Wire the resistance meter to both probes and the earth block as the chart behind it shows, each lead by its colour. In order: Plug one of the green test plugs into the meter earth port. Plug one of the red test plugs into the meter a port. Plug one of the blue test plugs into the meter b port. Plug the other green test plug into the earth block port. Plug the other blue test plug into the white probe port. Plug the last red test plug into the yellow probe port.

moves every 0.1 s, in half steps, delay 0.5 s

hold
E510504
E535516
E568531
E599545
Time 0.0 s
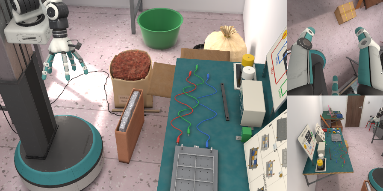C544 R409741535502590457400499494158t500410647i585472647m553573647r447573647l415472647e359622625

E618553
E619553
E603546
E571532
hold
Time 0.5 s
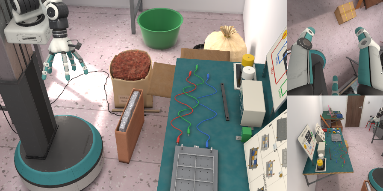C544 R409741535502590457400499494158t500410647i585472647m553573647r447573647l415472647e359622625

hold
hold
hold
hold
hold
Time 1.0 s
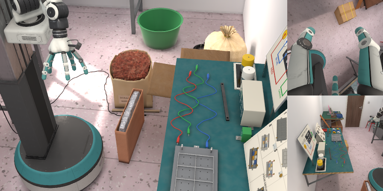C544 R409741535502590457400499494158t500410647i585472647m553573647r447573647l415472647e359622625

hold
Ri502499499l498499499
Ri510497495l490497495
Ri519494489l481494489
Ri518494489l482494489
Ri516495489l484495489
Ri512496491l488496491
Ri507498494l493498494
Ri504499496l496499496
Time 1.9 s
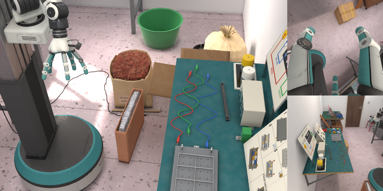C544 R409741535502590457400499494158t500410647i588471646m553573647r447573647l412471646e359622625

hold
Rt500504500m498497500r502497500
Rt500507500m496494500r504494500
Rt500510500m494492500r506492500
Rt500510500m494492500r506492500
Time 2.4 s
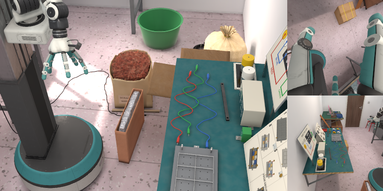C544 R409741535502590457400499494158t500410647i611464631m553573647r447573647l389464631e359622625

Rt500509500m494491500r506491500
Rt500507500m494491500r506491500
Rt500505500m494491500r506491500
Rt500505500m493491500r507491500
Rt500506500m493491500r507491500
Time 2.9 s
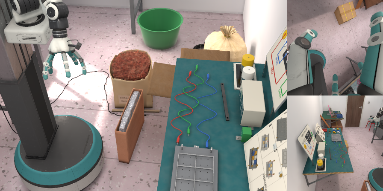C544 R409741535502590457400499494146t500419647i612464629m548566647r452566647l388464629e359622625

Rt500507500m493491500r507491500
Rt500508500m493491500r507491500
Rt500508500m493491500r507491500
Rt500509500m493491500r507491500
Rt500509500m493490497r507490497
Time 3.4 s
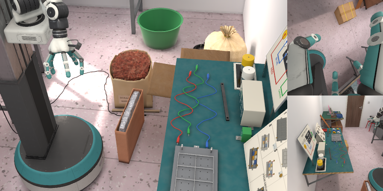C544 R409741535502590457400499494118t500430647i612464629m538552647r462552647l388464629e359622625

Rt500509500m493490493r507490493
Rt500509499m493490489r507490489
Rt500510499m494491488r506491488
Rt500511496m494492492r506492492
Rt500511492m494492496r506492496
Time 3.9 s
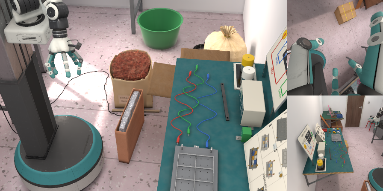C544 R409741535502590457400499494088t500442647i612464629m528539647r472539647l388464629e359622625

Rt500511489m494491499r506491499
Rt500510490m493491500r507491500
Rt500510494m497496500r503496500
Rt500509497m497496500r503496500
Rt500508499
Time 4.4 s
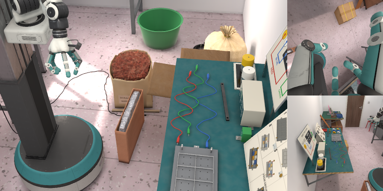C544 R409741535502590457400499494054t500457644i612464629m518525633r482525633l388464629e359622625

Rt500506499
Rt500506500
Rt500505500
Rt500501500m499499499r501499499
Rt500502498i499500501m498497498r502497498l501500501
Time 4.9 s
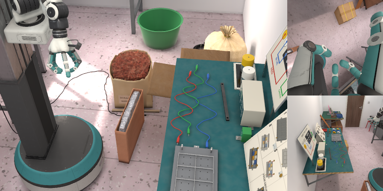C544 R409741535502590457400499494028t500473633i612464629m512516633r488516633l388464629e359622625

Rt500502500i500500501m500500499r500500499l500500501
Rm501501500r499501500
Rm501501501r499501501
hold
hold
B500499500
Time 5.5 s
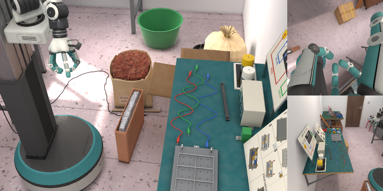C544 R409741535502590457400499494020t500480632i612464629m510514632r490514632l388464629e359622625

Ri500500499l500500499 B503494500
B509484500
Ri501500499l499500499 B515473499
R504504490 B520464499
B525456499
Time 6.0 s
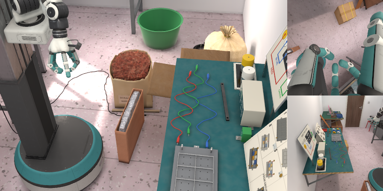C544 R409741535502590457400499494020t500482633i612464630m510514633r490514633l388464630e359622625

B528450499
B530446498
B531444498
B531444499
B529447499
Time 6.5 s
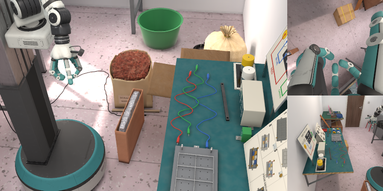C544 R414741521502590457400499494020t500482633i613463629m510514633r490514633l387463629e364622614

B527451499
B523457499
B519465499
B514475499
B509485499
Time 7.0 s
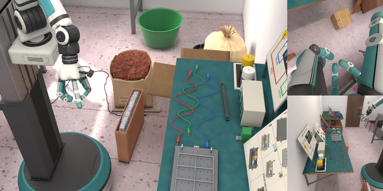C544 R427741489501590457400499495020t500482633i613464629m510514633r490514633l387464629e376622583

hold
B505499500
B513499500
B522497500
B530496499
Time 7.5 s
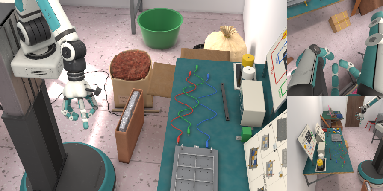C544 R435741467501590457400499495020t500482633i613464629m510514633r490514633l387464629e385622560

R506502496 B537495499
B542494499
B546493498
B550492498
B552492499
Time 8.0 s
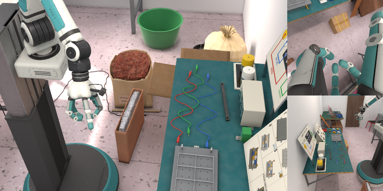C544 R441741466501590456400499495020t500482633i613464629m510514633r490514633l387464629e391622557

B552493499
B551493498
B549493498
B545494499
B540494499
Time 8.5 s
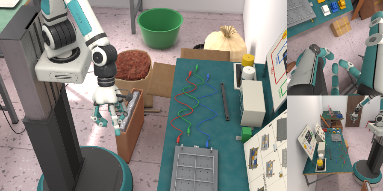C544 R465741458501590457400499496020t500482633i613464629m510514633r490514633l387464629e414622550

B534495499
B527496499
B519497499
B511498500
hold
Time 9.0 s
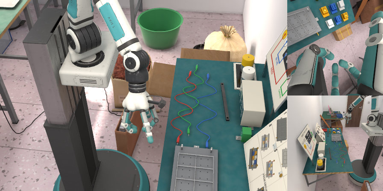C544 R491741451500590457400499496020t500482633i613464629m510514633r490514633l387464629e440622543

hold
hold
hold
hold
R500502500
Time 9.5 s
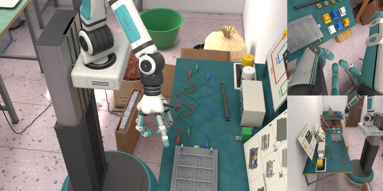C544 R501741447500590457400499497020t500482633i613464629m510514633r490514633l387464629e453622539

R498510500e500512500
R498526500e498528502
R498540500e500540500
R498550500e504542496
R500548500e504542496
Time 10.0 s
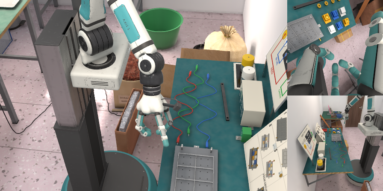C544 R501741447501590457400499497020t500482633i613464629m510514633r490514633l387464629e453622539

R500544500e502542498
R500538500e500540502
R498538500e500540502
R498538500e498540502
R498538500e500540502
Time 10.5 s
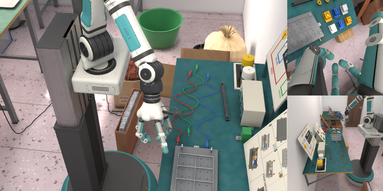C544 R501751447500590457400499497020t500482633i613464629m510514633r490514633l387464629e454629538

R500536500e498540502
R500526500e494540508
R500512500
hold
hold
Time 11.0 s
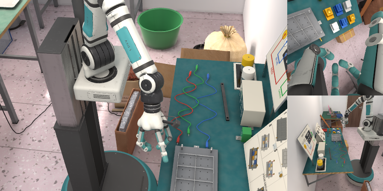C544 R501763447501590457400499497020t500482633i613464629m510514633r490514633l387464629e454641538

hold
hold
R498500502i500500499m496494501l500500499
Rl507502505
Ri500500499m496494501l514504511
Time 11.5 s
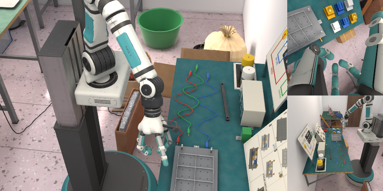C544 R501767447501590456400499497020t500482633i613464629m510514633r490514633l387464629e453648539

Ri499500500m496495501l515505511
Rm498497502l515505510
Rm499499503l516505509
Rm501501504l516505508
Rm502502504l516505507
Rm502503504l517505506
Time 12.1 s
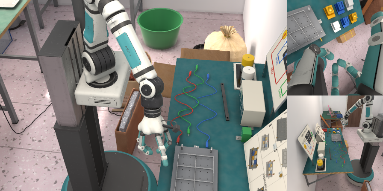C544 R501767447501590457400499497016t500482633i612464629m507509634r490514633l393465633e453648539

Rm502503504l517505505
Rm502503504l517506504
Rm502503504l517506503
R500498502500498500500m502504504l517506502
R512494516502490500500m502503503l517506501
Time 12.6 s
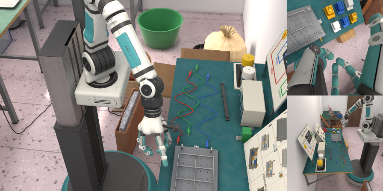C544 R501767447501590457400499497015t500482633i610464630m506508639r490514633l416473647e453648539

R524492532504482500500l517505500
R534500546506474502500l517505499
R540508556510468502500l517505498
R544512560512464502500l517506497
R544514560510462504500l516506496
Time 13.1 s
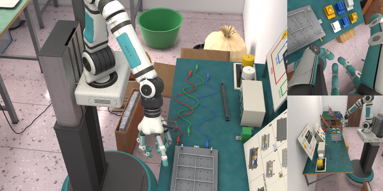C544 R501767447501590457400499496018t500482633i610464630m510513645r490514633l441481653e453648539

R542516560510462502500l516505495
R540516562510464502500l516505494
R538516564510464502500l515505493
R538516566510464500500l515505492
R538516564510462500500l514505491
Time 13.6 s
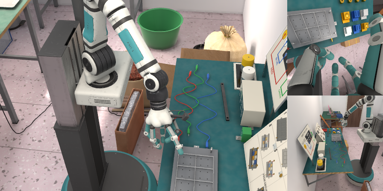C544 R511768460509593464404498471020t500482633i610464630m511515647r490514633l466489652e451647543

R536516564510462500500l514504491
R536518566510464500500l513504490
R534518568510464500500l512504489
R534516568510462498500l512504488
R534516568508462498500l511504488
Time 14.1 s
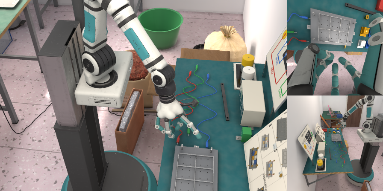C544 R522773478517596476420499440020t500483633i610464630m511515647r490514633l488496643e452647544

R532518568508462498500l510503487
R530518570508462498500l509503487
R530516570508464496500l507502488
R530516570508464496500l505501490
R530516570508462496500l502501492
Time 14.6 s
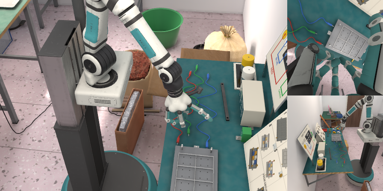C544 R533777497522597491446505416020t500482633i610464630m511515647r490514633l508503628e456648543

R528516572508462494500l501500494
R526518572508462494500l500500494
R526518574506464494500l500500494
R526518574506464494500l500500494
R524518574506462492500l500500494
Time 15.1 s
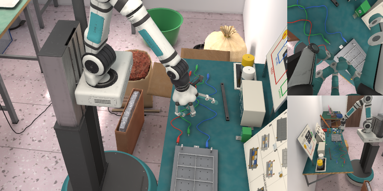C544 R541782517524597505479511403020t500482633i610464630m511515647r490514633l520506610e462649542

R522518574506462492500l499500494
R522518576506464492500l499500495
R522518576506464490500l499500496
R520518576506464488500
R518518578506464488500
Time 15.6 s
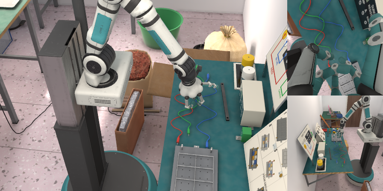C544 R549788538524595519514516402020t500482633i610464630m511515647r490514633l521507601e470651543

R518520578506464488500
R518520578506464486500
R516520578504466486500
R514520578504466486500
R512522580504466484500
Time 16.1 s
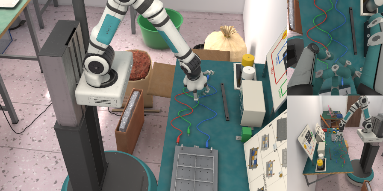C544 R556793559523592532548517414020t500483633i610464630m511515647r490514633l520507593e480654546

R512522580504466482500
R510524580504466482500
R510524578504466482500
R508526578504468482500
R504526576502468480500
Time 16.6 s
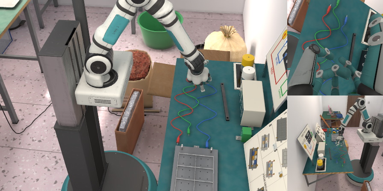C544 R561799582521588542576513436020t500482633i610464630m511515647r490514633l520507593e490659552

R502526570502470480500
R500524556502478486500
R500520540502484490500
R498510520
hold
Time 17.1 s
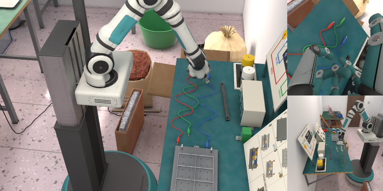C544 R564806604520584551593500464020t500482633i610464630m511515647r490514633l520507593e500667561

hold
hold
hold
hold
hold
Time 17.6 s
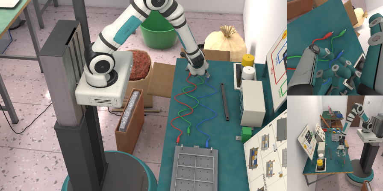C544 R565812619519581555598489482020t500482633i610464630m511515647r490514633l520507593e505673569

R496496496
hold
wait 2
R498508522
R498520542500502500500
R498524550498504500500
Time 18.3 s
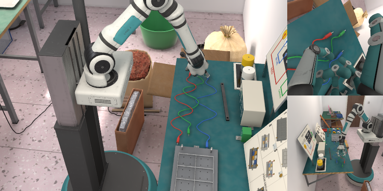C544 R564812618519581555598489482020t500482633i610464630m511515647r490514633l520507593e504672568

R498520546500504498500
R496516536500504498500
R498512526
R498504514
hold
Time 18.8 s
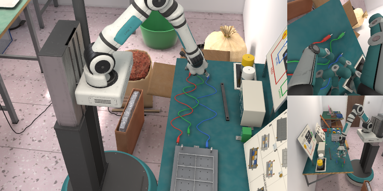C544 R564815623519581555598489481020t500482633i610464630m511515647r490514633l520507593e505674572

R498498498
hold
R498500504
R498504526
R498510550502502500500
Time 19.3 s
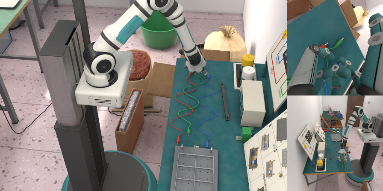C544 R564819632521581554597489479020t500482633i610464630m511515647r490514633l520507593e507678578

R498520554
R498526546
R498526528
R498522514
R498516504
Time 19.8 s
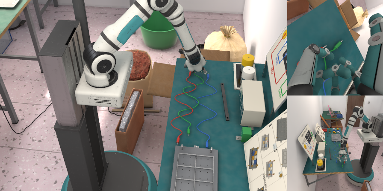C544 R564820636521581554597489479020t500482633i610464630m511515647r490514633l520507593e507679579

R498512500
hold
hold
Rm499501500
R498502500500500502500
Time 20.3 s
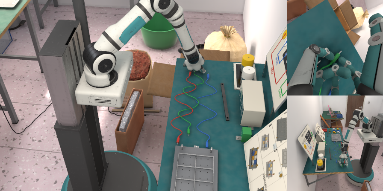C544 R564827645522581554597489478020t500482633i610464630m511515647r490514633l520507593e509686587

Rm498502500
hold
Rt500504503m498503501
hold
hold
Rt500506499
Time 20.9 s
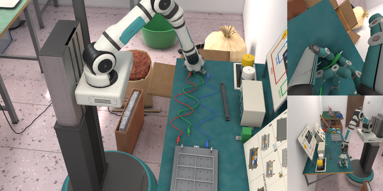C544 R565828645522581554597489478019t500482633i610464630m511514646r491514632l520507593e509687587

Rt500506499
Rt500506500
Rt500505500
Rt500505500
Rt500509494
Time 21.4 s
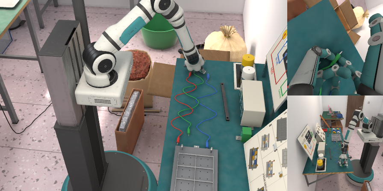C544 R565828646522581554597489478017t500486636i610464630m510514646r490514632l520507593e509687587

R498504498
hold
hold
R498496496m499500500
R498488494t500505496
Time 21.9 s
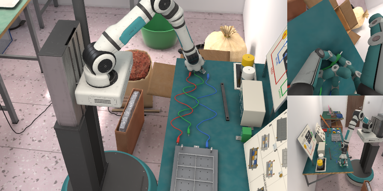C544 R564828646522581554597489478013t500492636i610464630m510515646r490515633l520507593e509687587

R498478492t500503497m499498499
R496470488t500503498m499497499r501496498
R494468478
R492468472
R494480480
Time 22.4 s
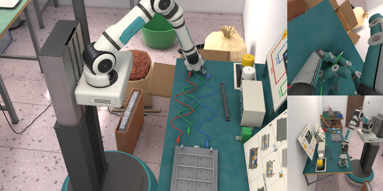C544 R564828646522581554597489478014t500496634i610464630m510518647r490517634l520507593e509687587

hold
hold
hold
R498496498t500507496
Rt500508495m499499499
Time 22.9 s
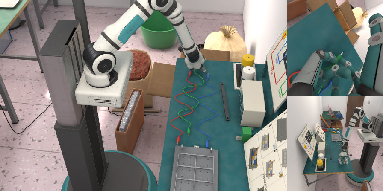C544 R564821641522581554597489478014t500496634i610464630m510518648r489517634l520507593e506681583

Rt500509494m499499500r500497499
hold
hold
Rr501496498
hold
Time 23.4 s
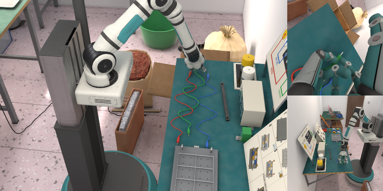C544 R564820641521581554597489478014t500496635i610464630m510518648r489517634l520507593e506680583

hold
hold
R500486480498508504500
R502474462494516508500
R504474446492524510500
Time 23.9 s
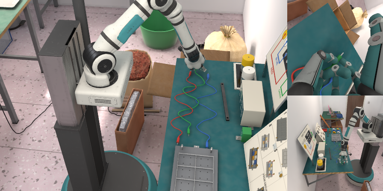C544 R564820641521581554597489478014t500499634i610464630m509520649r489518635l520507593e506680583

R506480436490528512500
R506486430488532512500
R506488428488534510500
R508490426488534508500
R508492426488534508500
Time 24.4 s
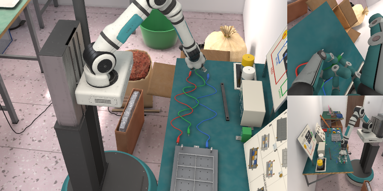C544 R564818637522583551596492472015t500499634i610464630m509520649r489519635l520507593e504677580

R508492426490534504500
R506494426492536502500
R508496424494536500500
R508498424494536500500
R508498424496538498500
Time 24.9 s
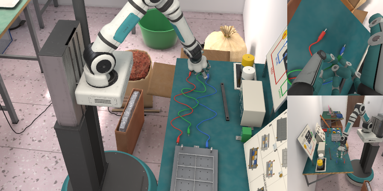C544 R567814618526590536584497446014t500499634i610464630m509521649r489519635l520507593e501671574

R508498426498536496500
R508500430498534496500
R508502436500530496500
R508502440502528494500
R508500440504528492500
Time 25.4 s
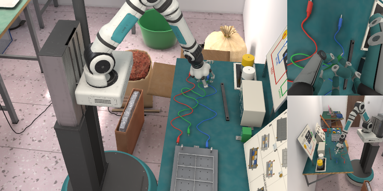C544 R570813597533592519562494421015t500499634i610464630m509521649r489519635l520507593e499668568

R508502440506528492500e506502478
R508504436510530492500
R516508426514538490500
R520516418518542488500
R522506422518540488500
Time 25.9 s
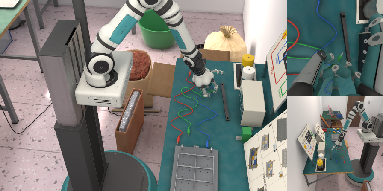C544 R574813579541591508534492406015t500499634i610464630m509521649r489519635l520507593e499667562

R520506434516534490500
R524506444516528490500
R526508456514522492500
R526508468510516496500
R516504482506508498500
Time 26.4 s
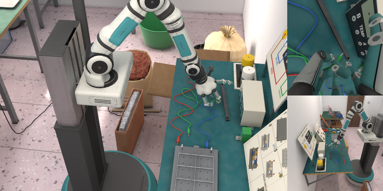C544 R578813562549587503506500400014t500499634i610464630m509521649r489519635l520507593e501668555

hold
hold
hold
R518504498
R536510496500502498500
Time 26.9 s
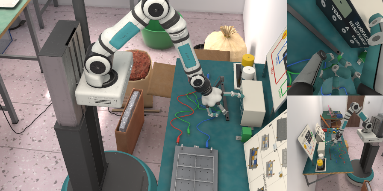C544 R585816548555583502482514403015t500499634i610464630m509521649r489519635l520507593e506672548

R536512494
R530506494
R524502496500502498500
R518500496
R508500498
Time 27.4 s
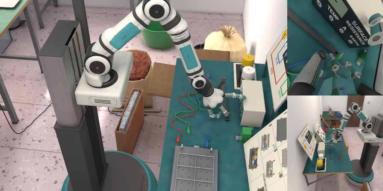C544 R587816548556583502481515403015t500499634i610464630m509521649r489519635l520507593e507673548

R502498498
hold
hold
R502498496500500502500
R508498494
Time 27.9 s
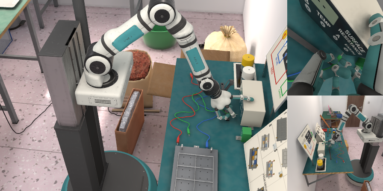C544 R596819547556583501480515403014t500499634i610464630m509521649r489519635l520507593e512677548

R510500494
R510500496
R508498498i502500499m499497499
R504498498m499498500r500496499
R502498498i502500499m499499500r500497499
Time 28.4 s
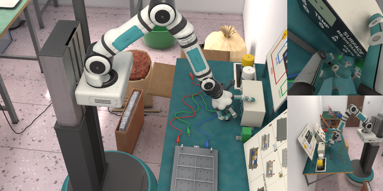C544 R597819546556583501480515403015t500499634i610464630m509521649r489519635l520507593e512678548

R500498498
Rm499499499
Ri499500500m500499500
hold
R500498498
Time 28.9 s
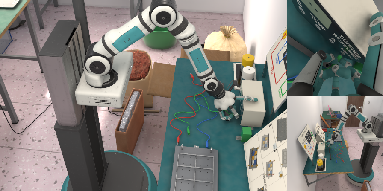C544 R599819546556583501480515403015t500499634i612464629m509521649r489519635l520507593e513679547

R504496498
R506496498
R506496496
hold
R506498498
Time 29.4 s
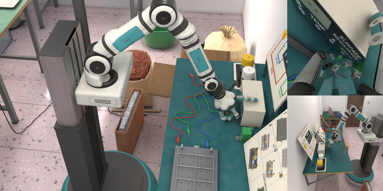C544 R600819546556583501480515403016t500500633i611464630m509522649r488521636l520507593e513679547

R504498498500500500500m500499500
hold
hold
Ri502499499
hold
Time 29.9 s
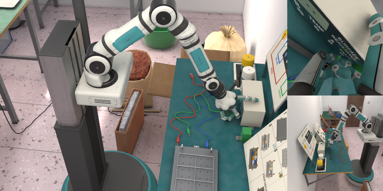C544 R601818546556583501480514403017t500503630i610464630m509521649r487519636l520507593e513679547

hold
hold
hold
Ri500500499
hold
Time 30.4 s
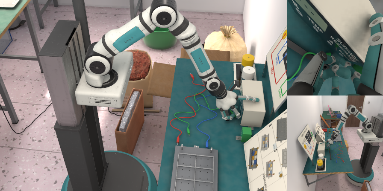C544 R601818546556583501480514403016t500505629i612464629m509521650r489516634l520507593e513679547

Ri500500499
Rt500502499i501500500m503500500r501498500
Rt500503502i501500499m506500500r501497501
Rt500491508
Rt500491508m504501500r502497501
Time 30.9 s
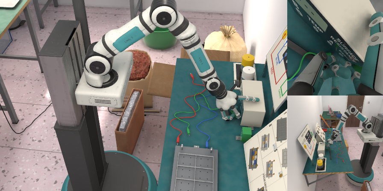C544 R601818546556583501480514403016t500505629i612464629m509521650r489516634l520507593e513679547

Rm503502500
Rt500493504m504501500r502497501
Rt500495501m505501499r502497500
Rt500495501i502499499
Rt500495502m506500500r501499501
Rt500495501i502499499m505500499
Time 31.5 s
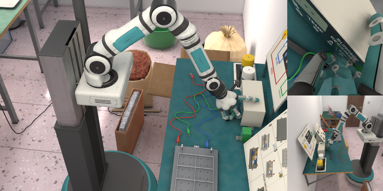C544 R601818546556583501480514403012t500500635i610464630m514521649r490514635l520507593e513679547

Rt500494501i499500500
Rt500494502i500500499r499501502
Rm504501500
Ri501500500m503502500r499501502
R488492502498494500500t500500499i501500499m503503500r499501502
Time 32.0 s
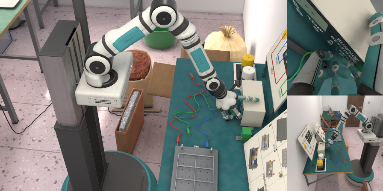C544 R601818546556583501480514403016t500492638i612464629m515521648r492511636l520507593e513679547

R468484508494488500500t500500499m503505501
R452482512490480498500t500500499m500503501r499501502
R450484516486472496500t500500499m499501501r499501502
R452490518484468496500t500499501m498499500r499501502
R454494518484466496500t500496505r499501502
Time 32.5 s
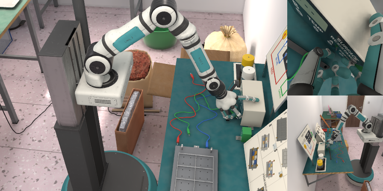C544 R601818546556583501480514403022t500484641i611464629m516521646r491512639l520507593e513679547

R458496518484466496500t500497504r499502502
R460498518486468496500t500497504r499502502
R460500516486468496500t500496503r499502502
R462502516486468496500m500499500r499502502
R466504514486468494500r499502502
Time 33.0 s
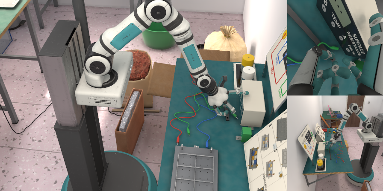C544 R590815550557582504500504400026t500484640i610464630m518524647r490514642l520507593e508673548

R470508512486470494500r499502502
R478508508490478496500r499501501
hold
hold
R502500500
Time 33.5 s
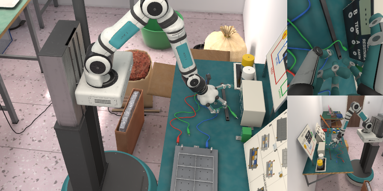C544 R580815555558581510531489406031t500478646i610464630m517524647r488516645l520507593e504670549

R516502506500496500500
R532506514500494500500
R538510516500492500500
R536514516500488500500
R526516510
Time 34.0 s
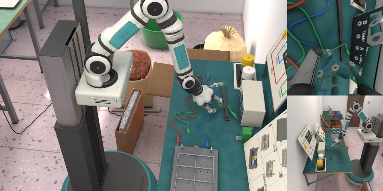C544 R576816557559580513545481413033t500478647i610464630m517523646r487518647l520507593e505670549

R518516506502496500500
R508516504
R502514500
hold
hold
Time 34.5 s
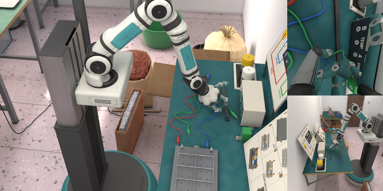C544 R584819561557580517551481416033t500478647i610464630m517523646r487518647l520507593e509675550

hold
R498498500
Rt500504500r502498500
hold
R498498498t500505500
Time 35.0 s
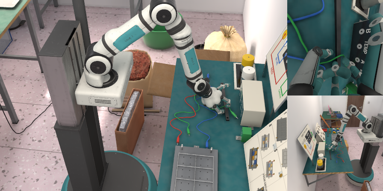C544 R587823562557580519553482417033t500478647i610464630m517523646r487518647l520507593e513679550

Rt500505500r501498500
Rt500505500r501498500
Rt500505500r501498500
Rt500505499r501498500
Rt500505499r502498500
Rt500505499r502498500
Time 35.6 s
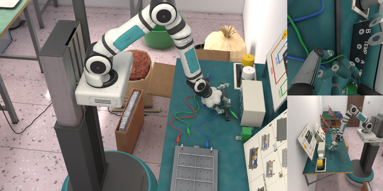C544 R587823562557580519553482417029t500482647i610464630m517523646r489516647l520507593e513679550

Rt500505499r502498500
Rt500505499r501498500
Rr501498500
Rt500502499r501498500
Rr501498500
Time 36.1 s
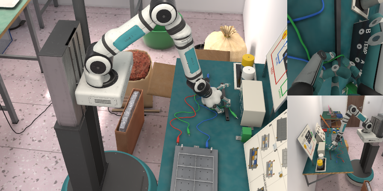C544 R587823562557580519553482417022t500489646i610464630m517523647r490514647l520507593e513679550

R498494498r501498500
R498486498r502497499
R496476498
R492468496r502497499
R486464494r502497499
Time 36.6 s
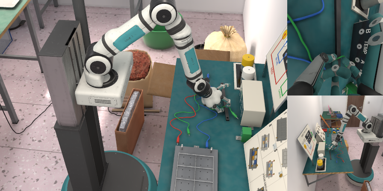C544 R587823562557580519553482417016t500495645i610464630m517523646r492512647l520507593e513679550

R478460490
R474462488r503496498
R472470488
R478482490
Rr503496498
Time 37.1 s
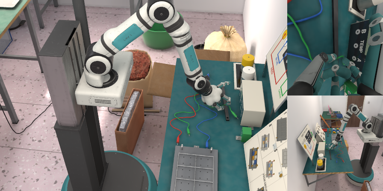C544 R586819562557580519553482417015t500494645i610464630m517523646r493510647l520507593e510675550

R496498498
hold
Rr504496497
hold
hold
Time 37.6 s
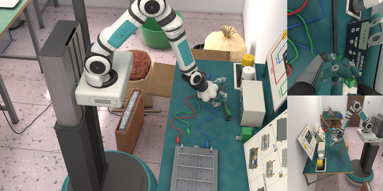C544 R580811559557580519553482417015t500494645i610464630m517523647r493509647l520507593e502668549

hold
hold
hold
R492486490
R486474478
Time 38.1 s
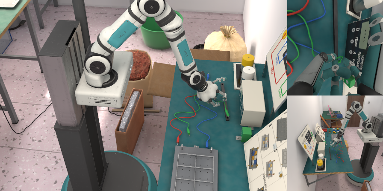C544 R580811559557580519553482417015t500494646i610464630m517523647r493509647l520507593e502668548

R480474464
R476480452
R474492446
R472504446
R472516452
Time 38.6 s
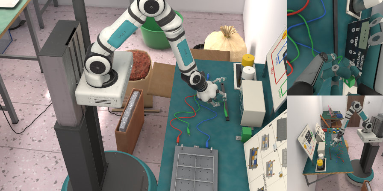C544 R580810559557580519553482417015t500494646i610464630m517523647r493509647l520507593e501667548

R472528458
R472538468
R472544480
R474542490
R478538498
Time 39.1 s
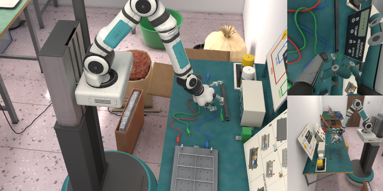C544 R573807547557580519553482417015t500494646i610464630m517523647r493509647l520507593e496664541

R480530502
R484522502
hold
R496502500
hold
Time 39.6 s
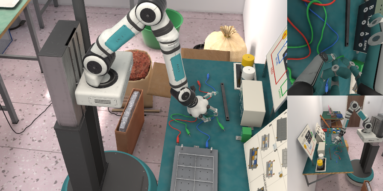C544 R566817539557580519553482417015t500494646i610464630m517523646r493509647l520507593e502669535

hold
Rt500497500r499502500
hold
Rt500497500r499502500
Rt500497500r499503500
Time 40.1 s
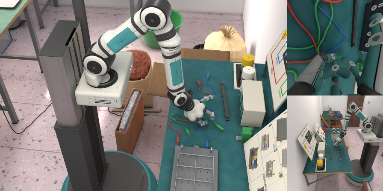C544 R564822540557580519553482417015t500494646i610464630m517523646r493509647l520507593e505673534

Rt500497500
Rt500497500r498502500
Rt500497499r498502500
Rt500497499r498502500
Rt500497499r499502500
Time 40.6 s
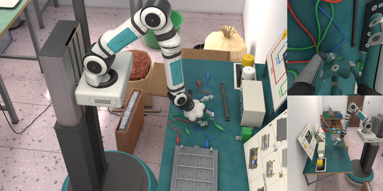C544 R564822540557580519553482417018t500491645i610464630m517523646r492510647l520507593e505673534

Rt500496500r499502500
Rt500494501r499502500
Rt500494502r498502500
Rt500493502r498502500
R494490500r498502500
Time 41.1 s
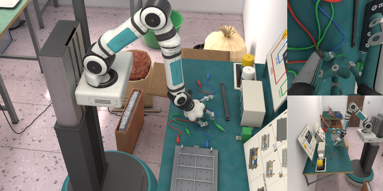C544 R564822540557580519553482417023t500486645i610464630m517523646r490513647l520507593e505673534

R488480500500500498500r499502500
R486468500500504496500r499502500
R490460500498508494500r499502500
R498456500498514494500r498502500
R504454498500520492500r499502500
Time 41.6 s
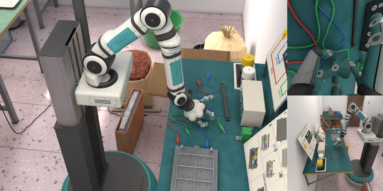C544 R564822540557580519553482417031t500479646i610464630m517523646r488516647l520507593e505673534

R508456496500524492500
R508462494500524492500
R508466494500524492500
R506468492500524492500
R504478494500516494500
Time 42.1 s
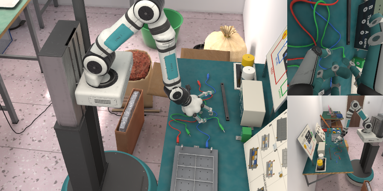C544 R562814540561578514547479414035t500476647i610464630m517523646r486519647l520507593e499666537

hold
hold
R500488496500510498500t500493500i503499499m505508500r502497494l495498516
R502478494502520496500t500485495m506509495r504494486l451484555
R502476494502524494500t500490491m503505491r503495487l387463548
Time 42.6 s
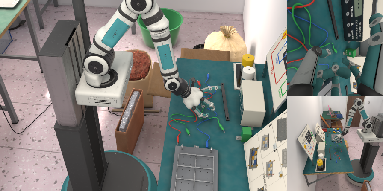C544 R565804538568573500525477406036t500476647i610464630m517523646r486520647l520507593e492661543

R500480494502526494500t500498487m499499487l373459517
R500482494502526496500t500506490m496494490
R498484494502526496500t500508494m495493494
R496486494502526498500t500506498m494492498
R492490496504524498500t500504500m494491500
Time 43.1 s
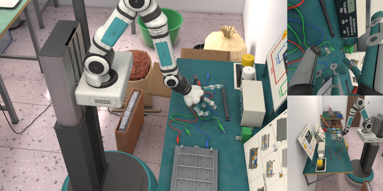C544 R566800537569572493514477404041t500470646i614463628m520527646r488516641l514504612e489659545

R490492498504524498500t500505500m497496500
R490494498504524500500t500506500m497496500
R488496500504524500500t500505500m498497500
R486498500506526500500t500505500
R484500502506526502500t500503498i500500499m498498498r502498498l501500501
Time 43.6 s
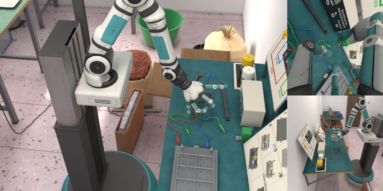C544 R566796535568570478490479403032t500473633i612464630m516522632r490514633l389464631e487657550

R484504506506524502500t500501500i501500499m499499500r500500499l500499500
R482506506506524502500t500501500i502499498r500501500
R482508506506522504500i502499498r499501501
R488504504504514502500i503499497
Ri501500499l500501500
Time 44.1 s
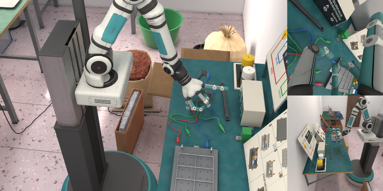C544 R563795535562570465467483407022t500480633i612464630m511515633r489514633l387464629e485657553

hold
hold
hold
hold
hold
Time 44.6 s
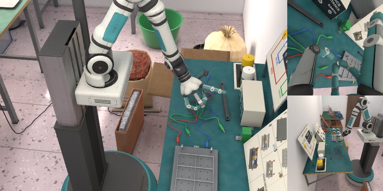C544 R559797537553574458450487415020t500482632i612464630m510514633r490514633l387463629e486657557

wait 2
Ri502499498m496494501l502500501
Rl513504510
Ri502499498l515505511
Ri502499498m496495501l515505510
Ri502499498m498497502l516505509
Ri502499498m499499502l516505508
Rm501501504l516505507
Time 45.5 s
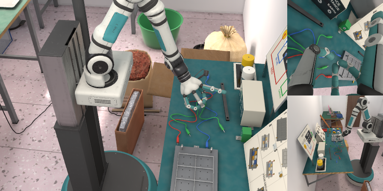C544 R559797537553574458449487415018t500482632i614463628m509512634r489514633l389464630e486657557

Ri501500499m502502504l517505506
Rm502502504l517505505
Rm502503504l517506504
Rm502503504l517506503
Rm502503504l517506502
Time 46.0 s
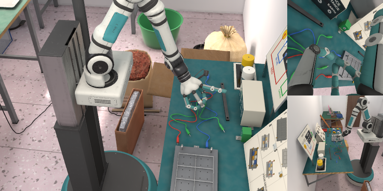C544 R559797537553574457449487415014t500482633i616462625m505507636r489514633l412472645e486657557

R498500500500502500500m502503504l517506501
R492506504504510502500m502503503l517505500
R486512510506518504500l517505499
R484516512508522506500l517505498
R484520514508524506500l517505497
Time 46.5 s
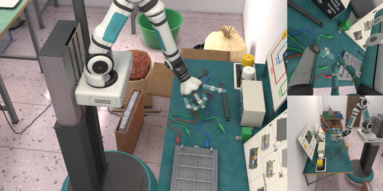C544 R559797537553574458449487415017t500482633i617462625m508511643r489514633l437480652e486657557

R488524514508524506500l516505496
R492528512506522506500l516505495
R500526506504516504500l515505494
R506520500502508504500l515505493
R504510496502504502500l514505492
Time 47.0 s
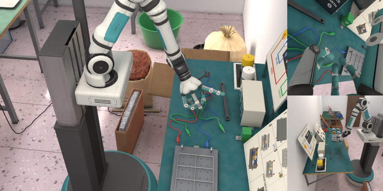C544 R556800539544577454438489422020t500482633i617462625m511515646r489514633l462487651e488658559

R500502496l514505491
Rl513505491
Rl513504490
R502500500l512504489
R520510500500508500500l511504489
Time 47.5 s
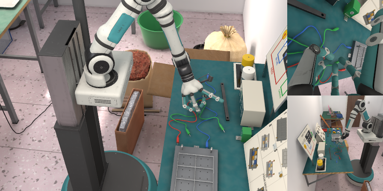C544 R556807541533581451428488431020t500482633i617462625m511515646r489514633l485495643e494663562

R538522502500516500500l511503488
R548530502500524500500l510503488
R550530502500530500500l509503487
R548526502500528498500l508503487
R542522502500524498500l507502487
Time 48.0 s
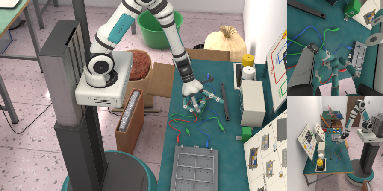C544 R557808541533581451427489432020t500482632i617462625m511515646r489514633l504501629e495663562

R532518502500518500500l505501489
R524514500502510500500l502501491
R512506498l501500493
Rl500500494
R498498500l500500494
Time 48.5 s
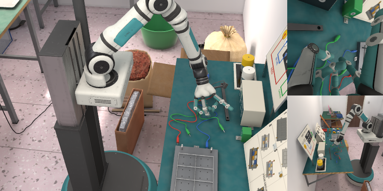C544 R570816542521581445413489452020t500482632i617462625m511515646r489514633l518506611e508675565

Rl499500495
Rl499500496
Ri491503509
Ri486504512
Ri486504512
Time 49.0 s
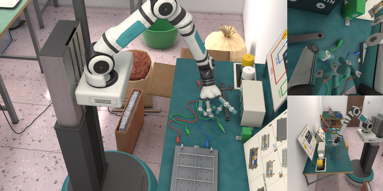C544 R574818542516581444410489458020t500482632i617462625m511515646r489514633l521507598e512680565

Ri485505511
Ri485505510
Ri484505509
Ri484505508
Ri484506507
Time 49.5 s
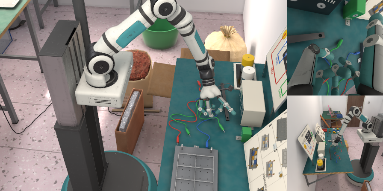C544 R574818542517581444410489457020t500482632i608465634m511515646r489514633l520507593e512680565

Ri483506506
Ri483506505
Ri483505504
Ri483505503
Ri483506502
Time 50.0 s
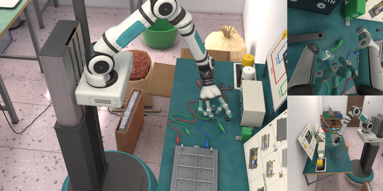C544 R574818542517581444410489457020t500482633i586472647m511515646r489514633l520507593e512680565

Ri483506501
Ri485505500
Ri488504499
Ri492502499
Ri494502498
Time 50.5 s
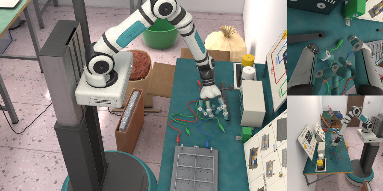C544 R574818542517581444410489457020t500482632i561480654m511515646r489514633l520507593e512680565

Ri495502498
Ri495502498
Ri495501498
Ri495501498
R498498496i498500499
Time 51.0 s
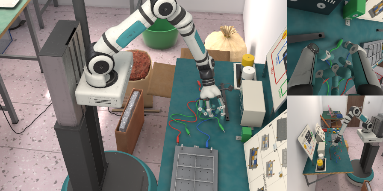C544 R574818542517581444410489457020t500482632i542487653m511515646r489514633l520507593e512680565

R510500482506500502500i498501499
R524502462516502508500i498501499
R528506454524502512500
R524510460528500514500i498501499
R518512470530500516500i498501499
R514516476530500516500
R510518482522500510500i498500499
R506518488510500504500
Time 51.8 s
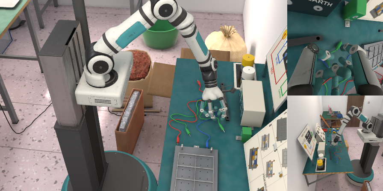C544 R577819539514585449410489457020t500482632i534489650m511515646r489514633l520507593e513680561

R500516494i499500499
R498512498i499501499
R498508498i499501499
hold
R498498498502500500500i499500499
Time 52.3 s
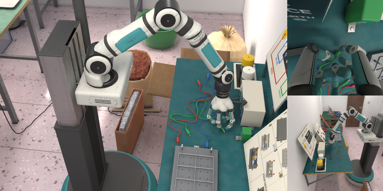C544 R582824532502596471411488455020t500482632i531490649m511515646r489514633l520507593e517684550

hold
Rm500500501
hold
R496492502496500496500
R492478506486500492500m501500501
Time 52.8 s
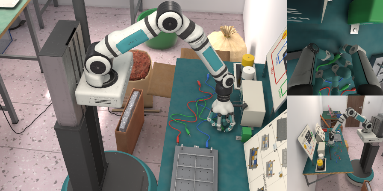C544 R583827531501596472412488455020t500482632i530491647m510515646r489514633l520507593e519686549

R486466514476500488500
R480468524472500486500m500500499
R476476530472500486500
R474480534474500486500
R472484534478500488500
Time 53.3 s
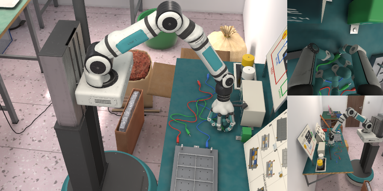C544 R582826531502596472411488455020t500482632i529491647m511515647r489514633l520507593e518686549

R476490530486500492500
R484494520492500496500
R490496508
hold
hold
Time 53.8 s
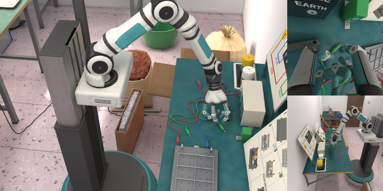C544 R578819538513585450410489457020t500482632i529491647m511514646r489514633l520507593e513680560

Ri504499500
Ri506498501
Ri508498502
Ri508497502
Ri508497502
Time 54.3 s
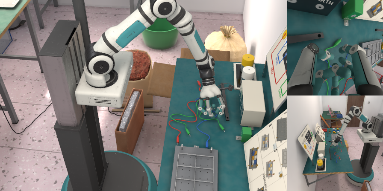C544 R574817542517581444410489458020t500482632i529491647m511515646r489514633l520507593e512680565

Ri508497501
Ri508498501
Ri508498501
Ri508498501
Ri508497501
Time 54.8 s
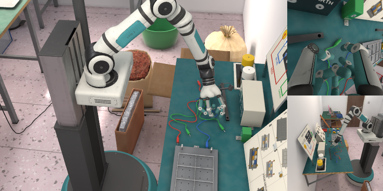C544 R574817542517581444410489458020t500482632i537488648m511515646r489514633l520507593e512680565

Ri508497500
Ri508497500
R502500496i508497500
R514502484508506502500i508497500
R526506468516510506500i508497499
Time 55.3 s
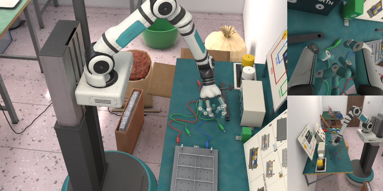C544 R574817542516581444410489458020t500482632i549485650m511515646r489514633l520507593e512680565

R528508464520514508500i508497499
R524508468522518508500i508498499
R518510476526518508500i508498499
R514510480526516508500i508498498
R512512482524516508500i508497498
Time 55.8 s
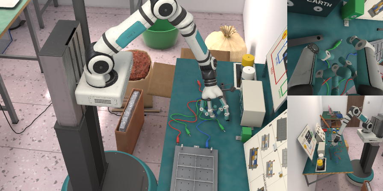C544 R577818540514583446409490460020t500482632i560480650m511515646r489514633l520507593e513680564

R510516484522516508500i508497498
R506518488514510504500i508497498
R502518492i508497498
R498512496502500500500i508498497
R498508498i508498497
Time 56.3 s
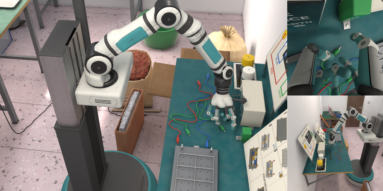C544 R582822534499594465404489473020t500482632i572477649m511515646r489514633l520507593e517684554

R498504498i508498497
Ri508497497
Ri508497496m500500501
Ri507497496
Ri507498496
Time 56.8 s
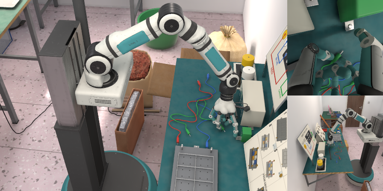C544 R584826532494596474403488478020t500482632i583473645m511515646r489514633l520507593e520689549

R496488504490500498500i507498496
R492472512478500494500i507498496m500501501
R490464524470500492500i507498495
R486470532468500492500i507498495m500500499
R484476536470500494500i506498496
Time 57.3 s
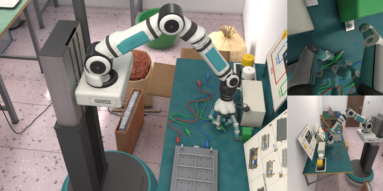C544 R584827532495596473403488478020t500482632i594469640m511514647r489514633l520507593e520689549

R482482540474500494500
R482488538480500496500i503499498
R484494530488500498500i503499498
R490496516i503499498
R496498504498500500500i503499498
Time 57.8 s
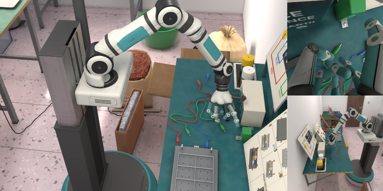C544 R582820537500588452403489480020t500482632i604466634m511515647r489514633l520507593e518686558

Ri502499498
hold
R498498498
R506500480508502500500
R516504456518504502500
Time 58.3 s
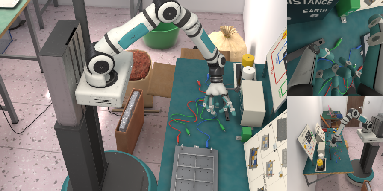C544 R579818545502581442402489482020t500482633i610465631m511515646r489514633l520507593e516686567

R520508448528506506500
R518512454532508506500
R514514464534508506500
R510516472534508506500
R506518480524506504500
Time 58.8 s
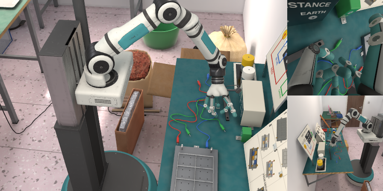C544 R580818542501583445402489482020t500482632i610464630m511515646r489514633l520507593e517686566

R502520488512504500500
R500518494
R500512496502500500500
R498506498
hold
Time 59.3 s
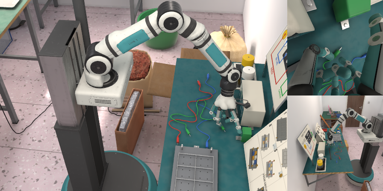C544 R584823533493595471402488486020t500482632i610464630m511515646r489514633l520507593e519688551

hold
hold
Rt500504503
hold
Rt500505501
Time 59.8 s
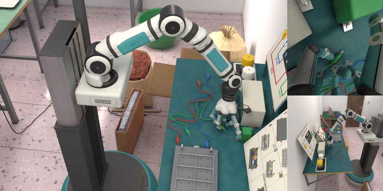C544 R585827532492596475402488486020t500482632i610464630m511515646r490514632l520507593e521691549

Rt500507499
Rt500507499
Rt500506499
Rt500506499
Rt500506499
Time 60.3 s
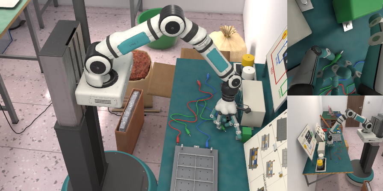C544 R584827532492596475402488486018t500485635i610464630m511515646r490514632l520507593e521690549

Rt500506498
Rt500510493
Rt500510493m500499500
Rt500509493m499499501
Rt500508494m499498500
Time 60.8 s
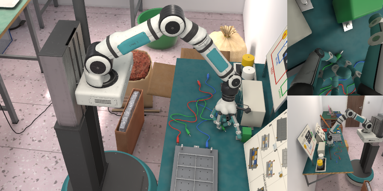C544 R584827532492596474402488486011t500495634i610464630m511515646r490514632l520507593e521690549

R498492500t500507495
R498486500t500507496m499498500
R498476504t500506497m499500500
R498470508t500506496m500501500
R496466518t500508492m501501500
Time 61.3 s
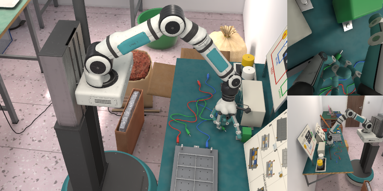C544 R584827532492596474402488486013t500506627i610464630m511515647r489515633l520507593e521690549

R494470524t500508491m501501500
R496480518t500507491
R496492506t500506494
Rt500505495
hold
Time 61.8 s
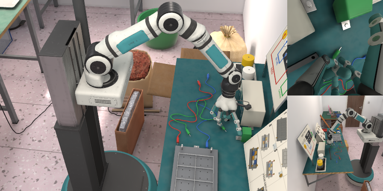C544 R584822534492596474402488486018t500515622i610464630m510514647r489515633l520507593e519688549

Rt500496507
Rt500489512
Rt500494504
Rt500495503
Rt500495502
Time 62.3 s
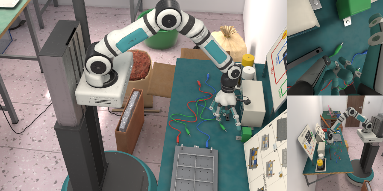C544 R584818537492596474402488486020t500518622i610464630m511515647r489514633l520508589e517685551

Rt500495502
Rt500495502
Rt500495502
Rt500495502
Rt500495502
Rt500495502
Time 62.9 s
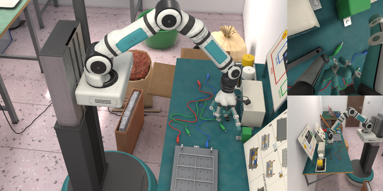C544 R584818537492596474402488486016t500511628i610464630m511515647r488514633l520507593e517685551

Rt500495502
Rt500495502
Rt500495502
R494494498t500495502
R490488500t500494503
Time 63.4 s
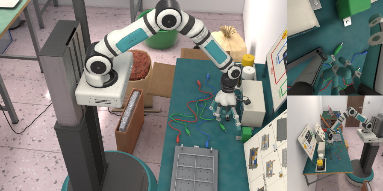C544 R584818537492596474402488486010t500503631i610464630m511515647r489514633l520507593e517685551

R486484502t500494502
R484484502t500495501
R488490500t500495501
R496494498t500495501
Rt500495501
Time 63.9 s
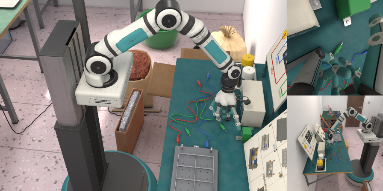C544 R583818537492596474402488486011t500496634i610464630m511515647r489514633l520507593e517684551

Rt500495501
R496498498500498500500t500503496i499500502m497496490r504495500l489496526
R490490500498498500500t500501495m499498487r502498499l438480559
R482480504496496500500t500498496i499500501m502503491r500501499l376460538
R476474506494494498500i503499498m503504495
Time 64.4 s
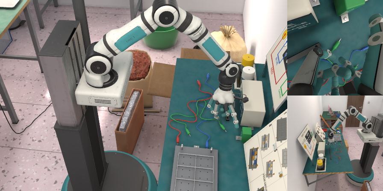C544 R581815538492596474402488486017t500487636i610464630m511515647r489514633l520507593e515681552

R472474508492494498500m502502497
R472476510490492498500
R474478510488490498500t500499501l488496491
R476482510488488498500l491497493
R478486510488488498500t500500499
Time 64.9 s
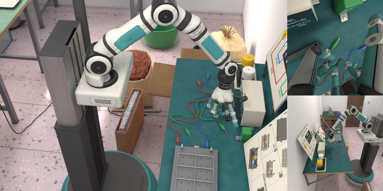C544 R579814538492596473402488485014t500485633i609464632m509512636r491512632l473491649e513679552

R482490508488490496500t500500499
R486494508490490496500l497499497
R488498508490488496500l498499498
R488502508488488496500
R490504506488488496500
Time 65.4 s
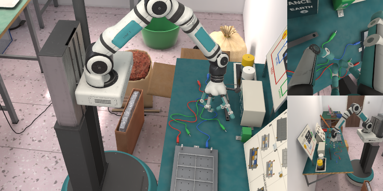C544 R573808541497593463403488477020t500482634i613463629m511514633r490515632l393465634e507673556

R494506506490488496500
R498510504490488496500
R500514504492488496500
R500510502
R498502498498498498500
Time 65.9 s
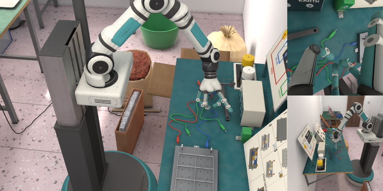C544 R570807543505588454406489468020t500482633i613463629m511514633r490515632l388464629e504671561

R498498498
R498498500500500500500
hold
R498498498i504499496m496494500l502501501
Rl511504509
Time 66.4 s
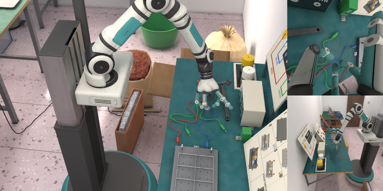C544 R570809544513584448409489460020t500482633i613463629m511514633r490515632l387463629e505672564

Rm496494500l515505511
Rm495494500l515505510
Ri501500499m497496501l516505509
Rm498498502l516505508
Rm500501503l516505507
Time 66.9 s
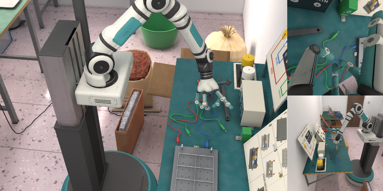C544 R570809544513584447409489460018t500482633i614463627m509512633r490515632l389464630e505672564

Rm501502504l517505506
Rm502503504l517505505
Rm502503504l517505504
Rm502503504l517506503
Rm502503504l517506502
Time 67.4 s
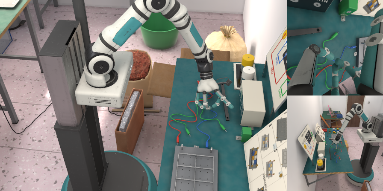C544 R570809544513584447409489460013t500482633i617462625m505506635r490515632l412471645e505672564

Rm502503504l517506501
R498500498m502503503l517506500
R504512498496496498500m502503503l517505499
R512524498494492496500m502502503l517505498
R514526498494492496500l517505497
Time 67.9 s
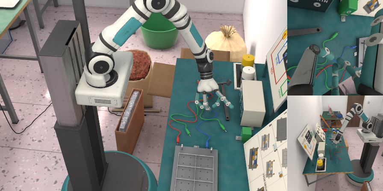C544 R570809544513584447409489460016t500482633i617462625m507510641r490515632l437479651e505672564

R512522496l516505496
R510518494498498498500l516505495
R510516494l515505494
R510512494l515505493
R508510494l514505492
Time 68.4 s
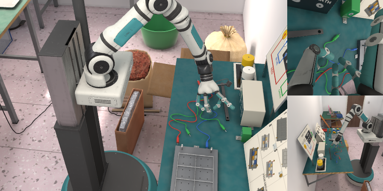C544 R572813544516582445410489457020t500482633i617462625m510514646r490515632l461487651e508675565

R504506496l514505491
Rl513504491
Rl513504490
Rl512504489
R500498496i502499497l506502495
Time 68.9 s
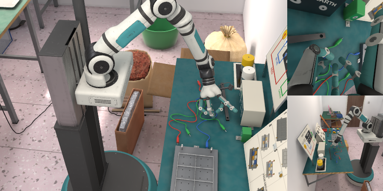C544 R575818543518581444411489456020t500482633i617462625m511515647r490515632l484495643e512680566

R510502480500502500500l505502495
R522508464l505502494
R528516456500502500500i502499497
R528520460i503499497l505501494
R520522470500502498500i503499497l505501494
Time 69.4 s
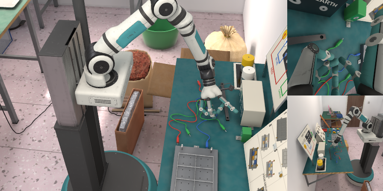C544 R576819543518581444411489456020t500482633i617462625m511515647r490515632l503501629e513681566

R512520480l504501494
R504518488i502499497l504502494
R502516494500500500500i502500498l504502494
R500514496l504501494
R498510498l504501494
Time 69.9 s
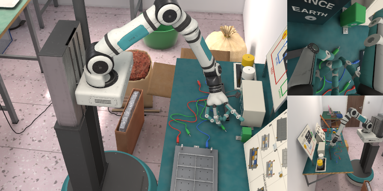C544 R582823534517581444410489457020t500482633i616462626m511515647r490515632l510503621e517685561

Rl504501494
Rr499500501l503501494
Rm498501500l503501493
Rl503501494
Rm497501499l502501494
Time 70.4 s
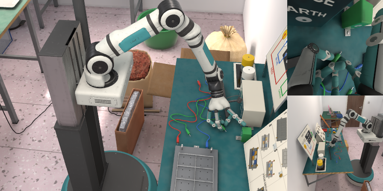C544 R584828531516581444410489458020t500482633i618462623m511515647r490515632l516505613e520690560

Rt500501502m498501500
Rt500505501m499500500l500500497
Rt500506500l500500497
Rt500506500l500500497
Rt500504503l500500497
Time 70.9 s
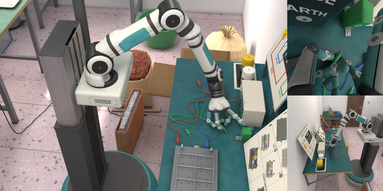C544 R584828532516581444410489458020t500482633i619462622m511515647r491515632l520507604e520690560

Rt500505501l500500497
Rt500506499m498500499
Rt500507498l500500497
Rt500507498
hold
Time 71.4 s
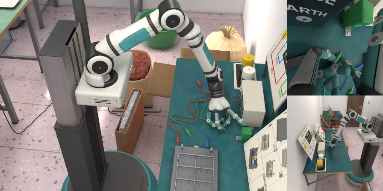C544 R584828532516581444410489458016t500488634i619462622m511515647r491515632l521507599e520690560

Rt500510493m500499500l499500498
Rm500497500
Rm499495500
Rt500507495m500494499r499497499
R496498498
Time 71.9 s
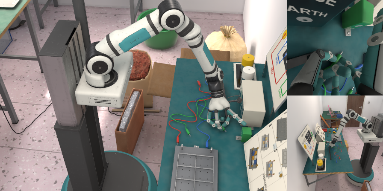C544 R584828532516581444410489458013t500494636i619462622m511516647r490516633l521507595e520690560

R496490498m500496499r500496498
R494480500m499496498
R492472506
R490468516
R486468524
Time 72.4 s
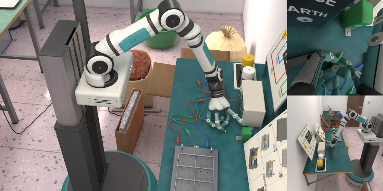C544 R584828532516581444410489458013t500497635i619462622m511517648r490518634l520507593e520690560

R488476518
hold
hold
hold
R494486502498492496500
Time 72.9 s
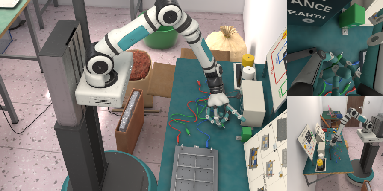C544 R582822534517581444410489458014t500497636i619462622m511518648r490518634l520507593e518686561

R492474506494482490500
R490472508494474488500
R490480510496468488500
R490486510498466488500
R490488512502466488500
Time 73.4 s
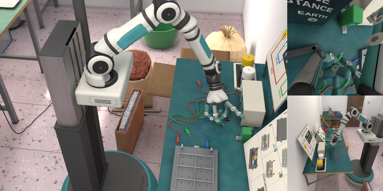C544 R582820536517581444410489457014t500497635i619462622m511518648r490518634l520507593e516684562

R488490512506468490500
R490492512508468492500
R492494512512468494500
R494496512514470494500
R494496512516472496500
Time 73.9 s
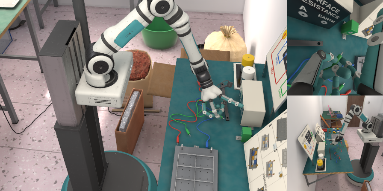C544 R580814539541576449424497435014t500497635i619462622m511518648r490518634l520507593e510676562

R496498512516472500500
R502498512516474502500
R504502510514474504500
R510504510512474506500
R516508508508476506500
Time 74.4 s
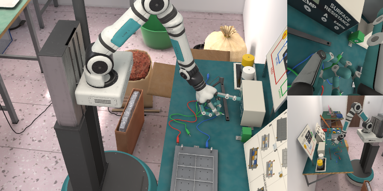C544 R579813544558576471446509416014t500497635i619462622m511518648r490518634l520507593e505671558

R522510502506480506500
R528510500504486506500
R518506498
R504500498500496500500
hold
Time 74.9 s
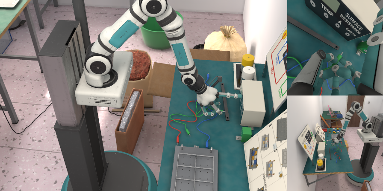C544 R581814548559581495467518407014t500498635i619462622m511518648r490518634l520507593e504669551

hold
R518506496
R536512494
R540512492500500498500
R534506492500500496500
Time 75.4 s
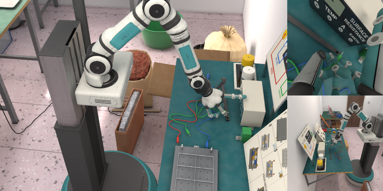C544 R585816548556583502475519405014t500497635i619462622m511518648r490518634l520507593e506672548

R524502494
R518500496
R510500496
hold
hold
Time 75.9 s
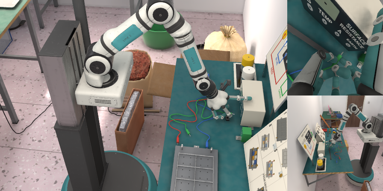C544 R592819547557582502476519405014t500497635i619462622m511518648r490518634l520507593e510675548

hold
R504496498502498498500
R510496498502496498500
R510496496
R508496498
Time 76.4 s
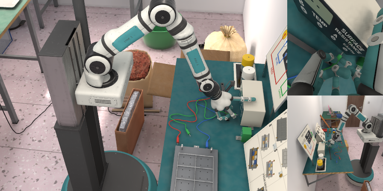C544 R596819546557582502476519405014t500498635i619462622m511518648r490518634l520507593e512678547

R506498498
R504498498
R502498498500500500500
R500498498
hold
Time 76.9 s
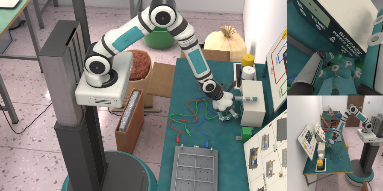C544 R598819546558581503477520405014t500497635i619462622m511518648r490518634l520507593e512678546

hold
R500496498
R502496498
R504496498
hold
R502498498
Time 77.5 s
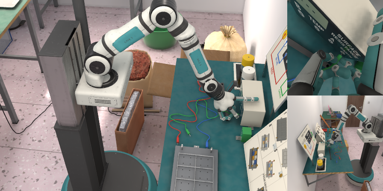C544 R599819546558582503477520405014t500497635i619462622m511519648r490518634l520507593e513679546

hold
hold
R504498498
R504496498
R504496498
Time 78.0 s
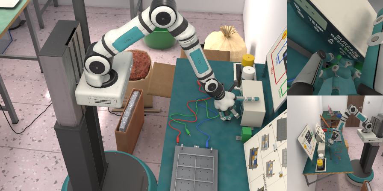C544 R600818546558582503477520405014t500498635i619462622m510519648r489518634l520507593e513679546

hold
hold
Rt500494505m502502500r498503499
Rt500487509m502503500
Rt500493503m503502500
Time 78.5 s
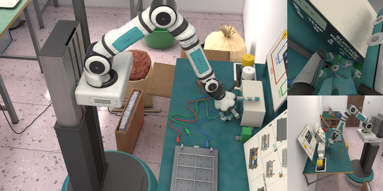C544 R600818546558582503477520405014t500497635i619462622m510519648r489518634l520507593e513679546

Rt500494502m503502500r498502503
Rt500494501m502500499r501497501
Rt500493502m501499499
Rt500494501r501497501
Rt500495501r502497501
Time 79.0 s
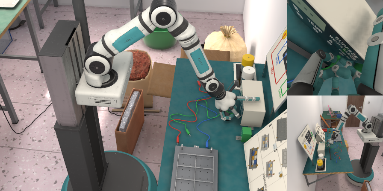C544 R601818546558581503477520405019t500493639i619462622m511520648r487519633l520507593e513679546

Rt500498500r502497501
Rt500500499
Rr502497501
Rt500502499r502497501
R496498498500500498500t500499502i498500502r502497502
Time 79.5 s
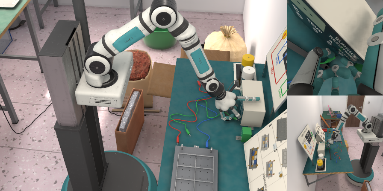C544 R601818546558581503477520405027t500483642i619462622m514520647r487518634l520507593e513679546

R492500500496500490500r501499503
R488502500490500482500t500497503i498500502r499501503
R484504498486498474500i498501502r498502504
R484504496484498470500t500498502i497501502r498503504
R484502496482500468500i497501502r498503504
R484502498482500468500t500499501i496501503r498503504
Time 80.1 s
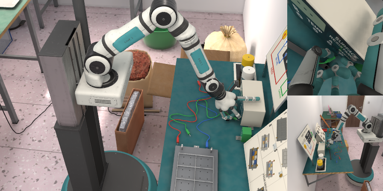C544 R601818546558581503478520405024t500482641i619462623m514520647r490513637l520507593e513679546

R484504498482500468500t500498502r498503504
R486504498484500468500t500498501r498503503
R484504498484500468500
R482504498484500472500
R488502498490500482500
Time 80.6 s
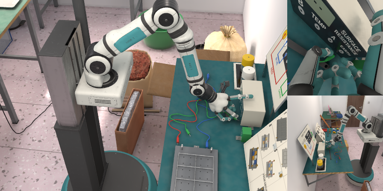C544 R598819545576565494482512402028t500478645i613463628m514520647r488516643l520507593e516682549

hold
hold
hold
R484484502500496506500
R472470504498494512500
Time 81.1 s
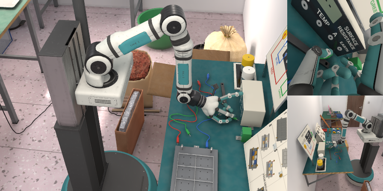C544 R594820545591540486484501401033t500476646i611464630m514520647r486520647l520507593e523694553

R464466504494492520500
R460474506492488526500
R460480508492486528500
R462484506490484528500
R464488506490484528500
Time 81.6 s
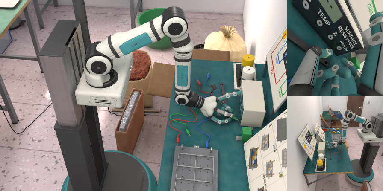C544 R593819545591539487486500401033t500476646i611464630m514520647r486520647l520507593e523693553

R466492506490484528500
R468494506490482528500
R468498506492482528500
R472502506492482526500
R478506504492484522500
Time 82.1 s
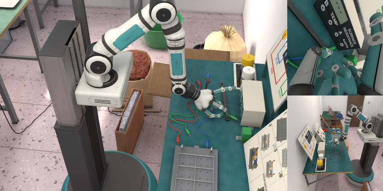C544 R583813547581558493498490401033t500476646i611464630m514520647r486520647l520507593e511677551

R488504500494490514500
hold
hold
hold
R506502494502488500500
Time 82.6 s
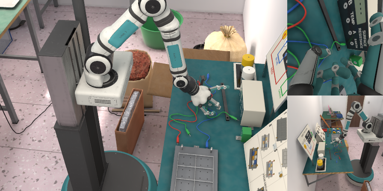C544 R574813550565576499518483403033t500476646i611464630m514520647r486520647l520507593e502668550

R512508488502474500500
R512510484500468500500
R512506486500468498500
R510506488500468498500
R510506488502468500500
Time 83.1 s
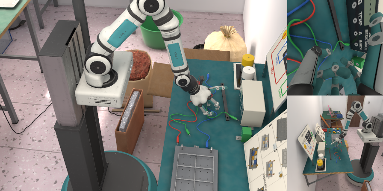C544 R572814550560580499524481405033t500476646i611464630m514520647r486520647l520507593e501667550

R512508486502468500500
R510508486500470500500
R506504492500482500500
hold
R498498500
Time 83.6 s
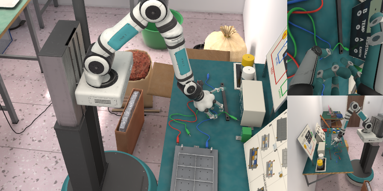C544 R576816547558580516549481415033t500476646i611464630m514520647r486520647l520507593e505671542

hold
R500500500500498500500
R510504514500492500500
R518510528500488498500
R518518530498486500500
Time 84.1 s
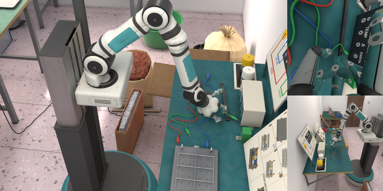C544 R579818545554580528565482426033t500476646i611464630m514520647r486520647l520507593e507674536

R514522520498488500500
R506520510
R500516504
hold
R498500500
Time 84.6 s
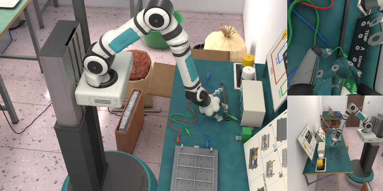C544 R581819548553580530568482429033t500476646i611464630m514520647r486520647l520507593e509676537

hold
hold
Rt500504500r501498500
hold
Rt500505500
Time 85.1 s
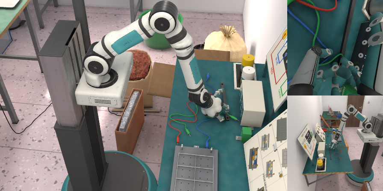C544 R583824552551580532572481433032t500476646i611464630m514520647r486520647l520507593e513680538

Rt500505500r502498500
Rt500505500r502498500
Rt500505500r502498500
Rt500505500r501498500
Rt500505500r501498500
Rt500505499r501498500
Rt500505499r502498500
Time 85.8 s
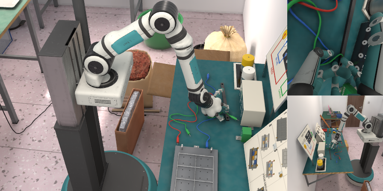C544 R583824552551580532572481433028t500481646i611464630m514520647r487518647l520507593e513680538

Rt500505499r502498500
Rt500505499r502498500
R498496498r501498500
R498482498r501498500
R496466498r501498500
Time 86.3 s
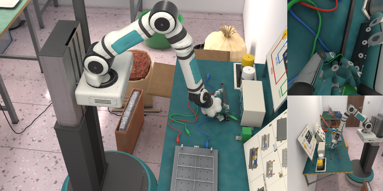C544 R583824552551580532572481433020t500489646i611464630m514520647r489515647l520507593e513680538

R494454496r502498500
R492448494500498500500
R486444488r502498500
R480446480500496500500r502497500
R472456468500492500500r502497499
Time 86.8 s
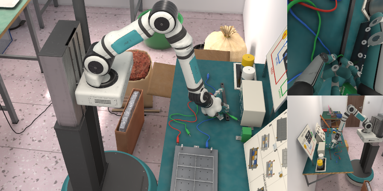C544 R583823552551580532572481433014t500495645i611464630m514520647r491513647l520507593e512679538

R466470458502490500500r503496498
R462488454502488500500r503496497
R460506452500486500500
R462522456500486500500r503496498
R464534464500488500500
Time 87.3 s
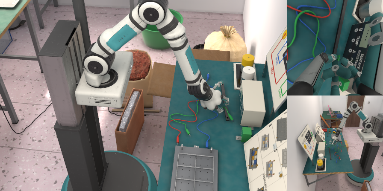C544 R580809549550580533573481435013t500495645i611464630m514520647r492511648l520507593e502669538

R464544474500492502500
R466548480500494502500r503496497
R470546490
R476542496r503496497
R480534500r503496498
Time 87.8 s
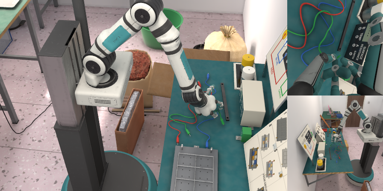C544 R570808538546580539580481443012t500495645i611464630m514520647r493510647l520507593e498668530

R486524502
R492512502
hold
Rr504495497
hold
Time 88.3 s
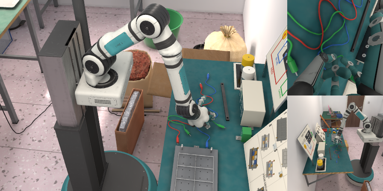C544 R562821534544580541583482447011t500495645i611464630m514520647r493509647l520507593e503675522

Rt500496500r499502500
Rt500497500
Rt500497500
Rt500497500r499502500
Rt500497500r498502500
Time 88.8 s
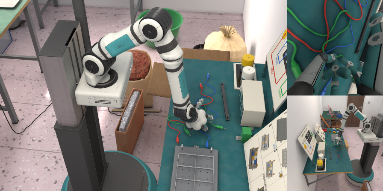C544 R561824534544580541583482447011t500494645i611464630m514520647r494508647l520507593e505677521

Rt500497500
Rt500497500r498502500
Rt500497500r499502500
Rt500497500r499502500
Rt500496500r499502500
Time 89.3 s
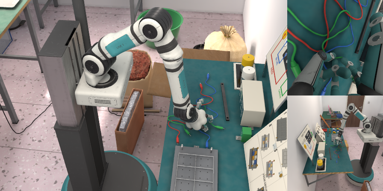C544 R561824534544580541583482447016t500490645i611464630m514520647r492510647l520507593e505677521

Rt500495501r499502500
Rt500495501r499502500
Rt500494501r498502500
Rr498502500
R496492500498500498500r498502500
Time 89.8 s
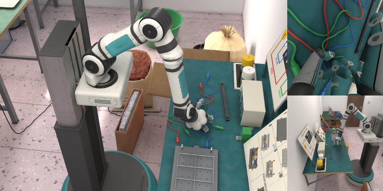C544 R561824534544580541583482447021t500485645i611464630m514520647r490513647l520507593e505677521

R496482500r499502500
R496470500500502496500r499502500
R498462502500506494500
R500456502500510494500
R504452504500518494500
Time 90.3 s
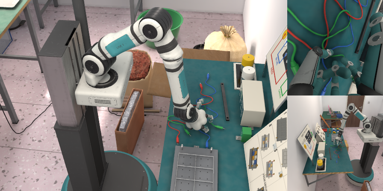C544 R561824534544580541583482447028t500478646i611464630m514520647r488516647l520507593e505677521

R508452504502522492500
R508458506502524492500
R508466504502524494500
R508470502504526494500
R508476502502520494500
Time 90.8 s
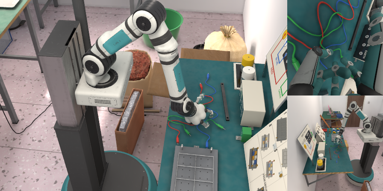C544 R561815534550578538579478443030t500477646i611464630m514520647r487518647l520507593e499671524

R502488500500510498500
hold
hold
R500490500502510498500t500491500i502500499m498496492r502498492l492497521
R504482502504522496500t500484495m497495486r503497486l445482557
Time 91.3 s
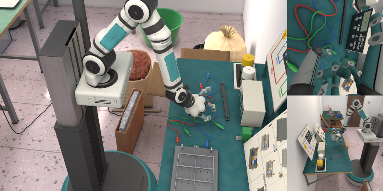C544 R564805535562574526562475426030t500477646i611464630m514520647r487518647l520507593e492663531

R504482504504526496500t500489490i501500500m497496487l382461543
R506484500504524496500t500498487l376459513
R504486500504524498500t500505491r499500498
R504488500504526498500t500508495
R502492500504526498500
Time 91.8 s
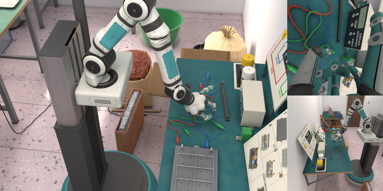C544 R565803535564573522555475421029t500473646i612464629m512517643r489516643l517506603e491662533

R500494498504526498500t500504499
R498496498504526500500t500505500
R496500500504524500500t500506500
R496502500504524502500t500506500
R496504498504526502500t500503500
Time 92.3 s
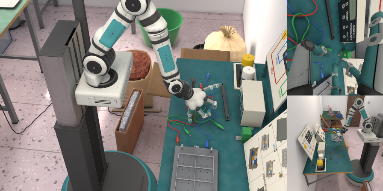C544 R567799535570571508534477409026t500472633i613464629m510515632r490514633l390464631e489660538

R496506498506526502500t500502498i499500501m499498498r502498498l501501501
R494508500506524502500t500501500i500499500m501500500r500500499l499500500
R492512500504524504500t500501499i500500501m500499499r501499499
R492514500504524504500t500503499i497501503m499498499r501498499l503501503
Rt500505497i494502505m497496497r503496497l506502505
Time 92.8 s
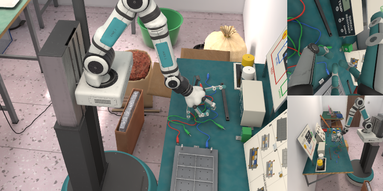C544 R567800535569572494511481402021t500480633i613464629m510515632r489514633l388463629e489659543

R496500498i492503507l506502505
R496498498500502500500t500499502i504499496m501502502r498503502l497499498
hold
hold
hold
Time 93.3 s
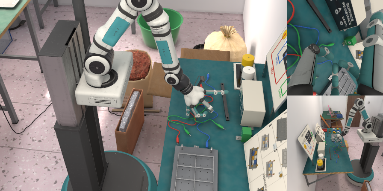C544 R566803535565574482490486402017t500482631i611464631m510513631r491513631l389464630e491660547

Ri504499496
hold
Ri504499496
hold
Ri505498495m496494501l499500499
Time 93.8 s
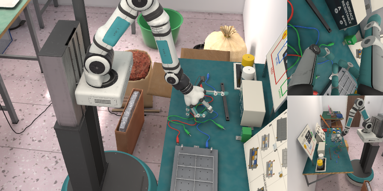C544 R565803534564574482489486402019t500482632i610464632m510514633r489514633l388463629e492660547

Ri505498495l507502505
Ri505498495l514505511
Ri505498495m496495501l515505511
Ri504499495m498497502l515505510
Rm499499502l516505509
Rm501501504l516505508
Ri504499496m502502504l516505507
Ri505498495m502502504l517505506
Rm502503504l517505505
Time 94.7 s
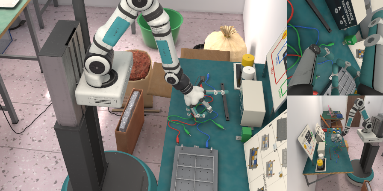C544 R565803534565574482489486402015t500482633i615463627m506508634r489515633l398467638e492660547

Ri501499498m502503504l517506504
Rm502503504l517506503
Ri501500498m502503504l517506502
R496500498i504499496m502503503l517506501
R494508498502508502500l517505500
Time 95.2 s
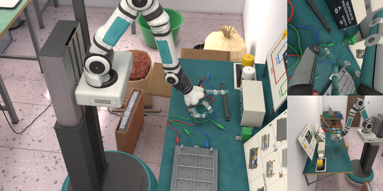C544 R565803534565574482489486402015t500482633i616462626m507509639r489515633l421474649e492660547

R492516498504518504500i504499496l517505499
R492524502506524506500i501500499l517505498
R492530502506524506500l517505497
R492534500504522506500i499500501l516505496
R492534498504520508500l516505495
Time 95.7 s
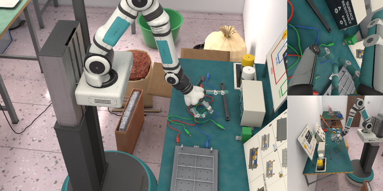C544 R565803534565574482489486402019t500482633i615463627m510513646r489515633l446483654e492660547

R492528500504514506500l516505494
R488520500502508504500i499500501l515505493
R492510498l515505492
R496502498l514505491
Rl514505491
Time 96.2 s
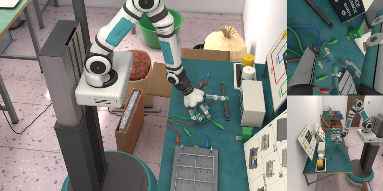C544 R563811534556578473470489405020t500482633i618462624m511514646r489515633l471490651e498665551

Rl513504490
R500500498i502500498l506502495
R520506498500504500500l506502495
R546514496500510500500l506502495
R562522496500518500500i501499498l506502494
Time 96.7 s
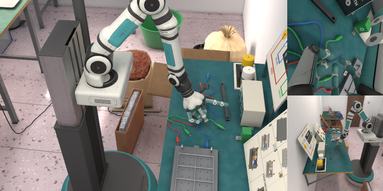C544 R562816535551581470464489408020t500483633i617462625m511514646r489515633l493497641e502667552

R566526496500526502500l505502494
R556528496500528502500i500499500l505502494
R538526496500526500500i498501502l505502494
R520524496500516498500i498501502l505502494
R508520498500506498500i499501501l505501494
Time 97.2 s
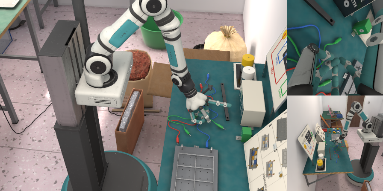C544 R567818534550581469460489409020t500482633i618462624m511514646r489515633l506502631e505670552

R502516498500502500500i498501501l505501494
R500512498i498501501l504501494
Ri498501502l504502494
R498504498m500501501l503501494
Ri501500500l502501495
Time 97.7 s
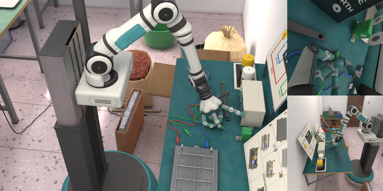C544 R580826533541581458441489420020t500482633i616462626m511514646r489515633l513505622e514681556

Rm499501501
Rm498500501l501500497
R498502498i500500499l501500497
R500500498i501499499l501500497
R500500496
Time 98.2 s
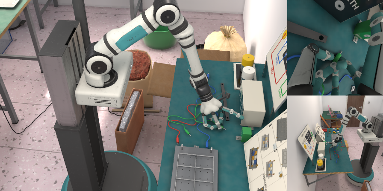C544 R580828533540581458441488420020t500482633i612464629m511514646r491515632l519506614e516683556

Ri499500500l500500497
R500502496i499500500
R500504496l500500497
R498506496i501500500l500500497
Ri501500500
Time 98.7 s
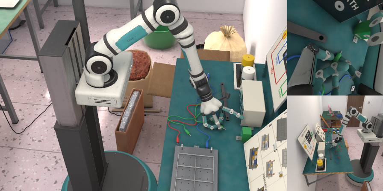C544 R581828533541581457441488420020t500482633i612464629m510515647r490515633l521507609e516683556

R498506498l500500497
Ri500500499l500500497
hold
Rt500504502i500500499l500500497
Rt500506500
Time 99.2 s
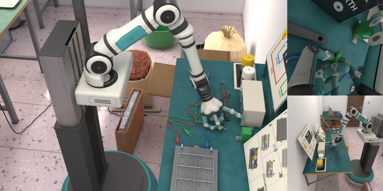C544 R581828533541581457441488421019t500482633i612464629m509514647r489515633l521507605e516683556

Ri501500499l500500497
Rt500506499
Rt500506499l500500498
Rt500506499l500500498
Rt500506499l499500498
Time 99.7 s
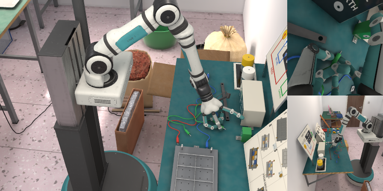C544 R581828533541581457440488421019t500483633i611464630m510514647r490515633l521507601e516683556

Rt500505501m499500500l499500498
hold
hold
Rt500508496l500500497
Rt500510494
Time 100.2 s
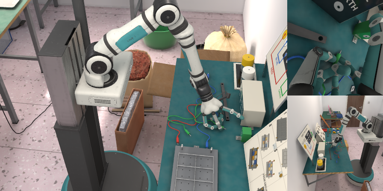C544 R581828533541581457441488421013t500492633i610464630m510514647r490515633l521507598e516683556

hold
R496504494t500508494m498497499
R496496494
R494488496m498496498
R492478500
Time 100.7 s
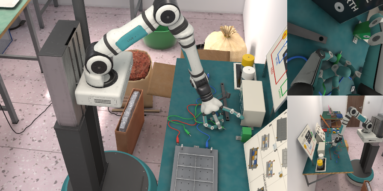C544 R581828533541581457441488420013t500494636i610464630m510516647r490517633l520507595e516683556

R488470506m500496498
R480468512t500505496m500497499r501496498
R476470514
R484482508
Rm500497500r501497499
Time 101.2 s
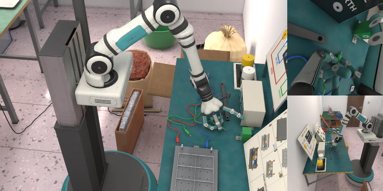C544 R581827533540581458441488420014t500497635i610464630m509518648r489519635l520507593e515682556

hold
hold
R496482506498494496500
R494466514496488492500
R492466522494480488500
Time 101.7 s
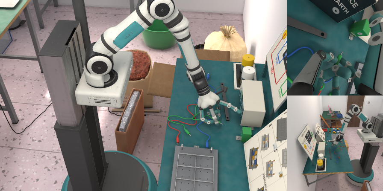C544 R577820536541581458441488420015t500498635i610464630m509519648r488519635l520507593e510676557

R494478528494474488500
R500490534496470486500
R506496534498470486500
R518506530502474486500
R528514524506478486500
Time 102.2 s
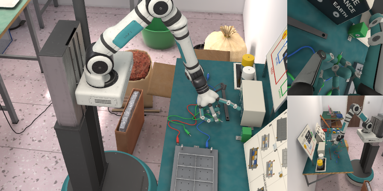C544 R577817537545579459444489418015t500498634i610464630m509519649r488519635l520507593e508674558

R532516512506484490500
R530512502
R516506500
hold
R498498498
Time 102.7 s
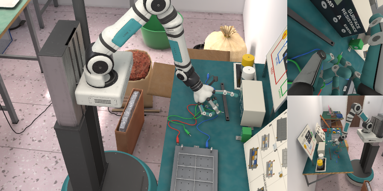C544 R579814547564571470466492406015t500499634i610465630m509520649r488519635l520507593e507673560

hold
hold
hold
R518504496
R536512494
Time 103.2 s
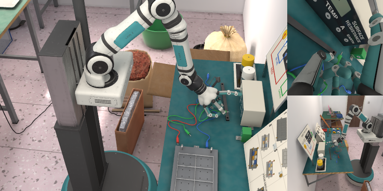C544 R585817549568569477472496404015t500498634i610465630m509520649r488519635l520507593e511677559

R540512492
R534508494
R526502494500500498500
R518500496
hold
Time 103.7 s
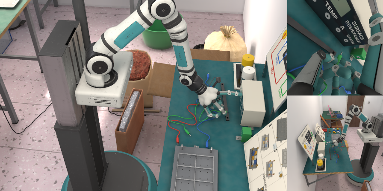C544 R587818548569569477472496404015t500499634i610465630m509520649r488519636l520507593e512678558

R500498498
R498498498
hold
hold
R504498498
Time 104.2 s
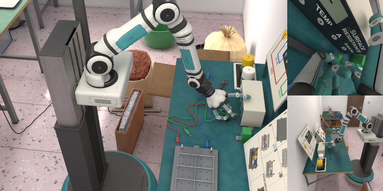C544 R596820547569569477472496404015t500498634i610465630m509520649r488519636l520507593e515682557

R510498496
R510498496
R508498496
R506498496
R506498498
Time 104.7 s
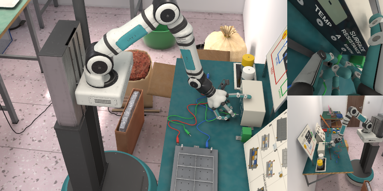C544 R596820547569569477472496404015t500498634i610465630m509520649r488519635l520507593e515682557

R504498498
hold
hold
hold
hold
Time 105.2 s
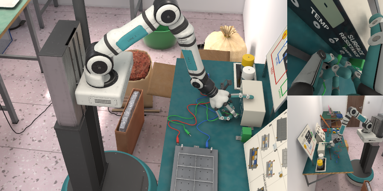C544 R599820546569569477472496404015t500499634i610465630m509520649r488519636l520507593e516683557

R500498498
R502498498
hold
hold
R502498500
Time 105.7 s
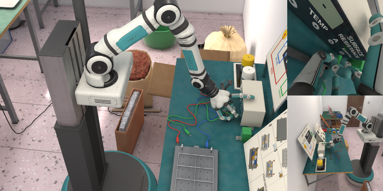C544 R600820546569569477472496404015t500499633i610465630m509520649r488519636l520507593e516684557

hold
hold
hold
R502498500
hold
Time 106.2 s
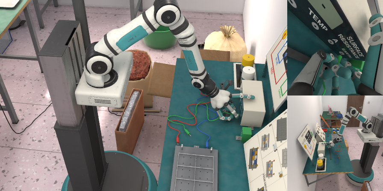C544 R600820546569569477472496404015t500499633i610465630m509521649r488519636l520507593e516684557

R502496500
hold
hold
hold
hold
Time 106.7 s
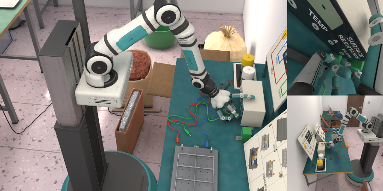C544 R600820546569569477472496404015t500500633i610465630m509521649r487519636l520507593e516684557

R502498498
R504498498
hold
R504496500500500498500
hold
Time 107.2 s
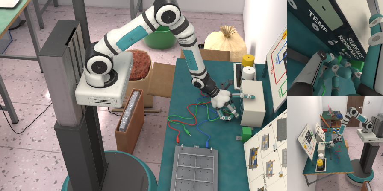C544 R601820547569569477472496404015t500500633i610465630m508521649r487519635l520507593e516684557

hold
R502498498
hold
hold
R502498498
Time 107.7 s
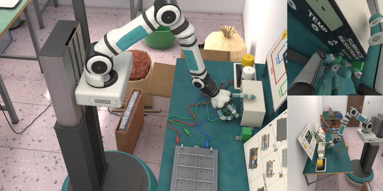C544 R601820547569568476471496404015t500500632i610465630m508522649r487519635l520507593e517684557

R502498496
R504498496
hold
R502498498
hold
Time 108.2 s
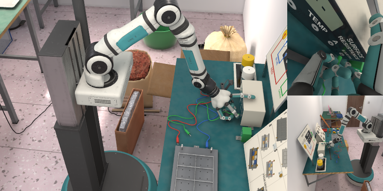C544 R601820547569568476471496404015t500500632i610465630m508522649r487519635l520507593e517684557

hold
R500498498
R502498498
hold
hold
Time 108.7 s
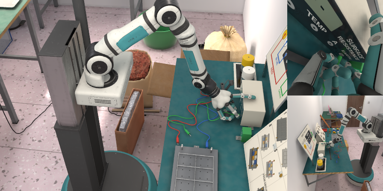C544 R601820546569568476472496404015t500500633i610465630m508521649r487519636l520507593e517684557

hold
Rt500492507m507499500r498503499
Rt500488510
Rt500495502
Rt500494502m507499500r500500502
Rt500494501m507499500r502497501
Rt500494501r502497501
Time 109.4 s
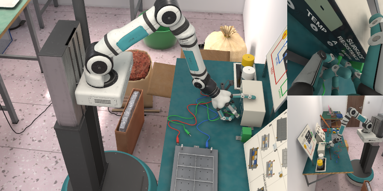C544 R601821546569568476472496404015t500500633i610465630m508521649r487519636l520507593e517685557

Rt500494501m506500499r501498501
Rt500493502
Rt500492503r499500502
Rt500494501m502499499r499501502
Rt500494501m499498499
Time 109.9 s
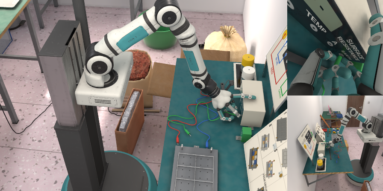C544 R602821546569568476472496404026t500489639i610465630m515521649r485521636l520507593e517685557

Rt500487505m497497499r499501502
R496498496500500498500t500485507m495497499r499502503
R486500494498496486500m494497499
R476500492496490474500m494498499
R474500494498486468500m499500500
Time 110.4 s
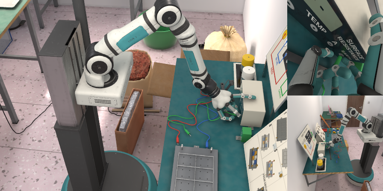C544 R602821546569568476472496404032t500479642i610465630m517521647r486520638l520507593e517685557

R474502494498486464500t500502499m502502501r500500501
R474502494496488466500t500507499m504502501r501498502
R474502494496488470500t500510499r503496502
R484500496498492482500t500509499
R492500496500498492500t500506499r501498502
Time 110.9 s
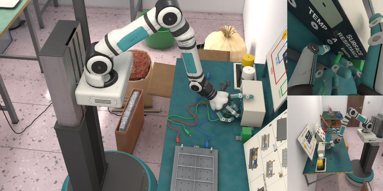C544 R600820545576561478474497403041t500463649i610465630m511518646r484522641l520507593e518686556

R496498498r500500503
hold
Rt500511500m496494500r504494500
Rt500510501r504494500
Rt500510501m496494500r505493499
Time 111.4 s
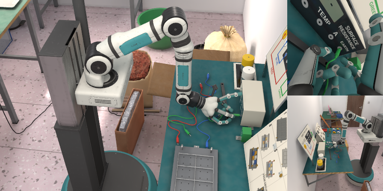C544 R595820545591538486485500401035t500472648i610465630m514519646r486520644l520507593e524695553

Rt500510499m496494500r506492498
Rm496494500r506491497
Rm496494500r506491496
Rm495493498r507491495
Rt500502499r507491494
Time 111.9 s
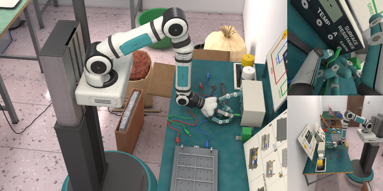C544 R595820545592537486484500401023t500482648i610465630m512516647r488516646l520507593e524696553

Rt500504499m495494497r508491494
Rt500506498m491492495
Rt500509496m489492493
Rt500511494m487491491
Rt500512492m486491490
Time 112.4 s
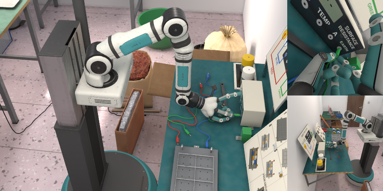C544 R595820545592537486484500401004t500490647i610465630m508509648r494507644l520507593e524696553

R500498498t500514490m485492490
R504496498
R510496496
R514496496t500502500m498496498
R518496496t500503500m498493496
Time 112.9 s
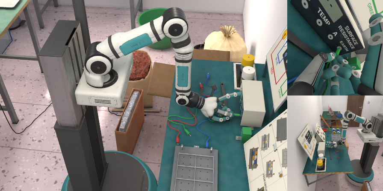C544 R594820545592537486484500401002t500490648i610465630m506507647r495505644l520507593e524696553

R520496496m499489495
R522496496t500508498m498488493
R522494496t500511496m497487493
R520494496t500514493m497486492
R514496496
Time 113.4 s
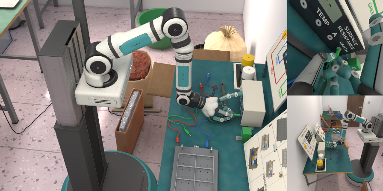C544 R596820544592538486485500401002t500490647i610465630m504508647r493503644l520507593e524696553

R506496498
R500496500
R498494500
R498494500
hold
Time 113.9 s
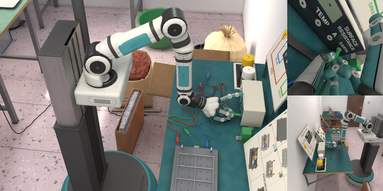C544 R596820544591538486485500401001t500490649i610465630m505507646r494501642l520507593e524696552

hold
hold
R502496500
R508496498
R512496498
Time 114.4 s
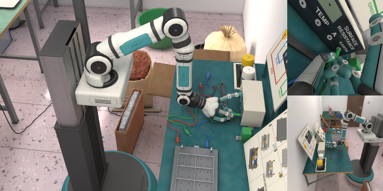C544 R596820544592537485484500401000t500490649i610465630m506507647r495501642l520507593e524696553

R518494498
R522494496
R522494496
hold
R522494498
R520492498
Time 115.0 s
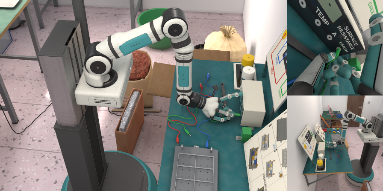C544 R596820544591538485484500401000t500490649i610465630m506507646r495501642l520507593e524696553

R522492500
R522494502
R522496500
R520500498t500503496m498495498
R520498496t500504494m496493497
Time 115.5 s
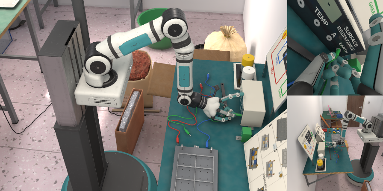C544 R597820544591538485484500401000t500490649i610465630m505507646r495501642l520507593e524696552

R520496494m496491497
R516492492t500509493
R512490494t500510494m498487494
R500488498t500512497m499484492
R492490502
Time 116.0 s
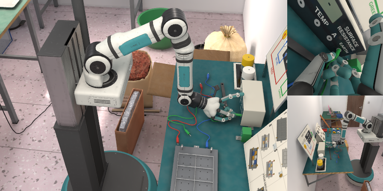C544 R597821544591538485484500401001t500489648i610465630m505508646r495501642l520507593e524696553

R488492502t500502502m501495497
R486494502m503494497
Rm503493497
R494496500t500502498m499494496
Rt500504496m496491494
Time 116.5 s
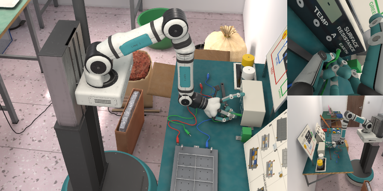C544 R598820544591538486485500401000t500491646i610465630m504509648r495500642l520507593e524696552

Rt500505494m493489492
Rt500491499m503503500r496511505
Rt500490499m505505501r498508501
Rt500490499
Rt500486500m504506500r497507500
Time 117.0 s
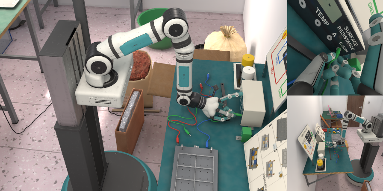C544 R596820544592537485484500401000t500490648i610465630m506508647r497500642l520507593e524696553

Rt500492502m504506500r495508502
Rt500496502m504507500r494508503
Rt500501501m503505500r493509503
hold
Rt500501500
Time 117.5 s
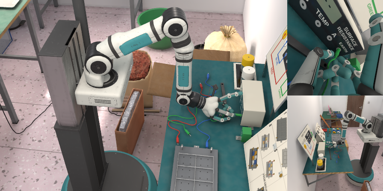C544 R596820545592537486484500401013t500481645i610465630m510512648r495507643l520507593e524696553

hold
hold
R488484500
R476472500500500502500
R466460498500502504500
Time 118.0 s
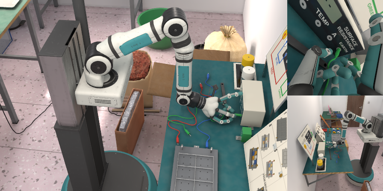C544 R596820544592537486484500401032t500475647i610465630m514519647r486518646l520507593e524696553

R458452494498506504500
R450446484496514504500
R442444476496524506500
R438450470496528508500
R436458468496530508500
R438466466496532508500
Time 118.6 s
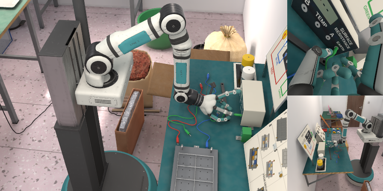C544 R592815544591539485484500401033t500475647i610465630m514519647r486519646l520507593e521690553

R444472470496530508500
R466484480498520504500
R488494492
hold
hold
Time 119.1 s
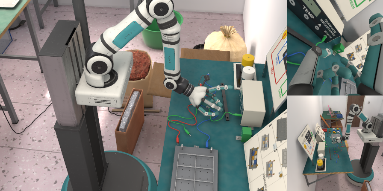C544 R576802538583543466464495407033t500475647i610465630m514519647r486519646l520507593e508674557

R474492488500514504500t500489499i503499499m497496489r503496490l489496526
R452488478502526508500t500486493m496495485r504495486l438480559
R444488478504530508500t500491490l376459539
R446492478504532508500t500501487m499499494l377460510
R448496480504532508500t500507492
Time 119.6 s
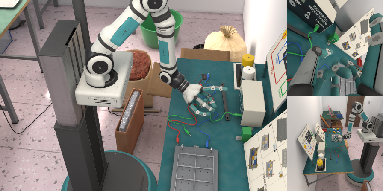C544 R568798533576545453451492413033t500475647i610465630m514519647r486519646l520507593e503669559

R450500482506532508500t500508496
R452502486508532506500t500506499
R454504490508530506500
R456506492508530508500t500505499
R460508492510532506500t500506500
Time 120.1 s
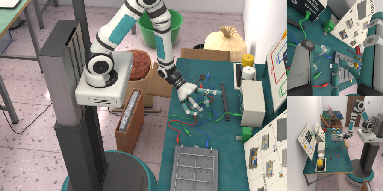C544 R557796529562550440435491425030t500465637i613464630m510514632r490514633l421474650e497665562

R464510496512530504500t500506500
R466512498512530504500t500503500
R468514498512530504500t500502498i500499500m499498499r501498499l501500500
R470516500512530504500t500501500i501499499m500501500r500501500l500500499
R474516502512530504500t500502499m499499499r501499499
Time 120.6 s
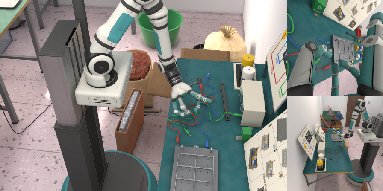C544 R544798525539558429417490446024t500475633i612464630m510514632r490514632l388463630e494663563

R478516502512528504500t500503498i498501501m499498498r502498498l499500500
R488510500508516502500t500501501i500500499m501501501r500500501l496499496
Rt500500501i501500499m501501501r499501501l496499496
R496500498
hold
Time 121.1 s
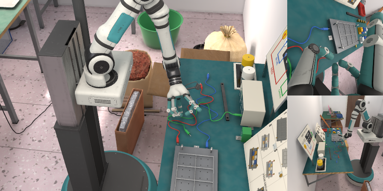C544 R534802525516567428405492471019t500481632i612463630m510513632r490514632l390464632e494663562

Ri499500500m496494500l500500499
Ri500500499l510503508
Ri500500499m496494500l514505511
Ri500501500m496495500l515505511
Rm497497501l515505510
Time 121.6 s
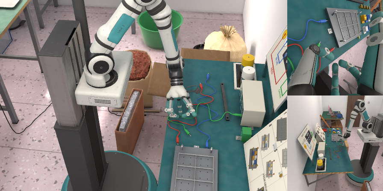C544 R531804525506572430402491483019t500482632i613463629m510514632r490514632l388463629e495663561

Rm498498502l516505509
Rm500500503l516505508
Ri500499500m501501504l517505507
Rm502502504l517505506
Rm502503504l517506505
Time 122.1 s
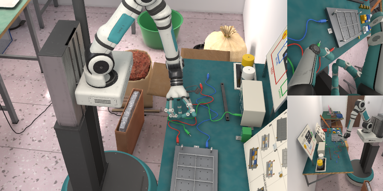C544 R531804525506572430402491482014t500482632i612464629m506508633r490514633l399467638e495663561

Rm502503504l517506504
Rm502503504l517506503
Rm502503504l517506502
R498500498502504500500m502503504l517505501
R492508500506514500500m502503504l517505500
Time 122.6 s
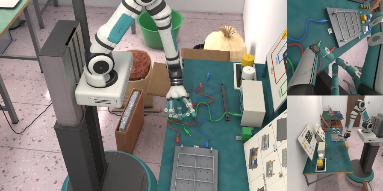C544 R531804525506572430402491482014t500482632i612464629m505508637r490514633l422474650e495663561

R486518502510524502500m502503503l517505499
R486524504514528502500l517506498
R490528504514528500500l517506497
R494532502512530500500l517505496
R498534500512528502500l516505495
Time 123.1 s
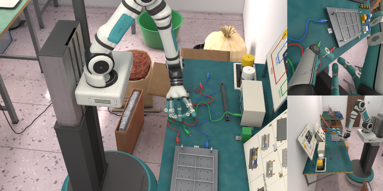C544 R531805525505572431402491483018t500482632i612463629m509512644r490514633l447483654e495663561

R506534498510520502500l516505494
R508530496504512502500l515505493
R504518496l515505492
R500504496l514505491
Rl514505490
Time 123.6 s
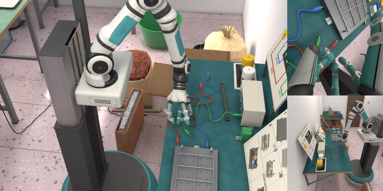C544 R528812527488579440401491508020t500482632i612463629m511515646r490514633l472491652e501667559

Rl513504490
R498500496l506502495
R498504478502498500500l506502495
R496510458502494500500l506502494
R496516450500488498500
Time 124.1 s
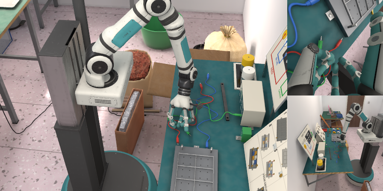C544 R530818527480581444402489518020t500482632i612463629m511515646r490514633l494498641e506672557

R494522452500486498500l505502494
R494524464500486498500l505502494
R496524476500488498500l505502494
R498520488l505501494
R498516494l505501494
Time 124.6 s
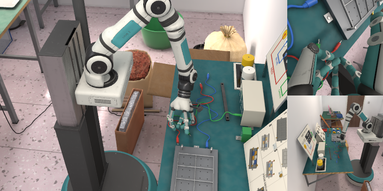C544 R530820522481581445402488516020t500482632i612463629m511515646r490514633l507502631e507673554

R498512496l505501494
R498510498l504501494
R498506498500500500500l503501495
R498504498l502501496
Rm499500500l501501497
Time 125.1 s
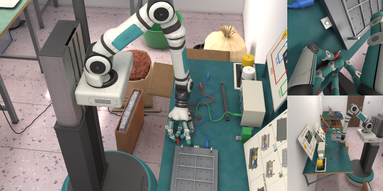C544 R529826514488581443401489505020t500482632i612463629m511515646r490514633l515505622e511676549

Rl501500497
Rt500501502
Rt500505501l500500497
Rt500506500
Rt500506500l500500497
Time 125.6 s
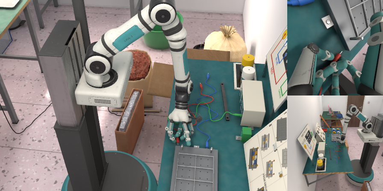C544 R529828513488581443401489505020t500482632i612463629m512515646r491514632l520506615e512678549

Rt500506500l500500497
Rt500506499
Rt500506499l500500497
Rt500506499l500500497
Rt500506499l500500497
hold
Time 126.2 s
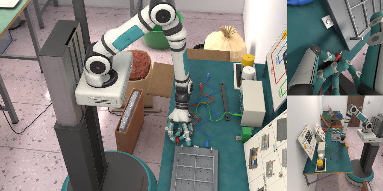C544 R529828513488581443401489505016t500488633i612463629m512515646r491514632l521507610e512678549

Rt500506499l500500497
Rl500500497
Rt500505499l500500497
R496502498t500507496l500500497
R494496498t500509494m499497499r499497499l500500497
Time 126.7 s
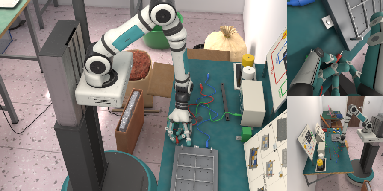C544 R529828513488581443401489505013t500494634i612463629m512516646r491515632l521507605e512678549

R494490500t500510493l500500497
R496480504
R498472510
R498468518
R498468524
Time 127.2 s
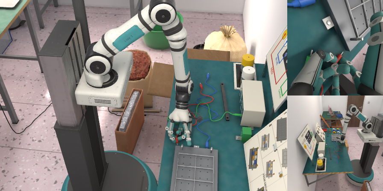C544 R530828513488581443401489505013t500497636i612463629m512517647r491517633l521507601e512678549

R498480518
hold
hold
hold
R506486506500490496500
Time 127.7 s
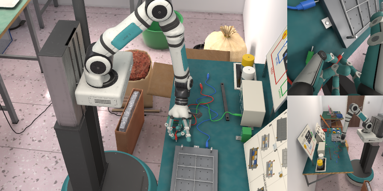C544 R529822516488581443401489505014t500499636i612463629m511519648r489519634l521507598e508674551

R512476514498478492500
R514478518498470490500
R518484520498468490500
R522488522500466488500
R526490524502466488500
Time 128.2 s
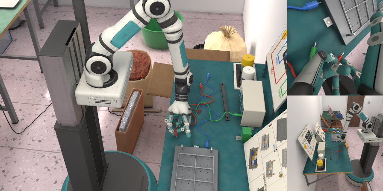C544 R529820518488581443401489505014t500499636i612463629m511520648r489519634l521507598e506672553

R528490526504466488500
R530492528506466488500
R532492532508466488500
R534492534510466488500
R538494534512468490500
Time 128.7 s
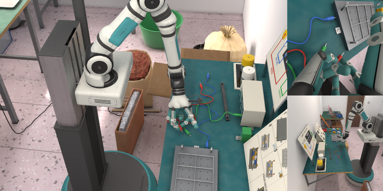C544 R535815524511581442402498478014t500499635i612463629m511520648r489519634l521507598e500667557

R540494534512468490500
R544494536514468490500
R546496538514466492500
R550496538514466494500
R552498538514466494500
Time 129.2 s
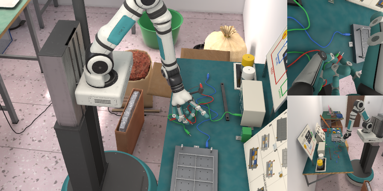C544 R545813533537581454415510449014t500499636i612463629m511520648r489519634l521507598e497664557

R556498538514466494500
R556500538512466496500
R558500538508464498500
R560502536506464500500
R562504532502464500500
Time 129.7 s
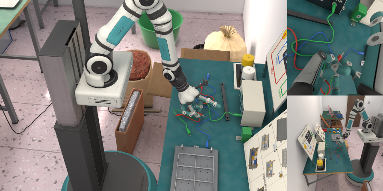C544 R558813544553582478435523427014t500500635i612463629m511520648r489519635l521507598e496664555

R560506526500468500500
R552508516500476500500
R538508508498484500500
R520504502
R506500500500498500500
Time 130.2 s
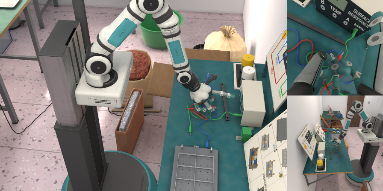C544 R575813556558582504462531413014t500499635i612463629m511520648r489519635l521507598e501667552

hold
hold
R516504496502500498500
R534510494502498496500
R538510492500498496500
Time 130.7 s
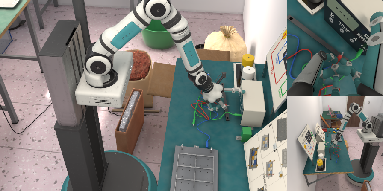C544 R587816560555582513479529407014t500499635i612463629m511520648r489519634l521507598e507673551

R532508492
R526502494500500496500
R518500496
R510498496
R502498498
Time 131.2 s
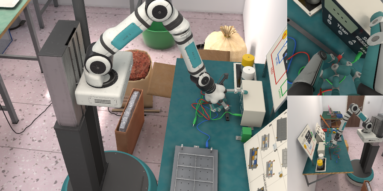C544 R591817560556582515480530407014t500500635i612463629m511520648r489519634l521507598e510675550

hold
hold
R504498496
R510498496500498500500
R510498496
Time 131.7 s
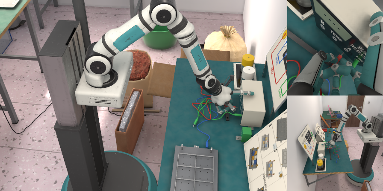C544 R598819559558580515481530406014t500499635i612463629m511520648r489519634l521507598e513679550

R508498496500500500500
R508498496
R508498498
hold
hold
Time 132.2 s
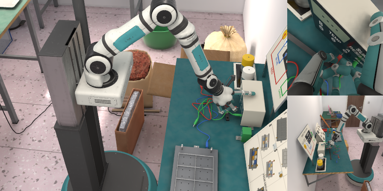C544 R599819559557580515482530406014t500499636i612463629m511520648r489519634l521507598e513679549

hold
R502498496
R504498496
hold
R504496498
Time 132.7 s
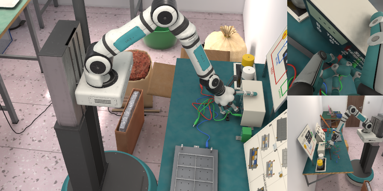C544 R601819558557581515481530406014t500500635i612463629m511520648r489519634l521507598e514680549

R504494498
R504494498
R504496500
R504498500
R504500498
R504500496
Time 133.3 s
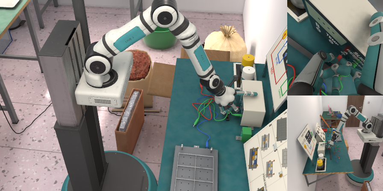C544 R602819558557581515481530406014t500499635i612463629m511520648r488519635l521507598e514680549

R504498496
R504496498
hold
R504496498m500495499l500500497
Rm500496499
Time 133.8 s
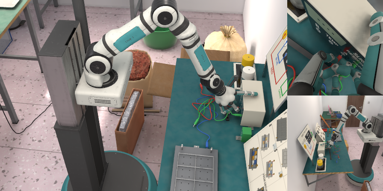C544 R602819558557581515481530406015t500499635i612463629m510520648r488519635l521507598e514681549

hold
Rm500497499l499500498
R504498498l499500498
R504500496l499500498
R504498496
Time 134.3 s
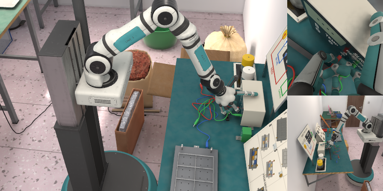C544 R602819558557581515481530406014t500500635i612463629m510520648r487519635l521507598e514681549

R502494496
R502492498
R504494500
hold
R504500500
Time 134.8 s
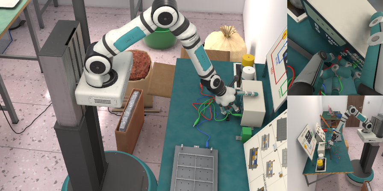C544 R602819558557581515482530406015t500499635i612463629m509520647r487519635l520507594e515681549

R502500498
R502500496
R502498496
R502496498
hold
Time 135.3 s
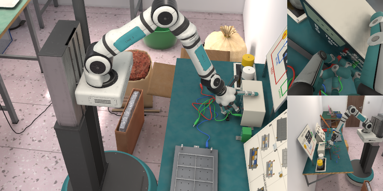C544 R602819558557581515481530406015t500500635i612463629m509520647r486519635l520507593e514681549

hold
R502498498
R502500496
R502498496
R502494496
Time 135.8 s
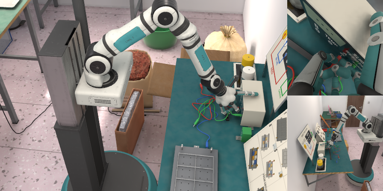C544 R602819558557581515482530406015t500500635i612463629m509520647r486519635l520507593e514681549

R502494498
R502494500
R502496502
R502500500m500497499
R502502498
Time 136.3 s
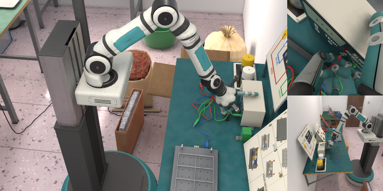C544 R602819558557581515482530406015t500499635i612463629m509520647r486519635l520507593e515681549

R500502496m500497499
R500500496m500498500
R500496498
hold
hold
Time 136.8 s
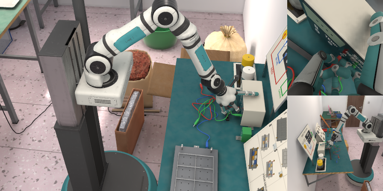C544 R603819558557581515482530406015t500500635i612463629m509520647r486519635l520507593e514681549

hold
R500500496
R500502496
R500498496
R500494496
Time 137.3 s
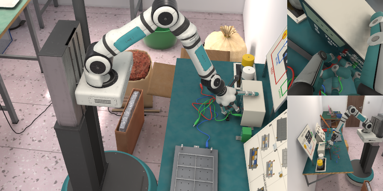C544 R603819558557581515482530406015t500500635i612463629m509521648r486519635l520507593e514681549

R502494498
R502494502
R502496502
R500502500
R500504498
R500504494
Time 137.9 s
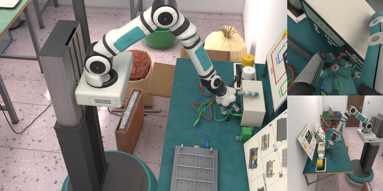C544 R603819558557581515482530406015t500499635i612463629m509521648r486519635l520507593e514681549

R500500496
R500498498
R500496498
hold
hold
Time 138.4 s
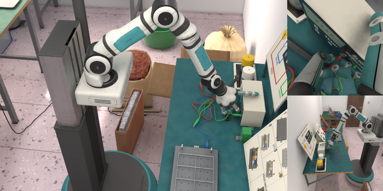C544 R603819558557581515482530406015t500500635i612463629m509521648r486519635l520507593e515681549

hold
Rt500487509m507499500r498503499
Rt500494502r498503500
Rr498503503
Rt500494501m506500499r501499501
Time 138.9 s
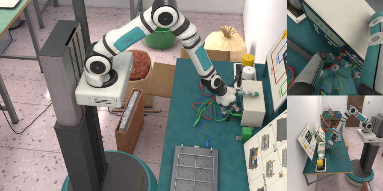C544 R603819558557581515482530406015t500500635i612463629m509521648r486519635l520507593e514681549

Rt500494502r503498501
Rt500494501r502499501
Rt500494501m504500500r502500501
Rt500494501m503501501r501501502
Rt500494501m502501501r501501502
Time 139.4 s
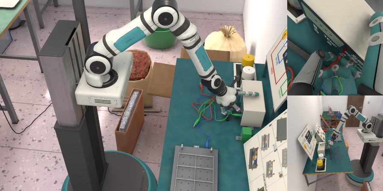C544 R603819558557581515482530406022t500493638i612463629m514519648r484521635l520507593e515681549

Rt500494501m501502502r500501502
Rt500493502m499501501r500502502
Rt500493502m498501501r500502502
Rt500493504
R496498502496500494500t500494504m499500500
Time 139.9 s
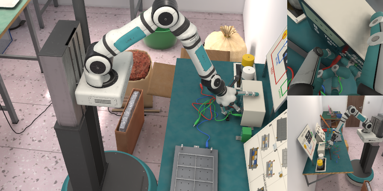C544 R603819558557581515481530406028t500484640i612463629m516519646r485520637l520507593e515681549

R490500500492500490500
R488500498490500486500m501499500r501500501
R488500498488502482500t500500501m501499499
R486502500484502476500t500503500r502498502
R486504498480502472500t500504501r503497502
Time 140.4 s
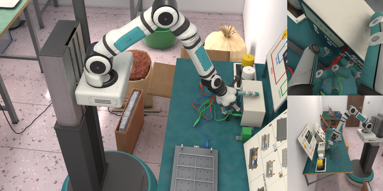C544 R603819558557581515482530406036t500474643i612463629m514520647r483522641l520507593e515681549

R486504496478504470500t500504500r503496502
R484502498478504470500r502498502
R484502498480504470500r500500503
R484502498480504470500t500501500
R482504498480502470500
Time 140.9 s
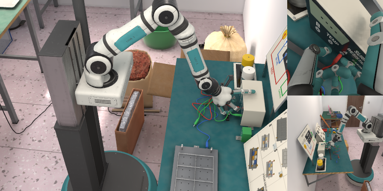C544 R601819558569572506485523404038t500471647i612463629m514519646r484522642l520507593e515681552

R482504498480502472500
R488504500488502482500
hold
R498498498
hold
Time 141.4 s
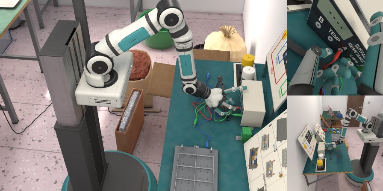C544 R598819557586550491485507401033t500475647i612463629m514520646r486520646l520507593e520689559

hold
Rt500508500m496494500r504494500
Rt500510501r505493499
Rt500510501m496494500r505493499
Rt500511499m495494500r506491497
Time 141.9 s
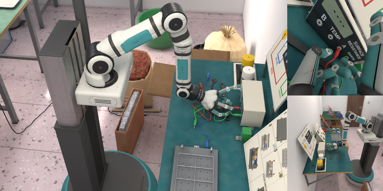C544 R596820557592537486485500401033t500475647i612463629m514520646r486520647l520507593e523696563

Rt500508499m495494500r506491497
Rm495494500r507491496
Rm495493499r507491495
Rt500503499m496495498r508490493
Rt500504498
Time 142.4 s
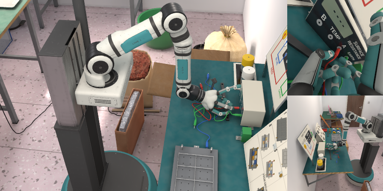C544 R596820557592537486485500401018t500484648i612463629m511515647r490514646l520507593e523696563

Rt500506496m495495496
Rt500507495m496496497
Rt500509494m493494495
Rt500510494m494495496
R502496498
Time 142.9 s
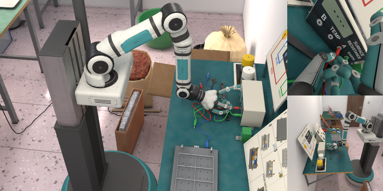C544 R596820557592537486485500401003t500490648i612463629m506508647r494506644l520507593e523696563

R508496498
R514496496t500502500m497498498
R518496496t500504499
R522494494t500506499
R524494494t500510497m497499499
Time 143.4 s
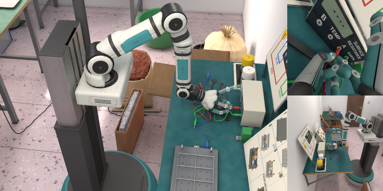C544 R596820557592537486485500401001t500490647i612463629m506507647r495505644l520507593e523696563

R526494496t500514494m496499499
R528496498t500517490m494499499
R528498496
R528500494
R526500492t500504496m499497499
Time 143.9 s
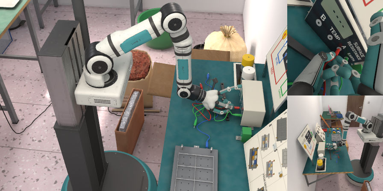C544 R597820557591538486485500401002t500488649i612463629m506505646r494504643l520507593e523696562

R526496492t500506494m499496499
R518496494t500509492m499496499
R508496500t500514490
R502498502t500519489
R498498502t500520490m498498499
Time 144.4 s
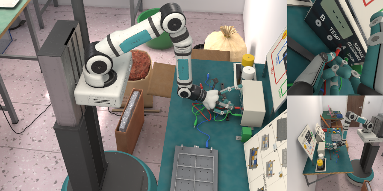C544 R598820557591538486485500401002t500489649i612463629m504506646r492505643l520507593e523696562

R498498500
hold
hold
Rt500503499m497497497
Rt500504499m496496496
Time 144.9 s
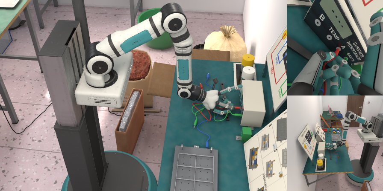C544 R598820556592538486485500401002t500488646i612463629m505505646r493504643l520507593e523696562

R502498498t500506498
R508498496t500510495m497497497
R514496496t500512493m497498499
R518496496t500514491
R522496494t500503498
R522496494t500505497m496497498
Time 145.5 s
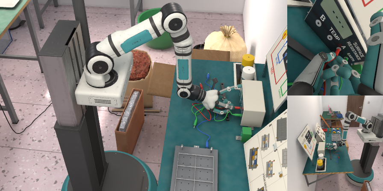C544 R597820557592538486485500401003t500489648i612463629m506507647r494505644l520507593e523696563

R524496496t500508495m495496497
R524494496t500512493m494496497
R526494496t500515492
R526496498t500518490m494495497
R520500502
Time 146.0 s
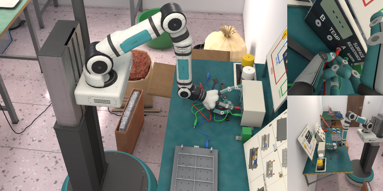C544 R598820557591538486485500401002t500489648i612463629m505506646r493505644l520507593e523696562

R520502500t500505498m500498499
R520504498t500506498m500496498
R520504494t500508497m500495497
R520502492t500511495m499494497
R520498492t500515492m497494497
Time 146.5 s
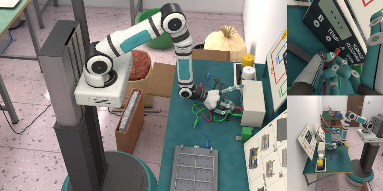C544 R599819556591538486485500401002t500489647i612463629m504506646r492505644l520507593e523696562

R518494494t500518490m496493498
R508496498
R500496500
R494498502
R492498500
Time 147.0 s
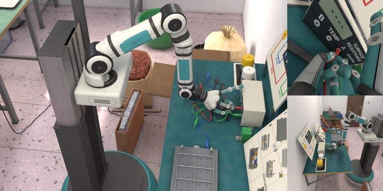C544 R599820556592538486485500401002t500488649i612463629m505506645r493504643l520507593e523696562

R492498500
Rt500502497m497499497
Rt500503496m497500498
Rt500504494m496500497
Rm497500498r504496497
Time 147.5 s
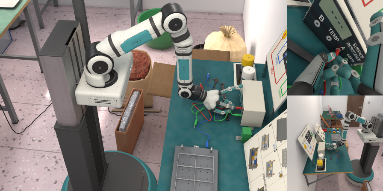C544 R598819557592538486485500401002t500490648i612463629m506507648r494506644l520507593e523696562

Rt500491499m503507501r495506501
Rt500491498m503507500
Rt500491498m503507500
Rt500489501m504506500r496506500
Rt500493503m505506500r496507501
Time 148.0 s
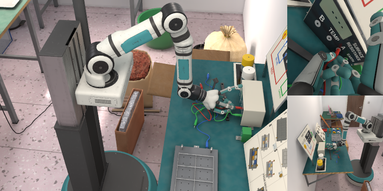C544 R598819557592537486485500401003t500489646i612463629m507508648r495505644l520507593e523696562

Rt500496503m504504499r495509502
hold
Rt500501500
Rt500501500
hold
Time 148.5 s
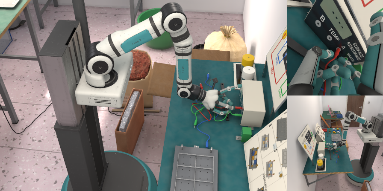C544 R597819557592537486485500401020t500479644i612463629m511515647r491511644l520507593e523696563

hold
R488480498
R478460498
R468440498498504500500
R458428494496510500500
R446420488492518502500
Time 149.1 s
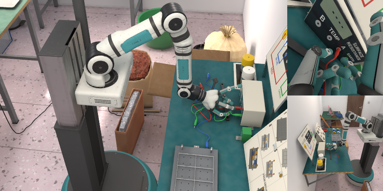C544 R598819557592537486485500401033t500476647i612463629m514519646r486520646l520507593e523696563

R444426480492526502500
R464454486494518502500
R488484494498508500500
hold
hold
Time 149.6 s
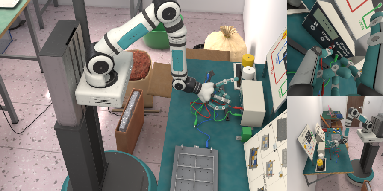C544 R590806556591537481480498402033t500476647i612463629m514519646r486520646l520507593e516684564

R478480486496516502500t500493501i501500500m498498495r502497495l495498515
R460464472494532506500t500485495m496495486r504494486l451484555
R456464468498536506500t500490490l387463547
R460476466500538506500t500498487l374459517
R466486466502538508500t500505491
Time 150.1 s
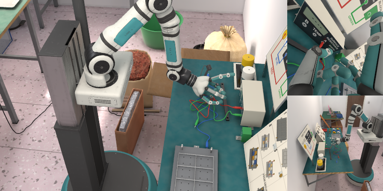C544 R584798553588537470470494405033t500476647i612463629m515519646r486520646l520507593e507675566

R470492468504538508500t500508495
R474496468506538508500t500507498
R478500470508538508500
R480504470510538506500t500505499
R482506472512536506500t500506500
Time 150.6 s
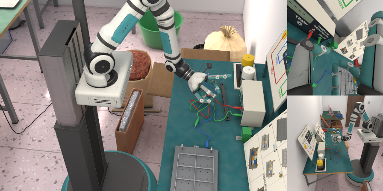C544 R574791545573541446444490417030t500466636i613463629m510514633r490514633l413472647e500669569

R482510472514536506500t500506500
R484512472514536506500t500505500
R488514472514536504500t500502499i499500501m498498499r502498499
R490516474516534504500t500501500i499500500m500500501r500501500
R490518474518534504500t500501500r500501500
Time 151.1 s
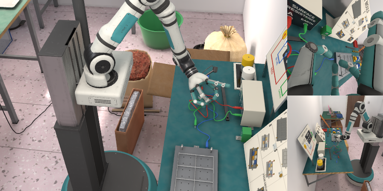C544 R567792537548550428420491441024t500476632i613463629m510514632r490514632l388464630e498667569

R490518476516532504500i501500499m501501501
R494512484510518502500i504499496
R496502494504506500500i504499496
hold
Ri503499497
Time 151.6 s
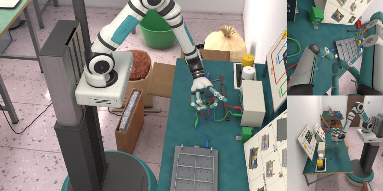C544 R563797530520562424405493469019t500481632i611464630m510514632r490514632l388464630e501669565

Ri505498495m496494500l499500499
Rl508503507
Ri505498495m496494500l514505511
Ri505499495m496495500l515505511
Ri504499496m497497501l515505510
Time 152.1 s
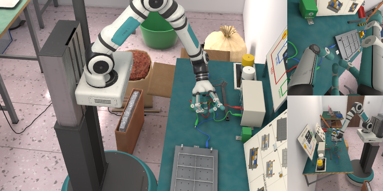C544 R562799527510567427402494481020t500482632i610464632m510514633r490515632l388464630e503670562

Rm499498502l516505509
Ri501500499m500500503l516505508
Rm501501504l517505507
Rm501502504l517505506
Rm502503504l517505505
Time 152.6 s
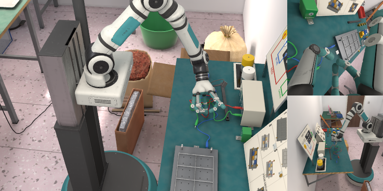C544 R562799527510567427402494480014t500482632i616462626m506507634r490515632l401468640e503670562

Rm502503504l517506504
Rm502503504l517506503
Rm502503504l517506502
R498500496500502500500m502503504l517506501
R496512488508514502500m502503503l517505500
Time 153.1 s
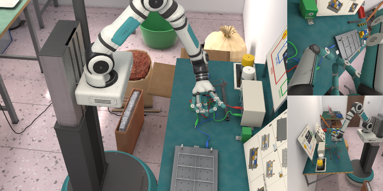C544 R562799527510567427402494480015t500482632i617462624m506508639r490515632l424475651e503670562

R496524478516526502500l517505499
R496534472518532502500l517505498
R496538474518534504500l517505497
R500546476520532504500l517505496
R504552476518530502500l516505495
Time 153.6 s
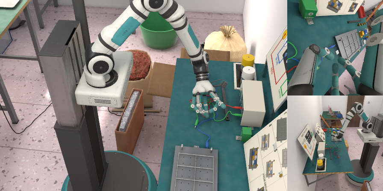C544 R562799527509568427402493482019t500482632i617462624m509513645r490515632l449484655e504670562

R504550480512520502500l516505494
R504542488506510502500l515505493
R502522494l515505492
R500506496l514505491
Rl514505490
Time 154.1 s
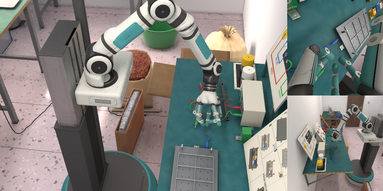C544 R562811521486579440401491511020t500482632i617462624m510514646r490515632l474491651e511677555

Rl513505490
R498498496i502499498l506502495
R498502478l506502495
R498510458l506502494
R498516448500502500500i502499498
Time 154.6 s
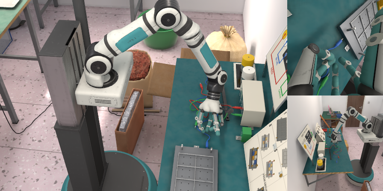C544 R563819519481581445402489518019t500483633i617462624m510514646r490515632l496498640e517684552

R498520450l505502494
R498522464l505502494
R498522476i499500501l505501494
R498520486500502500500l505501494
R496518492i498501502l505501494
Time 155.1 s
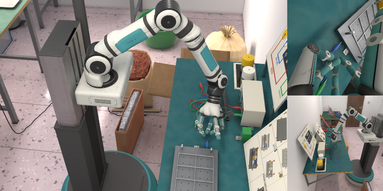C544 R562820513481581445402489518020t500482632i618462624m510514646r490515632l508503630e517684549

R498512498l504502494
R498508500i499501501l504502494
R498504500i498501502l503501494
Ri498501502m500501501
Rm500502501l502500496
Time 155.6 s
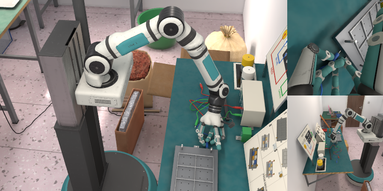C544 R562827505479581445403489520020t500482632i618461623m510514646r490515632l515505622e520689544

Ri498500502m499502501l501500496
Rt500501502i498500501m498502501
Rt500505501l501500497
Rt500506500m499501501l501500497
Rt500506500i499500500
Rt500506500l500500497
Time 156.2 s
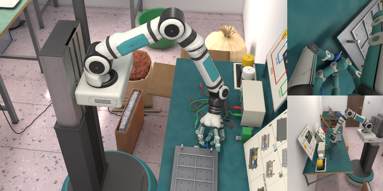C544 R562828506479581445403489520020t500482632i614463627m511514646r491515632l520506613e521691544

Rt500506499i501500499
Rt500506499l500500498
Rt500506499l500500497
Rt500506499
Rt500506499r499499500l500500497
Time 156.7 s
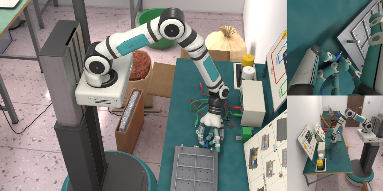C544 R562828506479581445403489520015t500489633i610464630m511514647r491515632l521507608e521691544

Rt500506499m499500500l500500497
Rt500506499
Rl500500497
hold
R494500498
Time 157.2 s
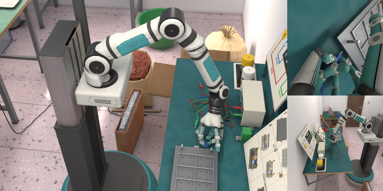C544 R563828506480581445403489520012t500495634i610464630m511515647r490516633l521507604e521691544

R494492498
R496482502l500500497
R498474506t500506495m499498499
R500468516t500507494
R502468526t500508494m500499500l499500498
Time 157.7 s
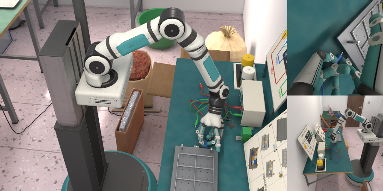C544 R563828506480581445403489519013t500497636i610464630m511518648r490517633l521507601e521691544

R502476522m500498500r501496498l499500498
Rl499500498
Rt500507494l500500497
hold
hold
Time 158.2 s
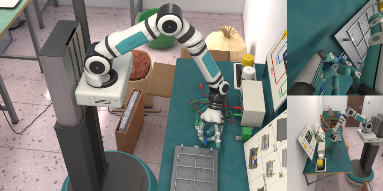C544 R563822508480581445403489519014t500498636i610464630m510520648r489518634l521507598e519687545

R498490508498492498500
R500480520494482494500
R502478530490474492500
R502484536490468492500
R504488538492466492500
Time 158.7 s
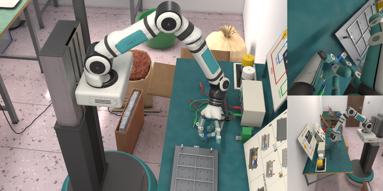C544 R563820510480581445403489519014t500499636i610464630m510521649r489519635l520507594e518685547

R504490540492466490500
R504490542494464490500
R504492544498464490500
R506492546500464490500
R506494548502464492500
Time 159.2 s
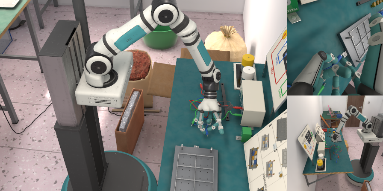C544 R565816517497578437400495498014t500500635i610464630m510521649r489519635l520507594e514680553

R508494548504466492500
R510494550506466490500
R510494554510464490500
R510494556512464492500
R512494556512466494500
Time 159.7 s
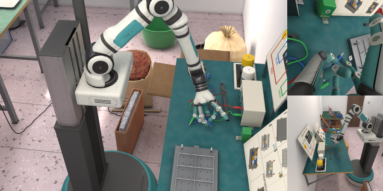C544 R567814530526574438406503465015t500499635i610464630m510521649r489519635l520507594e509675560

R514496558514466494500
R516496560516466496500
R518496562516466498500
R520498564516466498500
R522498564516466500500
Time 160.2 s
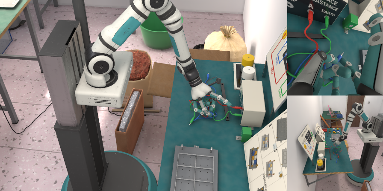C544 R571813546549575456423514437014t500500635i610464630m510521649r489519635l520507594e504671564

R524500566514466502500
R528500566512466504500
R534502564508464504500
R538504560506466506500
R538508546504474506500
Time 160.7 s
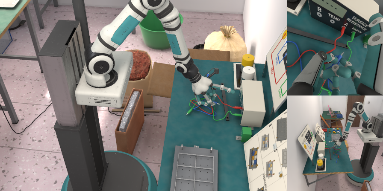C544 R577813564561578485447525419015t500500635i610464630m510521649r489519635l520507594e502669564

R536508526502482504500
R526506510500490502500
R510500502
hold
hold
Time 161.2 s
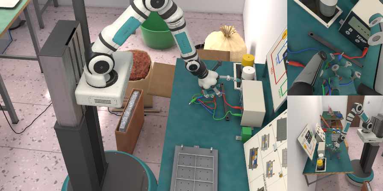C544 R586814582557581509473529408015t500499635i610464630m510521649r489519635l520507594e504672565

hold
hold
hold
R518506498
R536512494
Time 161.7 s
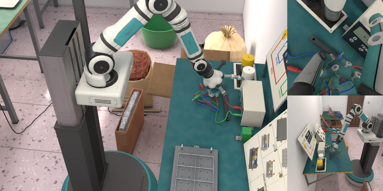C544 R590816585555582513478529407014t500500635i610464630m510521649r489519635l520507594e507675565

R540512492
R536506494502500498500
R528502494
R518500494
R510498496
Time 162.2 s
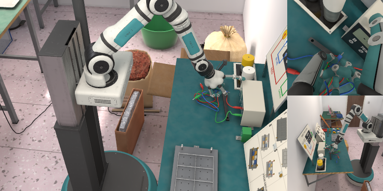C544 R593817585555582513478529407015t500500635i610464630m510521649r489519635l520507594e509676565

hold
hold
hold
R504498498
R508500496
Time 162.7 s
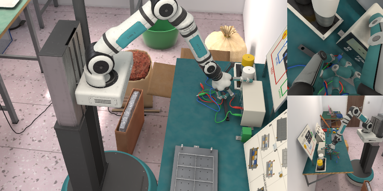C544 R602819584556582513479530407014t500500635i610464630m510521649r489519635l520507594e513681564

R510500496
R510498496
R508498498i502499499m500497499
R506498498t500507494m499498500
Rt500509493i502500499m499499500
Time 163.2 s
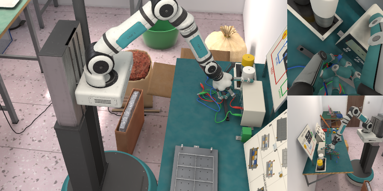C544 R603819583556582513479530407014t500500635i610464630m510521649r489519635l520507594e513681564

Ri500501500m500499500
hold
Rt500507494m500499500r503493496
hold
R498496498
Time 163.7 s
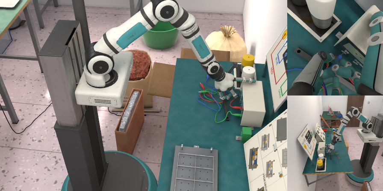C544 R605819583556582513478530407015t500500635i613463629m509521649r488520635l520507594e514682564

R494496500
R488498500
R484498500
hold
hold
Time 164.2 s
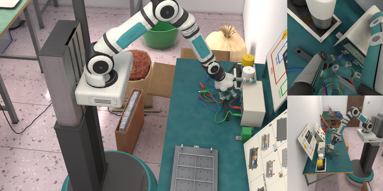C544 R605819583556582513478530407017t500502635i612464629m509523650r488521635l520507594e514682564

hold
hold
R500496500498496498500
R504494500500494496500
R506494500
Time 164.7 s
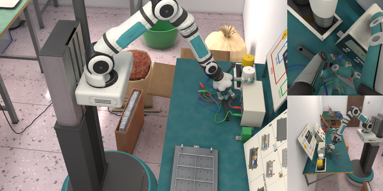C544 R603819583556582513478530407017t500501635i612464629m509523650r488521635l520507594e514681564

R508496496
R508498496
R506498498
hold
R500498498
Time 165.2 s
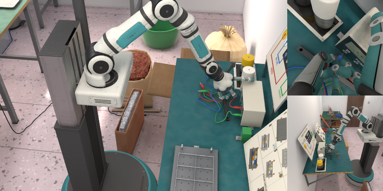C544 R604818584557581515482530406017t500501635i612464629m509523650r488521635l520507594e514681564

hold
hold
R502498498
R504500498
R504502496
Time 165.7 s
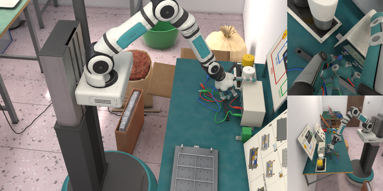C544 R605818583557581515481530406018t500502635i612464629m509523650r488521635l520507594e514682563

hold
R502498496
R504494496
R504492498i499500500
R504494500500500498500m500499500
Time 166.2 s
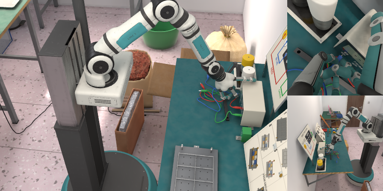C544 R605819583557581515481530406018t500501635i612464629m509523650r488521635l520507594e515683563

R504498500r502494497
R504500500m500499500
R504500496m500499500r503494497
R502502494t500507494m500499500
R502498496t500507494m500500501
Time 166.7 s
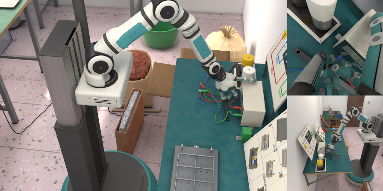C544 R606818583557581515481530406018t500502635i611464630m509523650r488521635l520507594e515683563

hold
R502496498
hold
hold
hold
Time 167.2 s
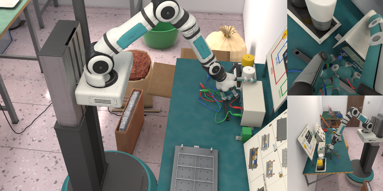C544 R606819583557581515482530406019t500502634i609465631m509524650r488522636l520507594e515683563

Rt500487510m507499500r498502499
Rt500495502
Rt500495502r497500502
Rt500494502m506500500r500497501
Rt500494502m507499500r501497501
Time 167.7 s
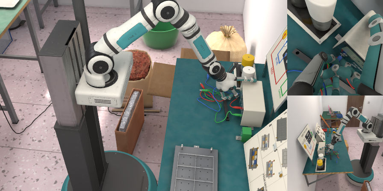C544 R606818583557581515481530406020t500502634i609465631m508524651r488522636l520507594e515683563

Rt500494501r502498501
Rt500494501m507499499
Rt500494501
Rt500494501r500501502
Rt500494501m506500500
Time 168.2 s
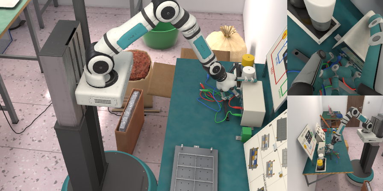C544 R607818583557581514481530406023t500493639i609465631m513523650r486521636l520507594e515683563

Rt500494501m506500499r499501502
Rt500486506r499501502
Rt500486507m503497498r499502502
R496498500498500496500t500489505m501497498
R494500500494500490500m499496498
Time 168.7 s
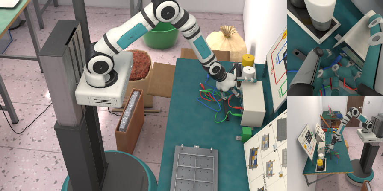C544 R607818583557581514481530406028t500485641i609465631m515521648r487521638l520507594e515683563

R488502498488500484500m497497500
R486502498484502478500m496499501
R484502498482502474500m498501501
R484504496480504472500m499502500
R486504496480504470500t500503500m500502501r500498503
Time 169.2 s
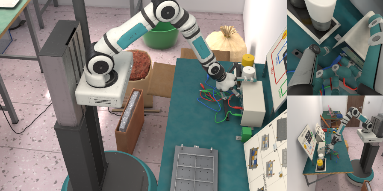C544 R607818583559580514482529406040t500468648i609465631m517519646r486522641l520507594e515683563

R486504498480502470500t500506500r501495502
R486504498480504472500t500506499
R486502498480504472500t500505499r501497502
R484504498480502470500
R482504498480502472500r499501503
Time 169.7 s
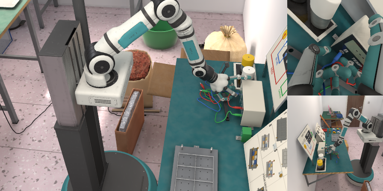C544 R604819582575566500485518403039t500468648i609465631m514519646r486523641l520507594e515685569

R488502498488502482500
hold
hold
hold
Rt500503500m499498500r501498501
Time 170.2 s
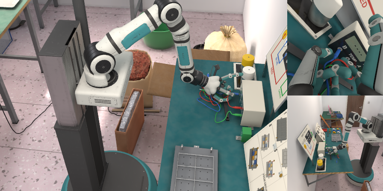C544 R601820582590543488486503401033t500475647i609465631m514520647r487519645l520507594e518694578

Rt500510501m496494500r504494500
Rt500510501r504493500
Rt500510500m496494500r505492498
Rt500510499m496494500r506491497
Rt500507499m496494500r507491496
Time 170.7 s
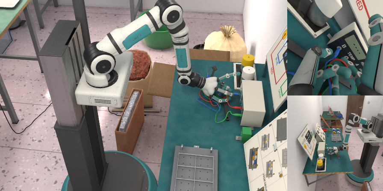C544 R600820581592537486485500401033t500475647i609465631m514520647r486520646l520507594e519698580

Rt500507498m495493498r507491495
Rt500507498m495493498r507491495
Rt500508496m496495497r507490494
Rt500509496
Rt500509494m496496497r507490492
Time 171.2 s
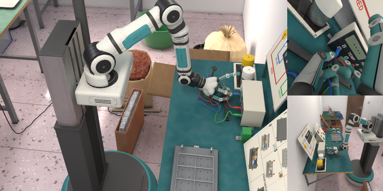C544 R600820582592537486485500401011t500489648i609465631m509513648r492511645l520507594e519698580

Rt500509493m494494495
Rt500509492m491491494
Rt500509492
R502498498
R508496498
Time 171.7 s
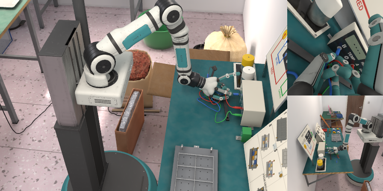C544 R600820582592537486485500401002t500492648i609465631m507508647r495507644l520507594e519698580

R514496496
R518496496t500505501m496498498
R522496496t500511498m497499498
R526496496m498499499
R528494494t500515495m497499499
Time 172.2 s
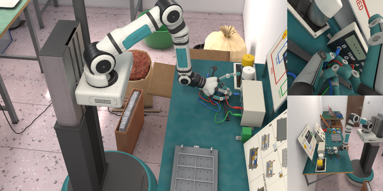C544 R600820581592537486485500401001t500489646i609465631m506506647r495504643l520507594e519698580

R530492494t500518491m496498499
R528496498t500520488m495497498
R522498500t500501497m498498499
R522502498t500496498m497495497
R522504496t500495498m496493496
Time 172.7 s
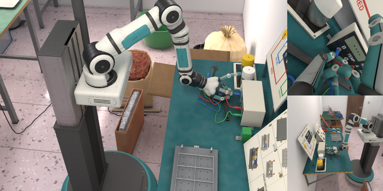C544 R602820581591538486485500401002t500489649i609465631m505506646r493504642l520507594e519698580

R520504496t500501495m494493497
R520500496t500509493m493495497
R518498496t500517493m492498499
R516496498
R508496500t500510499m499503501
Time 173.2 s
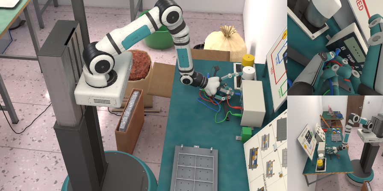C544 R603820581592538486485500401003t500486648i609465631m505505645r494503642l520507594e520698579

R498498504t500511498m499504500
R494500502t500512498m499505500
R490500500t500515495m498501499
Rt500518491m497498499
R494498498t500516489m497496498
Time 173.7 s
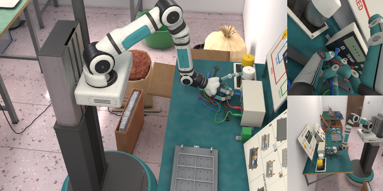C544 R603819581592537486485500401002t500487648i609465631m504504646r492502642l520507594e520698579

hold
hold
Rt500490500m504506500r496506500
hold
Rt500490500m504507501r495505501
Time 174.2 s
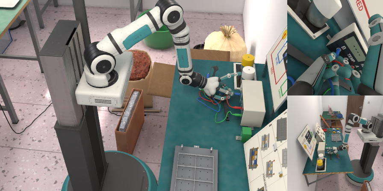C544 R602820581592537486485500401002t500491650i609465631m507509648r496506643l521507594e519698580

Rt500488500m504506500r495506500
Rm504506500r494507502
Rt500495499m503505499r493509503
Rm501503499r495507504
hold
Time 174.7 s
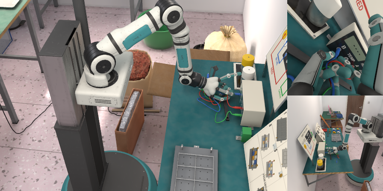C544 R601820581592537486485500401013t500484648i609465631m510513648r494509642l521507594e519698580

hold
R486496498
R472494498
R460486498
R452476498
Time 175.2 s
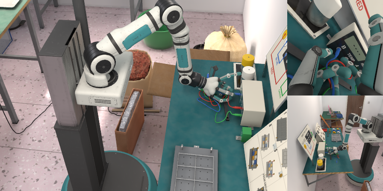C544 R601820581592537486485500401032t500475647i609465631m514520647r486519646l521507594e519698580

R456454498
R464434498
R478430500
R490440500
R498464498
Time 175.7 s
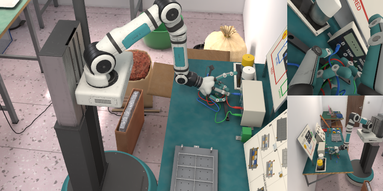C544 R595818581592537486485500401033t500475647i609465631m514520647r486520646l520507594e518696581

R500486498
hold
hold
R478486500498500506500
R456476504494500512500
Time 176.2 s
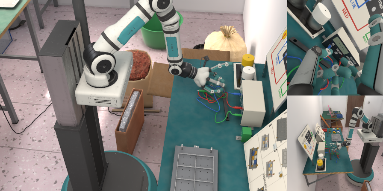C544 R589803581592537486485500401033t500475647i609465631m514520647r486520646l520507594e509681579

R436472506492500520500
R426478506490500530500
R424484504492500536500
R424488504496500536500
R426492506500500536500
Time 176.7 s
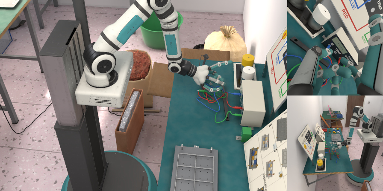C544 R586801582591540486485498401033t500475647i609465631m514520647r486520646l520507594e506678579

R428498504504500538500
R430504502510498538500
R436508502512498534500
R450512502512500530500
R464516502512500526500
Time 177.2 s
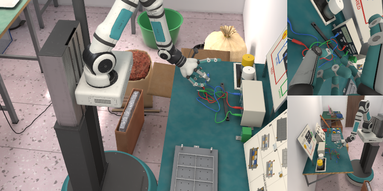C544 R566797583576563483488488401033t500475647i609465631m514520647r486520646l520507594e489663576

R482512500508500516500
R494504498
hold
hold
R522506508498498498500i502499499
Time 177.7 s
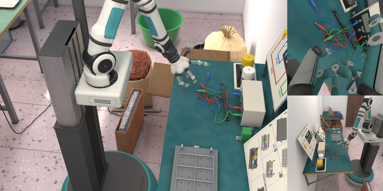C544 R549800585553584490492493401033t500475647i609465631m514520647r486520646l520507594e477655569

R546514518494496494500
R562530526488494490500i502499499
R568544528482490488500
R556554520484490490500
R538558512490494492500
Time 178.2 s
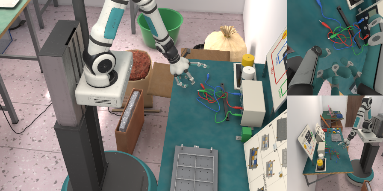C544 R548801585549587492492495400033t500475647i609465631m514520647r486520646l520507594e477655568

R520550504494496494500i500500499
R508538500
R502528498i500500499
R500522498i501500500
hold
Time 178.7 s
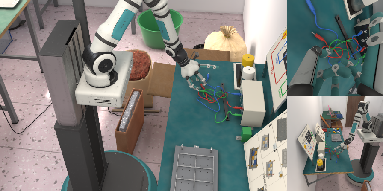C544 R564812591556581485498483401033t500475647i612464629m514520647r486520646l520507594e492666578

hold
hold
Ri501499499
R498500498
R496500498
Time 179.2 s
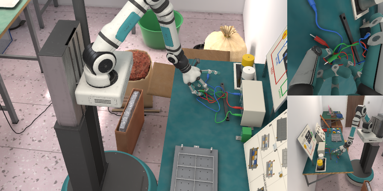C544 R567822592558580484499481402033t500475647i612464629m514520647r486520646l520507594e501675584

R496502498i501500499
Ri501500499
Ri501500499
hold
hold
Rt500505500r502497500
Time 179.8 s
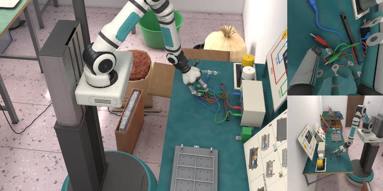C544 R566822592558580484499481402033t500475647i613463629m514520647r486520646l520507594e501676584

hold
Rt500505500
Rt500505500r502497500
Rt500505500
Rt500505500r502497500
Rt500505500
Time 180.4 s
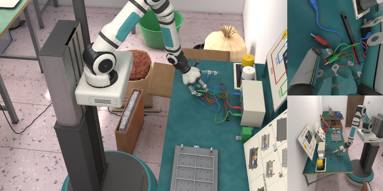C544 R566822592558580484499481402031t500477647i614463628m514520647r486519647l520507594e501676584

Rt500505500r502497500
Rt500505500
Rt500506499r502497500
Rt500505498
Rt500507497r502497500
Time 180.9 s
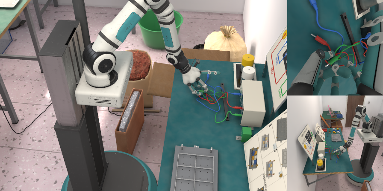C544 R566822592558580484499481402023t500485647i614463628m514520647r489515647l520507594e501676584

Rt500508496
R498492500t500509496r502497500
R498484498r502497500
R496472496t500505498r501497500
R496464492t500498501r502496499
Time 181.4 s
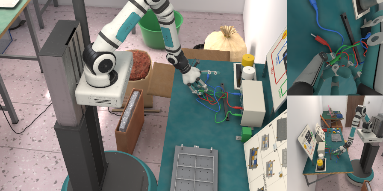C544 R566822592558580484499481402017t500491647i614463628m514520647r490513648l520507594e501676584

R496460484
R494460472
R494468472t500496501
R496484484t500498500
hold
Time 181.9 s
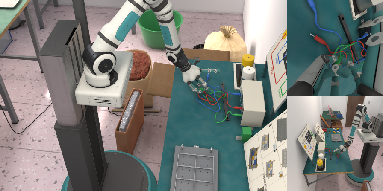C544 R566818592558580485499482402012t500499643i614463628m514520647r490513650l520507594e499674583

Rt500499501
hold
hold
hold
hold
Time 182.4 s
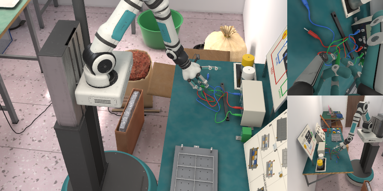C544 R566811587558580485499482402013t500494645i614463627m514520647r491511649l520507594e494667577

hold
hold
hold
hold
hold
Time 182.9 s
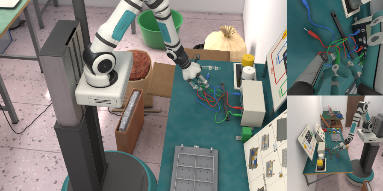C544 R566811587558580484499481402014t500493646i614463627m514520647r492511649l520507594e494667577

hold
hold
hold
hold
hold
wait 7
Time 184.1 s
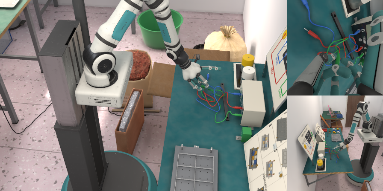C544 R566811587558580484499481402014t500493646i614463627m514520647r492511649l520507594e494667577

hold
hold
hold
hold
hold
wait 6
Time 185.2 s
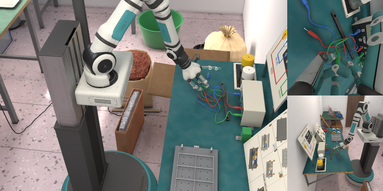C544 R566811587558580484499481402014t500493646i614463627m514520647r492511649l520507594e494667577

hold
hold
Rm498497500
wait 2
Rm498497500
hold
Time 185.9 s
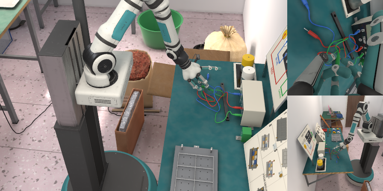C544 R566811587558580484499481402014t500493646i614463627m514520647r492511649l520507594e494667577

Rm498497500
Rt500501499
Rm499497500
Rm499497500
hold
Rm499497500
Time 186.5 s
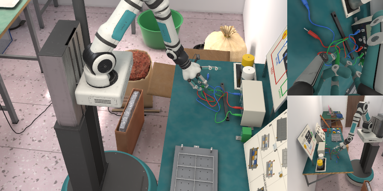C544 R566811587558580484499481402011t500493646i614463627m512517647r492511649l520507594e494667577

Rm499497500
R496496496t500501500
R492488480500498504500
R486482460498494508500
R484480448496486514500
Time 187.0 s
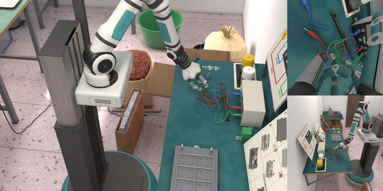C544 R566811587558580484499481402011t500493646i614463627m511516648r491511649l520507594e494667577

R484484446494478520500
R484488446496474522500
R484490446498470522500
R486492448502468518500
R488496450504470514500
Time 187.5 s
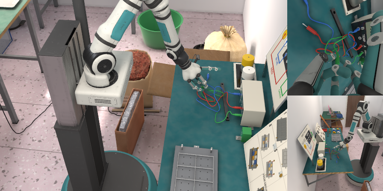C544 R564809583556581485502481402011t500493647i614463627m512515649r491511649l520507594e492665574

R488498460504476510500
R490500470504480508500
R488502472502484506500
R490504472504484504500
R490504464508478502500
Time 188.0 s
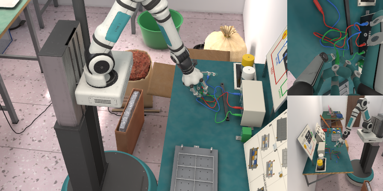C544 R560806569543590496530481407011t500493647i614463627m512515649r491511649l520507594e488659560

R488506454510470500500
R486508450512466496500
R486510450514466494500
R486512454514468490500
R486516456514470486500
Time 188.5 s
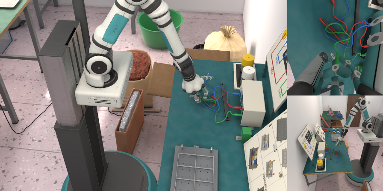C544 R558807561536593507549487414011t500493647i614463627m512515649r491511649l520507594e488658553

R486520458512472482500
R488522458512474478500
R488528462512476476500
R488534466512478474500
R490538472510482474500
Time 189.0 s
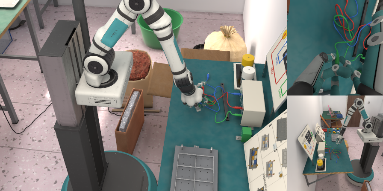C544 R555809549534590528572494431011t500493647i614463627m512515649r491511649l520507594e491661540

R492540478506486478500
R494536488504492488500
R496528496
R498516498
R498504500500500500500
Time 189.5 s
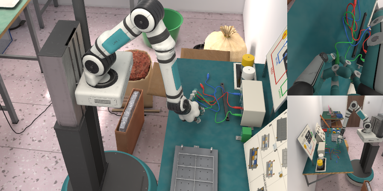C544 R552817539543577547584485449011t500493647i614463627m512515649r491510649l520507594e499671523

hold
Rt500502498
hold
hold
hold
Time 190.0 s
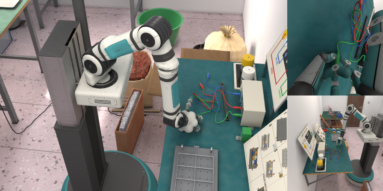C544 R551825536547571553586478454010t500493646i614463627m512515649r492510648l520507594e504681513

Rt500496500m502503500r498503500
hold
Rt500496500
Rt500496500m502503500r498502500
Rt500496500r497502500
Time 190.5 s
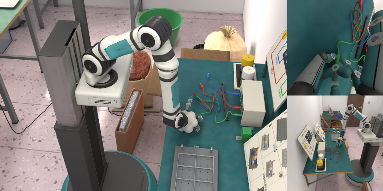C544 R551825536547571553586478454010t500493645i614463627m512515649r492510648l520507594e504681513

Rt500496500m502503500
Rt500496499m502503500r497502500
Rt500496499m503504500r496502500
Rt500495500m503504501r496502501
Rt500493501m503504501r495504502
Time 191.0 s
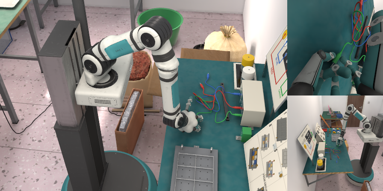C544 R551825536547571553586478454017t500488645i614463627m514518649r491513648l520507594e504681513

Rt500493502r494505503
Rt500495501r495505503
R498498500r495505503
R494486502500498498500t500496500r495505502
R488468504498496496500t500498500r495505502
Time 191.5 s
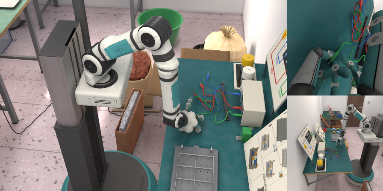C544 R551825536547571553586478454027t500482645i614463627m517522649r489514647l520507594e504681513

R484456506496486494500m501501499r498504500
R482456508494474490500t500499501m502503500
R488462508492468488500m501503500r499503500
R492470508492464488500t500498500m501503499r499502499
R494476510492464488500t500499500m501503499
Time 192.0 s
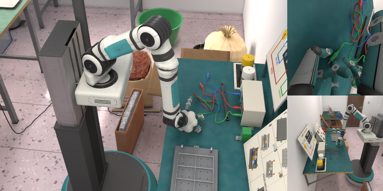C544 R551824536547571553586478454037t500475646i614463627m519525650r486518649l520507594e503680514

R496480510492464488500m502503499
R498482510492464490500m502502499r501499499
R498486508492464490500m501500499r501499499
R498488508492462490500m500499499
R498488510492464492500m499499499r501499499
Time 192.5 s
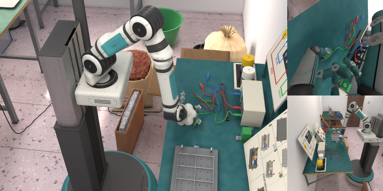C544 R547814539540570559592467477044t500472647i614463627m520527650r483523649l520507594e497672517

R500490510492464492500m499499499
R500490508492464492500
R502492508490464492500
R502492508490464492500
R500494506494476496500
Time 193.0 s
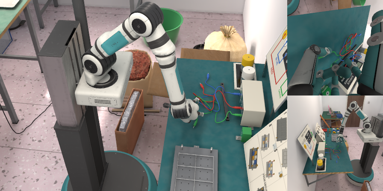C544 R546809541525572565590457512045t500472647i614463627m522529648r484522648l520507594e497670520

hold
R498500500500498500500
hold
Rt500492500i499500502m505507499r495507500l494498515
R500496502498488498500t500489495m503504495r493511495l450484555
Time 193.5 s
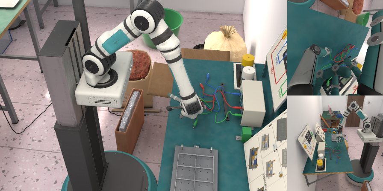C544 R547807544508576564576454545044t500472647i614463627m521528647r484521647l520507594e498670524

R500494506494472494500t500494490m500500490r495507490l387463547
R502494508490464494500t500502487m496495487r500501487l373459516
R502496510490464494500t500507490m495493490r503496490
R502496510490464494500t500509495m494492495r505493495
R502496508490464496500m494491498r506492498
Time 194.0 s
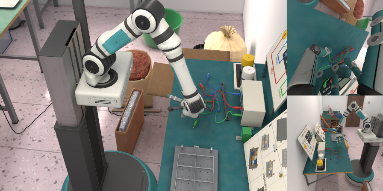C544 R547808544506577564574454549046t500470647i614463627m521529647r484522647l520506596e499670525

R504498508492462496500m493491500r506491500
R502498508492462496500t500502500m497496500r503495500
R502498508490464496500t500504500m497496500r503496500
R502498508490464498500t500506500m498497500r502497500
R504500508490462498500
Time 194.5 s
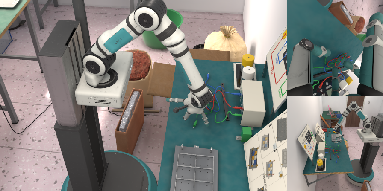C544 R547807546491582557553455572045t500470633i611464631m518524633r482525633l391465633e501670529

R504502508490462498500t500505500
R504502508490464498500t500502498i501500499m498498498r502497498l501500501
R502500508490464498500t500501500m500500499r501499500l500500501
R504500508490464500500t500501500i502499498
R504502508488464500500i503499497m501501501
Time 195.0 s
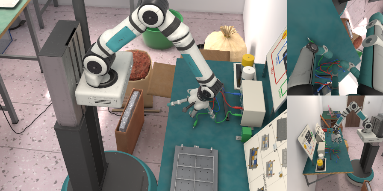C544 R548807548476587544522461589026t500477633i611464631m512516633r488516633l387463629e504671535

R504504508488462500500m500500501
R504504508490462500500i501500499l499500499
R504504506490464502500i501500499
R504504506488464502500
R504506506488464502500i502499498l498499498
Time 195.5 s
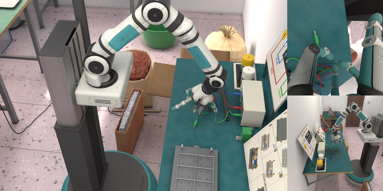C544 R549807550464590524489470595020t500481632i611464631m510514632r490514633l387463629e507673542

R504508506488464502500
R502504504492476502500
Ri501500499l499500499
hold
hold
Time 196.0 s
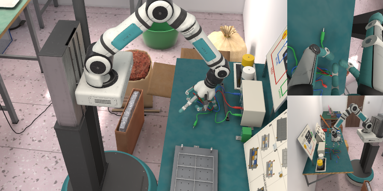C544 R551809551459591501457479588019t500482632i611464631m510514633r490514633l389464631e510675550

Ri505498495m496494500l495498495
Ri505498495l499500499
Ri505498495m496494500l511503509
Ri503499496m496495500l513504511
Rm497497501l514505511
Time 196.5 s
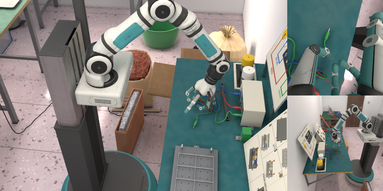C544 R552810552458590488442484580019t500482632i612464630m510514633r490514633l388464630e511677555

Ri502500498m499498502l515505510
Ri504499496m500500503l516505509
Rm501501504l516505508
Ri502499498m501502504l517505507
Rm502503504l517506506
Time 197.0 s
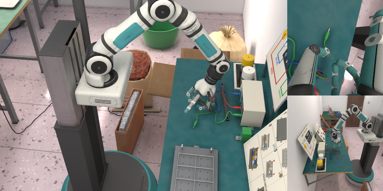C544 R552810552458590488442484580014t500482632i616462626m506508633r490514633l396466637e511677555

Ri499500501m502503504l517506505
Ri499501501m502503504l517506504
R500500498498498500500i499501501m502503504l518506503
R502504500494484502500i498501501m502503503l518506502
R504508504490470504500i497501503m502503503l518506501
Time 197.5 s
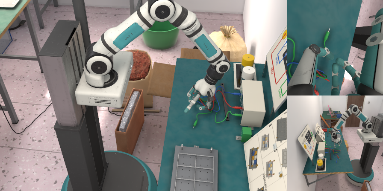C544 R552810552458590488442484580014t500482632i618462624m506508638r490514633l418473650e511677555

R506510506488464504500i496501503m502503503l518506500
R508512504486464506500l518505499
R508516502486464506500m501501501l518505498
R510518500488466506500l517505497
R510522498488474506500l517506496
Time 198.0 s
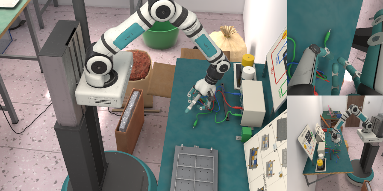C544 R552811552458590484438485577018t500482632i616463626m509512644r490514633l443482656e512677556

R512526496490482504500l517506495
R508516496496490502500l516506494
R502504496500496500500l516505493
Rl515505492
Rl515505491
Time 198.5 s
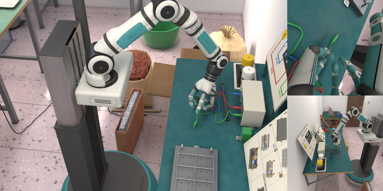C544 R555815553462584461417488554020t500482632i611464630m511515647r490514633l469490655e515683564

Rl514505490
R492500488500498500500l507502495
R484506468500494500500l507502495
R478512452500488498500l506502495
R476516446500482498500l506502495
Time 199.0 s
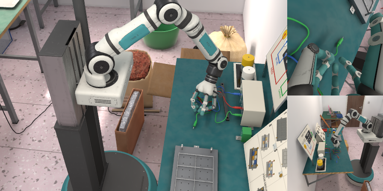C544 R557818552464581454412488547020t500482632i611464630m511515647r490514633l493498646e517688566

R480520454500480498500l506502494
R484524466498480500500l506502494
R490522480498486500500
R494520490l503501496
R496516494l502501497
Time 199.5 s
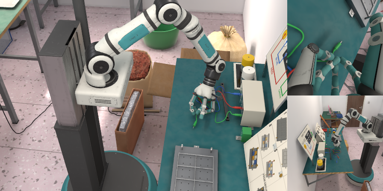C544 R555820546467581452410489543020t500482632i611464630m511515647r490514633l507502636e517686564

R498512496l502501497
R498506498l502500497
R498504498r499500500l501500497
Rm499499500l501500498
Rm497499500l501500498
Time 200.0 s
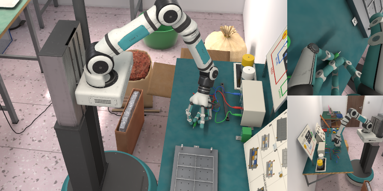C544 R552826538474581447405489530020t500482632i611464630m511515647r490514633l515505629e518687562

Rl501501497
Rt500503502m498500500
Rt500506500m499500500
Rl501500497
Rt500506500
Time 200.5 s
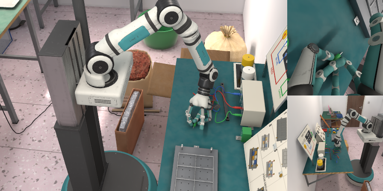C544 R552828538474581447405489530020t500482632i611464630m512515647r491514632l517505624e519688562

Rt500506499l501500497
Rt500506499l501500497
Rt500506499
Rt500506499l501500497
Rt500506499
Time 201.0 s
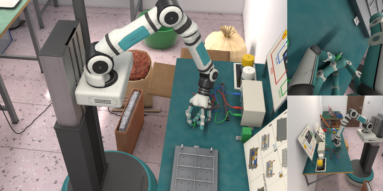C544 R552828538474581447405489530016t500488633i611464630m512515647r491514632l518506620e519688562

hold
Rt500506499l501500497
hold
Rt500506499
R494500498l500500498
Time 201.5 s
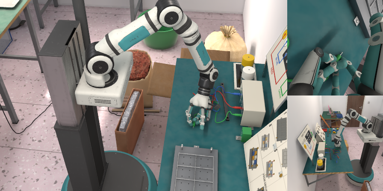C544 R552828538474581447405489530014t500494634i611464630m512516647r491516633l520506616e519688562

R494494498t500506499l500500498
R494484500l500500498
R498474506t500506498m499498499r501496498l500501497
R502468514t500507496
R504468524t500507497l500500497
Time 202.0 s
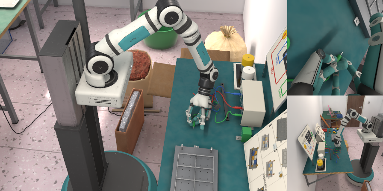C544 R552828538474581447405489530014t500497636i611464630m512517648r491517634l521506613e519688562

R504474522t500507496l500499497
R502486510t500508495
Rt500509492l500499497
Rt500510489l500499497
Rt500510488
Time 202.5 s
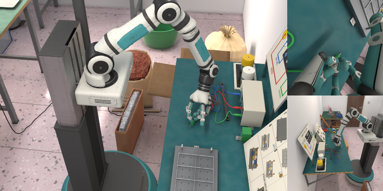C544 R552822540474581447405489530011t500503635i611464630m511516647r490515633l521508609e516685563

Rt500491509l500499497
Rt500495502l500499498
Rt500494502l500499498
Rt500494502l500500497
Rt500494502
Rt500494502l500500497
Rt500494502
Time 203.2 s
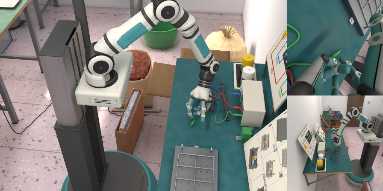C544 R553820542474581447405489530016t500509631i611464630m511516647r489516633l521508602e515683564

Rt500494501l500500498
Rt500494501l500500498
Rt500494501l500500498
Rt500495501l499500498
Rt500495501l499499498
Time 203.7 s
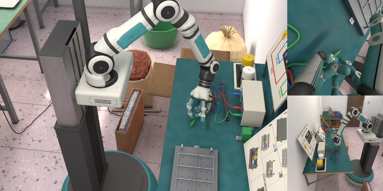C544 R553820542474581447405489530009t500499636i611464630m511516647r490514633l521507599e515683564

Rt500495501l499499498
R496494498t500495501l500500498
R494488500500498498500t500494501l500500499
R494482500t500494501
R492478500502500498500t500494501
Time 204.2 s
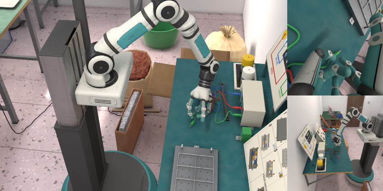C544 R553820542474581447405489530015t500490638i611464630m511516647r490514633l521507596e515683564

R490474498502500498500t500495500
R492470500t500495500
R490468502500500498500t500495500
R488462502500500496500t500497500
R488468500500500496500
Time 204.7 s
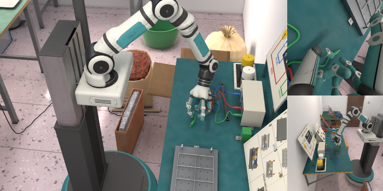C544 R552818543475581447405490529021t500482639i611464630m511516647r490514633l520507594e513681564

Rt500498501
Rt500495505
hold
R498498498t500496504
R494486500502500498500t500491497i502499499m500498485r499500500l468490547
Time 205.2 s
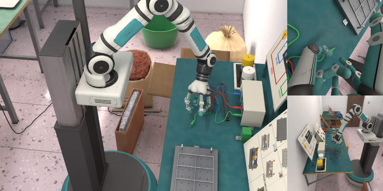C544 R550810543478582448405492529025t500475640i611464630m511516647r490514633l520506594e507674563

R490468502502500496500t500496492l406469557
R488456504502502494500t500501488l369457527
R486452504502502494500t500507492
R486452506502502494500t500508496
R488454508502504494500
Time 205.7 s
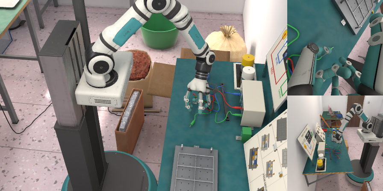C544 R550808543478582448405493529029t500469644i611464630m511516647r490514633l520506594e506673563

R488454510502506494500t500503499
R488454514502506494500t500505499l498500498
R494462518502508494500t500506500
R500476522502514498500t500506500
R506498522502516502500t500503500
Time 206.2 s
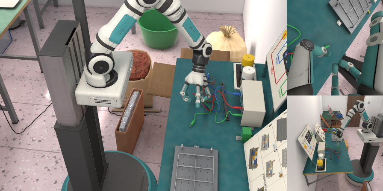C544 R547797545482584450405497530027t500471633i613463629m510514632r490514633l393465634e496665562

R510522518502514506500t500502498i499501502m498498499r501498498l501500501
R512538510500512508500t500501500i500500501m500500501r500501500l500499500
R514544506500510508500t500502500m500501500r500501500l500499500
R514544502500510508500l500500499
R512544500500508506500
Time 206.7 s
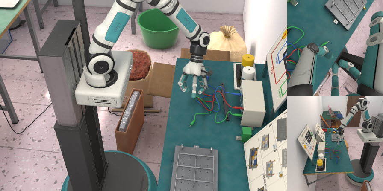C544 R545787550482586452407502538022t500479633i613463629m511514632r490514633l387464629e489659561

R510544498500506506500
R510544498500506506500i502499498l497499497
R508534498l496499496
R502516498500502500500l496499496
Ri501500499l496499496
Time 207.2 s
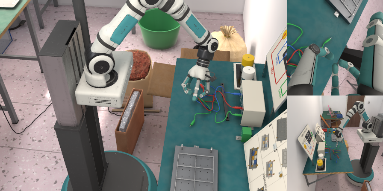C544 R549797553471585455412495548020t500482632i612464630m510514632r490514632l387463629e501668564

hold
hold
Ri502499497m496494500l495498495
Rl506502505
Ri500500499m496494500l509503508
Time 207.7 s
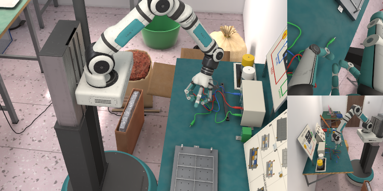C544 R552807553465583456415492552020t500482632i613463629m510515632r490515632l390464632e509677565

Ri498501501m496494500l514505511
Rm497496501l515505510
Rm498497502l516505509
Rm500500503l516505508
Rm501501504l516505507
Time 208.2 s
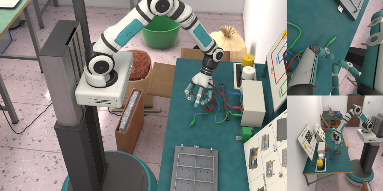C544 R552807553465583456415492552017t500482632i614463628m508511633r490515632l388464630e509677565

Rm502502504l517506506
Rm502502504l517506505
Rm502503504l517506504
Rm502503504l517505503
R500500498m502503504l518505502
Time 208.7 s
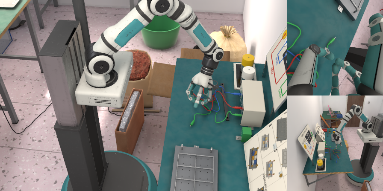C544 R552807553465583456415492552013t500482632i610464630m505506635r490515632l411471646e509676565

R504514498500502502500m502503504l518505501
R506530496500502504500m502503503l517506500
R506534496500502504500m502503503l517506499
R506530496500502502500l517506498
R504524496500502502500l517506497
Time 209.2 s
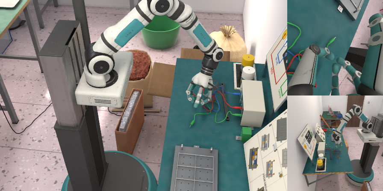C544 R551807553465583456415492552016t500482632i610464630m507510641r490515632l435479653e509676565

R504520496l517505496
R502518496500502500500l516505495
R502516496l516505494
Rl515505493
R500500498500500500500l515505492
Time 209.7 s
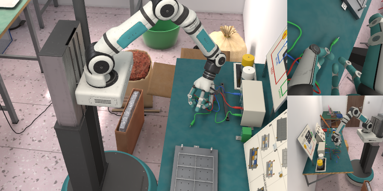C544 R553814553462582457416490554020t500482632i610464630m511514646r490515632l461487654e514683566

Rl514505491
Rl514505490
R496500496l507502495
R488504478l506502495
R480508460500498500500l506502495
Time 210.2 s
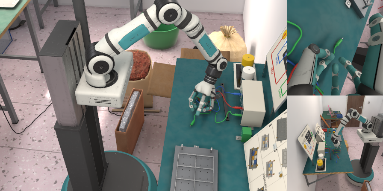C544 R555819552461582457417489555019t500483633i610464630m511515646r490515632l485495646e517687566

R478516452l506502495
R478520452498498500500l506502495
R482522464498496500500l506502494
R488522476l505502494
R492522486500498500500l505502494
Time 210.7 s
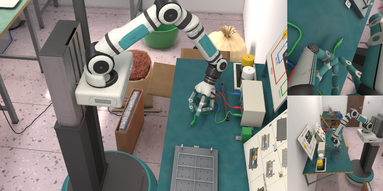C544 R554819550461581457417489555020t500483632i610464630m511515646r490515632l501500636e517687565

R496518494l505502494
R498514496l505501494
R498510498l505501494
Rl505501494
Rm499500500l504501494
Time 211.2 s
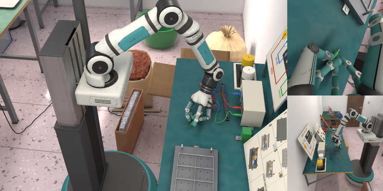C544 R549825540462581455416489553020t500483632i610464630m511515646r490515632l510503628e519688560

Rl504501494
hold
Rt500501502l502501496
Rt500505500
Rt500506500l500500497
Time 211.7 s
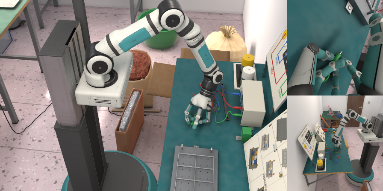C544 R549828539462581455416489552020t500483632i610464630m512515646r491515632l517505619e520690560

Rt500506500
Rt500506500l500500498
Rt500506499l500500497
Rt500506499
Rt500506499l500500497
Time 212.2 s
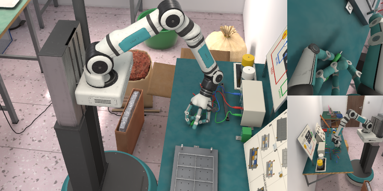C544 R549828539462581456416489552019t500484633i610464630m512515646r491515632l521507613e520690560

Rt500506499l500500497
hold
hold
R494496498t500506499l500500497
R494488498
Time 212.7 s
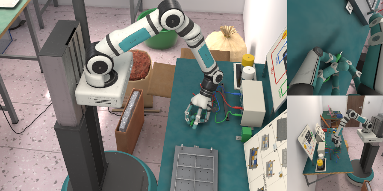C544 R549828539462581456416489552014t500492633i610464630m512515646r491515632l521507608e520690560

R498480502t500506499l500500497
R504472508t500506499m500496499l500500497
R508468518r500497498l500500497
R512468524t500506498m499497499r500497499l500500497
R508480516
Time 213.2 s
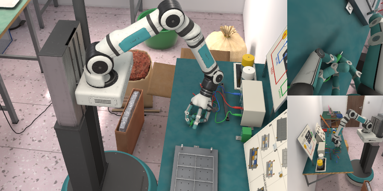C544 R549828539462581456416489552014t500496635i610464630m512517647r491517633l521507605e520690560

hold
hold
hold
R498486494500490500500
R500476490500478500500
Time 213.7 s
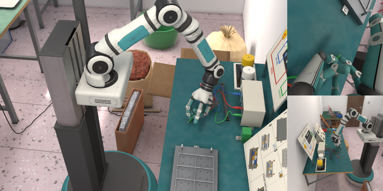C544 R551821543462581455415489552010t500500637i610464630m512515647r489517634l521507600e517686562

R502474484500468500500
R506476478500464500500
R508478474500462500500
R508484472500462500500
R508486470500462500500
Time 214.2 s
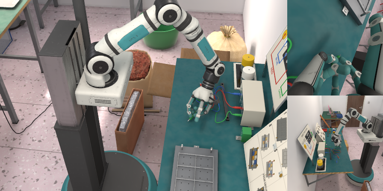C544 R552819543463581454414489550011t500501637i610464630m511515647r488517634l521507599e517685562

R508488468500464500500
R510490466500464500500
R512492466500462498500
R512494466500462498500
R512494466500462500500
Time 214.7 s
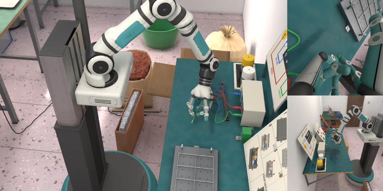C544 R554814537480581445402489519011t500501637i610464630m511515647r488517634l521507599e511678562

R514496466500462500500
R514498464500464498500
R514498464500464498500l500500497
R516500466500462500500
R518502466500462500500
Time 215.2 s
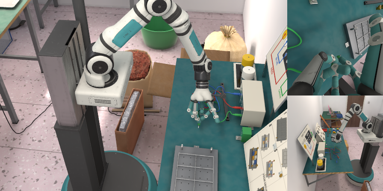C544 R558812528500581441402489484011t500501637i610464630m511515647r488517634l521507599e507673558

R520504466500462500500l500500497
R524508468502462498500
R524512472502464498500l499500498
R524514478500468500500l499500498
R522512484500474500500
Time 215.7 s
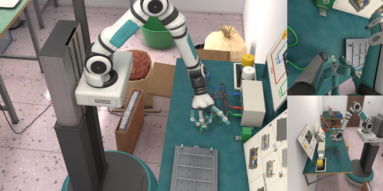C544 R563812519521581445414488450011t500503635i610464630m511515647r489515633l521507598e504670552

R512508490500486498500
hold
hold
hold
R498488500
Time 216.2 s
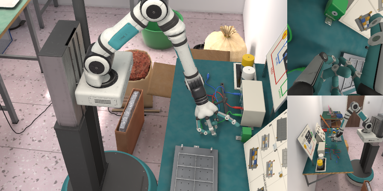C544 R571815512537582456436489424011t500503635i610464630m511515647r489515633l520507594e505671544

R498478500500500498500
R496472502500500496500
R494468506500504494500
R494462512500510492500
R492462516498514492500
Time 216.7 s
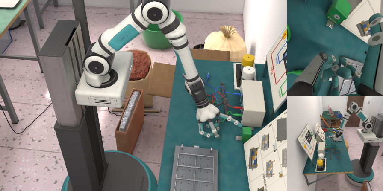C544 R573816511541581458440489420011t500503635i610464630m511515647r489515633l520507593e506672542

R492476510
R498492502500504498500
hold
hold
R492486510500508496500t500492499i499500502m495493489r506492500l489496526
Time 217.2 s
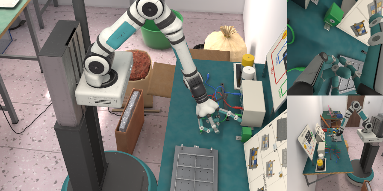C544 R572808513543579457437492422011t500503635i610464630m511515647r489515633l520507593e500667544

R488474524500516494500t500485499m496495487r504494500l439480558
R486474530500520494500t500483499i499500501m499499487r501498499l376460538
R486482530500522494500t500486499i503499498m504505494r497504499
R488488528500522494500
R488490528502522496500t500496498l469490484
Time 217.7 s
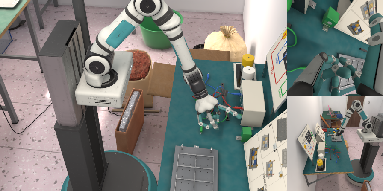C544 R572805514542578454434492426011t500503635i610464630m511515647r489515633l520507593e499665546

R488492528502522498500t500497500m501501500l488496491
R488494528502522498500l489496491
R488498528502522498500t500500499l492497494
R488502526502522500500t500501499
R488504524502522500500
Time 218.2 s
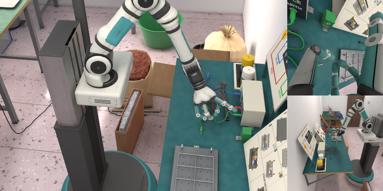C544 R569800521538576447421497439016t500484634i613463629m510513633r490513632l404469642e496663552

R490504524502520500500l499500499
R490506522502520500500
R490508522504522502500
R490510520504522502500
R490510518504522502500
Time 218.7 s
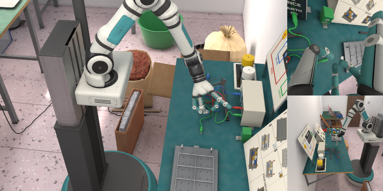C544 R565799529527576441410499457020t500482633i613463629m511514633r490514633l388463630e497664558

R490512518504522502500
R492514516504522504500
R494516516504520504500
R492516514502518504500
R494508508502512502500
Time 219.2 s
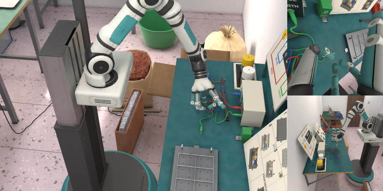C544 R563802536515578439403499476020t500482632i613463629m511514633r490515633l389464631e500667562

hold
hold
Ri504499496m496494501l495498495
Rl502500502
Rm496494500l514504511
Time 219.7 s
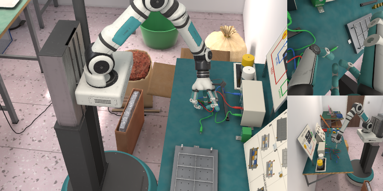C544 R561806541500580440400497495020t500482632i613463629m511514633r490515633l389464631e505672565

Rm496495500l514505512
Rm497497501l515505511
Rm499498502l515505509
Rm500500503l516505509
Rm501502504l516505508
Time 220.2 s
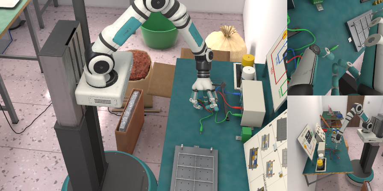C544 R560806541499580440400496497017t500482632i615462626m508511634r490515633l387463629e505672565

Rm501502504l517505507
Rm502503504l517506506
Rm502503504l517506505
Rm502503504l517506504
R498500498500502500500m502503504l518506503
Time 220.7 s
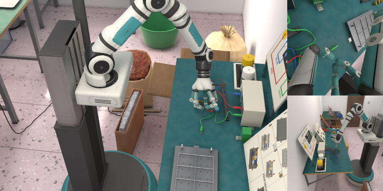C544 R561806541499580440400496497013t500482632i617462625m505507636r490515633l409471645e505672565

R496508502502510502500m502503504l518506502
R494518508504516504500m502503503l518506501
R492526508504520504500l518506500
R494528506504520504500l518506499
R494528504502518506500l518505498
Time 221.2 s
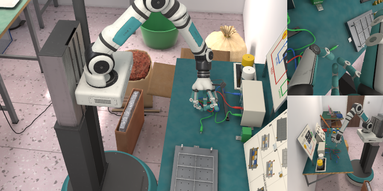C544 R561806541499580440400496497017t500482632i617462625m508511642r490515633l433479654e505672565

R494528502502516506500l517505496
R496526498502510504500l517505495
R496520496l517506494
R496512496500502502500l516505493
R498502498l516505492
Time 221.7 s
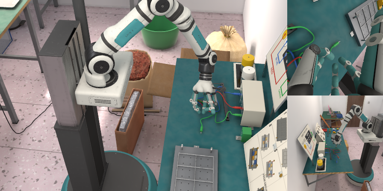C544 R559812543488581443401493512020t500482632i617462625m510514646r490515633l460487656e510677565

Rl515505492
Rl514505491
R498500496t500499500i502499497l507502496
R500504478l507502495
R500510456500502500500l506502495
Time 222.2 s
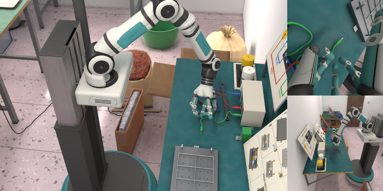C544 R558818543480581445403489520020t500482632i617462625m510515646r490515633l485495649e515683565

R500516446500506500500i503499497l506502495
R500520448500506498500i503499497l506502495
R500522462500506498500l506502494
R498524476i502499497l506502494
R498522486500502500500l506502494
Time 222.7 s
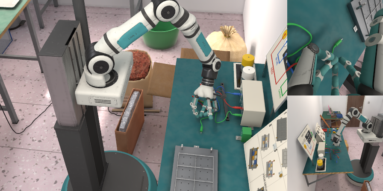C544 R559819542480581445403489520020t500482633i616462625m510515646r490515633l502500640e515684564

R498516492i502500498l505502494
R498512496i503500497l505502495
R498510498i503500497l503501496
Ri502499498l502501496
hold
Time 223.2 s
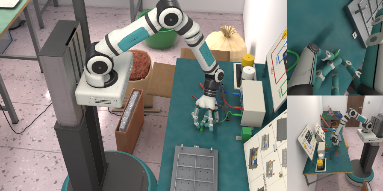C544 R559825530477581446404489525020t500482633i618461624m510515646r490515633l511503631e519688558

Rl501500497
Rl501500497
Rt500501501l501500497
Rt500505500l501500497
Rt500506500l501500497
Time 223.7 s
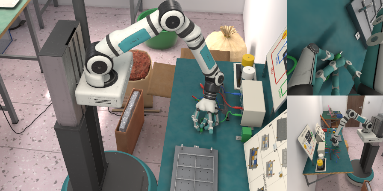C544 R559828530477581446404489525020t500482633i619462623m511515646r491515632l517506624e521690558

Rt500506500l501500497
Rt500506499l501501497
Rt500506499l501501497
Rt500506499l501501497
Rt500506499m499499500
Rt500506499l500500497
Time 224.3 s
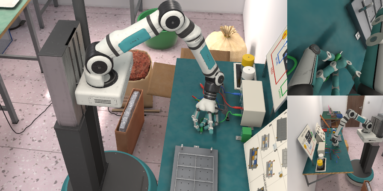C544 R559828530477581446404489525018t500486633i618461623m511515646r491515632l519506619e521690558

hold
hold
Rt500506499l501500497
hold
Rl501500497
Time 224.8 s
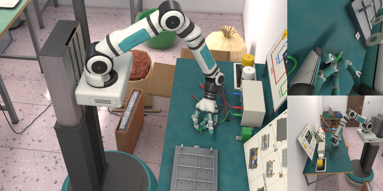C544 R559828530477581446404489525013t500494633i618461623m511515646r491515632l520507615e521690558

R494498496t500506498m499497499r499497499l500500497
R492492494
R494484492t500506497l500500498
R496476490
R496470486
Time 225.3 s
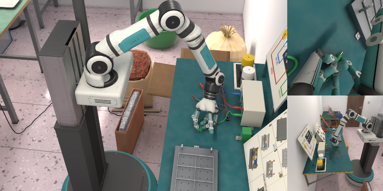C544 R560828530477581446404489525013t500497635i618461623m512516647r491517633l521507611e521690558

R494470482
R496480488
hold
R498498498
hold
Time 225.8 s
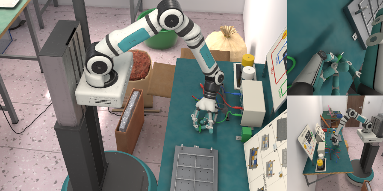C544 R559825528477581446404489525014t500498637i618461623m511518648r490518634l521507607e519688557

R498498498500502498500
R500490498502510492500
R500482498504518486500
R498482496504526480500
R498488496504530478500
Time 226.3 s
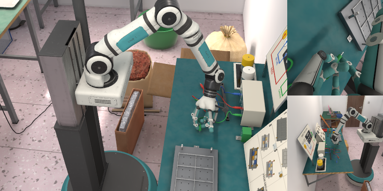C544 R558821526477581446404489525014t500499636i618461623m511519648r489518634l521507607e517685555

R500492496504532480500
R500492496504532480500
R500492496504532480500
R500492496504532482500
R502494498504532482500
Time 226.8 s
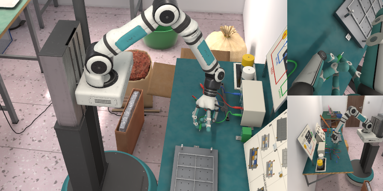C544 R558818526479584451407498537014t500498637i618461623m511519648r489518634l521507607e515681554

R500494498504534482500
R500494496504534482500
R500494496504532482500
R500494496504532482500
R500494496504534484500
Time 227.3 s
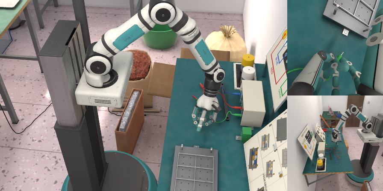C544 R559817526481590460424512563014t500498637i618461623m511519648r489518634l521507607e512677550

R502496496504534484500
R502496496504534484500
R500496498506534484500
R498494496506534484500
R500494496504534486500
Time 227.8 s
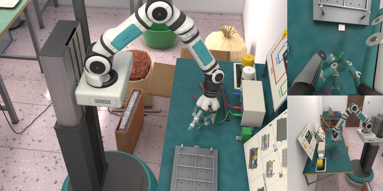C544 R560816525486594468450521584014t500499636i618461623m511519648r489518634l521507607e509674547

R502496496504534486500
R502496496506536486500
R500496496506536486500
R500496498506534486500
R502496498506534488500
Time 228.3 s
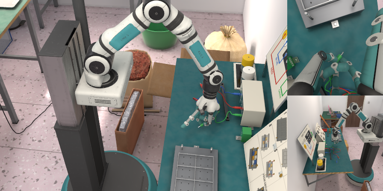C544 R561815525491597476484522596014t500498637i618461623m512519648r489518634l521507607e506672545

R502496496506534488500
R500496496506536488500
R500496496506536488500
R502498496506534488500
R502498498506534488500
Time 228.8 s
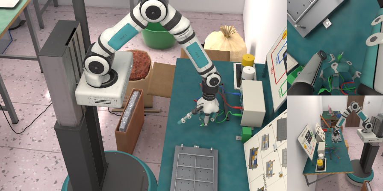C544 R562815525497598483519517597014t500499636i618461623m512519648r489518634l521507607e504670543

R500498498506536490500
R500496496506536490500
R502496496506536488500
R502496498508536488500
R502498498508536490500
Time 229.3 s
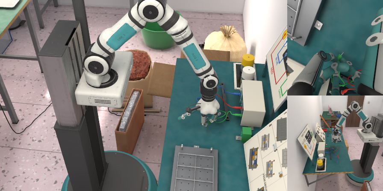C544 R563814524503599488551508585014t500498637i618461623m512519648r489518634l521507607e502669541

R502498496508536490500
R502498496508534490500
R500498496508534490500
R502498498508536490500
R502498498508536492500
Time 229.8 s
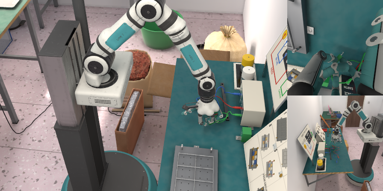C544 R564814524510599492578497563014t500499637i618461623m512519648r489518634l521507607e501668540

R502498498508536492500
R502498498508536490500
R502498498508536490500
R504496496508534490500
R502498496510534492500
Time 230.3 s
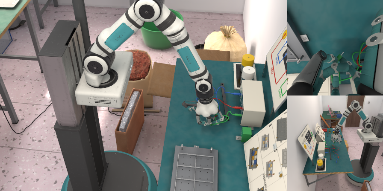C544 R565814524517598494593486533014t500499636i618461623m511519648r489518634l521507607e500667538

R502498496510536492500
R502498498508536490500
R504498498508536490500
R504498498510534490500
R502500498510534492500
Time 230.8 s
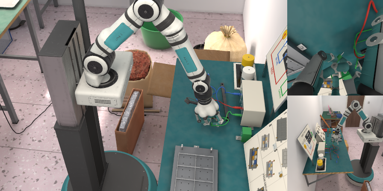C544 R567813523524597495597476498014t500498637i618461623m511519648r489518634l521507607e499666538

R502500496510536492500
R504500498510536490500
R504498498510534490500
R504498498512534490500
R506498496512534490500
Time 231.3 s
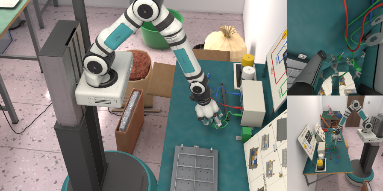C544 R568813523530595494588470464014t500499636i618461623m511519648r489518634l521507607e499666538

R506500496512534490500
R504500498510534490500
R504500498512534490500
R504500498512534490500
R506500498512534490500
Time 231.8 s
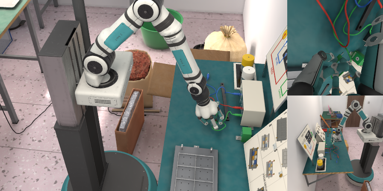C544 R570814522536593493568469434014t500498637i618461623m511519648r489518634l521507607e499666538

R506502498512534490500
R508502498512534488500
R508502498512534488500
R508500498512534488500
R508500496512534488500
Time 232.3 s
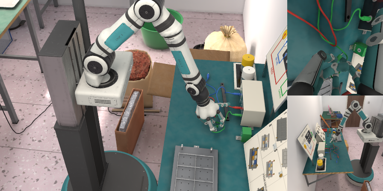C544 R572814522541591489540472413014t500499636i618461623m511519648r489518634l521507607e500667538

R510502496512534488500
R512504496512532490500
R516506496512528490500
R518506496510524492500
R512502496
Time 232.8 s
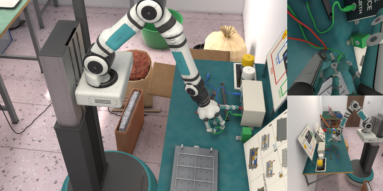C544 R575815521546588485506481402014t500498637i618461623m511519648r489518634l521507607e502668539

R502500498
R498498500500500500500
R498498500
hold
R502500498
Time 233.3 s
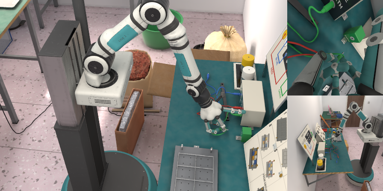C544 R579816520549585481477492403014t500498637i618461623m511519648r489518634l521507607e505671539

R518504494
R536508490
R542510490
R538508492
R528504494
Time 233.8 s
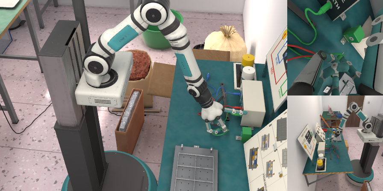C544 R580816520549585481475493403014t500499636i618461623m511519648r489518634l521507607e505672540

R520500496
R510498498
hold
hold
hold
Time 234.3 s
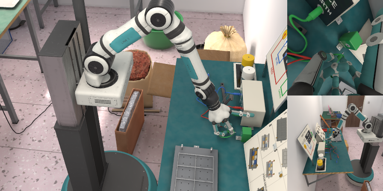C544 R589819518549585481475493403014t500498637i618461623m511519648r489518634l521507607e510676539

R504498498500498500500
R508498496
R508500496502498500500
R508498498
R508498498
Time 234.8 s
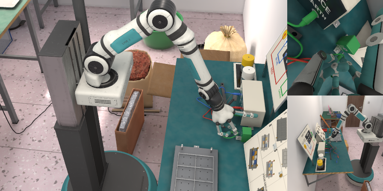C544 R592819518549585481475493403014t500499636i618461623m511519648r489518634l521507607e511678539

R506498498
hold
hold
hold
hold
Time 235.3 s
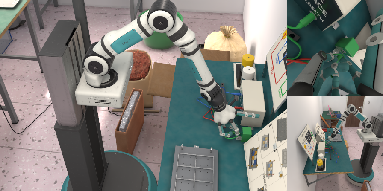C544 R594819518549585482477493403014t500498637i618461623m511519648r489518634l521507607e511678538

R502500496
hold
R502502494
R502498496
R502494498
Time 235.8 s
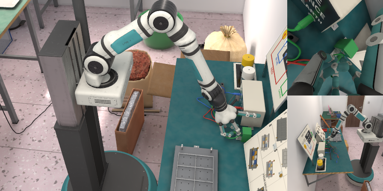C544 R595819518549585482477493403014t500499636i618461623m511519648r489518634l521507607e512679538

R502494500
R502496502
R502498500
R502500498
R502502494
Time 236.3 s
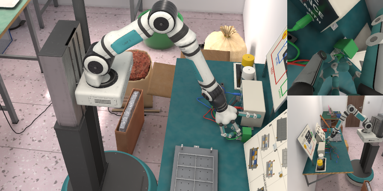C544 R596819517549586482477493403014t500498637i618461623m511518648r488518635l521507607e512679538

hold
R502498496
R502496498
hold
hold
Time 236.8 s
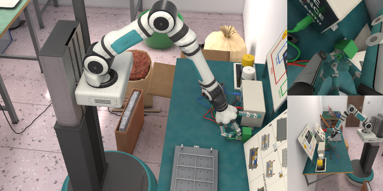C544 R596820518549586482477493403014t500498637i618461623m511519648r487518635l521507607e512679538

R496496500
R490496500
R484498500
R478498502
R468494504
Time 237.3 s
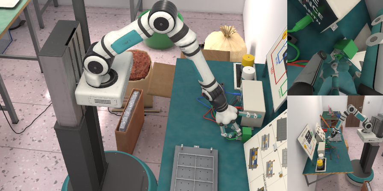C544 R596820517549586482477493403014t500499636i618461623m510518648r487518635l521507607e512679538

R460490504
R452484506498496502500
R450478508498490506500
R456476510498482510500
R464480510496474514500
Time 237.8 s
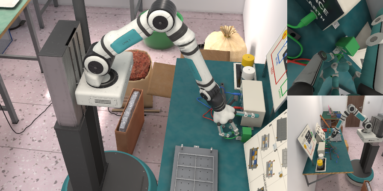C544 R593819518549585482477493403014t500498637i618461623m511518648r488518635l521507607e511678538

R472484510494468514500
R478488510496466514500
R484492508496466512500
R488492508496468512500
R488492508496468512500
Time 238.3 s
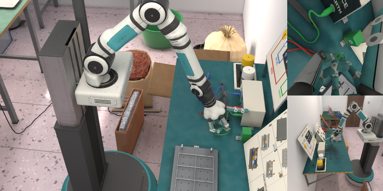C544 R581814521546588486487490401014t500499637i618461623m511518648r488518635l521507607e504671539

R488494508496466510500
R490494508498466510500
R494494508498466510500
R494496508498466508500
R494498508500466508500
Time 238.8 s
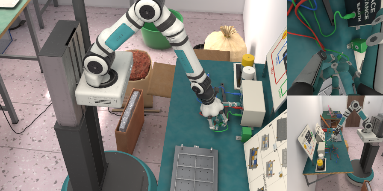C544 R576812524538592495520486403014t500499636i618461623m511518648r488518635l521507607e500667538

R496496506500466508500
R496496506500466508500
R496498506500466508500
R498498506500468506500
R498498504500480504500
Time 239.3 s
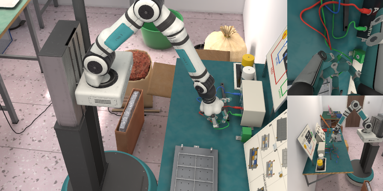C544 R574811527530595503551487415014t500498637i618461623m511518648r488518635l521507607e499667538

R498498500
hold
hold
R496492504500486500500
R496486508500470498500
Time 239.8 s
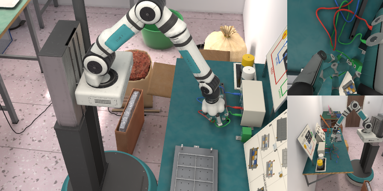C544 R573811529521597511576491435014t500499636i618461623m511518648r488518635l521507607e501668536

R496486508500464498500
R496488508500462500500
R496486508500462500500
R496486508502466500500
R498490504502480500500
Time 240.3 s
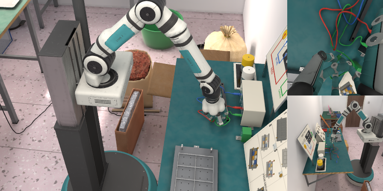C544 R573810530520597513581491442014t500498637i618461623m511518648r488518635l521507607e501668536

hold
hold
R498494490494492500500
R498490480488484500500
R498488478484480500500
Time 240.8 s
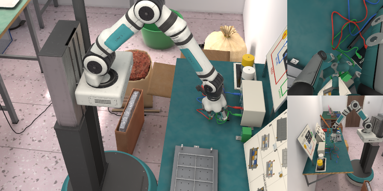C544 R573807532515597519595491472014t500499637i618461623m511518648r488518635l521507607e500667536

R500490478482476502500
R500488478482476502500
R500488478486482500500
R498492486492490500500
hold
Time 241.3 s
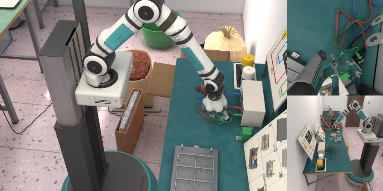C544 R573805530514598515598489481014t500499636i618461623m511518648r488518635l521507607e499667536

hold
hold
hold
R496492498516504498500
R492486496532506496500
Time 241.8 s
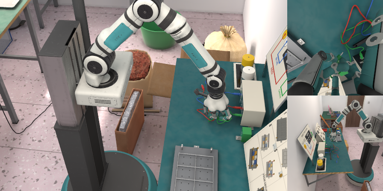C544 R573803525511599505599489498014t500498637i618461623m511518648r488518635l521507607e499666537

R492482492536510492500
R492484494534514490500
R492486494532518488500
R492486494532520486500
R492488494528524486500
R492490494524528488500
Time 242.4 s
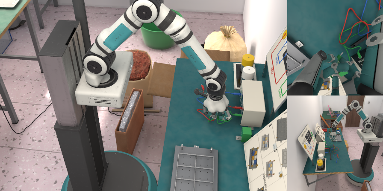C544 R572802525512598516599488494014t500499636i618461623m511518648r488518635l521507607e498666534

R490490494522530490500
R490490494518532492500
R492492494514534494500
R492494496512536498500
R492494496510538502500
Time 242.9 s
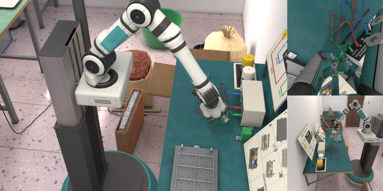C544 R571798524528587540594482473014t500498637i618461623m511518648r488518635l521507607e494666527

R494496496508538504500
R496496496506536506500
R498498496506536510500
R500500496504536512500
R500502496502536512500
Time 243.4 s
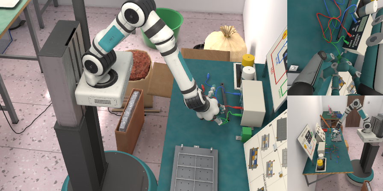C544 R570796523546579541580483442014t500499637i618461623m511518648r488519635l521507607e490663525

R500504496500536512500
R504504498498536514500
R506506498498536514500
R508508498496536512500
R510512498494536510500
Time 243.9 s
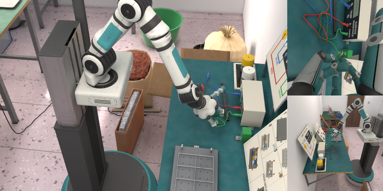C544 R570796521553580528555493417014t500499636i618461623m511518648r488519635l521507607e487661529

R512516498492536508500
R514520498492536504500
R516520500492534502500
R510514500494522500500
R504504498
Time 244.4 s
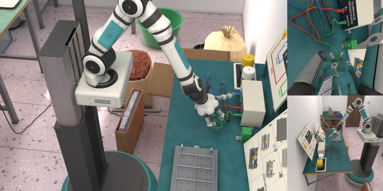C544 R571798520548587509524496403014t500498637i618461623m511518648r488518635l521507607e487660534

hold
R498498498
hold
hold
R500504500494508500500
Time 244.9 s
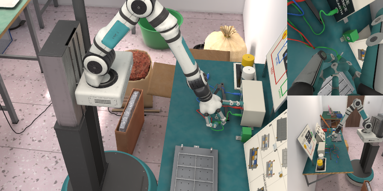C544 R575804519544589489495490401014t500499636i618461623m511518648r488518635l521507607e493662539

R502510502488514500500
R506516502488516500500
R510518500492514496500
R512518500496512494500
R514518500498508494500
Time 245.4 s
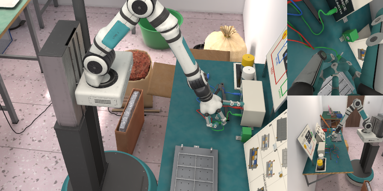C544 R576804519544589488494490401014t500498637i618461623m511518648r488518635l521507607e494663539

R516518500502506492500
R516518500506504492500
R516518498508502494500
R514518496510502496500
R512516496510500498500
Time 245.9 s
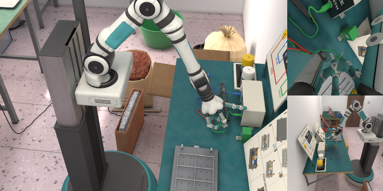C544 R579809519544586476481483403014t500498637i618461623m511518648r488518635l521507607e499666542

R510512496508498500500
R504506498
R500500500502500500500
R498498500
hold
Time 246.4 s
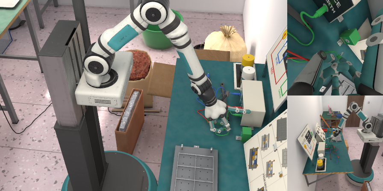C544 R584815519547586480477490403014t500499636i618461623m511518648r488518635l521507607e505671540

R500500498
R514510496
R530518492
R532514492
R524504494502500498500
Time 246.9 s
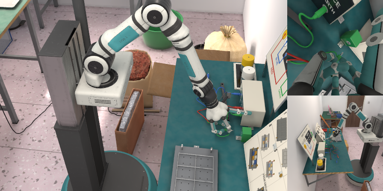C544 R585816519547586483478493403014t500498637i618461623m511518648r488518635l521507607e506673539

R512498498
hold
hold
hold
R504498496498500500500
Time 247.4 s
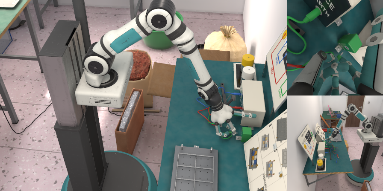C544 R591819518547586483478493403014t500499636i618461623m511518648r488518635l521507607e510677538

R510498496
R512500496
R510498496
R506498498
R504498498
hold
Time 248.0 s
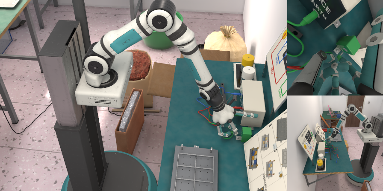C544 R593819518548586483478493403014t500499636i618461623m511518648r488518635l521507607e511678538

R500498498500502500500
R500498498
hold
hold
R502498498
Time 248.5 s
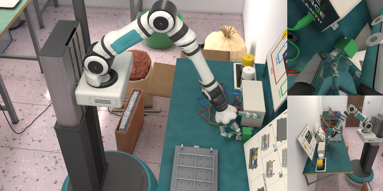C544 R595819517548586482478493403014t500498637i618461623m511518648r488519635l521507607e512679538

R502500496
R502502494
R504502494
R504498496
R502494498
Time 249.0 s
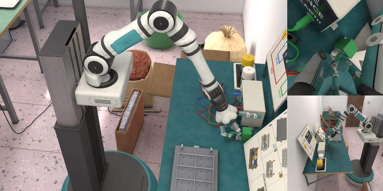C544 R595819517547586482477493403014t500499636i618461623m511518648r488519635l521507607e512679538

R502494500m500496499l500500497
R504496500m500497499
R504498500m500498500
R502500498l500500497
R502502496r504495497
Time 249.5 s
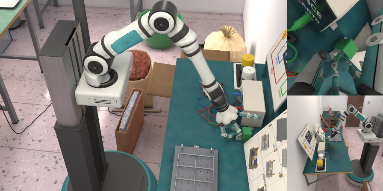C544 R596820517547586482477492403015t500498637i618461623m511518647r487519635l521507607e512680538

R502502494t500504497l500500497
R504498496
hold
R502496498
hold
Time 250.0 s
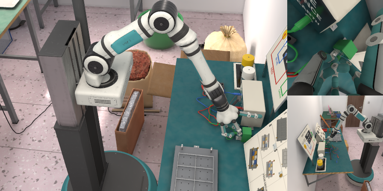C544 R596819517547586482477492403015t500499636i618461623m510518648r486519635l521507604e512680538

hold
R502500496
R502500494
R504498494
R504494496
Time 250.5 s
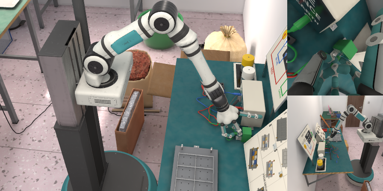C544 R597820517547586482477492403015t500499636i618461623m510518648r486519636l521507601e513680538

R504492500
R504494502l500500497
R504498502m500499500
R500504500t500506496
R500504496t500507495m499499500l500500497
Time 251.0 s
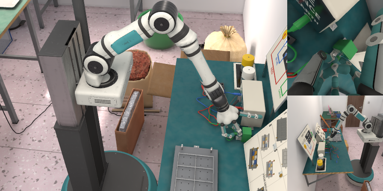C544 R597820517547586482477492403015t500499636i618461623m510518648r486519636l521507601e513680538

R500502494
R500500494
R500498496
hold
R500498498
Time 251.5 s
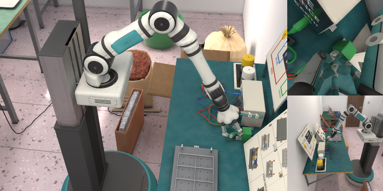C544 R597819517547586482477492403015t500499636i618461623m511518648r485519636l521507599e513680538

hold
hold
R500500494
R500502492
R500498494
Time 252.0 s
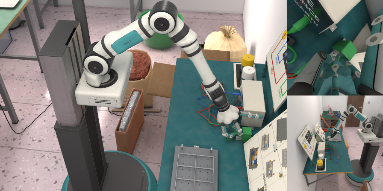C544 R597819517547586482477493403015t500500636i618461623m511519649r486520636l521507597e513680538

R500494496
R502494498
R502496502l499500498
R502500502
R500502498m500499500r504495497l499500498
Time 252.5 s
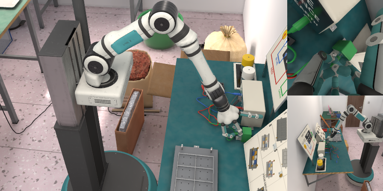C544 R597820517547586482477493403015t500500636i618461623m511519649r486520636l521507597e513680538

R500504494l500500498
R500504492
R500500494
R500498496
hold
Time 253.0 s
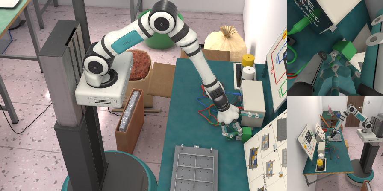C544 R597819517547586482477492403015t500500636i618461623m510519649r485520636l520507595e513680538

hold
Rt500490507m505500500r498503499
Rt500487509m507499500
Rt500494502r496506503
Rt500494501m507499500r501499501
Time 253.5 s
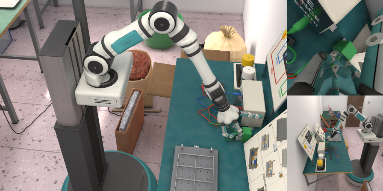C544 R597819517547586482477492403016t500500636i618461623m511520649r486520636l520507593e513680538

R500498500t500494501m506500500r502497501
Rt500494501r502497501
Rt500494501m506500500r501498501
Rt500494501m506500500
Rt500494501m506500500r500500502
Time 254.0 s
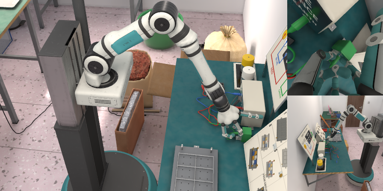C544 R597819516547586482477492403024t500490643i618461623m512518648r484523636l520507593e513680538

Rt500494501m506500500
Rt500494501m506500500r499501502
Rt500494501r499501502
Rt500494500i499500500m507502500r499501501
R498496498500498498500t500493502m507503502
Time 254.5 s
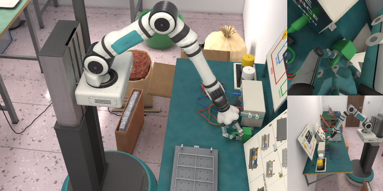C544 R597820517547586482477492403027t500483643i618461623m513518647r485521638l520507593e513680538

R496496498498498496500t500491504m508505503
R494498498498498492500i503499497m507505504
R494498498500498490500m505504503
R492498498500498486500m503503503
R492500496498498484500i501500499m500502502
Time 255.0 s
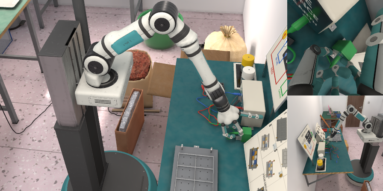C544 R597820517547586482477492403035t500474644i618461624m514518645r484522641l520507593e513680538

R488502498498496478500m498500501
R484502498498496470500m495497499
R482502498498494464500t500505500m497497498r501499503
R484502498496494464500t500507499r503496502
R484504498496494464500t500508499
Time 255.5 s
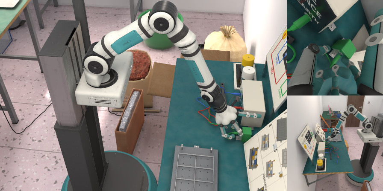C544 R596819516554582482478493403044t500465648i618461624m517522648r484522641l520507593e512679537

R484504498498494464500t500506499r502497502
R482504498498496464500
R480504496496496466500r499501503
R484502496496496476500
R492500498498498488500
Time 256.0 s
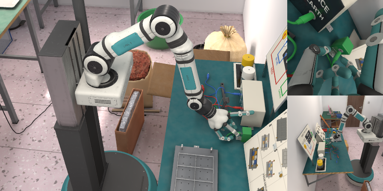C544 R594820516575564483480497402038t500469648i617462624m514520647r484522643l520507593e514683534

hold
hold
hold
hold
Rt500510501m496494500r504494500
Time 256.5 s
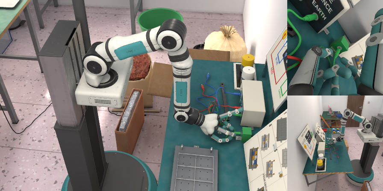C544 R590820516591539485484500401033t500475647i617462624m514520647r486520646l520507593e520694529

hold
Rt500510501m496494500r505493499
Rt500510498m496494499r506492497
R498498498m496494499r506491496
Rt500507498m496494499r506491496
Rt500507498m495493499r506491496
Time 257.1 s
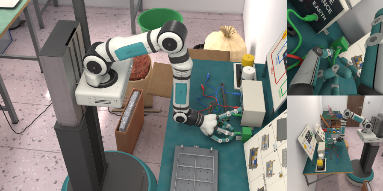C544 R590820516592537485485499401027t500479648i617462624m513518647r487518647l520507593e521695528

Rt500509497r506491495
Rt500510495m496496498r507491494
Rt500511494r507491494
Rt500509494m494495495r507491494
Rt500507495m491493493
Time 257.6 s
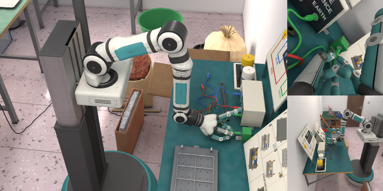C544 R590820516592538485485499401006t500490647i617462624m507509647r494508644l520507593e521695528

Rt500505496m492494494
R502498498t500505496m495497497
R508496498t500507496m497498499
R514496496t500509494m497499499
R518496496t500512493
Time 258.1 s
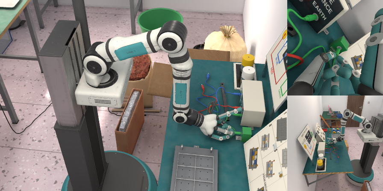C544 R590820516592538486485499401003t500490648i617462624m507507647r495506644l520507593e521695528

R520496494t500515491
R524496494t500518489m495498498r510491492
R524496494t500521487
R522492496t500523485m492496497
R524494498t500524485m490495496
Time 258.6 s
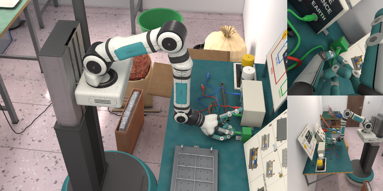C544 R591820516591538486485499401002t500489648i617462624m507506647r495504643l520507593e521695528

R524496498m489494495
R522498496
R522502494
R522502492
R522500490
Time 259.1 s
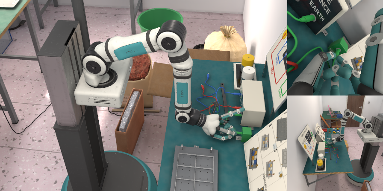C544 R592820516591538486485500401002t500491647i617462624m506508647r495506644l520507593e521695529

R522498488
R522496490
R514496494
R504496498
R498498498
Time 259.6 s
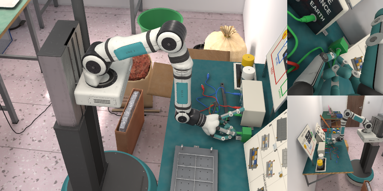C544 R592820516591538485484499401002t500492647i617462624m506509648r494507644l520507593e521696529

R494498498t500501498m497494496
R494498498t500500498m496493495
Rt500499499
Rt500504496
Rt500509494
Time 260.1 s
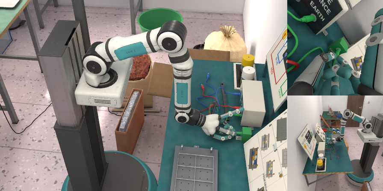C544 R592820516591538486485499401002t500493647i617462624m506509648r495507644l520507593e521695528

Rt500503497m500504500r500502502
Rt500487502m502508501r496506501
Rt500487502r496506501
Rt500487501m503507500r496506500
Rt500489500m504506500r495507501
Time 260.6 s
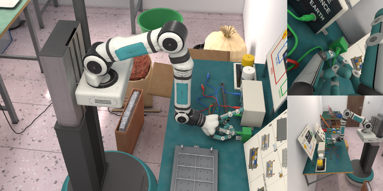C544 R592820515592538485484499401002t500488647i617462624m508506647r496503643l520507593e521695528

R498498500t500498498m504506500r495508502
Rt500502498m503505499r494508502
Rt500504499r495506502
Rr497504501
hold
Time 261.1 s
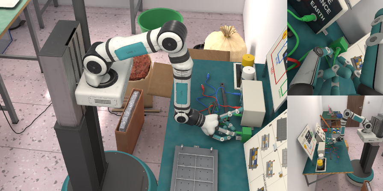C544 R591820516592538485484499401021t500475648i617462624m511514647r493510644l520507593e521695528

hold
R486482502
R474464508500500502500
R462446516494498506500
R456438526486496512500
R458438538478494516500
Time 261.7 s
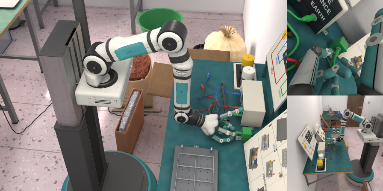C544 R591820516592538485484499401033t500475647i617462624m514519646r486519646l520507593e521695528

R464444546472490520500
R470452552472488520500
R474460548474488518500
R484476530484492512500
hold
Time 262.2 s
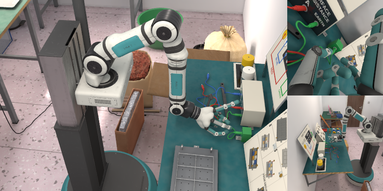C544 R584810519590541485486494401033t500475647i617462624m514520646r486520647l520507593e514683532

hold
hold
R490486522490492510500t500489499i495502505m497496490r503496490l489496526
R482474550478484518500t500486493m496495486r504495486l438480558
R482472564476480520500t500491490m497496488l376459538
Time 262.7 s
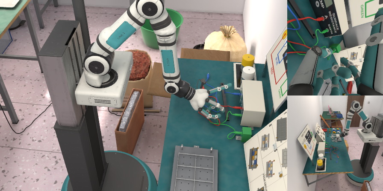C544 R576798531584551482498470405033t500475647i617462624m514520646r486520647l520507593e501667544

R484478564478478522500t500501487l377460510
R488482564480476522500t500507492
R490484566482476522500t500509496
R492488568484474524500t500506499
R494492568488472524500t500504499
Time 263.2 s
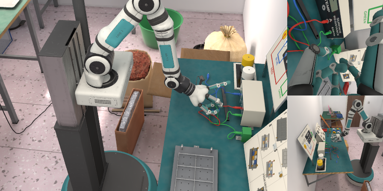C544 R575796537581556483506462408031t500467645i614463628m511515638r489516639l510503619e496663548

R496494570492472524500t500505499
R498496570494470524500t500506500
R500500572498468522500t500506500
R500506570502468522500t500501500
R502508568506468520500t500502498i499500501m499498498r501498498l499500499
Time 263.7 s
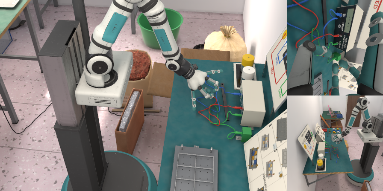C544 R572792555571569488535450421026t500473633i612464629m510514632r490515633l389464631e485657556

R504510566508468520500t500502500i501500500m501500500r499500500l498499498
R504514564510468518500m500500501
R506516560512470516500r499501501
R504508538510480508500l499500499
R502500512i501499499
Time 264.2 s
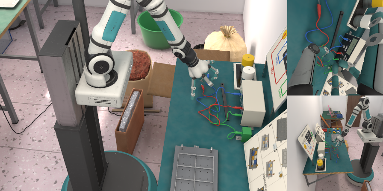C544 R571793576556583503566457438021t500480633i612464629m510514632r490515633l389464631e482656560

hold
hold
hold
Ri505499495m496494501l498499498
Rl505502505
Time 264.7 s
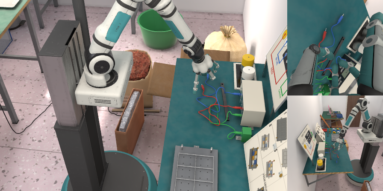C544 R572797592540589522585473455020t500482633i612464630m510514633r489514632l387463629e489660562

Rm496494500l514505511
Rm497495501
Rm498498502l515505511
Rm499499503l516505509
Rm501501504l516505508
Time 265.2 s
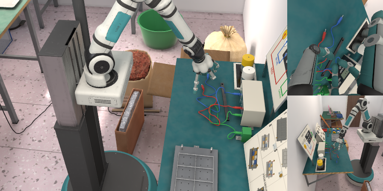C544 R572797592540589523585473455018t500482633i615463627m509512634r489514632l386463628e489660562

Rm501502504l516505508
Rm502503504l517505506
Rm502503504l517505505
Rm502503504l517505505
Rm502503504l517506503
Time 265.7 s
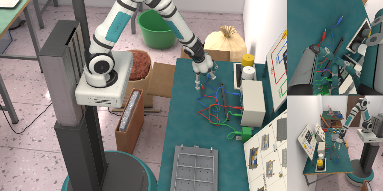C544 R572797592540589523585473455014t500482633i618462624m505507637r489514632l408470644e489660562

R498500502502498500500m503504504l517506502
R502512524508486506500l518506501
R508526548516476510500l517505500
R514538558520470508500l517505499
R514544556524470506500l517505498
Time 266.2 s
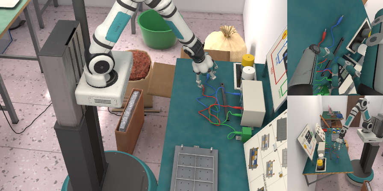C544 R572797592540589523585473455018t500482633i618462624m508512643r489514632l431478653e489660562

R516552548526474504500l517506497
R516560540524478502500l517506496
R514556526516486502500l516505495
R510542512l516505494
R504522504502498500500l515505493
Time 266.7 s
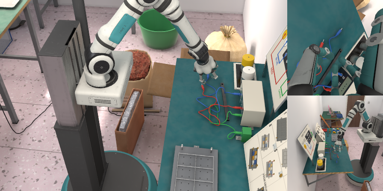C544 R574804603529587539594483469020t500482633i618462624m511515646r489514633l457486654e497665563

Rl515505492
Rl514505491
Rl514504491
R498500502i502499498l507502495
R498504520l506502495
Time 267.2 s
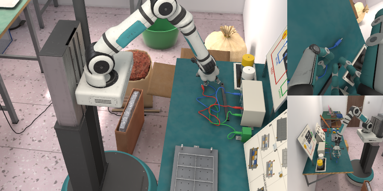C544 R578818612520581555597489480020t500482633i618462624m511515646r489514633l481494647e512680565

R498510538l506502495
R498516548500502500500i502499498l506502495
R498520546l506502495
R496522534500502500500l506502495
R498522520i499500501l505502494
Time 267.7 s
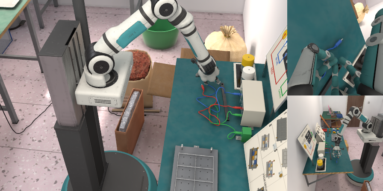C544 R578819613520581555597489480020t500482633i618462624m511515646r489514633l499500636e513681566

R498518510l505502494
R498516504l505502494
R498512502i499501501l505501494
R498508500l505501494
R498504500i499501501l505501494
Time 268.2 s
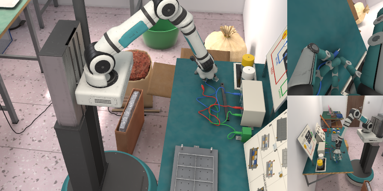C544 R578824624521581554597489479020t500482633i619461622m511515646r489514633l508502629e514686573

Ri498500502l504502494
R496502500502500500500i498500502m499501501l504502494
Rm498501501l504502494
Ri499500501l503501494
Rt500501502
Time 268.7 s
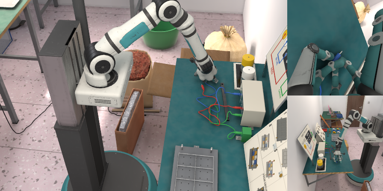C544 R578828625521581554597489479020t500482633i616462625m511515646r490514632l515505620e516689574

Rt500505501l501500497
Rt500506500l501500497
Rt500506500
Rt500506500l500500497
Rt500506499
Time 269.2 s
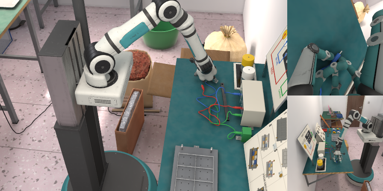C544 R578828625522581555597489479020t500482633i615463627m511514647r490514632l520507612e516689574

Rt500506499l500500498
Rt500506499l500500497
Rt500506499m499501500
hold
Rt500506499l500500497
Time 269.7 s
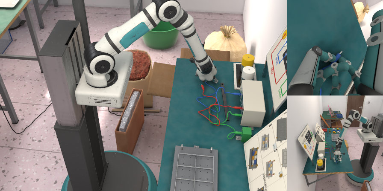C544 R578828625522581555597489479014t500490634i615462627m511514647r490514632l521507608e516689574

hold
R500504498t500507498l500500497
Rt500510493m499497499l500500497
R500500498t500509493
R500494498m499495498r499497499l500500497
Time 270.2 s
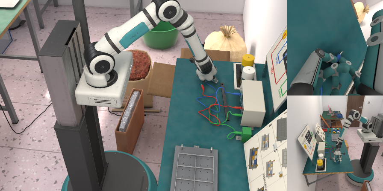C544 R578828625521581555597489479013t500495635i615462627m511516647r490516633l521507604e516689574

R498486498
R498478498l500500497
R496470498m499496498
R496462500m499497499l500500497
R498468500m499498499
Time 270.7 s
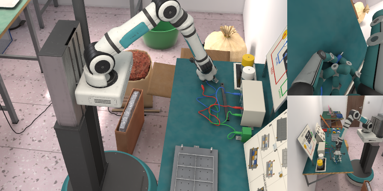C544 R578828625521581555597489479014t500498636i615462627m511518648r490518634l521507600e516689574

R498484498l499500498
Rm499498500l499500498
Rl499500498
hold
R500490498498498498500
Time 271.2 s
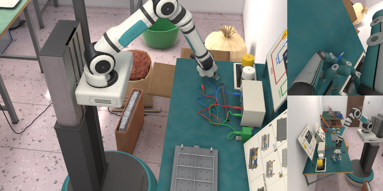C544 R578821626521581555597489479014t500498635i615462627m510520648r489518634l521507597e514685573

R508472494496492496500
R516454492494484494500
R524446490490474492500
R528448488486470490500
R530450488482472490500
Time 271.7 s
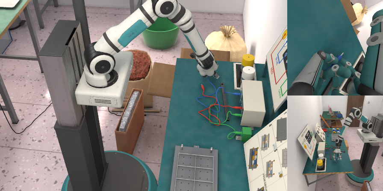C544 R578820625521581555597489479015t500499634i615462627m509521649r488519634l520507594e513683573

R530454488478474490500
R530456488476474488500
R530456488476474488500
R528458488476476488500
R526462488474480486500
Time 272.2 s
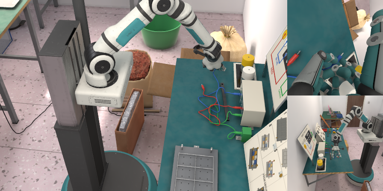C544 R585808623516585551598481500015t500499635i615462627m509521649r488519635l520507594e510679571

R526462490472480486500
R526462490470482486500
R526464490470484486500
R524466490470484484500
R526468490470486484500
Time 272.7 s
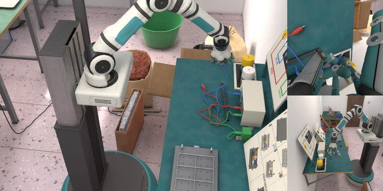C544 R593797620516593535592474528015t500499635i615462627m509521649r488519635l520507594e507676571

R524470490470488484500
R524470490470488484500
R524470490470488482500
R522472490470488482500
R522474490470490480500
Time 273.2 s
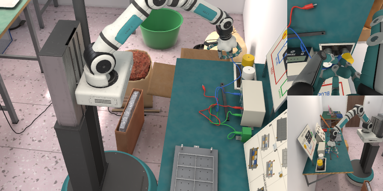C544 R601788616525596512582473551015t500500634i615462627m509521649r488519635l520507594e505675575

R524474490470490480500
R524476488470490480500
R522478490470490480500
R522482488470490480500
R522484488472490478500
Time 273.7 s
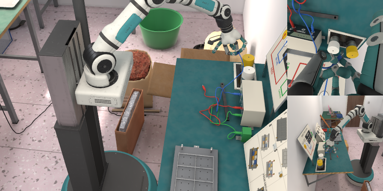C544 R609780614540591489571477567015t500499634i615462627m509521649r488519635l520507594e503675579

R522486490472488478500
R520488488472488478500
R520496488474488480500
R518508490478490484500
R514512492482492488500
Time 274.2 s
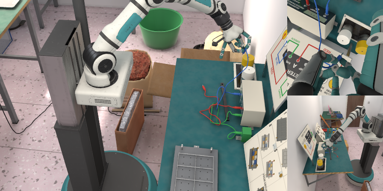C544 R617775610557576470560485578015t500499634i615462627m509521649r488519635l520507594e503677583

hold
hold
R496496498500500498500
hold
R498498498
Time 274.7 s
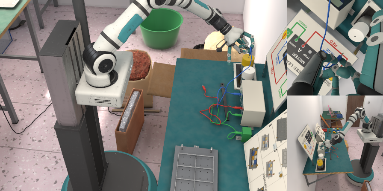C544 R623774608572557461550495587015t500500634i615462627m509521649r488519635l520507594e505681587

hold
R498504496
R502524498
R504544498
R506554500
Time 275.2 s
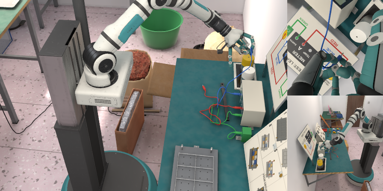C544 R624775607574554461549496587015t500499634i615462627m509521649r488519635l520507594e505683587

R506554500
R502546498
R500534498498500500500
R500524498
R498518498
hold
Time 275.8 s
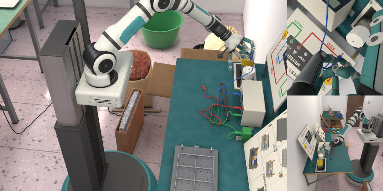C544 R625783607574554461549497587015t500500634i615462627m509521649r488519635l520507594e509688589

hold
R498496500
hold
R498500498
R498504500
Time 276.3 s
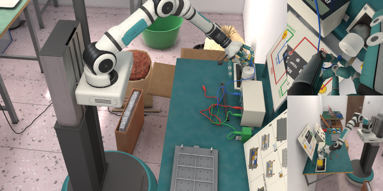C544 R626793607574554460549498587015t500500634i615462627m509521649r488519635l520507594e512694591

R498508500502500498500
R496508500
R496508498
R498506498
R498504498
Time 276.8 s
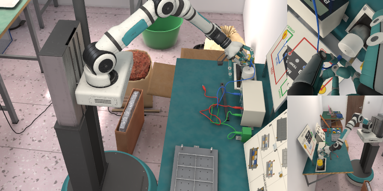C544 R626794608574554460549497587015t500499634i615462627m509521649r488519635l520507594e512695591

hold
hold
R498500498
R500502498
R502504500
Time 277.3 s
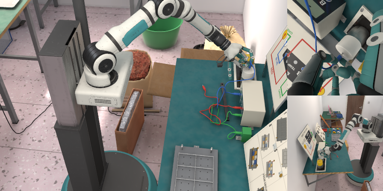C544 R626796608574554460549496587015t500500634i615462627m509521649r488519635l520507594e513696592

R502504500
hold
R494502498m500498499
R492504498m499499500
R492504496
R496504496m499500500
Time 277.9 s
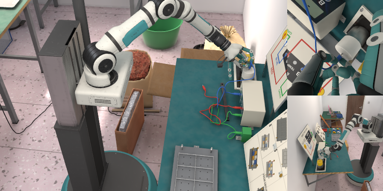C544 R626797608574554460549496587015t500500634i615462627m509521649r488520635l520507594e513697592

R502502496t500504497
R504498498l500500499
hold
hold
R494498498
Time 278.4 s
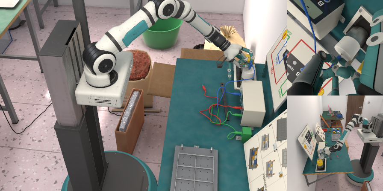C544 R626797608574554460549496587016t500502632i615462627m509521649r486519635l520507594e513697592

hold
hold
hold
hold
hold
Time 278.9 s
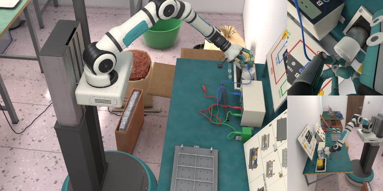C544 R627798608574554460549496587015t500505629i615462627m508521649r489515633l520507593e513698592

hold
hold
hold
hold
hold
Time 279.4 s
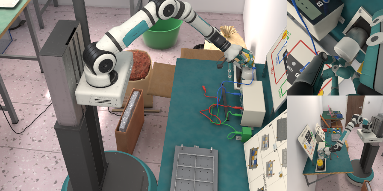C544 R626798608574554460549496587015t500505629i615462627m508521649r489515633l520507593e513698592

hold
hold
hold
hold
hold
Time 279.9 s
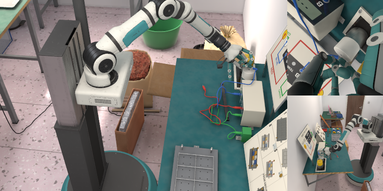C544 R626798608574554460549496587015t500505629i615462627m508521649r489515633l520507593e513698592

hold
hold
R488490500500498502500
R478482502
R470472502500500502500
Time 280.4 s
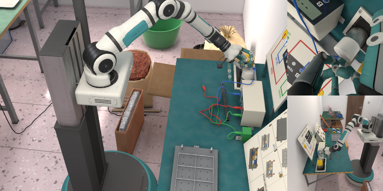C544 R626798608574554460549496587015t500506629i615462627m508521649r489515633l520507593e513698592

R468470500500502504500
R478478500
hold
R498498498
hold
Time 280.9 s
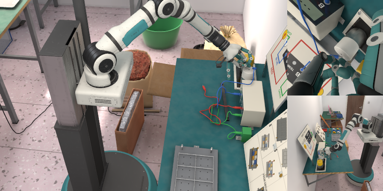C544 R624797608574555461548497588015t500505629i615462627m508521649r489515633l520507593e512695592

Rt500493502i498501502m498493494r505494500l495498516
R486480498506506504500t500483503m500490487l451484555
R474460498510514510500t500486502m502494488r502498500l387463548
R476450498514518510500t500486501m504500489r498503499l381461524
R486458496516518510500t500495497
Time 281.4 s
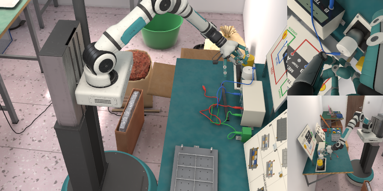C544 R620793609573556460549498587015t500505629i615462627m508521649r489515633l520507593e509691591

R494466494516518512500l458486481
R500470492516518512500t500496501l485495489
R504472492518516510500
R506474492518516510500t500499499l495499496
R508476490520516512500t500500499
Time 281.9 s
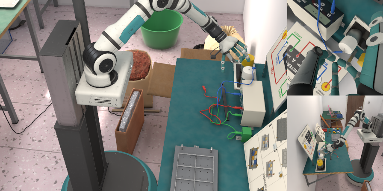C544 R616786609566562459556495583011t500489633i613463629m508512635r491512633l435479654e506686590

R512480490520514512500
R514482490520514510500l496498496
R514484490522514510500l496498496
R514486488522512510500
R516488488522510510500
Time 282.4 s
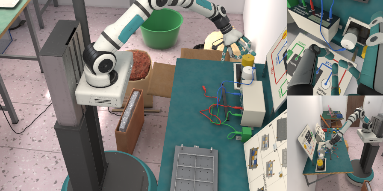C544 R616779607553575460570489571020t500482633i613463629m510514632r489514632l395466636e506683586

R518490488522510508500l496499496
R518492488524510508500
R512494492516506506500
R504496496506502502500
hold
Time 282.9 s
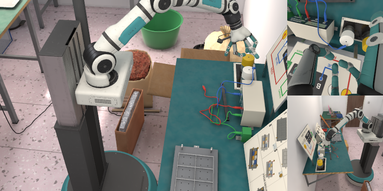C544 R620776605540587470580484558020t500482632i613463629m510514632r489514632l390464632e510684582

hold
hold
hold
R498498496
R496498496
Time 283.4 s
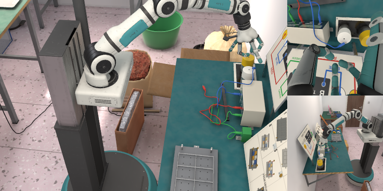C544 R624775604532593482584481550020t500482632i613463629m510514632r489514632l390464631e513687578

hold
hold
hold
Ri499500500m496494500l495498495
Rl503501503
Rm496494500l509503507
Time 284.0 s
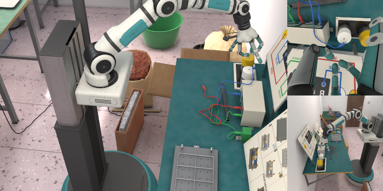C544 R624775604532593481584480550020t500482632i613463629m510514632r489514632l390464631e513686578

Rm496494500l514505511
Rm497496501l515505511
Rm499498502l515505509
Rm500501503l516505508
Rm501502504l517505508
Rm501502504l517505506
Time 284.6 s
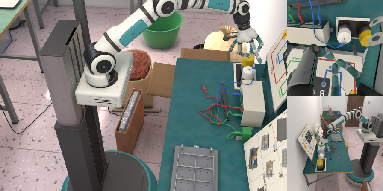C544 R624775604533593481584480550016t500482632i612463629m507509633r489514632l392465634e513686578

Rm502502504l517506505
Rm502502504l517506505
Rm502503504l518506503
R500496496502500500500m502503504l518506502
R508496494510504504500m502503504l518506502
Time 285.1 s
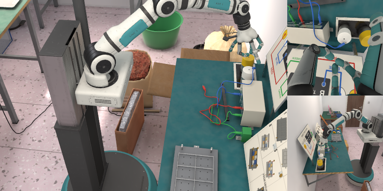C544 R624775604533593481584480550014t500482632i611464629m505507636r489514632l417473649e513686578

R518498490520506506500m502503504l518506500
R524502486524506508500m502503503l518506499
R526506486526506508500l518506498
R528512488526506506500l517505497
R528518488522506504500l517505496
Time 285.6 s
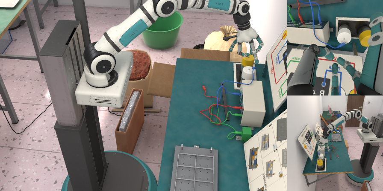C544 R624774603532593482584480550017t500482632i611464629m508511642r489514632l443482656e513686578

R522520490516504502500l517505495
R516518494l516505494
R508510498504500500500l516505493
R500502498l516505492
Rl515505491
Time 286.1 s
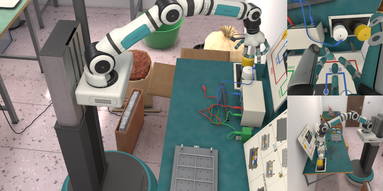C544 R631776601525597500589477540020t500482632i611464629m511515646r489514632l468490655e519693572

Rl514505490
R496498498l506502496
R494504502l506502495
R492512506500502500500l506502495
R492518510500504500500
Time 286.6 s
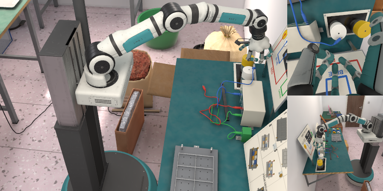C544 R635781601524597508590475537020t500482632i611464629m511515646r489514632l493497647e523699570

R490522514498506498500l506502495
R488528516498508498500l506502495
R488534516500510500500l505502495
R492536512500512500500l504501496
R494534508498512498500l502501497
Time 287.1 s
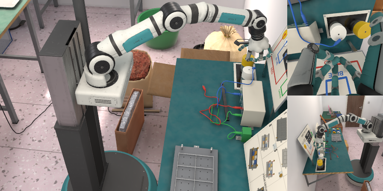C544 R635782601524597507590475536020t500482632i611464629m511515647r489514632l506502637e523699571

R496528504l502501497
R496522498500502500500
R498518494l501500497
R500514494l501500498
R500510496l501500498
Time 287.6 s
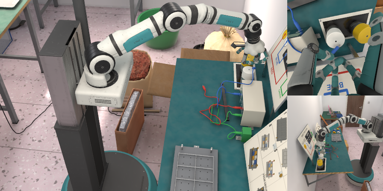C544 R633791605525597504593475528020t500482632i611464629m511515647r489514632l514504630e523702574

R500506496l501500497
R500504494
R498504494l501501497
Rl501501497
Rl501501497
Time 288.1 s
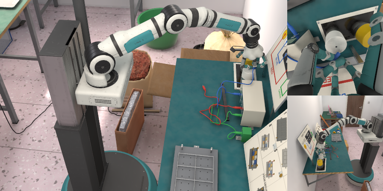C544 R633798606525597503593475526020t500482632i611464629m511515647r489514632l516505626e524705575

Rl501500497
Rl501500497
Rl501500497
Rl501500497
Rl501500497
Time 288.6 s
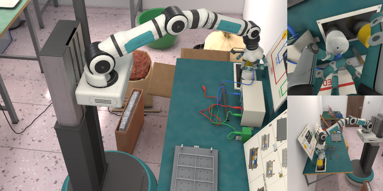C544 R633800605525597503593475526020t500482632i611464629m511515647r489514632l517506622e525706574

Rl501500497
Rl501500497
Rl501500497
Rl501500497
Rl501500497
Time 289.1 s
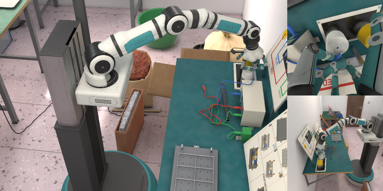C544 R633800605525597503593475526020t500482632i611464629m511515647r489514632l519506617e525706574

hold
Rl500500497
hold
Rl500501497
R498498498502500500500l500501497
R498498498506500500500
R498500498508500500500l501500497
R498500498508500502500l501500497
R498500498506498502500
R498498498l500500498
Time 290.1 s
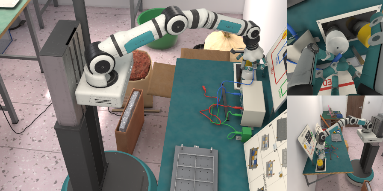C544 R633800605525597503593475526020t500482632i611464629m511515647r489514632l521506609e525706574

Rl500500498
Rl500500498
Rl500500498
Rt500503502l500500498
Rt500505500l500500498
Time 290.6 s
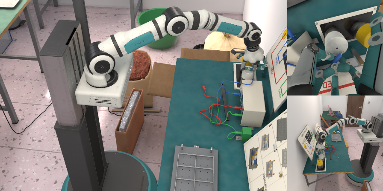C544 R633800605524597509594475525020t500482632i611464629m511515647r489514632l521507605e525706573

Rt500505500l500500498
Rt500505500l500500498
Rt500505499
Rt500505499l500500498
Rt500505499
Rt500505499l500500498
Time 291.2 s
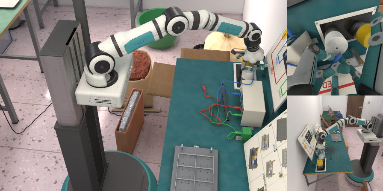C544 R633800605524597509593475525019t500485633i611464629m511515647r489514632l521507602e525706573

Rt500504500
Rt500503502m500498499l499500498
Rt500503502m500496499
Rt500503502m500494498l499500498
Rt500509495m499493498l500500498
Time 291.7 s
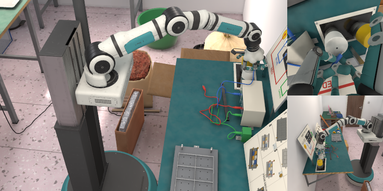C544 R633800605524597509593475525015t500491633i611464629m511515647r489515632l521507600e525706573

Rt500509493m499493497l500499498
R496492498
R496482498m498498499l500500498
R492472498m497497498l499500498
R488466500t500505496m496495497r501495497
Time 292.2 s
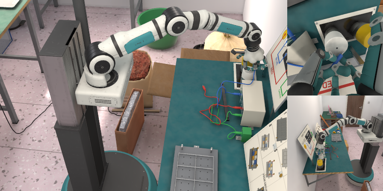C544 R633800605524597509593475525015t500493637i611464629m512516647r489516633l520507597e525706573

R478462502t500504497m497493497
R470462502m499492497
R476472502m500491497
hold
hold
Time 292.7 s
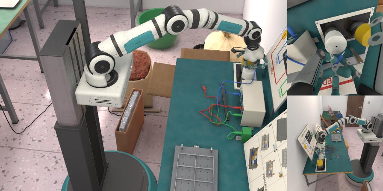C544 R633797605524597509593475525015t500497634i611464629m511518648r489519634l520507594e524704573

hold
hold
R496480500492498496500
R494464502482496492500
R492464506474494490500
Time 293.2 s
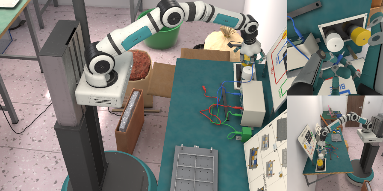C544 R628790606524597509593474525015t500496635i611464629m512517648r489518634l520506593e521695573

R492472504470492488500
R492480506468490488500
R492482504466490488500
R492484504466492486500
R492486506468492486500
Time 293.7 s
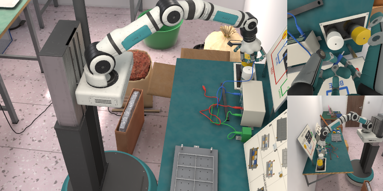C544 R628787606527596503592474528015t500496635i611464629m512516648r489518633l520506593e519694574

R492490506470490486500
R492494504470490484500
R494496504468490484500
R494498502468488484500
R494502502470488484500
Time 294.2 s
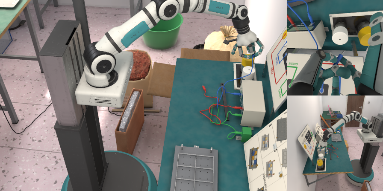C544 R627782607538590478586474544014t500496635i611464629m512516648r489518633l520506593e515691581

R492504500472486484500
R494510498472486484500
R498516498472486486500
R500526498476486488500
R500530494484490492500
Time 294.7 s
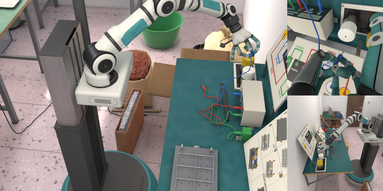C544 R626780608553574458577478559015t500496635i611464629m512516648r489518633l520506593e512692588

R500518494492496496500
hold
hold
hold
R498514498500498498500
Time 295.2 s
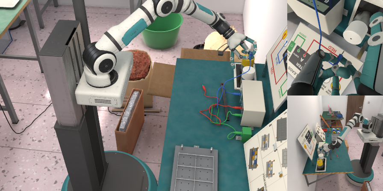C544 R627784608568554450566485574014t500496635i611464629m512516648r489518633l520506593e511695593

R498528498
R496530496
R498518498
R498508498
R496502498502500500500
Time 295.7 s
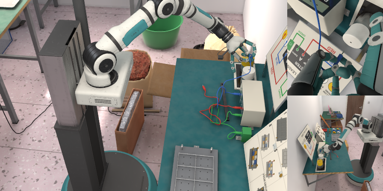C544 R627786608570551449564487575014t500496635i611464629m512516648r489518633l520506593e512697593

R496498498
hold
hold
hold
R498502498
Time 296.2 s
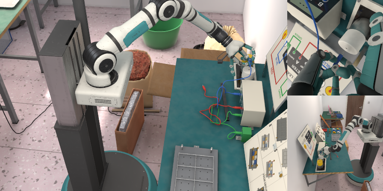C544 R627793608571550450564487576015t500496635i611464629m512516648r489518633l520506593e513701594

R498508498
R498510498
R498508500
R498506500
R498504498
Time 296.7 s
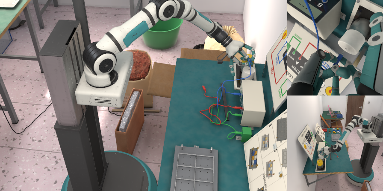C544 R627793608570551450564486576014t500496635i611464629m512516648r489518633l520506593e513700594

hold
hold
hold
R496500498
R496502498
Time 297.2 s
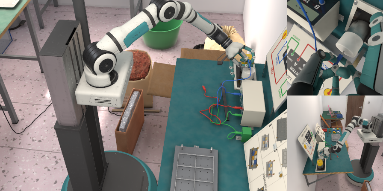C544 R627795608570550450564486576014t500496635i611464629m512516648r489518633l520506593e514702594

R498502498
R500502498
R498502498
R496502500
R496504498
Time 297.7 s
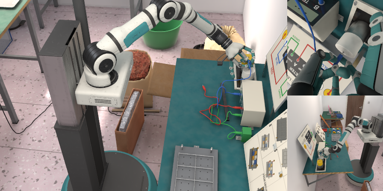C544 R627796608571550450564486576014t500496635i611464629m512516648r489518633l520506593e514703594

R496504496
hold
hold
R498504498
hold
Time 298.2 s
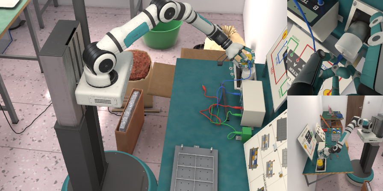C544 R627796608571550450564486576014t500496635i611464629m511516648r489518633l520506593e514703595

hold
hold
hold
Rt500488508m502503500r498502499
Rt500493504
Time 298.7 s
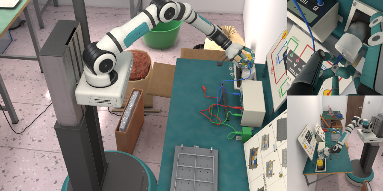C544 R627797608571550450564486576014t500496635i611464629m511517648r489518633l520506593e514703595

Rt500494502r496504503
Rt500495501m503502500r499500502
Rt500495501r501497501
Rt500495501m501500499r501497501
Rt500495501r501497501
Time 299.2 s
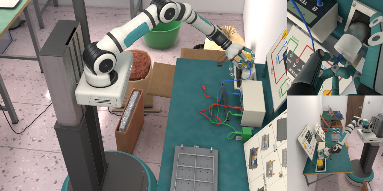C544 R627797608570551450564486576018t500492639i611464629m512517647r488518633l520506593e514704595

Rt500497500r502497501
Rt500499500
hold
Rt500499501r502498500
Rt500498502r502498500
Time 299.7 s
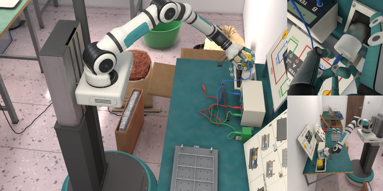C544 R627798608570551450564486576026t500484640i611464629m514519647r487518635l520506593e514704595

R498496498502500502500t500496504r504494500
R498490500508502512500t500495505r504494501
R500484500514502524500t500495504r504494500
R502484500518502530500r504494500
R502484500518502530500r502496501
R500484500518502530500r499499502
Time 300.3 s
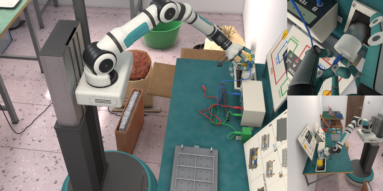C544 R627797608570551450564486576026t500481642i611464629m514519647r489516637l520506593e514704595

R500484500518502530500r495504505
R502486500518500530500r492509506
R502486500518500530500r494509506
R502484500518502530500r496507504
R502484500518502528500r499503502
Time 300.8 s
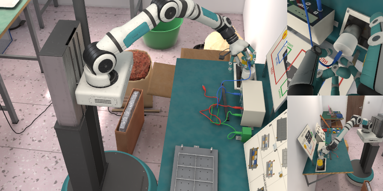C544 R627795609555572457568491573025t500475646i611464629m514519647r493510639l520506593e515700591

R500490500512500518500
hold
hold
Rt500501500
Rt500509500m496494500r504494500
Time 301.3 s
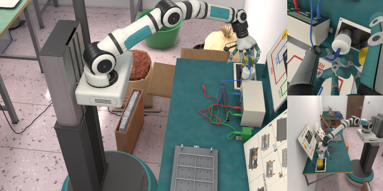C544 R628792609531590470570499571033t500475646i611464629m514519647r486519646l520506593e519704586

Rt500510501r505493499
Rt500510501m496494500r505493499
Rt500511500m495494500r506492497
Rt500508499m495494499r507491496
Rm495494499r507491496
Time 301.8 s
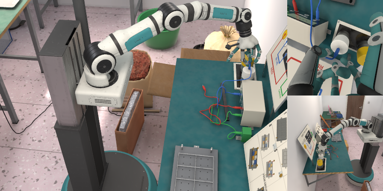C544 R628791610526593474570500571033t500476647i611464629m514519647r486520647l520506593e521707585

Rm495494498r507491495
Rt500503499r507491495
Rt500505498r508491494
Rt500507496
Rt500509495m496496498r509490492
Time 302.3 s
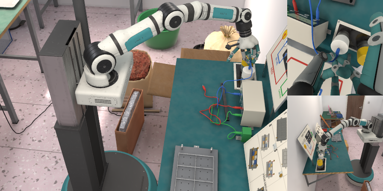C544 R628791610526593474570500571006t500490647i611464629m508510647r494508644l520506593e521707585

Rt500510493m496497498r510489490
Rt500512492m495496497
R496500498t500513491m492494495
R496504498t500514492m491494495
R496510498t500515492
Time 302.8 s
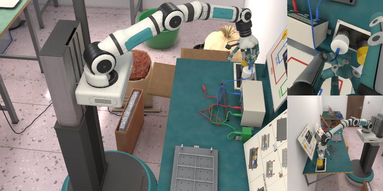C544 R628791610527593474570500571002t500490648i611464629m507508647r495505644l520506593e521707585

R496514498
R496518498
R496524498
R496528498t500501500m497497498
R494530498t500502500m494495496
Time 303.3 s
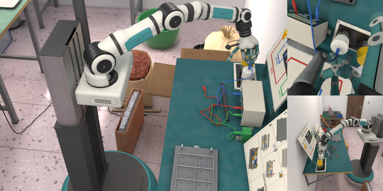C544 R628792610527593474570500571001t500490647i611464629m507507647r496504643l520506593e521707585

R492532498t500504499m492493494
R492524496t500509495m495496496
R492520494t500514493m496498498
R496520492t500517490
R498520494
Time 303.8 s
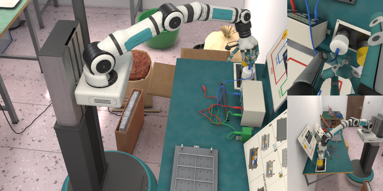C544 R628793610527592474570499571002t500489648i611464629m507507647r496503642l520506593e522708585

R500518496
R500518500
R498518502
R494516504
R492506502
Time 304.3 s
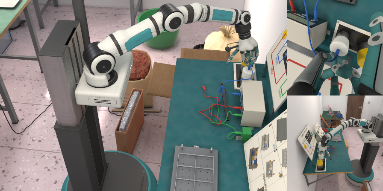C544 R628794610527592474570500571001t500489648i611464629m506507647r496502641l520506593e522709585

R492496500
R494490500
R494486500
R494486500
Rt500499501m498496498
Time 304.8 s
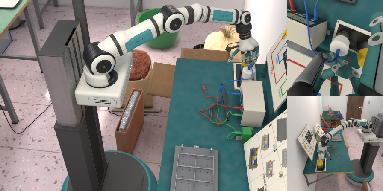C544 R628794610527593473570500571001t500490647i611464629m505509647r495502642l520506593e522710585

Rt500498501
Rt500499500
Rt500500499m499499499r505498498
Rt500486502m505506501r497507501
hold
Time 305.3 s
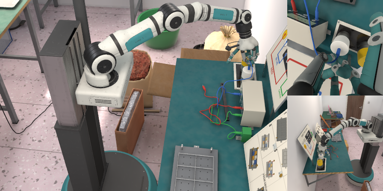C544 R628793610526593473570500571000t500493646i611464629m506509648r497501641l520506593e521708585

Rt500486501r498507501
Rt500493499m504506500r496508502
Rt500499497m504506500r494509503
Rm504506500r494509504
Rm503504499r493510504
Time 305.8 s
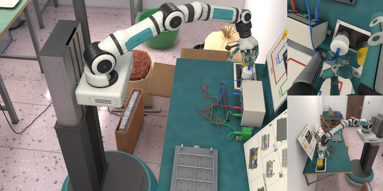C544 R628793610527593474570500571007t500484649i611464629m508511648r496502641l520506593e521708585

hold
Rm500500499
hold
hold
R484484502
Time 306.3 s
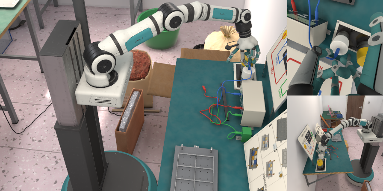C544 R628793610527593474570500571027t500476647i611464629m514519648r490514645l520506593e521708585

R470470508498498502500
R452454512498494504500
R444452514500494506500
R462466508
R486488500
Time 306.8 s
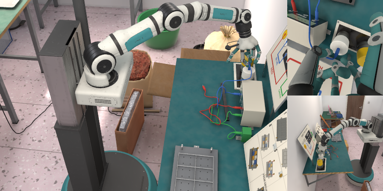C544 R628793610526593474570500571032t500476646i611464629m514520647r486520647l520506593e521708585

R498500498500500502500
R500498498
hold
hold
hold
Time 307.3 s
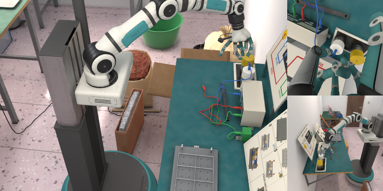C544 R617783613525593474568503574032t500476646i611464629m514519647r486520647l520506593e515694585

R462472504506498504500t500484496i502500500m496495486r504495486l468490547
R428448508512494510500t500487492l406469557
R410440505516494514500t500493488l369458527
R406452499520496516500t500504490m500500496
R406462491524500518500t500509494
R408472483528502520500
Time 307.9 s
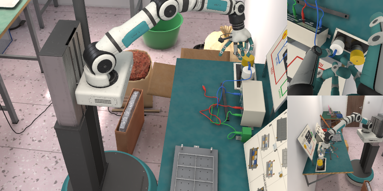C544 R618783613524593474568503574032t500476646i611464629m514519647r486520647l520506593e515695585

R414484477530506520500t500505499l495498495
R420496472532508518500t500506499
R430508468532512518500t500507500
R438516464530516518500t500506500
R446524462528518516500t500501500
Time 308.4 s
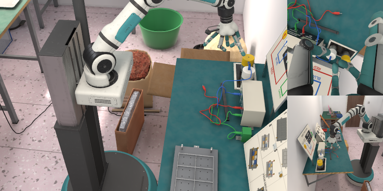C544 R595771614514599490565499576028t500470634i613463629m510514633r490515633l392466634e501673578

R452532462528520514500t500502498i498500502m499498498r501498498l501500501
R460540462526522514500t500502500i499500500m501500500r500500499l499500500
R468544462524524514500
R476552462522526512500m501501501r499501501
R482552464520524510500i504499496
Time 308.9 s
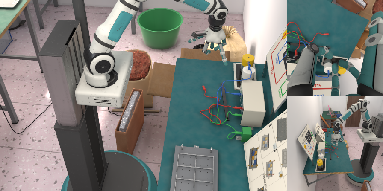C544 R574772608498598518573489568022t500479633i613464629m510514633r490515633l388464629e491661566

R488534478512514506500i504499496l499499499
hold
Ri504499496
Ri504499496
hold
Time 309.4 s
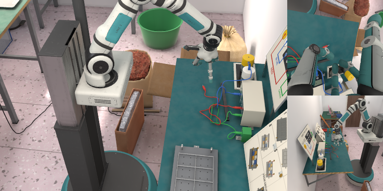C544 R565783599493591542587485547020t500482633i609465633m511514633r490514632l388464630e492661558

hold
Ri505498495m495494501l498500498
Rl510503509
R498498498500502500500i505498495l512504510
Ri505498495m496495501l514505511
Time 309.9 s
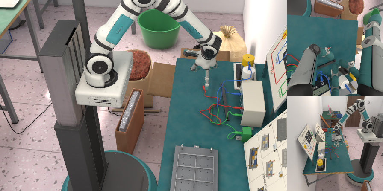C544 R563788596494588547590485541020t500482633i610465632m511514633r489515633l387463629e494662557

R498498498500500500500i505498495m498497502l515505510
Rm499499503l516505509
Rm501501504l516505508
Rm502502504l517505507
Rm502503504l517505506
Rm502503504l517506505
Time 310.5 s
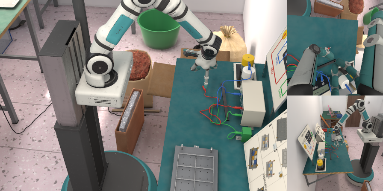C544 R563788596494588547590485540015t500482633i614463628m506508635r489515633l402468641e494662557

Rm502503504l517506504
Rm502503504l518506503
R498504496502502500500m502503504l518506502
R498532484508512504500m502503503l518506501
R502564470514524508500l518506500
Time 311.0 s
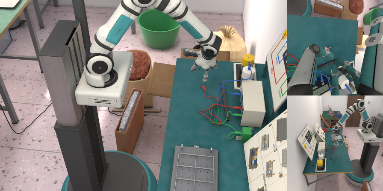C544 R563788596494588547590485540016t500482633i616462626m507509640r489515633l430477654e494662557

R516584466514528508500l518506499
R526590470512524508500l518506498
R530582478508518504500l518506497
R534570486506514502500l518506496
R530552492l517505495
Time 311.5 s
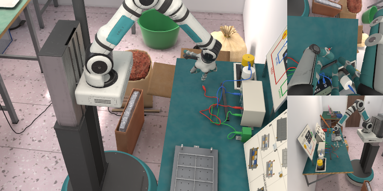C544 R564793594495586551593486534020t500482633i616462626m510514646r489515633l456486658e496663556

R524538494l513504496
R512518496l509503497
R502504498l507502497
Rl503501499
Rl502501499
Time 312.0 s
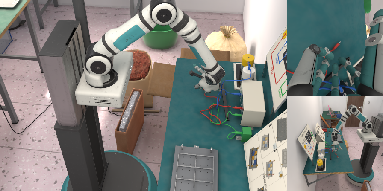C544 R572815589500581559598489515020t500482633i616462626m511515646r489515633l482494655e513679551

Rl502501499
Rl501500499
R498498500l501500499
Rl502500499
Rl504501497
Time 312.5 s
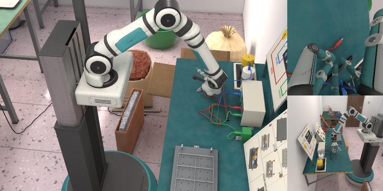C544 R575819588500581559598489515020t500482633i616462626m511515646r489515633l494498650e517684551

Rl504502497
Rl504501497
Rl504502496
R494502514i502500498l502501498
R484508538l502501498
R478518550i502499498l503501498
R480524548i502499498
R486528534l503501498
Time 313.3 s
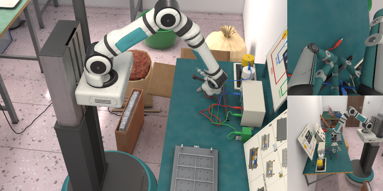C544 R575819588500581558598489515020t500482633i616462626m511515646r489515633l500500646e517684551

R492526518
R496522506i501500498
R496516502l499500500
R496512500
Ri502499497l495498503
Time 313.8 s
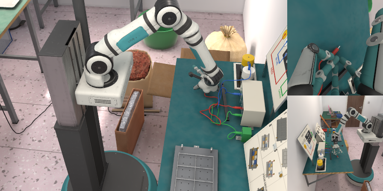C544 R571823598500581558598489515020t500482633i618461624m511515647r489515633l505502642e517685556

Ri502499498
Rl494498505
Rm499499500
Rm499498499
Ri502500498l495499504
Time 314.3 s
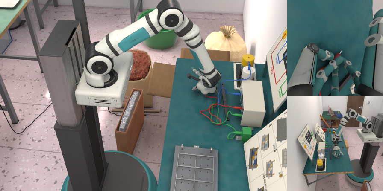C544 R570828601500581559598489515021t500482633i616462625m511516647r490515633l514504635e520689558

Rm499497499
hold
Rm498498499
hold
Rt500503502m500501500
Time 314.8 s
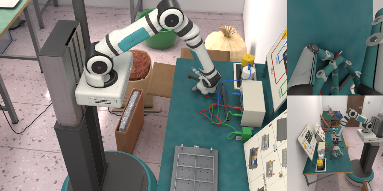C544 R570828601500581558598489515020t500482633i618461624m511515647r490514632l514504635e520689558

Rt500505500m500502500
Rt500505500
Rt500505500
Rt500505500m499501501
Rt500505500
Rt500505500m499500501l495498504
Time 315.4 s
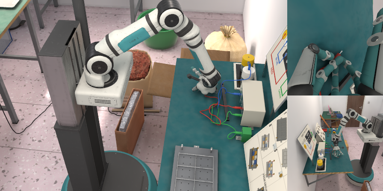C544 R570828601501581558598489515019t500483634i619462622m511514646r490514632l514504635e520689558

Rt500505499m499499500l495497504
Rt500505499
Rt500505499
Rt500505499
Rt500505499
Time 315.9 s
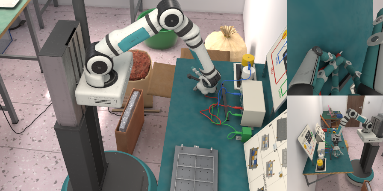C544 R570828601501581558598488515015t500490635i619462622m511515647r490514632l514505635e520689558

Rt500505499
Rt500505499
R500498500t500505499
R500492502
R498484502
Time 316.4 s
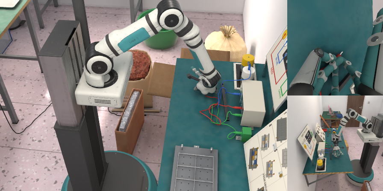C544 R570828601500581559598489515014t500492636i619462622m510516647r490515633l513505634e520689558

R496474502
R496466506m500499500
R494464512m500499500
R494476510
R498488504
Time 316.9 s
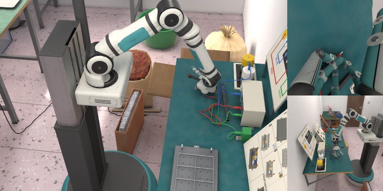C544 R570827601500581558598489515014t500494638i619462622m510517648r489515633l512506635e519688558

hold
hold
Rt500504500
R498498498t500506499
Rt500507497
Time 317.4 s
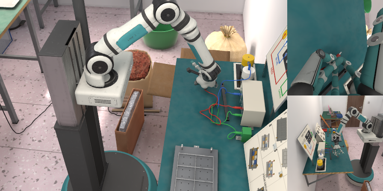C544 R570820603500581558598489515013t500494638i619462622m510516648r489515633l512506635e516683559

Rt500509495
Rt500509494
Rt500509494
Rt500509494
Rt500509494
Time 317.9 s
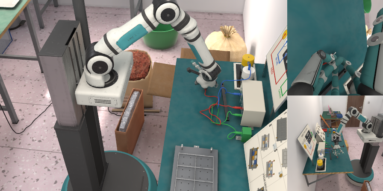C544 R570820603500581558598489515013t500495640i619462622m510516648r489515633l512506635e515683559

hold
Rt500509493
Rt500510493
Rm500498499
hold
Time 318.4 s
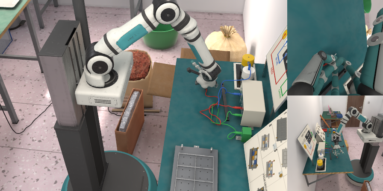C544 R570820603500581558598489515011t500497639i619462622m510517648r489515633l512507634e516683559

Rt500510493
Rt500510492
hold
Rt500510492
hold
R496494498
R492486498
R490480500
R490478500500498498500
R488476500
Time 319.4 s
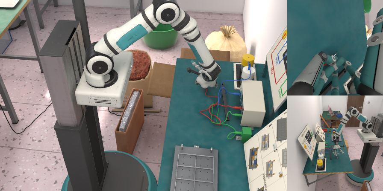C544 R570820603500581558598489515011t500499639i619462622m510518648r489515633l512509634e516683559

R486470500
R484466498502500498500
R484460498502498496500
R484466498
hold
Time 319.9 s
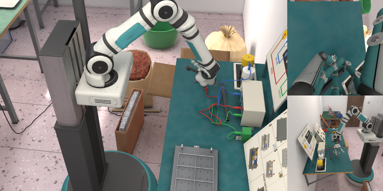C544 R568816603500581558598488516011t500499639i619462622m510518648r489515633l513509634e513680559

R498496498500500500500
hold
R498498498
R494490498t500489502i493502507m500495485r501498499l460481521
R488472498500500496500t500458507m501497485r500499500l412466518
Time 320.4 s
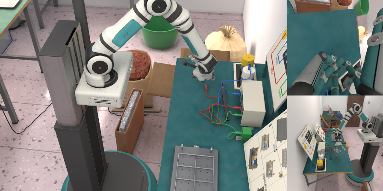C544 R565808604502581559598486516011t500499639i619462622m510518648r489515633l513509634e507673558

R482456496t500464502l376456494
R480450492502498494500t500480494
R484450490502498494500t500500489
R486452488500500494500t500508491
R488454484500500494500t500509495
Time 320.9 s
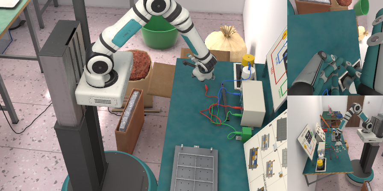C544 R564806603502581559598486516014t500490642i616463625m508516642r489514633l506503639e506672558

R492454478502500494500t500510498
R498462472t500509499
R508478466500502498500
R516498462498502500500t500506500
R520518466498502502500t500504497i498500502m497496497r503497497l501501501
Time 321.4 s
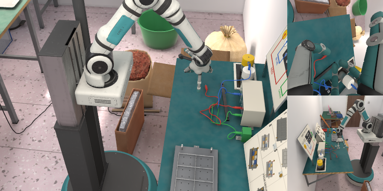C544 R561793601506580559597480517029t500469634i613464629m510515633r489514633l389464630e496663556

R522532474500502504500t500501500i500499500m500500499r500501500l499500500
R522538480500500506500t500501500i501500500r500501500
R520540484500500506500m501502501
R516540486500500504500m501501501
R516542490498500504500
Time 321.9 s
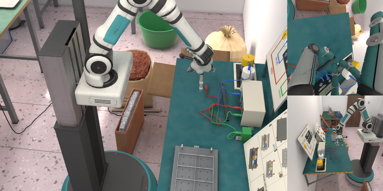C544 R563788593509580559596478516021t500481633i613464629m510515633r489514633l388463629e491660553

R516544492498500504500
R512538494500500504500
R504518496
Ri502499498
R498496498
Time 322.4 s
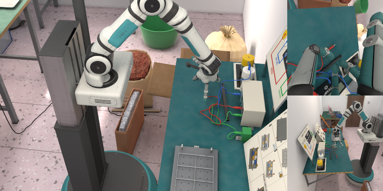C544 R569799589504581559597483516020t500482632i612464630m510514632r490514632l388464630e502668551

hold
Ri500500499
hold
hold
hold
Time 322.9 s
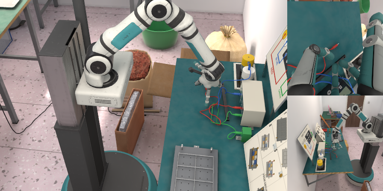C544 R571806588502581559598486516020t500482632i612464630m510514632r490514632l388464630e508674550

Ri500500501
hold
Ri500500501
hold
hold
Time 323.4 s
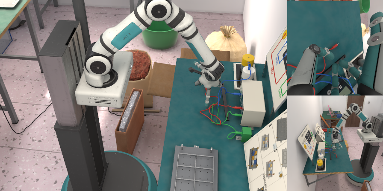C544 R571806588503581559598486516020t500482632i612464629m510514632r490514632l388464630e508674550

Ri501500499
hold
hold
Ri502499498
hold
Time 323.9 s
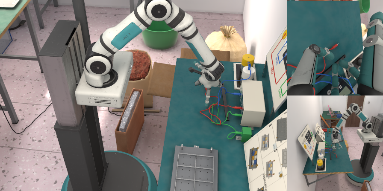C544 R571806588503581559598486516020t500482632i612464630m510514632r490514632l388464630e508674550

hold
Ri500500499
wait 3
Ri500500501
hold
Ri500500501
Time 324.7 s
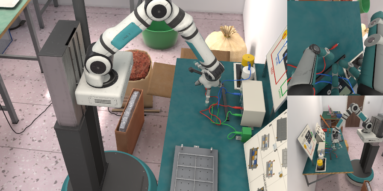C544 R571806588503581559598486516020t500482632i612464630m510514632r490514632l388464630e508674550

hold
hold
Ri501500499
hold
hold
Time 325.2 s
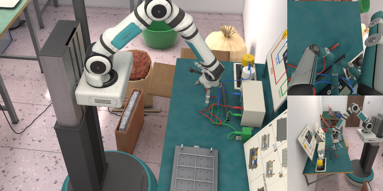C544 R571806588503581559598486516020t500482632i613463629m510514632r490514632l388464630e508674550

Ri502499498
hold
hold
Ri500500499
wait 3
Ri500500501
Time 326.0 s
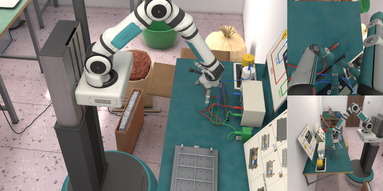C544 R571806588503581559598486516020t500482632i613463629m510514632r490514632l388464630e508674550

hold
Ri500500501
hold
hold
Ri501500499
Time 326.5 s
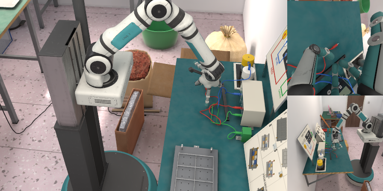C544 R571806588503581559598486516020t500482632i612464629m510514632r490514632l388464630e508674550

hold
hold
hold
Ri502499498
hold
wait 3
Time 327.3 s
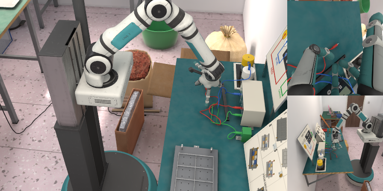C544 R571806588503581559598486516020t500482632i611464631m510514632r490514632l388464630e508674550

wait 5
Ri504499495m496494500l495498495
Rl503501503
Rm496494500l513504511
Ri505498495m496494500
Rm497496501l515505511
Rm498498502l515505510
Ri503499497m500500503l516505509
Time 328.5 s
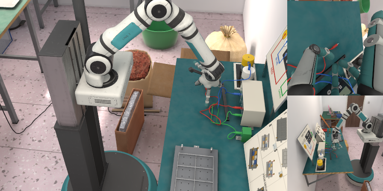C544 R571806588503581559598486516018t500482632i614463628m509512633r490514632l387463629e508674550

Rm501502504l516505508
Ri501500499m502502504l517505507
Ri499500501m502502504l517506506
Rm502503504l517506505
Rm502503504l517506504
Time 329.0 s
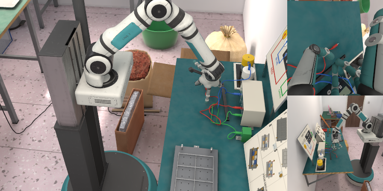C544 R571806588503581559598486516013t500482632i617462625m505506634r490514632l406470644e508674550

R498500498i499501501m502503504l518506503
R502512498m502503504l518506502
R508528498500500502500i499501501m502503503l518506501
R512536498500500504500i497501502m502503503l518506500
R510534498500500504500i497501503l518505499
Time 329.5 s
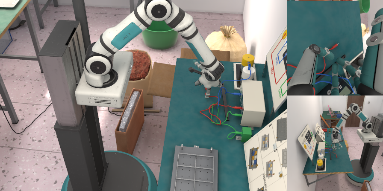C544 R571806588503581559598486516016t500482632i617462624m507510641r490514632l431478654e508674550

R506526498i496501503l518505498
R504522498500500502500l517505497
R502520498l517506496
R502518498l517506495
R502510498l516506494
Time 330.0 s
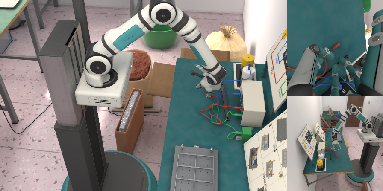C544 R573812588501581559598488516019t500482632i614463627m510514646r490514632l457486656e512678550

Rl516505493
Rl516505492
Rl515505491
Rl514505490
R496498506l507502495
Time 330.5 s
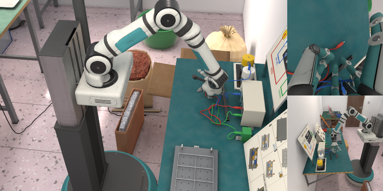C544 R575818588499581559598489516020t500483633i611464630m511515647r490514632l482494652e517684550

R494504524500504500500l506502495
R490510542500510500500l506502495
R488516550500516500500l506502495
R488518546500518500500l506502495
R490522530500518500500l504501496
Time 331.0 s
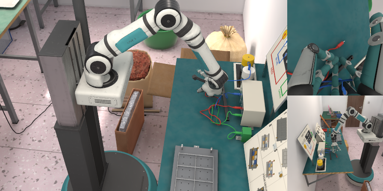C544 R575819588500581559598489516020t500482632i611464630m511515647r490514632l504502639e517684550

R494522518500514500500l503501497
R494518508l502501497
R496514504
R498512500l501500498
R498508500l501500498
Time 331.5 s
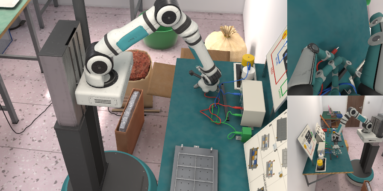C544 R573823599506581558599490504020t500482632i611464630m511515647r490514632l512504633e517684557

R498504498l500500498
hold
R498502500502500500500m499499499
Rm498498499l500499499
Rm497498499
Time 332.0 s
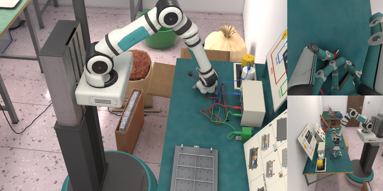C544 R573828601509581557599490499020t500482632i611464630m511515647r490514632l516505628e518687559

R498494496
R500472484m496499499
R504454468500500500500m501501501
R506456450m502501501
R506468444
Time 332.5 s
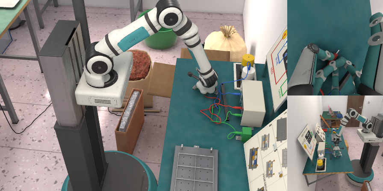C544 R573828601509581558599489499020t500482632i611464630m511515646r491514632l517505625e519687559

R506482452
R504490466
hold
R500496496
hold
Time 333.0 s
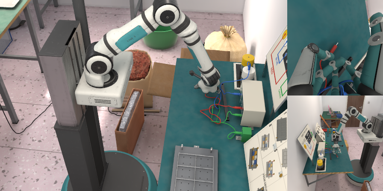C544 R574820593509581558599489499019t500482632i611464630m510514647r490514632l516505625e516682555

hold
R488508524500494500500
R480516548500488500500
R480524552500480500500
R484526542500478500500
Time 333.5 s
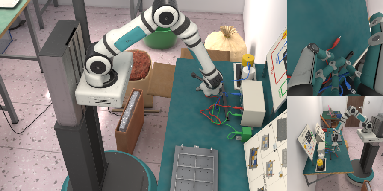C544 R575818588509581558599489499019t500482632i611464630m510514647r490514632l516505625e515681551

R490528526500484500500
R494524512
R496518502502498500500
R498512500
hold
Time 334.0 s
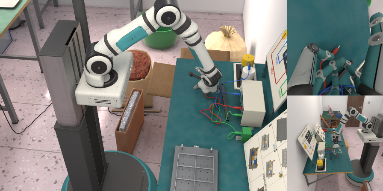C544 R572823597503581558599490510020t500482632i611464630m511514647r490514632l516505625e517684555

Rm500501500
Rm499502500
hold
Rm498503500
hold
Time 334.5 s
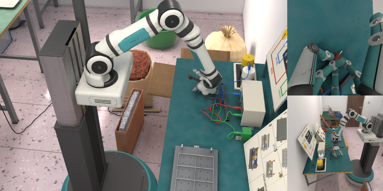C544 R571828599500581559598489515019t500482632i611464630m511514647r490514632l516505625e520689557

Rm497503501
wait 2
Rt500503502m500499500
Rt500504501
Rt500505500
Rt500505500
Rt500505500
Rt500505500m500500501
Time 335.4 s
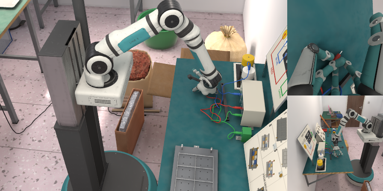C544 R571828600500581559598489515020t500482632i611464630m510515647r490514632l516505625e520689557

Rt500505500
Rt500505499
Rt500505499m500501500
hold
hold
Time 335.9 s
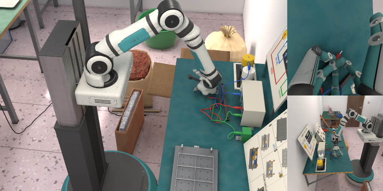C544 R571828600500581559598489515014t500490634i611464630m511515646r491514632l516505625e520689557

R496496500t500505499
R498490502
R498480502t500505499m500499500
R496472502
R494466508
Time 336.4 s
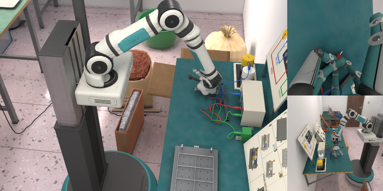C544 R571828599500581559598489515013t500493635i611464630m511515647r491515632l516506625e520689557

R496466514
R496478510
hold
hold
hold
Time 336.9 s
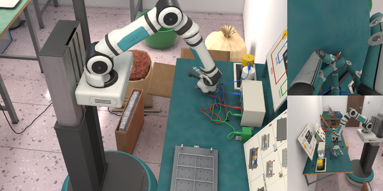C544 R571824600500581559598489515012t500496636i611464630m511515647r489515633l516506625e518686558

hold
Rt500505500
Rt500506499
hold
Rt500507496
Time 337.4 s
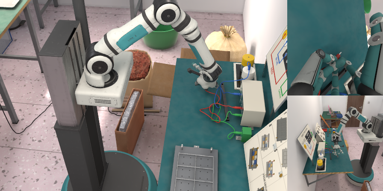C544 R570820602499581559598490515012t500496636i611464630m511515647r489515633l516506625e516683559

Rt500508496
Rt500508495
Rt500508495
Rt500509494
Rt500509494
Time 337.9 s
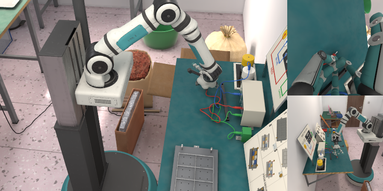C544 R570820602499581559598490515010t500498637i611464630m511515647r489515633l516507625e516683559

Rt500509493
Rt500509493
Rt500509492
R496496498
R492490502500498498500t500509492
R486482506
R482478508500498500500
R480474508500498500500
R478470510500496498500
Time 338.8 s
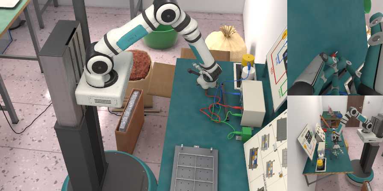C544 R570820602499581559598490515011t500503636i611464630m511515647r489515633l516511623e516683559

R474466512500496498500
R470460514500494498500
R468460514502494498500
R478474508
hold
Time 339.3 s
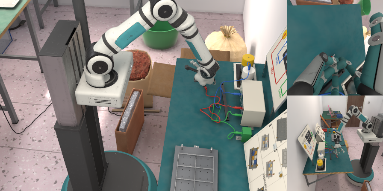C544 R567815604499581558598489517011t500504636i611464630m511515647r489515633l516511623e513679559

hold
R500498498
R496494498t500496500i502499499m499498491r500499499l479487520
R484478504500496498500t500468509i500500501m498497484r501498499l427470532
R470460510500494496500t500457506i501500500m500500487r500499500l377455509
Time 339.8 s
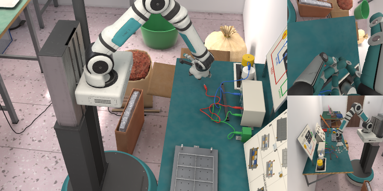C544 R560807608498581559597487521011t500504636i611464630m511515647r489515633l516511623e505672561

R464452512500494496500t500471498l380460495
R464452512500494496500t500490491m502502499r500501501
R466452508502494496500t500504490
R468450504502494494500t500509493
R472450494502494494500t500510497
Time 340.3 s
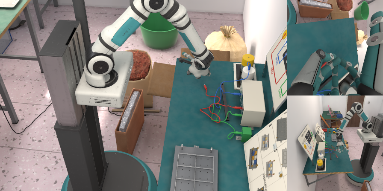C544 R558804608498581559596486523017t500484643i612463629m509513636r490514632l488497647e504670561

R478456482500496496500t500510499l499500499
R498482468
R518508460500502502500t500505500
R530524460500506506500t500502498m498498498r501498498
R534532464498506506500t500507495i495501504m495494495r504494495l505501504
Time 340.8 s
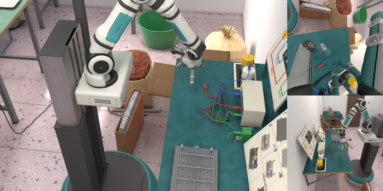C544 R550791611499581559594481528027t500471633i613464629m510514633r490514633l388463630e491661560

R534536468498506504500t500502500i500499500m500501500r499500500l499500500
R532536472500506504500t500503499i499500501m499498499r501498499l501500501
R530536472500504504500t500498503i502499498m503503503r498503503l498499498
R530538472498504502500t500499502i501500499
R532538474498506502500l499500499
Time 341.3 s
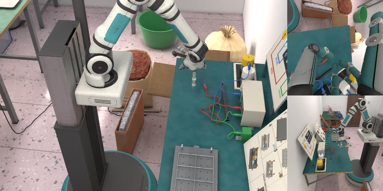C544 R553791602499581559595483526020t500481632i613464629m510514632r490514632l387463629e490659557

R530536478500506502500
R518522486
hold
hold
hold
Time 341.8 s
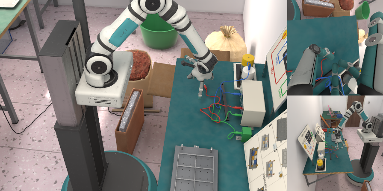C544 R562802595498581558597486522018t500482632i612463630m510513632r490513632l388463630e502668554

Ri501500499m496494501l501500500
R498498498l510503508
Rm496494501l514505511
Ri499500500m496495501l515505510
Ri499500500m498497502l515505509
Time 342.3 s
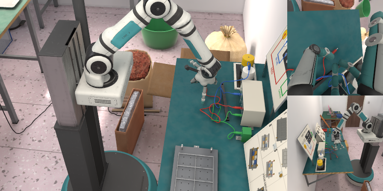C544 R566806592499581558597487520019t500482633i612463629m510514633r490514633l388464629e507672553

Ri499500500m499499503l516505508
Rm501502504l516505507
Rm502503504l517505506
Rm502503504l517505505
Rm502503504l517506504
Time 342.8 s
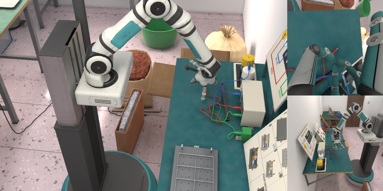C544 R566806592499581558597487520014t500482633i612463629m506507635r490514633l402468640e507672553

Rm502503504l517506503
Rm502503504l517506502
R500500496m502503504l517505501
R512514490500502502500m502503503l517505500
R524530482l517505499
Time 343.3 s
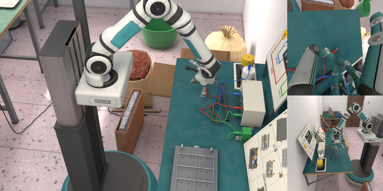C544 R566806592499581558597487520015t500482633i611464629m507510640r490514633l426476649e507672553

R528536480500504502500l517506498
R526532482l516506497
R520526484l516505496
R516522488500502500500l516505495
R514518490500504500500l515505494
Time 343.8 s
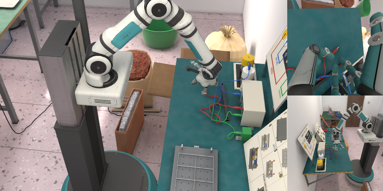C544 R568808591498581558597488519019t500482633i611464629m510514646r490514633l451484652e508674552

R510516490l515505493
R506508494l514505492
Rl514504492
R498498498l513504491
Rl513504490
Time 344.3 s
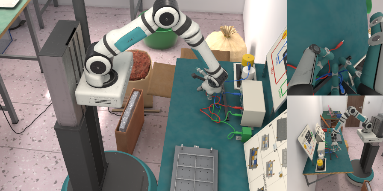C544 R574816587499581558598489517020t500482633i611464629m511515646r490514633l474492647e515682550

Rl512504490
Rl511504489
Rl510503488
Rl510503488
Rl509503487
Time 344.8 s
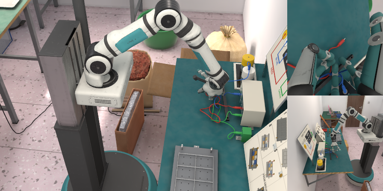C544 R576818586499581558598489516019t500482633i611464629m511515646r490514633l495498635e517684550

Rl508503487
Rl507503487
Rl503501494
R494502514l503501494
R490506538500502500500l503501494
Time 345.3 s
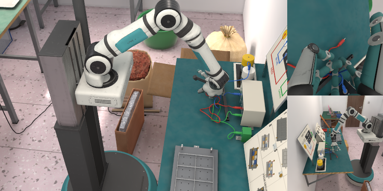C544 R576818586499581558598489516019t500482633i611464629m511515646r490514633l511503618e517684550

R486512554l503501494
R484518556500504498500l502500495
R486522546
R490522532500504500500l500500497
R494522518
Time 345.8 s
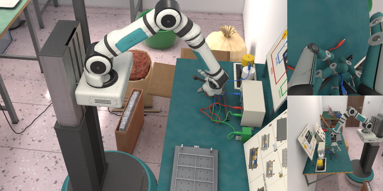C544 R575819589500581558598489516019t500482633i611464629m511515646r490514633l519506605e517684550

R496520508502502500500l500500498
R498514502l500500498
R498510500l500500498
R498506498l500500498
Rl499500498
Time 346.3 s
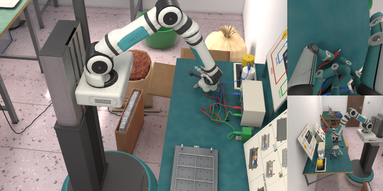C544 R572825601502582558599489513019t500482633i611464629m511515646r490514633l521507598e518686558

Rl499500498
R496502500m498501500l499500498
Rt500500501
Rt500504503m499500500
hold
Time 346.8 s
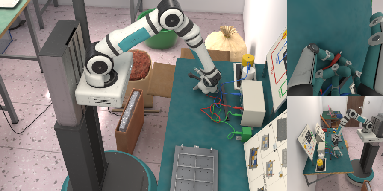C544 R572828602502581559599489512019t500482633i611464629m512515647r491514632l521507596e520689559

Rt500504503
Rt500504502m498500500
Rt500503502
Rt500503502m497500500
Rt500507498
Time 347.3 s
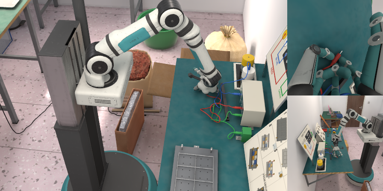C544 R572828602503581559599488512018t500484635i611464629m511515646r491514632l520507593e520689559

Rm497500500
hold
hold
R498502500
R498500500
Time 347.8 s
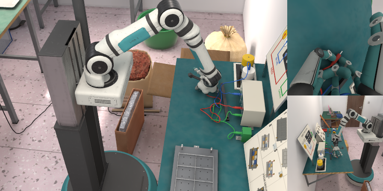C544 R572828602502581559599488512014t500490637i611464629m511515647r491514633l520507593e520689559

hold
hold
Rr500498499
hold
hold
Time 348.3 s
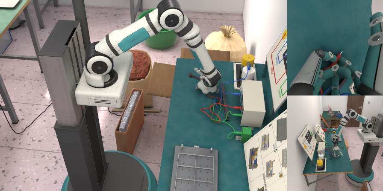C544 R572828602502581559599488512013t500493636i611464629m511515647r491515633l520507593e520689559

Rt500504502
Rt500504501
hold
Rm498497498r501497498
Rr501496498
Rm498497499
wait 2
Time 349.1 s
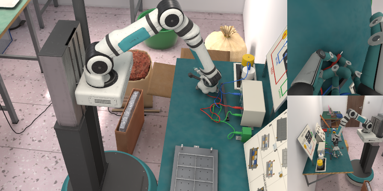C544 R572828602502581559599489512013t500495638i611464629m510517648r490516634l520507593e520689559

hold
R498496500
R498488502
R496478508
R494470512t500503498m499499499
R494468518t500504499m499500500
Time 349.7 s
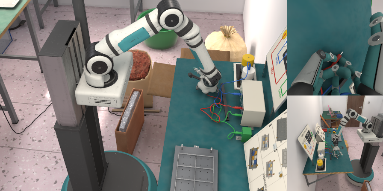C544 R572828602502581559599489512013t500495638i611464629m510517648r490517634l520507593e520689559

R494470522
R494482514
hold
R498498498
hold
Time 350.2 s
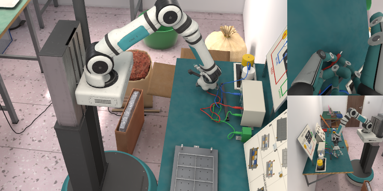C544 R572823604502581559599489512013t500495639i611464629m509517648r490516634l520507593e518686560

R498496500
R498488504498500498500
R500480510496500498500
R502472518492500498500
R504468526488500498500
R504466534486500498500
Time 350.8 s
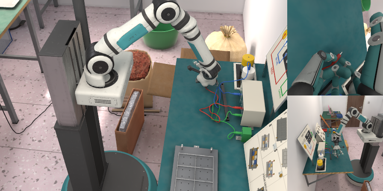C544 R571820607502581559599489512013t500495640i611464629m509518648r490516634l520507593e516683561

R504466538484500498500
R506470542484500498500
R506474542484500496500
R506478544488500496500
R506480542490500498500
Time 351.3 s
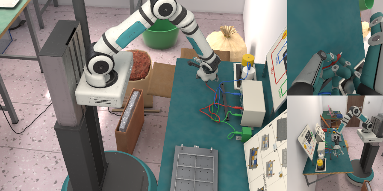C544 R572815611503584554598488513013t500495640i611464629m509518648r489516634l520507593e512679564

R506484536492500500500
R504488528496500500500
R502492516
R500496504500500498500
R498498498
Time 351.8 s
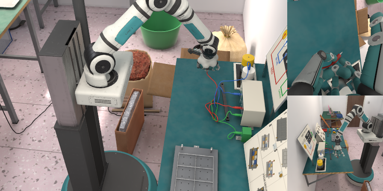C544 R574808622505591541598488514013t500495640i611464629m509518648r489516634l520507593e506676572

hold
R498496500
R504490508500502500500
R510484518
R514478526500504500500
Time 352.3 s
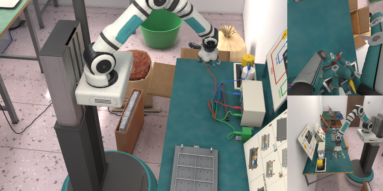C544 R576806629506593537598488515013t500495640i611464629m509518648r489516634l520507593e505676576

R518476530500508500500
R522474534500510500500
R526474532500510500500
R528474532500510500500
R528474532500510500500
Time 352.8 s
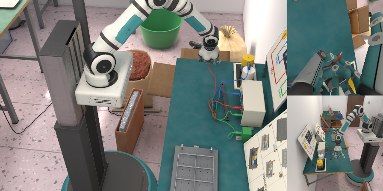C544 R577804631506593537598488514013t500495640i611464629m509518648r489516634l520507593e505676577

R530474530502510498500
R532476528502510498500
R534476528500508500500
R534478528500508500500
R534480526500508500500
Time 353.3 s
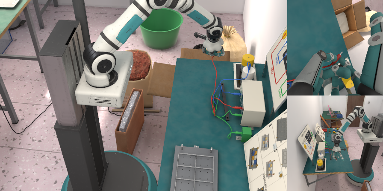C544 R584798640509593536599488505013t500495640i611464629m509518648r489516634l520507593e505678580

R536478524500508498500
R534480522500506498500
R532482520502504498500
R528484516502504500500
R520488512
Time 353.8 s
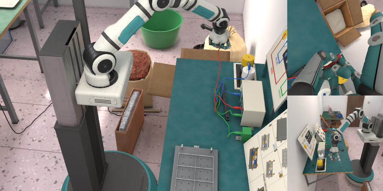C544 R594792648512593535599488497013t500495640i611464629m509518648r489516634l520507593e508683584

R510492506
R500496500500500498500
hold
hold
R508494490494494494500
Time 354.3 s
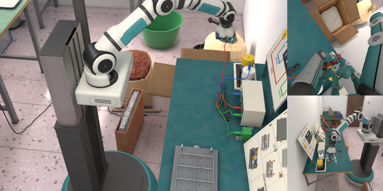C544 R604788655514593535599488491013t500495640i611464629m509518648r489516634l520507593e512690587

R518492482486488486500
R518494482480484482500
R516494484478480480500
R514494486476478480500
R514494486476478480500
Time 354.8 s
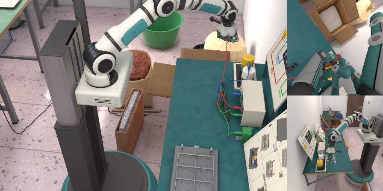C544 R605787656515592535599488491013t500495640i611464629m509518648r489516634l520507593e512692587

R516496486476478480500
R516496484476478480500
R514496486474476482500
R512496486474476484500
R514498486474478484500
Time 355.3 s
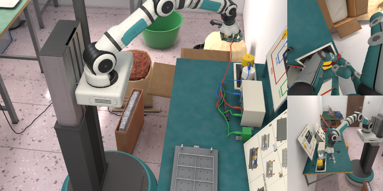C544 R611786651525594522595472511013t500495640i611464629m508518648r489516634l520507593e512692589

R514498486474478482500
R514496488474476482500
R512496486474476484500
R512498486474478486500
R514498486474478486500
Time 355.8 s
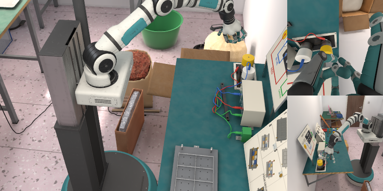C544 R616786647538592507584463539008t500498638i611464629m508517648r491513632l520507593e511693591

R514498486474476486500
R514500486474476486500
R514500486472478486500
R514500486472478488500
R512500486472476488500
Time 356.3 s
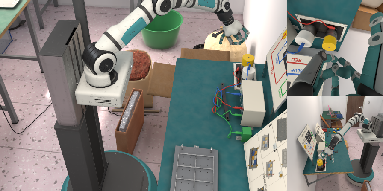C544 R621786643551586495567464565008t500498638i611464629m508517648r491513632l520507593e510694594

R512502486472476488500
R512502486472476490500
R512504484474476490500
R514506484476480490500
R512508486480484492500
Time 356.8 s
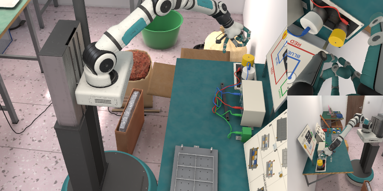C544 R626786640563576486546477586008t500498638i611464629m508517648r491513632l520507593e510695595

R506504490488490496500
hold
hold
hold
hold
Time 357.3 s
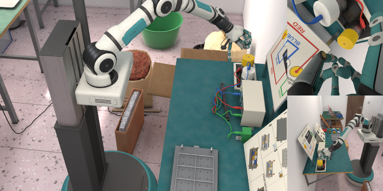C544 R630787636573566484524497597008t500498638i611464629m508517648r491513632l520507593e510697595

hold
hold
hold
hold
hold
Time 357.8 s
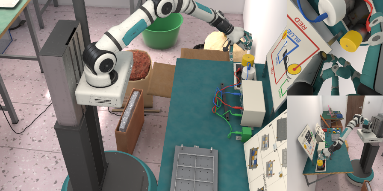C544 R631788635575564483520502598008t500498638i611464629m508517648r491513632l520507593e511697595

hold
hold
R480490500500500502500
R462480502502500506500
R450476502512504512500
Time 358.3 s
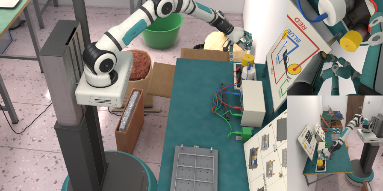C544 R631788635575564483520502598008t500498638i611464629m508517648r491513632l520507593e511697595

R450480500520510516500
R468488498514508512500
R488494498
hold
hold
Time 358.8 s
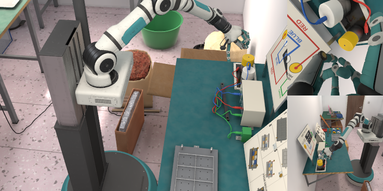C544 R626786636573567484520501598008t500498638i611464629m508517648r491513632l520507593e509694595

R482496496512508508500t500498498i499501502m498494494r504494501l495498516
R466492494524516516500t500491495m499493488r503496501l451484555
R462490494528518518500t500488496i500500501m501496486r500499500l387463547
R464496494528518518500t500487496i502499499m505504493r497504499l381461523
R470500492530518518500t500496495m503503494r497504498
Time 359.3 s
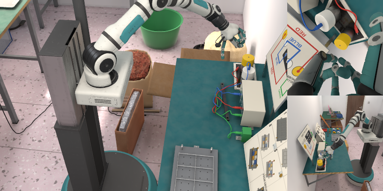C544 R621784636568572487525495597008t500498638i611464629m508517648r491513632l520507593e506688593

R472502490528520518500l458486482
R472502492528520518500l485495489
R472502492528520518500l493498494
R476502490528520516500
R476506488528520516500l495499496
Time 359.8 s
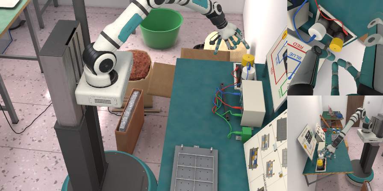C544 R613784635555583495540479589013t500486634i613463629m509512635r491512632l418473649e504682589

R478506488528522516500
R478508488526522516500
R480508490526522514500l496499496
R480508490526524514500l496498496
R480508488526524514500
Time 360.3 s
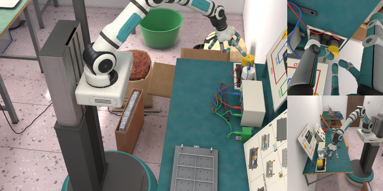C544 R606786634542590509561465571019t500482633i612464630m510514632r489515632l395466636e503678584

R482512486526524514500
R482512486524526514500
R484512486524528514500l499500499
R484514488524528512500
R484514488522528512500l499500499
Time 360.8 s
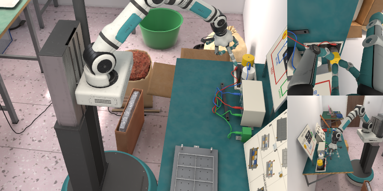C544 R600789632533592524579460546020t500482633i612464630m510514632r489515632l390464632e503675579

R486514486522528512500
R486516486520526512500
R490510490512516508500
hold
hold
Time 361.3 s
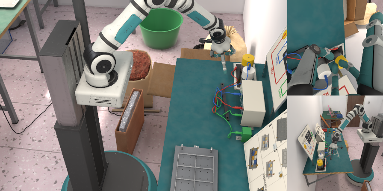C544 R596793629529588536592464514020t500482633i612464630m510514632r489515632l389464631e504674575

hold
Ri505499495m496494501l495498495
Rl504501504
Ri505498495m496494501l510503509
Ri504498495m496495501l514505511
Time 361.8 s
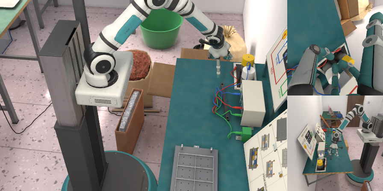C544 R594796627529586542595470496020t500482633i612464630m510514632r489515632l389464631e504674573

Rm498497502l515505511
Ri500500499m499499503l515505510
Ri496502503m501501504l516505509
Ri496502503m502503504l516505508
Rm502503504l517505507
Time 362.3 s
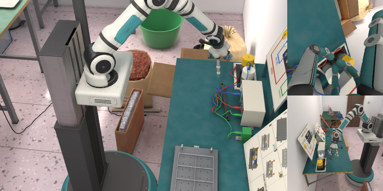C544 R594796627529586542595470496015t500482633i615463627m506508634r489515632l393465635e504674573

Rm502503504l517506506
Ri502499499m502503504l517506505
Rm502503504l518506504
Rm502503504l518506503
R494506494508510504500m502503503l518506502
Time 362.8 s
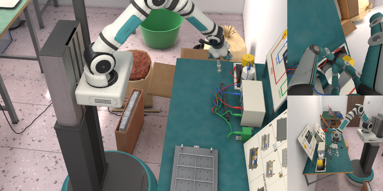C544 R594796627529586542595470496015t500482633i610464630m506508639r489515632l419474650e504674573

R492514488514524508500l518506501
R492520482518530510500l518506500
R492522482518532510500l518506499
R494528480516534510500l518506498
R498530480516534510500l518506497
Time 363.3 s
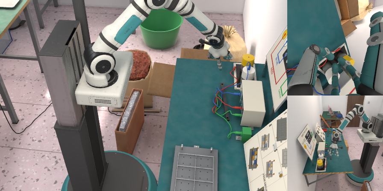C544 R594796627529586542595470495019t500482633i612463629m510513645r489515632l444482657e504674573

R504530478512528510500l517506496
R508530478508520508500l517505495
R506520484504512504500l517505494
Rl517505493
R498498498l513504493
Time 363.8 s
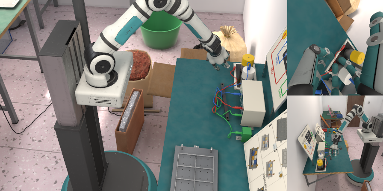C544 R593803623534582546591483463020t500482633i612463629m511514646r489515632l470490657e506675571

Rl509503495
Rl506502496
Rl506502496
hold
Rl504501496
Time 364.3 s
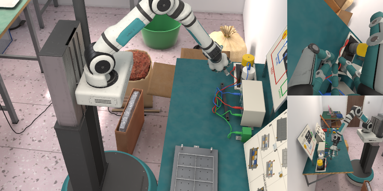C544 R595808619536581546586489451020t500483633i612463629m511514646r489515632l495498649e510679571

Rl503501497
Rl503501497
Rl503502496
hold
Rl503501496
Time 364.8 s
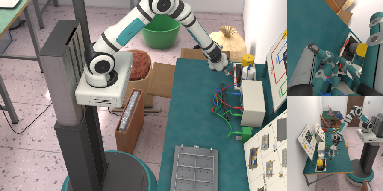C544 R595808619536581545586489451020t500483633i612463629m511515646r489515632l505501642e510679571

Rl503501496
Rl504502495
Rl503502495
Rl503501495
Rl503501495
Rl503501495
Rl502501495
Rl502501495
Rl502501495
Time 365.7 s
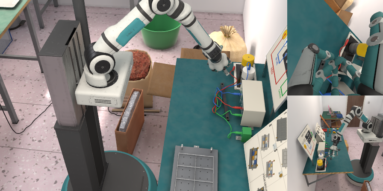C544 R595808619536581546586489451020t500483633i612463629m511515646r489515632l513504633e510679571

Rl502501495
Rl502500495
Rl502500495
Rl501500495
Rl501501495
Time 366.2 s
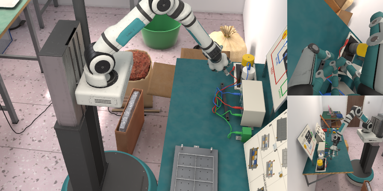C544 R595808619536581546586489451020t500483633i612463629m511515646r489515632l517506624e510679571

Rl501501495
Rl501500494
Rl501500494
Rl501500494
Rl500500494
Rl500500494
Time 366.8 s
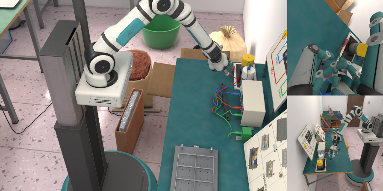C544 R595808619536581546586489451020t500483633i612463629m511515646r489515632l520507615e510679571

Rl500500495
Rl500500494
Rl500500494
Rl500500494
Rl499500495
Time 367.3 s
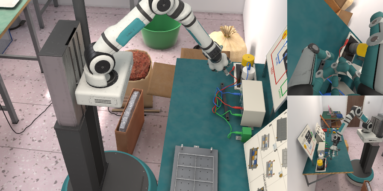C544 R595808619536581546586489451020t500483633i612463629m511515646r489515632l521507606e510679571

Rl499500495
hold
hold
hold
hold
hold
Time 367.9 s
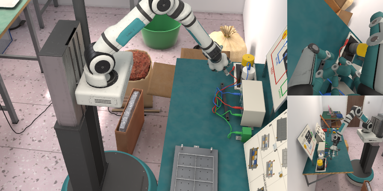C544 R595808619536581546586489451020t500483633i612463629m511515646r489515632l521507597e510679571

hold
hold
R512502508500502498500
R528506518498506496500
R542512524496514494500
R552516528496522492500
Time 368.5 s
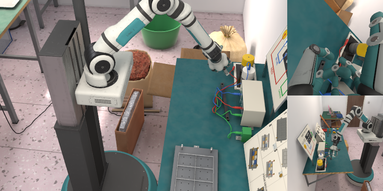C544 R595808619536581546586489451020t500483633i612463629m511515646r489515632l520507593e510679571

R558524524494526490500
R558532518494528488500
R544540510496518492500
R530544504498508496500
R518536500
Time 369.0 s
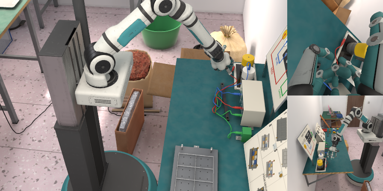C544 R601810623541581542583486446020t500482633i612463629m511515646r489515632l520507593e512682574

R506528500
R500520498
R498518498
R498508498
hold
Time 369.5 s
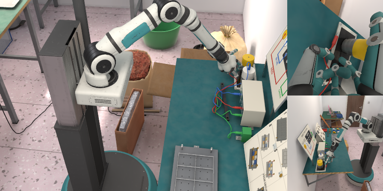C544 R614821627552580530571479433020t500483633i612463629m511515646r489515632l520507593e518695581

hold
hold
hold
hold
R494500498m500500501
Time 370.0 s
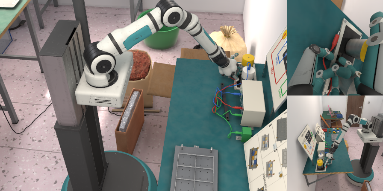C544 R616827627553579530571479433020t500482633i612463629m511515646r490515632l520507593e520700581

hold
Rm499499501
hold
Rm498498499
Rm498498498
Rm498498497
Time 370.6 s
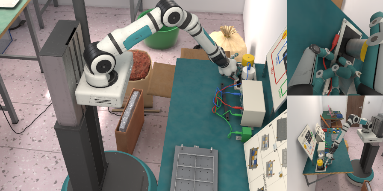C544 R615827627553579530571478433020t500483633i612463629m511515647r490515632l520507593e520700581

Rm498499497
hold
Rm500501500
Rm501502502
Rm502503504
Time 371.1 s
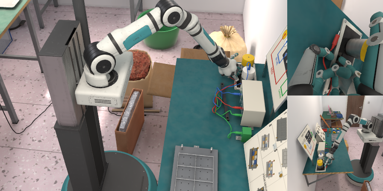C544 R615826627553579530571478433020t500482633i612463629m511515647r489515632l520507593e520700581

R490500500
R482500500500500500500
R474500502502500502500
R468500502
R462502504504502504500m496496496
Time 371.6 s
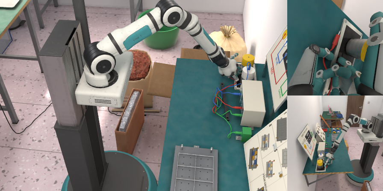C544 R615827627553579530571479433019t500483633i612463629m510514645r490515632l520507593e520700581

R460504504506504506500m496495496
R454504504506506508500
R450504508506506508500
R448500512506508506500
R446498512504510504500
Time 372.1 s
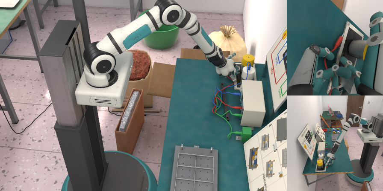C544 R611827628552580531571480433023t500482633i612463629m514518649r489515632l520507593e518698582

R444498510502508502500
R448498508502506502500
R468496504504504502500
R486498502502502502500
hold
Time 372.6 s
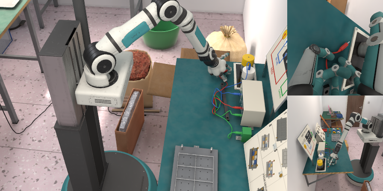C544 R599828630549581532568488428019t500483633i612463629m510514646r490515632l520507593e515694584

hold
R498482498502500502500
R496466498504500504500
R496462498504500504500
R494472498502500506500
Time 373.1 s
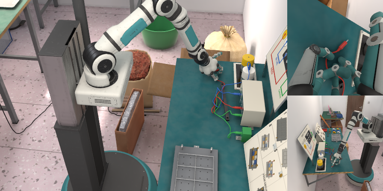C544 R589828632549581532565491424019t500483633i612463629m510514646r490515632l520507593e512690586

R494480498498502508500
R496482498496502506500
R494484498496502504500
R492488498494502502500
R492490496494502500500
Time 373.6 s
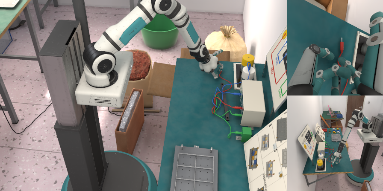C544 R589823632547582533565493424019t500483633i612463629m510514646r489515632l520507593e510686585

R494490498494502500500
R494492498494504498500
R494492498494504498500
R492496496496502496500
R492498496498502496500
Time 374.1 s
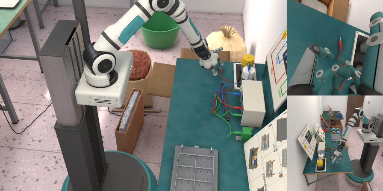C544 R588819632544585529564493423019t500482633i612463629m510514646r489515632l520507593e507683584

R494498496500502494500
R494498496502502492500e496500504
R492500496502502492500
R494504500506502490500
R490520500508502492500
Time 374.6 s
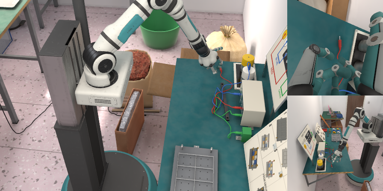C544 R587817631545586524562489422019t500483633i612463629m510514646r489515632l520507593e505681585

R492512502512500492500
R490514504514500494500
R490510504514498496500
R492506504510498498500
hold
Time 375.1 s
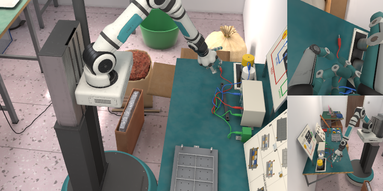C544 R586816630548585522560486421019t500482633i612463629m510514646r489515632l520507593e504680585

hold
hold
hold
hold
hold
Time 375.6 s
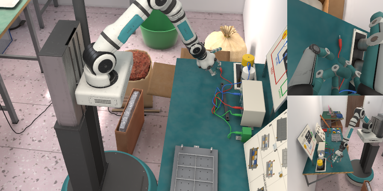C544 R586818631552581527559489420019t500483633i612463629m510514646r489515632l520507593e505682585

R500496498
hold
hold
R498496498500498500500
R504488496492490502500
R512480494484482504500
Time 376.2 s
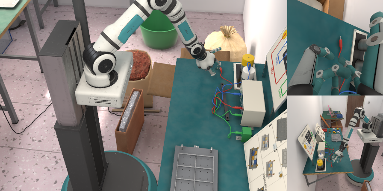C544 R586818631551581528560489420019t500482633i612463629m510514646r489515632l520507593e505682585

R516482494482476506500
R518488492482472508500
R522490490486468508500
R522492490492466510500
R522496490496464510500
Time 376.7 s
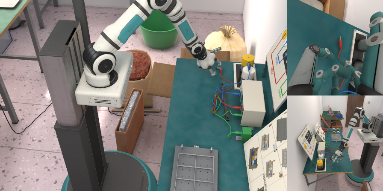C544 R586817631550582527562488423019t500483633i612463629m510514646r489515632l520507593e505681585

R522496490498464508500
R520498492502464506500
R518500492506464506500
R518502490510464504500
R516502490514464502500
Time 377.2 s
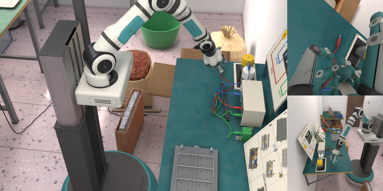C544 R592815629537589527581483444019t500482633i612463629m510514646r489515632l520507593e508682582

R516504490516466500500
R516506492518468498500
R512512492518472496500
R508514494518476494500
R504508496512486496500
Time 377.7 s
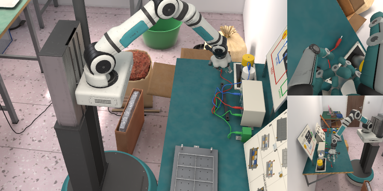C544 R597815627520590539596490475019t500483633i612463629m510514646r489515632l520507593e515689576

hold
hold
hold
R492504518i500500499
R488510540
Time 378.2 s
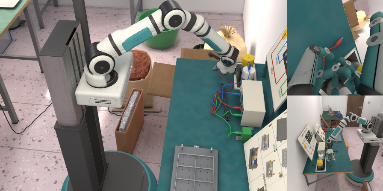C544 R601818626508582557599490501019t500482633i612463629m510514646r489515632l520507593e522698571

R486516550498500500500i500500499
R486520546i501500500
R488522534i501500499
R492520520
R494518510
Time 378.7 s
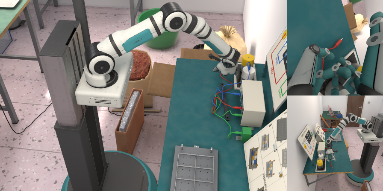C544 R601819628507581558599489503019t500483633i612464629m510514646r489515632l520507593e523700571

R496516504
R498512502
R498510500
hold
hold
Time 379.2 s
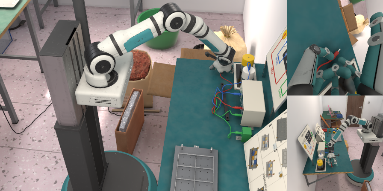C544 R598825639507581558599489503019t500482633i611464630m510514646r489515632l520507593e523704577

hold
Rt500500501
Rt500504503
hold
Rt500506500
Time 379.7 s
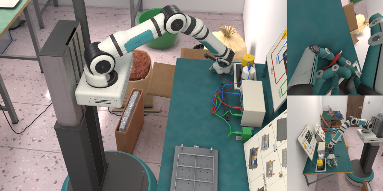C544 R598828639507581558599489503019t500483633i610464630m510513646r490514632l520507593e524707578

Rt500508498
Rt500508498
Rt500507498
Rt500507498
Rt500507498
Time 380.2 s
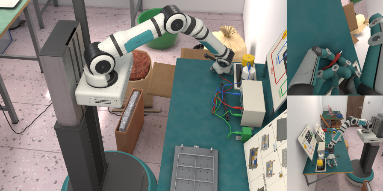C544 R598828639508581558599489503016t500486636i610464630m511513645r490514632l520507593e524707578

hold
hold
Rt500510493
hold
Rm499497499
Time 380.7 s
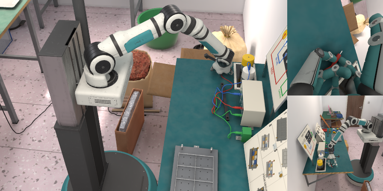C544 R598828639507581558599489503013t500493635i610464630m511514646r490515632l520507593e524706578

R498496498t500508494r499497499
R498490498
R498482498t500506495m499495498
R498474496
R498470492
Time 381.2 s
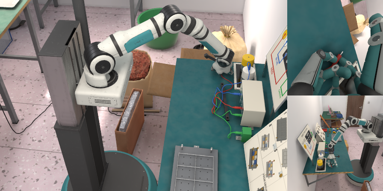C544 R598828640507581558599489503013t500496636i610464630m511517647r490517633l520507593e524707578

R498468492
R498478494
hold
hold
hold
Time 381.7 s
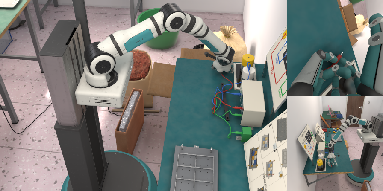C544 R598824639507581558599489503014t500497635i610464630m510518647r489518633l520507593e523704578

R500482508500504500500
R504464518500506500500
R508450526498508498500
R514442530498512498500
R518438534500514500500
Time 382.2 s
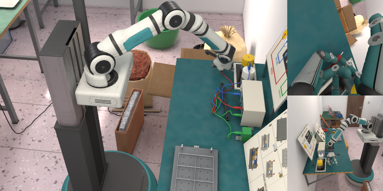C544 R598821638507581558599489503014t500497635i610464630m510518647r489518633l520507593e522701577

R522440534500512500500
R522442536498512500500
R522442538498514500500
R524442538500514500500
R524442540500512500500
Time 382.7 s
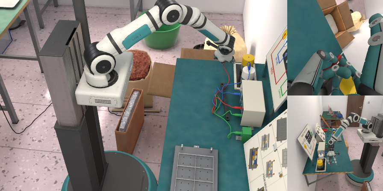C544 R601810645512582556599489495014t500497635i610464630m510518647r489518633l520507593e519696579

R524446540500512500500
R524448542500510498500
R520454538500508498500
R518460532500508500500
R512470526500506500500
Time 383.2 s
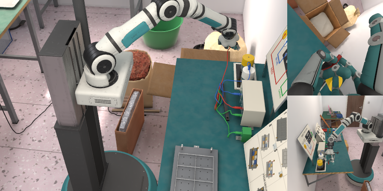C544 R608795655518583553598489483014t500497635i610464630m510518647r489518634l520507593e516694583

R508478520
R502486510
hold
R498496498
hold
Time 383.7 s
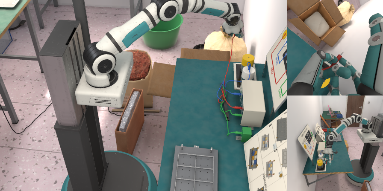C544 R615783666523583551596489474014t500497635i610464630m510518647r489518634l520507593e515697587

hold
R500502482496500498500
R504508468490500498500
R506508462484496492500
R506508464476490486500
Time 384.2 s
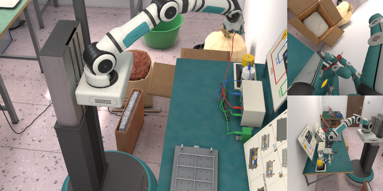C544 R616781668523583551596489474014t500497635i610464630m510518647r489518634l520507593e515699589

R504504468472486482500
R506502472472484482500
R506502476472484482500
R504502476472484484500
R504502478472484484500
R504502480474484484500
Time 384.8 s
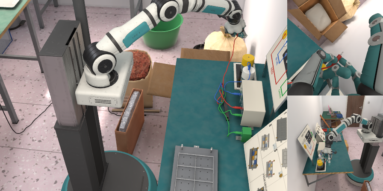C544 R618783661527587542596480479013t500498635i610464630m510518647r489518634l520507593e515697588

R504502482474484484500
R504500480472484482500
R504498482472482484500
R504500484474482484500
R504502482474482484500
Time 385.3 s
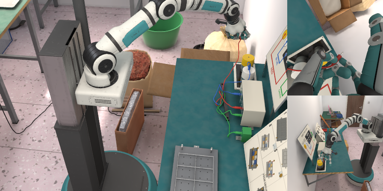C544 R620785654536590523593462502014t500497635i610464630m510518647r489518634l520507593e513696590

R504500482474482486500
R504498484472482486500
R504500484472482486500
R504500484474482486500
R504500484474480486500
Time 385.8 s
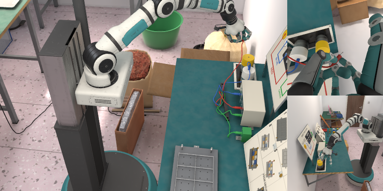C544 R623786649547588508584453528014t500497635i610464630m510518647r489518634l520507593e512695592

R504500484474480488500
R504500484474480488500
R506502486474480488500
R506500486474480488500
R504502486474480488500
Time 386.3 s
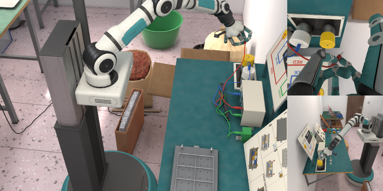C544 R625786644558581495570453554013t500498635i610464630m510518647r489518634l520507593e510695594

R504500486474478488500
R506502484472478490500
R506500484474478490500
R506504486474478490500
R508502486474478490500
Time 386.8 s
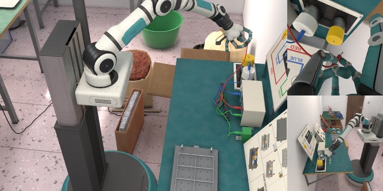C544 R627787640568572489552463577014t500497635i610464630m510518647r489518634l520507593e510695595

R508506486476482492500
R508506486482484492500
R504504490490490496500
hold
hold
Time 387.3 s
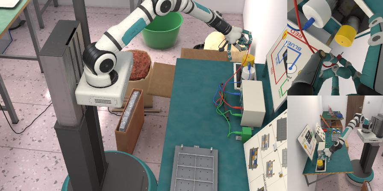C544 R630788637578562487531480593014t500497635i610464630m510518647r489518634l520507593e510695595

hold
R498506500498500498500
R496514500496500496500
R496516500
R498510498
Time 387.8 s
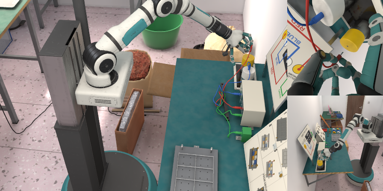C544 R632789634582556488519492598013t500498635i610464630m510518647r489518634l520507593e511696594

R498504498
hold
R496498498
hold
R498498498
R498502498498500500500
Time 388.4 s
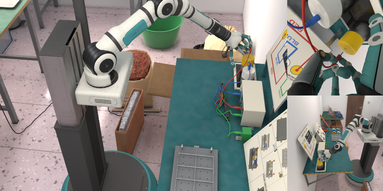C544 R632793635583555487519494598014t500497635i610464630m510518647r489518634l520507593e511699595

R498508498496500500500
R498510500
R498508500
R498506498
R498504498
R496502498
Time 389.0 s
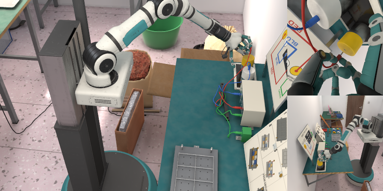C544 R632794635583555487519494598014t500497635i610464630m510518647r489518634l520507593e512699596

hold
hold
hold
R498500498
R498502498
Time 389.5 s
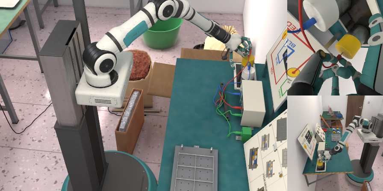C544 R632796635583555486519495598013t500498635i610464630m510518647r488518634l520507593e512701596

hold
R498502498
R498504498
R496504498
hold
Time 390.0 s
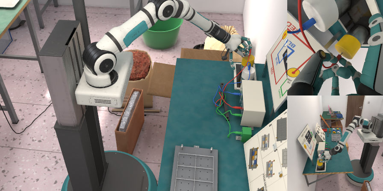C544 R632797635583555486519495598014t500498635i610464630m510518647r488518634l520507593e512702596

R496502496
hold
R498504496
hold
hold
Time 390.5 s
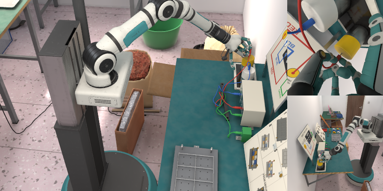C544 R632797635583554487519495598014t500497635i610464630m510518647r488518634l520507593e512702596

hold
R496504498500500498500
R496504498502500496500
R496504496502500496500
R496504496502500496500
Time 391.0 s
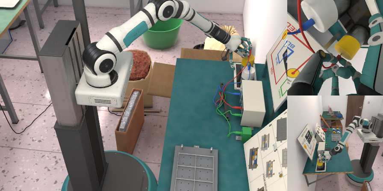C544 R632797635583554487519495598014t500498634i610464630m509518647r487518634l520507593e512702596

R496504496498500496500
hold
R496502498502500500500
R498500496506500502500
R498498496502500502500
R498500498498502500500
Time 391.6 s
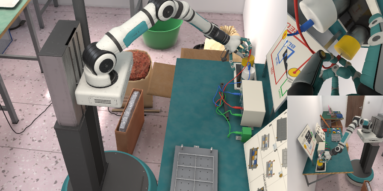C544 R632797635585552487519493598014t500498634i610464630m509518647r487518634l520507593e512702597

hold
hold
hold
hold
R496502496
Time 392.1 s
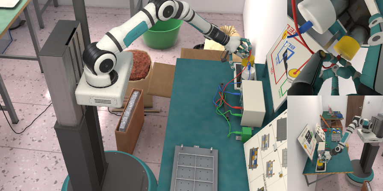C544 R632798635585552488519492598014t500498635i610464630m509518647r487518634l520507593e512702596

R496502496500500498500
R496502498498500496500
R498502498498498500500
hold
R498502496502500502500
hold
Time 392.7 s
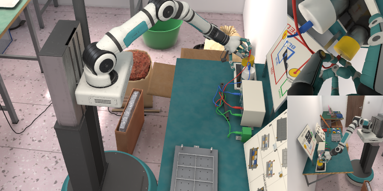C544 R632798635585551487520493598014t500498634i610464630m509518647r487518634l520507593e512702597

hold
Rt500487509m502503500r498503499
Rt500493504
Rt500494502m504501500r496505503
R498496498t500494502m504501500r501499501
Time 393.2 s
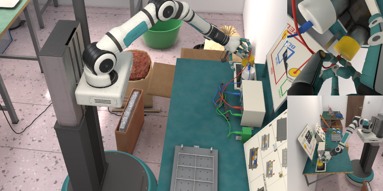C544 R632798635585551487519492598014t500498634i610464630m509518647r487518634l520507593e512702597

Rt500493502
Rt500494501m503501500r502497501
Rt500494501m504502501r502497501
Rt500494501r502497501
Rt500496500m504502502
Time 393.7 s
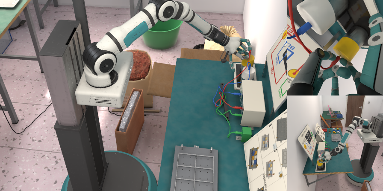C544 R632799634585551487519493598023t500491638i610464630m512519646r484521635l520507593e513703597

Rt500498500r502498501
Rt500499500m503501501r503498500
Rt500497502m502500501r503498500
Rt500494505r502498501
Rt500494506m501500501r502496502
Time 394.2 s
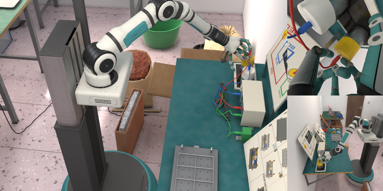C544 R632798635585551487519493598029t500480641i610464630m514520646r487518636l520507593e513703597

R498496498500502508500r503494501
R500488498502502520500r502493501
R502484498502502526500t500499500r500495501
R502482498504502526500m500500499r496498503
R502484498504502526500m499500499r490504505
R502484500504502526500r486510506
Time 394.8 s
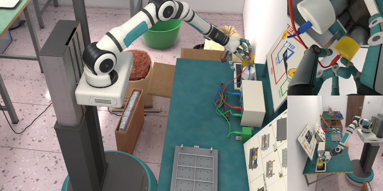C544 R632798635585551488519493598031t500474646i610464630m514520647r489517639l520507593e512703597

R502486502504502528500t500501500r494509504
R502484502504502530500t500502500r501504502
R502484500504502532500t500503500r506499500
R502486502504500534500
R500486502504500530500
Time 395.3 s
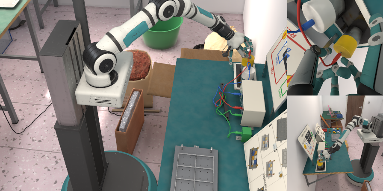C544 R632796635572569487522495597032t500472647i610464630m515520647r486514643l520507593e513701595

R500486502504500524500
R500486500502500518500r501499500
R498492498502500510500
hold
R494496498
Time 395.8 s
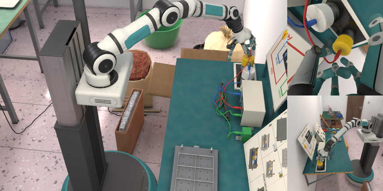C544 R633793636549587489525499597035t500474647i610464630m514520647r484521647l520507593e518709593

hold
hold
hold
hold
hold
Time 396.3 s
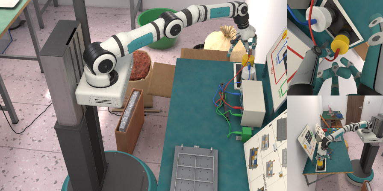C544 R633792637536593490525500597034t500475647i610464630m514520647r485520647l520507593e521722593

R494498496
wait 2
R496496496
hold
Rt500505500m498497500r503497500
Rt500510501m496494500r505493499
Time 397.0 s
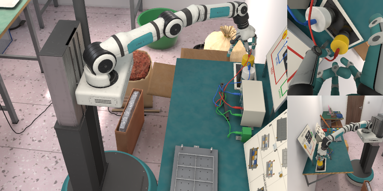C544 R633792637536593490525500597033t500475647i610464630m514520647r485520647l520507593e521721593

Rt500510501m496494500r505493499
Rt500511500m496494500r506492498
Rt500510499m496494500r506491497
Rt500507498m496494499r507491495
Rm496494499r507491495
Rt500503498m495494498r507490494
Rt500505497r507490494
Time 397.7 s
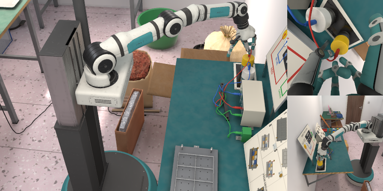C544 R633792636536593490525500597021t500482648i610464630m511516647r489515646l520507593e521721593

Rt500508495
Rt500510494
Rt500513493
Rt500514492m496497498
hold
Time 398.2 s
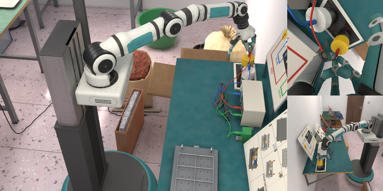C544 R633792636536593490525500597004t500489648i610464630m507509647r495507644l520507593e521721593

R496502498
R496506498t500502499m497498498
R494512496t500503499m495496496
R494520496t500505499m494495496
R496522498t500508497m496497498
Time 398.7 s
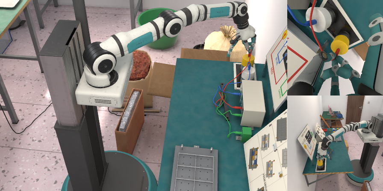C544 R633792636536593490525500597002t500490647i610464630m507507647r495506644l520507593e521721593

R496526498t500512495m497499499
R494528498t500516491
R492530498t500519488
R492522496t500505496
R494522492t500506495m495497497
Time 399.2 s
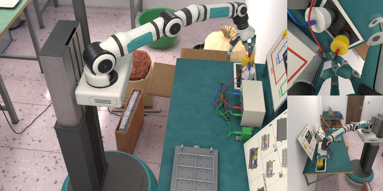C544 R633793636537593491525500597003t500488649i610464630m506506646r494504644l520507593e521721593

R498522492t500507495m494495496
R500520492t500511494m493494496
R502520494t500514493m492493495
R502520496t500516493m492494496
R498520498
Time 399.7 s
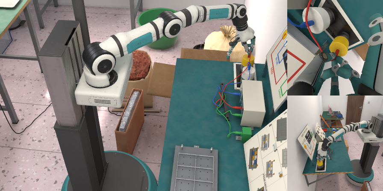C544 R632794637537592491526500597003t500490648i610464630m505507646r493506644l520507593e521722593

R496520500
R496514498t500504498m498498499
R496502494t500506496m498497497
R496496494t500508494m497496496
R498490494t500512492m495496495
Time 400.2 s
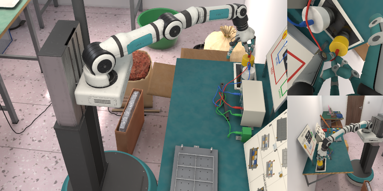C544 R633794637537593491525500597002t500489648i610464630m505506646r493505644l520507593e522725593

R496488496t500514491m496497498
Rt500516491m497498499
hold
hold
hold
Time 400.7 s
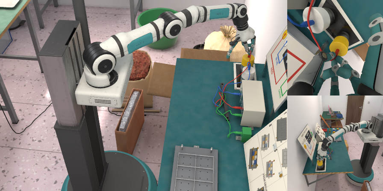C544 R633794637536593490525500597003t500489648i610464630m506506646r494505644l520507593e521723593

hold
Rt500501500m494495496
R494490498m491492494
R494490498t500502500m492493495
Rt500506498m495497497
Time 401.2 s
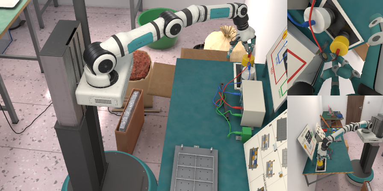C544 R633793636536593490526500597003t500492646i610464630m508508648r495507645l520507593e521722593

R496494498t500510496m497499499
Rt500513493m497499498
Rt500515490m496498497r506493494
Rt500492499m504506501r495506501
Rt500491499
Rt500491499m505506501r495505501
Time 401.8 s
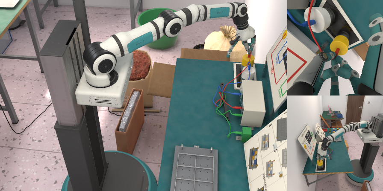C544 R633793637536593490525500597001t500489649i610464630m505506646r495503643l520507593e521721593

Rt500490498m505506500r496506500
Rt500490500m505506500r496507500
Rt500494501m504506500r496509502
Rt500498501m504505500r495508503
hold
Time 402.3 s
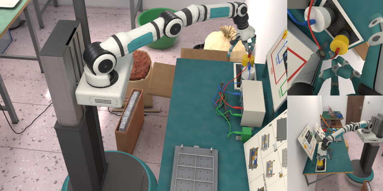C544 R633792637536593491525500597011t500484647i610464630m508511647r492508644l520507593e521722593

Rt500501500m501502500r498503501
hold
hold
hold
R496498496
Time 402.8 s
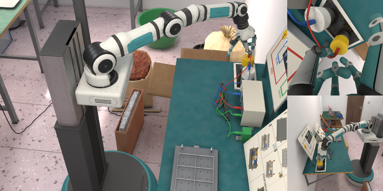C544 R633792637536593490525500597031t500475647i610464630m514518647r487518646l520507593e521722593

R496500496
R496502496
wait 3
R476484502498498502500
R454472504496496506500
R434460506494496510500
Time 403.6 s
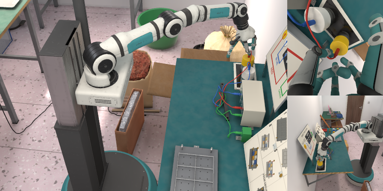C544 R633793637536593490526500597032t500476647i610464630m514519647r485519646l520507593e521722593

R420458502492494514500
R412454499492494514500
R406454495492494514500
R404456491492494512500
R404458487494494512500
R412462485494494510500
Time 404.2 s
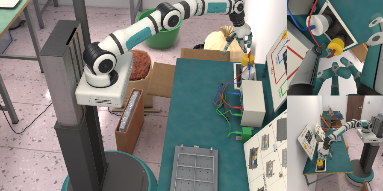C544 R624789638533594489523504597032t500476647i610464630m514519647r485519646l520507593e518709593

R424468484494494508500
R438476486496496508500
R454482488496498506500
R476490492
hold
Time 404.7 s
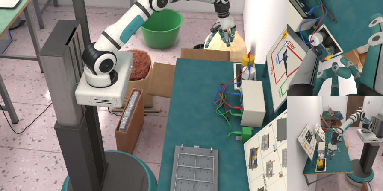C544 R599777636523596484516513598032t500476647i610464630m514519647r485519646l520507593e505685591

hold
hold
hold
hold
hold
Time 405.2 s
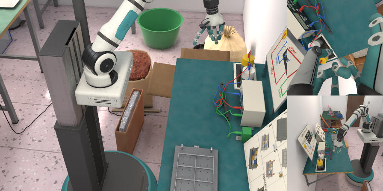C544 R585772633519596481512517598032t500476647i610464630m514519647r485519646l520507593e496675588

R498498500
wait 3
R486482482
R474468462502500500500
R468456438504504498500
R470456420506508494500
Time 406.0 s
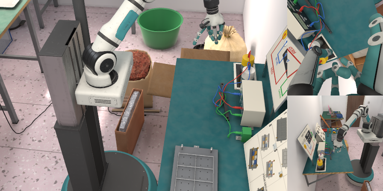C544 R585772633519596481512517598032t500476647i610464630m514519647r485519646l520507593e497675588

R471458406508508492500
R475462400508510492500
R479466398508514492500
R483470396508514490500
R487472394508516488500
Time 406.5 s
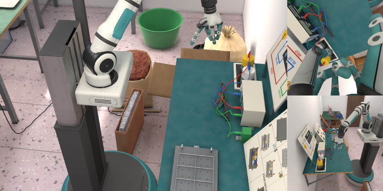C544 R580765624520596482514515598032t500476647i610464630m514519647r485519646l520507593e491668582

R489474394508516488500
R493480402506516490500
R497484412504516490500
R504488430504514492500
R504492450502510494500
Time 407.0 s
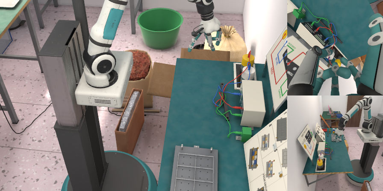C544 R575756596527596488526505596032t500476647i610464630m514519647r485519646l520507593e476654566

R502496472500506498500
hold
hold
hold
hold
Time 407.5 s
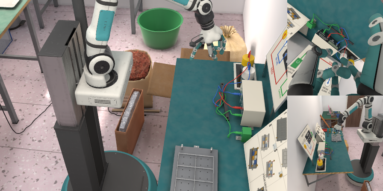C544 R576752573534593489539496592032t500476647i610464630m514519647r485519646l520507593e466650556

hold
hold
hold
hold
hold
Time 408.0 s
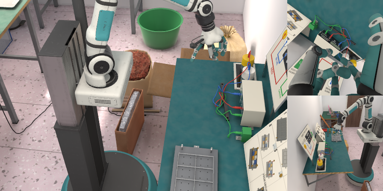C544 R576752571534593489541496591032t500476647i610464630m514519647r485519646l520507593e465650555

hold
hold
hold
hold
hold
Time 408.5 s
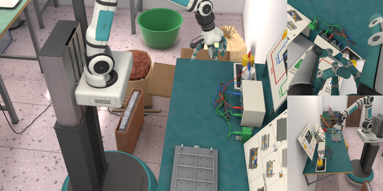C544 R576752571534593488541496591032t500476647i610464630m514519647r485519646l520507593e465650555

done
